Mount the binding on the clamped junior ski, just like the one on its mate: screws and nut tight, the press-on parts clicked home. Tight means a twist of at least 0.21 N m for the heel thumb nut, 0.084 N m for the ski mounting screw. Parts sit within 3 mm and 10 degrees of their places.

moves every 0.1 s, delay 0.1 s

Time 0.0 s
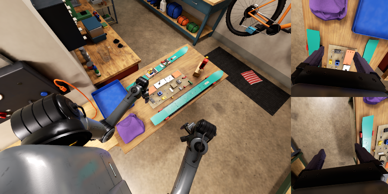C564 R562681270500600500442500581094e523649192 L489704346500600500442500581094e438654271 E555564

hold
B500500498
B500501491
B500502482
B500504473
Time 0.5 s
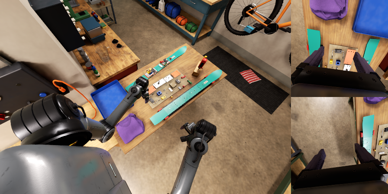C564 R562681270500600500442500582094e523649192 L490704346500600500442500582094e438654271 E555564

B500505465
B501505457
B501506450
B501507443
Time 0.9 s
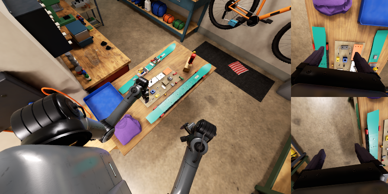C565 R566678267500600500444500583094e524646191 L495701345500600500445500583094e441652272 E555564

B501508438
B501508432
B501509428
B501509425
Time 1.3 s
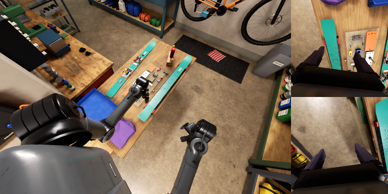C564 R567678271500600500442500582094e527646193 L494701347500600500442500582094e443652273 E555564

B501510422
B501510420
B501510420
B501509421
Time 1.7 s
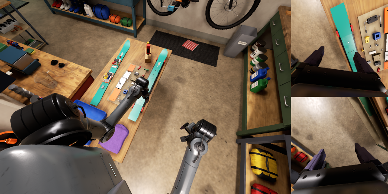C564 R568679270500600500442500581094e529647191 L495702345500600500442500581094e444653271 E555564

B501509422
B501509425
B501509428
B501509433
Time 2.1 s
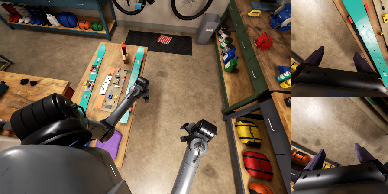C564 R568680267500600500444500583094e527648191 L497703344500600500444500583094e443654270 E555564

B501508438
B501507444
B501506450
B500505458
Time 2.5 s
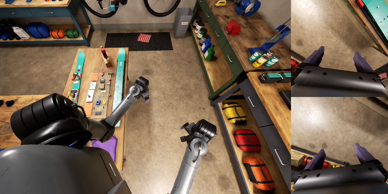C565 R570681267500600500444500583094e529649191 L500704345500600500444500583094e445655271 E555564

B501504466
B501502474
B501501482
B501501491
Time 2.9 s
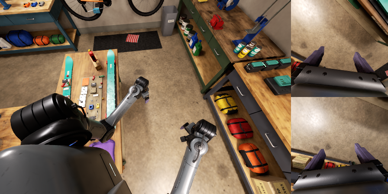C564 R568680267500600500444500583094e526648190 L497702345500600500444500583094e443653271 E555564

hold
hold
hold
hold
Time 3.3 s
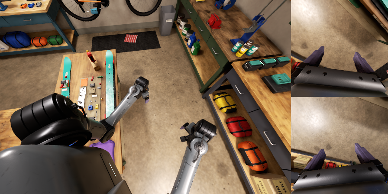C564 R570680268500600500442500582094e530648190 L497703344500600500442500582094e445654270 E555564

hold
E503499
E519491
E541481
E554475
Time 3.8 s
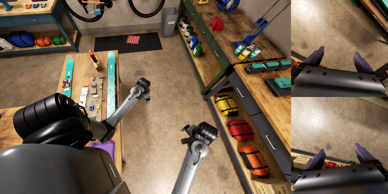C564 R570681267500600500444500583094e529648190 L500703344500600500444500583094e446654271 E557563

E546479
hold
hold
hold
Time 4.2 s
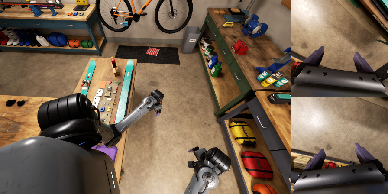C559 R575683252500600500462500592094e519651185 L522706342500600500462500592094e455656281 E568558

hold
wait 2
L500500501500500500492
L498502505500499500500
L494504510500497500500
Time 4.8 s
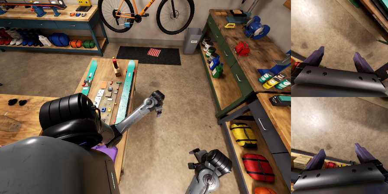C558 R571680252500600500463500593094e514648186 L519702343500600500463500593094e451653283 E568558

L488507518500495500500
L482510526500493500500
L474512531500491500500
L468512531500490500500
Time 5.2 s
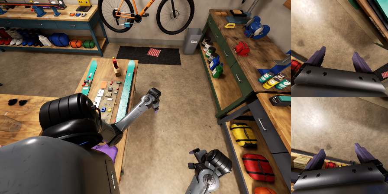C558 R572680252500600500463500593094e514648186 L512706353500600500455500589086e452653285 E568558

L463513528500491500500
L459513526501491500500
L457512524501491500500
L457512523500491500500
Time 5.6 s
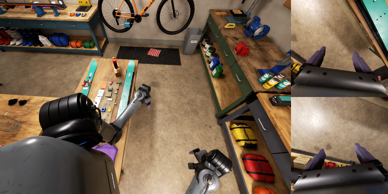C558 R571680252500600500463500593094e514648186 L495712365500600500442500582086e452653286 E568558

L457511520500492500500
L455511516500492501500
L452511512500492501500
L451510509501493500500
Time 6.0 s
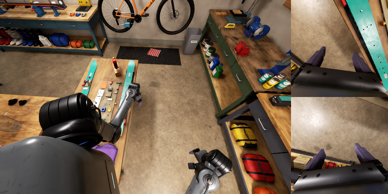C558 R571680252500600500463500593094e514648186 L476717374500600499432501573086e450653287 E568558

L451509507501493500500
L452510506500493501500
L452509507500493501500
L451509505500493500500
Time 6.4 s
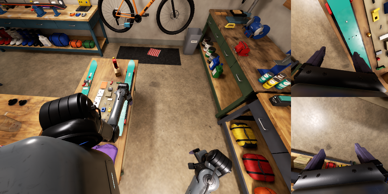C558 R571680252500600500463500593094e514648186 L454721377500600500425500566086e448653287 E568558

L451510501500493500500
L452510497500493501500
L453510493500492501500
L453511489500492500500
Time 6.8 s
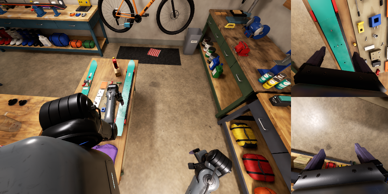C558 R571680252500600500463500593094e514648186 L432726377500600500418500557086e445653289 E568558

L453511486501492500500
L453511485501492500500
L454511484500492500500
L455511484500492501500
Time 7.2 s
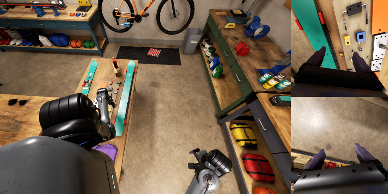C558 R572680252500600500463500593094e514648186 L411731371501600500411500546086e443653289 E568558

L456512481500491501500
L458513477500490500500
L460514475500490500500
L461515474500489501500
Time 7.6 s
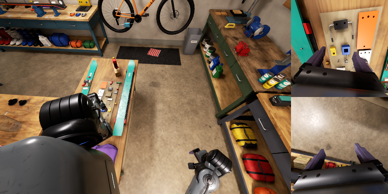C558 R571680252500600500463500593094e514648186 L392736362501600500406500533086e438652289 E568558

L459516476500489501500
L458515481500489500500
L461512489500490500500
L466510495499492500500
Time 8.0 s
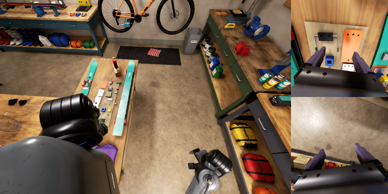C558 R571680252500600500463500593094e514648186 L374743352500600500401500516086e431651291 E568558

L475508498499495500500
L484504499500497501500
L494502499
L499501499500499500500
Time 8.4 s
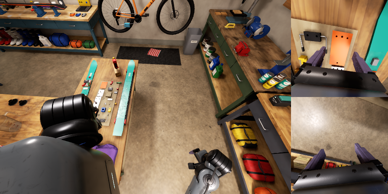C558 R571680252500600500463500593094e514648186 L364746352500600500400500509086e422647297 E568558

hold
hold
hold
L500503500
L500506499
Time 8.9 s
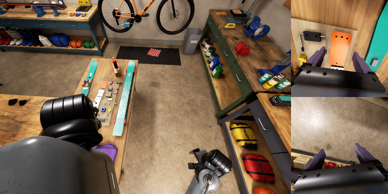C558 R571680252500600500463500593094e514648186 L364746351500600500400500509086e421647297 E568558

L499510498
L499515497
L499517498500499500500
L499516498
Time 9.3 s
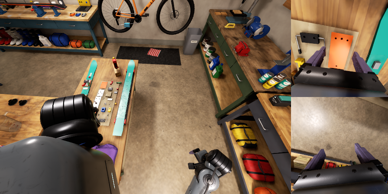C558 R572680252500600500463500593094e514648186 L364751351500600500400500509086e419646299 E568558

L499512499
L499509500
L500506500
L500503500
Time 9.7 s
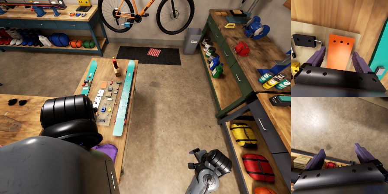C558 R572680252500600500463500593094e514648186 L363757350500600500400500508086e414642304 E568558

hold
L500500500
hold
hold
L500500500500500500460
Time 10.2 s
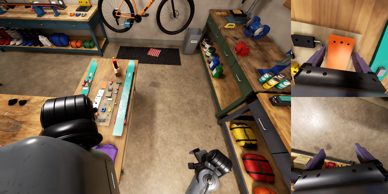C558 R571680252500600500463500593094e514648186 L363758350500600500400500508086e413642305 E568558

L500500500500500500460
L500500500500500500460
hold
L500500500500500500460
L500500500500500500490
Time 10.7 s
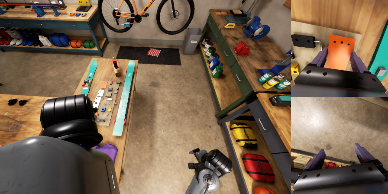C558 R571680252500600500463500593094e514648186 L363758350500600500400500508071e413642305 E568558

L500500500500500500490
L500500500500500500490
hold
L500497500
L500492501
L501485500
L502480501e520513484
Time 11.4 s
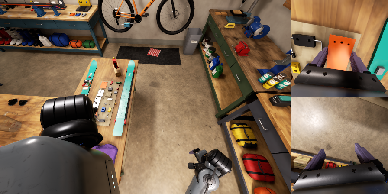C558 R571680252500600500463500593094e514648186 L363756350500600500400500508071e414643303 E568558

L507479504e522511487
L514480509
L523486515
L532494521
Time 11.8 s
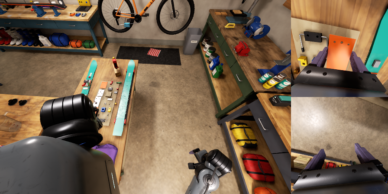C558 R576683251500600500463500593094e519651184 L371750351500600500400500508071e428651296 E568558

L537498525
L539499526
L540500526
L541500527
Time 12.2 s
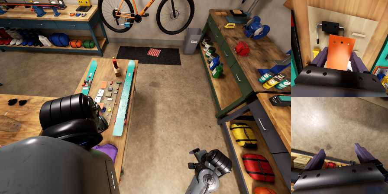C558 R576683251500600500463500593094e519651184 L384748360500600500400500508071e436653297 E568558

L540500527
L540500527
L540500526
L540499527
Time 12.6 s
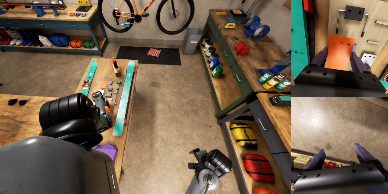C558 R576683251500600500463500593094e519651184 L402748371500600500400500508071e442653301 E568558

L540499527
L539500526
L536500523
L530499520
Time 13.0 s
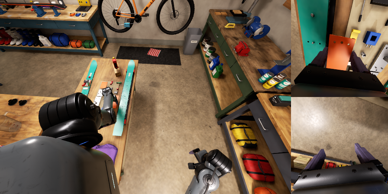C558 R576683251500600500463500593094e519651184 L422748384500600500400500508071e447651308 E568558

L521499514
L513500509
L506500504
hold
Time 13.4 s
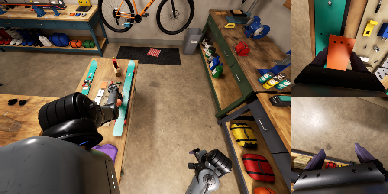C558 R576683251500600500463500593094e519651184 L433748391500600500400500508071e450648314 E568558

hold
hold
hold
L503501499
L508501497
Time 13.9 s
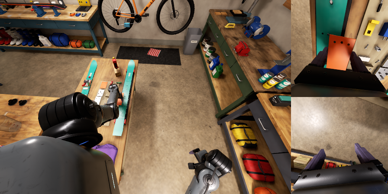C558 R576683251500600500463500593094e519651184 L433748391500600500400500508071e450648315 E568558

L516502495
L521504494e513502494
L520506494
L516506496
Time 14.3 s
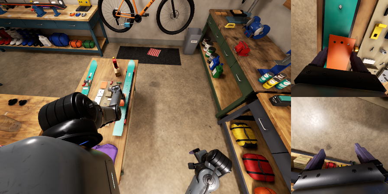C558 R576683251500600500463500593094e519651185 L440749389500600500400500508071e453649312 E568558

L509507497
L504507499
L501507500
L500507500
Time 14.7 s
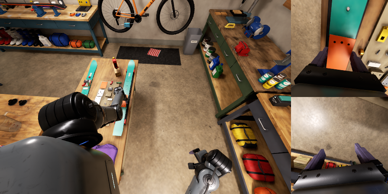C558 R572680252500600500463500593094e514648186 L439749389500600500400500508071e451646314 E568558

L500507500
L500506500
L500504500
L500502500
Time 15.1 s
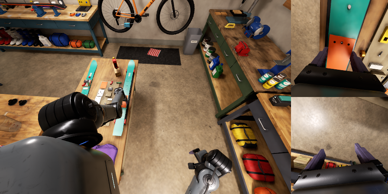C558 R571680252500600500463500593094e514648186 L439752389500600500400500508071e450645317 E568558

hold
hold
L500500500500500501510
hold
L500501500500500500500
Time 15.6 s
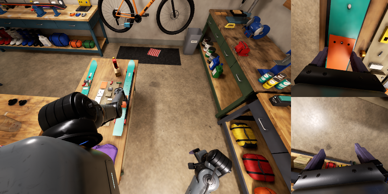C558 R571680253500600500463500593094e514648186 L439753389499600500400499508071e450644317 E568558

hold
hold
hold
L500497500
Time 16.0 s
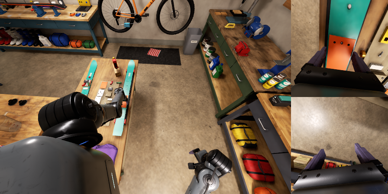C558 R571680252500600500463500593094e514648186 L439753389500600500400500508081e450644317 E568558

L500494500
L497489499
L490482499501500500500
L482476499502500500500
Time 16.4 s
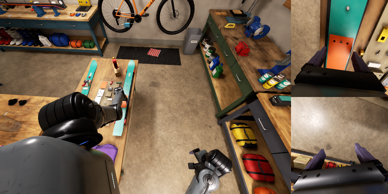C558 R572680252500600500463500593094e514648186 L438749389500600500400500508081e451646315 E568558

L473473498503500500500
L465471498504500499500
L461471497505500499500
L459471497505500500500
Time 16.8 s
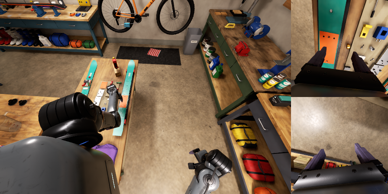C558 R571680252500600500463500593094e514648186 L425736388501600506400500508081e449649305 E568558

L459471498505500500500
L458471498505500500500
L458471498505500500500
L459472498505500500500
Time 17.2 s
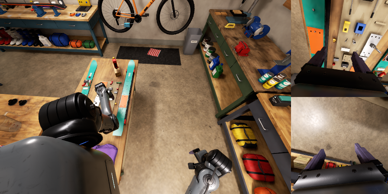C558 R571680252500600500463500593094e514648186 L407723387501599514400500508081e446651300 E568558

L460471498505499499500
L459471498504499499500
L459471497504500500500
L459471497505500500500
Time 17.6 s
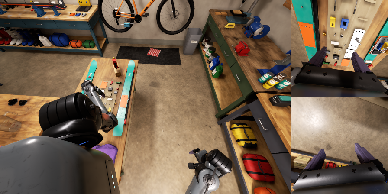C558 R572680252500600500463500593094e514648186 L391712386502598520400500507081e444650303 E568558

L459471497505500500500
L461473498505500500500
L465475499504500500500
L474481499503500500500
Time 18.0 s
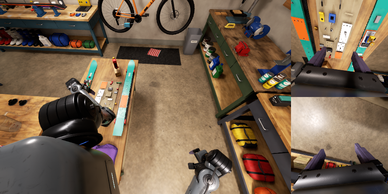C558 R571680253500600500463500593094e514648186 L371698385502596529400500508081e439647310 E568558

L483488499502500500500
L492494499
L497498499
hold
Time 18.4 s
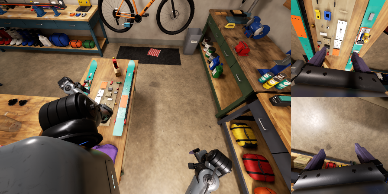C558 R571680252500600500463500593094e514648186 L365693385502595531400500508081e436645314 E568558

hold
hold
R500501500 L500501501
R500506500e500506500 L500506501e501506501
R500513500e500513500 L500512500e501513501
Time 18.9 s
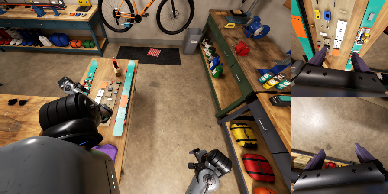C558 R572680253500600500463500593094e514648186 L364693385502595531400500508081e436645314 E568558

R500518500e500518500 L500518499e501519500
R500522500e500520500 L500522500e500520499
R500525500e499521499 L500525500e500521499
R500524500e499521499 L500524500e500521499
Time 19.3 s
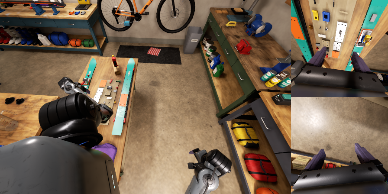C558 R574680251500600500462500593094e517646184 L365693381502595531400500507081e437643311 E568558

R500521500e499521500 L500522500e500521500
R500520500e500521500 L500520500e501521500
R500520500e500521500 L500520500e501521500
R500521500e500521500 L500521500e500521500
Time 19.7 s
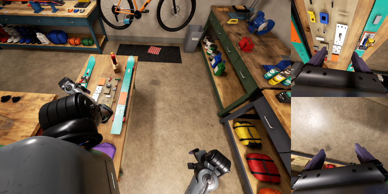C558 R570688254500600500462500592094e513653187 L362701384502595531400500507081e434651314 E568558

R500521500e500521500 L500521500e500521500
R500521500e500521500 L500521500e500521500
R500519500e500520500 L500519500e500521500
R500520500e500520500 L500520500e500520500
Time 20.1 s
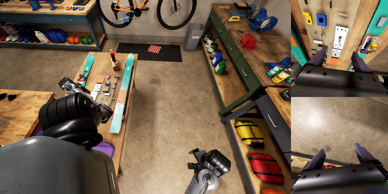C558 R571680250500600500463500593094e514645183 L363693382502595531400500507081e435642311 E568558

R500520500e500520500 L500520500e500520500
R500520500e500520500 L500519500e500520500
R500516500e501520500 L500516500e500520500
R500511500e502517501 L500511500e500517500
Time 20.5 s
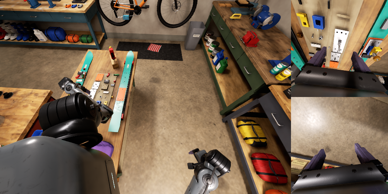C558 R573683254500600500462500593094e516648187 L365696385502595531400500507081e436646314 E568558

Re501509501 L500505500e500509500
hold
hold
hold
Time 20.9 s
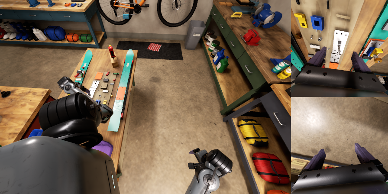C558 R571680253500600500463500593094e513649187 L364694385502595531400500508081e435646314 E568558

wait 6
L500500500500500500460
L500500500500500500460
L500500500500500500460
hold
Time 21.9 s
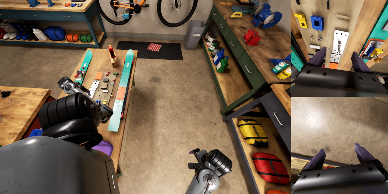C558 R571681253500600500463500593094e513649187 L364694385502595531400500508076e435646314 E568558

L500500500500500500461
hold
hold
hold
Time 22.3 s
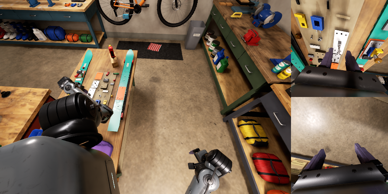C558 R571681253500600500463500593094e513649187 L364694385502595531400500508041e435646314 E568558

hold
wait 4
L500501500
L500502501
L500506502
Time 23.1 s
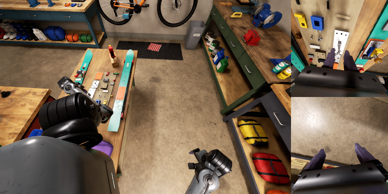C558 R571681253500600500463500593094e513649187 L364694385502595531400500508030e435646314 E568558

L500511504
L500516506
L500521507
L501524508
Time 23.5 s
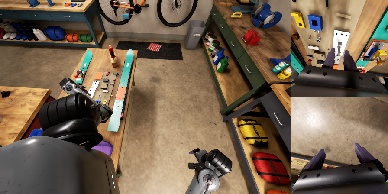C558 R571681253500600500463500593094e513649187 L364699387502595531400500508030e434646315 E568558

L501525508
L501523507501500500500
L500519506
L500515505
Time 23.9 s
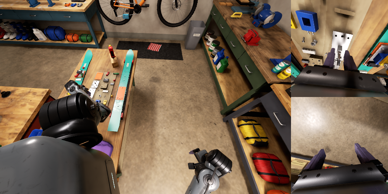C558 R571681253500600500463500593094e513649187 L364710391503595531400500508030e431645316 E568558

L500511504
L500507502
L500504501
hold
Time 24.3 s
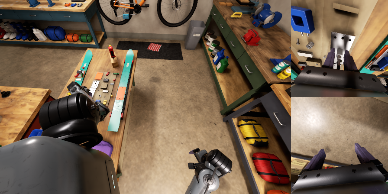C558 R571681253500600500463500593094e513649187 L364715392503595531400500508030e429644317 E568558

hold
L501500500500500500470
L501501500
hold
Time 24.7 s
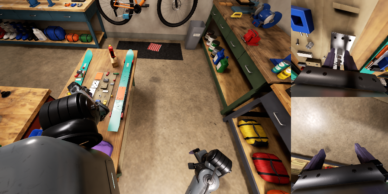C558 R571681253500600500463500593094e513649187 L364715393502595531400500508030e429644317 E568558

hold
hold
hold
hold
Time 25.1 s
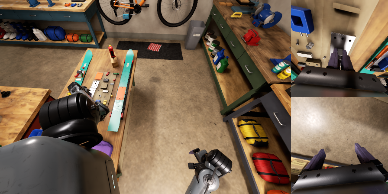C558 R571681253500600500463500593094e513649187 L364715393502595531400500508015e429644317 E568558

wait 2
L500497500
L501493500
L506488501
L514485501
L526485501
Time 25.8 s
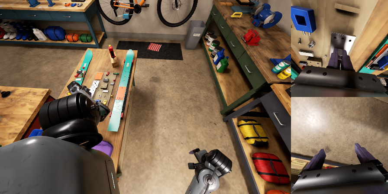C558 R571681253500600500463500593094e513649187 L365713393502595531400500508015e431645316 E568558

L537487501
L546490500
L550493500
L551494501
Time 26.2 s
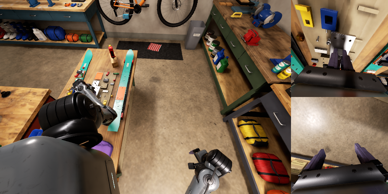C558 R571681253500600500463500593094e513649187 L381707392502595531400500508015e443649310 E568558

L551494502
L551494502
L551494501
L547494500
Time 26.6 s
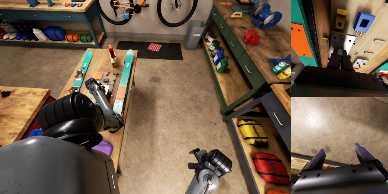C558 R571681253500600500463500593094e513649187 L401705393502595531400500508015e453651300 E568558

L541495500
L529496501
L518497501
L508499500
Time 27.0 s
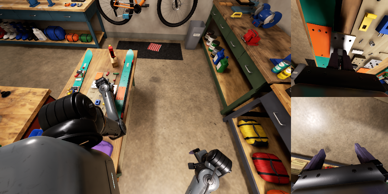C558 R571681253500600500463500593094e513649187 L422702393502595531400500508015e456653293 E568558

L502499500
L500499501
hold
hold
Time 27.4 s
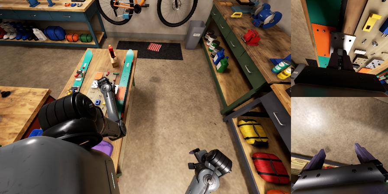C558 R571681253500600500463500593094e513649187 L424702393503595531400500508015e457653292 E568558

hold
L504500500
L511500500
L520502501501500500500
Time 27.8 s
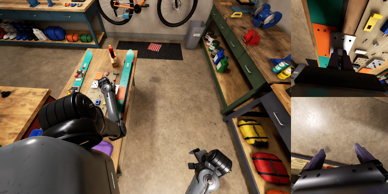C558 R571681253500600500463500593094e513649187 L426702393503595531400500508015e457653292 E568558

L526504501502500500500
L527505501
L523506500501500500500
L514507501
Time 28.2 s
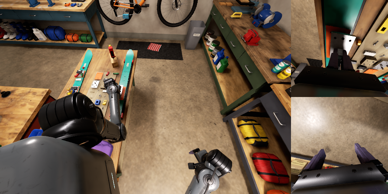C558 R571681253500600500463500593094e513649187 L436705393502594533400500508015e457653288 E568558

L506508500
L502507500
L501506500e508499501
L500504501501500500500e507499502
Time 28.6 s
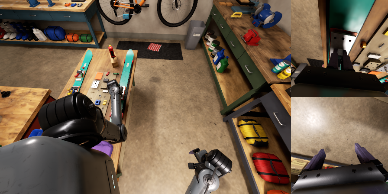C558 R571681253500600500463500593094e513649187 L439708393502594533400500508015e458653287 E568558

L501502501e502499500
hold
hold
hold
L500501501500500500535
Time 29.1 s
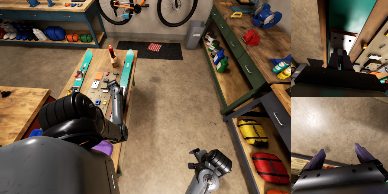C558 R571681253500600500463500593094e513649187 L439709393502594533400500508015e460653287 E568558

hold
hold
hold
hold
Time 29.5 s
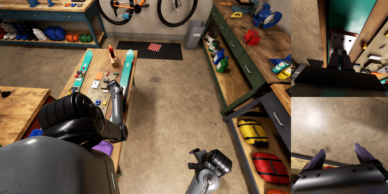C558 R571681253500600500463500593094e513649187 L439709393503595533400500508016e459653288 E568558

L500500499
hold
hold
hold
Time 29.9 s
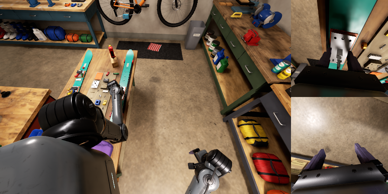C558 R571681253500600500463500593094e513649187 L439709393502594533400500508050e460653287 E568558

L500496500
L500492500
L500485500
L500478501
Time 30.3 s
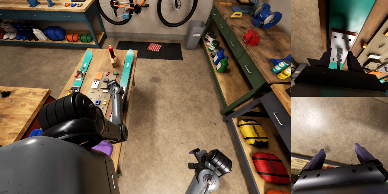C558 R571681253500600500463500593094e513649187 L439708393502594533400500508050e459653287 E568558

L500473501
L499470500
L500469500
L500469501
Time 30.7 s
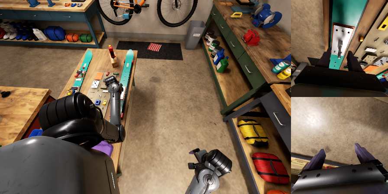C558 R571681253500600500463500593094e513649187 L439696393502594534400500508050e455654287 E568558

L497474503
L494481507
L489494514
L483507520
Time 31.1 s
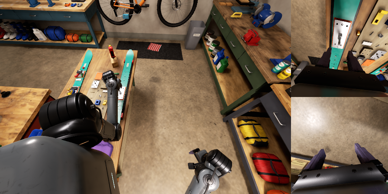C558 R571681253500600500463500593094e513649187 L438685395502594534400500508050e450654290 E568558

L478518526
L476524529499500500500
L475526530
L474526531
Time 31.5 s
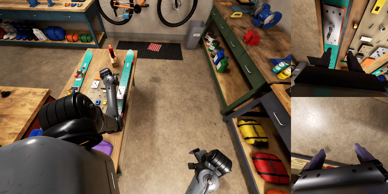C558 R571681253500600500463500593094e513649187 L429692405503595532400500508050e452651302 E568558

L474527530500499500500
L475526530499499500500
L477523527
L479520523
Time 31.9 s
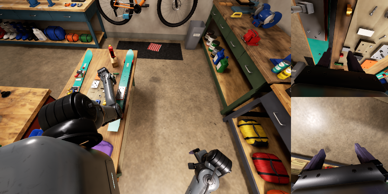C558 R571681253500600500463500593094e513649187 L418703419503595531400501507050e449645318 E568558

L486515516
L491509509
L496504504
hold
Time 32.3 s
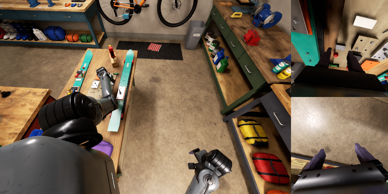C558 R571681253500600500463500593094e513649186 L411710427503595531400501507050e443640327 E568558

hold
hold
hold
L500503501
L500506502
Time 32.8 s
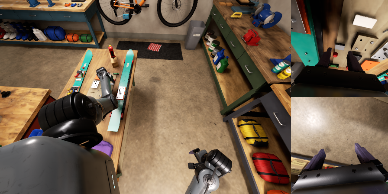C558 R571681253500600500463500593094e513649187 L411710427502595531400500507050e443640327 E568558

L500509503
L501512504
L500512505
L500512505
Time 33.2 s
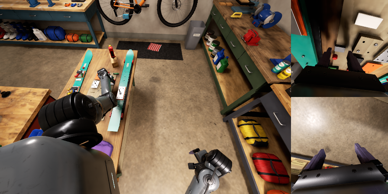C558 R571681253500600500463500593094e513649187 L411715428503595531400500507050e442638330 E568558

L500510503
L501508502
L500505502
L500503501
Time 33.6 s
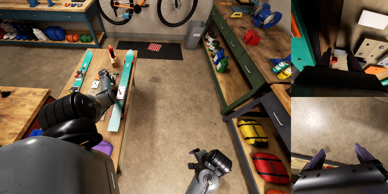C558 R571681253500600500463500593094e513649187 L412719430503595531400500507050e440636333 E568558

hold
hold
L500500500
hold
L500500501500500500460
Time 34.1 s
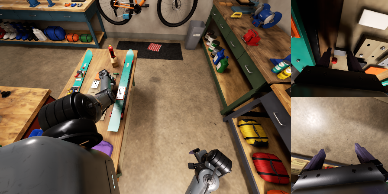C558 R571681253500600500463500593094e513649187 L411720430502595531400500507050e439635333 E568558

L500500500499500500460
L500500500499500500460
hold
L500500500501500500463
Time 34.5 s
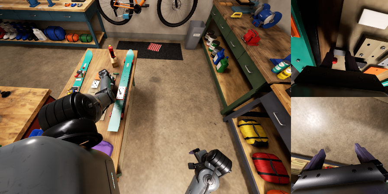C558 R571681253500600500463500593094e513649187 L411720430503595530400500507035e439635334 E568558

hold
L500500500500500500500
hold
L500499500
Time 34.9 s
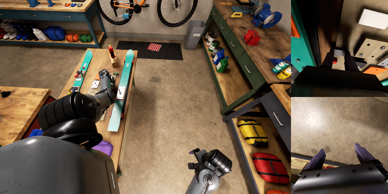C558 R571681253500600500463500593094e513649187 L411720430502595531400500507035e439635334 E568558

L500496499
L501493499
L503487495499504501500
L505482488498508501500
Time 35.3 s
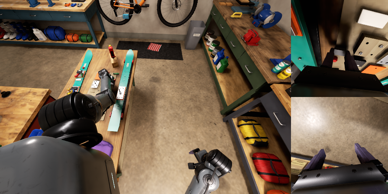C558 R571681253500600500463500593094e513649187 L412717430503595531400500508035e440636333 E568558

L508480477498515501500
L512480468497521501500
L515484461496525502500
L517489457496528502500
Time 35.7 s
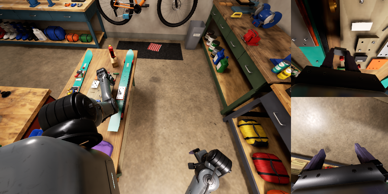C558 R571681253500600500463500593094e513649187 L416708418507596526406498533035e444643322 E568558

L517495455497530500500
L518499454497531499500
L518500454497531499500
L518500455498531499500
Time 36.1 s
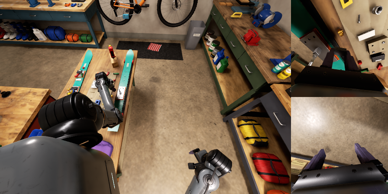C558 R571681253500600500463500593094e513649187 L423706401515597518426499567035e450649309 E568558

L517501458499530498500
L517501460500530497500
L517501460500530496500
L517501460500528496500
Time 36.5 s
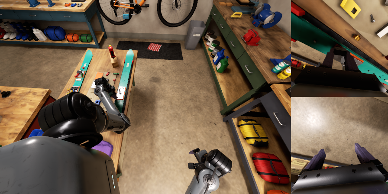C558 R571681253500600500463500593094e513649187 L431706380524597507469501595035e461650301 E568558

L515500462501524496500
L513500465501520497500
L510501475501514498500e515497490
L506501485500509498500e509499493
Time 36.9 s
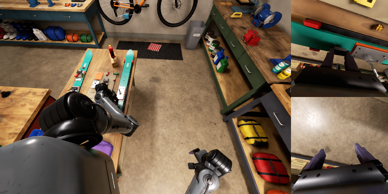C558 R571681253500600500463500593094e513649187 L437706364530596499503500600035e473648297 E568558

L502500493e504500498
hold
hold
hold
hold
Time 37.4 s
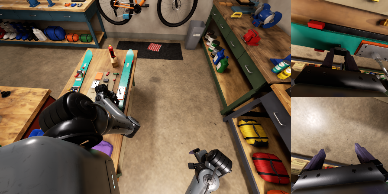C558 R571681253500600500463500593094e513649187 L438706361531595497508500600035e476648295 E568558

L500502500
L501505500
L501507500
L501509499
L500510499
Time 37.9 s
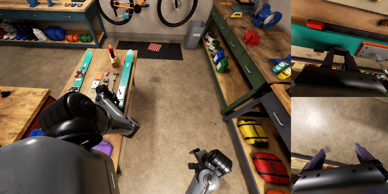C558 R571681253500600500463500593094e513649187 L438708361531595497508500600035e475648294 E568558

L500510500
L500509500
L501510500
L501510500
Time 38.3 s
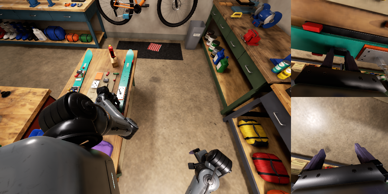C558 R571681253500600500463500593094e513649187 L438712361531595497508500600035e473649293 E568558

L502510500
L502511500
L502513500
hold
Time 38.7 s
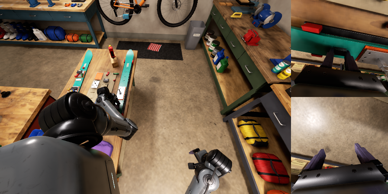C558 R571681253500600500463500593094e513649186 L438713361531595497508501600035e472649292 E568558

hold
L502511500
L502509500
L501505501
L501502501
L500499501
L500498501
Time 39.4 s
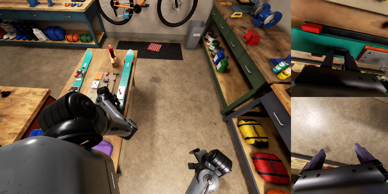C558 R571681253500600500463500593094e513649187 L438712361531595497508501600035e472649293 E568558

hold
L500497501
hold
hold
L500500501500500500500
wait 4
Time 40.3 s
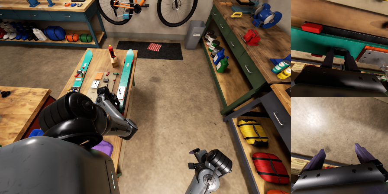C558 R571681253500600500463500593094e513649187 L438713361530595497508501600035e472649292 E568558

hold
hold
hold
L500500500500500500510
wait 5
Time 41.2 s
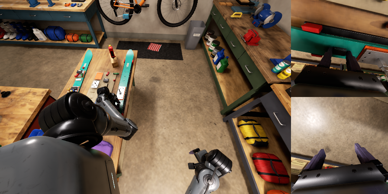C558 R571681253500600500463500593094e513649187 L438713361530595497508501600045e472649292 E568558

L500499500
L500495500
L500489500500500499500
L499482501
L498479504500498500500
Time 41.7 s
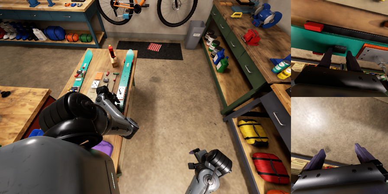C558 R571681253500600500463500593094e513649187 L438709361531595497508500600045e474649293 E568558

L493480510499494502500
L487485516497490504500
L480494524494484506500
L474502529493479507500
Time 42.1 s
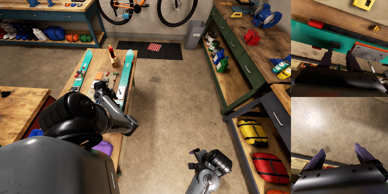C558 R571681253500600500463500593094e513649187 L434702366527596497496504600045e473648297 E568558

L471506528493475508500
L471508524494473509500
L471510521495472510500
L470510521495470510500
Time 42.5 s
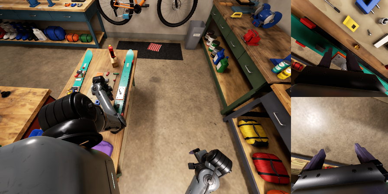C558 R571681253500600500463500593094e513649187 L421704378516599496458511590045e456651301 E568558

L468509524496470510500
L468509528498471510500
L471508526499473510500
L476507522499477508500
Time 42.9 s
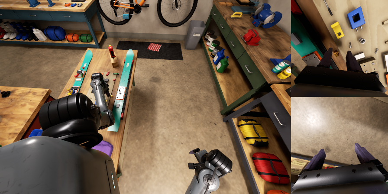C558 R571681253500600500463500593094e513649187 L407709389503600494421506561045e439650307 E568558

L484505515499485505500
L491502509500491503500
L496501503500496502500
hold
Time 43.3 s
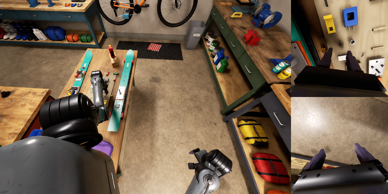C558 R571681253500600500463500593094e513649187 L401711395497600493410500543045e431646313 E568558

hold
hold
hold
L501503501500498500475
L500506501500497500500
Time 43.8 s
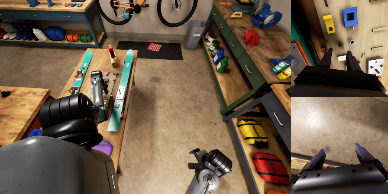C558 R571681253500600500463500593094e513649187 L401711395496600493410500543045e431646313 E568558

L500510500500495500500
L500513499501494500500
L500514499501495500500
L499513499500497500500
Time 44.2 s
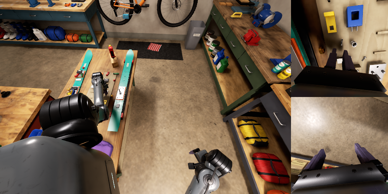C558 R571681253500600500463500593094e513649187 L401716395497600493407500536020e431646314 E568558

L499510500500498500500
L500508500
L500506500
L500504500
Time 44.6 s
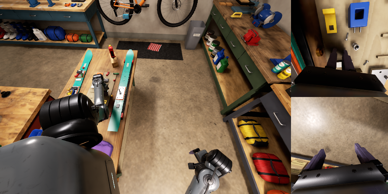C558 R571681253500600500463500593094e513649187 L401720395497600493406500533020e431645315 E568558

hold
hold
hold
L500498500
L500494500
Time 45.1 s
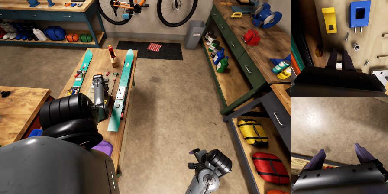C558 R571681253500600500463500593094e513649187 L401721395497600493406500533020e431645315 E568558

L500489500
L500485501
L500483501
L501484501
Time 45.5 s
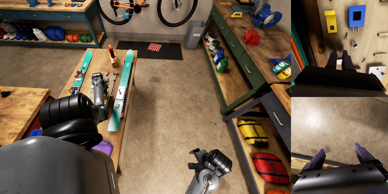C558 R571681253500600500463500593094e513649187 L401715395497600493406500533020e431645314 E568558

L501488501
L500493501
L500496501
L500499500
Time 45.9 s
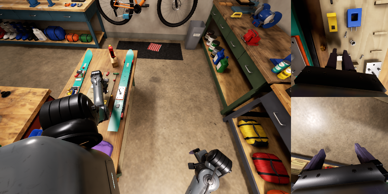C558 R571681253500600500463500593094e513649187 L401711396497600493406500533020e431646314 E568558

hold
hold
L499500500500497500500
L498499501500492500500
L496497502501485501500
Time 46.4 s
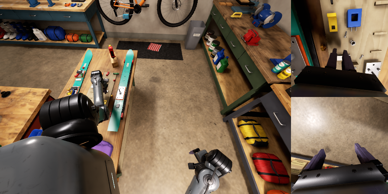C558 R571681253500600500463500593094e513649187 L401711396497600493405500532020e431646314 E568558

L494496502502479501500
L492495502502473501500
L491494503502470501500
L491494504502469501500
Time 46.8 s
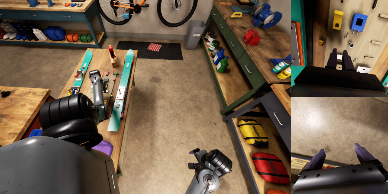C558 R571681253500600500463500593094e513649187 L399709396498600494400498501020e431645315 E568558

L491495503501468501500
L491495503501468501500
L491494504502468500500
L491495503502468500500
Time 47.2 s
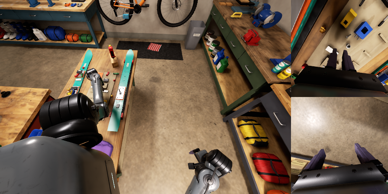C558 R571681253500600500463500593094e513649187 L394706398499600496411498454020e431644318 E568558

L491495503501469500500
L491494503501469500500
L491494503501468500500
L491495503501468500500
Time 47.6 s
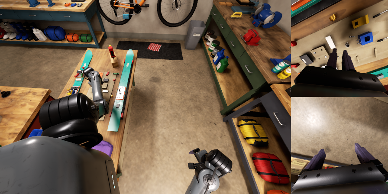C558 R571681253500600500463500593094e513649187 L390704399501600499444500417020e430642322 E568558

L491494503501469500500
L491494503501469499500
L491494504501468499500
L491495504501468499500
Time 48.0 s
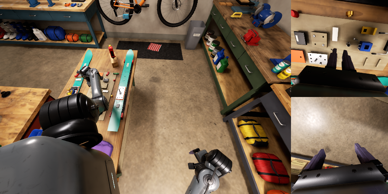C558 R571681253500600500463500593094e513649187 L386701401502600501490502400020e429639326 E568558

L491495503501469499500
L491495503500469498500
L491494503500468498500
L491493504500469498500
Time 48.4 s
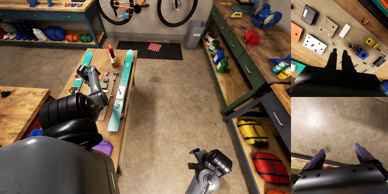C558 R571681253500600500463500593094e513649187 L382699402503600504539502408020e429634332 E568558

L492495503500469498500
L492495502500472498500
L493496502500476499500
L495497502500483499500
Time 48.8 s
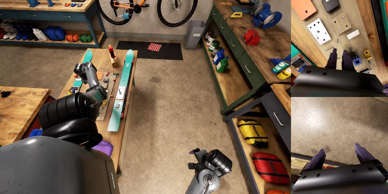C558 R571681253500600500463500593094e513649187 L379697403504600505573501432020e427629338 E568558

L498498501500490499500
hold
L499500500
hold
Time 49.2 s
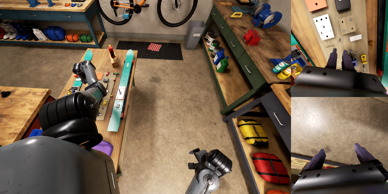C558 R571681253500600500463500593094e513649187 L377696404504600506587499450020e427627340 E568558

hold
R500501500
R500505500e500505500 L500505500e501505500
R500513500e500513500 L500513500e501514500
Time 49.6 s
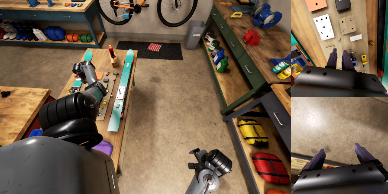C558 R571681253500600500463500593094e513649187 L377696404504600506587500450020e427627340 E568558

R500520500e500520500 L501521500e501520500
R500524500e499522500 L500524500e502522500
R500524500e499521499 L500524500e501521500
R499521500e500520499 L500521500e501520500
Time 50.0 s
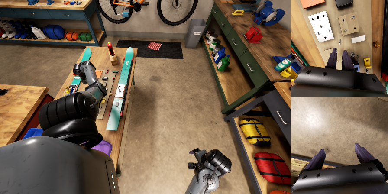C558 R573684253500600500463500593094e516650186 L379699403504600506587500450020e430628339 E568558

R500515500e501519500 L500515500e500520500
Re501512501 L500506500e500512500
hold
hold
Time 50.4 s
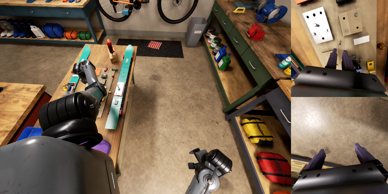C558 R576680253500600500463500593094e519648186 L382695403504600506587500450020e432626339 E568558

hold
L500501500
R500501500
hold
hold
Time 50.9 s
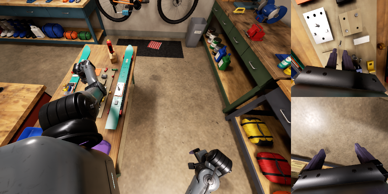C558 R576680253500600500463500593094e519648186 L382695403504600506587500450020e432626339 E568558

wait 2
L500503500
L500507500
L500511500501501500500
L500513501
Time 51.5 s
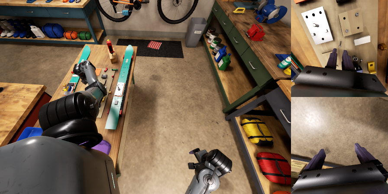C558 R576680253500600500463500593094e519648186 L382697403504600507587500450020e432626339 E568558

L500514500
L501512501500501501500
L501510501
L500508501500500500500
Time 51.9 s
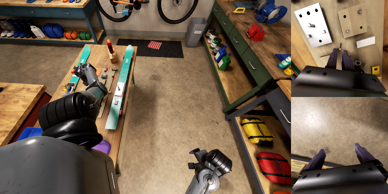C558 R576680253500600500463500593094e519648186 L382703404504600507586500449020e433626340 E568558

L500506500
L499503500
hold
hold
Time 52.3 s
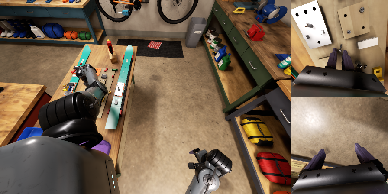C558 R576680253500600500463500593094e519648186 L382705404504600507586500449020e433625340 E568558

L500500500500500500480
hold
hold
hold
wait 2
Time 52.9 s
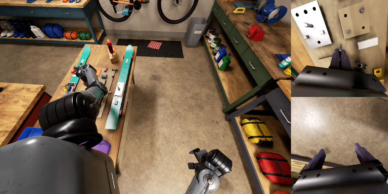C558 R576680253500600500463500593094e519648186 L382705404504600507586500449008e433625340 E568558

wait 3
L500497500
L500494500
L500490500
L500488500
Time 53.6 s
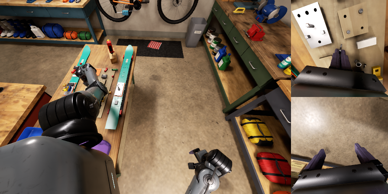C558 R576680253500600500463500593094e519648186 L382704404504600507586500449008e433626340 E568558

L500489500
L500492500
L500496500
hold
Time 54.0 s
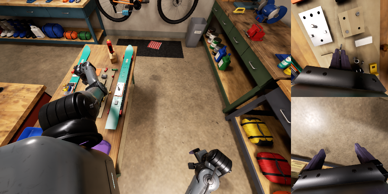C558 R576680253500600500463500593094e519648186 L382699404504600507586500449008e433626340 E568558

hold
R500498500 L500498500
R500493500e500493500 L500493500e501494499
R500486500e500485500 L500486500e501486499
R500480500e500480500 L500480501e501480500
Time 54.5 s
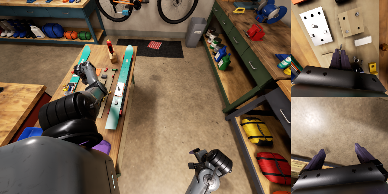C558 R576679253500600500463500593094e519647186 L382698404504600507586500449008e433625339 E568558

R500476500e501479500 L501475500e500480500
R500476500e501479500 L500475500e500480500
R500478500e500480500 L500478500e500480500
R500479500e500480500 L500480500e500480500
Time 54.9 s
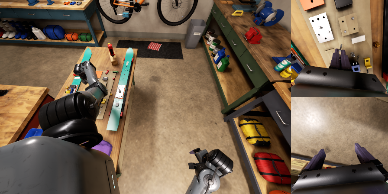C558 R573679253500600500463500593094e517649186 L380698404504600507586500449008e430627339 E568558

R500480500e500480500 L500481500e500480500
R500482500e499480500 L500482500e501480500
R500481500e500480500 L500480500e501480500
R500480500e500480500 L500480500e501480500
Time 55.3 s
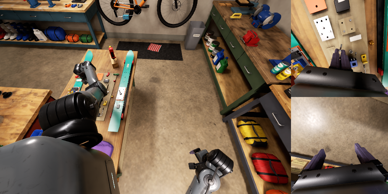C558 R569678253500600500463500593094e512648186 L374697403504600507586500449008e425626339 E568558

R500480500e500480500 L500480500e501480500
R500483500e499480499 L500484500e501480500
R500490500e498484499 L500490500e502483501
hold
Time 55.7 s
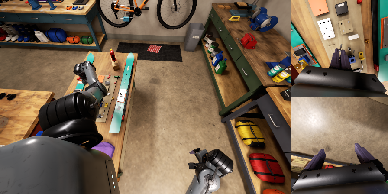C557 R574678254500600500462500593094e517647187 L379697403504600507586500450008e430625339 E568558

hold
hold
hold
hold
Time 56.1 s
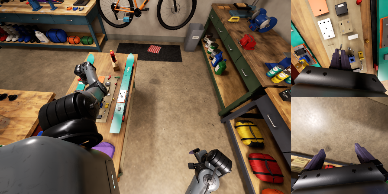C558 R578685253500600500462500592094e522653186 L383704402504600507587500450008e435631339 E568558

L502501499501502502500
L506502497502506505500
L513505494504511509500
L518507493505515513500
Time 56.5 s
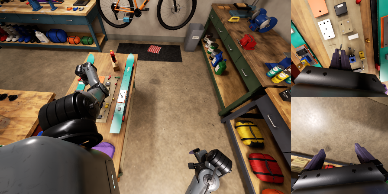C558 R578685254500600500462500592094e522653186 L384704402501600509584504446008e437633337 E568558

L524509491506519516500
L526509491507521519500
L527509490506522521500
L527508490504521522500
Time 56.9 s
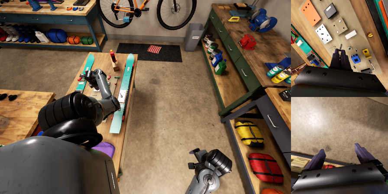C558 R578685254500600500462500592094e522653186 L394707398481596520563528427008e455647322 E568558

L526507490503520522500
L527507490501520523500
L527508490500519524500
L527507490499518525500
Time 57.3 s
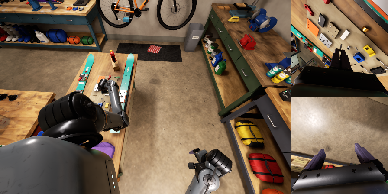C558 R578685253500600500462500592094e522653186 L406710394458585533524545414008e468654300 E568558

L527507489498517525500
L526507489496516526500
L527506489495514527500
L527505489494512527500
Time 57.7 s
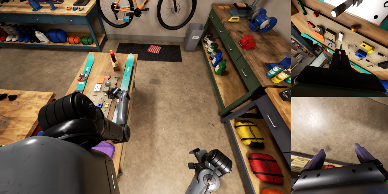C558 R579685253500600500462500592094e522653186 L418714389439566544482543411008e470656285 E568558

L528506489493511527500
L527506489493510527500
L525505490493508525500
L522503492494506522500
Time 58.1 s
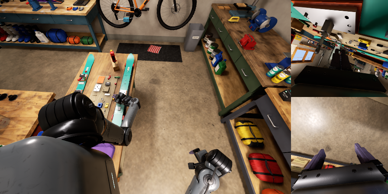C558 R579685253500600500462500592094e522653186 L431716384425542551453520414008e473656283 E568558

L515502495496504515500
L509501497497502509500
hold
L501500500500500501500
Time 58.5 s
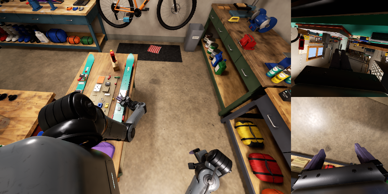C558 R578685253500600500462500592094e522653186 L438717381420527554445501417008e477654288 E568558

hold
hold
hold
L500502500501500499500
L500504500
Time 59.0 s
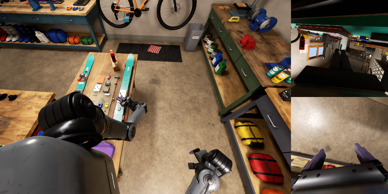C558 R579685253500600500462500592094e522653186 L438717381420526554445500417008e477654289 E568558

L501506500502500499500
L501508500503500499500
L500508499
L500508499
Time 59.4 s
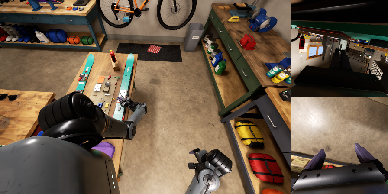C558 R579685253500600500462500592094e522653186 L438720381420525554445504417008e478654291 E568558

L500508500
L500508501
L500507500
L501507499
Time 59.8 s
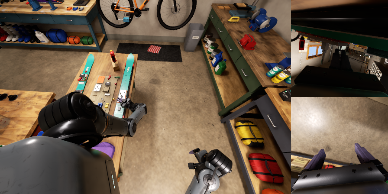C558 R579685253500600500462500592094e522653186 L438723381420525554445504417008e478653294 E568558

L501505500
L501503501
hold
hold
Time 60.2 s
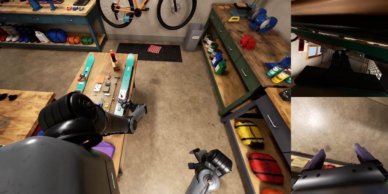C558 R578685253500600500462500592094e522653186 L438726381420525554445504417008e479652297 E568558

L500500500500500500500
hold
hold
hold
L501500500500500500510
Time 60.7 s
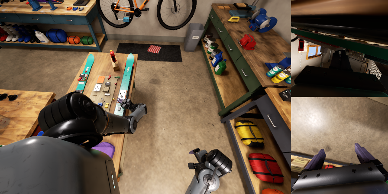C558 R578685253500600500462500592094e522653186 L438726381420525554445504417008e479652297 E568558

hold
hold
hold
hold
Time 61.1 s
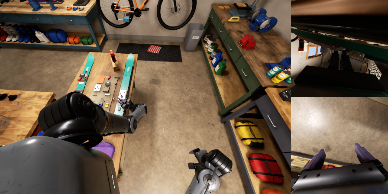C558 R579685253500600500462500592094e522653186 L438726381420525554445504417017e479652298 E568558

L499498501
L499495501500500499500
L500490501499501498500
L500485500498501497500
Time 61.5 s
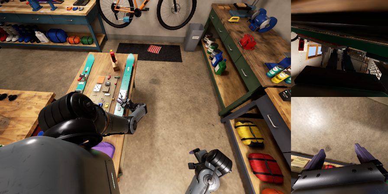C558 R579685254500600500462500592094e522653186 L438724381420525554445504416018e479653296 E568558

L499487500495500493500
L499492501491500488500
L498498502488500483500
L498504502485500478500
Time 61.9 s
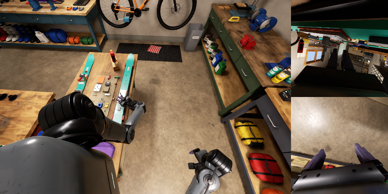C558 R579685253500600500462500592094e522653186 L438719381424539552445503417018e476655284 E568558

L499507502483501476500
L499507501483501476500
L500507500483501476500
L501507500482501476500
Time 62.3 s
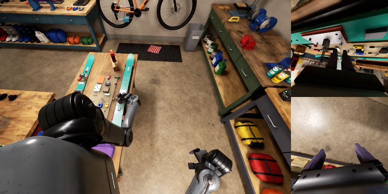C558 R579685253500600500462500592094e522653186 L437722382444573539445502416018e474656282 E568558

L501506500482500476500
L501505500483500475500
L501504499484501477500
L502503498486501480500
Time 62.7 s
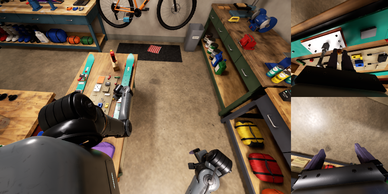C558 R579685254500600500462500592094e522653186 L438724382476596517445501417018e471655295 E568558

L502502499490500485500
L501501499493500491500
L500501499496500496500
hold
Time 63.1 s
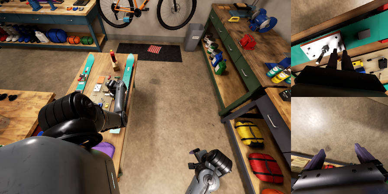C558 R578685253500600500462500592094e522653186 L438725382499600501444500417018e464653305 E568558

hold
hold
hold
L503501498500500499495
L506503495
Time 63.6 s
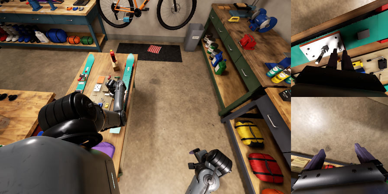C558 R578685253500600500462500592094e522653186 L438725382500600500444500417018e464653306 E568558

L508505493
L509507493
L506507496
L502506499
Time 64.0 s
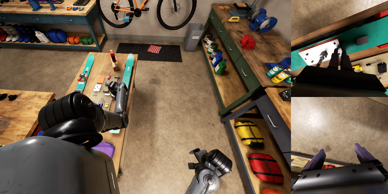C558 R579685253500600500462500592094e522653186 L442728379501600500444500417013e466654304 E568558

L501503503
L502500506
L498499508
L493499511501500500500
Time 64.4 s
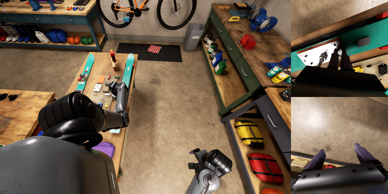C558 R578685253500600500462500592094e522653187 L442729379500600499445500417013e468653305 E568558

L490498513
L490498512
L491497504
L493497496
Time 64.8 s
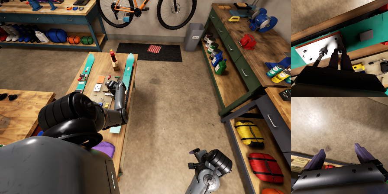C558 R578685253500600500462500592094e522653187 L438729382500600499445500417013e466652308 E568558

L499500491
L507501490
L510501488
L511502490
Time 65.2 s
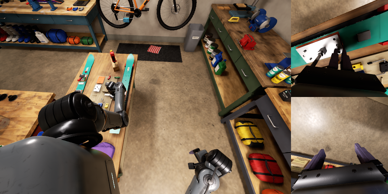C558 R579685254500600500462500592094e522653186 L439728380501600501445501417013e466653304 E568558

L510502497
L508502505
L501501510
L493499511
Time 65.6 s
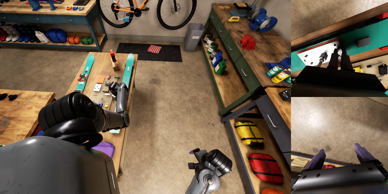C558 R579685253500600500462500592094e522653187 L442729379500600500445500416014e468653304 E568558

L490498513
L490497512
L490497504
L492498496
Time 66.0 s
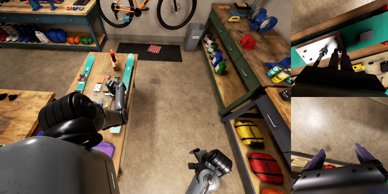C558 R578685253500600500462500592094e522653187 L438729382500600499445500417013e466652308 E568558

L500500491
L508501490
L510501488
L510501490
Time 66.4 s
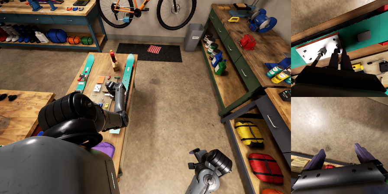C558 R579685254500600500462500592094e522653186 L439729380501600501445501417013e466653304 E568558

L510502497
L508502505
L500500510
L493499511
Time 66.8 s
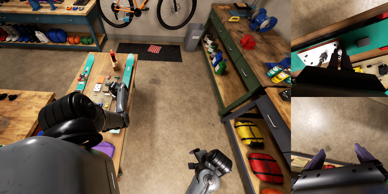C558 R578685253500600500462500592094e522653187 L442729379500600500445500417013e468653304 E568558

L490498513
L490498512
L491498504
L493498496
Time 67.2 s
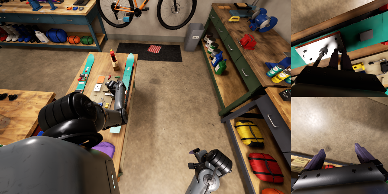C558 R578685253500600500462500592094e522653187 L438729382500600499445500417013e466652308 E568558

L499499491
L507501490
L510502489
L510502490
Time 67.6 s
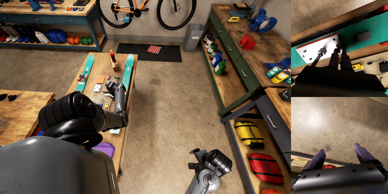C558 R579685254500600500462500592094e522653186 L438729380501600501445501417013e466653304 E568558

L510502497
L508502505
L501501509
L494499510
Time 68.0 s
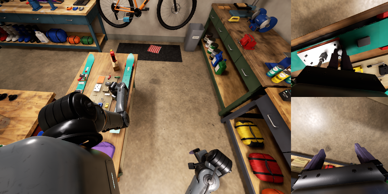C558 R578685253500600500462500592094e522653187 L442730379500600500445500417013e468653304 E568558

L491498512
L490497513
L494497510
hold
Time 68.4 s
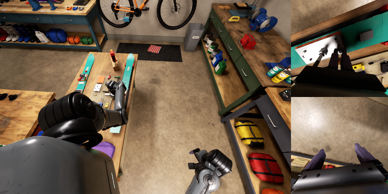C558 R578685253500600500462500592094e522653187 L438730382500600499445499417013e466652308 E568558

hold
L497498500
L495498495
L500499491
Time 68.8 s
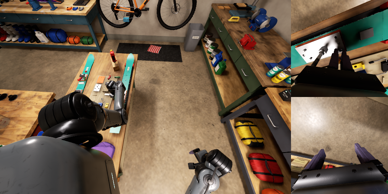C558 R579685254500600500462500592094e522653186 L437729382500600500444500417013e465652307 E568558

L507501490
L511502488
L511502490
L509502497
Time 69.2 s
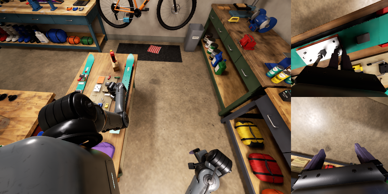C558 R579685254500600500462500592094e522653186 L440729379501600501444501417013e467654303 E568558

L507501505
L501500510
L493499511
L490498513
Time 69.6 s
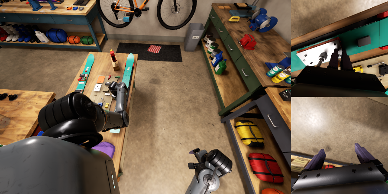C558 R578685253500600500462500592094e522653187 L441730380500600500445500417013e467653305 E568558

L490498512
L491498504
L493498496
L500500491
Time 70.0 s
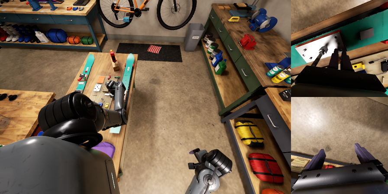C558 R578685253500600500462500592094e522653186 L437729382500600500445500417013e465652307 E568558

L507501490
L511501488
L511502490
L509502498
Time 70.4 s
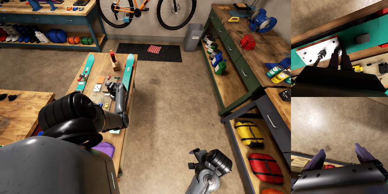C558 R579685254500600500462500592094e522653186 L440729379501600501444501417013e467654303 E568558

L506501506
L500500510
L493499511
L490498513
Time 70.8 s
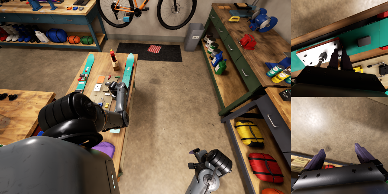C558 R578685253500600500462500592094e522653187 L441730380500600499445500416013e467653305 E568558

L489498512
L490498504
L493498496
L500500491
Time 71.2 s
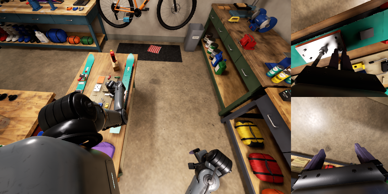C558 R579685254500600500462500592094e522653186 L437729382500600500445500417013e465652307 E568558

L508501490
L510501489
L509501490
L508502498
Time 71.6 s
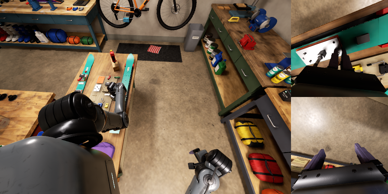C558 R579685254500600500462500592094e522653186 L440729379501600501444501417013e467654303 E568558

L506502506
L500500510
L494499510
L490498513
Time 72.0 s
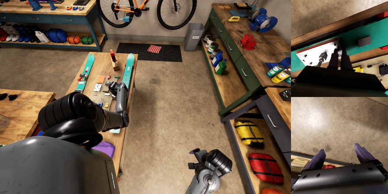C558 R578685253500600500462500592094e522653187 L441730380500600500445500417013e467653305 E568558

L490498512
L489498505
L491498497
L500500491
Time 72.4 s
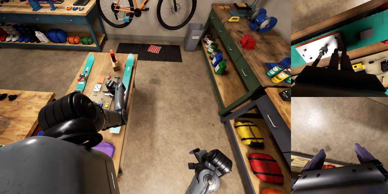C558 R578685254500600500462500592094e522653186 L437729382500600500445500417013e465653307 E568558

L508501490
L510502489
L509501491
L509501498
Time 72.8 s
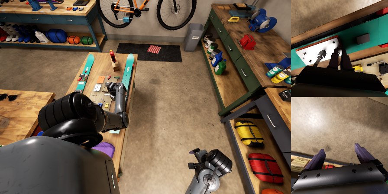C558 R579685254500600500462500592094e522653186 L440729379501600501444501417013e467654303 E568558

L506501506
L500500511
L493499511
L491498512
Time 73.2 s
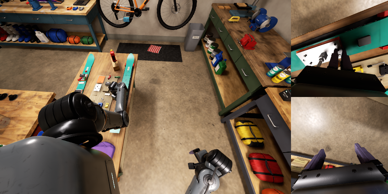C558 R578685253500600500462500592094e522653187 L441730380500600499445500417013e467653305 E568558

L491498512
L496498509
hold
hold
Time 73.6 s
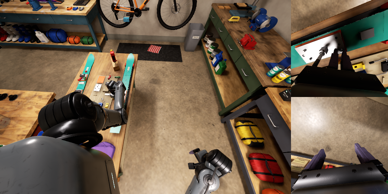C558 R578685253500600500462500592094e522653187 L437730383500600499445499417013e465652308 E568558

L498498499
L496498494
L501500490
L507501490
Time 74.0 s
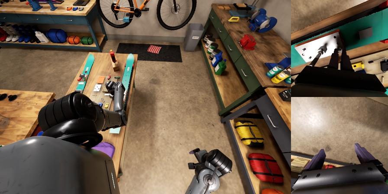C558 R579685254500600500462500592094e522653186 L436729381500600500444501417013e465653306 E568558

L510501490
L509501491
L509502498
L506501506
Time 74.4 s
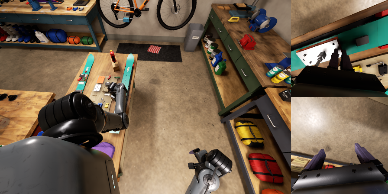C558 R579685254500600500462500592094e522653186 L441729378501600501445501417013e467654302 E568558

L500500511
L493499511
L491498512
L491498512
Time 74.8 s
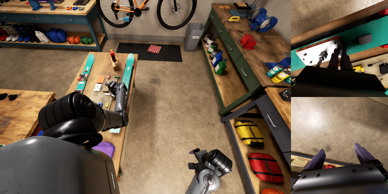C558 R578685253500600500462500592094e522653187 L440730381500600499445500417013e466653306 E568558

L493498507
L496498502
L500499498
L502500497
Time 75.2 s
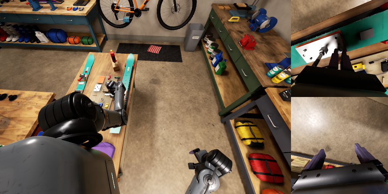C558 R578685254500600500462500592094e522653186 L437729382500600500445500417013e465653307 E568558

hold
hold
hold
L500501500500500500487
hold
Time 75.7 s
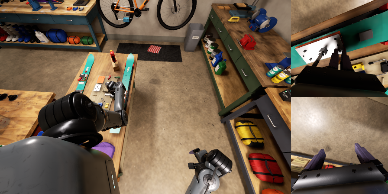C558 R579685253500600500462500592094e522653186 L438729381500600500445500417013e466653306 E568558

L500500500
hold
hold
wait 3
L501500501500505500500
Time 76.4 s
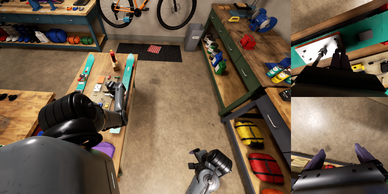C558 R578685253500600500462500592094e522653186 L438730381500600500445500417007e466653306 E568558

L501500501500513500500
L501500501500520500500
L501501502500525500500
L502502502500527500500
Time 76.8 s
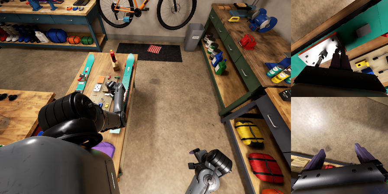C558 R579685253500600500462500592094e522653186 L438730382500600500427500432007e464654304 E568558

L502502501501528500500
L502503501501529500500
L502503501500529500500
L502504501500526500500
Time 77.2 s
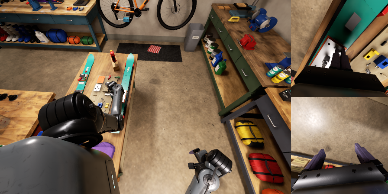C558 R578685253500600500462500592094e522653186 L439730382500600500405500469007e460655301 E568558

L502504501501523500500
L501504501501516500500
L501504500501507500500
hold
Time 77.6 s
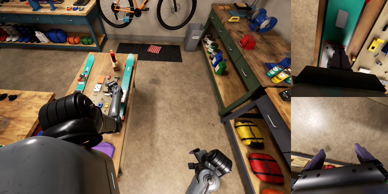C558 R578685253500600500462500592094e522653186 L439730382500600500400500497007e458656298 E568558

hold
L501502501501500500514
L501500501
L501499501
hold
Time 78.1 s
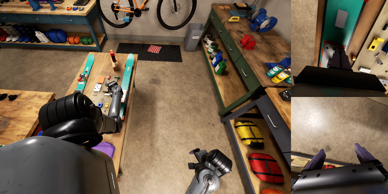C558 R578685253500600500462500592094e522653186 L439730382500600500400500498008e458656298 E568558

hold
L499500499
hold
hold
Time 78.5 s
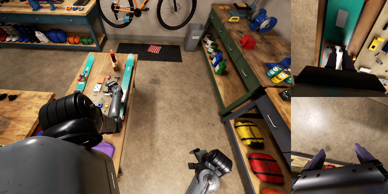C558 R579685253500600500462500592094e522653186 L439729382500600501400500498021e458656298 E568558

hold
L499501500499483500500
L498501500499465500500
L498499500500453500500e514495514
L497499498500447500500
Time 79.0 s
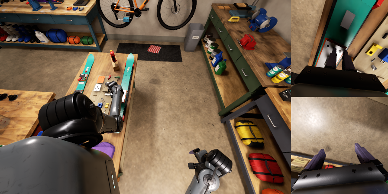C558 R578685253500600500462500592094e522653186 L439730382500600500402500480021e460655300 E568558

L498500498500451500500
L498501498499461500500
L499501499499477500500
L500501500
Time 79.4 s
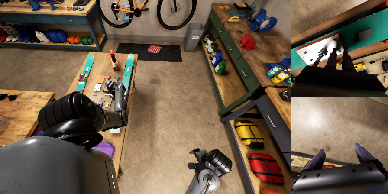C558 R579685253500600500462500592094e522653186 L438730381501600500446501416021e466653306 E568558

hold
hold
hold
L500500500500500500479
hold
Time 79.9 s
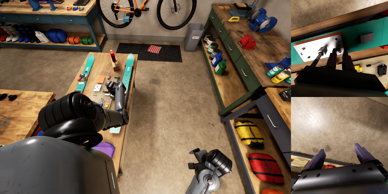C558 R579685253500600500462500592094e522653186 L438730381501600500452500412021e467652307 E568558

hold
hold
hold
hold
hold
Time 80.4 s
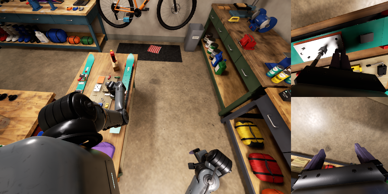C558 R578685253500600500462500592094e522653186 L438730381501600500452500412007e467652307 E568558

hold
L500501501500502500500
L500501501500509500500
L501501501501517500500
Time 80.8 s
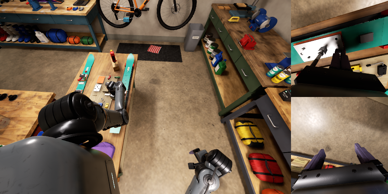C558 R578685253500600500462500592094e522653186 L438730381501600500451500413007e466652307 E568558

L501502502501523500500
L501502502500527500500
L501502502501528501500
L502503502501528501500
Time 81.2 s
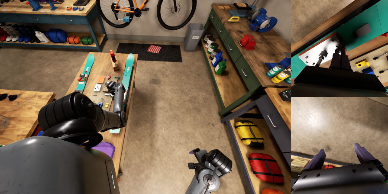C558 R578685253500600500462500592094e522653186 L438730382501600500426500433007e463654304 E568558

L502503501501529500500
L502504501501529500500
L502504501500526500500
L502504501500522500500
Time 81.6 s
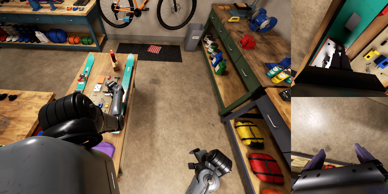C558 R578685254500600500462500592094e522653186 L439730382500600500405500469007e460655300 E568558

L501504500501513500500
hold
hold
L501502500500500500514
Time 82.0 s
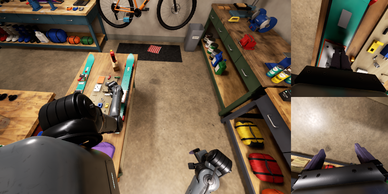C558 R578685254500600500462500592094e522653186 L439730382500600500401500489007e459656299 E568558

L501500500
L501499500
hold
hold
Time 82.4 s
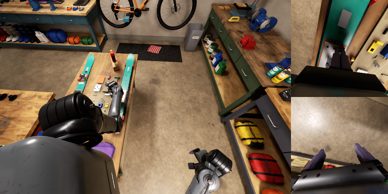C558 R578685253500600500462500592094e522653186 L439730382500600500401500489007e458656299 E568558

hold
hold
L498500500500484500500
L498500499500467500500
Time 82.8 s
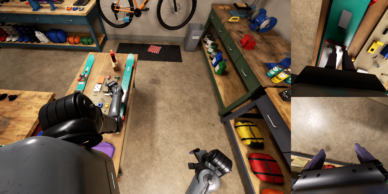C558 R579685253500600500462500592094e522653186 L439730382500600500401500489021e459656299 E568558

L498500499500457500500
L497500499500450500500
L498500499500448500500e518492519
L499500498499447500500
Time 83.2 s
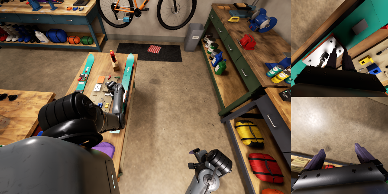C558 R578685253500600500462500592094e522653186 L438730382501600500426501433021e463654303 E568558

L499500497499447500500
L499500496500447500500
L500500496500448500500
L501500497499448500500
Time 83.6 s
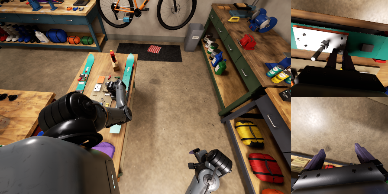C558 R578685254500600500462500592094e522653186 L437730381501600500489501401021e472649311 E568558

L501500498499447500500
L502500498499448501500
L502500498499454501500
L502500499500463500500
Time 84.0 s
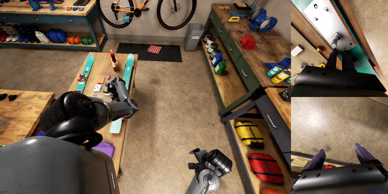C558 R578685253500600500462500592094e522653186 L438730379500600500572500430021e481643320 E568558

L500499500500479500500
L500500499
hold
L500500500500500500500
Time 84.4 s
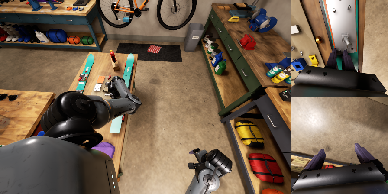C558 R578685253500600500462500592094e522653186 L438730379500600500592500460021e484639323 E568558

L500500501500500500479
hold
hold
hold
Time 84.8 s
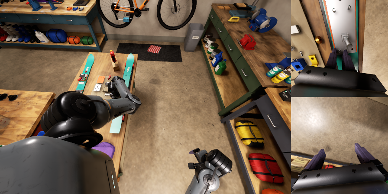C558 R579685253500600500462500592094e522653186 L439730379500600500592500460021e484639323 E568558

hold
hold
hold
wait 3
L501500500500503500500
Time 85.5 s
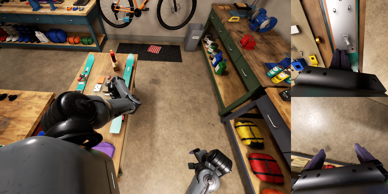C558 R578685253500600500462500592094e522653186 L438730379500600500592500460007e484639323 E568558

L500500500500516500500
L499500501500531500500
L498500502500543500500
L498500502500551500500e482517482
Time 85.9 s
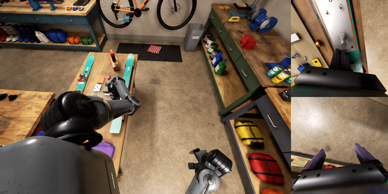C558 R578685253500600500462500592094e522653186 L438730379500600500579500439007e482641321 E568558

L499500503501553500500
L499500503501553500500
L500500503500553500500
L500500503500553500500
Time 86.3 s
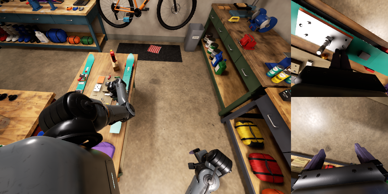C558 R579685253500600500462500592094e522653186 L438730380500600500512500401007e474648313 E568558

L500500504500553500500
L501500504501554500500
L502500504501554500500
L502500503500552500500
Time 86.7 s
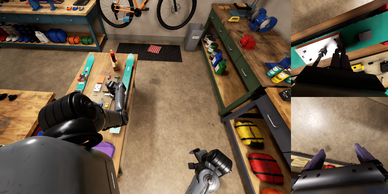C558 R578685253500600500462500592094e522653187 L438730381500600500436500423007e465653305 E568558

L503500502500546500500
L503500501501538500500
L502500501501522500500
L501500501500507500500
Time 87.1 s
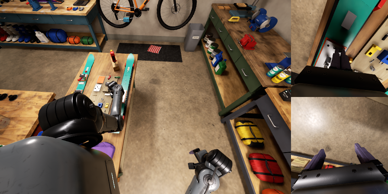C558 R578685253500600500462500592094e522653186 L439730382500600500402500483007e459655299 E568558

hold
hold
L501500501500499500514
hold
hold
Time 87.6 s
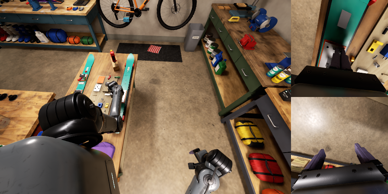C558 R578685253500600500462500592094e522653186 L439730382500600500401500490007e459656299 E568558

hold
hold
hold
L498500500501491500500
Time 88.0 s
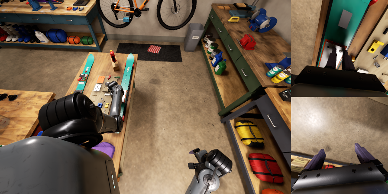C558 R579685253500600500462500592094e522653186 L439730382500600500401500489021e459656299 E568558

L498499500501475500500
L498500499500460500500
L497500499500449500500
L498500499500448500500
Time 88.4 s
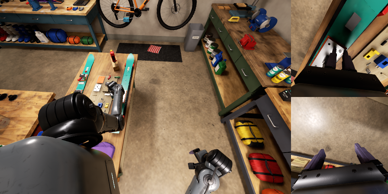C558 R579685253500600500462500592094e522653186 L438730382500600500410500455021e461655301 E568558

L499500497499455499500
L499500498499469500500
L499501499500486501500
L500502500500497500500
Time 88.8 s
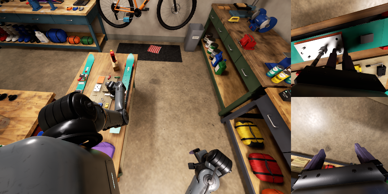C558 R578685253500600500462500592094e522653186 L438730381500600500457500410021e467652307 E568558

hold
hold
L500500500500500500479
hold
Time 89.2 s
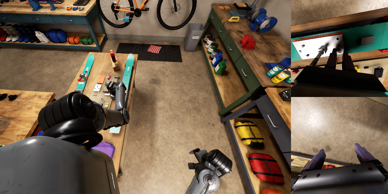C558 R579685253500600500462500592094e522653186 L438730381500600500460500408021e468652308 E568558

hold
hold
hold
hold
hold
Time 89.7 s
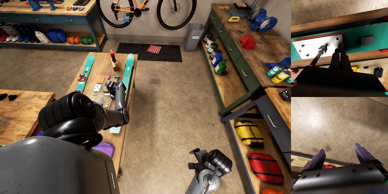C558 R578685253500600500462500592094e522653186 L438730381501600500460500408008e468652308 E568558

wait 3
L500500501500502500500
L500500501500509500500
L500501502500517500500
L501501502500523500500
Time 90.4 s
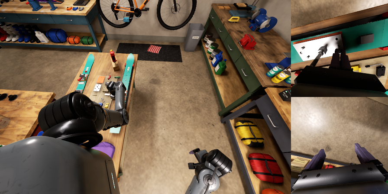C558 R579685253500600500462500592094e522653186 L438730381500600500452500412008e467652307 E568558

L501502502500527500500
L501502502501529500500
L502502502500529500500
L502503501500529500500
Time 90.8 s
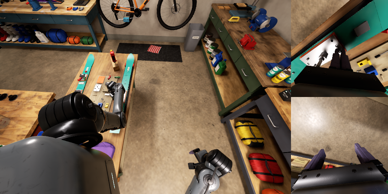C558 R578685253500600500462500592094e522653186 L438730382500600500422500438008e463654303 E568558

L502503501500529500500
L502503501500526500500
L502504500500521500500
L502504500500513500500
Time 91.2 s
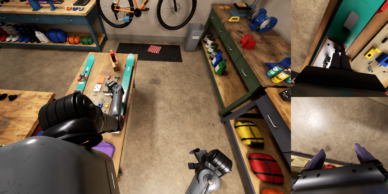C558 R578685253500600500462500592094e522653186 L439730382500600500404500473008e460655300 E568558

hold
hold
L501500500500500500500
hold
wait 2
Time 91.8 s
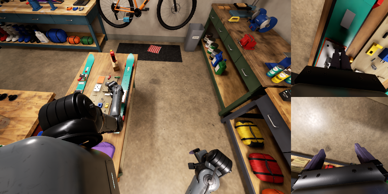C558 R578685253500600500462500592094e522653186 L439730382500600500402500480008e459656299 E568558

hold
hold
R500500500
hold
L501500500500500500512
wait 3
L500500500
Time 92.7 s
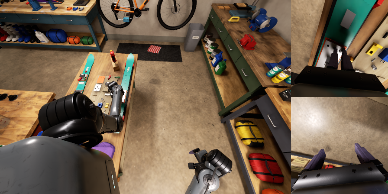C558 R578685253500600500462500592094e522653186 L439730382500600500402500480020e459656299 E568558

hold
hold
L500499500
L500497499
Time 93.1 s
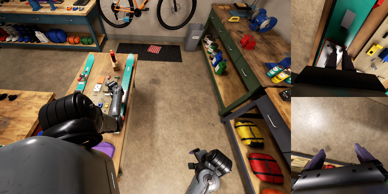C558 R578685253500600500462500592094e522653186 L439730382500600500402500480020e459656299 E568558

L500491499
L500482499
L499475501
L498473503501500500500
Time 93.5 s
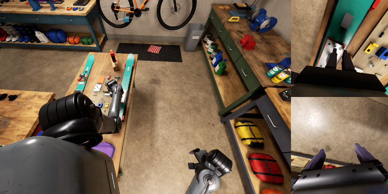C558 R578685253500600500462500592094e522653186 L439724382500600500402500480020e457656298 E568558

L493477509503498501500
L486486516506497502500
L478496524509496504500
L471504532512494505500
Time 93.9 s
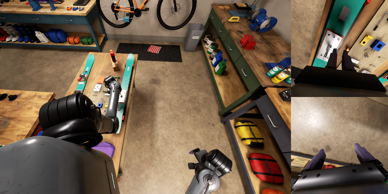C558 R578685253500600500462500592094e522653186 L434716387497600507403499477020e453656298 E568558

L467509537514493505500
L466510538515493506500
L466511538515492506500
L465511538516492505500
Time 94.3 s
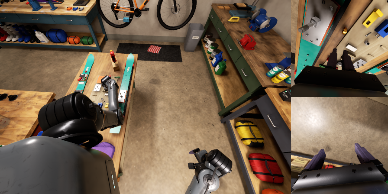C558 R578685253500600500462500592094e522653186 L420719403487596526406497467020e459653306 E568558

L467509536515493504500
L471508532513495504500
L479506524511496503500
L487504515507497502500
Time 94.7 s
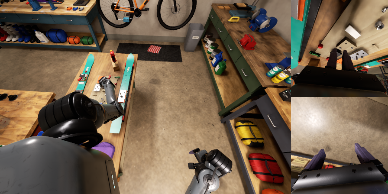C558 R578685254500600500462500592094e522653186 L406723418479587544410499457020e458649317 E568558

L494503508504498501500
hold
hold
L500500500
hold
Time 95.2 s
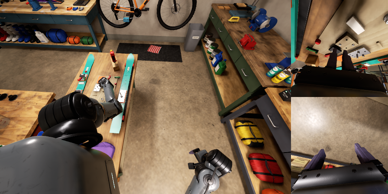C558 R578685253500600500462500592094e522653186 L403724421476585548411500455020e456648320 E568558

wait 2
L499502501
L499505503
L498508505
L497512506
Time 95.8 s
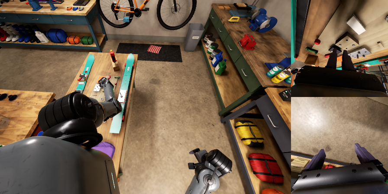C558 R578685253500600500462500592094e522653186 L403726422476585548411500455020e455647321 E568558

L497513507
L497511506
L498508505
L499506503
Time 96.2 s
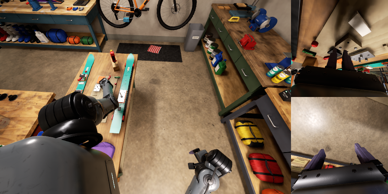C558 R578685254500600500462500592094e522653186 L402731425476585548411500455020e450644326 E568558

L499504502
L499503502
hold
hold
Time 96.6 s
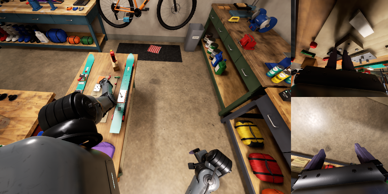C558 R578685253500600500462500592094e522653186 L401733426476585548411500455020e448642328 E568558

hold
L500500499500501500480
L500500500
hold
L500500500
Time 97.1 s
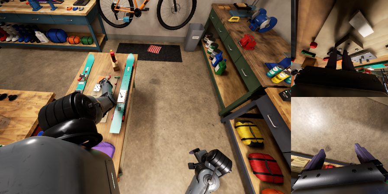C558 R578685253500600500462500592094e522653186 L401733426477585548410500456020e447642328 E568558

hold
hold
hold
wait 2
L500496500
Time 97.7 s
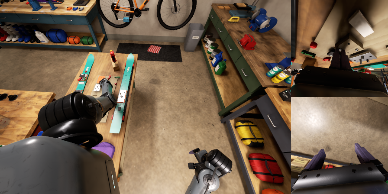C558 R578685253500600500462500592094e522653186 L401733426477585548410500456007e447642328 E568558

L500492500
L501485500
L501477500500499500500
L503470497499497500500e519506491
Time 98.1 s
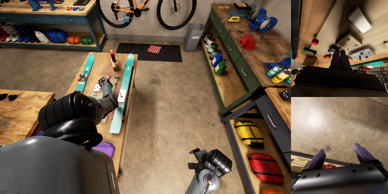C558 R578685253500600500462500592094e522653186 L401727426477585548410500456007e450644326 E568558

L505465493499496500500
L511461490499493499500
L514460486498490499500
L517460483498489499500
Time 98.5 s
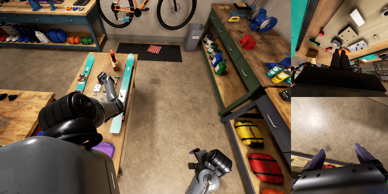C558 R578685253500600500462500592094e522653186 L405711422474586545414501448007e459647321 E568558

L519462481498487499500
L522470477498484498500
L526479474498482499500e507502495
L530489469498480499500e513500496
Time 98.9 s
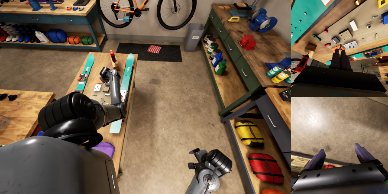C558 R578685254500600500462500592094e522653186 L414696413467587537427501431007e463649315 E568558

L533496465498478500500e526496498
L534501464498476501500e544490499
L534505465499476501500e554484498
L531512468499478502500e553482494
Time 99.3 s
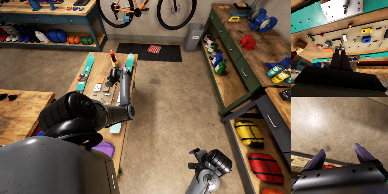C558 R578685253500600500462500592094e522653186 L429694398457588523454501411007e475648313 E568558

L527520470499481503500e546482492
L523530474499484503500e539482493
L521537479500487502500e531483496
L518536482501489502500e520487498
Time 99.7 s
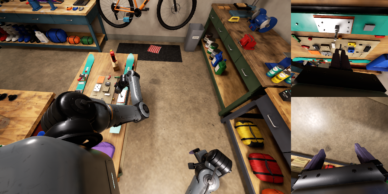C558 R578685253500600500462500592094e522653186 L440705386450586510480499402007e496640311 E568558

L515531485501490502500e509494498
L510523490501493501500e502499499
L506514494500496500500
L503506497
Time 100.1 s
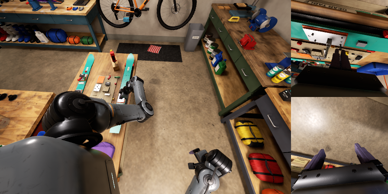C558 R578684253500600500462500592094e522653186 L446717380447585504493500400007e501637310 E568558

L501501499500500500500
hold
hold
hold
L500502500
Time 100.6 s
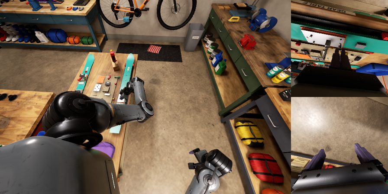C558 R578684253500600500462500592094e522653186 L446718380447585504493500400007e501637310 E568558

L499505500501500500500
L499507500501500501500
L500508500
L500508500501500500500
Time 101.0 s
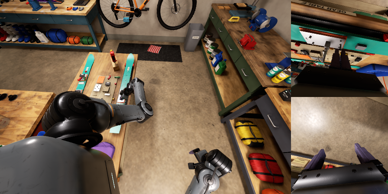C558 R578684253500600500462500592094e522653186 L446720380447584504493501400007e500637310 E568558

L499508500
L499509500
L500508501
L500507500
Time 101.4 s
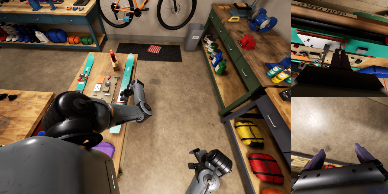C558 R578684253500600500462500592094e522653186 L446724380447585505493501400007e499638310 E568558

L500506500
L500504500
L501503500
hold
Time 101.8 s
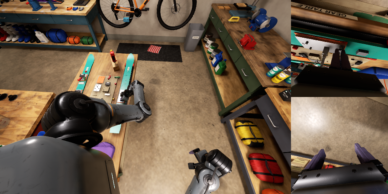C558 R578684253500600500462500592094e522653186 L446726380447584505493502400007e498639311 E568558

hold
L500500500
hold
hold
hold
L500500500500500500511
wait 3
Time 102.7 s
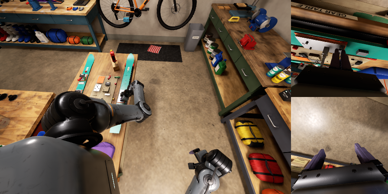C558 R578684253500600500462500592094e522653186 L446726380447584505493502400016e498639311 E568558

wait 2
L500499500
L500496500500499499500
L501492500500498496500
L501486500501496491500
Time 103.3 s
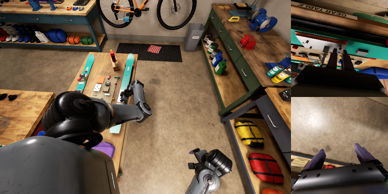C558 R578684253500600500462500592094e522653186 L446725380448585505494502400018e498638311 E568558

L501484499501494485500
L501489499501491478500
L501497500501489475500
L501507500500489476500
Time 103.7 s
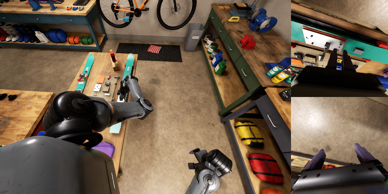C558 R578684253500600500462500592094e522653186 L447720380472596502506504400018e500635314 E568558

L502513499500491479500
L501513499500494485500
L501510500499496492500
L501505500
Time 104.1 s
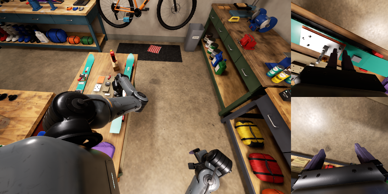C558 R578684253500600500462500592094e522653186 L447725379499600500519500402018e494633324 E568558

hold
hold
hold
hold
L503501501500500500495
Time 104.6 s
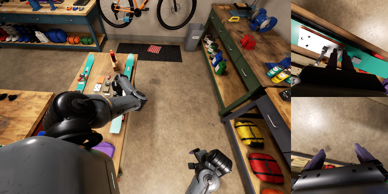C558 R578684253500600500462500592094e522653186 L447725379500600500520500402018e492633325 E568558

L508503501
L511505502
L511507502
L506507501
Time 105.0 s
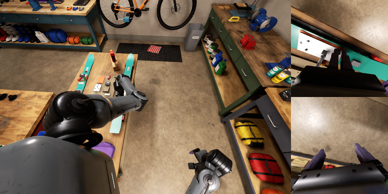C558 R578684253500600500462500592094e522653186 L451727380500600499520500402013e493633325 E568558

L502505501
L499503503
L497501506
L493500503
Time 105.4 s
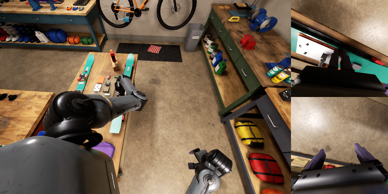C558 R578684253500600500462500592094e522653186 L452729381500600499520499402014e493633325 E568558

L488499502
L484499501
L484498500
L490498495
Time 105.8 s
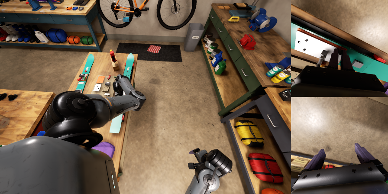C558 R578684253500600500462500592094e522653186 L448729380500600499520499402014e490634326 E568558

L498499491
L506500493501500500500
L513500498
L517501498
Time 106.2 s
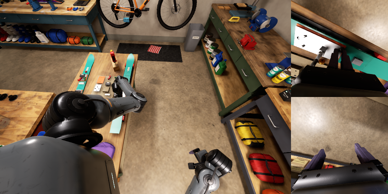C558 R578684254500600500462500592094e522653186 L447729379499600501520501402014e492635323 E568558

L516501499
L509502504
L501502508
L492500507
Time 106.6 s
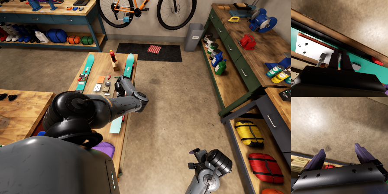C558 R578684253500600500462500592094e522653186 L452729380500600501520501402013e494633323 E568558

L488499502
L484499501
L485499500
L490498495
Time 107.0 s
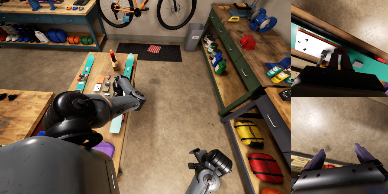C558 R578684253500600500462500592094e522653186 L448729380501600500520500402014e491634325 E568558

L497498491
L507500493
L513501498
L517501498
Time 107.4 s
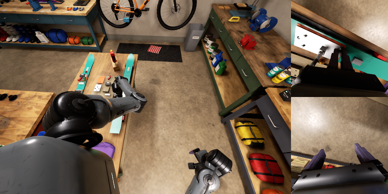C558 R578684254500600500462500592094e522653186 L447728379499600501520501402014e492635323 E568558

L517501500
L510502504
L503502508
L493500507
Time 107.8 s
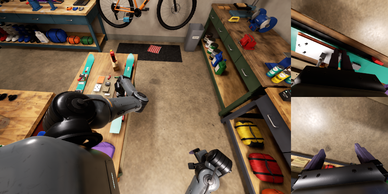C558 R579684253500600500462500592094e522653186 L452729380500600501520501402013e494634323 E568558

L488499502
L484499501
L485499500
L490499495
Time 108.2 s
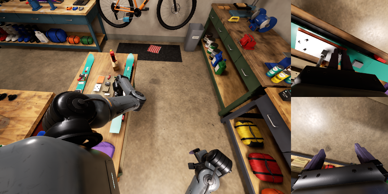C558 R578684253500600500462500592094e522653186 L448729380501600500520500402014e491634325 E568558

L497499491
L507500493
L513501498
L517501498
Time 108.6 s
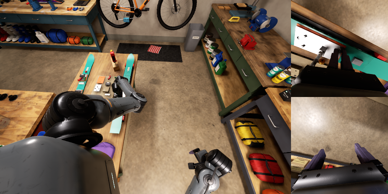C558 R578684254500600500462500592094e522653186 L447729379499600501520501402014e492635323 E568558

L517501500
L510502504
L502502508
L493500507
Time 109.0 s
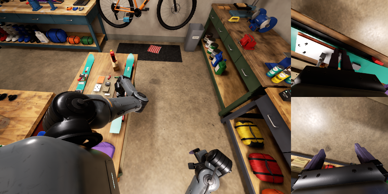C558 R579684253500600500462500592094e522653186 L452729380500600500520501402013e494634323 E568558

L488499502
L484499501
L484499501
L489499502
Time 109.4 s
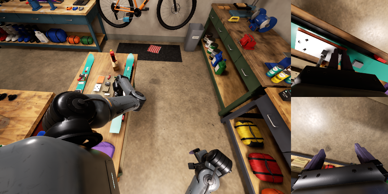C558 R578684253500600500462500592094e522653186 L448729380501600500520499402014e491634325 E568558

hold
hold
hold
L499498497
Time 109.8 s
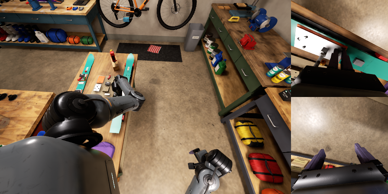C558 R578684253500600500462500592094e522653187 L446729380501600499520499402014e489635326 E568558

L501499492
L507500493
L512501498
L516501498
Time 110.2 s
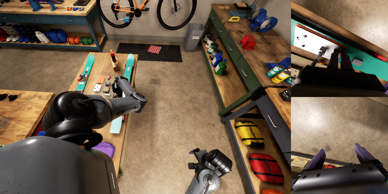C558 R578685254500600500462500592094e522653186 L447729378500600501520501402014e492635323 E568558

L516501500
L511502504
L503502508
L493500507
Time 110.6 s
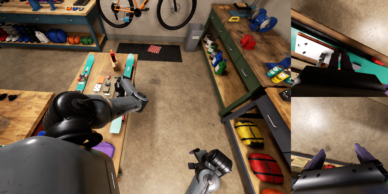C558 R579684253500600500462500592094e522653186 L452729380500600500520500402013e494634323 E568558

L487499502
L484499501
L485499500
L490499495
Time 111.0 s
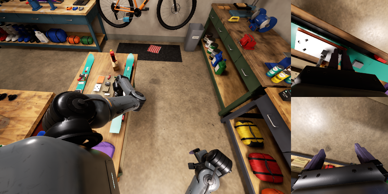C558 R578684253500600500462500592094e522653186 L448730380501600500520499402014e490634325 E568558

L498499491
L507500493
L513501498
L516501498
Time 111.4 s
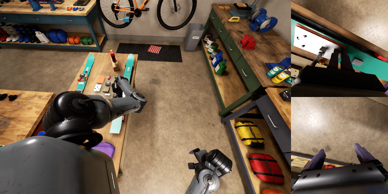C558 R578684254500600500462500592094e522653186 L447729379500600501520501402014e492635323 E568558

L516501500
L511502504
L502502508
L494501507
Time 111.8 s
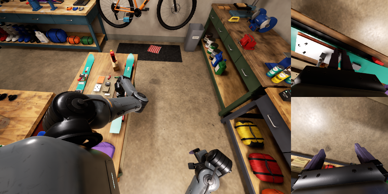C558 R578684253500600500462500592094e522653186 L452729380500600501520501402013e494634323 E568558

L488499502
L484499501
L484499500
L490499495
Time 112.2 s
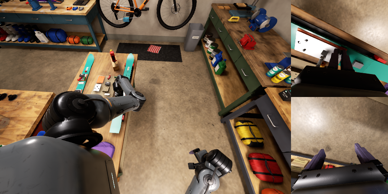C558 R578684253500600500462500592094e522653186 L448730380501600500520499402014e490634325 E568558

L497499491
L507500493
L513500498
L516501498
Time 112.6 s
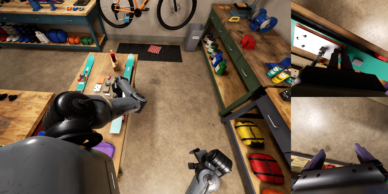C558 R578684254500600500462500592094e522653186 L447729378500600501520501402014e492635323 E568558

L516501499
L510501504
L503501508
L494501507
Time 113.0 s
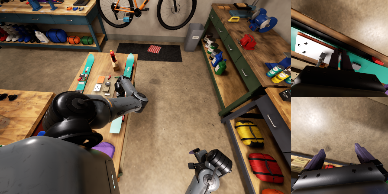C558 R578684253500600500462500592094e522653186 L452729380500600501520501402013e494634323 E568558

L488500502
L485499501
L485499500
L490499495
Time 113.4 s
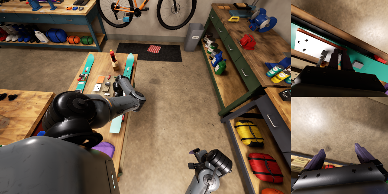C558 R579684253500600500462500592094e522653186 L448730380501600500520499402014e490634325 E568558

L497499491
L507500493
L513500498
L516501498
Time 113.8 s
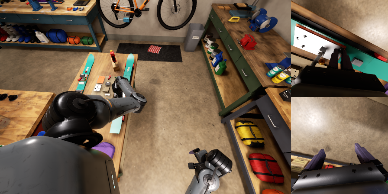C558 R578684254500600500462500592094e522653186 L447729379500600501520501402014e492635323 E568558

L516501499
L510502504
L502502508
L493500507
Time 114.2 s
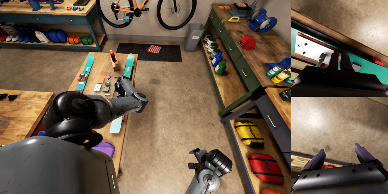C558 R579684253500600500462500592094e522653186 L452730380500600501519501402013e494634323 E568558

L488499502
L484499501
L485498501
L488499502
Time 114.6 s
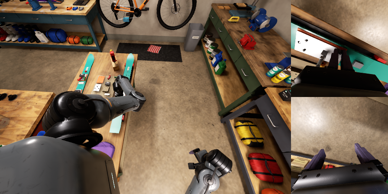C558 R579684253500600500462500592094e522653186 L448730380501600500520500402014e490634325 E568558

hold
hold
L500498497
L502498492e509499494
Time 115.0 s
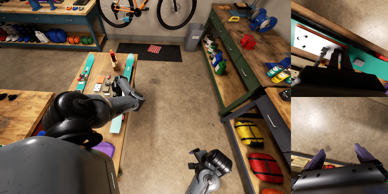C558 R578684253500600500462500592094e522653187 L446730380500600500519500402013e489635325 E568558

L508500493
L512501498
L515501498
L515501499
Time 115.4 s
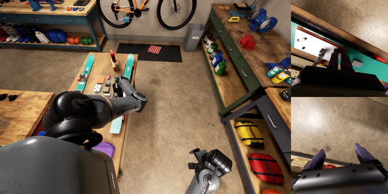C558 R578685254500600500462500592094e522653186 L449729379500600501520501402014e493634323 E568558

L508502504
L500502508
L492500507
L488499502
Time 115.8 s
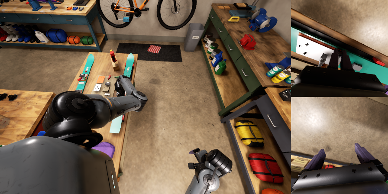C558 R578685253500600500462500592094e522653186 L451730381500600500520500402014e493633325 E568558

L485499501
L486499501
L491499499
L497499497
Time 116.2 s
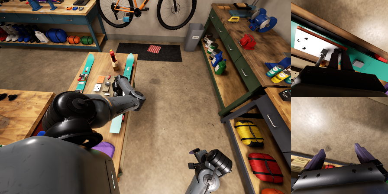C558 R578684253500600500462500592094e522653186 L447730380501600500520500402013e490634326 E568558

L501499498
L503500499
hold
hold
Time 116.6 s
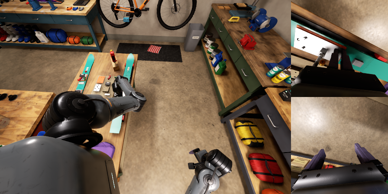C558 R578685253500600500462500592094e522653186 L447729379500600500520500402013e491634325 E568558

hold
L501500500500500500487
hold
L500500500
hold
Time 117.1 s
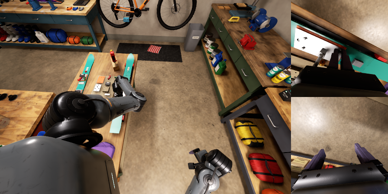C558 R578685253500600500462500592094e522653186 L447729379500600500520500402009e491634324 E568558

hold
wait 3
L499501500500505500500
L499501500500513500500
L499501501500520500500
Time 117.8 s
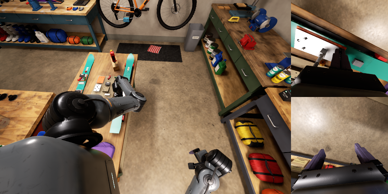C558 R578684253500600500462500592094e522653186 L447729379500600500517500401007e491635324 E568558

L500502501500525500500
L500503501500528500500
L500503501500528500500
L500504501500529501500
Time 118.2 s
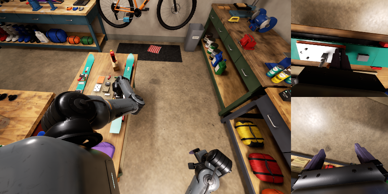C558 R578685254500600500462500592094e522653186 L447730380501600500481500402007e488638321 E568558

L500504501500529501500
L500505501500527500500
L500505501500523500500
L500505500501516501500
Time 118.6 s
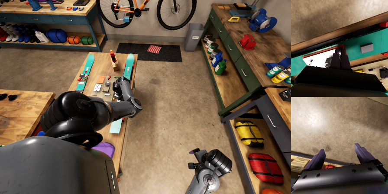C558 R578685254500600500462500592094e522653186 L448730381501600500442500418007e485642318 E568558

L500505500501508501500
hold
hold
L500503499500500500514
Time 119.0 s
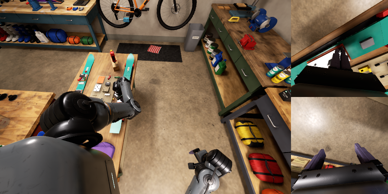C558 R578685254500600500462500592094e522653186 L448730381500600500431500428007e484643317 E568558

L500501500
L500500500
hold
hold
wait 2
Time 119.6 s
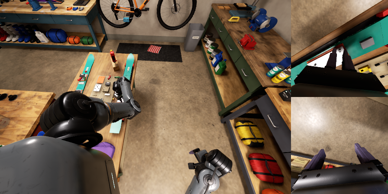C558 R578684253500600500462500592094e522653186 L448729381500600500431500428021e484643317 E568558

L499500499500483500500
L498500498500465500500
L499499498500453500500
L499500497500448500500
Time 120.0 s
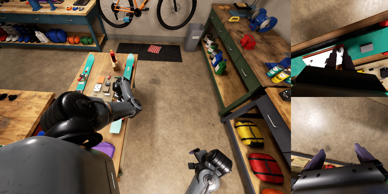C558 R578684253500600500462500592094e522653186 L447730380500600500452500412021e486641319 E568558

L500500498500452500500
L501500498500460500500
L500500498500477501500
L500501499500493501500
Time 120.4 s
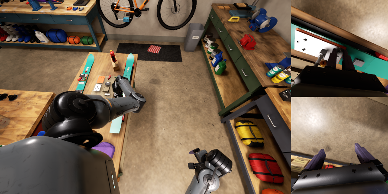C558 R578685253500600500462500592094e522653186 L447730379501600500521500402021e491635324 E568558

L500502499499499500500
L500501500
hold
hold
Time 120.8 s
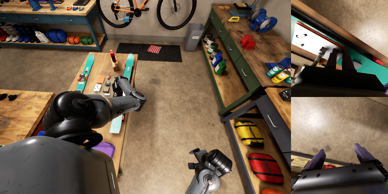C558 R578685254500600500462500592094e522653186 L447730379500600500528500404021e491634325 E568558

L500501500501500500479
hold
hold
hold
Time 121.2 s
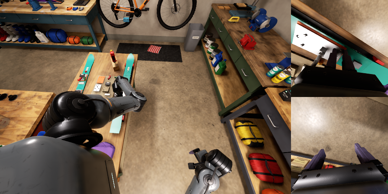C558 R578685253500600500462500592094e522653186 L447730379500600501528500404021e491634324 E568558

hold
hold
hold
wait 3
L500501500499505500500
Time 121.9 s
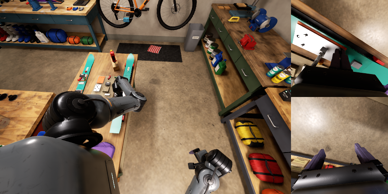C558 R578685254500600500462500592094e522653186 L447730379500600501528501404008e491634324 E568558

L500501500499513500500
L500501501500520500500
L500502501500525500500
L500502501500528500500
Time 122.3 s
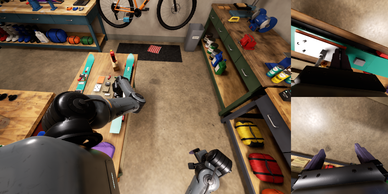C558 R578685254500600500462500592094e522653186 L447730379500600500511500401008e490636323 E568558

L500503501500529500500
L501503501500529500500e494507494
L501503501500529500500
L501504501500527500500
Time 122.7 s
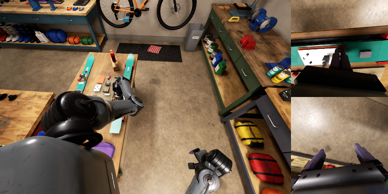C558 R578685254500600500462500592094e522653186 L447730380500600500463500407008e487639320 E568558

L501504500500523500500
L501504500500517500500
hold
hold
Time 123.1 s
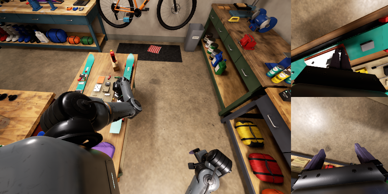C558 R578685254500600500462500592094e522653186 L448730381500600500438500422008e485642318 E568558

L500502499500501500513
L500499499
hold
hold
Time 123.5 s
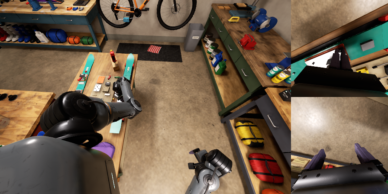C558 R578685253500600500462500592094e522653186 L448730381500600500437500422008e485642317 E568558

hold
hold
hold
L499500499500484500500
L499500499500467500500
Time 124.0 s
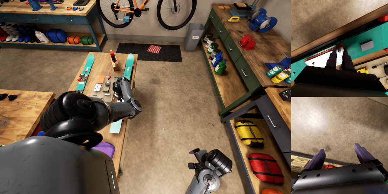C558 R578684253500600500462500592094e522653186 L448730381500600500437500422021e485642317 E568558

L500499499500456500500
L500499498500450500500
L500500497500448500500
L501500496500447500500
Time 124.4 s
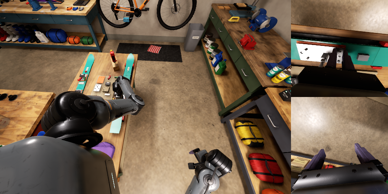C558 R578685253500600500462500592094e522653186 L447729380500600500495500400021e489637322 E568558

L501500497500447500500
L502500497500447500500
L502500498500447500500
L503500499499447500500
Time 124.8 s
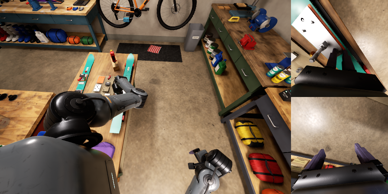C558 R578685253500600500462500592094e522653186 L448730378500600500562500421021e494629328 E568558

L503500499499447500500
L503499500500448500500
L503500500500454500500e502486510
L502500500500463500500
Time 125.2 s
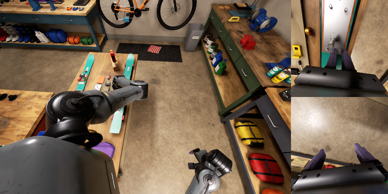C558 R578685253500600500462500592094e522653186 L449730378500600500600500501021e496620336 E568558

L501500500500478500500e501496503
hold
hold
hold
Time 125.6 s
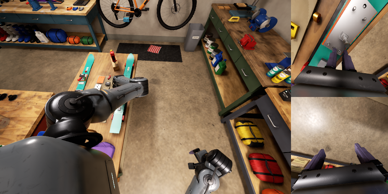C558 R578684253500600500462500592094e522653186 L450729378500600500593499536021e496618338 E568558

L500500500500500500479
hold
hold
hold
hold
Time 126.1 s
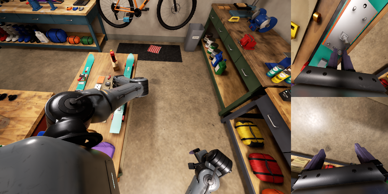C558 R578684253500600500462500592094e522653186 L450729378500600500593500536009e496618338 E568558

hold
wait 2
L500500500500503500500
L499500500500516500500
L498500500500531500500
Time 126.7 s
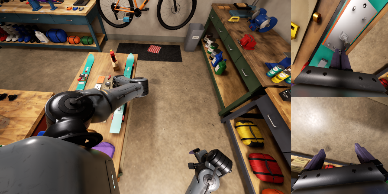C558 R578684253500600500462500592094e522653186 L450729378500600500594500535007e496618337 E568558

L497500500500543500500
L497500500500550501500
L497500501500552501500
L497500502500553500500
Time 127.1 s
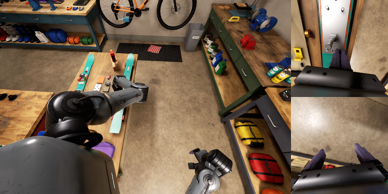C558 R578684253500600500462500592094e522653186 L449729378500600500597500474007e495625332 E568558

L498500502500553500500
L498500503501553500500
L499500503501554500500
L499500503500554500500
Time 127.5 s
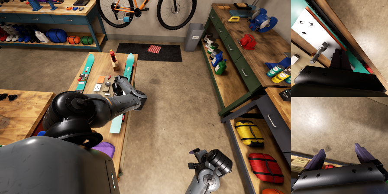C558 R578684253500600500462500592094e522653186 L447729379500600500548500412007e492634325 E568558

L500500503500553500500
L501500503500552500500
L501500502500547500500
L501500502500538500500
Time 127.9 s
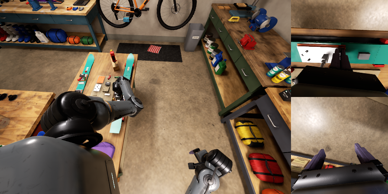C558 R578684253500600500462500592094e522653186 L447729380500600500469500405007e486641319 E568558

L500501501500522500500
hold
hold
hold
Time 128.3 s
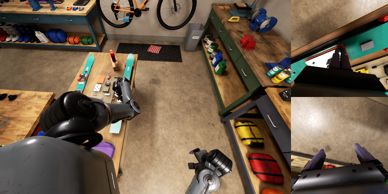C558 R578684254500600500462500592094e522653186 L448729381500600500437500422007e483644316 E568558

L500500500500500500514
hold
hold
hold
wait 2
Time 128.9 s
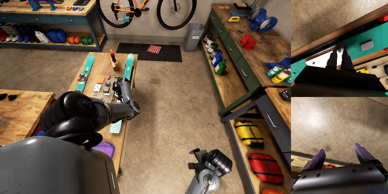C558 R578684253500600500462500592094e522653186 L448729381500600500437500422021e483644316 E568558

L499500500501490500500
L499500499500474500500
L499500498500460500500
L499500498500450500500
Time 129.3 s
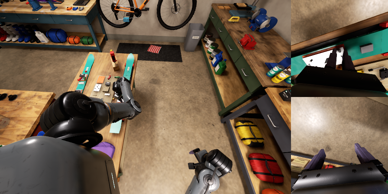C558 R578684253500600500462500592094e522653186 L447729380500600500453500412021e485643317 E568558

L500500496500449500500
L500500497500455500500
L500500498499468500500
L500501499499486500500
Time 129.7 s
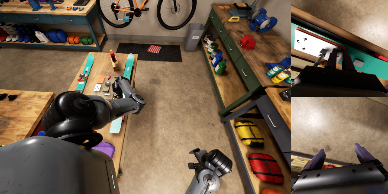C558 R578684253500600500462500592094e522653186 L447729379500600501516501401021e490636323 E568558

L500501500500497501500
L500501500
hold
hold
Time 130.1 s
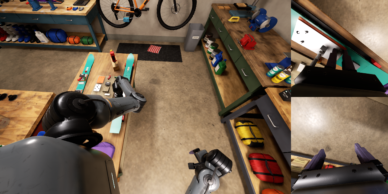C558 R578684253500600500462500592094e522653186 L447730379500600500536500407021e491635324 E568558

L500500500500500500479
hold
hold
hold
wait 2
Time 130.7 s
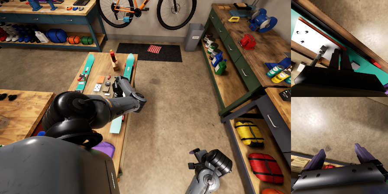C558 R578684253500600500462500592094e522653186 L447730379500600500536500407008e491635324 E568558

hold
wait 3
L500501500500505500500
L500501500500513500500
L500501501500521500500
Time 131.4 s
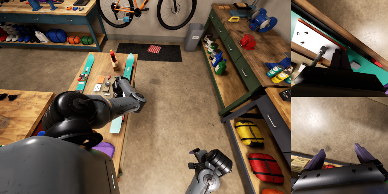C558 R578684254500600500462500592094e522653186 L447730379500600500531500405007e491635323 E568558

L500502501500526500500
L500502501500528500500
L500502501500529500500
L501503501500529500500
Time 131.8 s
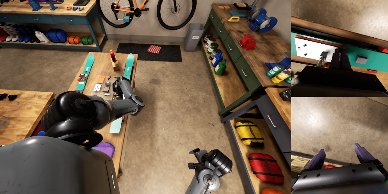C558 R578684254500600500462500592094e522653186 L447730380500600500493500400008e488639321 E568558

L501503501500529500500
L501504501500527500500
L501504501500524500500
L501504500500517500500
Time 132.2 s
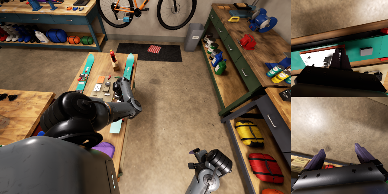C558 R578684253500600500462500592094e522653186 L447730380500600500454500411007e485642317 E568558

L500504500500508500500
hold
hold
L500501499500501500513
L500499500
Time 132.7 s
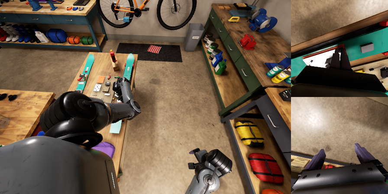C558 R578684254500600500462500592094e522653186 L448730381500600500445500417008e483644316 E568558

hold
hold
L500499500
hold
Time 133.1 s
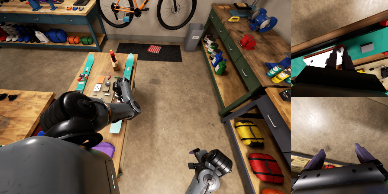C558 R571676250500600500463500593094e514645184 L441721379500600500443500418021e477636314 E568558

hold
L499500499500483500500
L499500498500464500500
L500499498500453500500
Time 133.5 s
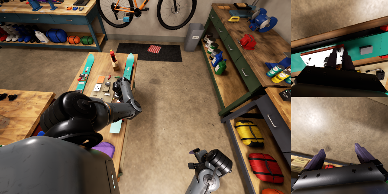C558 R578684253500600500462500592094e522653186 L447729380500600500460500408021e484643317 E568558

L500500497500448500500
L500500497500452500500
L501500497500460500500
L501501498500477500500
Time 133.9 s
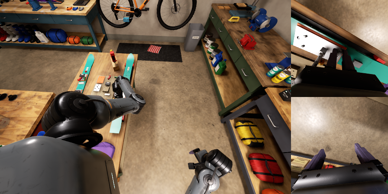C558 R578684253500600500462500592094e522653186 L447729379500600500532500405021e490637322 E568558

L500502500500493500500
hold
hold
L500500500500500500479
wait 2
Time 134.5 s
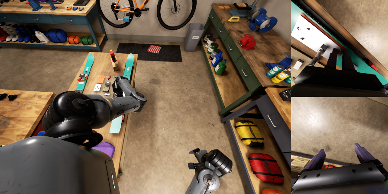C558 R578684253500600500462500592094e522653186 L447730379500600500545500411021e491635324 E568558

hold
hold
hold
hold
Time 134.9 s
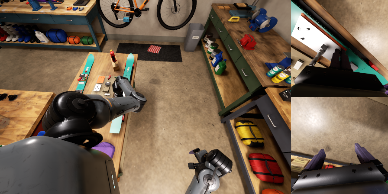C558 R578684254500600500462500592094e522653186 L447730379500600500544500410008e491635324 E568558

hold
L500501500500502500500
L500501500500509500500
L500501501500517500500
L500502501500523500500
L500502501500527500500
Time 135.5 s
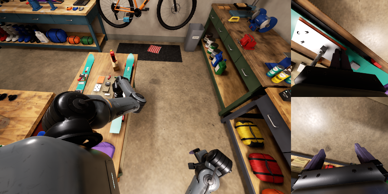C558 R578684253500600500462500592094e522653186 L447730379500600500533500405008e490636323 E568558

L500503501500529500500
L500503501500530500500
L500504501500530500500
L500504501500529500500
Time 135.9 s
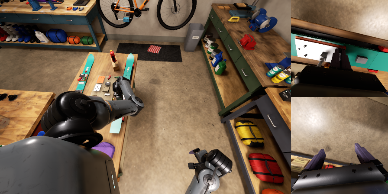C558 R578684254500600500462500592094e522653186 L447730380500600500497500400008e487640320 E568558

L500505501500526500500
L501505501500521500500
L501505500500512500500
L501505500500505500500
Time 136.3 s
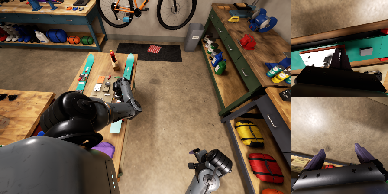C558 R578684254500600500462500592094e522653186 L447730380500600500458500409008e484643317 E568558

hold
hold
L500502499500501500513
L500499499
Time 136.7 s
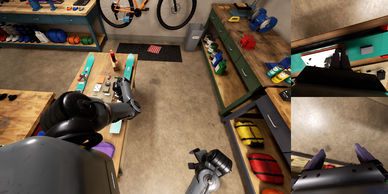C558 R578684254500600500462500592094e522653186 L447730381500600500452500412007e484643316 E568558

hold
hold
hold
hold
hold
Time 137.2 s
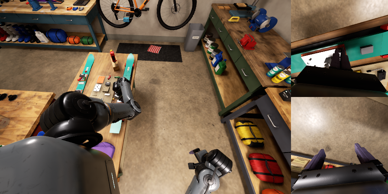C558 R578684254500600500462500592094e522653186 L447730381500600500451500413007e484643316 E568558

L500499500
hold
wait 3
L500500500500499500526
hold
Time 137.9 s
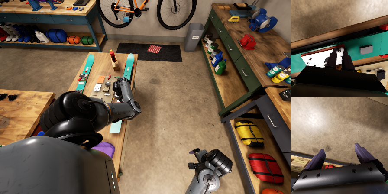C558 R578684253500600500462500592094e522653186 L448729380500600500451500413020e484643316 E568558

hold
hold
hold
hold
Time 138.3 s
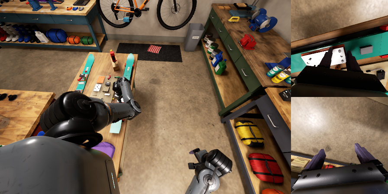C558 R578684253500600500462500592094e522653186 L448729380500600500452500412046e484643316 E568558

L500498500
L500495500
L500489500
L500481500
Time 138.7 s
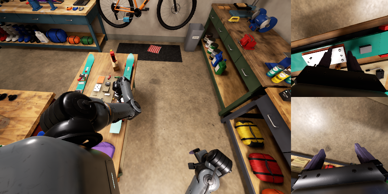C558 R578684253500600500462500592094e522653186 L447728380500600500452500412046e484643316 E568558

L500475501e506493507
L500470502e518480519
L501467502e530464529
L501467500e532457531
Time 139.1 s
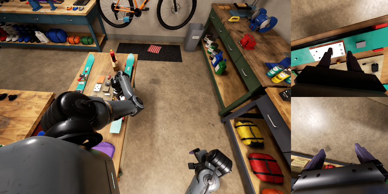C558 R578684253500600500462500592094e522653186 L447718381500600501452500412046e488639320 E568558

L498471498e523461527
L491478496499499500500e512471521
L482488495500496500500e502479519
L473501493500493500500e493484520
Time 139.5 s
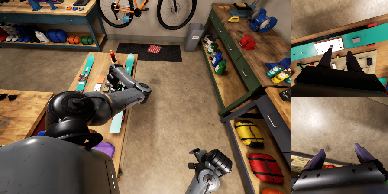C558 R578685253500600500462500592094e522653186 L445705380500600501453501412046e498624331 E568558

L465511491499492500500e484486523
L460516490499491500500e476486526
L458519489500490500500e471492523
L457520487500490500500e468504514
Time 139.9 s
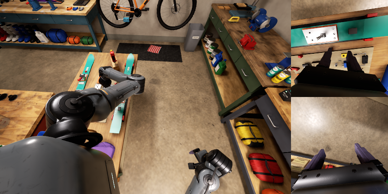C558 R578684254500600500462500592094e522653186 L429710376501600500465500406046e491617342 E568558

L457519484500491501500e467514506
L458518482500491501500e468519500
L461518480500491500500e469518498
L463517476500491500500
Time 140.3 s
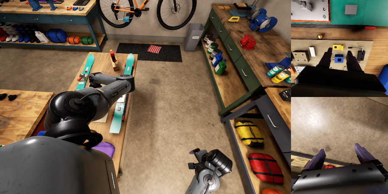C558 R578684253500600500462500592094e522653186 L410718368500600500479500402046e477621345 E568558

L470516470500492500500e479519490
L478516464500493500500e488525481
L485515461500493500500e494528474
L489513463500494500500e498527471
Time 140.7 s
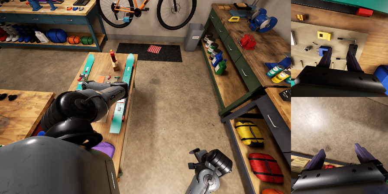C558 R578684253500600500462500592094e522653186 L398725354500600500491500400046e467630340 E568558

L493510470500495500500e500522475
L496506480e501514483
L498503491500498500500e501507490
L499501497
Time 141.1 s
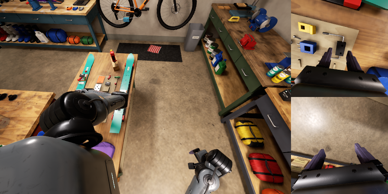C558 R578684253500600500462500592094e522653186 L396729343501600500498500400046e466640330 E568558

hold
hold
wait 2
L500503500
L500506500e501505493
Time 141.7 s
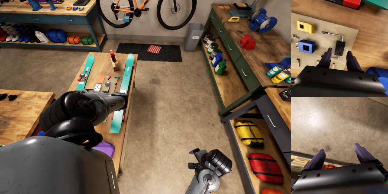C558 R578685253500600500462500592094e522653186 L395730342501600500498500400046e466641329 E568558

L500510500e500509488
L500513499e500510487
L499513500e499508489
L500513500e499505491
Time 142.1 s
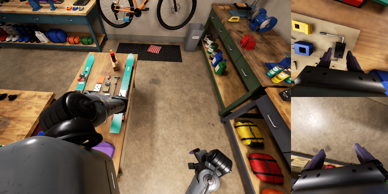C558 R578684253500600500462500592094e522653186 L395734342501600500498500400046e466644325 E568558

L500511500500499501500e500504492
L500508500e500504493
L500505500500500500500e500504494
L500503500e499504494
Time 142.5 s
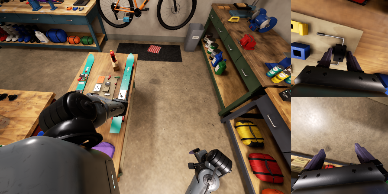C558 R578685253500600500462500592094e522653186 L395739342500600500499500400046e465646321 E568558

hold
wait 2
L499500500500500500460
L500500500500500500460
L500500500500500500460
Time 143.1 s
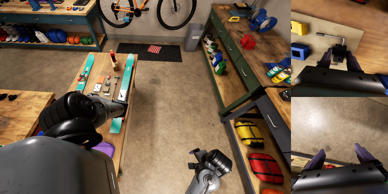C558 R578684253500600500462500592094e522653186 L395739342500600500499500400046e465647320 E568558

hold
hold
L500500500500500500462
hold
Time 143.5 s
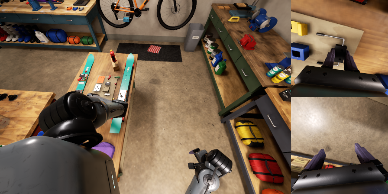C558 R578684253500600500462500592094e522653186 L395739342500600500499500400031e465647320 E568558

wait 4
L500496500
L500491500e501504493
L499483501e501506488
L500475501500499500500e499505491
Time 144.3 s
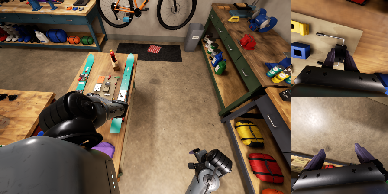C558 R578684254500600500462500592094e522653186 L395737342500600500499500400031e465648318 E568558

L500467506500496500500e496501499
L499461512501493500500e497489522
L499460516500490500500e503465555
L502462518499489499500e504451566
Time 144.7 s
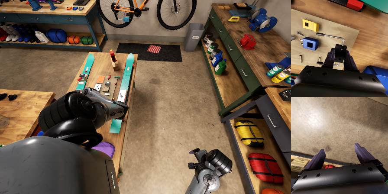C558 R578684253500600500462500592094e522653186 L395723344499600501505501400031e465647320 E568558

L503462519499487499500e502447558
L502458520499484499500e501445550
L504457522499482499500e501446541
L506461523499480500500e503450531
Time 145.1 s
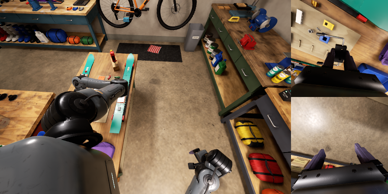C558 R578685253500600500462500592094e522653186 L396706353500600501525501403031e467624345 E568558

L511471521500476500500e507453524
L517482519500472500500e510453519
L521491518500470500500e512453515
L524496517500468500500e513459510
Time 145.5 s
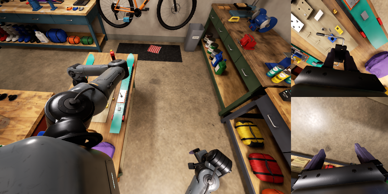C558 R578685253500600500462500592094e522653186 L401693362500600500558500419031e470603357 E568558

L526499515500467500500e516474503
L526500514500466500500e519482499
L526501513500466500500e517485498
L525500513500466500500e519490496
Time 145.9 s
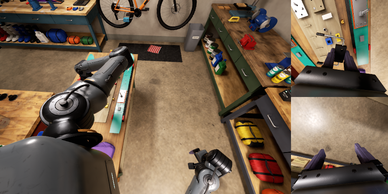C558 R578685253500600500462500592094e522653186 L412692369500600500590500457031e476589359 E568558

L524500514500466500500
L523500517500466500500
L521500520500466500500
L520500522500467500500
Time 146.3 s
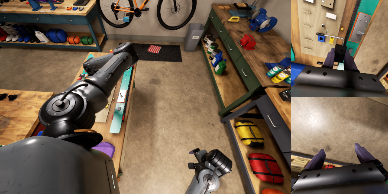C558 R578685253500600500462500592094e522653186 L422692376500600500600500508031e482584358 E568558

L519500523500466500500
L519499524500466500500
L519500524500467500500
L519503523500467500500
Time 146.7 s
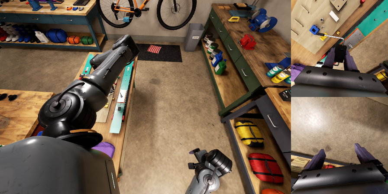C558 R578685253500600500462500592094e522653186 L431692386500600500583500556031e482577359 E568558

L518510521500468500500
L516520520500471500500
L515531518501474500500
L513541516501477500500
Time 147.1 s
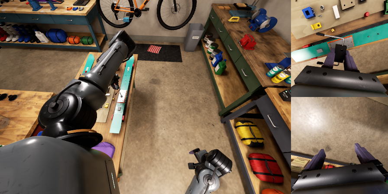C558 R578685253500600500462500592094e522653186 L439697396500600500547500588031e478574360 E568558

L511544515500480500500e488540499
L509540514501482500500e501554492
L509533509501485500500e505551488
L507523504500490500500e501536490
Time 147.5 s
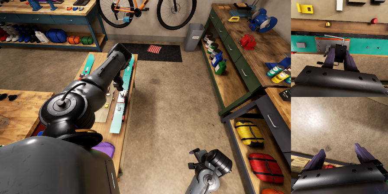C558 R578684253500600500462500592094e522653186 L443713402500600500520500598031e474591360 E568558

L503512502500495500500e499520495
L501504501e499508499
Le500502500
hold
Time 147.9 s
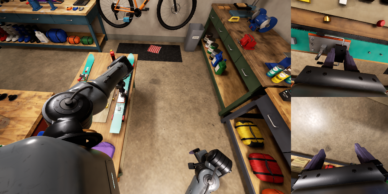C558 R578684253500600500462500592094e522653186 L445722404500600500507500600031e474602357 E568558

L500500500
hold
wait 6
L500502500499499499500
L500504500
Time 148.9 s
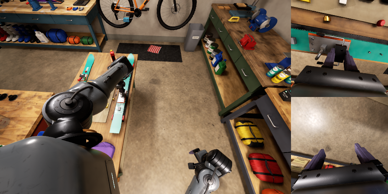C558 R578685253500600500462500592094e522653186 L446722404500600501508499600031e474602356 E568558

L499506501
L500507500500500499500
L500507500
L499507500
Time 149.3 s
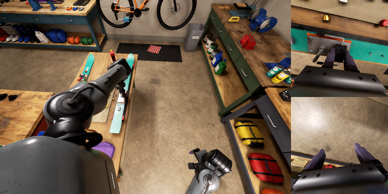C558 R578685253500600500462500592094e522653186 L446724404501600500507500600031e471605356 E568558

L500507500
L500507500
L500507500
L500506500
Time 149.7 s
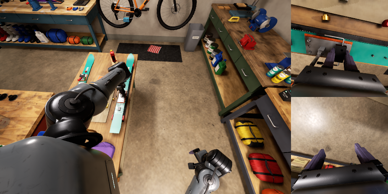C558 R578685253500600500462500592094e522653186 L445728404501600500507500600031e470609354 E568558

L500504500
Le501506497
hold
L500501500
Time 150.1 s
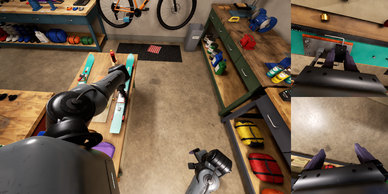C558 R578685253500600500462500592094e522653186 L445729404501600500507500600031e469612353 E568558

hold
hold
L500501500500501500510
hold
hold
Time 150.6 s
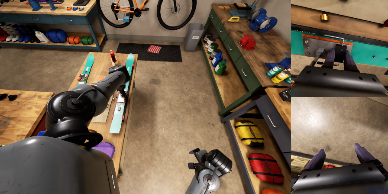C558 R578685253500600500462500592094e522653186 L445729404501600500507500600031e469612353 E568558

hold
hold
hold
L500499500
L500496500
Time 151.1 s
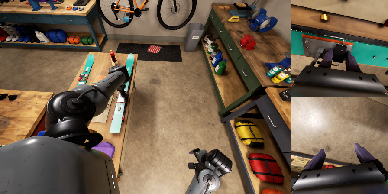C558 R578685253500600500462500592094e522653186 L445730404501600500507500600041e469613353 E568558

L500492500
L500485500e513495499
L500478500e519495498
L501473499e522491498
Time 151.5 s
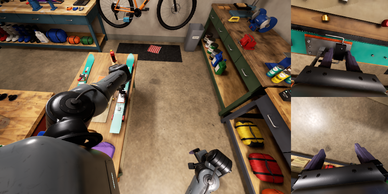C558 R578685253500600500462500592094e522653186 L445726404501600500507500600041e472611353 E568558

L501469498e522485500
L501466494e524481499
L503465488
L504468479
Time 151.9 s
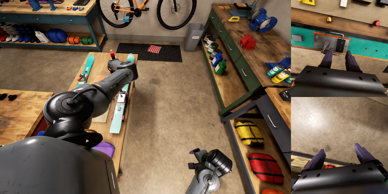C558 R578684254500600500462500592094e522653186 L446712403501600500507500600041e483605352 E568558

L506475471
L506490466500499501500
L506505466
L506520469
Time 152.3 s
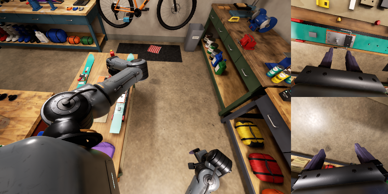C558 R578684254500600500462500592094e522653186 L448701392501600501507499600041e496599348 E568558

L505530475
L503535483
L502535491
L500530496
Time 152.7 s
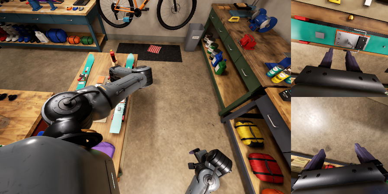C558 R578684253500600500462500592094e522653186 L450713381501600500506500600041e500605343 E568558

L500524499e492516496
L500517501
L501511500
hold
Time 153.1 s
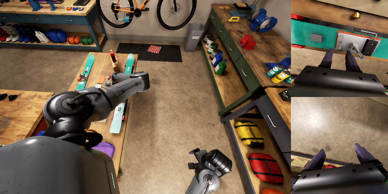C558 R578685253500600500462500592094e522653186 L451724380501600500506500600041e497612341 E568558

hold
hold
L500500500
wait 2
L500503500
L500506500
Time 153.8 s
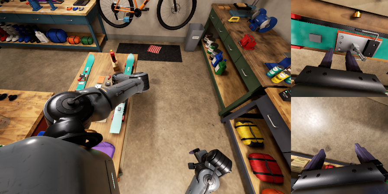C558 R578685253500600500462500592094e522653186 L451726380501600500506500600041e496613341 E568558

L500509499
L500510500
L500508500
L501505500
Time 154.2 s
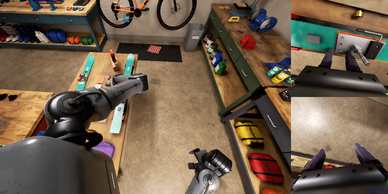C558 R578685253500600500462500592094e522653186 L451729380500600500506500600041e495614341 E568558

L500503500
hold
hold
L500502500499500500460
hold
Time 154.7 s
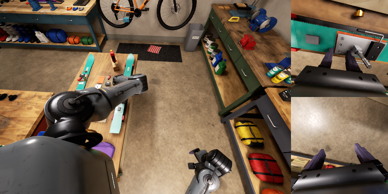C558 R578685254500600500462500592094e522653186 L451730380500600500506499600040e495615341 E568558

hold
hold
hold
hold
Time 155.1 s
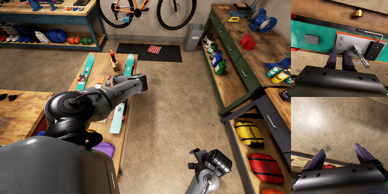C558 R578685254500600500462500592094e522653186 L451730380500600500506500600015e494615341 E568558

hold
hold
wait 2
L500503500501505500500e502508494
L500503500501513500500e503516487
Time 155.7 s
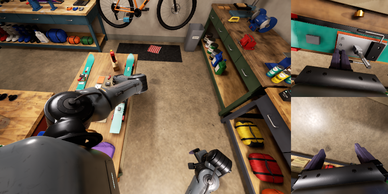C558 R578685253500600500462500592094e522653186 L451730380500600499506501600008e494615341 E568558

L500503499500521500500
L500504499500526500500
L500504499500528500500
L500504498500530500500
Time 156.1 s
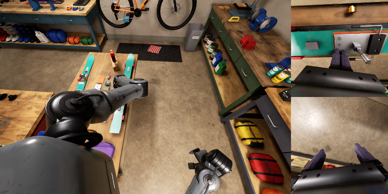C558 R578684254500600500462500592094e522653186 L450730379500600500533500594008e496620336 E568558

L500505498500530500500
L500505498500529500500
L500505498500527500500
L500506498500525500500
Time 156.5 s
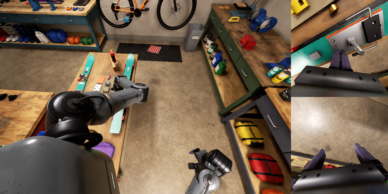C558 R578685254500600500462500592094e522653186 L450730379500600500569500572008e496625332 E568558

L500506499500518500500
hold
hold
L500500499500500500500
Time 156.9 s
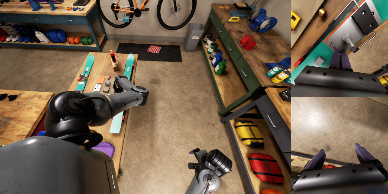C558 R578685254500600500462500592094e522653186 L450730379500600500585500553008e495628329 E568558

hold
hold
hold
L500500499500500500510
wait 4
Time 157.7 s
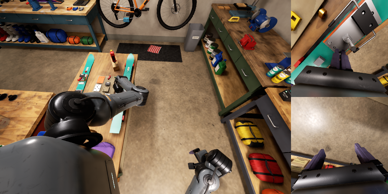C558 R578684254500600500462500592094e522653186 L450730379500600500585500553008e495628329 E568558

hold
hold
hold
L501498500500501500500
L500490500
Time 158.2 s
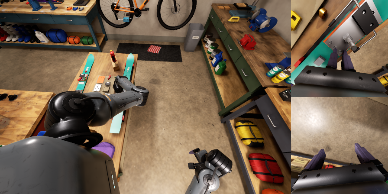C558 R578684253500600500462500592094e522653186 L450730378500600500585500553018e495627329 E568558

L499481500500501500500
L492479501501503500500
L484483500502505500500
L471491498504508500500
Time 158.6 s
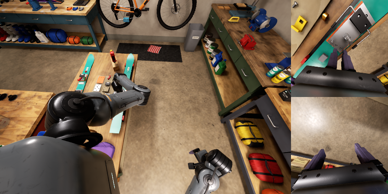C558 R578684254500600500462500592094e522653186 L448722378500600501587499549018e497626329 E568558

L461498497506512500500
L455504495507514500500
L453506493507515500500
L452507491508515501500
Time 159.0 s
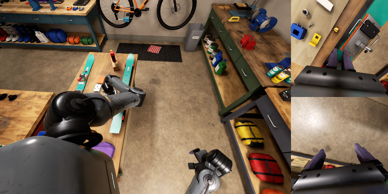C558 R578684253500600500462500592094e522653186 L430722376501599510595496532018e491631329 E568558

L452507489508515502500
L452507488508515502500e473520489
L453507489508515503500e473518490
L457506490508513503500e475512494
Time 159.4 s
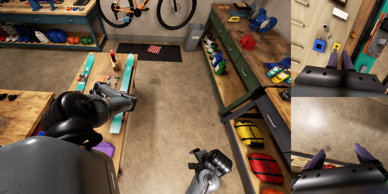C558 R578684253500600500462500592094e522653186 L409725372502598522600496509018e479639326 E568558

L462505493507511502500
L472504495505509502500
L483503497503505502500
L493501498501502501500
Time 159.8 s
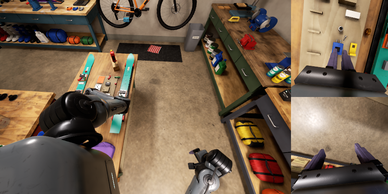C558 R578685253500600500462500592094e522653186 L395727369503595530600499493018e469644324 E568558

hold
L500500500500500500500
hold
hold
hold
L500500500500500500534
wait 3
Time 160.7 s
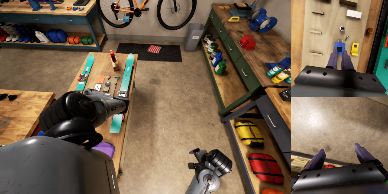C558 R578685253500600500462500592094e522653186 L393727368503595531600500491018e467644324 E568558

hold
hold
hold
hold
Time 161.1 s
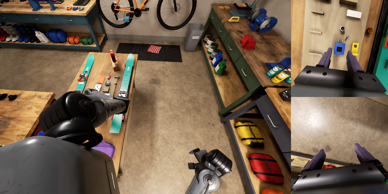C558 R578685253500600500462500592094e522653186 L393727368503595531600500491052e467644324 E568558

L500501500
L500503500500499500500
L500506501
L500509503500499500500
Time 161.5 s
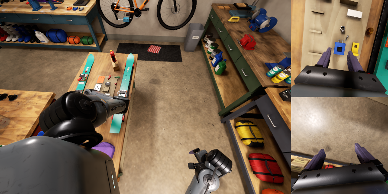C558 R578685253500600500462500592094e522653186 L393728368502595531600500492052e467644324 E568558

L500511504
L501512504500499500500
L501512504
L500511503
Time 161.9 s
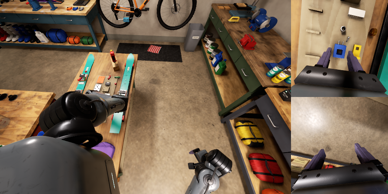C558 R578685253500600500462500592094e522653186 L393733370502595530600500493052e466643326 E568558

L499508503e497502497
L500505502e499504494
L501504500e500503495
Le501502498
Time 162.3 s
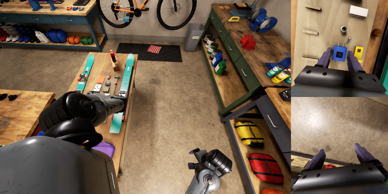C558 R578685253500600500462500592094e522653186 L393737371502595530600500493052e464643326 E568558

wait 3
L500500500500500500460
L500500500500500500460
L500500500500500500460
hold
hold
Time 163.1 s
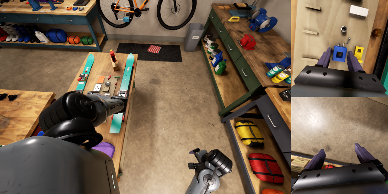C558 R578684253500600500462500592094e522653186 L393737371502595531600500493052e465644325 E568558

L500500500500500500460
L500500500500500500490
L500500500500500500490
L500500500500500500490
hold
L500499500
L500495500
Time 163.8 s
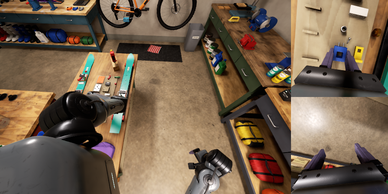C558 R578684253500600500462500592094e522653186 L393737371502595531600500493037e465644325 E568558

L503490501
L509484503
L517479506
L527476510
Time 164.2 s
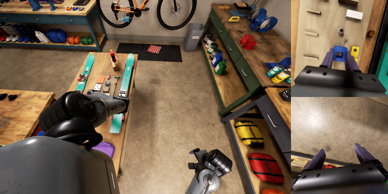C558 R578684253500600500462500592094e522653186 L396731372502595531600500494037e468644325 E568558

L535475512
L540475514
L543476514
L544477515
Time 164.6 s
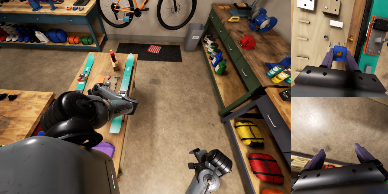C558 R578684253500600500462500592094e522653186 L412720377502595531600500494037e480642322 E568558

L543477515
L542476514500501500500e523493491
L541477514e521492492
L537480512
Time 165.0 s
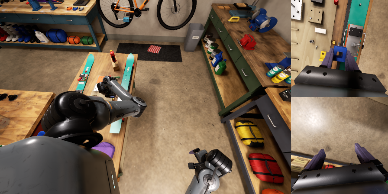C558 R578684253500600500462500592094e522653186 L431709384502595531600500493037e492638318 E568558

L530484511
L520489507
L511494504
L504498501
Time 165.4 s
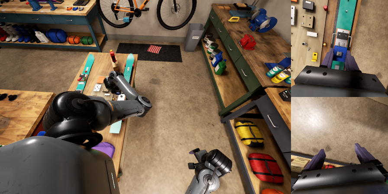C558 R578685254500600500462500592094e522653186 L442703388502595531600500493037e498635317 E568558

L501499501
L500500500
L500500500
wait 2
L501502503
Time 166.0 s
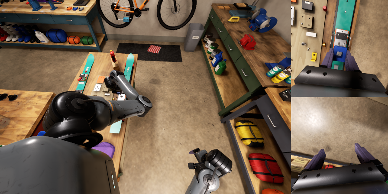C558 R578685253500600500462500592094e522653186 L443703388502595531600500493037e499634317 E568558

L502504505
L503505507501501500500
L503507507
L503510505
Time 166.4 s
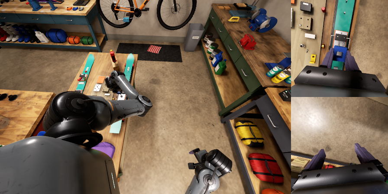C558 R578685253500600500462500592094e522653186 L444705390502595531600500492037e499634318 E568558

L501511502
L500514500
L500516500
L500519500
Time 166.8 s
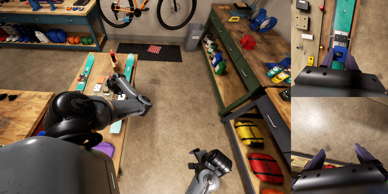C558 R578685253500600500462500592094e522653186 L445711391503595531600500492037e499634318 E568558

L500520500
L500520500
L500519500
L500517500
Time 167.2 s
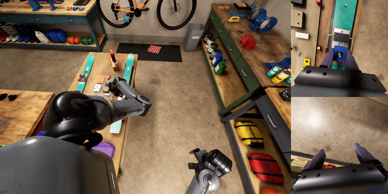C558 R578685253500600500462500592094e522653186 L445720392503595531600500492037e498634318 E568558

L500515500
L500512500
L500508500
L500505500
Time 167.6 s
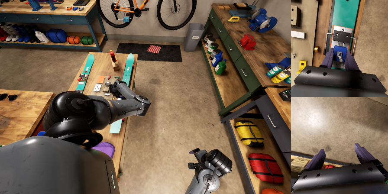C558 R578685253500600500462500592094e522653186 L445726391502595531600500492037e497635318 E568558

L500503500
hold
hold
L500500500
hold
hold
hold
L500500500500500500526
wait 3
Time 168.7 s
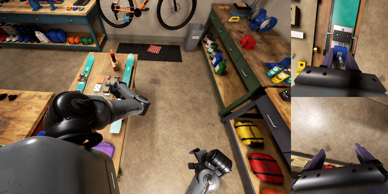C558 R578685253500600500462500592094e522653186 L445727392503595531600500492037e497635319 E568558

hold
hold
L500499500
L500496500
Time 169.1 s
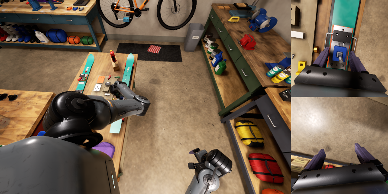C558 R578685253500600500462500592094e522653186 L445727392502595531600500492063e497635319 E568558

L500490500
L500483500500501500500
L498479499500503501500
L493481496498508502500
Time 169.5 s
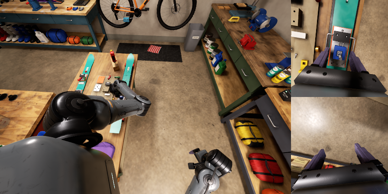C558 R578685253500600500462500592094e522653186 L445722391503595531600500491063e498634318 E568558

L488488493497514504500
L481497491496521506500
L478505488495526507500
L475509486495529508500
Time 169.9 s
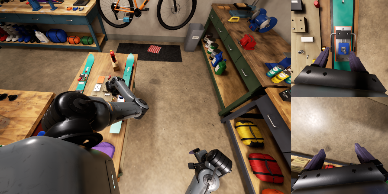C558 R578685253500600500462500592094e522653186 L440717389503596527595506470063e492640315 E568558

L475511486495530508500
L475512486494531507500
L475511486494531506500
L474510486494531505500
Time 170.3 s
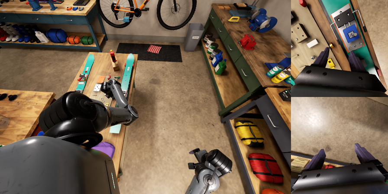C558 R578685253500600500462500592094e522653186 L429721383501598518571511430063e478649309 E568558

L475511486494531503500
L475511486494531503500
L476509487495530503500
L479509488495527502500
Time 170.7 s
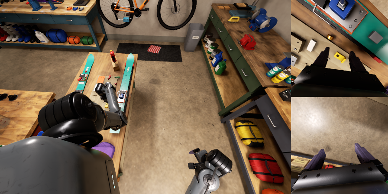C558 R578685253500600500462500592094e522653186 L417726376501600507530507405063e463654303 E568558

L482507490496521501500
L488504494497514500500
L493502497499508500500
L498501499500504500500
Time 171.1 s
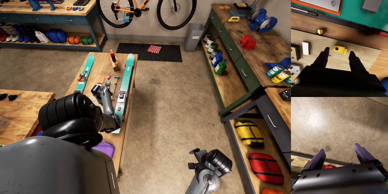C558 R578685253500600500462500592094e522653186 L410729372500600501499501400063e455655301 E568558

hold
L500500500
hold
hold
L500503500
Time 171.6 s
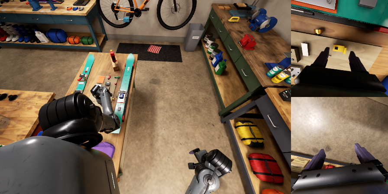C558 R578685253500600500462500592094e522653186 L409730371501600500493500400063e454655300 E568558

L500506501
L500509501
L499511501500500501500
L499512500
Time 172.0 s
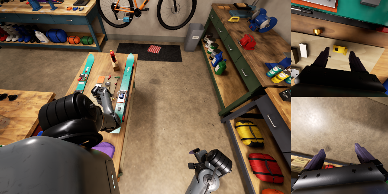C558 R578685253500600500462500592094e522653186 L409733372500600500493500400063e455655302 E568558

L500513499
L501512499
L501510500
L500506501
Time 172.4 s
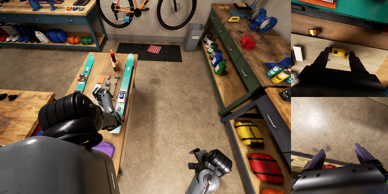C558 R578685253500600500462500592094e522653186 L409738371500600500493500400063e456654304 E568558

L499504500
hold
hold
hold
L500500500500500500460
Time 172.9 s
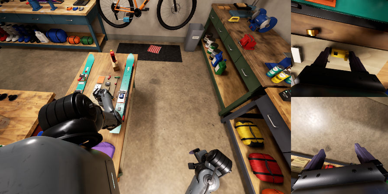C558 R578685253500600500462500592094e522653186 L409740372500600500493500400063e456654304 E568558

L500500500500500500460
L500500500500500500460
hold
L500500500500500500460
L500500500500500500490
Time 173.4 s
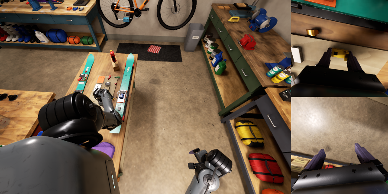C558 R578685253500600500462500592094e522653186 L409740371500600500493500400048e456654304 E568558

L500500500500500500490
L500500500500500500490
L500498500
L500494500
L500488500
L500481500
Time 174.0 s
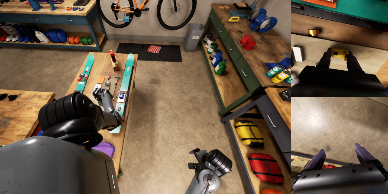C558 R578685253500600500462500592094e522653186 L409738372500600500493500400048e456654304 E568558

L501474501
L503470501
L510470504
L519472509
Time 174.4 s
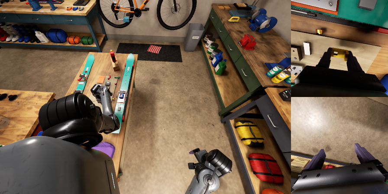C558 R578685253500600500462500592094e522653186 L409728372499600501493500400048e454656299 E568558

L529476513
L537479517
L541480519
L543480520
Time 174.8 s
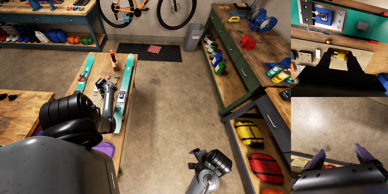C558 R578685253500600500462500592094e522653186 L424715378499600500493500400048e449656298 E568558

L541481519
L536483516
L527487512
L517492508
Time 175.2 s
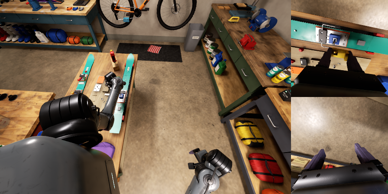C558 R578685253500600500462500592094e522653186 L441707386499600500493500400048e445654303 E568558

L510496505
L504498502
hold
hold
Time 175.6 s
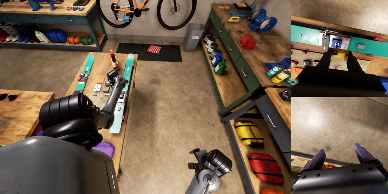C558 R578685253500600500462500592094e522653186 L444706388500600500493500400048e445654305 E568558

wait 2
L500502500
L499504501500501500500
L499507501
L500508500
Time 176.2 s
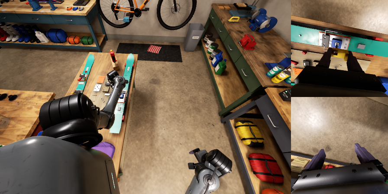C558 R578685253500600500462500592094e522653186 L444707388500600500493500400048e446654305 E568558

L500509500
L500511500
L500513500
L501515500
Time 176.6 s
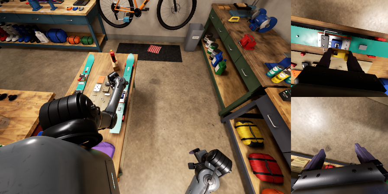C558 R578685253500600500462500592094e522653186 L444710388500600500492500400048e450654305 E568558

L500517500
L500517500
L500514500
L500513500
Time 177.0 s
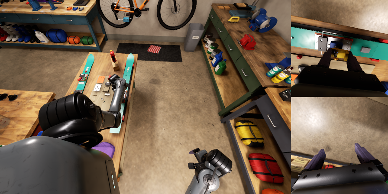C558 R578685253500600500462500592094e522653186 L444718388500600500492500400048e456654306 E568558

L500510500
L500507500
L500505500
hold
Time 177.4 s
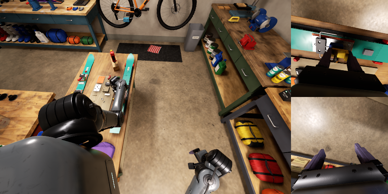C558 R578685253500600500462500592094e522653186 L444723388500600500492500400048e460653306 E568558

L500501500
hold
hold
L500500500
hold
hold
hold
L500500500500500500510
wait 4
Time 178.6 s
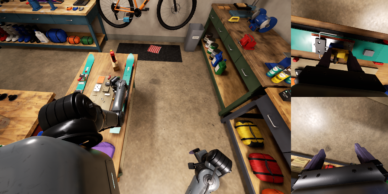C558 R578685253500600500462500592094e522653186 L444723388500600500492500400050e460653306 E568558

hold
L500499500
L500496500
L499491500
L499484500
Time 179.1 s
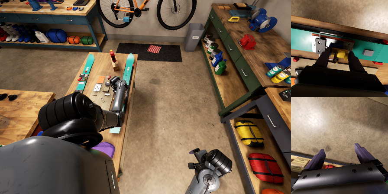C558 R578685253500600500462500592094e522653186 L444722388500600500492500400058e460653306 E568558

L497480500500501500500
L491482500500503500500
L482488500499505500500
L471497501499508500500
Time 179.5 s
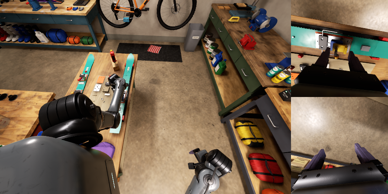C558 R578685253500600500462500592094e522653186 L443716388500600500491500400058e453654305 E568558

L463504502500511500500
L458507501500513499500
L455507501500513500500
L454506501500513500500
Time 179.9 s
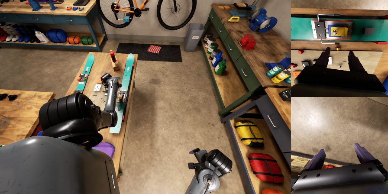C558 R578685253500600500462500592094e522653186 L427715388500600500475500403058e450653306 E568558

L455508501500513500500
L458514501501512500500
L462519501501511500500
L467521501500510501500
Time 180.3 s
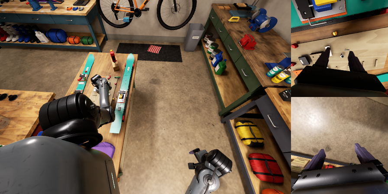C558 R578685254500600500462500592094e522653186 L407720389501600500456500410058e446651311 E568558

L474519501500508501500
L484514501500505500500
L491508500
L496503500
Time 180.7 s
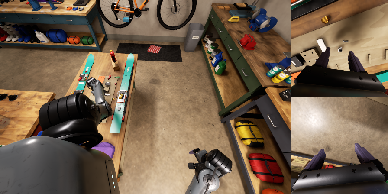C558 R578685253500600500462500592094e522653186 L396728389501600500445500416058e441648317 E568558

hold
hold
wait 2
L500500500500501500473
hold
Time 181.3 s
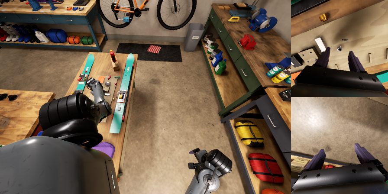C558 R578685253500600500462500592094e522653186 L394729389500600500445500416058e440648317 E568558

hold
hold
hold
hold
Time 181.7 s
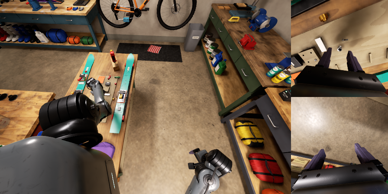C558 R578685253500600500462500592094e522653186 L394729389500600500445500417042e440648317 E568558

hold
hold
L500502500
L500505500
L500508500
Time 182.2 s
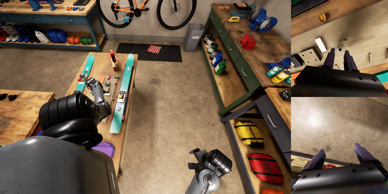C558 R578685253500600500462500592094e522653186 L394729389500600500445500417031e440648317 E568558

L500511500
L500512500
L500512500
L500511501
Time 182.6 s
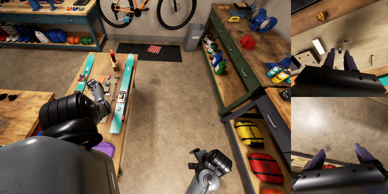C558 R578685253500600500462500592094e522653186 L394734389500600500445500417031e440647319 E568558

L501509500
L500507500
L500505500
L500503500
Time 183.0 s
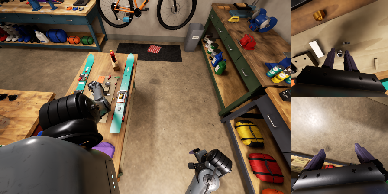C558 R578685253500600500462500592094e522653186 L395738389500600500445500417031e439645321 E568558

L500501500
L500500500
hold
hold
L500500500500500500469
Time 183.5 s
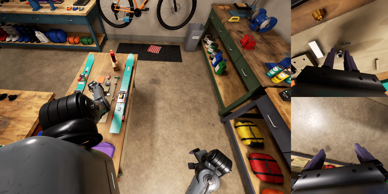C558 R578685253500600500462500592094e522653186 L395739389500600500445500417031e439645321 E568558

hold
hold
hold
hold
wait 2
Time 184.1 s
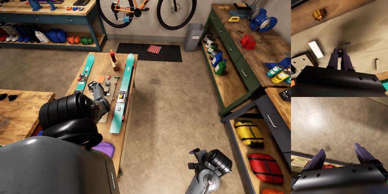C558 R578685253500600500462500592094e522653186 L395739389500600500445500417015e438645321 E568558

hold
L500499500
L500496500
L500491500
L500484500
L503478500
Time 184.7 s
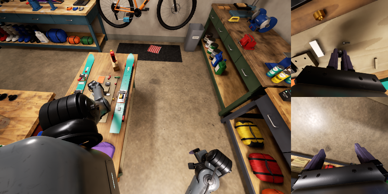C558 R578685253500600500462500592094e522653186 L394737389500600500445500417015e439646320 E568558

L509475500
L517475500500500500500
L527477501
L536480501
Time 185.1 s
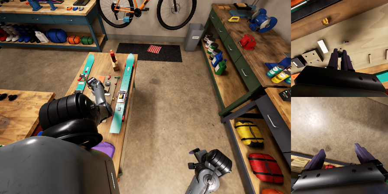C558 R578685253500600500462500592094e522653186 L398726389500600500445500417015e443649315 E568558

L541481501
L543482501
L543482501500501500500
L542482501
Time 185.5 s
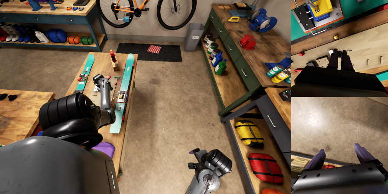C558 R578685253500600500462500592094e522653186 L416717390500600500445500417015e447653308 E568558

L542482501
L541482501
L537484501
L530488501
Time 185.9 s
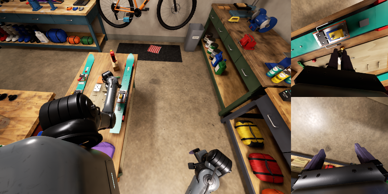C558 R578685253500600500462500592094e522653186 L435709390499600500444500417015e448654304 E568558

L519492501
L511495500
hold
hold
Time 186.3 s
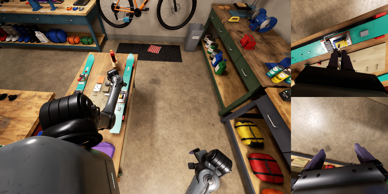C558 R578685253500600500462500592094e522653186 L444705391500600500444500417015e447654304 E568558

hold
hold
hold
L500502500
L501505501
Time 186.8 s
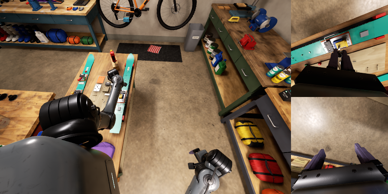C558 R578685253500600500462500592094e522653186 L444705391500600500444500417015e447654304 E568558

L501507501
L501508501
L500510500
L500512500
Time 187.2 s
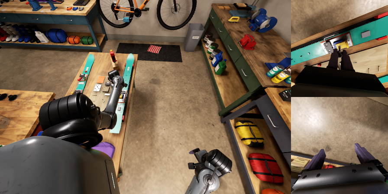C558 R578685253500600500462500592094e522653186 L445708391500600500444500417015e449654304 E568558

L500515500
L500516500
L501515500
L500514500
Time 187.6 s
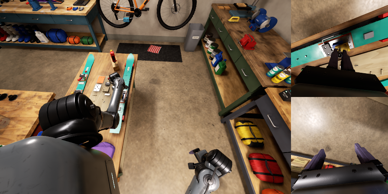C558 R578685253500600500462500592094e522653186 L445715391500600500444500417015e453654305 E568558

L500512500
L500508500
L500505500
L499503500
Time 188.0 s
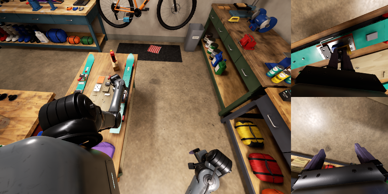C558 R578685253500600500462500592094e522653186 L445719391500600500444500417015e456654305 E568558

L500501500
hold
hold
L500501500500501500510
L500501500500501500506
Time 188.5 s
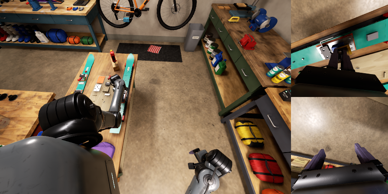C558 R578685253500600500462500592094e522653186 L445720391500600500444500417015e456654305 E568558

hold
hold
L500498500
L500494500
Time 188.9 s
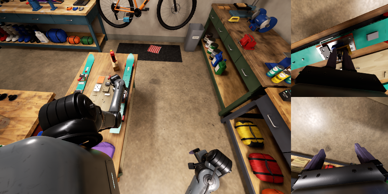C558 R578685253500600500462500592094e522653186 L445720391500600500443500418021e456654305 E568558

L500489500
L500482500
L500476500
L500471500
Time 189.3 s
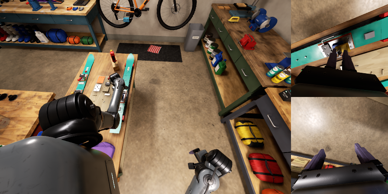C558 R578685253500600500462500592094e522653186 L445714391500600500443500418021e454654304 E568558

L499471500500499500500
L497476500500497500500
L493487500499494499500
L488501500499490499500
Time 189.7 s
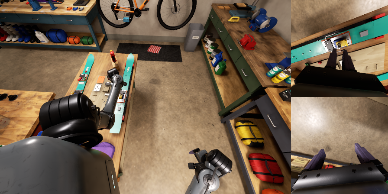C558 R578685253500600500462500592094e522653186 L444703391499600501445500417021e446654304 E568558

L482516500500485500500
L477529500500480500500
L474536500500478500500
L473538501500478500500
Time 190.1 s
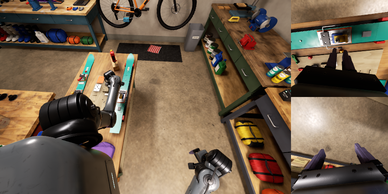C558 R578685253500600500462500592094e522653186 L435711391501600500469500405021e449654306 E568558

L475536500500479501500
L478532500500481501500
L483525499500485501500
L489516500501490501500
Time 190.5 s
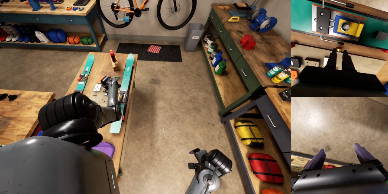C558 R578685253500600500462500592094e522653186 L425726391501600499499499400021e455651313 E568558

L494509500501495500500
L497503500500498500500
hold
hold
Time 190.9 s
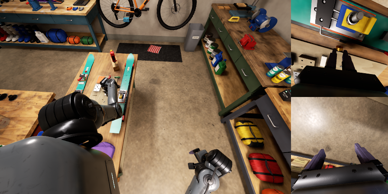C558 R578685253500600500462500592094e522653186 L422730391500600500506500400021e456650316 E568558

hold
hold
L500503500500500500521
L500506500500501500500
L500510500
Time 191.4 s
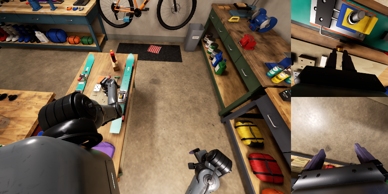C558 R578685253500600500462500592094e522653186 L422731391500600500506500400021e456650316 E568558

L500512500
L500513500
L500513500
L500511500
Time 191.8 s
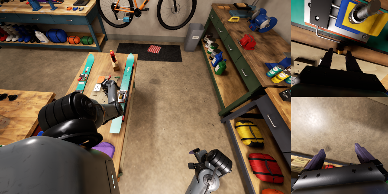C558 R578685253500600500462500592094e522653186 L422735391500600500506500400042e457649317 E568558

L500508500
L500506501
L500504500
hold
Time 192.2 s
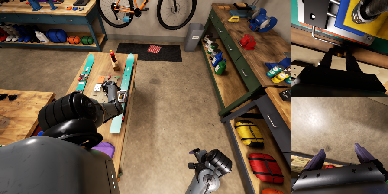C558 R578685253500600500462500592094e522653186 L422739391500600500505500400042e457648319 E568558

hold
hold
hold
L500500500500500500480
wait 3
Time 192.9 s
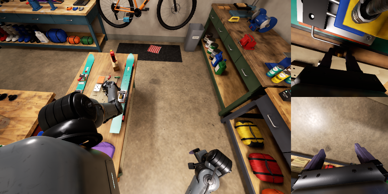C558 R578685253500600500462500592094e522653186 L422740391500600500506500400042e457648319 E568558

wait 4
L500500500500500500495
hold
L500498500
L500495500
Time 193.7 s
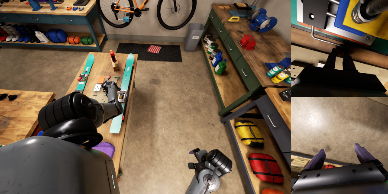C558 R578685253500600500462500592094e522653186 L422740391500600500505500400025e457648319 E568558

L499488500
L499481500
L496478495500501500500
L491480487500503500500
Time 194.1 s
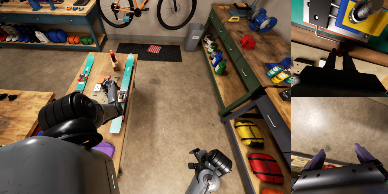C558 R578685253500600500462500592094e522653186 L422734391500600500506500400025e457649317 E568558

L485486478500504500500
L478494469500504500500
L475500465499505500500
L476502466499505500500
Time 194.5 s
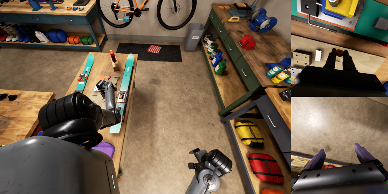C558 R578685253500600500462500592094e522653186 L417728383500600501501501400025e455654306 E568558

L480502473500504500500
L487502482500503500500
L494501491
L498500497
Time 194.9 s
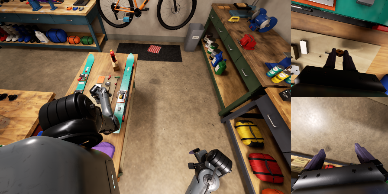C558 R578685253500600500462500592094e522653186 L407729369500600500494500400025e453656298 E568558

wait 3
L500500500
hold
hold
L500503500
L500507500
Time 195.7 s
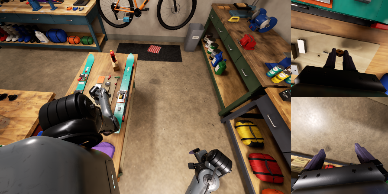C558 R578685253500600500462500592094e522653186 L407729368500600500494500400025e453656297 E568558

L501510501
L500513501
L500512500
L500510499
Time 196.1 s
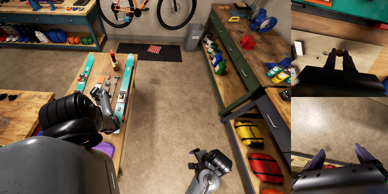C558 R578685253500600500462500592094e522653186 L407733369500600500494500400025e455656299 E568558

L500506499
L500503500
hold
hold
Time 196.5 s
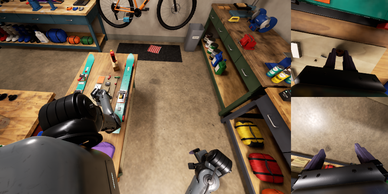C558 R578685253500600500462500592094e522653186 L407736368500600500494500400025e455655300 E568558

hold
L500500500500501500517
hold
L500500500500500500500
hold
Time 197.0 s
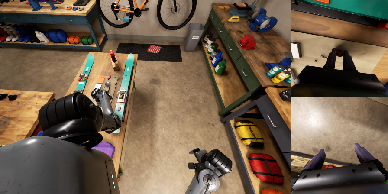C558 R578685253500600500462500592094e522653186 L407737368500600500493500400025e455655300 E568558

hold
hold
L500498500
L500495500
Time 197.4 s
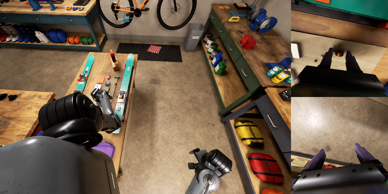C558 R578685253500600500462500592094e522653186 L407736368500600500493500400042e455655300 E568558

L500491500500500501500
L500486500500500502500
L501484500500500505500
L503486500501500511500
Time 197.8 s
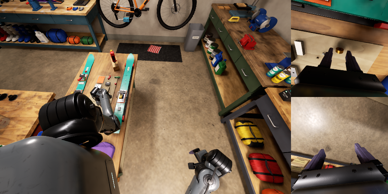C558 R578685253500600500462500592094e522653186 L407731368497600500493500400042e455656298 E568558

L506491499501500517500
L509497499501500522500
L509500499502500524500
L508501499502500523500
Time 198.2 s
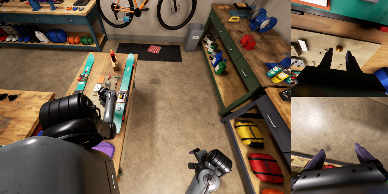C558 R578685253500600500462500592094e522653186 L410728368470595502493500400042e450657290 E568558

L506500499502500518500
L504499500501500512500
L502499500500500506500
L501500501500500502500
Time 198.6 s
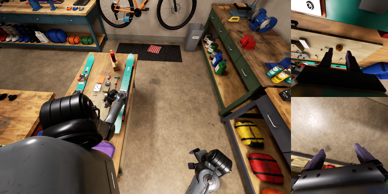C558 R578685253500600500462500592094e522653186 L412728368448585504493500400042e448657290 E568558

hold
hold
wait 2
L499501500500501500500
L498504500
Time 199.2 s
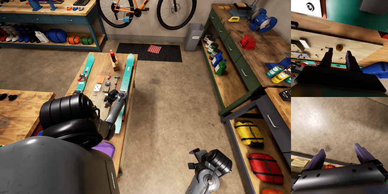C558 R578685253500600500462500592094e522653186 L412728368447585504493500400042e448657290 E568558

L496509500500501500500
L494513501500502500500
L492514501
L492514500
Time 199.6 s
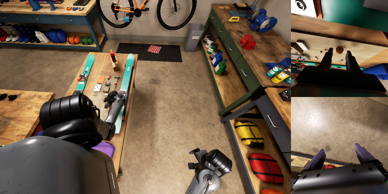C558 R578685253500600500462500592094e522653186 L410733368447585505491500400042e448657290 E568558

L493511501
L495508501
L497505500
L498503500
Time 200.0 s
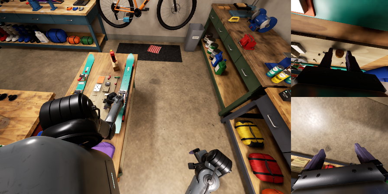C558 R578685253500600500462500592094e522653186 L407737369447585505491500400042e449657291 E568558

hold
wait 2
L500500500500500500480
hold
hold
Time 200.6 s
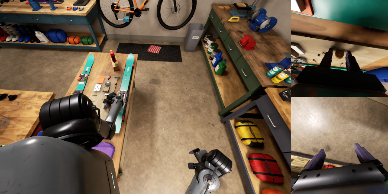C558 R578685253500600500462500592094e522653186 L407738369447585505491500400042e449657291 E568558

hold
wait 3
L500500500500500500495
L500499500
L500496500500500499500
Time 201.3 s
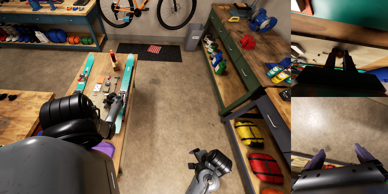C558 R578685253500600500462500592094e522653186 L407738369447585505491500400025e449657291 E568558

L500493500501499496500
L500490500503497491500
L499489500506494486500
L498490501508492480500
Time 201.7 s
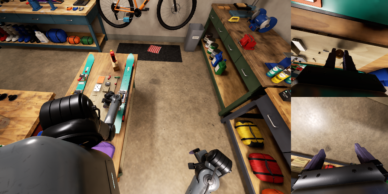C558 R578685253500600500462500592094e522653186 L407734369456589507494504400025e449658288 E568558

L498493501508491476500
L498495501508490475500
L499497501507489474500
L499499500505489474500
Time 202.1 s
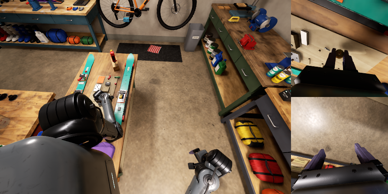C558 R578685253500600500462500592094e522653186 L406731369489598514513516402025e459657288 E568558

L498500499503489473500
L498499499502489472500
L498498499501490474500
L499498499499492477500
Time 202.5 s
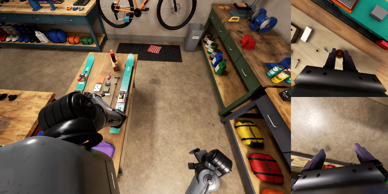C558 R578685254500600500462500592094e522653186 L406731369527594521535511407025e463653307 E568558

L499499499499494482500
L499499500500496488500
L499499500500498494500
L499500500499499498500
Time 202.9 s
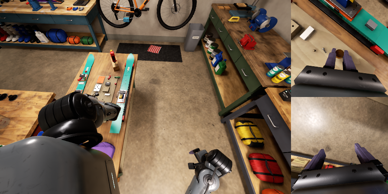C558 R578685253500600500462500592094e522653186 L405730369547585524543501410025e453650316 E568558

L500500500
hold
hold
hold
L500503500
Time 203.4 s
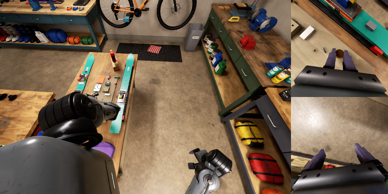C558 R578685253500600500462500592094e522653186 L405730369548585523544500410025e452649316 E568558

L500506500
L500510500
L499513500
L500512500
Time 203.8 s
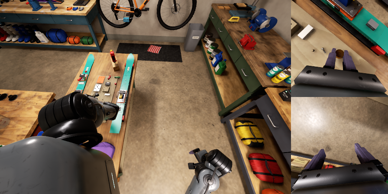C558 R578685253500600500462500592094e522653186 L405733369548585523544500410025e451649317 E568558

L500510500
L500506500
L499503500
hold
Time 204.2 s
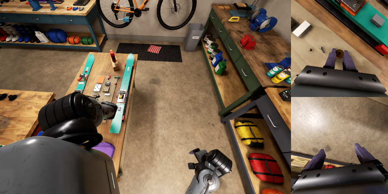C558 R578685253500600500462500592094e522653186 L405738369548585523544500410025e449649317 E568558

hold
L500500500
hold
hold
hold
L500500500500500500517
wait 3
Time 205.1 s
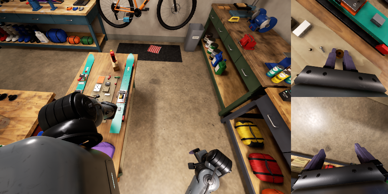C558 R578685253500600500462500592094e522653186 L405738369547585523544500410025e449649317 E568558

hold
hold
L500499500
L500496500
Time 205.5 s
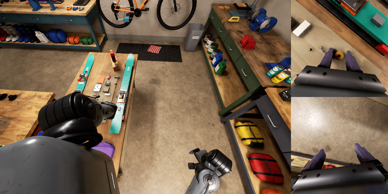C558 R578685253500600500462500592094e522653186 L405738369547585523544500410042e449649317 E568558

L501492500
L500487500500500501500
L499485500498500504500
L499487499495500509500
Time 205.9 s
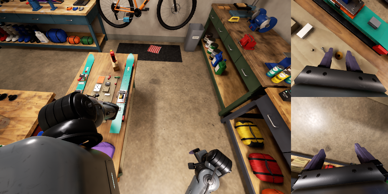C558 R578685253500600500462500592094e522653186 L405734369547585523544500410042e451649317 E568558

L499490499493500514500
L498495499491500519500
L497498499490500522500
L497500499490500521500
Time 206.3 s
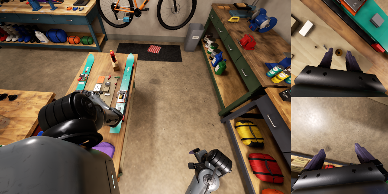C558 R578685253500600500462500592094e522653186 L404730369528595514544500410042e457653308 E568558

L498500499492500517500
L498500499495500511500
L499500499497500506500
L500500500499500503500
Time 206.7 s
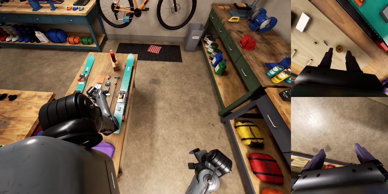C558 R578685253500600500462500592094e522653186 L403729368502600501544500410042e453656298 E568558

hold
hold
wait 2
L500502500500502500500
L499505500500504500500
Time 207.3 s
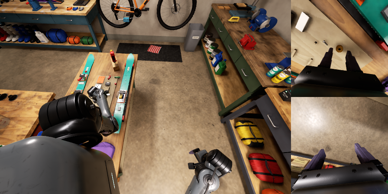C558 R578685253500600500462500592094e522653186 L404729368500600501544501410042e452656297 E568558

L499508500500506500500
L500511500500507500500
L500513500500506500500
L500514500500505500500
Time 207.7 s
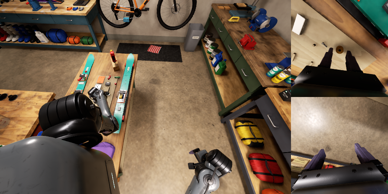C558 R578685253500600500462500592094e522653186 L403733368500600500536500407042e452656297 E568558

L500512500
L500510500
L500507500
L500504500
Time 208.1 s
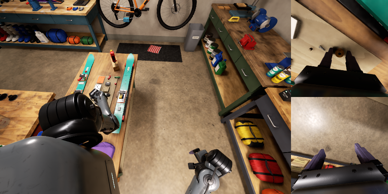C558 R578685253500600500462500592094e522653186 L403738368500600500532500405042e453656299 E568558

hold
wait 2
L500500500500500500480
hold
hold
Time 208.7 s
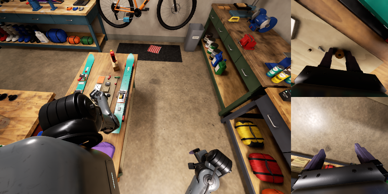C558 R578685253500600500462500592094e522653186 L403739368500600500532500405042e453656300 E568558

hold
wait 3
L500500500500500500494
L500498500
L500495500
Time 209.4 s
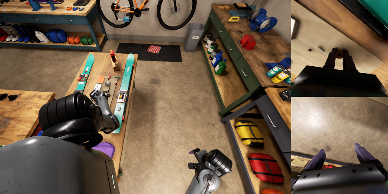C558 R578685253500600500462500592094e522653186 L403739368500600500532500405026e453656300 E568558

L502489501
L507483504
L515478508499499500500
L523476513499498499500
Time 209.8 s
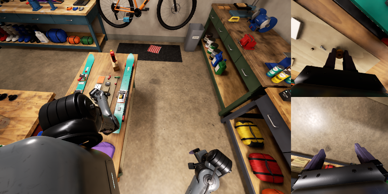C558 R578685253500600500462500592094e522653186 L405735369500600501532501405025e453656298 E568558

L530475517500497499500
L534475519500497500500
L536476520500497500500
L536476521500497500500
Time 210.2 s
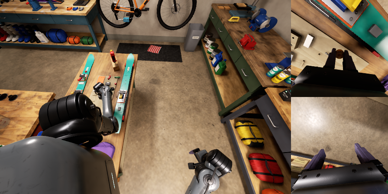C558 R578685253500600500462500592094e522653186 L417724376500600500536500407025e452656297 E568558

L536475520500497500500
L536476520500497499500
L534477519500497499500
L530479517500497500500
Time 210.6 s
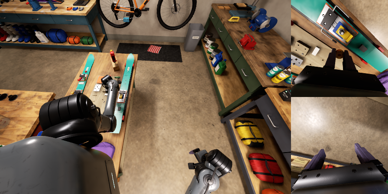C558 R578685253500600500462500592094e522653186 L433713385500600500540500409025e449655301 E568558

L523484513
L515490508
L508495504500499499500
L503498502
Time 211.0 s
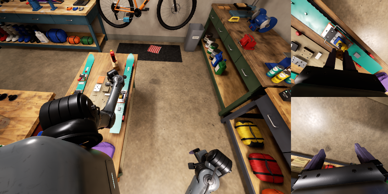C558 R578685254500600500462500592094e522653186 L444706391500600500543500410025e447654306 E568558

hold
hold
hold
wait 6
L500502500
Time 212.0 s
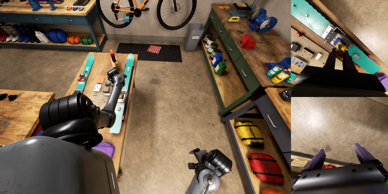C558 R578685253500600500462500592094e522653186 L444705391500600500544500410025e447653306 E568558

L500504500
L501507500
L501508499
L500508499500501500500
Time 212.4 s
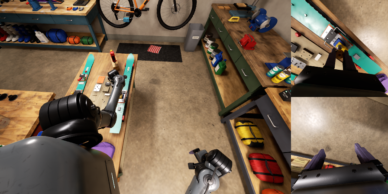C558 R578685253500600500462500592094e522653186 L445708391500600500544500410025e449653306 E568558

L499508500
L500508501
L501507500
L500507500
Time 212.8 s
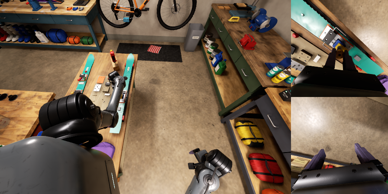C558 R578685253500600500462500592094e522653186 L445711391501600500543500410025e451654306 E568558

L499506500
L500505500
L500503500
hold
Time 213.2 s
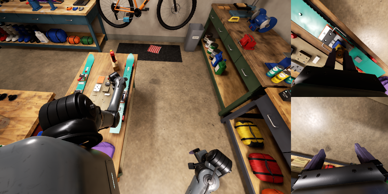C558 R578685253500600500462500592094e522653186 L445714391500600500543500410025e453654306 E568558

hold
L499500501500516500500
L499500501500533500500
L499501501500544500500
L499501501500552500500
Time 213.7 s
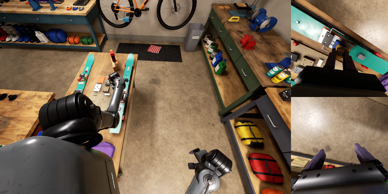C558 R578685253500600500462500592094e522653186 L445714391500600500527500404025e453654305 E568558

L499501501500555500500
L499501500500555500500
L499501500500555500500
L499501500500555500500
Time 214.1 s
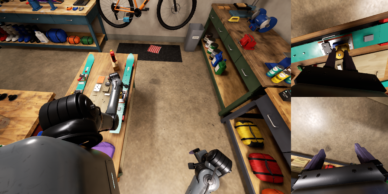C558 R578685253500600500462500592094e522653186 L445714391500600500443500418025e452655302 E568558

L499501500500555500500
L499501500500555500500
L498501500500556500500
L498501500500555500500
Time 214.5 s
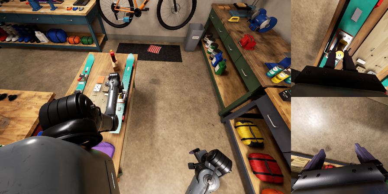C558 R578685253500600500462500592094e522653186 L445714391500600500401500487025e452655301 E568558

L498501500500555500500
L498501500500555500500
L498501500500555500500
L498501501500555500500
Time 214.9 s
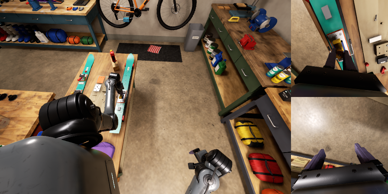C558 R578685253500600500462500592094e522653186 L445714391500600500418500557025e451655302 E568558

L498501501500556500500
L498501501500555500500e493495513
L498501501500555500500
L498501501500555500500
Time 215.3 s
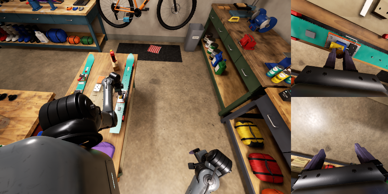C558 R578685253500600500462500592094e522653186 L445714391500600500497500600025e450654306 E568558

L498501501500555500500
L498501501500555500500e490495511
L498501501500555500500e494498505
L498501501501555500500e496499501
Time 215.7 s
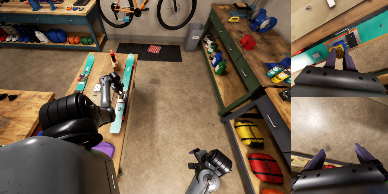C558 R578685253500600500462500592094e522653186 L445714391500600500572500569025e446651311 E568558

L498501501501555500500e497500499
L498501501500556500500e497500500
L498501501500555500500e495499502
L498501501501554500500e492497504
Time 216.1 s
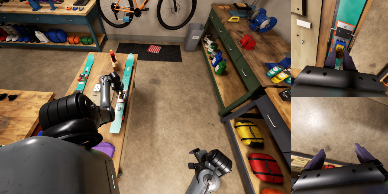C558 R578684253500600500462500592094e522653186 L445714391500600500600500492025e446651312 E568558

L499501501501548500500e490496506
L499501501500539500500
L498501501500523500500
hold
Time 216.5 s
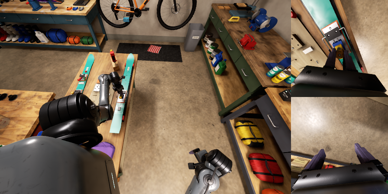C558 R578685253500600500462500592094e522653186 L445714391500600500571500429025e443650315 E568558

hold
hold
L499500500
hold
hold
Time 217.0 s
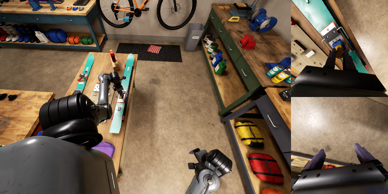C558 R578684253500600500462500592094e522653186 L445714391500600500566500424025e442649315 E568558

hold
L500500500
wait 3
L499500500500500500510
L500500500500500500509
hold
hold
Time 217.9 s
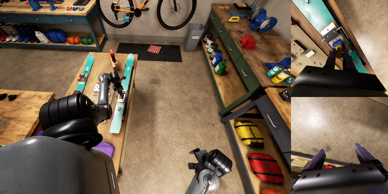C558 R578684253500600500462500592094e522653186 L445714391500600500566500424028e442649315 E568558

hold
hold
L499500500500497500500
L499500501500483500500
L499501501500467500500
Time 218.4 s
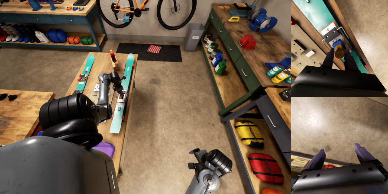C558 R578684253500600500462500592094e522653186 L445714391500600500567500426034e442649315 E568558

L500501500500455500500
L500500500500449500500
L500500500501447501500
L500500500500446501500
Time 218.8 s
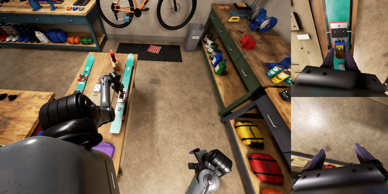C558 R578684253500600500462500592094e522653186 L444714391501600500598499480034e447652311 E568558

L500500499500445500500
L500500500501446500500
L500500500500446501500
L500500500500446501500
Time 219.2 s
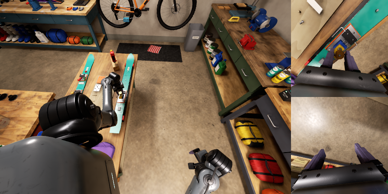C558 R578684253500600500462500592094e522653186 L444714391500600500580500560034e450654305 E568558

L500500501500446500500
L500500500500447500500
L500500499500446500500
L500500500500446501500
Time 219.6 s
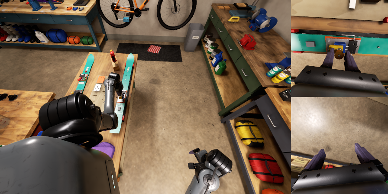C558 R578684253500600500462500592094e522653186 L444714391500600500510500600034e452655302 E568558

L500500500500446501500
L500500500500446500500
L500500500500446500500
L500500500500446500500
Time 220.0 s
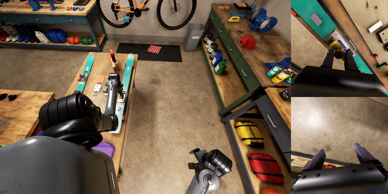C558 R578684253500600500462500592094e522653186 L444714391500600500440500580034e452655301 E568558

L500500500500446500500
L500500500500446500500
L500500500500446500500
L500500500500446500500e502497511
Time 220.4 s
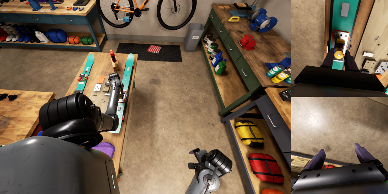C558 R578684253500600500462500592094e522653186 L444714391500600500400500510034e453655302 E568558

L500500500500446500500
L500500501499446500500
L500500500499446500500
L500499500500446500500
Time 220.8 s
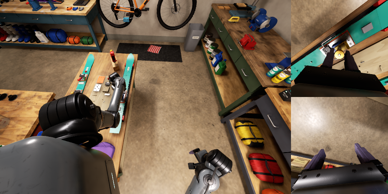C558 R578684253500600500462500592094e522653186 L444714391501600500434500425034e454654307 E568558

L500500500500446501500
L500500500499448500500e505495511
L500500501499454500500e502497505
L499500500500463500500e500500501
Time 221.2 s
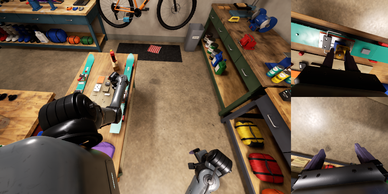C558 R578684253500600500462500592094e522653186 L445714391500600500500500400034e456651312 E568558

L500500500500480500500
L501500500500494500500
hold
hold
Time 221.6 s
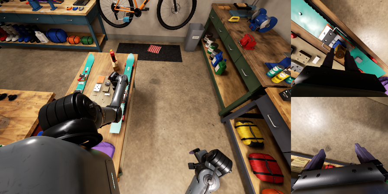C558 R571676250500600500463500593094e514645184 L438706389500600500543500410034e450643310 E568558

L500501499500500500488
L500500500500503500500
L500500500500517500500
L499500500500532501500
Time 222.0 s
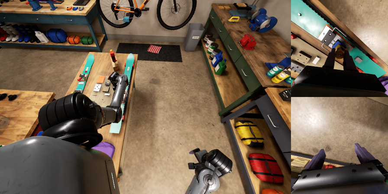C558 R578684253500600500462500592094e522653186 L445714391500600500539500408027e457651312 E568558

L499500500500544500500
L499500500500552500493
L499500500500555500500
L499500500500554500504
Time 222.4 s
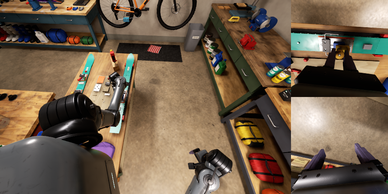C558 R578684253500600500462500592094e522653186 L445714391500600500471500404027e454653308 E568558

L499500500500555500500
L499500500500555500500
L499500500501555500500
L499500500501555500500
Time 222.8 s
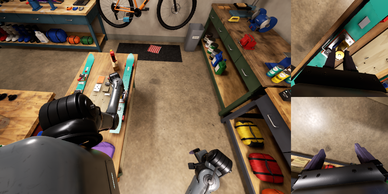C558 R571676250500600500463500593094e514645184 L439706389500600499409500458027e446647301 E568558

L499500500500555500500
L499500500500555500500
L498500500500555500500
L498500500500555500500
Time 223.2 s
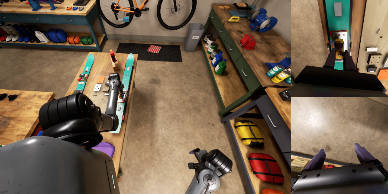C558 R578684253500600500462500592094e522653186 L445714391500600500408500538027e452655301 E568558

L498500500500555500500
L498500500500555500500
L498500500500555500500
L498500500500555500500
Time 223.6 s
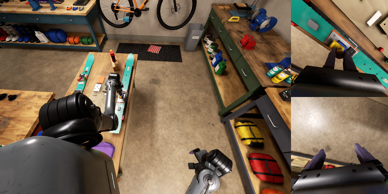C558 R578684253500600500462500592094e522653186 L445714391500600500457500590027e452655301 E568558

L498500500500555500500
L498500500500555501500
L498500500500555501500
L498500501500555500500
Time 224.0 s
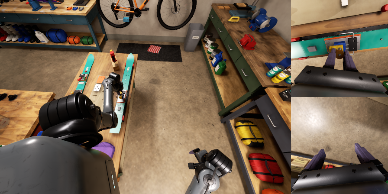C558 R578684253500600500462500592094e522653186 L445714391500600500548500588027e451654304 E568558

L498500501500555500500
L498500501500555500500
L498500501501555500500
L498500501501554500500e489495508
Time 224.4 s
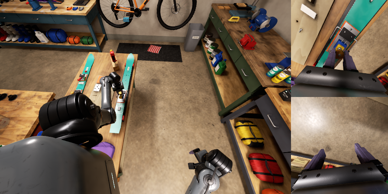C558 R578684253500600500462500592094e522653186 L445714391500600499597500523027e448652309 E568558

L498500501500555500500e493496505
L499500501500554500500e493497506
L499500501500548500500
L499500501500539500500
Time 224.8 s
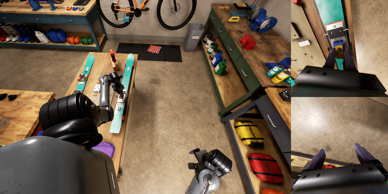C558 R578685253500600500462500592094e522653186 L445715391500600500588500453027e444651312 E568558

L498500500500523500500
L498500500500508500500
hold
hold
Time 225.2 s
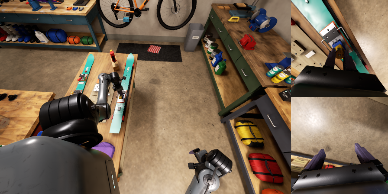C558 R578684253500600500462500592094e522653186 L445714391500600500565500424027e440649315 E568558

L499500501500500500510
L498500501500500500507
hold
hold
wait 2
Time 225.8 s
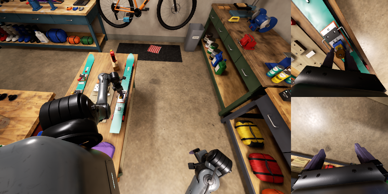C558 R578684254500600500462500592094e522653186 L444714391500600500565500424034e440649315 E568558

L501500500500497500500
L500500500500484500500e509504494
L500500500500468500500
L501500499500456500500
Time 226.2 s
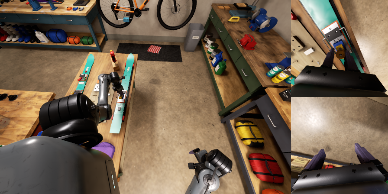C558 R578684253500600500462500592094e522653186 L444714391500600500577500437034e442649314 E568558

L500500500500449501500
L499500500500446501500
L500500500501446500500
L500500500500446500500
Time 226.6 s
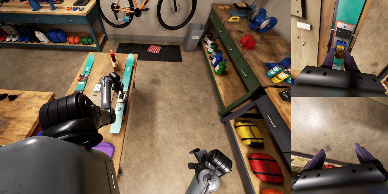C558 R578685253500600500462500592094e522653186 L444714391500600500600500510034e447652309 E568558

L500500500500447501500
L500500500500447501500
L500500499500446500500
L500500500500446500500
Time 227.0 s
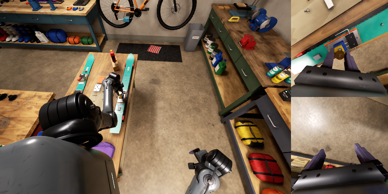C558 R578685253500600500462500592094e522653186 L444715391500600500560500580034e450654304 E568558

L500500501500446501500
L500500500500446501500
L500500499500446501500
L500500500500446500500
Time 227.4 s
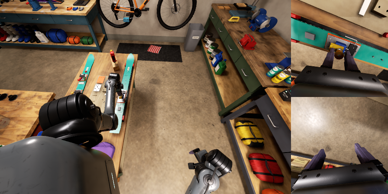C558 R578685253500600500462500592094e522653186 L444714391500600500491500600034e451655302 E568558

L500500500500446500500
L500500500500446500500
L500500500500446501500
L500500500500446501500
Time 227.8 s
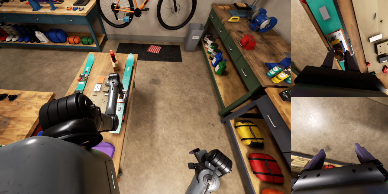C558 R578685253500600500462500592094e522653186 L444714391500600500414500551034e452655301 E568558

L500500500500446500500
L500500500500446500500
L500500501500446500500
L500500501500446500500e503497512
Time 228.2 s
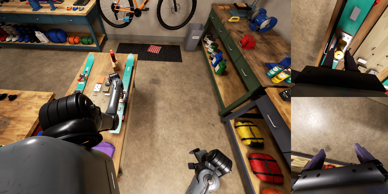C558 R578685253500600500462500592094e522653186 L444715391500600500402500481034e453655302 E568558

L500500500500446500500
L500499500500446501500
L500500500499446501500
L500500500500446500500
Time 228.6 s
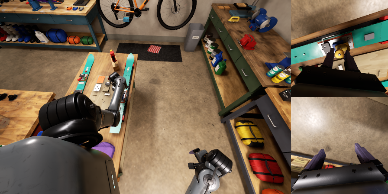C558 R571676250500600500463500593094e514645184 L438706389500600500457500410034e447645305 E568558

L500500500500447500500
L501500500500453500500e505496507
L500500500500462500500e500499500
L499501499500478500500
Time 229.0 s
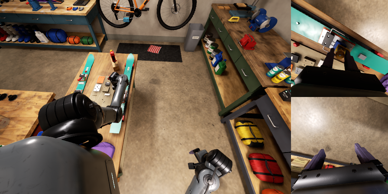C558 R578684254500600500462500592094e522653186 L445714391500600500532500405034e457651312 E568558

hold
hold
hold
L500500500499500500488
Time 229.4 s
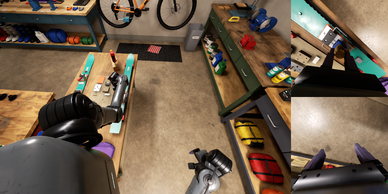C558 R578684253500600500462500592094e522653186 L444714391500600500543500410034e457651312 E568558

L500499500499503500500
L500499500500517500500
L499500500501532500500
L499500500500544500500
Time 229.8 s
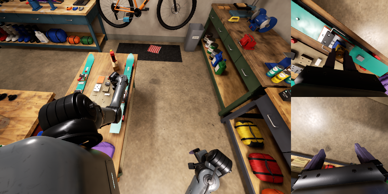C558 R578684253500600500462500592094e522653186 L445714391500600500527500404026e456652312 E568558

L499500500500551500500
L499500500500554500495
L499500500500555500500
L499500500500555500500
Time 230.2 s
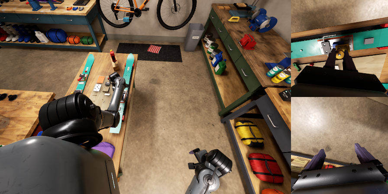C558 R578684253500600500462500592094e522653186 L445714391500600500451500413025e454654306 E568558

L499500500500554500500
L499500500500554500500
L499500499500555500500
L499500499500555500500
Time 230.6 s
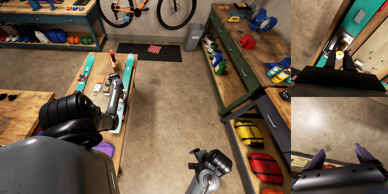C558 R578684253500600500462500592094e522653186 L445714391500600500403500477025e452655302 E568558

L498500499500555500500
L498500499500554500500
L498500499500554500500
L498500499500554500500
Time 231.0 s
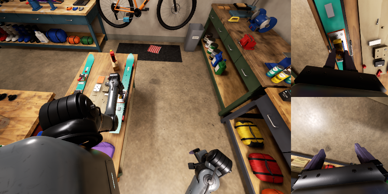C558 R579684253500600500462500592094e522653186 L445714391500600500418500557025e452655301 E568558

L498500500499552500500
L498500500499540500500
L497500500500526500500
L497500500500519500500
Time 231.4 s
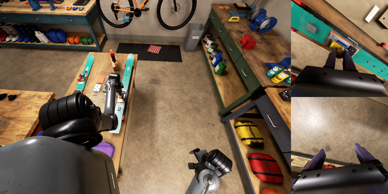C558 R579684253500600500462500592094e522653186 L445715391500600500472500596025e451655301 E568558

L497500500500518500500
L497500500500518500500
L497500500500520500500
L497500500500533500500
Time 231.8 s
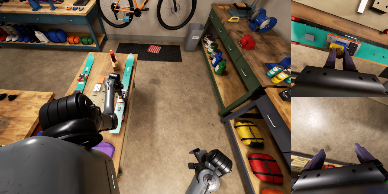C558 R579684253500600500462500592094e522653186 L445715391500600500496500600025e451655302 E568558

L497500500500547500500
L497500501500553500500
L497500501500554500500
L497500501500554500500
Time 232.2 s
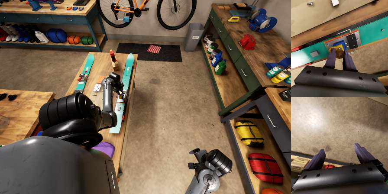C558 R579684253500600500462500592094e522653186 L445715391500600500565500576025e450654305 E568558

L498500501500554500500
L498500501500555500500
L498500501500555500500e489495510
L498500501500555500500e492496506
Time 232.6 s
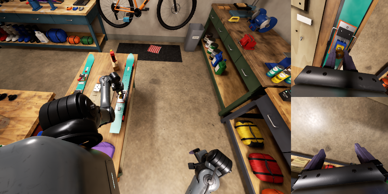C558 R578684253500600500462500592094e522653186 L445715391500600500600500502025e446652311 E568558

L498500501500554500500e492497506
L498500501500547500500
L499500501500538500500e487495508
L499500501500523500500
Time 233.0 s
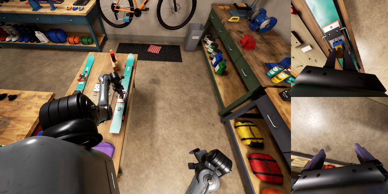C558 R578685253500600500462500592094e522653186 L445715391500600500579500439025e442650314 E568558

hold
hold
hold
L499500501500500500510
L499500501500497500509
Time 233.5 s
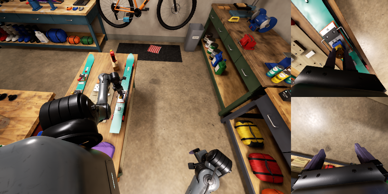C558 R578685253500600500462500592094e522653186 L445715391500600500565500424025e440649315 E568558

L499500501500483500500
L499500501501468500500
L499500501501456500500
L500500500500449500500
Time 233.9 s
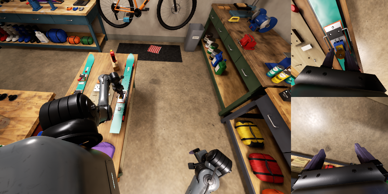C558 R578685254500600500462500592094e522653186 L444715391500600500586500449034e442650313 E568558

L501500500500447500500
L500500500500447500500
L500500500500448500500
L500500500500448500500
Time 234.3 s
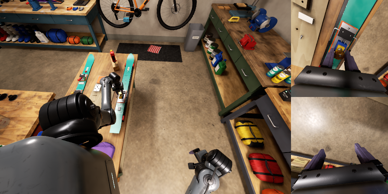C558 R578685253500600500462500592094e522653186 L444715391500600500596500528034e448653308 E568558

L500500500500447501500
L500500500500447501500
L500500500500447500500
L500500500500447500500
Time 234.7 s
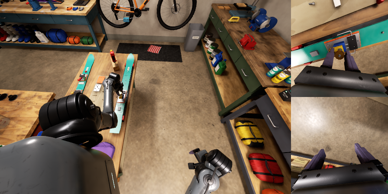C558 R578685253500600500462500592094e522653186 L444715391500600500545500589034e450654304 E568558

L500500500500447501500
L500500500500448501500
L500500500500447500500
L500500500500447500500
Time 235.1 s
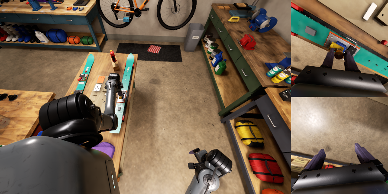C558 R578685253500600500462500592094e522653186 L444715391500600500465500594034e452655301 E568558

L500500500500447501500
L500500500500448501500
L500500500500447500500
L500500500500447500500
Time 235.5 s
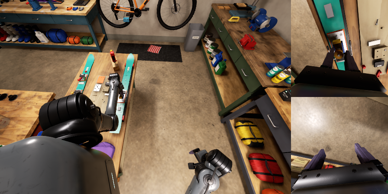C558 R578685253500600500462500592094e522653186 L444715391500600500408500539034e452655301 E568558

L501500500500447500500
L500500500500447500500
L500500500500447500500e503497512
L500500501500447500500
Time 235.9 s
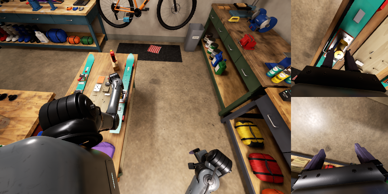C558 R578685253500600500462500592094e522653186 L444715391500600500409500459034e453655303 E568558

L500500501500447500500
L500500500499448500500
L500500499499454500500
L500499500500463501500
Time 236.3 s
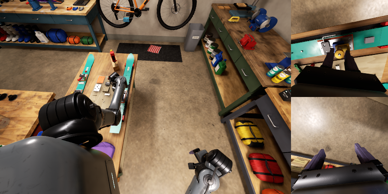C558 R578684253500600500462500592094e522653186 L444715391501600500466500406034e455653309 E568558

L500500500500479501500
L500501500499493500500
hold
hold
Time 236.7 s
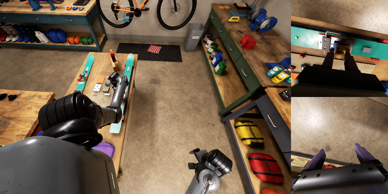C558 R578684253500600500462500592094e522653186 L444715391500600500493500400034e456652312 E568558

L500500500501501500488
L500500500501504500500
L500500500500517500500
L500500500500533500500
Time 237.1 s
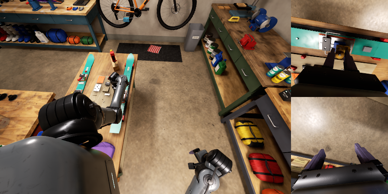C558 R578684253500600500462500592094e522653186 L444715391500600500487500401027e457652311 E568558

L500500500500546500500
L500500500500553500500
L500500500500556500494
L499500499500556500500
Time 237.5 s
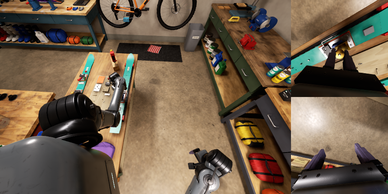C558 R578684253500600500462500592094e522653186 L445715391500600500425500433026e454654307 E568558

L499500499500556500500
L499500499500557500500
L499500499500557500500
L498500499500556500500
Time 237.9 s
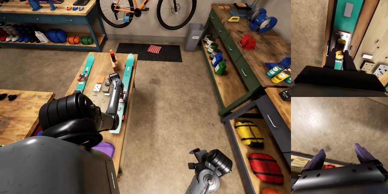C558 R578684253500600500462500592094e522653186 L445715391500600500401500513025e453655303 E568558

L498500500501556500500
L498500500501557500500
L498500500500557501500
L498500500500556501500
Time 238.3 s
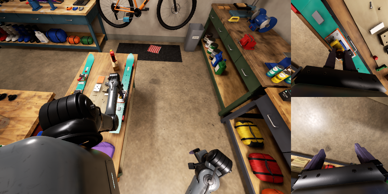C558 R578684253500600500462500592094e522653186 L445715391501600500445500584025e452655301 E568558

L497500500501556500500
L497500500501557500500
L497500501501556501500
L497500501501556501500
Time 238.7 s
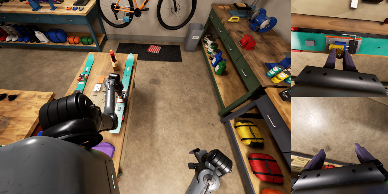C558 R579684253500600500462500592094e522653186 L445715391501600500517500599025e451655302 E568558

L497500501501557500500
L497500501501557500500
L498500501501556500500
L498500501501556500500e492496509
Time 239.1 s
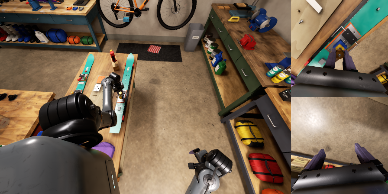C558 R578684253500600500462500592094e522653186 L445715391500600500586500551025e449654306 E568558

L498500502501557500500
L498500502500557500500
L498500502501556500500
L498500502501555500500e480491513
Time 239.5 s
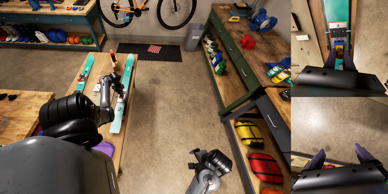C558 R578684253500600500462500592094e522653186 L445715391500600500591500459025e445651311 E568558

L499500502501550500500
L499500501500540500500
L499500501500523500500
hold
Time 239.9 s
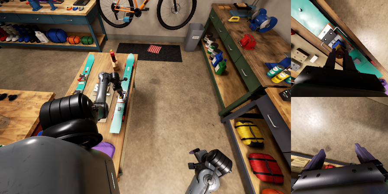C558 R578684253500600500462500592094e522653186 L445715391500600500546499411025e437648316 E568558

hold
L499499501501501501510
L499499501501498501509
L499499501500484500500e509504496
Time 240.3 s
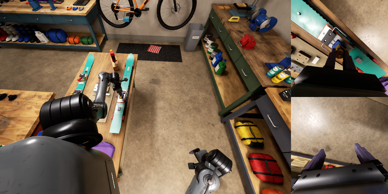C558 R578684253500600500462500592094e522653186 L445715391500600500543500410025e435647317 E568558

L499499502500468500500
L499499502500456500500e519509489
L499500501500449500500
L500501499500446500500
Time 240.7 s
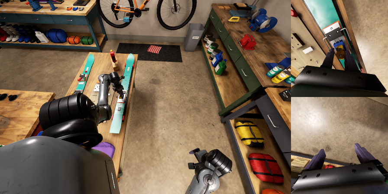C558 R578685254500600500462500592094e522653186 L444715391500600500583500444034e441650314 E568558

L500500499500445500500
L500500499500446501500
L501500500500447501500
L500500500501446500500
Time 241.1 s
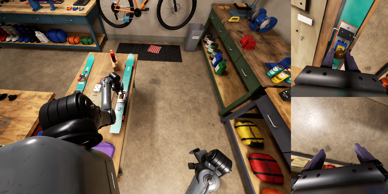C558 R578685253500600500462500592094e522653186 L444715391500600500597500525034e448653308 E568558

L500500500501446500500
L500500500500447500500
L500500500500446500500
L500500500500446501500
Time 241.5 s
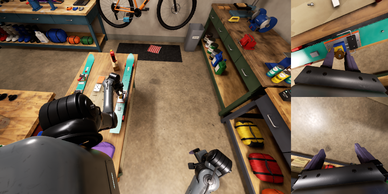C558 R578685253500600500462500592094e522653186 L444715391500600500547500588034e450654304 E568558

L500501500500446501500
L500500501500446500500
L500499500500446500500
L500500500500446500500
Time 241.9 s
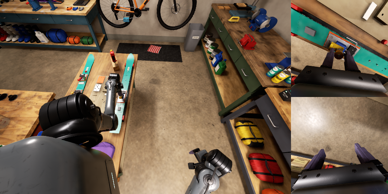C558 R578685253500600500462500592094e522653186 L444715391500600500476500597034e451655301 E568558

L500501500500448500500
L500500500500453500500
L500500500500461500500
L500500500500478500500
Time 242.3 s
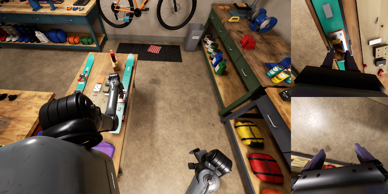C558 R578685253500600500462500592094e522653186 L444715391500600500411500545034e452655301 E568558

hold
hold
hold
L500500500500500500487
L500500500500502500500
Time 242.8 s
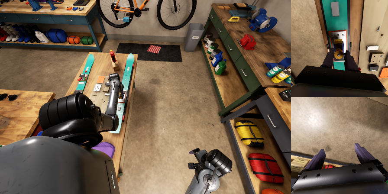C558 R578685253500600500462500592094e522653186 L444715391500600500406500534034e452655301 E568558

L500500500500516500500
L499500500500532501500
L498500500500545501500
L498500500500552500500
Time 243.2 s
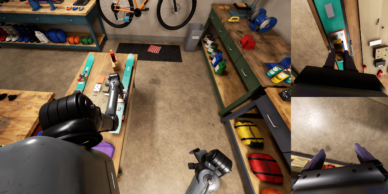C558 R579685253500600500462500592094e522653186 L445715391500600500413500549027e452655301 E568558

L498500500500554500492
L498500501500555500500
L498500501500556500500
L498500501500555501500
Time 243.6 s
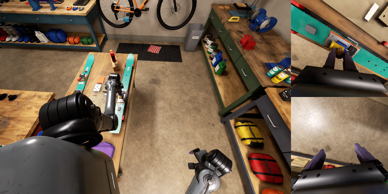C558 R578685253500600500462500592094e522653186 L445715391500600500482500598026e452655301 E568558

L498500501501555501500e497499503
L498499501500555500500
L498499501500555500500
L498499501501556500500
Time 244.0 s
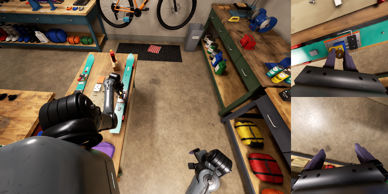C558 R578684253500600500462500592094e522653186 L445715391500600500561500580026e450654304 E568558

L498499501501556500500
L499500500500557500500
L498500500499556501500
L498500500499556501500e489494513
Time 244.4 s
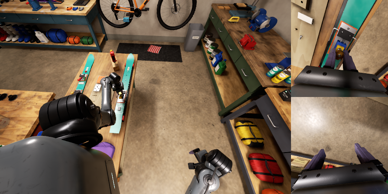C558 R578684253500600500462500592094e522653186 L445715391500600501600500508025e447653308 E568558

L498500499500556500500
L498500499500555500490
L497500500499550501490
L497499500499540501500e482492511
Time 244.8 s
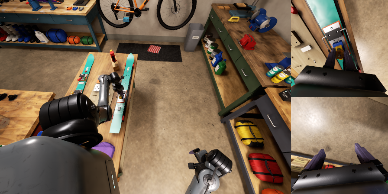C558 R578685253500600500462500592094e522653186 L445715391500600501574500433026e441650314 E568558

L497499500500524501500
L498499501500510500490
hold
hold
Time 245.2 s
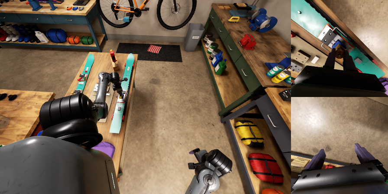C558 R578684253500600500462500592094e522653186 L445715391500600500545500411027e436647317 E568558

hold
hold
L499499501500502501510
L499499501500502501507
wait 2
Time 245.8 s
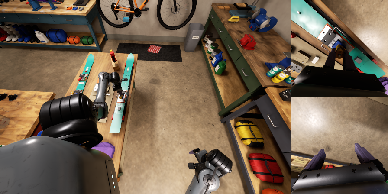C558 R578684253500600500462500592094e522653186 L445715391500600500544500410027e436647317 E568558

hold
hold
L500501500500493500500
L500500500500481500500
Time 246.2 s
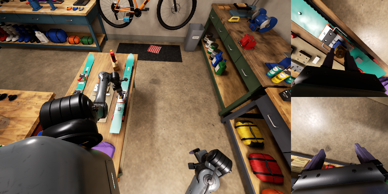C558 R578684253500600500462500592094e522653186 L445715391500600500543500410034e436647317 E568558

L500500500501470500500e515507491
L500500500501463500500
L500501499500462500500
L500500500500466500500
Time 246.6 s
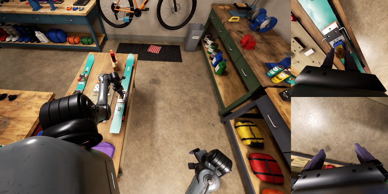C558 R578684253500600500462500592094e522653186 L444715391500600500576500435034e441650314 E568558

L500500500500476500500
hold
L500500500500498500500
hold
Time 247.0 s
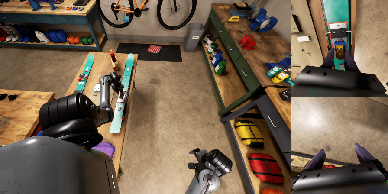C558 R578684253500600500462500592094e522653186 L444715391500600500594500466034e445651311 E568558

L500500500
L500500500500500500487
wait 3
L500500500500504500500
L500500500500511500500
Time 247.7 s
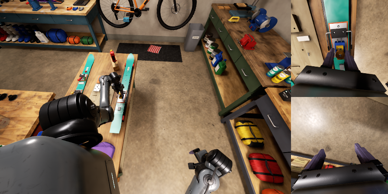C558 R578684253500600500462500592094e522653186 L444715391500600500594500466034e445651311 E568558

L500500500500516500500
L498500500500521500500e494498502
L498500500500523500500
L498500500500523501492
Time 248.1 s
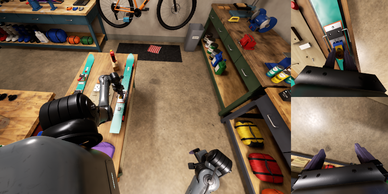C558 R579684253500600500462500592094e522653186 L445715391500600500582500443026e443651313 E568558

L498499501500524501500
L498499501500524500500
L499499501501524500504
L498499501501521501500e491497503
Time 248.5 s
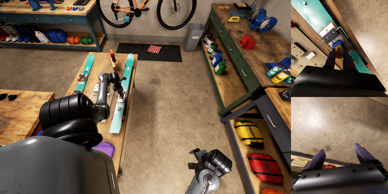C558 R578685253500600500462500592094e522653186 L445715391500600500558500419026e439649315 E568558

L499499501500515501500
L499499501500508500500
hold
hold
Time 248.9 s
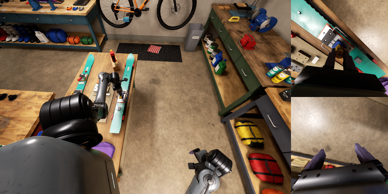C558 R578684253500600500462500592094e522653186 L445715391500600500544500410027e436648316 E568558

hold
hold
L499499501500501500513
hold
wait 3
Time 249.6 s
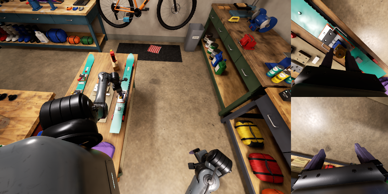C558 R578684254500600500462500592094e522653186 L444715391500600500543500410040e436647316 E568558

hold
hold
L500498500
Le506502499
hold
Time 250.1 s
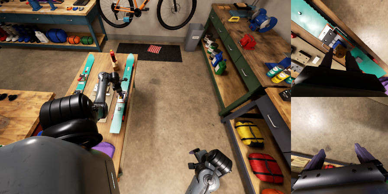C558 R578684253500600500462500592094e522653186 L444714391500600500543500410040e436647317 E568558

hold
hold
R500499500 L500499500
R500495500e500495500 L501495500e500496499
R500488500e500487500 L501488500e500488499
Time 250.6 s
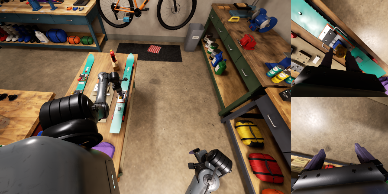C558 R578684253500600500462500592094e522653186 L444714391500600500543500410040e438648316 E568558

R500481500e500481500 L500480500e500481500
R500476500e501479501 L500475500e510482499
R500474500e501479501 L500474500e518484497
R501477500e501479501 L501478499e509482498
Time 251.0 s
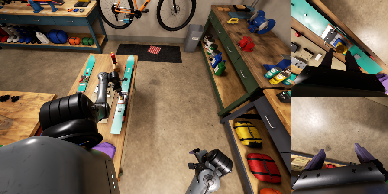C558 R575675255500600500463500593094e519644189 L443705394500600500542500409040e438640319 E568558

R500480500e500480500 L500480500e498479500
R499482500e500480500 L498481501e494478501
R500485500e499481499 L500485500e484476502
Re499487499 Le485484500
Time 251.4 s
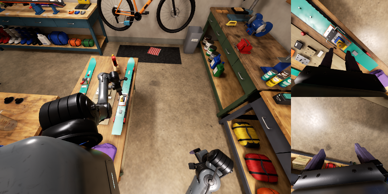C559 R572683250500600500463500593094e515652183 L439713389500600500542500409040e436648314 E568558

R499499500 L499498500
L500500499500500500500
hold
hold
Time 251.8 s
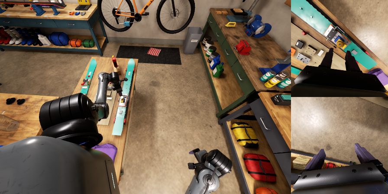C558 R570682251500600500463500593094e513650185 L439712391500600500541500409040e431645317 E568558

L500500500
L500500501
L501498504501499500500
L501496508502499501500
L502494513503498501500e493495506
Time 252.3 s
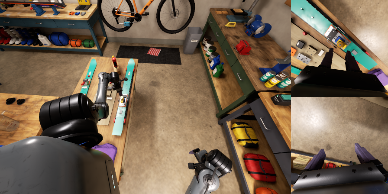C558 R573678251500600500462500593094e517646184 L440707390500600501543501410040e433641314 E568558

L503491518504498501500e489493509
L503489522505497501500e488492510
L505489524506497501500e487490511
L507488527508497501500e486488512
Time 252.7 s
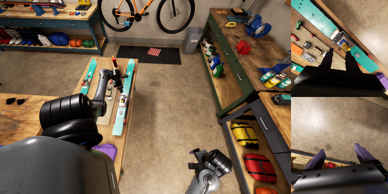C558 R573678251500600500462500593094e517646184 L441704397498600507546507412040e429638318 E568558

L509487529509497502500e485486513
L511487530510497501500e484484515
L513488530510497501500e483482516
L513491529511498501500e484480517
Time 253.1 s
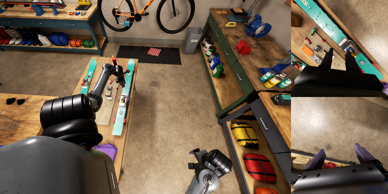C558 R570682252500600500463500593094e513650185 L444702412495598519549519415040e420636327 E568558

L514493528511500500500e483478516
L515496524511501499500e484476517
L515500521511502499500e485473517
L513504517510504499500e487472517
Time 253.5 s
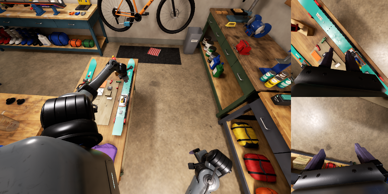C558 R573678251500600500462500593094e517646184 L452695422494593535551533420040e416622332 E568558

L510507513509506498500e488471517
L507510508508508498500e490469517
L503513504507509498500e493468517
L498514500504510498500e496469516
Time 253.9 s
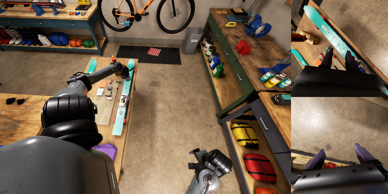C558 R573677251500600500462500593094e517646184 L456698428499588548545543422040e411609340 E568558

L491515495502512498500e498468516
L485515491500512498500e500467515
L479514487497512499500e504468515
L474512484495512500500e506469514
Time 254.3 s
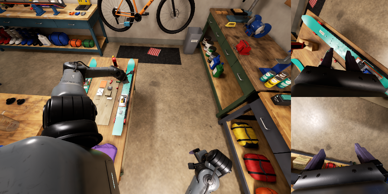C558 R570682252500600500463500593094e513650185 L452709429510586550531545417040e408599350 E568558

L468508482493512502500e508471513
L463505480491511503500e510472511
L460500480490510503500e512473510
L458495480489509504500
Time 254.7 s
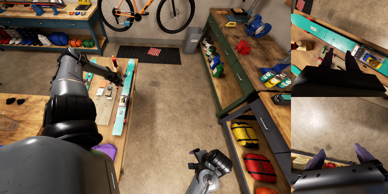C558 R573677251500600500462500593094e517646184 L439709418516591539516537408040e414581353 E568558

L457491481488508505500
L458488482489507506500
L461485484489506506500
L464483485489505506500
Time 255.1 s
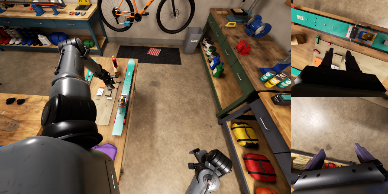C558 R573678251500600500462500593094e517646184 L420705409513597521501521402040e420572356 E568558

L468482488491503506500e510486504
L473482489492502506500
L478484491493502505500
L482487494495502504500
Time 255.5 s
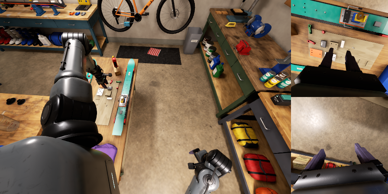C558 R570682252500600500463500593094e513650185 L405702407505600506494506400040e424570361 E568558

L487491496496501503500
L493495498
L497498499
hold
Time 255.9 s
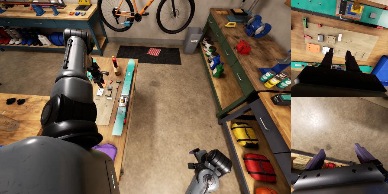C558 R570682252500600500463500593094e513650185 L399697405500600500492500400040e426568362 E568558

hold
hold
R500502500e500504501 L500503500e501502500
R500507500e500509501 L500507500e501507500
R500513500e500514500 L500512500e501512500
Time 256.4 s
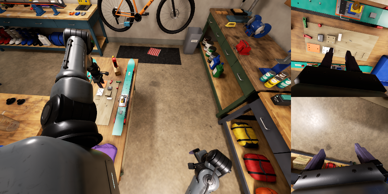C558 R570682252500600500463500593094e513650185 L399697405500600500492500400040e426569362 E568558

R500518500e501518500 L500517500e501517500
R500522500e500521500 L500523500e499522500
R500526500e499521500 L500527500e497525499
R500525500e499520499 L500525500e497523499
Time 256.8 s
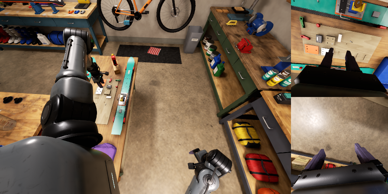C558 R574681253500600500462500593094e518649186 L401696404500600500493500400040e428567361 E568558

R500521500e500520500 L500521500e499520500
R500519500e500520500 L500519501e500519500
R500518500e500520500 L500518500e501518500
R500519500e500520500 L500519500e501519500
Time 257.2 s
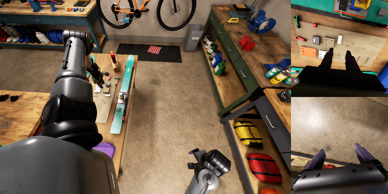C558 R572684251500600500463500593094e515651184 L400699403500600500492500400040e426570360 E568558

R500521500e500520500 L501521500e500520500
R500520500e500520500 L500520500e500520500
R500519500e500520500 L500519500e501520500
R500520500e500520500 L500520500e501520500
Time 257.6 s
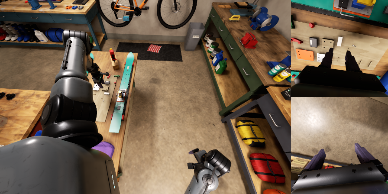C557 R574683254500600500462500593094e517649187 L400698404500600500493500400040e426569362 E568558

R500520500e500520500 L500520500e500520500
R500520500e500520500 L500520500e500519500
R500518500e500520500 L500519500e501519500
R500519500e500520500 L500520500e500520500
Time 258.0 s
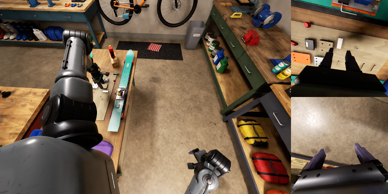C558 R570684253500600500463500593094e513650186 L398699405500600500492500400040e425569362 E568558

R500519500e500520500 L500519500e500519500
R500520500e500520500 L500519500e500519500
R500519500e501520500 L500518500e501519500
R500515500e501520501 L500515500e504517501
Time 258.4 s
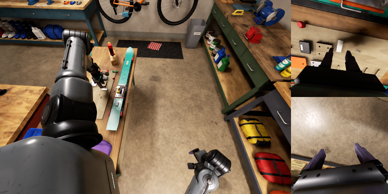C558 R573684253500600500463500593094e516651186 L401699405500600500492500400040e427570362 E568558

R500509500e501514501 L500509500e504511501
L500504500
hold
hold
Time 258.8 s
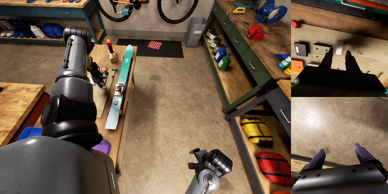C558 R576679253500600500463500593094e519648186 L403695405500600500492500400040e431566362 E568558

hold
hold
hold
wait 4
L500495500500500500496
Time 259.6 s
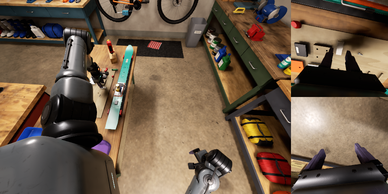C558 R576680253500600500463500593094e519648186 L403695405500600500492500400040e431566362 E568558

L500487500
L500475501e510481501
L500465500e513473500
L500457500e519469499
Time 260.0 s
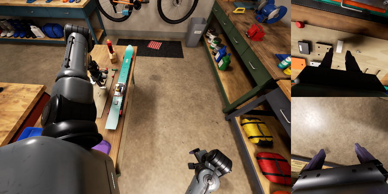C558 R576680253500600500463500593094e519648186 L403689405500600500492500400040e434561362 E568558

L500451500
L501449500
L500449500
L500449500
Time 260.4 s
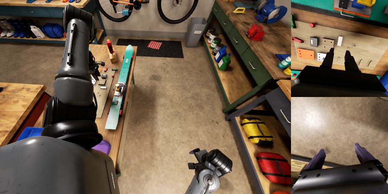C558 R576680253500600500463500593094e519648186 L403671405500600501492501400036e442547361 E568558

L500450500499501501500
L500455500
L500462500
L500473500
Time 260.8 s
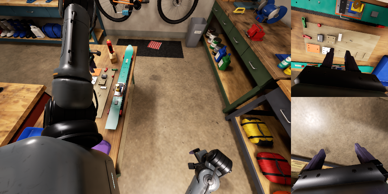C558 R576680253500600500463500593094e519648186 L403648405499600500491500400036e449534357 E568558

L500484500
L500493500
hold
hold
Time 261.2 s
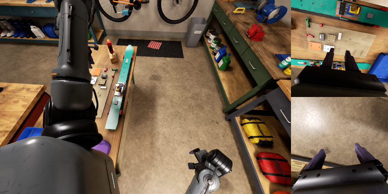C558 R576680253500600500463500593094e519648186 L403637405499600500492500400036e450529355 E568558

hold
R500501500 L500502500
R500505500e500504500 L500505500e500506501
R500510500e500510500 L500510500e501511501
R500514500e500515500 L500514500e500515500
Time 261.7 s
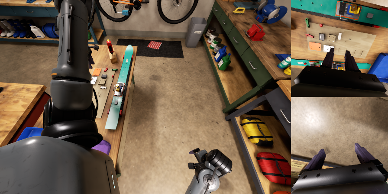C558 R576681253500600500463500593094e519649186 L403638405499600500491500400036e450530355 E568558

R500518500e500518500 L500518500e500518500
R500522500e499520500 L500522500e499521501
R500525500e499521499 L500525500e499523501
R500524500e500521499 L500524500e499522501
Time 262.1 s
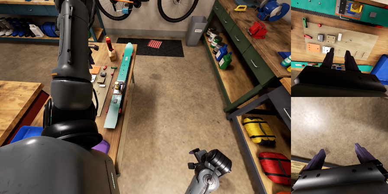C558 R573682251500600500462500593094e517649184 L400639401499600500492500400036e446531352 E568558

R500521500e500520500 L500521500e500521500
R500519500e500520500 L500519500e500520500
R500519500e500520500 L500520500e500520500
R500520500e500520500 L500521500e500521500
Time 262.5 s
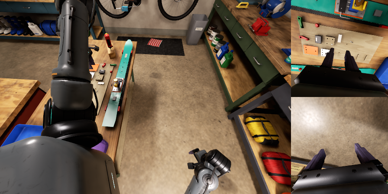C558 R574682255500600500462500593094e517649188 L400640406499600500492500400036e447531357 E568558

R500520500e500520500 L500520500e500520500
R500520500e500520500 L500519500e500520500
R500519500e500520500 L500519500e500520500
R500520500e500520500 L500520500e500520500
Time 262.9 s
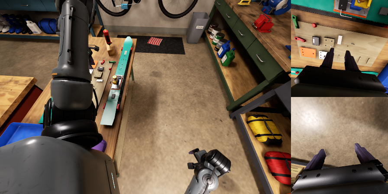C557 R570682253500600500465500594094e511649188 L401640409499600500489500401036e446531359 E568558

R500519500e500520500 L500519500e500520500
R500520500e500520500 L500519500e500520500
R500520500e500520500 L500520500e499520500
R500520500e500520500 L500520500e499520500
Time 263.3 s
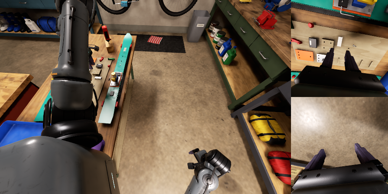C559 R577682247500600500462500593094e520650180 L404640399499600500492500400036e450532350 E568558

R500519500e500520500 L500519500e500520500
R500519500e500520500 L500520500e500520500
R500519500e500520500 L500520500e500520500
R500521500e500520500 L500521500e500521500
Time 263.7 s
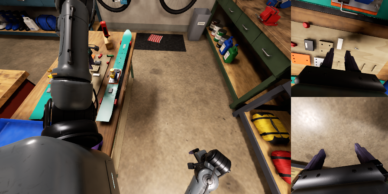C558 R572684254500600500462500592094e516651186 L398642404499600500493500400036e445533355 E568558

R500520500e500520500 L500520500e500520500
R500518500e500520500 L500518500e500519500
R500515500e501519501 L500514500e500517499
R500510500e501515501 L500510500e500513498
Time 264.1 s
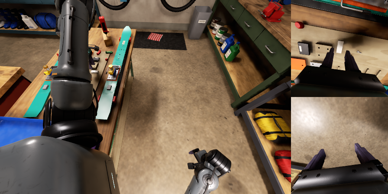C558 R576685249500600500463500593094e519652182 L403642400499600500492500400036e450534351 E568558

R500505500e501508500 L500505500e500507499
hold
hold
hold
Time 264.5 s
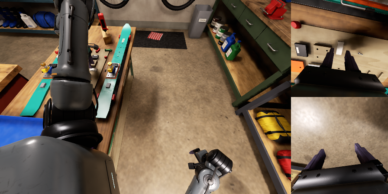C558 R574681254500600500462500593094e518649187 L401638405499600500492500400036e448531356 E568558

hold
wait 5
L500503500
L500507499500499499500
L500511499
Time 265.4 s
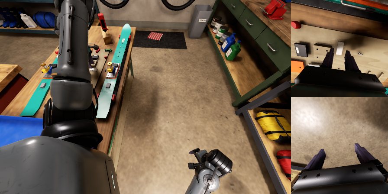C558 R574681254500600500462500593094e518649187 L401639405499600500492500400036e448531356 E568558

L500513499
L499514499
L500513500
L500511500
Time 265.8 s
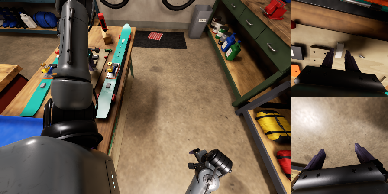C558 R574681254500600500462500593094e518649187 L401644405500600500493500400036e446534357 E568558

L500509500
L500506500
L500503500
hold
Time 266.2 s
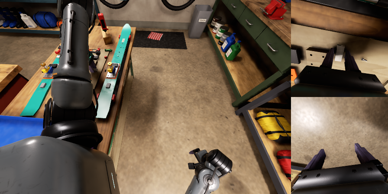C558 R574681254500600500462500593094e518649187 L401648405500600500493500400036e446536358 E568558

hold
hold
L500500500500500500464
hold
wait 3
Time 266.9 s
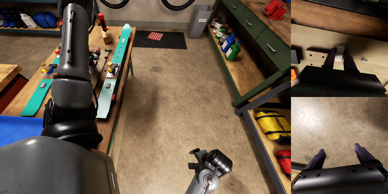C558 R574681254500600500462500593094e518649187 L401649405500600500493500400023e446536358 E568558

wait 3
L500499500
L500495500
L501490501
L503485503
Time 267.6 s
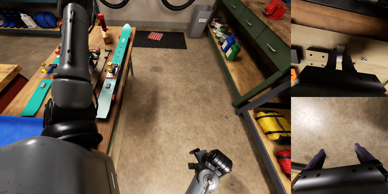C558 R574681254500600500462500593094e518649187 L401648405500600500493500400021e446535358 E568558

L508482506
L516483511
L524487518
L531492523
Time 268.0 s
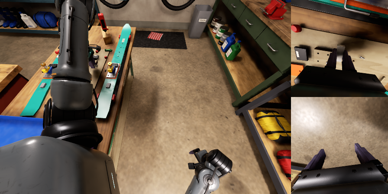C558 R574681254500600500462500593094e518649187 L405641408500600500493500400021e448531356 E568558

L535494526
L536495526
L536495526
L536495527
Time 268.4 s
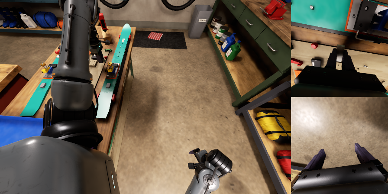C558 R574681254500600500462500593094e518649187 L420637419500600500493500400021e451531356 E568558

L534495526501501500500
L530496522
L524497517
L516498511
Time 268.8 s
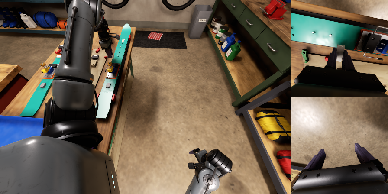C558 R574681254500600500462500593094e518649187 L435635430500600500492500400021e453534357 E568558

L508499506
hold
hold
L500500500
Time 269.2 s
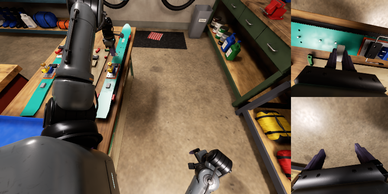C558 R574681254500600500462500593094e518649187 L439635433500600500492500400021e454536358 E568558

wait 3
L503501502
L507502505
L510504507
L512506508
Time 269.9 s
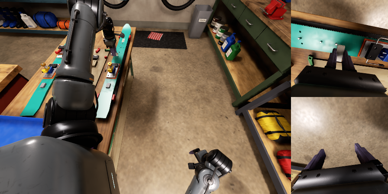C558 R574681254500600500462500593094e518649187 L441635434500600500492500400021e454537358 E568558

L509508507500500499500
L506508505
L503509502
L501509501
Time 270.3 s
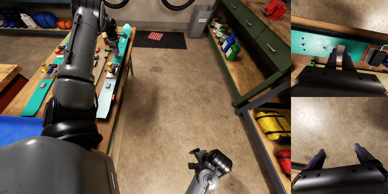C558 R574681254500600500462500593094e518649187 L445638437501600500492500400021e454541360 E568558

L500509500
L500509500
L501509500
L500512500
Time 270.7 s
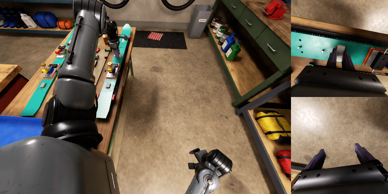C558 R574681254500600500462500593094e518649187 L445641437501600500492500400021e454543361 E568558

L500513500
L500514500
hold
hold
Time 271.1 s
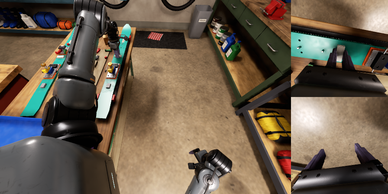C558 R574681254500600500462500593094e518649187 L445642437500600500492500400021e454543361 E568558

L500512500
L500510500
L500506501
L500503501
L500500501
L501498501
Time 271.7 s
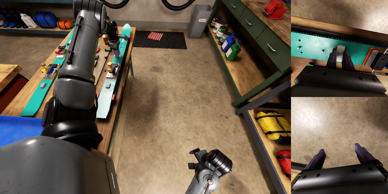C558 R574681254500600500462500593094e518649187 L445641437500600500492500400021e454543361 E568558

hold
hold
L500500500500500500500
hold
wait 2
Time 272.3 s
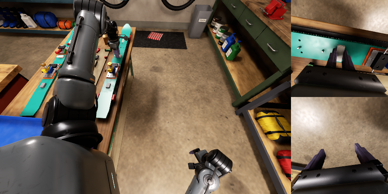C558 R574681254500600500462500593094e518649187 L445642437500600500492500400021e454543361 E568558

L500500500500500500515
hold
hold
hold
L500498500
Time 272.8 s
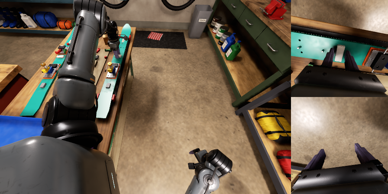C558 R574681254500600500462500593094e518649187 L445642437500600500492500400036e454543361 E568558

L500494500
L500489500
L500482501500499499500
L497479500501497499500
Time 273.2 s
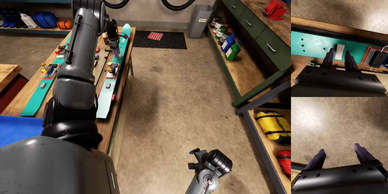C558 R574681254500600500462500593094e518649187 L445638437501600500492500400036e454541360 E568558

L493481500504494497500
L489488500507489494500
L483497500509482491500
L478505500511478488500
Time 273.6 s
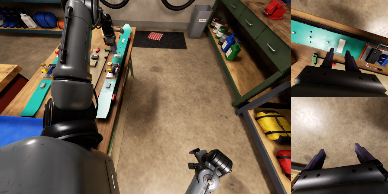C558 R574681254500600500462500593094e518649187 L441631437507599508506508400036e451534357 E568558

L476508500512476485500
L474509500512475484500
L474510500511476483500
L475509500510477481500
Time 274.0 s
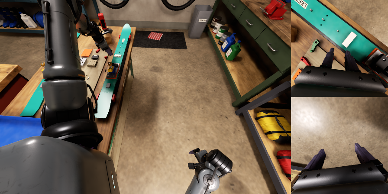C558 R574681254500600500462500593094e518649187 L431634437522592531544519412036e438528353 E568558

L475509500508478479500
L476508500507480478500
L478507500507482480500
L483505500506486483500
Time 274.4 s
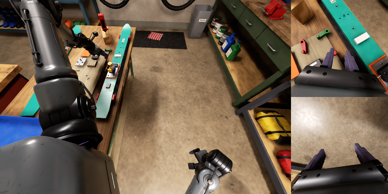C558 R574681254500600500462500593094e518649187 L420638437536578551575509434036e421532351 E568558

L489504500503491489500
L493502500502495494500
hold
hold
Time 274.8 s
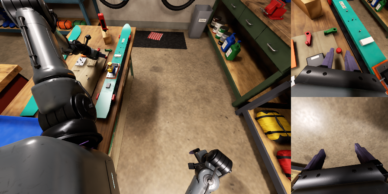C558 R574681254500600500462500593094e518649187 L415639437540569560583500444036e413537350 E568558

L500500501500500500500
hold
hold
L501501501
L502504503
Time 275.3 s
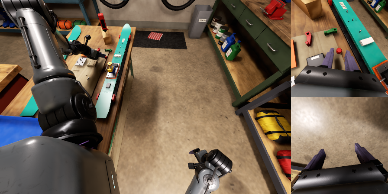C558 R574681254500600500462500593094e518649187 L415639437540569560583500444036e413538350 E568558

L503507505
L505509507
L506510508
L506509508
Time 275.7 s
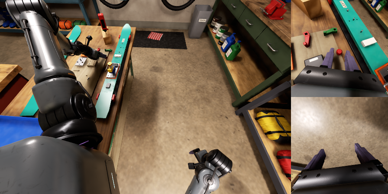C558 R574681254500600500462500593094e518649187 L416642439540569560583500444036e413541351 E568558

L504508507
L503505505
L502504503
L501502502
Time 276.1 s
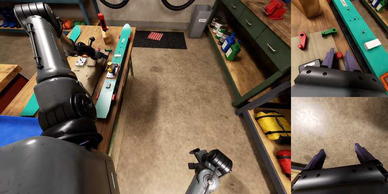C558 R574681254500600500462500593094e518649187 L418646442540569560583500444036e413544352 E568558

hold
L500500500
hold
hold
L500500500500500500464
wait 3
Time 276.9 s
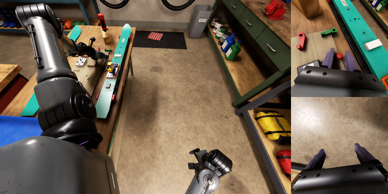C558 R574681254500600500462500593094e518649187 L419646443540569560583500444036e413545353 E568558

hold
hold
hold
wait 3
L500498500
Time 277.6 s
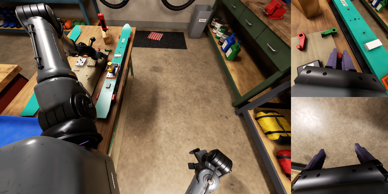C558 R574681254500600500462500593094e518649187 L419646443540569560583500444020e413545353 E568558

L500495500
L501491503500499500500
L504487508500497500500
L510486515499495500500
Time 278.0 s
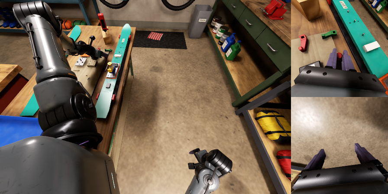C558 R574681254500600500462500593094e518649187 L419643444539569560584500445020e414543352 E568558

L516487524499492501500
L520489531499490501500
L522491536500488501500
L524493538500487500500
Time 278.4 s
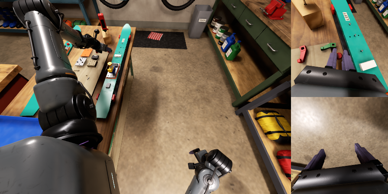C558 R574681254500600500462500593094e518649187 L427638455531570564590500457020e416541353 E568558

L525494538500487500500
L524494538500487501500
L523493537501488501500
L520494532501489500500
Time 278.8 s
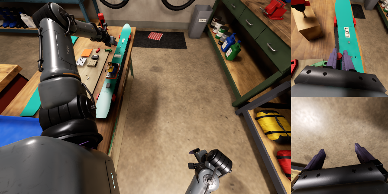C558 R574681254500600500462500593094e518649187 L437635472518571569597500475020e422547357 E568558

L514496523501491500500
L509498516501494500500
L509498514501496500500e514515506
L508497514501496500500e517515507
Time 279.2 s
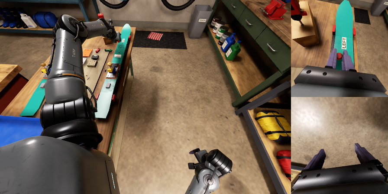C558 R574681254500600500462500593094e518649187 L443633482510570571599500486020e427557361 E568558

L507497512500496500500
L506498508500497500500
L504500504
hold
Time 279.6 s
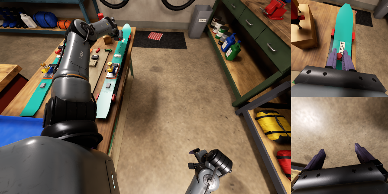C558 R574681254500600500462500593094e518649187 L446632486506570572600500491020e434562363 E568558

L500500500
hold
hold
L502502498
L504504496
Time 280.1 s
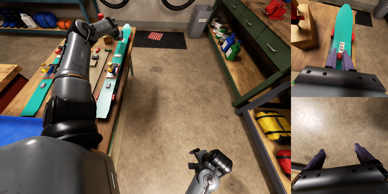C558 R574681254500600500462500593094e518649187 L446632487506570572600500491020e435562364 E568558

L505506494
L505508494
L503509496
L501509499
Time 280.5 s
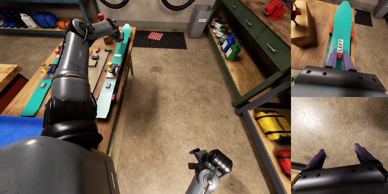C558 R574681254500600500462500593094e518649187 L448635484506569572600500491020e433562363 E568558

L501509500500499499500
L501509501
L500509502500500500500
L500508502
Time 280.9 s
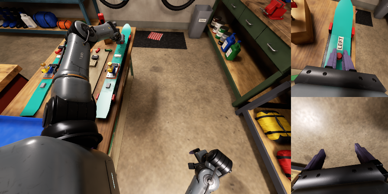C558 R574681254500600500462500593094e518649187 L449639484506569572600499492020e435564364 E568558

L500509502
L499510502
hold
L499509501
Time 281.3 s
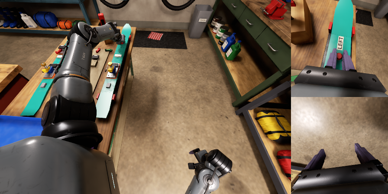C558 R574681254500600500462500593094e518649187 L449639485506570572600500492021e436564364 E568558

hold
hold
L499507500
L499505500
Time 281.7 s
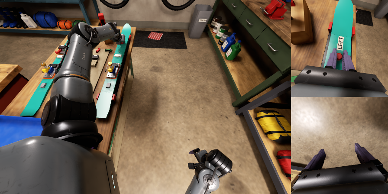C558 R574681254500600500462500593094e518649187 L449640485506570572600500492020e436564364 E568558

L499502499
L500499499
L500497498
L500496498
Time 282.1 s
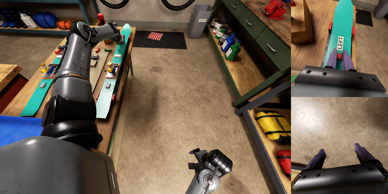C558 R574681254500600500462500593094e518649187 L448639484506569572600500492020e435564364 E568558

hold
hold
hold
L499501499500500500500
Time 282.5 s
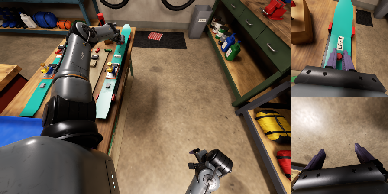C558 R575681254500600500462500593094e518649187 L448640484506569572600500492020e434564363 E568558

hold
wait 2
L499500499500500500500
hold
hold
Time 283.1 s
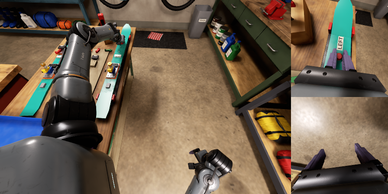C558 R574681254500600500462500593094e518649187 L449640485506569573600500491020e435564364 E568558

hold
L499501499500500500540
L499501499500500500540
L499501499500500500540
L499501499499500500540
L500501500499500499540
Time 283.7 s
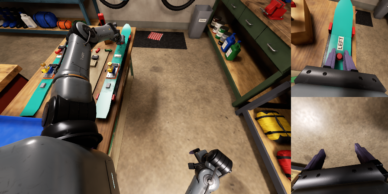C558 R574681254500600500462500593094e518649187 L448640485506568573600501491033e435564363 E568558

L500500500500500500538
L500500499
hold
hold
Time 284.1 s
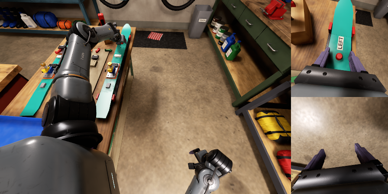C558 R574681254500600500462500593094e518649187 L448640484506569572600500491067e435564364 E568558

hold
L501499500
L500493500
L499488498499500499500
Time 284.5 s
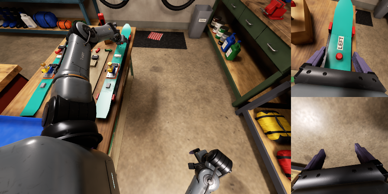C558 R574681254500600500462500593094e518649187 L448640484506569572600501491086e435564364 E568558

L494487496
L487488494498500500500e490485496
L480493490e491479495
L474495488498499500500
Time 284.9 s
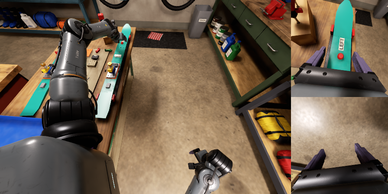C558 R574681254500600500462500593094e518649187 L446634483507570571600500491086e431560362 E568558

L469499485497499500500
L462500482496500501500
L454503479495500501500
L451503478495499501500
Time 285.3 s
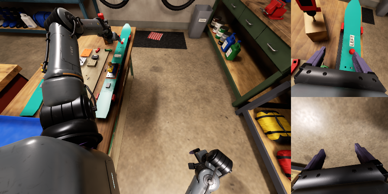C558 R574681254500600500462500593094e518649187 L432633476506573568600500492086e425551359 E568558

L451504478495499501500
L451504478495500500500
L452503477496500500500
L452503477496500501500
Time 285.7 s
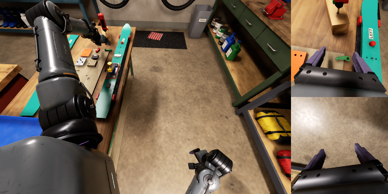C558 R574681254500600500462500593094e518649187 L411634467505578563600499492086e418545355 E568558

L452503478495500501500
L453503478495500500500
L454502479496499500500
L458502480496499501500
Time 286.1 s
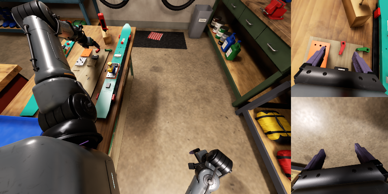C558 R574681254500600500462500593094e518649187 L390635456505582557600499493086e412544352 E568558

L465503483496500501500
L476502489
L486501494499500500500
hold
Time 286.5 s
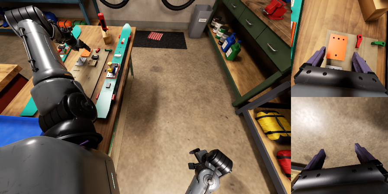C558 R574681254500600500462500593094e518649187 L375636449504584553600500493086e407546349 E568558

hold
L500500500
hold
hold
hold
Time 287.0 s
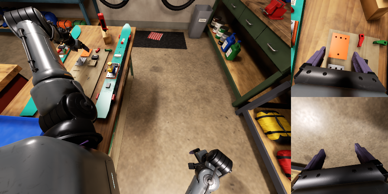C558 R574681254500600500462500593094e518649187 L373637448504585553600500493086e406546349 E568558

L500502502
L500505503
L501509505
L501512506
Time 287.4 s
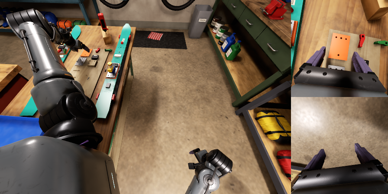C558 R574681254500600500462500593094e518649187 L373638449504585553600500493086e406548349 E568558

L500513507
L500511507
L500509505
L500506504
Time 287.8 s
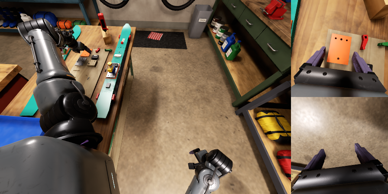C558 R574681254500600500462500593094e518649187 L373643452504585553600500493086e406555351 E568558

L500505503
hold
hold
L500500500
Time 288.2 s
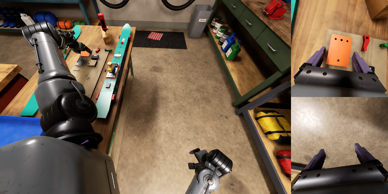C558 R574681254500600500462500593094e518649187 L373645453504585553600500493086e406558352 E568558

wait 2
L500501500500500500460
L500500500500500500460
L500500500500500500460
hold
L500500500500500500460
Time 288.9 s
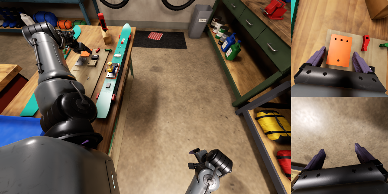C558 R574681254500600500462500593094e518649187 L373645453504585553600500493080e406558352 E568558

L500500500500500500490
L500500500500500500490
L500500500500500500490
L500498500
L500495500
L503491500
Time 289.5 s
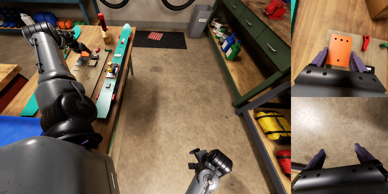C558 R574681254500600500462500593094e518649187 L373645453504585553600500493070e406558352 E568558

L509487499
L519485498
L531487498
L540491497
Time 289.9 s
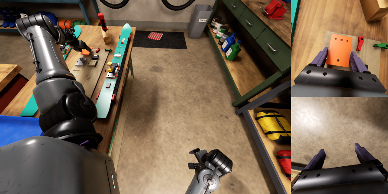C558 R574681254500600500462500593094e518649187 L378640453504585553600500493070e408550351 E568558

L546494496
L548495496500501500500
L548495496
L548495496
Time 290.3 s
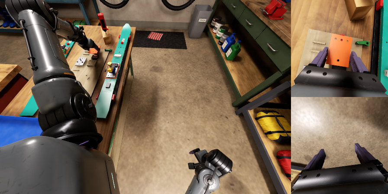C558 R574681254500600500462500593094e518649187 L397636451504585553600500493070e415538351 E568558

L548495496
L547495496
L547495495499501500500
L545495496
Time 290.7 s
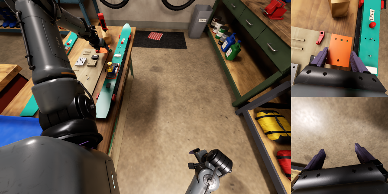C558 R574681254500600500462500593094e518649187 L418634449504585553600500492070e421531350 E568558

L540496497
L531497497
L520498498
L510499499
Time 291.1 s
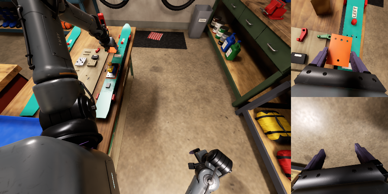C558 R575681254500600500462500593094e518649187 L436632448504585553600500492070e427527350 E568558

L504499500
hold
hold
hold
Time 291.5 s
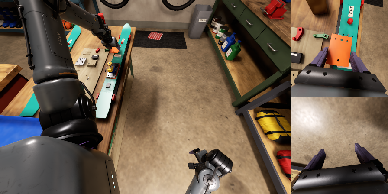C558 R574681254500600500462500593094e518649187 L439632447504585553600500492070e427527350 E568558

hold
L502500503
L506501506
L510503511500499500500
L514505515
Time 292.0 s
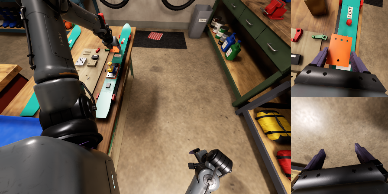C558 R574681254500600500462500593094e518649187 L440632449504585553600500492070e428528351 E568558

L514505515501499499500e510512510
L511506511
L507507507
L503508503
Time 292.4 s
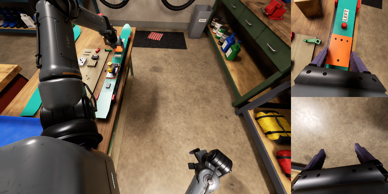C558 R574681254500600500462500593094e518649187 L446635455504585553600499493070e432534355 E568558

L501507501
L500506500
L500507500
L500507500
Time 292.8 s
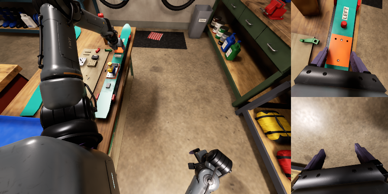C558 R574681254500600500462500593094e518649187 L446638456504585553600499493070e432536356 E568558

L500504500
L500502500
hold
hold
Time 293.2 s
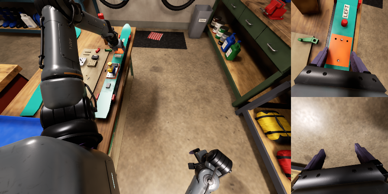C558 R574681254500600500462500593094e518649187 L446640456504585553600499493070e432538357 E568558

L500500500500500500511
hold
hold
hold
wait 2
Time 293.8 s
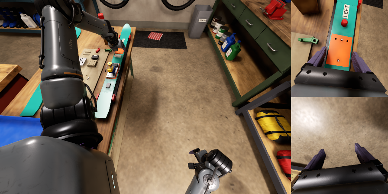C558 R574681254500600500462500593094e518649187 L446640456504585553600499493081e432538357 E568558

hold
L500496500
L499492500
L495486498
L490483496499500500500
L480484492498500500500
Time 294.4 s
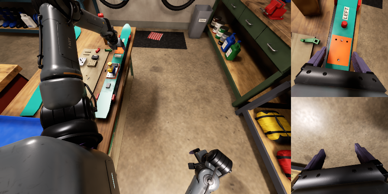C558 R574681254500600500462500593094e518649187 L445637455504585553600499493081e431535355 E568558

L470488487497500500500
L460493483496500501500
L453499481495500501500
L451501480495500500500
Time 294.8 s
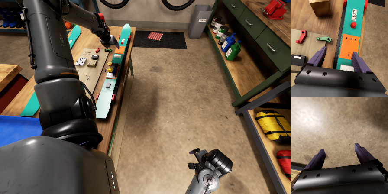C558 R574681254500600500462500593094e518649187 L433631450504587550600500493081e427529351 E568558

L451501480495500500500
L450500480495500501500
L450500480495500501500
L451501480495500500500
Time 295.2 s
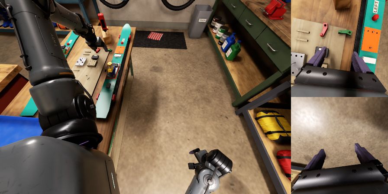C558 R574681254500600500462500593094e518649187 L411631441503590543600500493081e419526346 E568558

L451501480495500500500
L451503480496500501500
L452505481496500501500
L457508482496500500500
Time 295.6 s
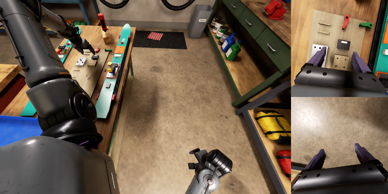C558 R574681254500600500462500593094e518649187 L389632432503593537600500493081e412527343 E568558

L464508485496500500500
L475506490
L485504494499500501500
L493502497
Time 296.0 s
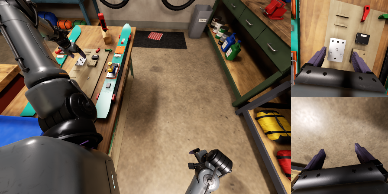C558 R574681254500600500462500593094e518649187 L373635425503595532600499493081e407532342 E568558

hold
hold
hold
hold
L500503501499500500495
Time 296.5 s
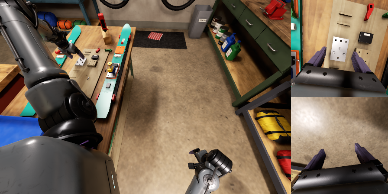C558 R574681254500600500462500593094e518649187 L371636425502595531600500493081e406532342 E568558

L501506501
L501510502
L501514504
L501516505
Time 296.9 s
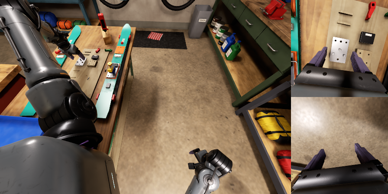C558 R574681254500600500462500593094e518649187 L371639425502595530600500493076e406534343 E568558

L500514504
L500511504
L500508503
L500506501
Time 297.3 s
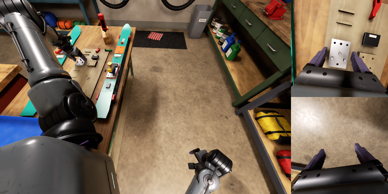C558 R574681254500600500462500593094e518649187 L371645427502595530600500493076e405539346 E568558

L500503501
L500501501
hold
hold
L500500500500500500460
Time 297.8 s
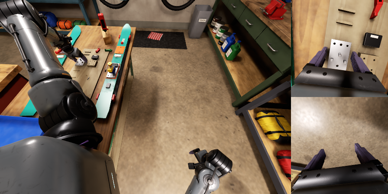C558 R574681254500600500462500593094e518649187 L372646428502595530600500493076e405541346 E568558

L500500500500500500460
L500500500500500500460
L500500500500500500460
L500500500500500500460
L500500500500500500490
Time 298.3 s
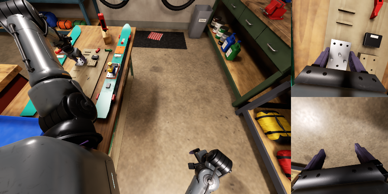C558 R574681254500600500462500593094e518649187 L372646428502595530600500493061e405541346 E568558

L500500500500500500490
L500500500500500500490
hold
L500496500
L501492501
L507488504
L515485509
L527486515
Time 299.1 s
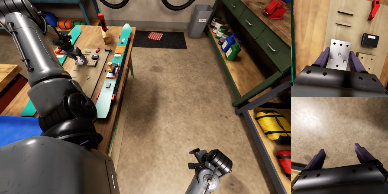C558 R574681254500600500462500593094e518649187 L372644428502595530600500493061e406539346 E568558

L536489520
L543492524
L546494526
L547495526
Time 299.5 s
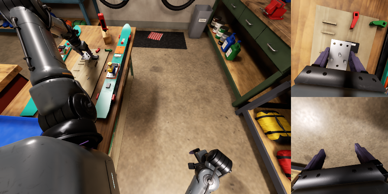C558 R574681254500600500462500593094e518649187 L385638435502595530600500493061e413536349 E568558

L546495526
L546495527501500499500
L546495527
L547494526
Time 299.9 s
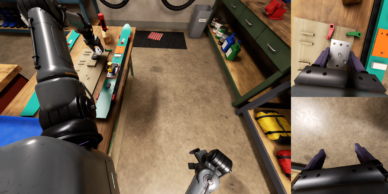C558 R574681254500600500462500593094e518649187 L408636448502595531600500493061e422539354 E568558

L546494526
L542495524
L536496520
L526497514
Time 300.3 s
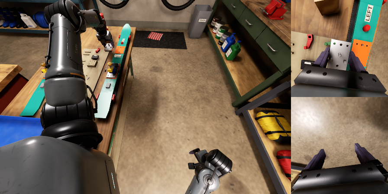C558 R574681254500600500462500593094e518649187 L428634460503595531600500493061e433546360 E568558

L516498509
L507499504
hold
hold
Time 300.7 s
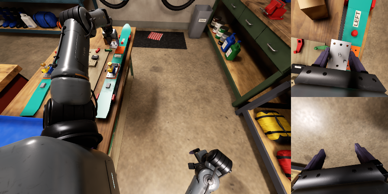C558 R574681254500600500462500593094e518649187 L436633464503595531600499493061e439550362 E568558

hold
hold
L504500499
L509501497
L516502494
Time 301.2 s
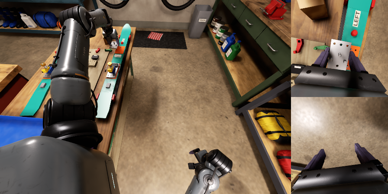C558 R574681254500600500462500593094e518649187 L437633464503595531600499493061e439550362 E568558

L520504492
L519506493501500501500
L515506495
L509507497
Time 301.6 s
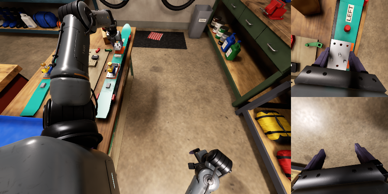C558 R574681254500600500462500593094e518649187 L444635461502595532600500493061e441546361 E568558

L503507499
L500508500
L500507500
L500504500
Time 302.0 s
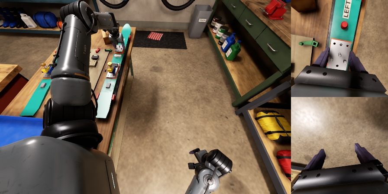C558 R574681254500600500462500593094e518649187 L447638460502595532600500493061e442547362 E568558

L500502500
hold
hold
hold
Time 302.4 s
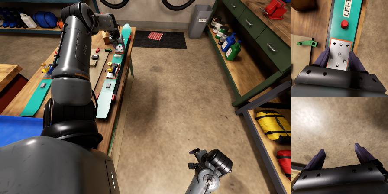C558 R574681254500600500462500593094e518649187 L447640460502595532600500493061e442548362 E568558

L500500500500500500510
hold
hold
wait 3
L500498500
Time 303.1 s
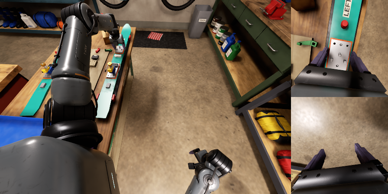C558 R574681254500600500462500593094e518649187 L447640460502595532600500493071e442548362 E568558

L500495500
L499489500
L499481500
L496478497
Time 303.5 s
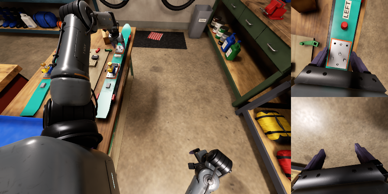C558 R574681254500600500462500593094e518649187 L446636460502595532600500493071e442546361 E568558

L490480492
L480486484
L470494477
L464500473e477478486
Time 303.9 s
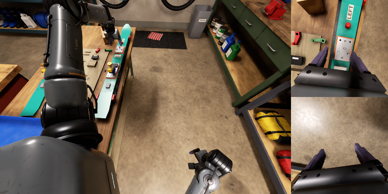C558 R574681254500600500462500593094e518649187 L440629455502595532600500493071e438537358 E568558

L461503471e478479484
L460504470
L460505470499500500500
L460504470
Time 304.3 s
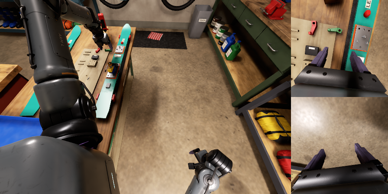C558 R574681254500600500462500593094e518649187 L423630442502595532600500493071e427528351 E568558

L461504470
L460504469
L460504470
L463504472
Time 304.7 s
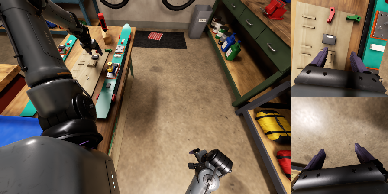C558 R574681254500600500462500593094e518649187 L407632430502595532600500493071e418522343 E568558

L467504475499500500500
L474502480
L483502487
L491501494
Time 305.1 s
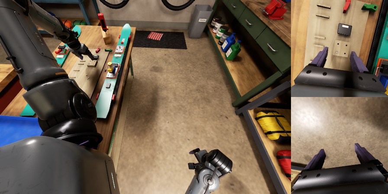C558 R574681254500600500462500593094e518649187 L392633418502595531600500493071e412520338 E568558

hold
hold
L500500500
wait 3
L500500500500500500460
L500500500500500500460
L500500500500500500460
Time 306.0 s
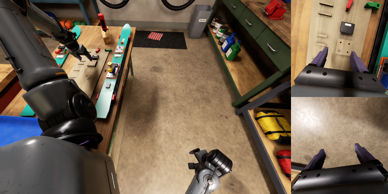C558 R574681254500600500462500593094e518649187 L390633417502595531600500493071e412520337 E568558

hold
L500500500500500500460
L500500500500500500469
hold
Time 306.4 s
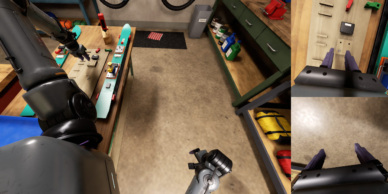C558 R574681254500600500462500593094e518649187 L390633417502595531600500493031e412520337 E568558

hold
hold
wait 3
L500503501
L501508502
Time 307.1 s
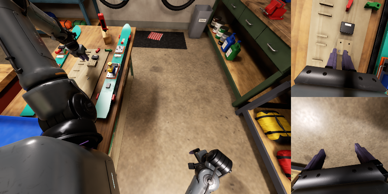C558 R574681254500600500462500593094e518649187 L390633417502595531600500493020e412520337 E568558

L501513503500499500500
L500516504
L500516504
L500512503
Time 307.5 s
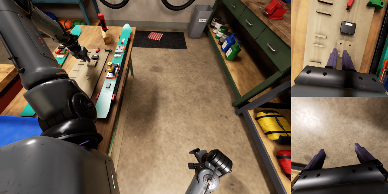C558 R574681254500600500462500593094e518649187 L390639418502595531600500494020e411524340 E568558

L500508502
L500505502
L500503501
hold
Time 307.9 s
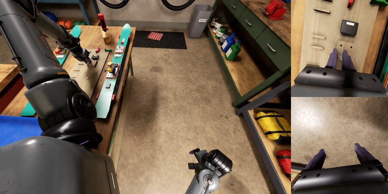C558 R574681254500600500462500593094e518649187 L390643420502595531600500494020e411527342 E568558

hold
L500500500500500500480
hold
hold
hold
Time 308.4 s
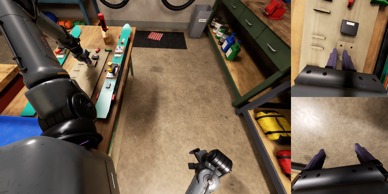C558 R574681254500600500462500593094e518649187 L390643420502595531600500494013e410527342 E568558

L500500500
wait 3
L500499500
L500496500
L500492500
L501485501
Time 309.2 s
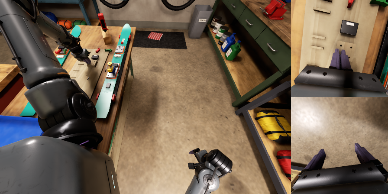C558 R574681254500600500462500593094e518649187 L390642420502595531600500494008e411526342 E568558

L502479502
L507477507
L514480513
L523486522
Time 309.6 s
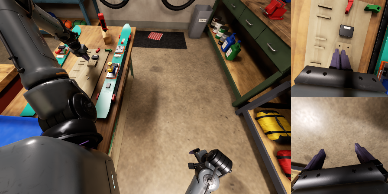C558 R574681254500600500462500593094e518649187 L392634421502595531600500494008e412522339 E568558

L530492529
L535497533
L537498535
L537498536
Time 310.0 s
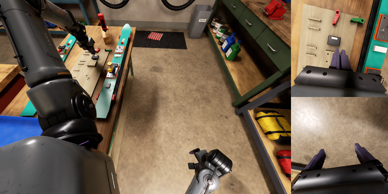C558 R574681254500600500462500593094e518649187 L404630433502595530600500494007e418524344 E568558

L537498536501501500500
L537498535
L536498535
L533498532
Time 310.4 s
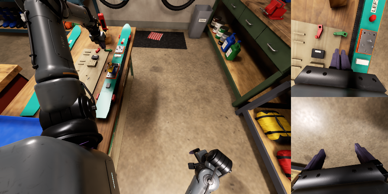C558 R574681254500600500462500593094e518649187 L421629449502595531600500493007e427533353 E568558

L528499526
L520499519
L511500511
L505500505
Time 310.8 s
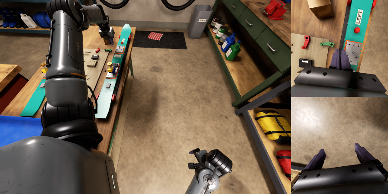C558 R575681254500600500462500593094e518649187 L433628460502595531600500493007e436543360 E568558

hold
hold
hold
hold
L503500503
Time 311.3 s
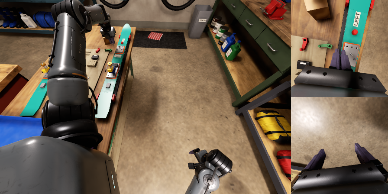C558 R574681254500600500462500593094e518649187 L434628462502595531600500493007e437545360 E568558

L507501507
L512503511
L515504514
L514506514
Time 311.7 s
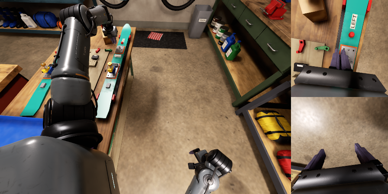C558 R574681254500600500462500593094e518649187 L438629465502595531600500493007e440549362 E568558

L511507511
L506507507
L502508503
L500509501500500499500
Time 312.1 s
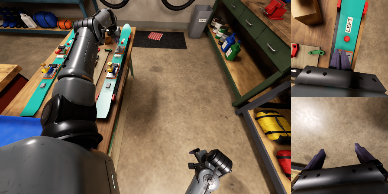C558 R574681254500600500462500593094e518649187 L442632469502595531600500493007e445559364 E568558

L500508500
L500507500
L501506500
L501504500
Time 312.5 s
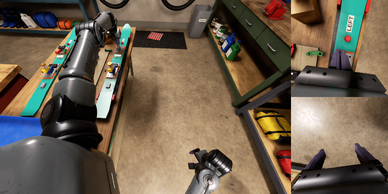C558 R574681254500600500462500593094e518649187 L442636470503595531600500493007e445562365 E568558

L500503500
hold
hold
L499500500500500500510
hold
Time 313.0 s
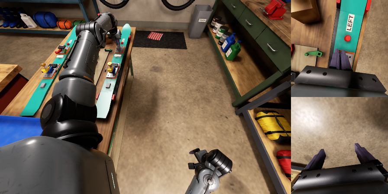C558 R574681254500600500462500593094e518649187 L442637469503595531600499493007e445563365 E568558

hold
hold
hold
L501496500
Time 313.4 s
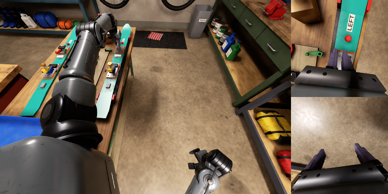C558 R574681254500600500462500593094e518649187 L442637469503595531600500493017e445563365 E568558

L501493500500499500500
L500491501502496500500
L500491500505491501500
L499494500507487501500
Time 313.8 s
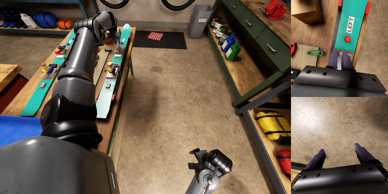C558 R574681254500600500462500593094e518649187 L442634470501594533600500497017e445560364 E568558

L498498499508485501500
L498501499506488501500
L499501500504492500500
L499501500502496500500
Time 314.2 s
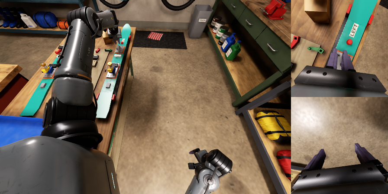C558 R574681254500600500462500593094e518649187 L442633469493590542599500516017e445551363 E568558

hold
hold
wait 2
L497502503500500500482
L493504507
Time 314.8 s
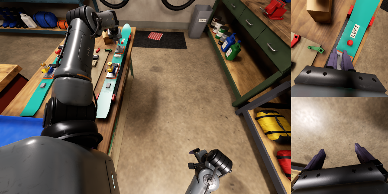C558 R574681254500600500462500593094e518649187 L441633469492590543598500518017e445550363 E568558

L491507507
L492508506
L495508503
L499506501
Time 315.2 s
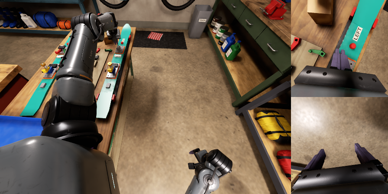C558 R574681254500600500462500593094e518649187 L438636472492590543598500519000e445556364 E568558

L502503497
L502501494
L507500496
L512500500
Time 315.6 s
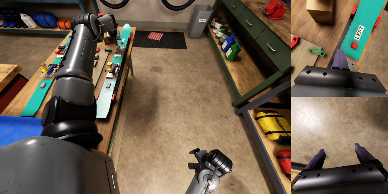C558 R574681254500600500462500593094e518649187 L438637471492590543598500519000e444555364 E568558

L517500502500500500500
L521500503500500499500
L514501504
L502501505
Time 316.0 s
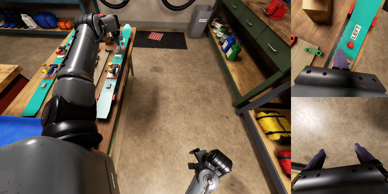C558 R574681254500600500462500593094e518649187 L444637472491590543598500519000e448556364 E568558

L485500503
L476499498
L484500494
L498500492
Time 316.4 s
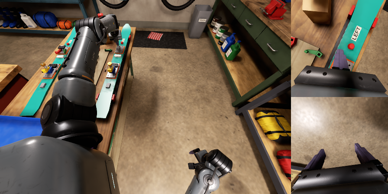C558 R574681254500600500462500593094e518649187 L439637473491590543598500519000e446558364 E568558

L508500495
L513500501
L517500503
L520501502
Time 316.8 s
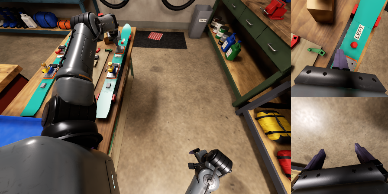C558 R574681254500600500462500593094e518649187 L439637471491590543598501520000e446555364 E568558

L514501504
L501501506
L485500502
L477499497
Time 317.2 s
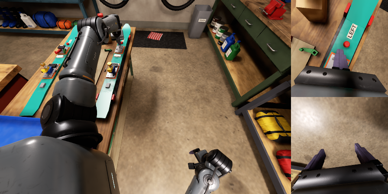C558 R575681254500600500462500593094e518649187 L444638473491590543598500519000e449559365 E568558

L484500494
L497500493
L508500496
L513500500
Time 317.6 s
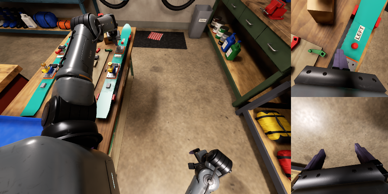C558 R574681254500600500462500593094e518649187 L438637471492590543598500519000e444555364 E568558

L517500503
L520500503
L514501504
L501501506
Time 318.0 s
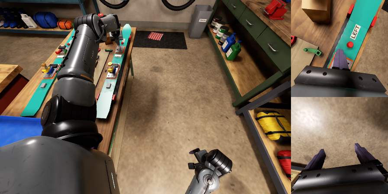C558 R574681254500600500462500593094e518649187 L444637472491590543598500519000e448556364 E568558

L485500503
L477499497
L484500493
L497500493
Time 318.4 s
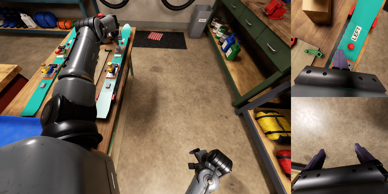C558 R574681254500600500462500593094e518649187 L439637473492590543598500519000e446558364 E568558

L508500496
L513500500
L517500503
L519500503
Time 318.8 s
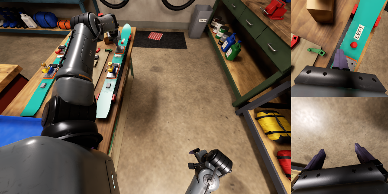C558 R574681254500600500462500593094e518649187 L439637471491590543598501519000e445555364 E568558

L513501504
L501501506
L485500503
L477499497
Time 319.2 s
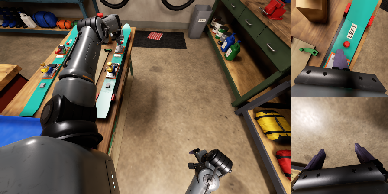C558 R575681254500600500462500593094e518649187 L444638473492590543598500519000e449559365 E568558

L485500493
L497500492
L501500495
hold
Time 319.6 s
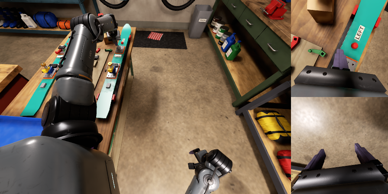C558 R574681254500600500462500593094e518649187 L438637471492590543598500519000e444555364 E568558

hold
L500500500
L502500500
L507500501
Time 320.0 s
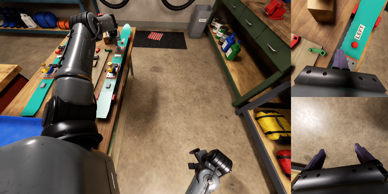C558 R574681254500600500462500593094e518649187 L438637471492590543598500519000e444555364 E568558

L512500502
L517500503
L519500503
L513501505
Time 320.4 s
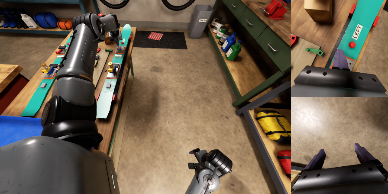C558 R574681254500600500462500593094e518649187 L441637472491590543598501519000e447556364 E568558

L501501506
L486500502
L477500497
L484500494
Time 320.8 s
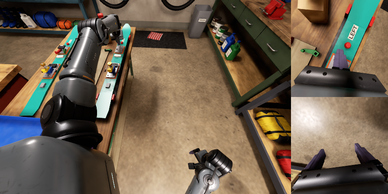C558 R574681254500600500462500593094e518649187 L442637473491590543598500519000e448559365 E568558

L497500492
L508500496
L513500500
L517500503
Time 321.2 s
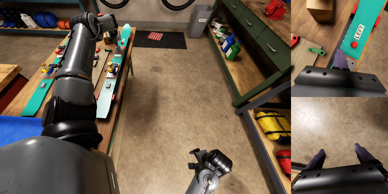C558 R574681254500600500462500593094e518649187 L439637471491590543598500519000e444555364 E568558

L519500503
L513500504
L501500506
L485500503
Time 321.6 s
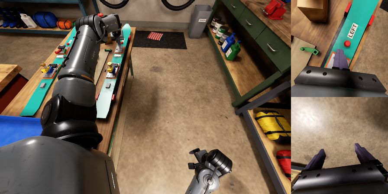C558 R575681254500600500462500593094e518649187 L445637472492590543598500519000e449558364 E568558

L476500497
L484501493
L498501493
L508500496
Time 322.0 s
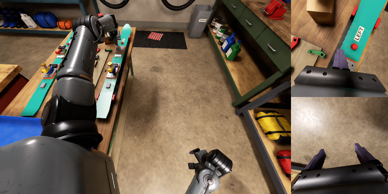C558 R574681254500600500462500593094e518649187 L438637472492590543598500519000e444557364 E568558

L513499500
L517499503
L520500503
L514500505
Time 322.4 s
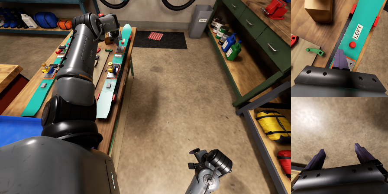C558 R574681254500600500462500593094e518649187 L441637471491590543598501519000e447556364 E568558

L502500506
L485500503
L476500498
L484500494
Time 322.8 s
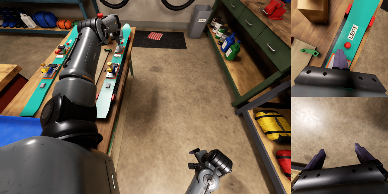C558 R575681254500600500462500593094e518649187 L442637473492590543598500519000e448559365 E568558

L498500492
L508500495
L513500500
L516500503
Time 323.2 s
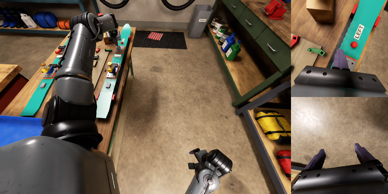C558 R574681254500600500462500593094e518649187 L439637471491590543598500519000e444555364 E568558

L517500503
L512500505
L500500506
L485500502
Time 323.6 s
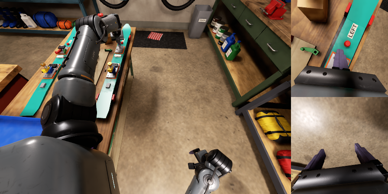C558 R575681254500600500462500593094e518649187 L445637473492590543598500519000e449558364 E568558

L477500498
L485501494
L498501492
L508500496
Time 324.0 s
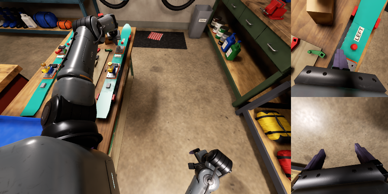C558 R574681254500600500462500593094e518649187 L438637472492590543598500519000e445557364 E568558

L513500500
L516500502
L516500503
L511501504
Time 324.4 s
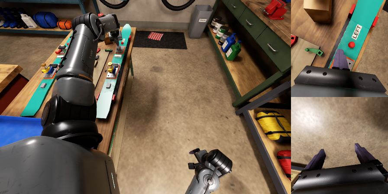C558 R574681254500600500462500593094e518649187 L441637471491590543598500519000e446556364 E568558

L500500506
L485499503
L477500498
L484501497
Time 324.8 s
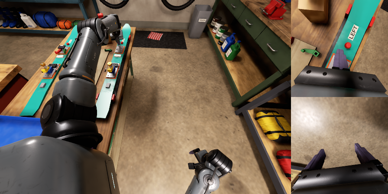C558 R575681254500600500462500593094e518649187 L442637473491590543598500519000e447559365 E568558

hold
hold
hold
L500499497
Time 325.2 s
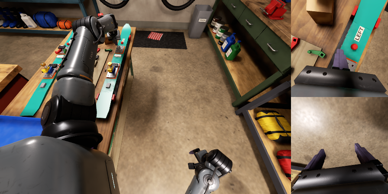C558 R575681254500600500462500593094e518649187 L438638472492590543598500519000e445558364 E568558

L501500493
L507500496
L513500500
L516500503
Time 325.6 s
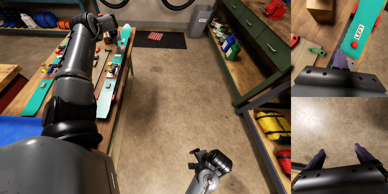C558 R574681254500600500462500593094e518649187 L439637471492590543598500519000e444555364 E568558

L519500503
L512500504
L500500506
L484500503
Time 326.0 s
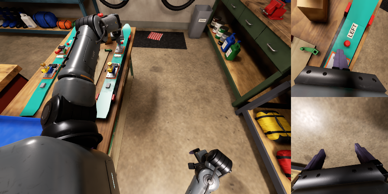C558 R575681254500600500462500593094e518649187 L445637472492590543598500519000e448558364 E568558

L477500498
L485500494
L497501492
L507500496
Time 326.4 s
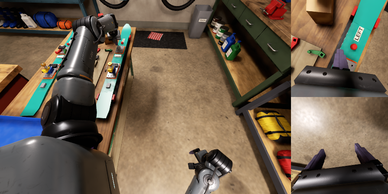C558 R574681254500600500462500593094e518649187 L438637472492590543598500519000e445557364 E568558

L513500500
L516500503
L517500503
L512500504
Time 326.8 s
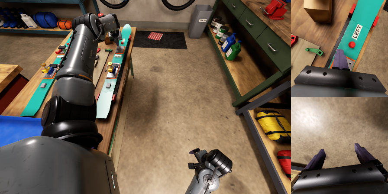C558 R574681254500600500462500593094e518649187 L442637472491590543598500519000e446556364 E568558

L500500506
L485500503
L477500498
L484500494
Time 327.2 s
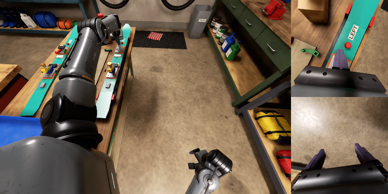C558 R574681254500600500462500593094e518649187 L442637473491590543598500519000e447559365 E568558

L497500492
L508500496
L513500500
L515500502
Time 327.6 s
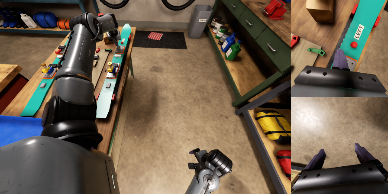C558 R574681254500600500462500593094e518649187 L439637471492590543598500519000e444556364 E568558

L516501503
L510501505
L499500506
L485499503
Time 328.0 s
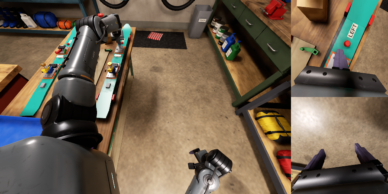C558 R575681254500600500462500593094e518649187 L445637472492590543598500519000e449558364 E568558

L476500498
L484500493
L497500492
L508500496
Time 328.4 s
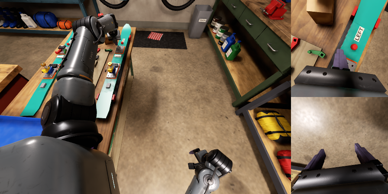C558 R574681254500600500462500593094e518649187 L438637472492590543598500519000e444557364 E568558

L513500500
L515500502
L516501503
L510501505
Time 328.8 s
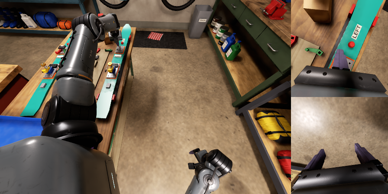C558 R574681254500600500462500593094e518649187 L442637471491590543598500519000e446556364 E568558

L500500506
L486499503
L477500498
L484501493
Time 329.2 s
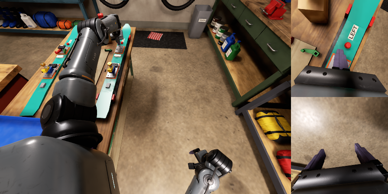C558 R575681254500600500462500593094e518649187 L443637473492590543598500519000e447560365 E568558

L497501492
L508500496
L513499501
L516500502
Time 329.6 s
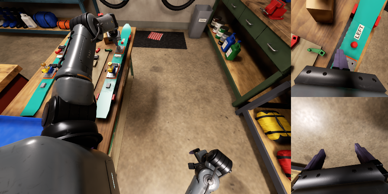C558 R574681254500600500462500593094e518649187 L439638471492590543598500519000e444556364 E568558

L515500503
L510501505
L502500506
L498500505
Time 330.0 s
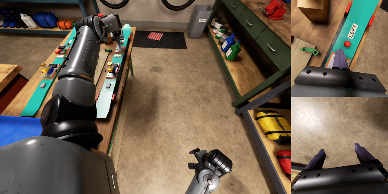C558 R575681254500600500462500593094e518649187 L445637473492590543598500519000e448558364 E568558

hold
L500500500
hold
hold
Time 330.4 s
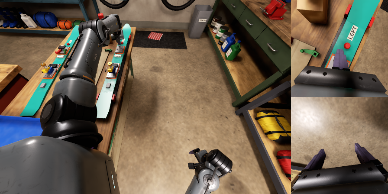C558 R574681254500600500462500593094e518649187 L444637474492590543598500519000e449561365 E568558

L487500498
L477500495
L483501493
L497500492e490491498
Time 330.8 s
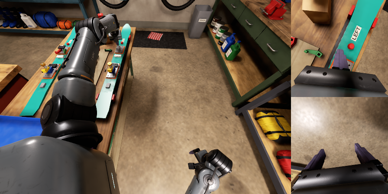C558 R574681254500600500462500593094e518649187 L439637473492590543598500519000e445559364 E568558

L508500496e498497499
L513500501
L515500502
L516500503
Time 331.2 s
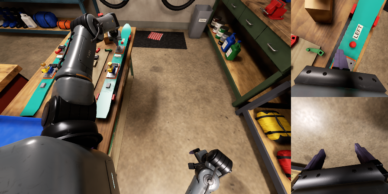C558 R574681254500600500462500593094e518649187 L440637471491590543598500519000e444557364 E568558

L510501505
L499500506
L486499503
L477500497
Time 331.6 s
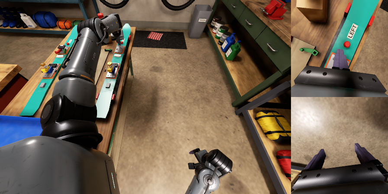C558 R575681254500600500462500593094e518649187 L444637473492590543598500519000e448560365 E568558

L484500493
L497501492
L508500496
L513500500
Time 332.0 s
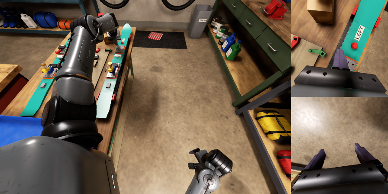C558 R574681254500600500462500593094e518649187 L438637471492590543598500519000e443557364 E568558

L516500502
L515500503
L510500505
L500500507
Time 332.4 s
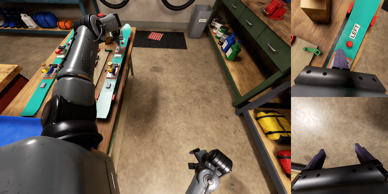C558 R574681254500600500462500593094e518649187 L444637472491590543598500519000e447558364 E568558

L486500503
L478500497
L484500493
L497501492
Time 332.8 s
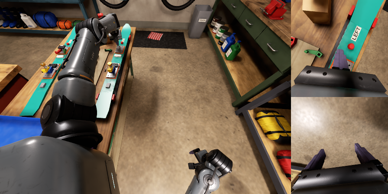C558 R574681254500600500462500593094e518649187 L439637473492590543598500519000e445560364 E568558

L508501496
L513500500
L516499502
L516500503
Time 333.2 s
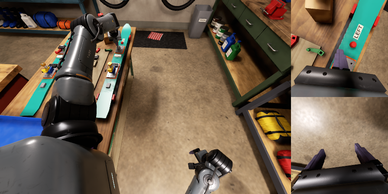C558 R574681254500600500462500593094e518649187 L440637471491590543598500519000e444557364 E568558

L509501505
L499500507
L486499503
L478500497
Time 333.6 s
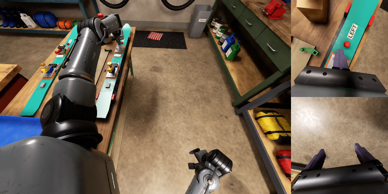C558 R575681254500600500462500593094e518649187 L444637473492590543598500519000e448560365 E568558

L484501493
L497501492
L508500496
L512500500
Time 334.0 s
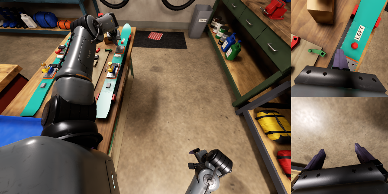C558 R574681254500600500462500593094e518649187 L438637471492590543598500519000e443557364 E568558

L516500502
L515500503
L510500505
L502500507
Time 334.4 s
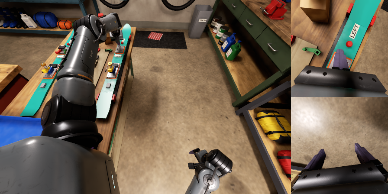C558 R574681254500600500462500593094e518649187 L444637472492590543598500519000e447558364 E568558

L499500505
L499500502
hold
hold
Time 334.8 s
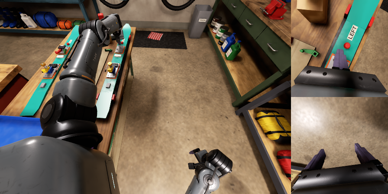C558 R574681254500600500462500593094e518649187 L444637474492590543598500519000e449561365 E568558

L500499498500500500521
L500497496
L499496496500497500500
L498496497500494500500
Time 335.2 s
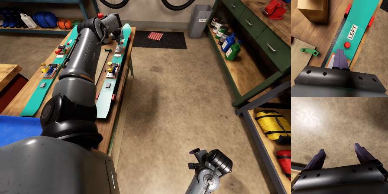C558 R574681254500600500462500593094e518649187 L444637473492590543598500519003e448559365 E568558

L496496496500491500500
L495498494500488500500
L495499494500488500500
L496500494500490500500
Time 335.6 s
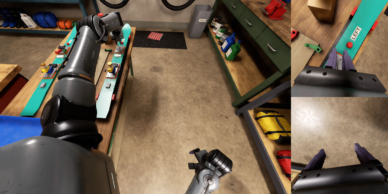C558 R574681254500600500462500593094e518649187 L443635471486590542595500532021e449557364 E568558

L497500496500492500500
L498500498500495500500
hold
hold
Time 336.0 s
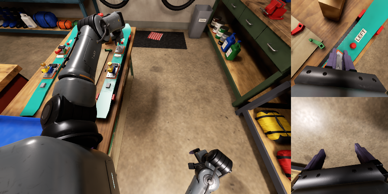C558 R574681254500600500462500593094e518649187 L441635469481590540590500543021e450557364 E568558

hold
L498499501500504500479
L496499503500508500500
L494499505500512500500
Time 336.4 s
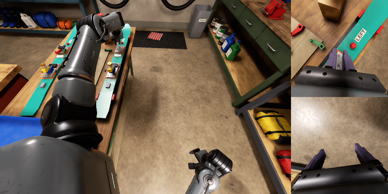C558 R575681254500600500462500593094e518649187 L441635469483590541592500540021e449557364 E568558

L494499505500515500500
L495502504500513500500
L496505503500509500500
L498506501500505500500
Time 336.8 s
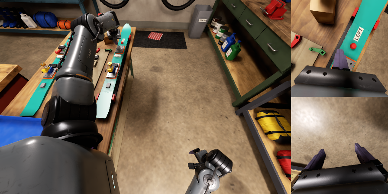C558 R574681254500600500462500593094e518649187 L439635471490590543597500523000e444557364 E568558

L500505500
L501503497
L502502494
L507501496
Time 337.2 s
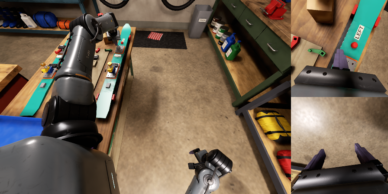C558 R574681254500600500462500593094e518649187 L438637471492590543598500519000e443557364 E568558

L512500500
L517500502
L521500502
L515501503
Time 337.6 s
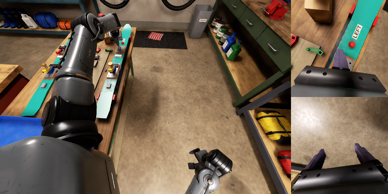C558 R574681254500600500462500593094e518649187 L442637471491590544598501519000e445556364 E568558

L502502505
L486500502
L477499498
L484500494
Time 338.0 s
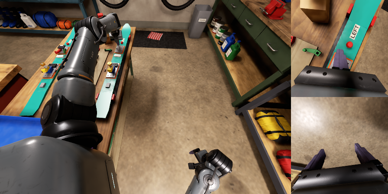C558 R574681254500600500462500593094e518649187 L440637472492590543598500519000e446559364 E568558

L497501492
L508501495
L513500500
L517500502
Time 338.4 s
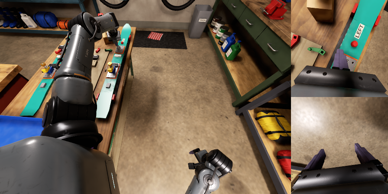C558 R574681254500600500462500593094e518649187 L439637470491590543598500519000e442556364 E568558

L521500503
L517501504
L505502505
L486500502
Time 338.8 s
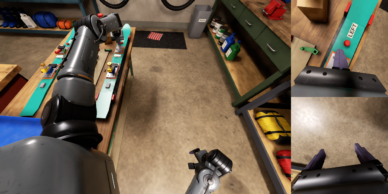C558 R575681254500600500462500593094e518649187 L445637472492590543598500519000e447558364 E568558

L476499498
L484499494
L498500492e488493498
L508501495
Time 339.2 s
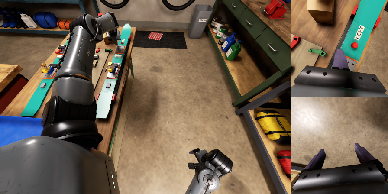C558 R574681254500600500462500593094e518649187 L438637471492590543598500519000e443557364 E568558

L513501500
L517500503
L521500503
L515501504
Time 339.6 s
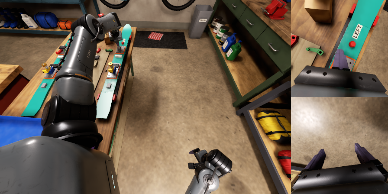C558 R574681254500600500462500593094e518649187 L442637471491590544598501519000e445557364 E568558

L504501505
L486500502
L476499498
L484500494
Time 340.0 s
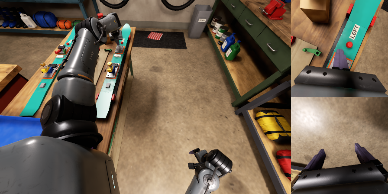C558 R574681254500600500462500593094e518649187 L440637472492590543598500519000e446560365 E568558

L497501492
L508501496
L513500501
L518500503
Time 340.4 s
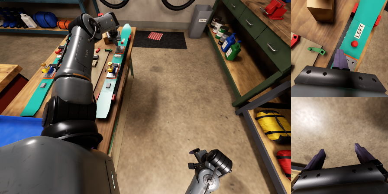C558 R574681254500600500462500593094e518649187 L439638470491590543598500519000e442557364 E568558

L521500504
L518500504
L506501505
L498500505
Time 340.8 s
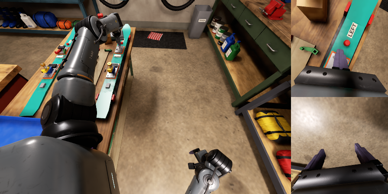C558 R575681254500600500462500593094e518649187 L445638472492590543598500519000e446559364 E568558

hold
hold
hold
hold
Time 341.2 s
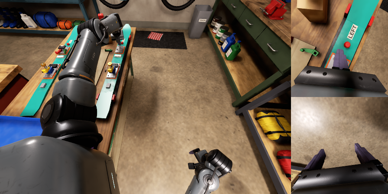C558 R574681254500600500462500593094e518649187 L445637473492590543598500519000e448561365 E568558

hold
L499500500
L499500500
hold
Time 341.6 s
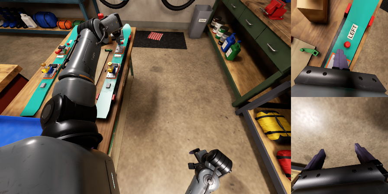C558 R574681254500600500462500593094e518649187 L444637473492590543598500519000e448561365 E568558

hold
L500498500500500500521
L500497500500499500500
L499496499500497500500
L497495497500494500500
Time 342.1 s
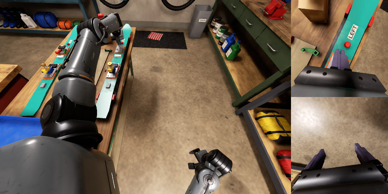C558 R574681254500600500462500593094e518649187 L444637473491590543598500520010e448560365 E568558

L496496495500491500500
L495498494500489500500
L495500494500488501500
L496500495500489501500
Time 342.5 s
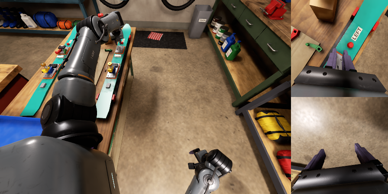C558 R574681254500600500462500593094e518649187 L442635471485590541594500534021e448558364 E568558

L497500496500492500500
L498500497500495500500
hold
hold
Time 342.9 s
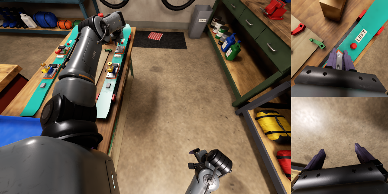C558 R574681254500600500462500593094e518649187 L441635469481590540590500544021e450558364 E568558

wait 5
L500502500
L500505500
L500507500
L500506500
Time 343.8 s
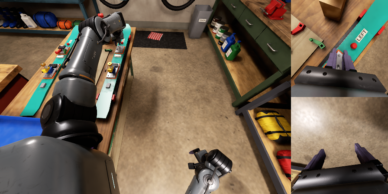C558 R574681254500600500462500593094e518649187 L441636469480590540590500544021e450559364 E568558

L500503501
hold
L500501500
hold
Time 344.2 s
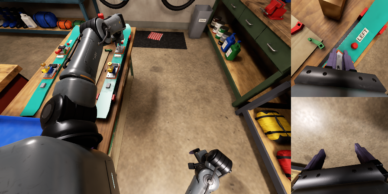C558 R574681254500600500462500593094e518649187 L441638469481590540590500544021e451560365 E568558

L500501499500500499479
hold
L500501500499500500500
hold
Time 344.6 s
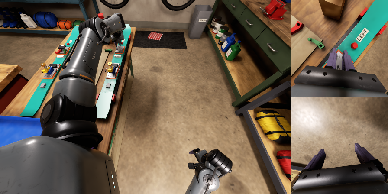C558 R574681254500600500462500593094e518649187 L441638469481590540590499544021e450560364 E568558

hold
hold
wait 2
L500501500500501500500
L500501500500508500500
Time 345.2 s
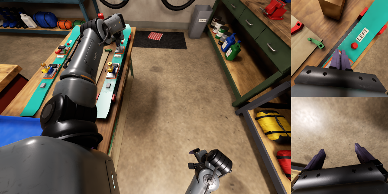C558 R574681254500600500462500593094e518649187 L441638469481590539590500543007e451560365 E568558

L501502500500517500500
L502502500500523500500
L502503500500527500500
L502503500501529500500
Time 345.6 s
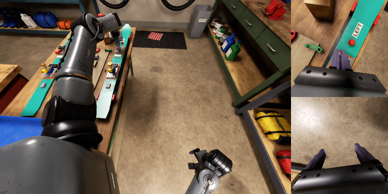C558 R574681254500600500462500593094e518649187 L442638469492590543598500518007e444557364 E568558

L502504500501530500500
L502504500500529500500
L502505500500528500500
L502505500501526501500
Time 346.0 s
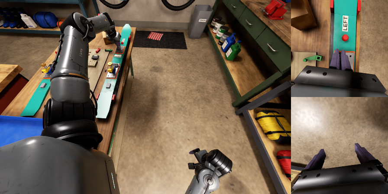C558 R574681254500600500462500593094e518649187 L443638469512590542597499475007e435556363 E568558

L502506499501521501500
L501506499501512500500
hold
L500506499500501500500
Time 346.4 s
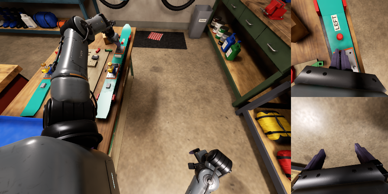C558 R574681254500600500462500593094e518649187 L444638469522590538588500452007e433559363 E568558

hold
hold
L500503500500500500514
L500501500
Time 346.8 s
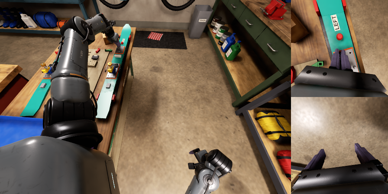C558 R574681254500600500462500593094e518649187 L444638469522590538587500451007e433559363 E568558

hold
hold
hold
hold
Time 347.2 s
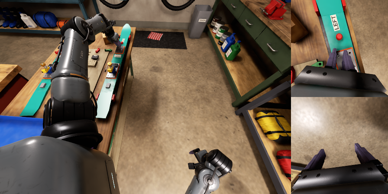C558 R574681254500600500462500593094e518649187 L444638469522590538587500451021e434559363 E568558

hold
hold
L498501500500483500500
L497501501500466500500
L496501500500458500500
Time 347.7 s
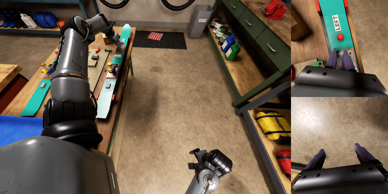C558 R574681254500600500462500593094e518649187 L443638469518590540592500461021e434558363 E568558

L496501499500455500500
L496500499500456500500
L496500499500458500500e542512504
L498501499500469500500e537514503
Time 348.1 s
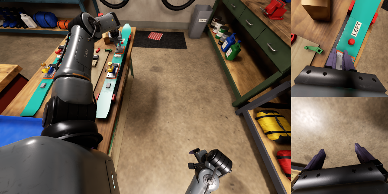C558 R574681254500600500462500593094e518649187 L441638469489590543597499525021e444557364 E568558

L501502499500486501500
hold
hold
hold
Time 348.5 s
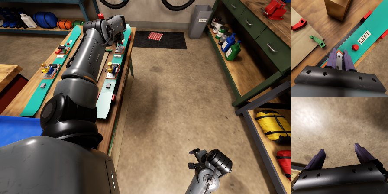C558 R574681254500600500462500593094e518649187 L441638469477590538586500552021e453560364 E568558

hold
L501503499499500499479
hold
L501502499500501500500
hold
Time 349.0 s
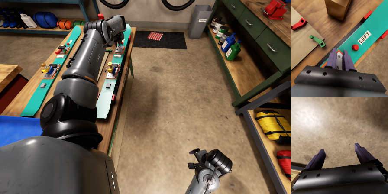C558 R574681254500600500462500593094e518649187 L441638469477590537585500552021e454561364 E568558

hold
hold
hold
hold
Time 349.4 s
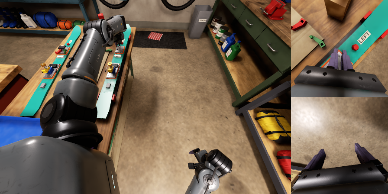C558 R574681254500600500462500593094e518649187 L441638469477590538586500552009e454561364 E568558

hold
hold
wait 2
L500503500499505499500
L501503500499513499500
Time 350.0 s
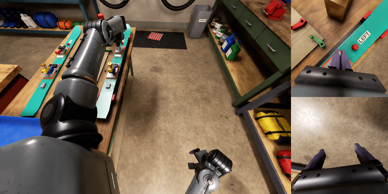C558 R574681254500600500462500593094e518649187 L441638469477590538586500552007e454561364 E568558

L502503500500521500500
L502504500500527500500
L503504500500529500500
L503505499500529500500
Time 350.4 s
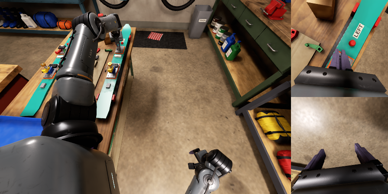C558 R574681254500600500462500593094e518649187 L442638470491590543598500521008e446555364 E568558

L503505499500530500500
L503506498500530500500
L503506498500528500500
L502507497500525500500
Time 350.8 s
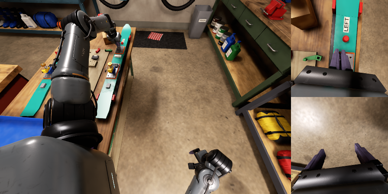C558 R574681254500600500462500593094e518649187 L443638470509590543598500479008e437554363 E568558

L501507497500517500500
L500507497500508500500
hold
hold
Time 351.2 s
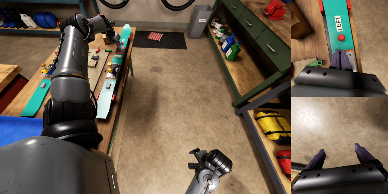C558 R574681254500600500462500593094e518649187 L444638470518590541592500460008e435556363 E568558

L500504497499501500513
L499502497
L499501497
hold
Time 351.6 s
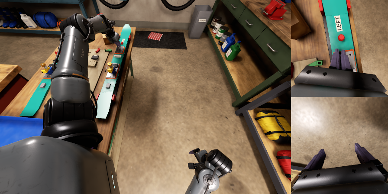C558 R575681254500600500462500593094e518649187 L443638470518590540592500460008e435557363 E568558

hold
hold
hold
hold
hold
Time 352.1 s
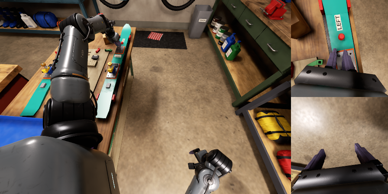C558 R574681254500600500462500593094e518649187 L443638469518590540591500459021e435556363 E568558

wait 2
L501497500
L501493500
L500484500
L499478498
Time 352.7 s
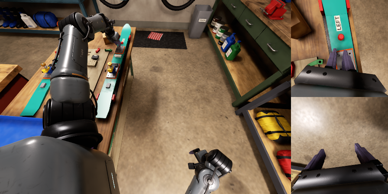C558 R574681254500600500462500593094e518649187 L443637469518590540591499459021e435556363 E568558

L496479492499500501500
L491484483498500502500
L484492471496500502500
L479500462494500502500e486467484
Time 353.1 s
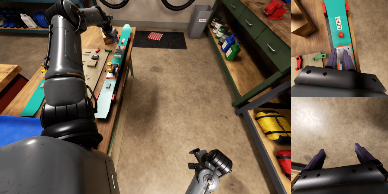C558 R575681254500600500462500593094e518649187 L441627464517591538591500459021e432546360 E568558

L476506457493500503500
L475507455493500503500
L475507454493500502500
L475508454493500503500
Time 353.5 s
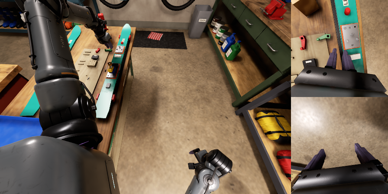C558 R574681254500600500462500593094e518649187 L430630444513595529591500459021e426532352 E568558

L475508455493500503500
L476508455493500503500
L476507454493500503500
L475507454493500503500
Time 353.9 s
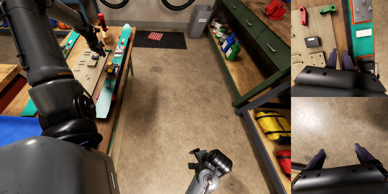C558 R574681254500600500462500593094e518649187 L419633424509598520592500460021e421523345 E568558

L475507455493500503500
L475508455493500503500
L476507455493500503500
L476507455493500503500
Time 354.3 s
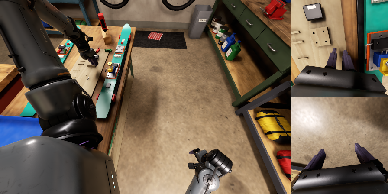C558 R574681254500600500462500593094e518649187 L407636404504599510592500460021e420516339 E568558

L478507460494500503500
L481505466495500502500
L487503476496500501500
L492502486
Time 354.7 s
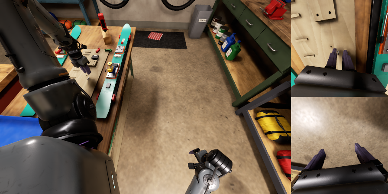C558 R574681254500600500462500593094e518649187 L398639387501600502592500460021e420512335 E568558

L496501493499500501500
hold
hold
hold
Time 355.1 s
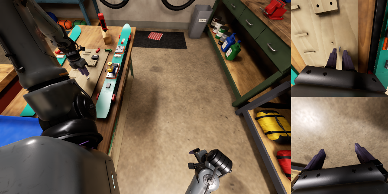C558 R574681254500600500462500593094e518649187 L397639384500600500592500460021e420512334 E568558

hold
L500503500
L500507499
L501511499
L501513499
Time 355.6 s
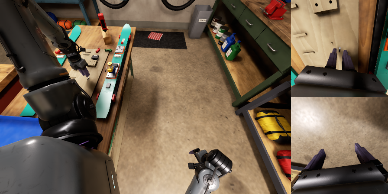C558 R574681254500600500462500593094e518649187 L397641384500600500592500460021e419513335 E568558

L500514499
L500513499
L500510500
L500508500
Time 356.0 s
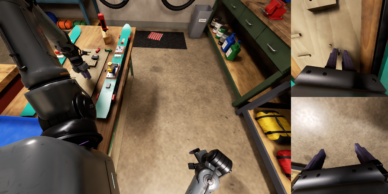C558 R574681254500600500462500593094e518649187 L397647384500600500592500460021e418516338 E568558

L499506500
L499503500
L500501500
hold
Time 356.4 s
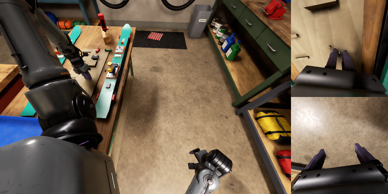C558 R574681254500600500462500593094e518649187 L397649384500600500592500460021e417518339 E568558

hold
hold
L500500500499500500479
hold
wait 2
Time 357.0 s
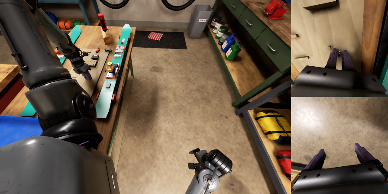C558 R574681254500600500462500593094e518649187 L397649384500600500592500460021e418518339 E568558

hold
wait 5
L500499500
L500495500
L500488500
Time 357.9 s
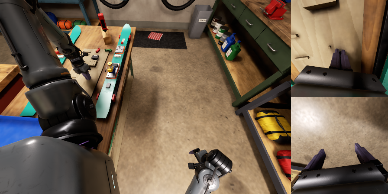C558 R574681254500600500462500593094e518649187 L397649384500600500592500460007e418518339 E568558

L500481500
L500478500500503500500
L500480500500508500500
L500485499500515499500
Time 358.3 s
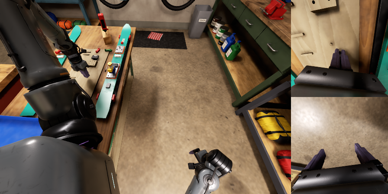C558 R574681254500600500462500593094e518649187 L397642384500600500591500458007e420513336 E568558

L499492498500522499500
L499499498500527500500
L499502498500530500500
L499503498500531500500
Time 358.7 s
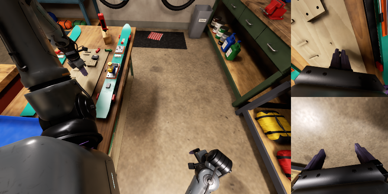C558 R574681254500600500462500593094e518649187 L397638383500600500573500432007e423511335 E568558

L499503498500531500500
L499503498500531500500
L499503498500531500500
L499503498500530500500
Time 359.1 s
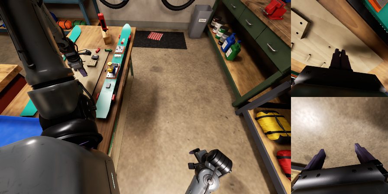C558 R574681254500600500462500593094e518649187 L396639382500600500534500406007e428512338 E568558

L499503498500531500500
L499503498500531500500
L499503498500531500500
L499503498500529500500
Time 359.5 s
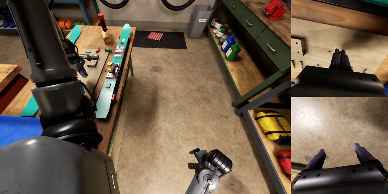C558 R574681254500600500462500593094e518649187 L396640381500600500486500401007e432513341 E568558

L499503498500526500500
L499502499500520499500
L499501499500513499500
L499500499500507500500
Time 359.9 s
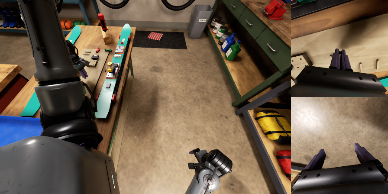C558 R574681254500600500462500593094e518649187 L396642380500600500450500414007e435515344 E568558

L500500500
hold
L500500500500500500500
hold
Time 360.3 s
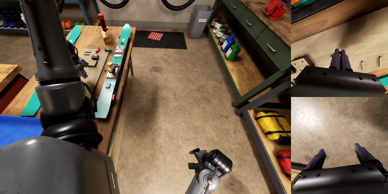C558 R574681254500600500462500593094e518649187 L395642380500600500444500417007e436516344 E568558

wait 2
L500503500
L500507500
L500511500
L500513500
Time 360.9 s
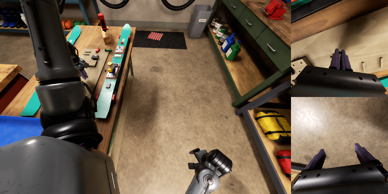C558 R574681254500600500462500593094e518649187 L395644380500600500444500417008e435516345 E568558

L500512500
L500510500
L500507500
hold
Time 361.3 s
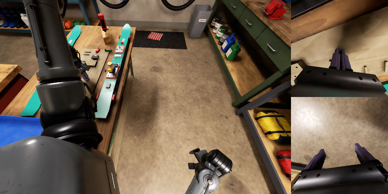C558 R574681254500600500462500593094e518649187 L395649380500600500444500417008e434520347 E568558

L500501500
hold
hold
L500500500500500500512
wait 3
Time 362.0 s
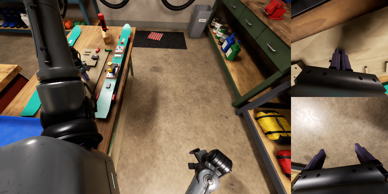C558 R574681254500600500462500593094e518649187 L395649380500600500444500417013e434520347 E568558

hold
hold
hold
L500496500
L500492500
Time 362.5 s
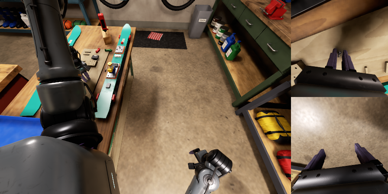C558 R574681254500600500462500593094e518649187 L395649380500600500444500417020e434520347 E568558

L501487500501498501500
L501483500502494502500
L501484500503487503500
L501489499504480504500
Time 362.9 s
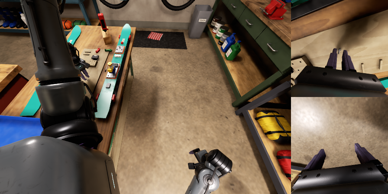C558 R574681254500600500462500593094e518649187 L396643380498600502450501413020e436516345 E568558

L501494499506475505500
L502498499508471506500
L502500499509469506500
L502500499510469505500
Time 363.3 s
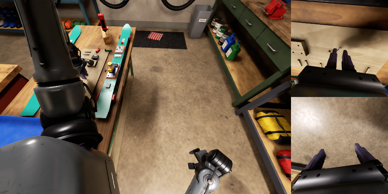C558 R574681254500600500462500593094e518649187 L396641380488599509488508401020e438511340 E568558

L502500498511469504500
L502499498512469504500
L502499499513470503500
L502499499514471502500
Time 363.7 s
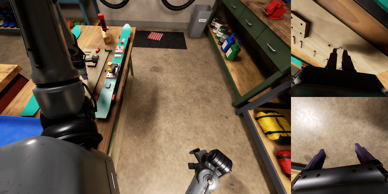C558 R574681254500600500462500593094e518649187 L397640379475595518533526409020e440508338 E568558

L502499499515471502500
L502499499516471501500
L502499499517471500500
L502499499518472500500
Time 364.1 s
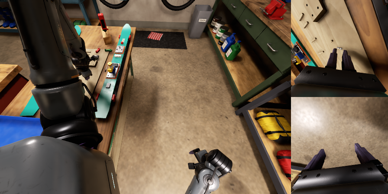C558 R574681254500600500462500593094e518649187 L398640379465590525563543436020e440507337 E568558

L502499498519473500500e506504505
L502499498520473499500
L502499499520474498500
L502499498521475497500
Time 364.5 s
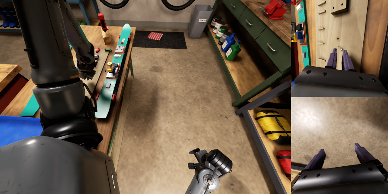C558 R574681254500600500462500593094e518649187 L399639378452581534583555488020e442509339 E568558

L502498498522476497500
L503498498523476496500
L503499499524477495500
L502500499525478495500e509518516
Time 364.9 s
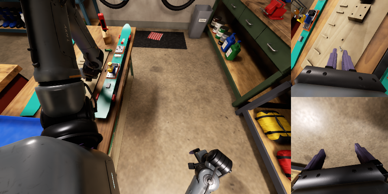C558 R574681254500600500462500593094e518649187 L400638377442571540581546536020e443513343 E568558

L502502498525478495500
L503503498525480495500
L502504499524483495500
L501505498521485495500
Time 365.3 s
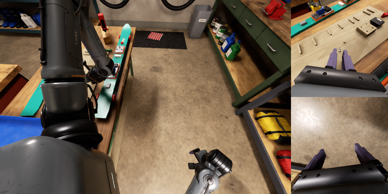C558 R574681254500600500462500593094e518649187 L401639377434560546567519572020e446522350 E568558

L501504498515489497500
L501503499509494498500
L500502500505497499500
hold
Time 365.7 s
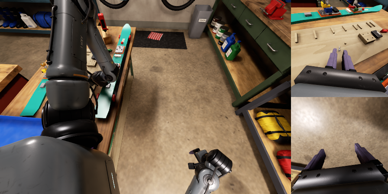C558 R574681254500600500462500593094e518649187 L402641376430553548557501582020e446531356 E568558

hold
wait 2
L500500501500499500500
L498501502500498500500
L495504504500497500500
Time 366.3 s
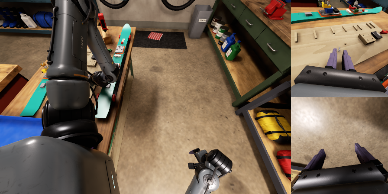C558 R574681254500600500462500593094e518649187 L402641376429553547556500583020e447532356 E568558

L492507506499497500500
L490508507499498500500
L489508507
L490507506
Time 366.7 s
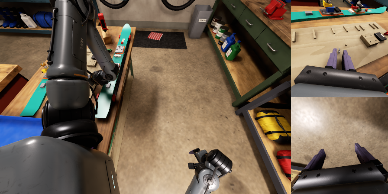C558 R574681254500600500462500593094e518649187 L398644379428553544552501585020e445533357 E568558

L493505504
L496503502
L498502502
hold
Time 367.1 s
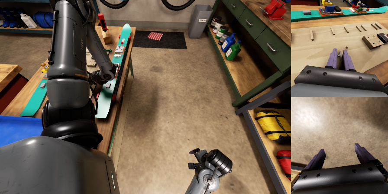C558 R574681254500600500462500593094e518649187 L395646381428553544552501585020e443535358 E568558

hold
hold
L500500500500499500480
hold
hold
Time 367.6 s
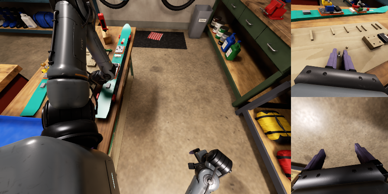C558 R574681254500600500462500593094e518649187 L395646381427553544552501586020e443535358 E568558

hold
hold
hold
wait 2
L500498500
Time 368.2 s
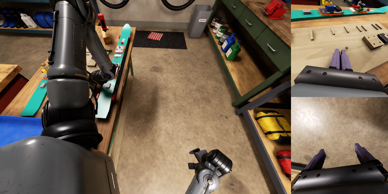C558 R574681254500600500462500593094e518649187 L395646381427553543552501586008e443535358 E568558

L500495500
L500491502499500498500
L499487506497501495500
L499487511494500490500
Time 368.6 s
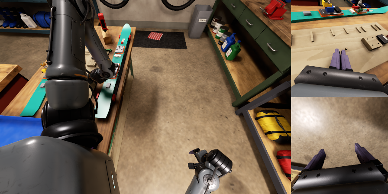C558 R574681254500600500462500593094e518649187 L395644381428554543552501586008e444532356 E568558

L500489517490499485500
L501493522487500480500
L501496526485501477500e476474474
L501498527484501475500e474488483
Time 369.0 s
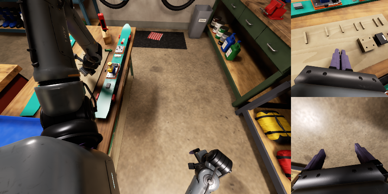C558 R574681254500600500462500593094e518649187 L395639390445577532552501586008e438516345 E568558

L502499527484501474500e472500492
L503499526484501474500
L503499525484501475500
L503497526484501475500
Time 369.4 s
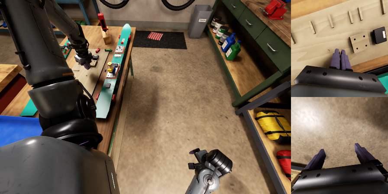C558 R574681254500600500462500593094e518649187 L395639402480597511554502584008e427515341 E568558

L503495526485501475500
L503494524486501476500
L502494521487501479500
L502495516490500484500
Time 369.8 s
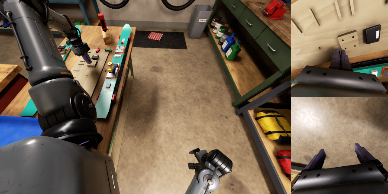C558 R574681254500600500462500593094e518649187 L397637413517598488556501583008e414531347 E568558

L502497511494500489500
L501498506496500494500
hold
hold
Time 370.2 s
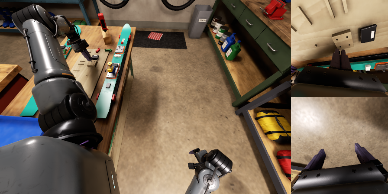C558 R574681254500600500462500593094e518649187 L397635417530593479556500583008e410546352 E568558

hold
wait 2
L500502501
L500504501501500500500
L500506500
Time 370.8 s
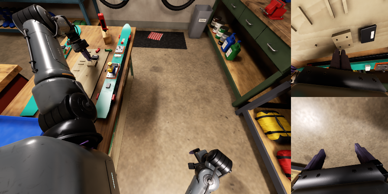C558 R574681254500600500462500593094e518649187 L397635417530593479556500583008e410547352 E568558

L500508500500500501500
L501508501500500501500
L501507501
L500507500
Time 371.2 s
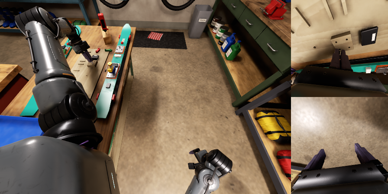C558 R574681254500600500462500593094e518649187 L397638417530593480556500583008e410548352 E568558

L500508500
L500507500
L500505500
L500504500
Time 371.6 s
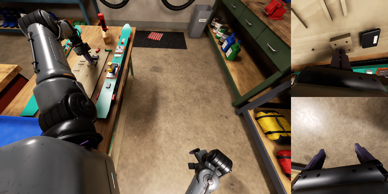C558 R574681254500600500462500593094e518649187 L397642417530593480556500583008e410550353 E568558

hold
L500501500
hold
hold
L500500500500500500512
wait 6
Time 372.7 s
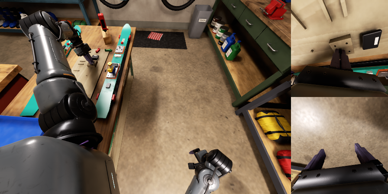C558 R574681254500600500462500593094e518649187 L397643417529593480556500583008e410551353 E568558

hold
hold
hold
L500499500
L500496500
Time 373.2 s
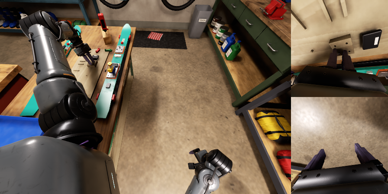C558 R574681254500600500462500593094e518649187 L397643417529593480556500583020e410551353 E568558

L500493500502500503500
L500491499505500507500
L501490499508500511500
L502490499511500516500
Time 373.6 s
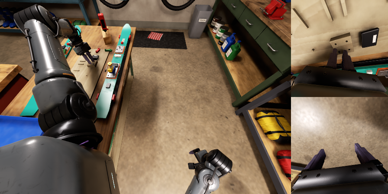C558 R574681254500600500462500593094e518649187 L397640417525595483556500583020e411545352 E568558

L503491499513500519500
L503492498514500520500
L503493498513500520500
L502493499512500518500
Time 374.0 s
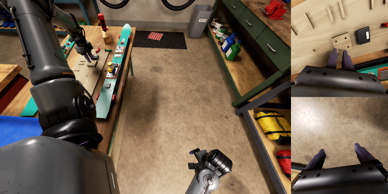C558 R574681254500600500462500593094e518649187 L398636417498600502556499583020e421526347 E568558

L501494499509500514500
L501495499506500509500
L501498500504500505500
hold
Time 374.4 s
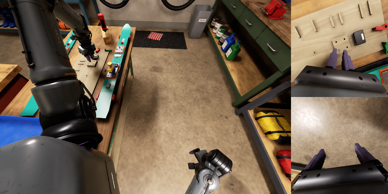C558 R574681254500600500462500593094e518649187 L399634416476596516556500583020e429518345 E568558

hold
hold
L500500500
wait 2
L499502501
L498506501
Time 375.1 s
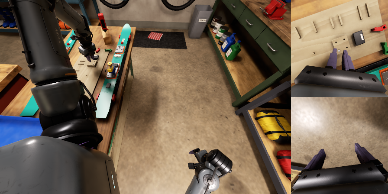C558 R574681254500600500462500593094e518649187 L399634416475595518556500583020e430518345 E568558

L498510501
L497513501
L497514502
L497513502
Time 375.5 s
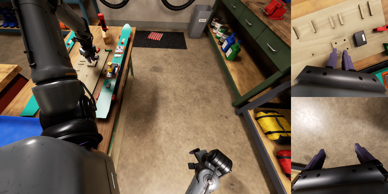C558 R574681254500600500462500593094e518649187 L398638416475595518556500583020e429521346 E568558

L497510502e502508506
L498507501
L499504501
L499503501
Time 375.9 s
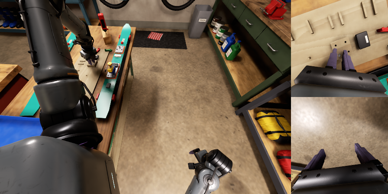C558 R574681254500600500462500593094e518649187 L397642417475595518556500583020e429524349 E568558

hold
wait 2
L500500500500500500480
hold
hold
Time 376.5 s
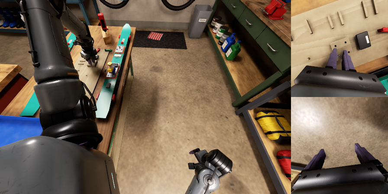C558 R574681254500600500462500593094e518649187 L397643418475595518556500583020e429525349 E568558

hold
hold
hold
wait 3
L500496499
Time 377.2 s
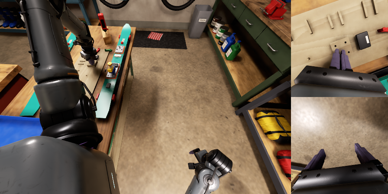C558 R574681254500600500462500593094e518649187 L397643418475595518556500583007e429525349 E568558

L500492499
L500485500
L502479501499501500500
L507475506499504500500
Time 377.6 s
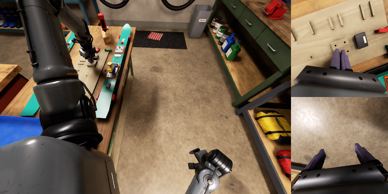C558 R574681254500600500462500593094e518649187 L397638418475595518556500583007e429522348 E568558

L514477511499507500500
L523481519499512499500
L531486525499517499500
L536491529499520499500
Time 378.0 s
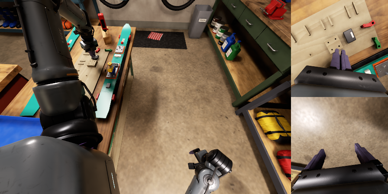C558 R574681254500600500462500593094e518649187 L405629424478596519568501574007e433518346 E568558

L539496531499521498500
L540499531499522499500
L539499531500522499500
L539500532501521499500
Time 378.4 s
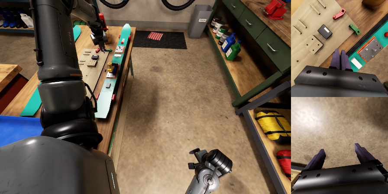C558 R574681254500600500462500593094e518649187 L422627437487596523588501548007e438522350 E568558

L540501532501521500500
L540501531502522500500
L539502531502521500500
L535503528502519500500
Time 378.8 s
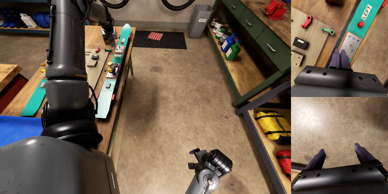C558 R574681254500600500462500593094e518649187 L440627451495596528599500516007e444531355 E568558

L529503524502516500500
L521502517502512500500
L513501510502507499500
L506501504501503499500
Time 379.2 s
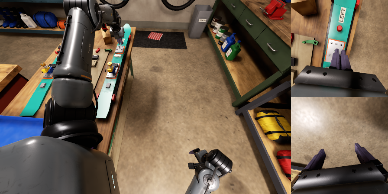C558 R574681254500600500462500593094e518649187 L451628461501595530600500494007e449541360 E568558

L501501501500501500500
hold
hold
hold
L500501505
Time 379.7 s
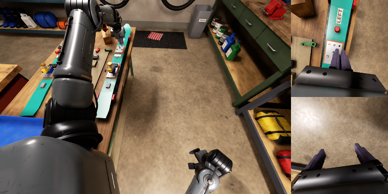C558 R574681254500600500462500593094e518649187 L452629461502595531600500493007e449542360 E568558

L500502510
L500504513
L501506515
L501508513
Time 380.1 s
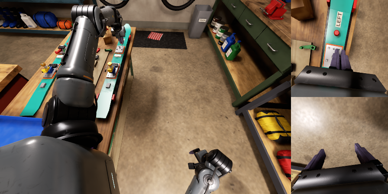C558 R574681254500600500462500593094e518649187 L452630466502595530600500493007e450548362 E568558

L500509508
L499509504
L499509502
L500508500
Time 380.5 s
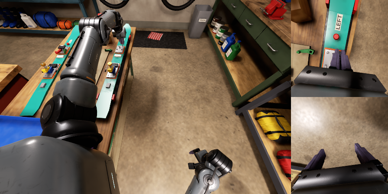C558 R574681254500600500462500593094e518649187 L452633469502595531600500493007e450558364 E568558

L500507500
L500505500
L500503500
hold
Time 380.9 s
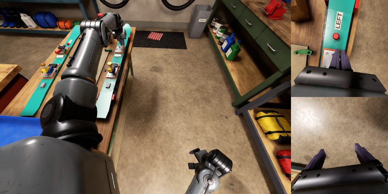C558 R574681254500600500462500593094e518649187 L452636469502595531600500493008e450560365 E568558

hold
L499501500500500500510
hold
hold
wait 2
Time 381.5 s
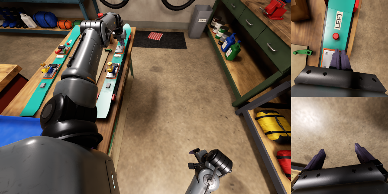C558 R574681254500600500462500593094e518649187 L452637469502595531600500493010e450561365 E568558

hold
L501497501
L501494500
L501492500501498500500
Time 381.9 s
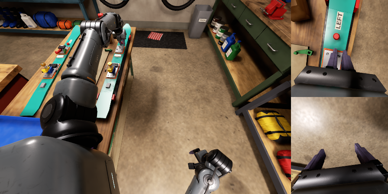C558 R574681254500600500462500593094e518649187 L452636469502595531600500493018e450561365 E568558

L500491500503494501500
L499492500506489501500
L499496499508486500500
L497500499507486501500
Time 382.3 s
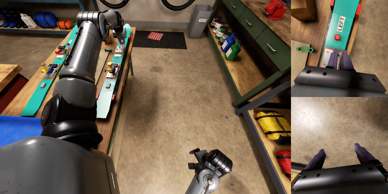C558 R574681254500600500462500593094e518649187 L452633469498593537600500505018e452553363 E568558

L497502499505489501500
L500502500504494500500
L500501500
L500500500500499500500
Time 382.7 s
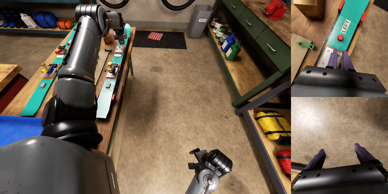C558 R574681254500600500462500593094e518649187 L451633469492590543598500518018e453548362 E568558

hold
hold
hold
L496501503500500500482
L492503506
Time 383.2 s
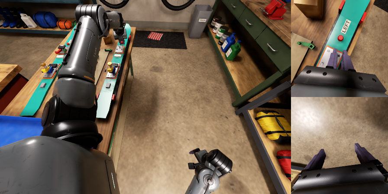C558 R574681254500600500462500593094e518649187 L451633469492590543598500519018e453548362 E568558

L491506507
L493508506
L496508503
L499506500
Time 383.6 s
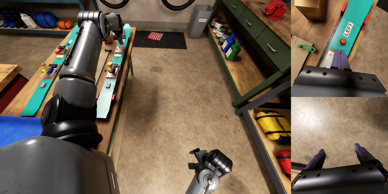C558 R574681254500600500462500593094e518649187 L448636471492590543598500519000e452553364 E568558

L501503497
L503501494
L508500496
L512500500
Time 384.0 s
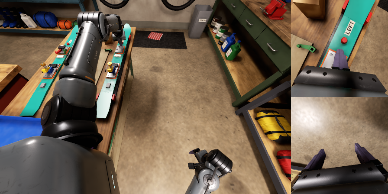C558 R574681254500600500462500593094e518649187 L448637470492590543598500519000e452553363 E568558

L517500502
L521500502
L514501503
L502501505
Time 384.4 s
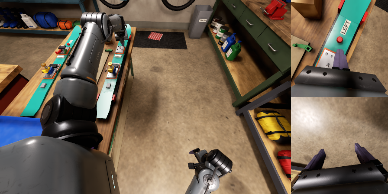C558 R574681254500600500462500593094e518649187 L454637471492590543598500519000e456554363 E568558

L485501502
L476500498
L484500494
L498500493
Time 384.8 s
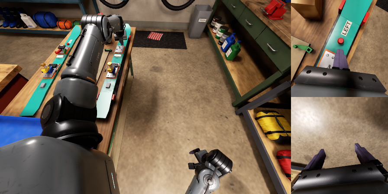C558 R574681254500600500462500593094e518649187 L449637472492590543598500519000e453555364 E568558

L508500496
L513500500
L517499502
L521500502
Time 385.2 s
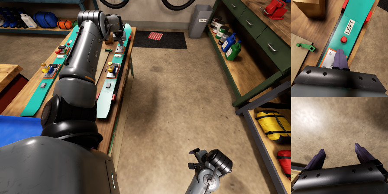C558 R574681254500600500462500593094e518649187 L449637470491590543598501520000e453553363 E568558

L514502503
L502501505
L485500503
L477500498
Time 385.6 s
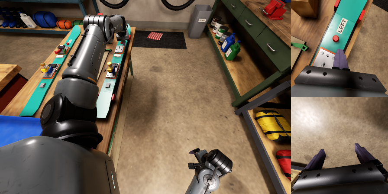C558 R575681254500600500462500593094e518649187 L454637472492590543598500519000e455556364 E568558

L484500494
L497500492
L508500496
L513500501
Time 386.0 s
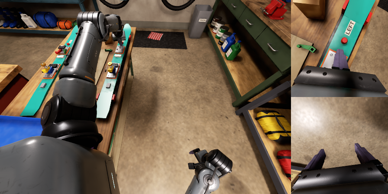C558 R574681254500600500462500593094e518649187 L448637471492590543598500519000e452552363 E568558

L518500502500501500500
L521500502
L514501504
L501501505
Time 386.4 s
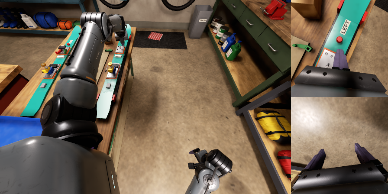C558 R574681254500600500462500593094e518649187 L452637471491590544598501519000e455554363 E568558

L485500502
L477500498
L485501494
L498500492
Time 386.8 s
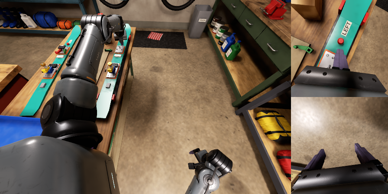C558 R574681254500600500462500593094e518649187 L449637472492590543598500519000e453555364 E568558

L508499496
L512500501
L517500503
L521500503
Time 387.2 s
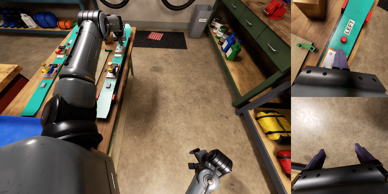C558 R574681254500600500462500593094e518649187 L449637470491590543598501519000e453553363 E568558

L514501504
L501501505
L485500502
L477500498
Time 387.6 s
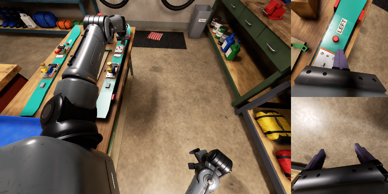C558 R575681254500600500462500593094e518649187 L454637472492590543598500518000e455557364 E568558

L484500494
L496500492e498486497
L502500495e503491498
L501500498
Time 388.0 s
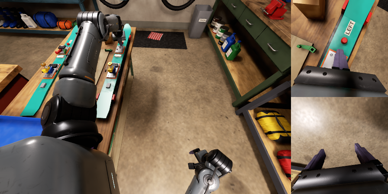C558 R574681254500600500462500593094e518649187 L448637470492590543598500518000e452552363 E568558

hold
hold
L506500501
L513500503
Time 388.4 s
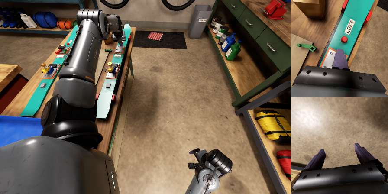C558 R574681254500600500462500593094e518649187 L448638470492590543598500519000e452552363 E568558

L518500503
L520500503
L518500506
L507501506
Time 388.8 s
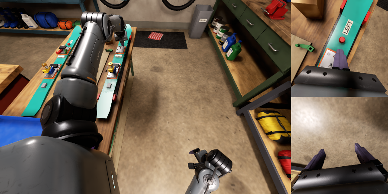C558 R574681254500600500462500593094e518649187 L453637471491590543598501519000e456554363 E568558

L487501502
L476500497
L483499494
L498500493
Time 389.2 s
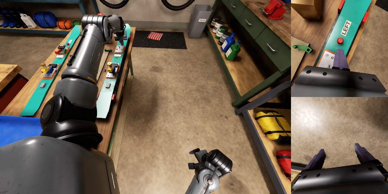C558 R574681254500600500462500593094e518649187 L449638472491590543598500519000e453555364 E568558

L509500496
L512500500
L516500502
L517501502
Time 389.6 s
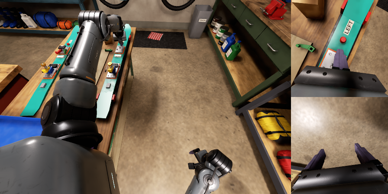C558 R574681254500600500462500593094e518649187 L449637470491590544598501519000e454553363 E568558

L514501504
L502500505
L485500502
L477500498
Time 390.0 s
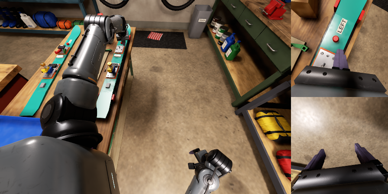C558 R575681254500600500462500593094e518649187 L454638472491590543598500519000e456556364 E568558

L484500494
L497500492
L508500496
L513500501
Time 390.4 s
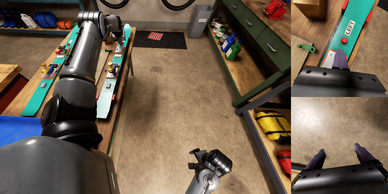C558 R574681254500600500462500593094e518649187 L448637470492590543598500518000e452552363 E568558

L517500502
L517500502
L514501504
L503501506
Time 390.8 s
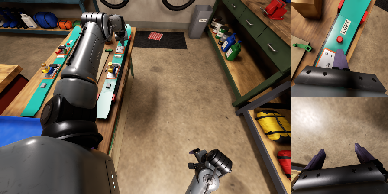C558 R574681254500600500462500593094e518649187 L453637471491590543598501519000e456554363 E568558

L486500502
L476499498
L483500494
L497501492
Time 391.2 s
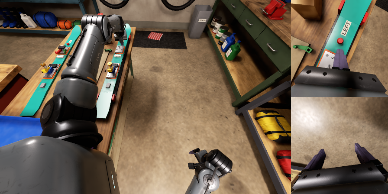C558 R574681254500600500462500593094e518649187 L449637472492590543598500518000e453555364 E568558

L508500496
L513500501
L517500502
L517500502
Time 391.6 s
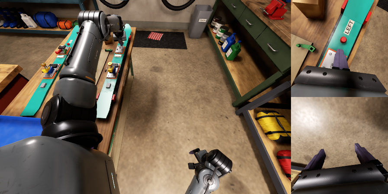C558 R574681254500600500462500593094e518649187 L450637471491590543598501519000e454553363 E568558

L513501504
L502501506
L486500502
L477499498
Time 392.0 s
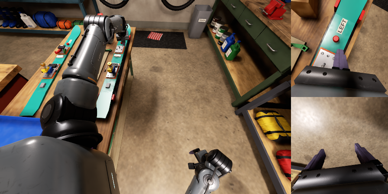C558 R575681254500600500462500593094e518649187 L454638472492590543598500519000e456557364 E568558

L484500494
L497500492
L508500496
L513500501
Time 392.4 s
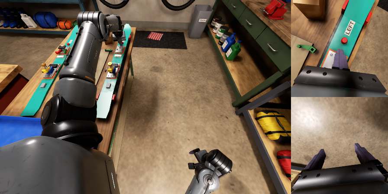C558 R574681254500600500462500593094e518649187 L448637470492590543598500518000e452552363 E568558

L517500502
L516501502
L511501504
L500500506
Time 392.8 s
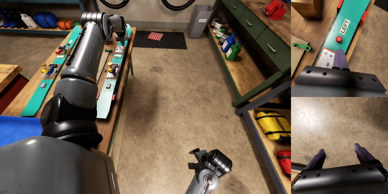C558 R574681254500600500462500593094e518649187 L454637471491590543598501518000e456554363 E568558

L486500503
L477500498
L483500497
hold
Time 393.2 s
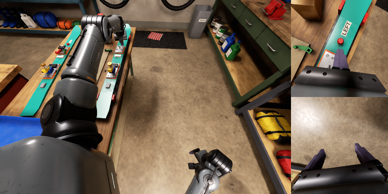C558 R574681254500600500462500593094e518649187 L449637472492590543598500519000e453555364 E568558

hold
hold
L501500496
L502500493
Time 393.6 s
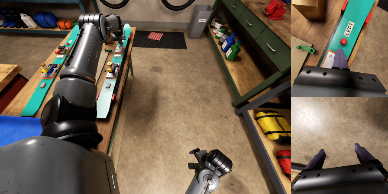C558 R574681254500600500462500593094e518649187 L448637472492590543598500518000e452555364 E568558

L507500496
L512500501
L517500503
L517501502
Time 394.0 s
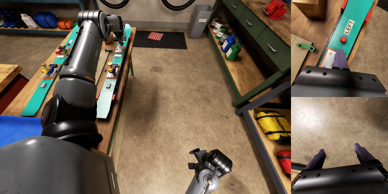C558 R574681254500600500462500593094e518649187 L450637470491590543598501519000e453553363 E568558

L511501504
L500500506
L485500502
L477500497
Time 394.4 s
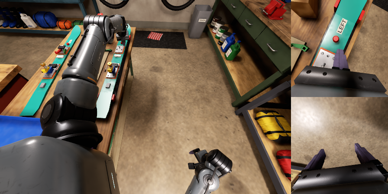C558 R575681254500600500462500593094e518649187 L454637472492590543598500518000e455557364 E568558

L485500494
L497500493
L507500496
L513500500
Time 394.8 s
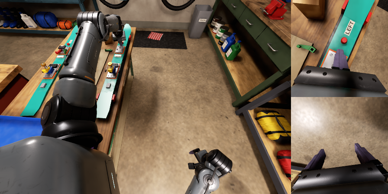C558 R574681254500600500462500593094e518649187 L448637471492590543598500518000e452552363 E568558

L517500503
L517501503
L512501504
L500500506
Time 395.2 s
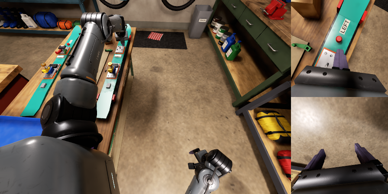C558 R574681254500600500462500593094e518649187 L454637471491590543598500519000e455554363 E568558

L485500503
L477500498
L484500493
L497500492
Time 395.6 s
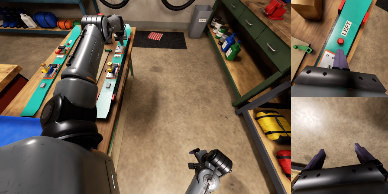C558 R574681254500600500462500593094e518649187 L449637472492590543598500519000e453556364 E568558

L508500496
L513500501
L517500502
L516500502
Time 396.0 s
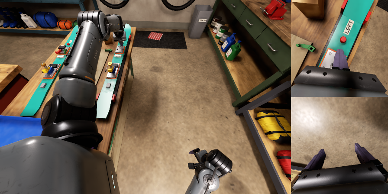C558 R574681254500600500462500593094e518649187 L450637470491590543598500519000e453553363 E568558

L511501504
L500501506
L485500503
L477500498
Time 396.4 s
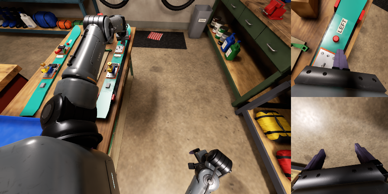C558 R575681254500600500462500593094e518649187 L454638472492590543598500519000e455557364 E568558

L484500494
L497500492
L508500496
L513500501
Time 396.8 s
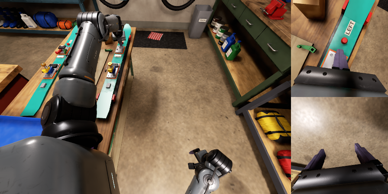C558 R574681254500600500462500593094e518649187 L448638470492590543598500518000e452553363 E568558

L517500502
L516500502
L510501504
L500501506
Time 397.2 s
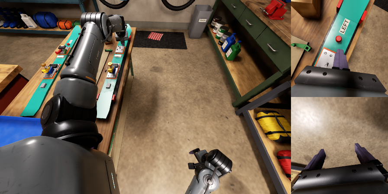C558 R574681254500600500462500593094e518649187 L454637471492590543598500518000e455554363 E568558

L486500503
L477499498
L484500494
L497500492
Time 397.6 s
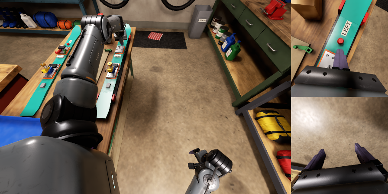C558 R574681254500600500462500593094e518649187 L449637472492590543598500519000e452555364 E568558

L507500496
L513500500
L516500502
L516500503
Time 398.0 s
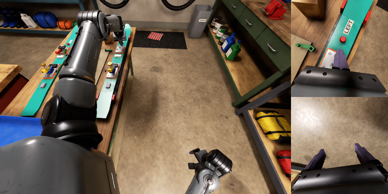C558 R574681254500600500462500593094e518649187 L449637470491590543598500519000e453553363 E568558

L511501504
L502501507
hold
hold
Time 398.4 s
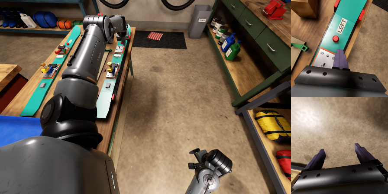C558 R575681254500600500462500593094e518649187 L455638472492590543598500519000e455557364 E568558

hold
L500500500
hold
L498500500
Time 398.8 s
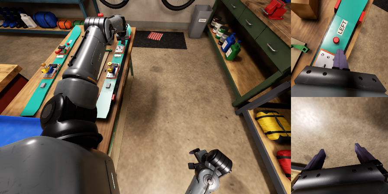C558 R575681254500600500462500593094e518649187 L454637473492590543598500519000e455558364 E568558

L488500498
L479500495
L484500493
L496500493
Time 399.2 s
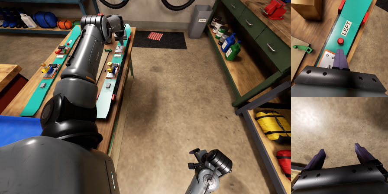C558 R574681254500600500462500593094e518649187 L449637472492590543598500519000e452555364 E568558

L507500496
L514500500
L516500502
L517500503
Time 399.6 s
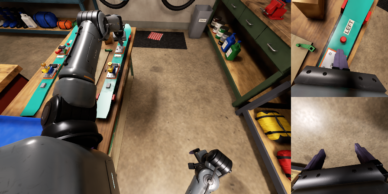C558 R574681254500600500462500593094e518649187 L450637470491590543598500519000e453553363 E568558

L512501505
L500500506
L485500502
L477500498
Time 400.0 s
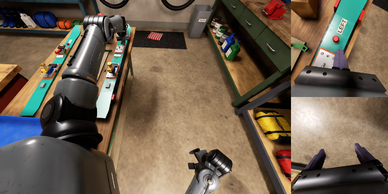C558 R575681254500600500462500593094e518649187 L455638472492590543598500518000e455557364 E568558

L485500494
L498500492
L508500496
L512500500
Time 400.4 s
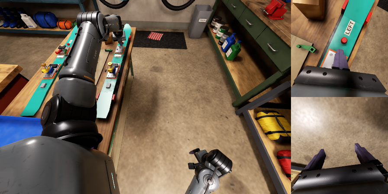C558 R574681254500600500462500593094e518649187 L448637471492590543598500519000e451553363 E568558

L516500502
L516500503
L511501504
L500500506
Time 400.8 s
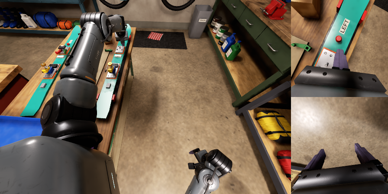C558 R574681254500600500462500593094e518649187 L454637471491590543598500518000e455554363 E568558

L485500503
L477500498
L484500494
L497500492
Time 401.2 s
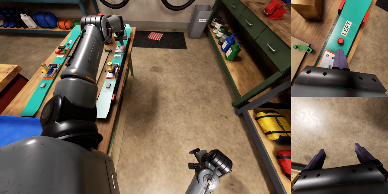C558 R574681254500600500462500593094e518649187 L451638472492590543598500519000e452556364 E568558

L508500496
L513500500
L516500502
L515500503
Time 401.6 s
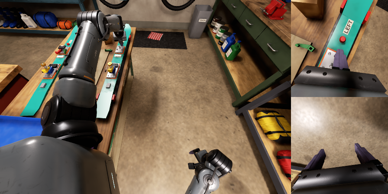C558 R574681254500600500462500593094e518649187 L450637470492590543598500519000e453553363 E568558

L512501505
L501501506
L485500502
L476499498
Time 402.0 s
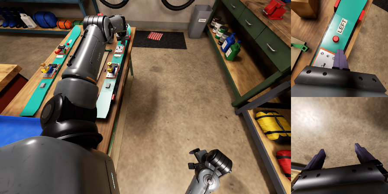C558 R575681254500600500462500593094e518649187 L454638472492590543598500519000e455557364 E568558

L484500494
L498501492
L508500496
L512500501
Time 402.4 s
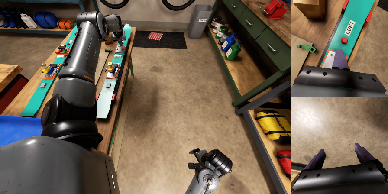C558 R574681254500600500462500593094e518649187 L448638470492590543598500518000e451553363 E568558

L516500502
L516500502
L511500504
L502500507
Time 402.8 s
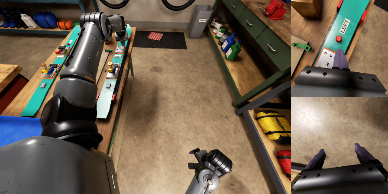C558 R574681254500600500462500593094e518649187 L454637471492590543598500518000e455554364 E568558

hold
L498500502
hold
hold
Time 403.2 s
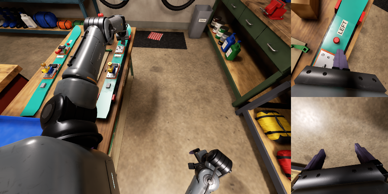C558 R574681254500600500462500593094e518649187 L454637473492590543598500519000e455558364 E568558

hold
hold
L500498499500499500521
L500497498
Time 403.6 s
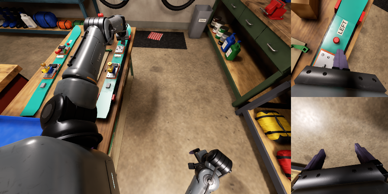C558 R574681254500600500462500593094e518649187 L454637473492590543598500519000e455558364 E568558

L500496497500497500500
L497495496500494500500
L496496495500491500500
L495498495500488500500
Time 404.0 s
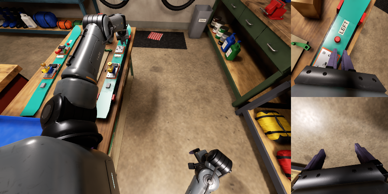C558 R574681254500600500462500593094e518649187 L454636472490590543597500524021e455555364 E568558

L495499495500488500500
L496500495500490500500
L497500496500493500500
L498500497500495500500
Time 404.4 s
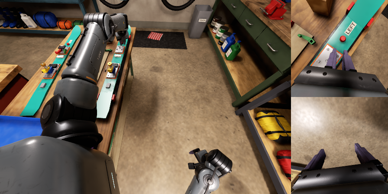C558 R574681254500600500462500593094e518649187 L452635469483590540592500540021e457554363 E568558

hold
hold
hold
L498500501500504500479
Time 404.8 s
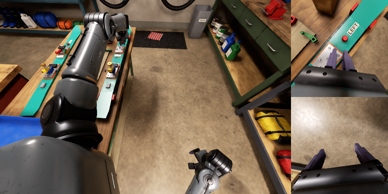C558 R574681254500600500462500593094e518649187 L451635469481590540590500544021e458554363 E568558

L496499503500508500500
L494499504500512500500
L494499505500516500500
L495502505500514500500
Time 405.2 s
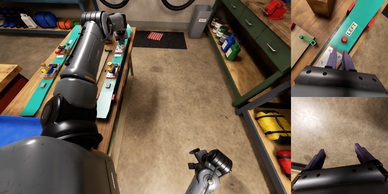C558 R574681254500600500462500593094e518649187 L450635470485590541594500533021e455553363 E568558

L496505503500509500500
L498506501
L500505500500501500500
L501504497
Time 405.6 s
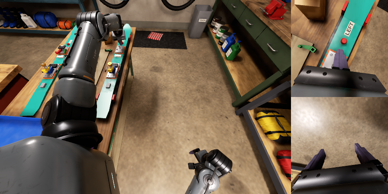C558 R574681254500600500462500593094e518649187 L448637471492590543598500519000e451554364 E568558

L503501494e503491499
L507500496
L512500500
L517500502
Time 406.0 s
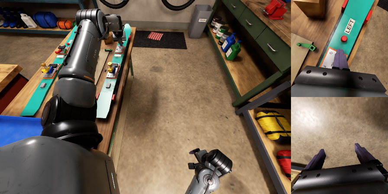C558 R574681254500600500462500593094e518649187 L449637469491590543598501519000e452551363 E568558

L521500503
L520500506
L512500507
L489501501
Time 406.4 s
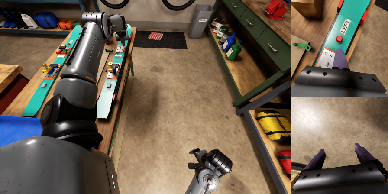C558 R575681254500600500462500593094e518649187 L455637471491590543598501519000e456554363 E568558

L475500497
L482500494
L497500493
L510500496
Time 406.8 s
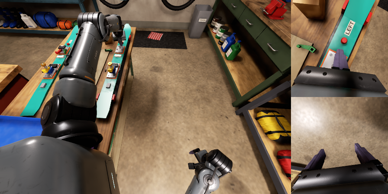C558 R574681254500600500462500593094e518649187 L448637470491590543598500519000e452553363 E568558

L513500500
L517500502
L520500503
L519500506
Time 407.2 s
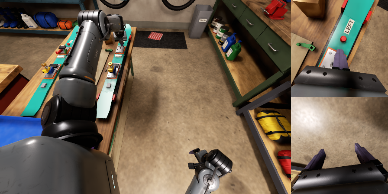C558 R574681254500600500462500593094e518649187 L450637470490590543598502520000e454552363 E568558

L511501506
L488501502
L475500497
L482500494
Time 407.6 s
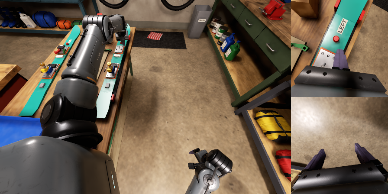C558 R575681254500600500462500593094e517649187 L452637472491590543598500519000e454556364 E568558

L498500493
L509500496
L513500500
L516500502
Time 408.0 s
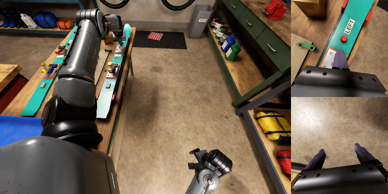C558 R575681254500600500462500593094e518649187 L449637470491590543598500519000e452552363 E568558

L520500503
L518500506
L508501506
L487501502
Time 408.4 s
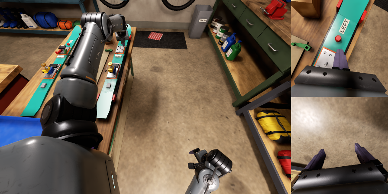C558 R575681254500600500462500593094e518649187 L455637471491590543598500519000e456554363 E568558

L475501497
L483500494
L498499493
L509500496
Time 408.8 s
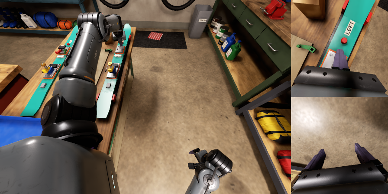C558 R574681254500600500462500593094e518649187 L448637470491590543598500519000e452553363 E568558

L513500500
L517500502
L521501503
L513502504
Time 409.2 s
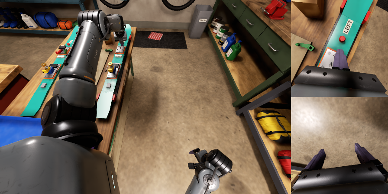C558 R574681254500600500462500593094e518649187 L452637470491590543598501519000e454552363 E568558

L504501506
L498500505
hold
hold
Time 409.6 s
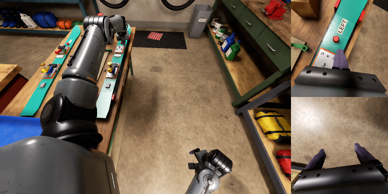C558 R574681254500600500462500593094e518649187 L454637472491590543598500519000e455557364 E568558

hold
L500499499500500500521
L499497499500499500500
L499495499500497500500
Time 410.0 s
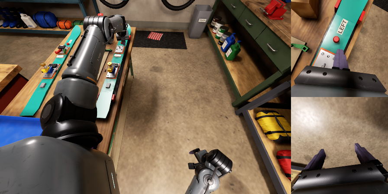C558 R574681254500600500462500593094e518649187 L454637472492590543598500519000e455556364 E568558

L498495497500495500500
L496497495500491500500
L495498494500488500500
L495499494500488500500
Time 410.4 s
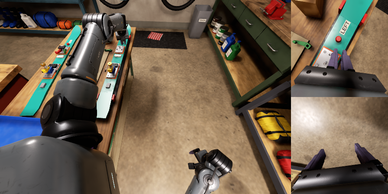C558 R574681254500600500462500593094e518649187 L454635471489590542597500525015e456554363 E568558

L495500495500490500500
L496500496500492500500
L498500498500495500500
hold
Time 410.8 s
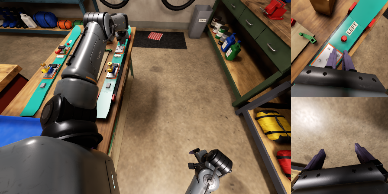C558 R574681254500600500462500593094e518649187 L451635469482590540591500542021e457553363 E568558

hold
hold
L500503499
L500506499
L500507500
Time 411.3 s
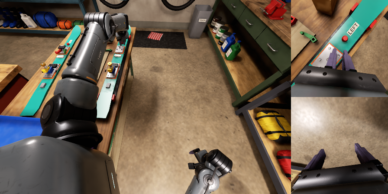C558 R574681254500600500462500593094e518649187 L451635468481590540590500543021e458554363 E568558

L500505500
L500503500
hold
hold
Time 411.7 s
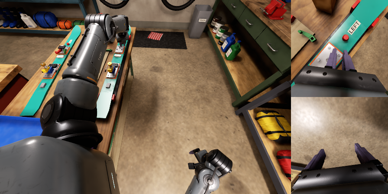C558 R574681254500600500462500593094e518649187 L451638468481590540590500543021e458555363 E568558

L499501500499500500479
hold
hold
hold
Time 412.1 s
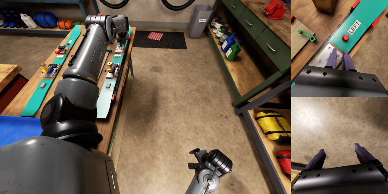C558 R574681254500600500462500593094e518649187 L451638468481590539590500543021e458556364 E568558

hold
hold
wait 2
L500501500500501501500
L501501500500508500500
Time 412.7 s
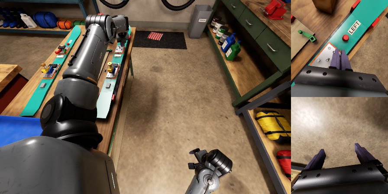C558 R574681254500600500462500593094e518649187 L451638468481590539590500544007e458556364 E568558

L501502500500517500500
L502502500500524500500
L502503500500527500500
L503504500500529500500
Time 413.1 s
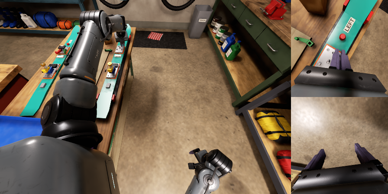C558 R574681254500600500462500593094e518649187 L452638469490590542597500523007e453552363 E568558

L503505501501529500500
L503505500501529500500
L503506499500529500500
L503506499500526500500
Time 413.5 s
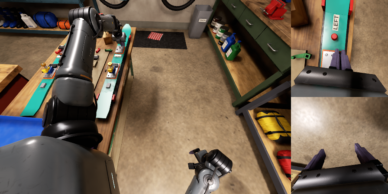C558 R574681254500600500462500593094e518649187 L453638469509590543598500480007e446550363 E568558

L502507499501521500500
L501507499501512500500
hold
L501507500500501500500
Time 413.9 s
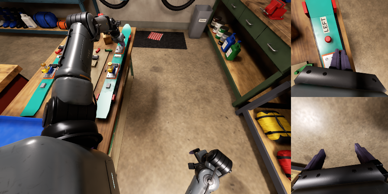C558 R574681254500600500462500593094e518649187 L454638468521590538588500453007e442555363 E568558

hold
hold
L500504500500500500514
L500502500
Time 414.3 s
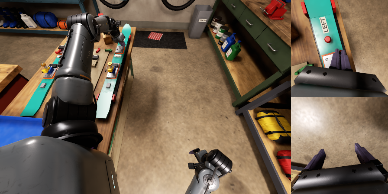C558 R574681254500600500462500593094e518649187 L454638468521590538587500451007e442555363 E568558

L501501500
hold
hold
hold
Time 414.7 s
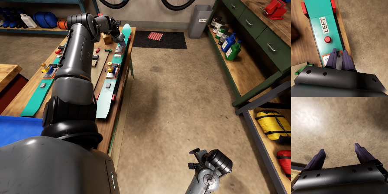C558 R574681254500600500462500593094e518649187 L454638468521590538587500451021e442555363 E568558

hold
L500501500500500500511
hold
hold
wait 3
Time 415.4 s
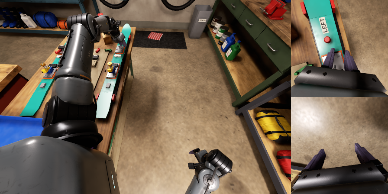C558 R574681254500600500462500593094e518649187 L454638469521590538587500451032e441555363 E568558

hold
L499498499
L499493499
L496487500501499500500
L491484501501497500500
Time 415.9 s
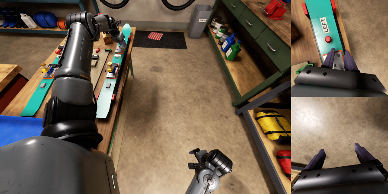C558 R574681254500600500462500593094e518649187 L453636468521590538588500452032e441554363 E568558

L480487500500493500500
L468493499501489500500
L458501498501486500500
L451506497502484500500e488496498
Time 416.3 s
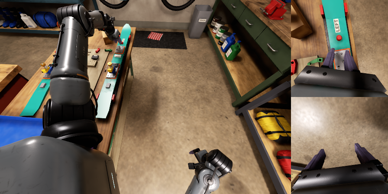C558 R574681254500600500462500593094e518649187 L442631468516589542593501463032e438548362 E568558

L447509497502483500500
L447508498503483500500
L448509498503483500500
L448508498503483500500
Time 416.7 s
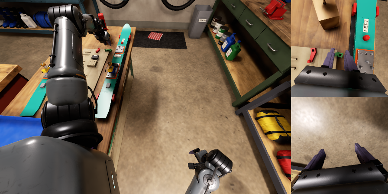C558 R574681254500600500462500593094e518649187 L419635467505588548599501488032e432548360 E568558

L453508498504484500500
L460506498504487500500
L472505498502491500500
L484502500501495500500
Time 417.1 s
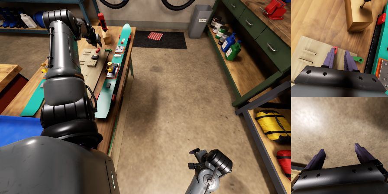C558 R574681254500600500462500593094e518649187 L400638466494585552599500510032e425551359 E568558

L493501500501497500500
hold
hold
hold
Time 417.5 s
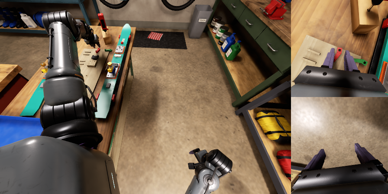C558 R574681254500600500462500593094e518649187 L397638466492585552599500514032e424552359 E568558

hold
L500501501499500500495
L501503502498500501500
L501507504498500502500
L501511506498500502500
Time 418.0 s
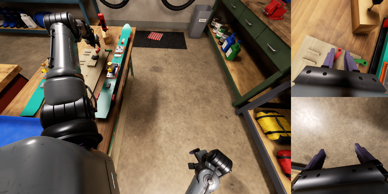C558 R574681254500600500462500593094e518649187 L397639466492586551599501514032e425553360 E568558

L500514507498500501500
L499514507
L499512506
L498509505
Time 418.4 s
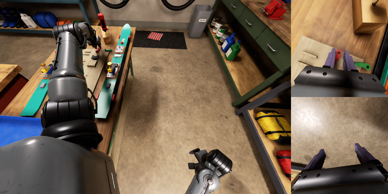C558 R574681254500600500462500593094e518649187 L397644469490587549599503514027e425564361 E568558

L498505503
L499502502
hold
hold
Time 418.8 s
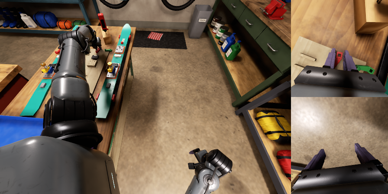C558 R574681254500600500462500593094e518649187 L396647471490587549599503514027e425570361 E568558

hold
hold
L500501500500500500473
hold
L500500500
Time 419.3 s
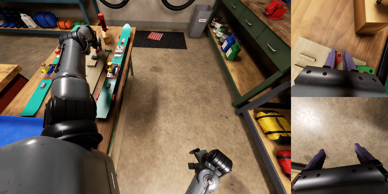C558 R574681254500600500462500593094e518649187 L397647471490587549599503514027e425570361 E568558

hold
hold
hold
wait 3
L500497500
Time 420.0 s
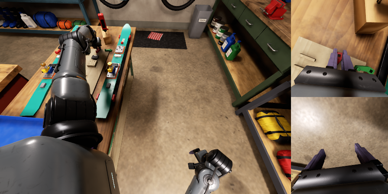C558 R574681254500600500462500593094e518649187 L397647471490587549599503514017e425570361 E568558

L501493500
L504490497500501500500
L502489492
L500489490
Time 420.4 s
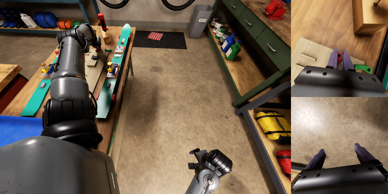C558 R574681254500600500462500593094e518649187 L397645471490587549599503514017e425566361 E568558

L501489482500502500500
L504487469500503500500
L506488458500503499500
L507493452500504499500
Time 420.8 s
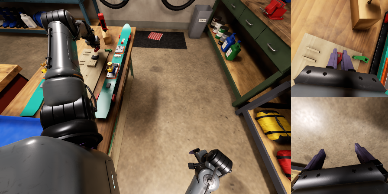C558 R574681254500600500462500593094e518649187 L398639462492586550599503511017e424548358 E568558

L508497450500505499500
L509500450500505499500e506465483
L509501450500505499500
L509501450500505499500
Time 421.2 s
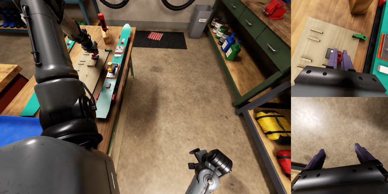C558 R574681254500600500462500593094e518649187 L401637440496586552600502505017e425528350 E568558

L510502450500505499500
L509503451500505500500e509480488
L509504455500505500500e510485492
L508505460500504499500e505489493
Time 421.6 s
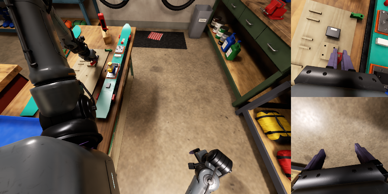C558 R574681254500600500462500593094e518649187 L405637418501585553600501498017e428517343 E568558

L506504469500503499500
L504503480500502500500
L502502490
L501501497500501500500
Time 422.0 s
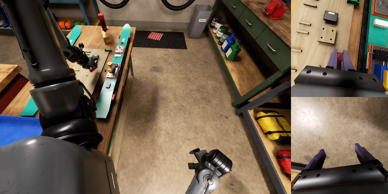C558 R574681254500600500462500593094e518649187 L408639404503585553600500493017e429513340 E568558

hold
hold
hold
L500503500
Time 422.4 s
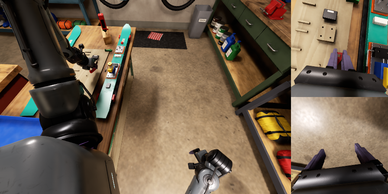C558 R574681254500600500462500593094e518649187 L408639403504585553600500493017e429513340 E568558

L500507500
L500511500
L500512500
L500512500
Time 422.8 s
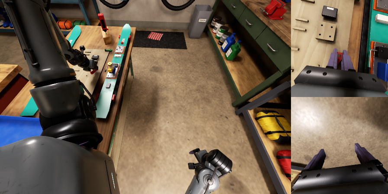C558 R574681254500600500462500593094e518649187 L408643403504585553600500493017e428515341 E568558

L500510501
L500507500
hold
L499501500
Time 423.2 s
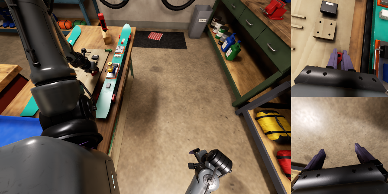C558 R574681254500600500462500593094e518649187 L408647403504585553600500493017e426518344 E568558

hold
L500500500
hold
L500500500500500500540
L500500500500500500540
L500500500500500500540
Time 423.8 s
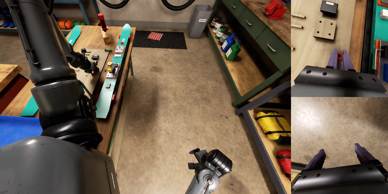C558 R574681254500600500462500593094e518649187 L408647403504585553600500493017e426519344 E568558

L500500500500500500540
L500500500500500500536
hold
hold
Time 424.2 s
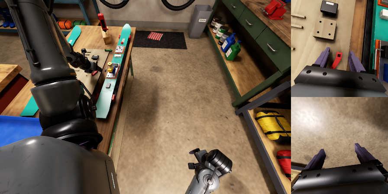C558 R574681254500600500462500593094e518649187 L408647403504585553600500493067e426519344 E568558

hold
L500499500
L500497500
L500494499499502501500
L500492499497507504500
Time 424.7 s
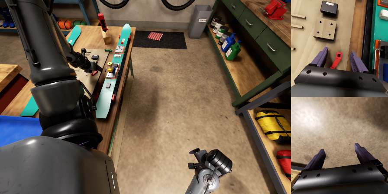C558 R574681254500600500462500593094e518649187 L408646403504585553600500493070e426518343 E568558

L500492498495513507500
L499493497493519510500
L498494497492524513500
L499496497491527513500
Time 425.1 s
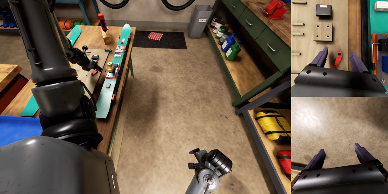C558 R574681254500600500462500593094e518649187 L408643402504589546596509473070e431516343 E568558

L499498495490529513500
L499498495490529512500
L499497496490529510500
L498497496490530509500
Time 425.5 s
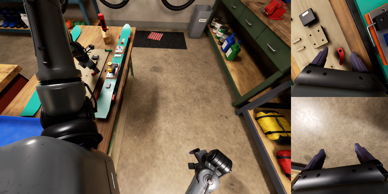C558 R574681254500600500462500593094e518649187 L407642400503595531572519434070e439516345 E568558

L498497496489530507500e516509508
L499497495489530506500
L499497495490530505500
L499497496491528503500
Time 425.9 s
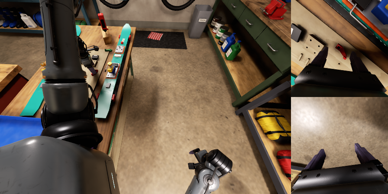C558 R574681254500600500462500593094e518649187 L406640398502599514532512406070e446519348 E568558

L499498497492524502500
L498499498494517502500
L499499498496509501500
L500499499498504500500
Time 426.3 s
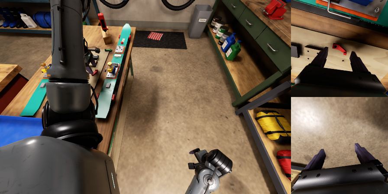C558 R574681254500600500462500593094e518649187 L406639397500600501496501400070e449522351 E568558

hold
hold
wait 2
L500503500
L500506500500499500500
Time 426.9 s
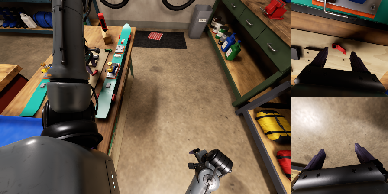C558 R574681254500600500462500593094e518649187 L406639396500600499493499400070e449523351 E568558

L500509500500498500500
L499511501501498500500
L499513501
L500513500
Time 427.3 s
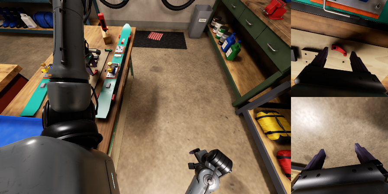C558 R574681254500600500462500593094e518649187 L406642397500600500495500400070e448525352 E568558

L500512500
L500510500
L500507500
L500504500
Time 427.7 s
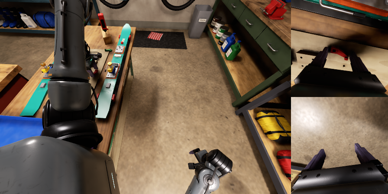C558 R574681254500600500462500593094e518649187 L406648397500600500495500400070e447528354 E568558

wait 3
L500500500500500500460
L500500500500500500460
L500500500500500500460
hold
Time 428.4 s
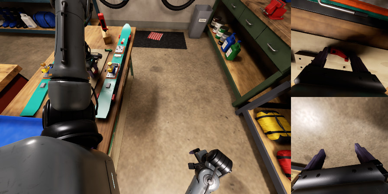C558 R574681254500600500462500593094e518649187 L406649397500600500495500400070e447528354 E568558

hold
L500500500500500500460
L500500500500500500490
L500500500500500500490
L500500500500500500490
hold
L500498500
L500495500
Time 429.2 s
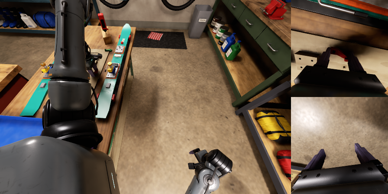C558 R574681254500600500462500593094e518649187 L406649397500600500495500400055e447528354 E568558

L502491503
L505486508
L510484516
L516485525
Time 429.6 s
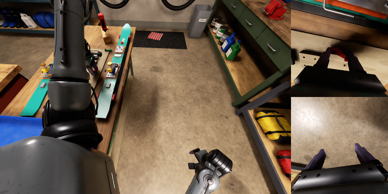C558 R574681254500600500462500593094e518649187 L407645398500600500495500400055e448526353 E568558

L520487532
L523489537500501500500
L525491539
L525492539
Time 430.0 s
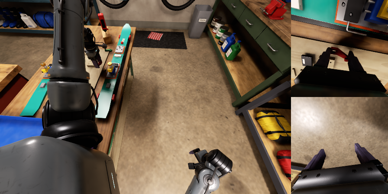C558 R574681254500600500462500593094e518649187 L414639409500600500495500400055e448526353 E568558

L525492539
L525491539
L525491540
L525491540500501500500
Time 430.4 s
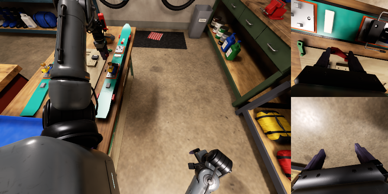C558 R574681254500600500462500593094e518649187 L426635429500600500494500400055e446533357 E568558

L523492537
L521493533
L516495526
L510496517
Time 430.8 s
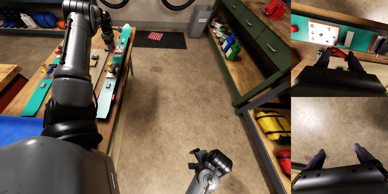C558 R574681254500600500462500593094e518649187 L435632444500600499494499400055e444547362 E568558

L505498509
L502499504
hold
hold
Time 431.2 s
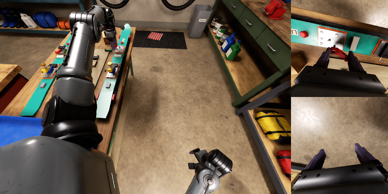C558 R574681254500600500462500593094e518649187 L439630450500600499494499400055e444554363 E568558

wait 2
L500502500
L500504501
L499507501
L499508501501500500500
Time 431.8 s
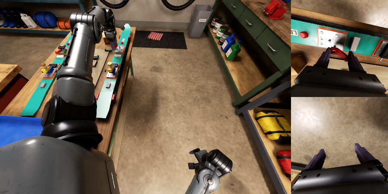C558 R574681254500600500462500593094e518649187 L440632450500600499493499400055e444555364 E568558

L499508501
L500508500
L500508500
L500508500
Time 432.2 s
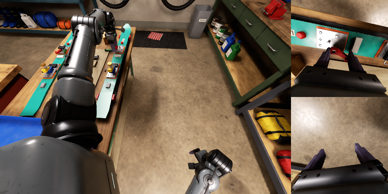C558 R574681254500600500462500593094e518649187 L439635451500600500493500400055e444556364 E568558

L500507500
L500506500
L500504500
L500503500
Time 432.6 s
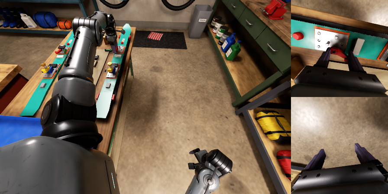C558 R574681254500600500462500593094e518649187 L439638451500600500493500400055e444558364 E568558

hold
hold
L500500500500500500515
hold
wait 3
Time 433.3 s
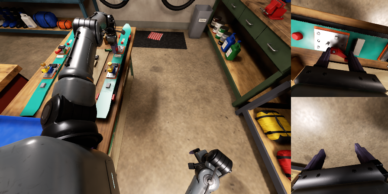C558 R574681254500600500462500593094e518649187 L439639451500600500493500400055e444559364 E568558

hold
hold
L500496500
L500491500
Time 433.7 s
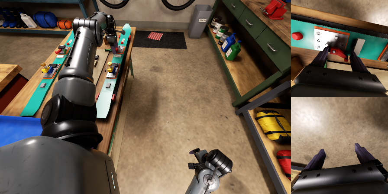C558 R574681254500600500462500593094e518649187 L439639451500600500493500400070e444559364 E568558

L500484501500499500500
L499479501500498500500
L496478502501493500500
L492480503503487499500
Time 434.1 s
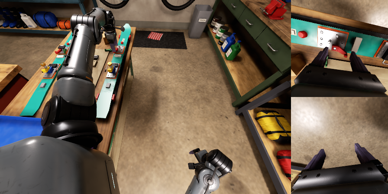C558 R574681254500600500462500593094e518649187 L439632451500600501495501400070e443555364 E568558

L488487505504480497500
L485494507505474496500
L483499507505470496500
L483499508506468495500
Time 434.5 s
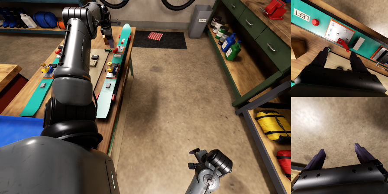C558 R574681254500600500462500593094e518649187 L434626453503600507524506403070e440550362 E568558

L482501508506468494500
L482503508506469493500
L481510509505469493500
L482517508505469492500
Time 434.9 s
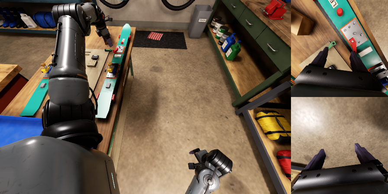C558 R574681254500600500462500593094e518649187 L426626457506598518568509427070e435547361 E568558

L484521507504472492500
L487522506504477492500
L490518505503484495500
L494511503502490497500
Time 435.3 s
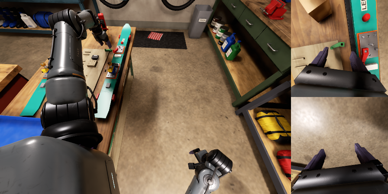C558 R574681254500600500462500593094e518649187 L419635460509596527593502462070e428553360 E568558

hold
L499501500500499500500
hold
hold
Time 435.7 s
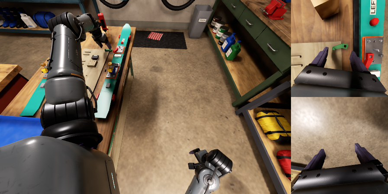C558 R574681254500600500462500593094e518649187 L417638461509595530596500471070e427554361 E568558

hold
L501502501
L501505502
L501509502
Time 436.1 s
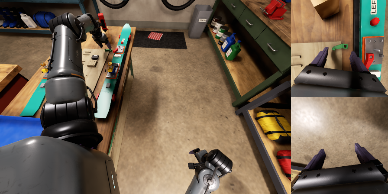C558 R574681254500600500462500593094e518649187 L418639461509595529596500471070e427555361 E568558

L502511502
L502512503
L501512504
L501511504
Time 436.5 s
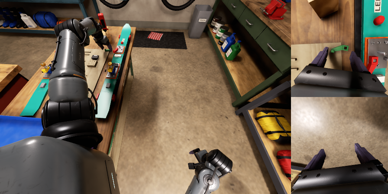C558 R574681254500600500462500593094e518649187 L418643462509595529596500471070e428560362 E568558

L501510503
L500507502
L500504501
L500502501
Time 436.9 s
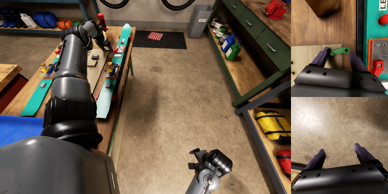C558 R574681254500600500462500593094e518649187 L418647463509595529596500471070e429566362 E568558

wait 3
L500500500500500500460
L500500500500500500460
L500500500500500500460
hold
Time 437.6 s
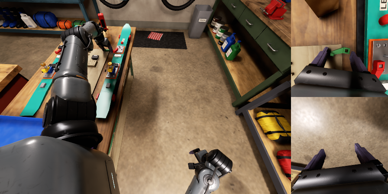C558 R574681254500600500462500593094e518649187 L418648463509595529596500471070e429566363 E568558

L500500500500500500460
L500500500500500500490
L500500500500500500490
L500500500500500500490
L500498500
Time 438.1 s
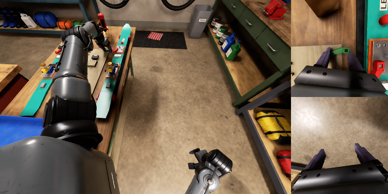C558 R574681254500600500462500593094e518649187 L418648463509595529596500471055e429567363 E568558

L501494500500499500500
L504486499499495499500
L508476498498490499500
L512468495497483499500
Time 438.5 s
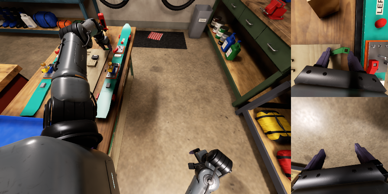C558 R574681254500600500462500593094e518649187 L420643463508595529597499476055e430563362 E568558

L515463493495477499500
L518466492495473500500
L521474492495471500500
L522483491495469500500
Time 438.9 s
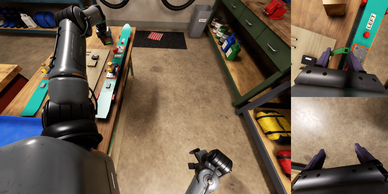C558 R574681254500600500462500593094e518649187 L427628460499597525599498513055e435550361 E568558

L521493491496469500500
L521498492497469501500
L521500492498469502500
L522500492500469502500
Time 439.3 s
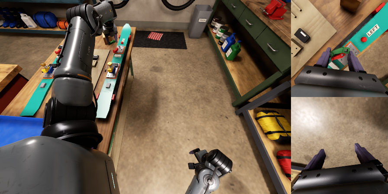C558 R574681254500600500462500593094e518649187 L436625456488598517582500557055e446548362 E568558

L522501491500469502500
L521503491501469503500
L521505492502469504500e526512500
L520506492502471504500e524510499
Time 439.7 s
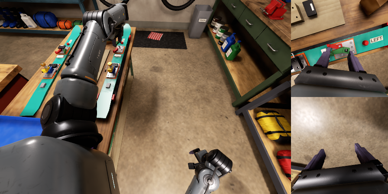C558 R574681254500600500462500593094e518649187 L446626453478597510546502589055e457552363 E568558

L518507493502474504500e520511499
L513506495502479503500e514508499
L509505497502486502500e508503499
L504503498501493501500e504499499
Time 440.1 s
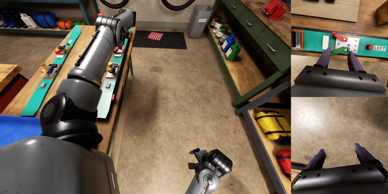C558 R574681254500600500462500593094e518649187 L453629450470595503512501599055e466557363 E568558

Le501501500
hold
hold
hold
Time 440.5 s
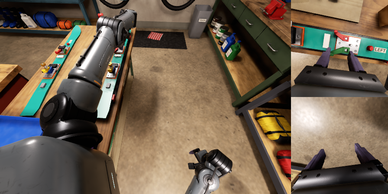C558 R574681254500600500462500593094e518649187 L454630450469595503508500600055e467557362 E568558

hold
L501501500
L501502500
L501504500e501499500
L501506500e501498500
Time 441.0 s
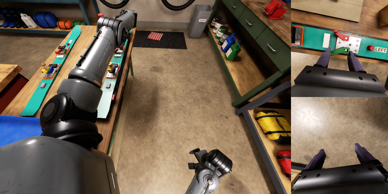C558 R574681254500600500462500593094e518649187 L454630450469595503508500600055e468558362 E568558

L501507500e501499500
L501507499e501500500
L501505499e501499500
L501502500e501499500
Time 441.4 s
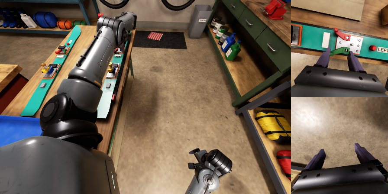C558 R574681254500600500462500593094e518649187 L454633449469595502508500600055e468557362 E568558

Le501500500
hold
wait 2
L500501500
L500502500
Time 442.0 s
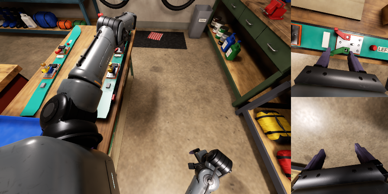C558 R574681254500600500462500593094e518649187 L454634449469595503508500600055e468557362 E568558

L499503500e500498500
L500504500e501498500
L500505500e501498500
L500506500e500499500
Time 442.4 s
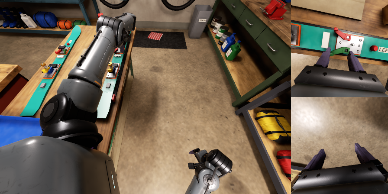C558 R574681254500600500462500593094e518649187 L454635449469595503508500600055e467557362 E568558

L500507500e500499500
L500506500e500499500
Le501498500
L500501500
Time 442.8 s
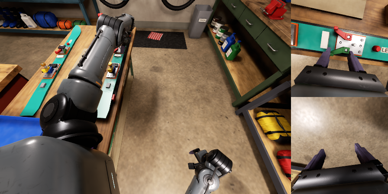C558 R574681254500600500462500593094e518649187 L454637449469595503508500600055e467556362 E568558

hold
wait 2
L500500500500500500513
hold
hold
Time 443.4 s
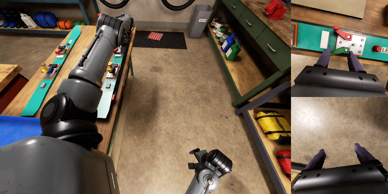C558 R574681254500600500462500593094e518649187 L454638449469595503508500600055e467556362 E568558

hold
hold
hold
L500498500
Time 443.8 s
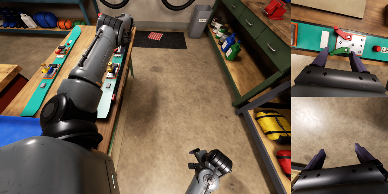C558 R574681254500600500462500593094e518649187 L454638449469595503508500600068e467556362 E568558

L500495500
L500489500
L499481500
L495479499499504500500
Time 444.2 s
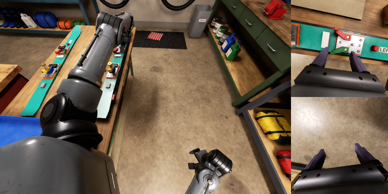C558 R574681254500600500462500593094e518649187 L454634449469595503508500600068e467555362 E568558

L489481498499509499500
L479488496499516498500
L469497494498523497500
L463504493498528496500
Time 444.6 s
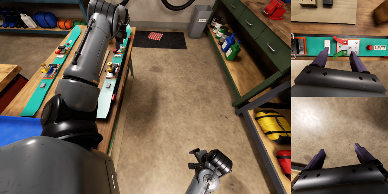C558 R575681254500600500462500593094e518649187 L447627448472596507527501596068e465545360 E568558

L460506493498530496500e480483496
L459505492499531497500
L459503492500532498500
L459502492501532499500
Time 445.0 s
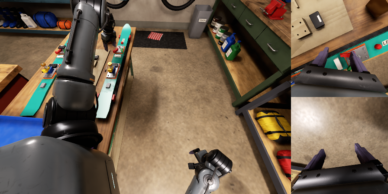C558 R574681254500600500462500593094e518649187 L429629445483597515568501574068e457536358 E568558

L459502492502532499500
L459504493502532500500
L459508493503531501500e479509503
L461511493504530501500e479514504
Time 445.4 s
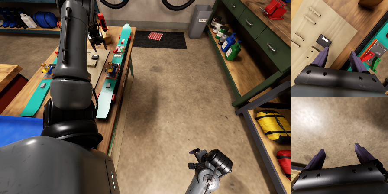C558 R574681254500600500462500593094e518649187 L411631441493597524595499533068e447534357 E568558

L466514493504527501500
L474513494503520501500
L483509496502513501500
L491505499501507501500
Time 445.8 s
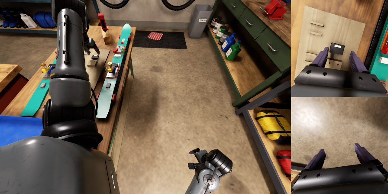C558 R574681254500600500462500593094e518649187 L398636439501595530600499499068e437540359 E568558

hold
hold
L500500500500500500500
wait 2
L500502500
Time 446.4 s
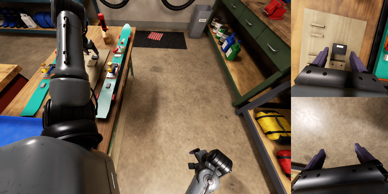C558 R574681254500600500462500593094e518649187 L396637438502595531600500492068e435542359 E568558

L500506501
L500510502
L501512502
L501512503
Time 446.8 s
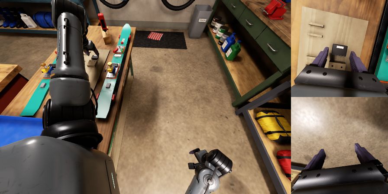C558 R574681254500600500462500593094e518649187 L396640439502595530600500493068e435544360 E568558

L500511504
L500510503
L500508502
L500506502
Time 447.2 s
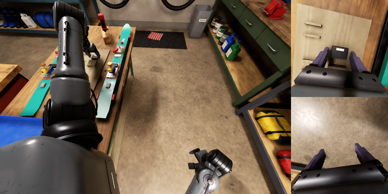C558 R574681254500600500462500593094e518649187 L396645440502595530600500493068e433547360 E568558

L500504501
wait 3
L500500500500500500460
L500500500500500500460
L500500500500500500460
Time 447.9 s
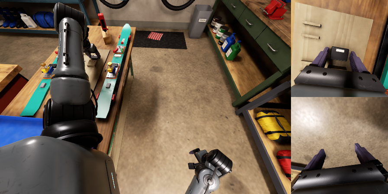C558 R574681254500600500462500593094e518649187 L396647441502595531600500493068e433548361 E568558

hold
L500500500500500500460
L500500500500500500490
L500500500500500500490
L500500500500500500490
L500498500
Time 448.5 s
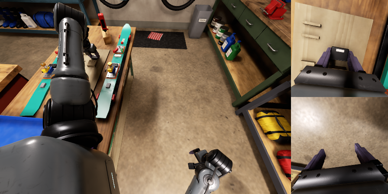C558 R574681254500600500462500593094e518649187 L396647441502595531600500493053e433548361 E568558

L500495500
L500489500
L500482500
L504478502
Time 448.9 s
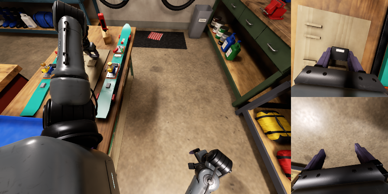C558 R574681254500600500462500593094e518649187 L396644441502595531600500493053e433547360 E568558

L510477504
L520480507
L530485511
L537489513e520494501
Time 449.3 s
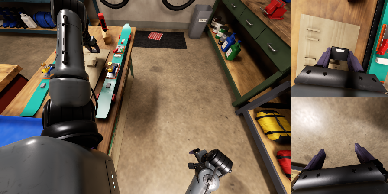C558 R574681254500600500462500593094e518649187 L403634443502595531600500493053e437541359 E568558

L541492514e522497501
L544493516e520498501
L544493516e518498500
L543492516501500499500e517500500
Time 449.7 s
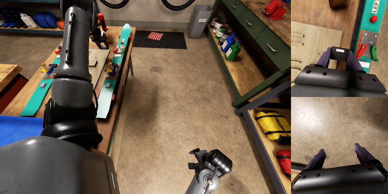C558 R574681254500600500462500593094e518649187 L421630450502595530600500493053e445539359 E568558

L543493515
L541493514
L537493513
L528495510
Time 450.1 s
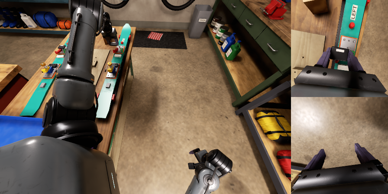C558 R574681254500600500462500593094e518649187 L440627456503595531600500493053e452540360 E568558

L518497507
L509499504
L503500501
hold
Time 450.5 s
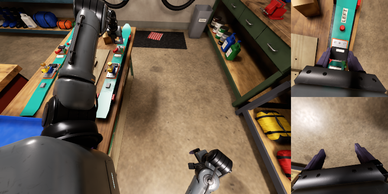C558 R574681254500600500462500593094e518649187 L447626459503595531600500493053e455541360 E568558

hold
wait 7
L500502500499500500500
L500504500
L499506500499500501500
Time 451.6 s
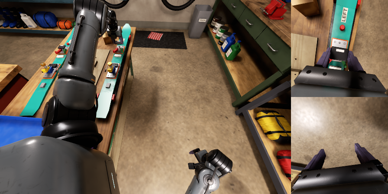C558 R574681254500600500462500593094e518649187 L447626459503595530600500493053e454542360 E568558

L499508500498500501500
L500508499
L500508500
L500508500
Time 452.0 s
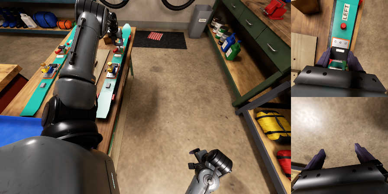C558 R574681254500600500462500593094e518649187 L447630458502596529600500493053e454544361 E568558

L499508500
L500508500
L500509501
L500509501
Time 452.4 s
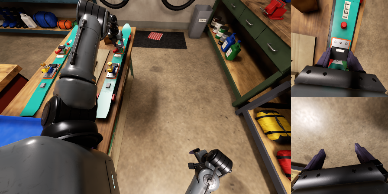C558 R574681254500600500462500593094e518649187 L447633459502596529600500493053e454546362 E568558

L500511500
L500513500
hold
L499513501
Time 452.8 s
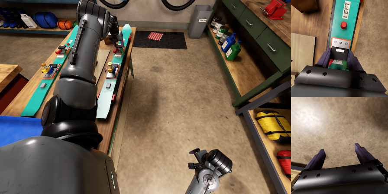C558 R574681254500600500462500593094e518649187 L447633459502596529600500493053e454546362 E568558

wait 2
L500511501
L500509501
L500505500
L500502500
L500499500
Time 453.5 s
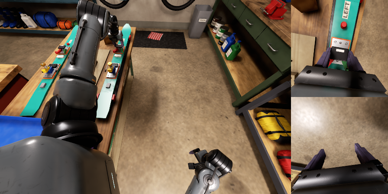C558 R574681254500600500462500593094e518649187 L447633459502596529600500493053e454546362 E568558

L500498500
L500497500
hold
hold
L500499501500500500500
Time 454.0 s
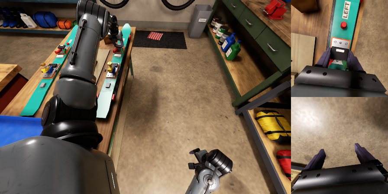C558 R574681254500600500462500593094e518649187 L446633459502596529600500493053e454546362 E568558

hold
hold
hold
L500499501500500500500
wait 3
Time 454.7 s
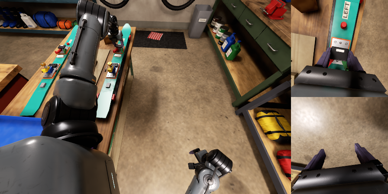C558 R574681254500600500462500593094e518649187 L447633459502595530600500493053e454546362 E568558

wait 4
L500499501500500500510
hold
hold
L500500500
hold
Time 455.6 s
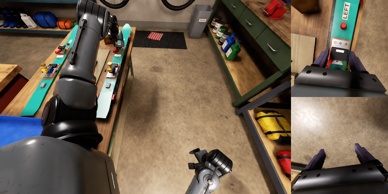C558 R574681254500600500462500593094e518649187 L447633459502595530600500493063e454546362 E568558

L500497499499500500500
L500492499
L499485499
L499479499
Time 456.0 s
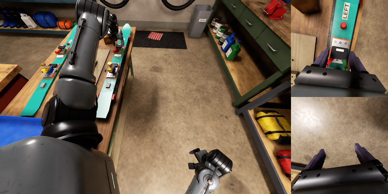C558 R574681254500600500462500593094e518649187 L447630459502596529600500493063e454545361 E568558

L496476498
L491474495
L482475490
L475476486499500500500
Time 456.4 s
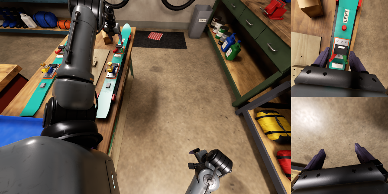C558 R574681254500600500462500593094e518649187 L444619457502596529600500493063e453538359 E568558

L469478484
L466478482
L466479481
L466479481e491484490
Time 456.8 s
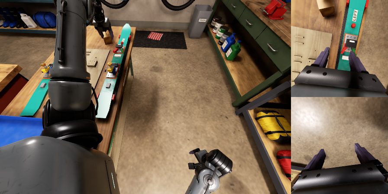C558 R574681254500600500462500593094e518649187 L430609449502596529600500493063e449528354 E568558

L469481483
L473483485
L480488489
L488494494
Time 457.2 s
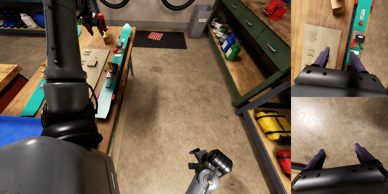C558 R574681254500600500462500593094e518649187 L417601442502596529600500493063e445521350 E568558

L495497498
hold
hold
L500500500
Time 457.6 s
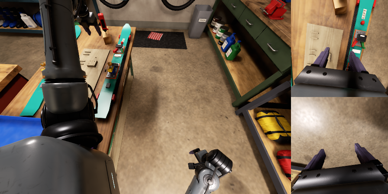C558 R574681254500600500462500593094e518649187 L415600441502596529600500493063e443520349 E568558

hold
hold
hold
hold
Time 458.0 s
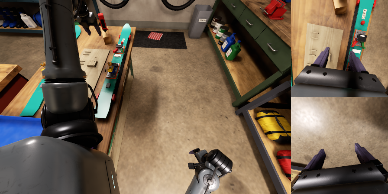C558 R574681254500600500462500593094e518649187 L415600441502596528600500493063e443520349 E568558

hold
hold
hold
hold
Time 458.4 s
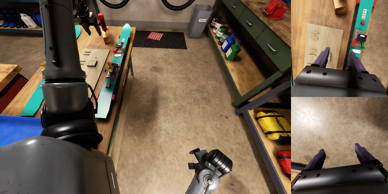C558 R574681254500600500462500593094e518649187 L415600441502596528600500493063e443520349 E568558

done
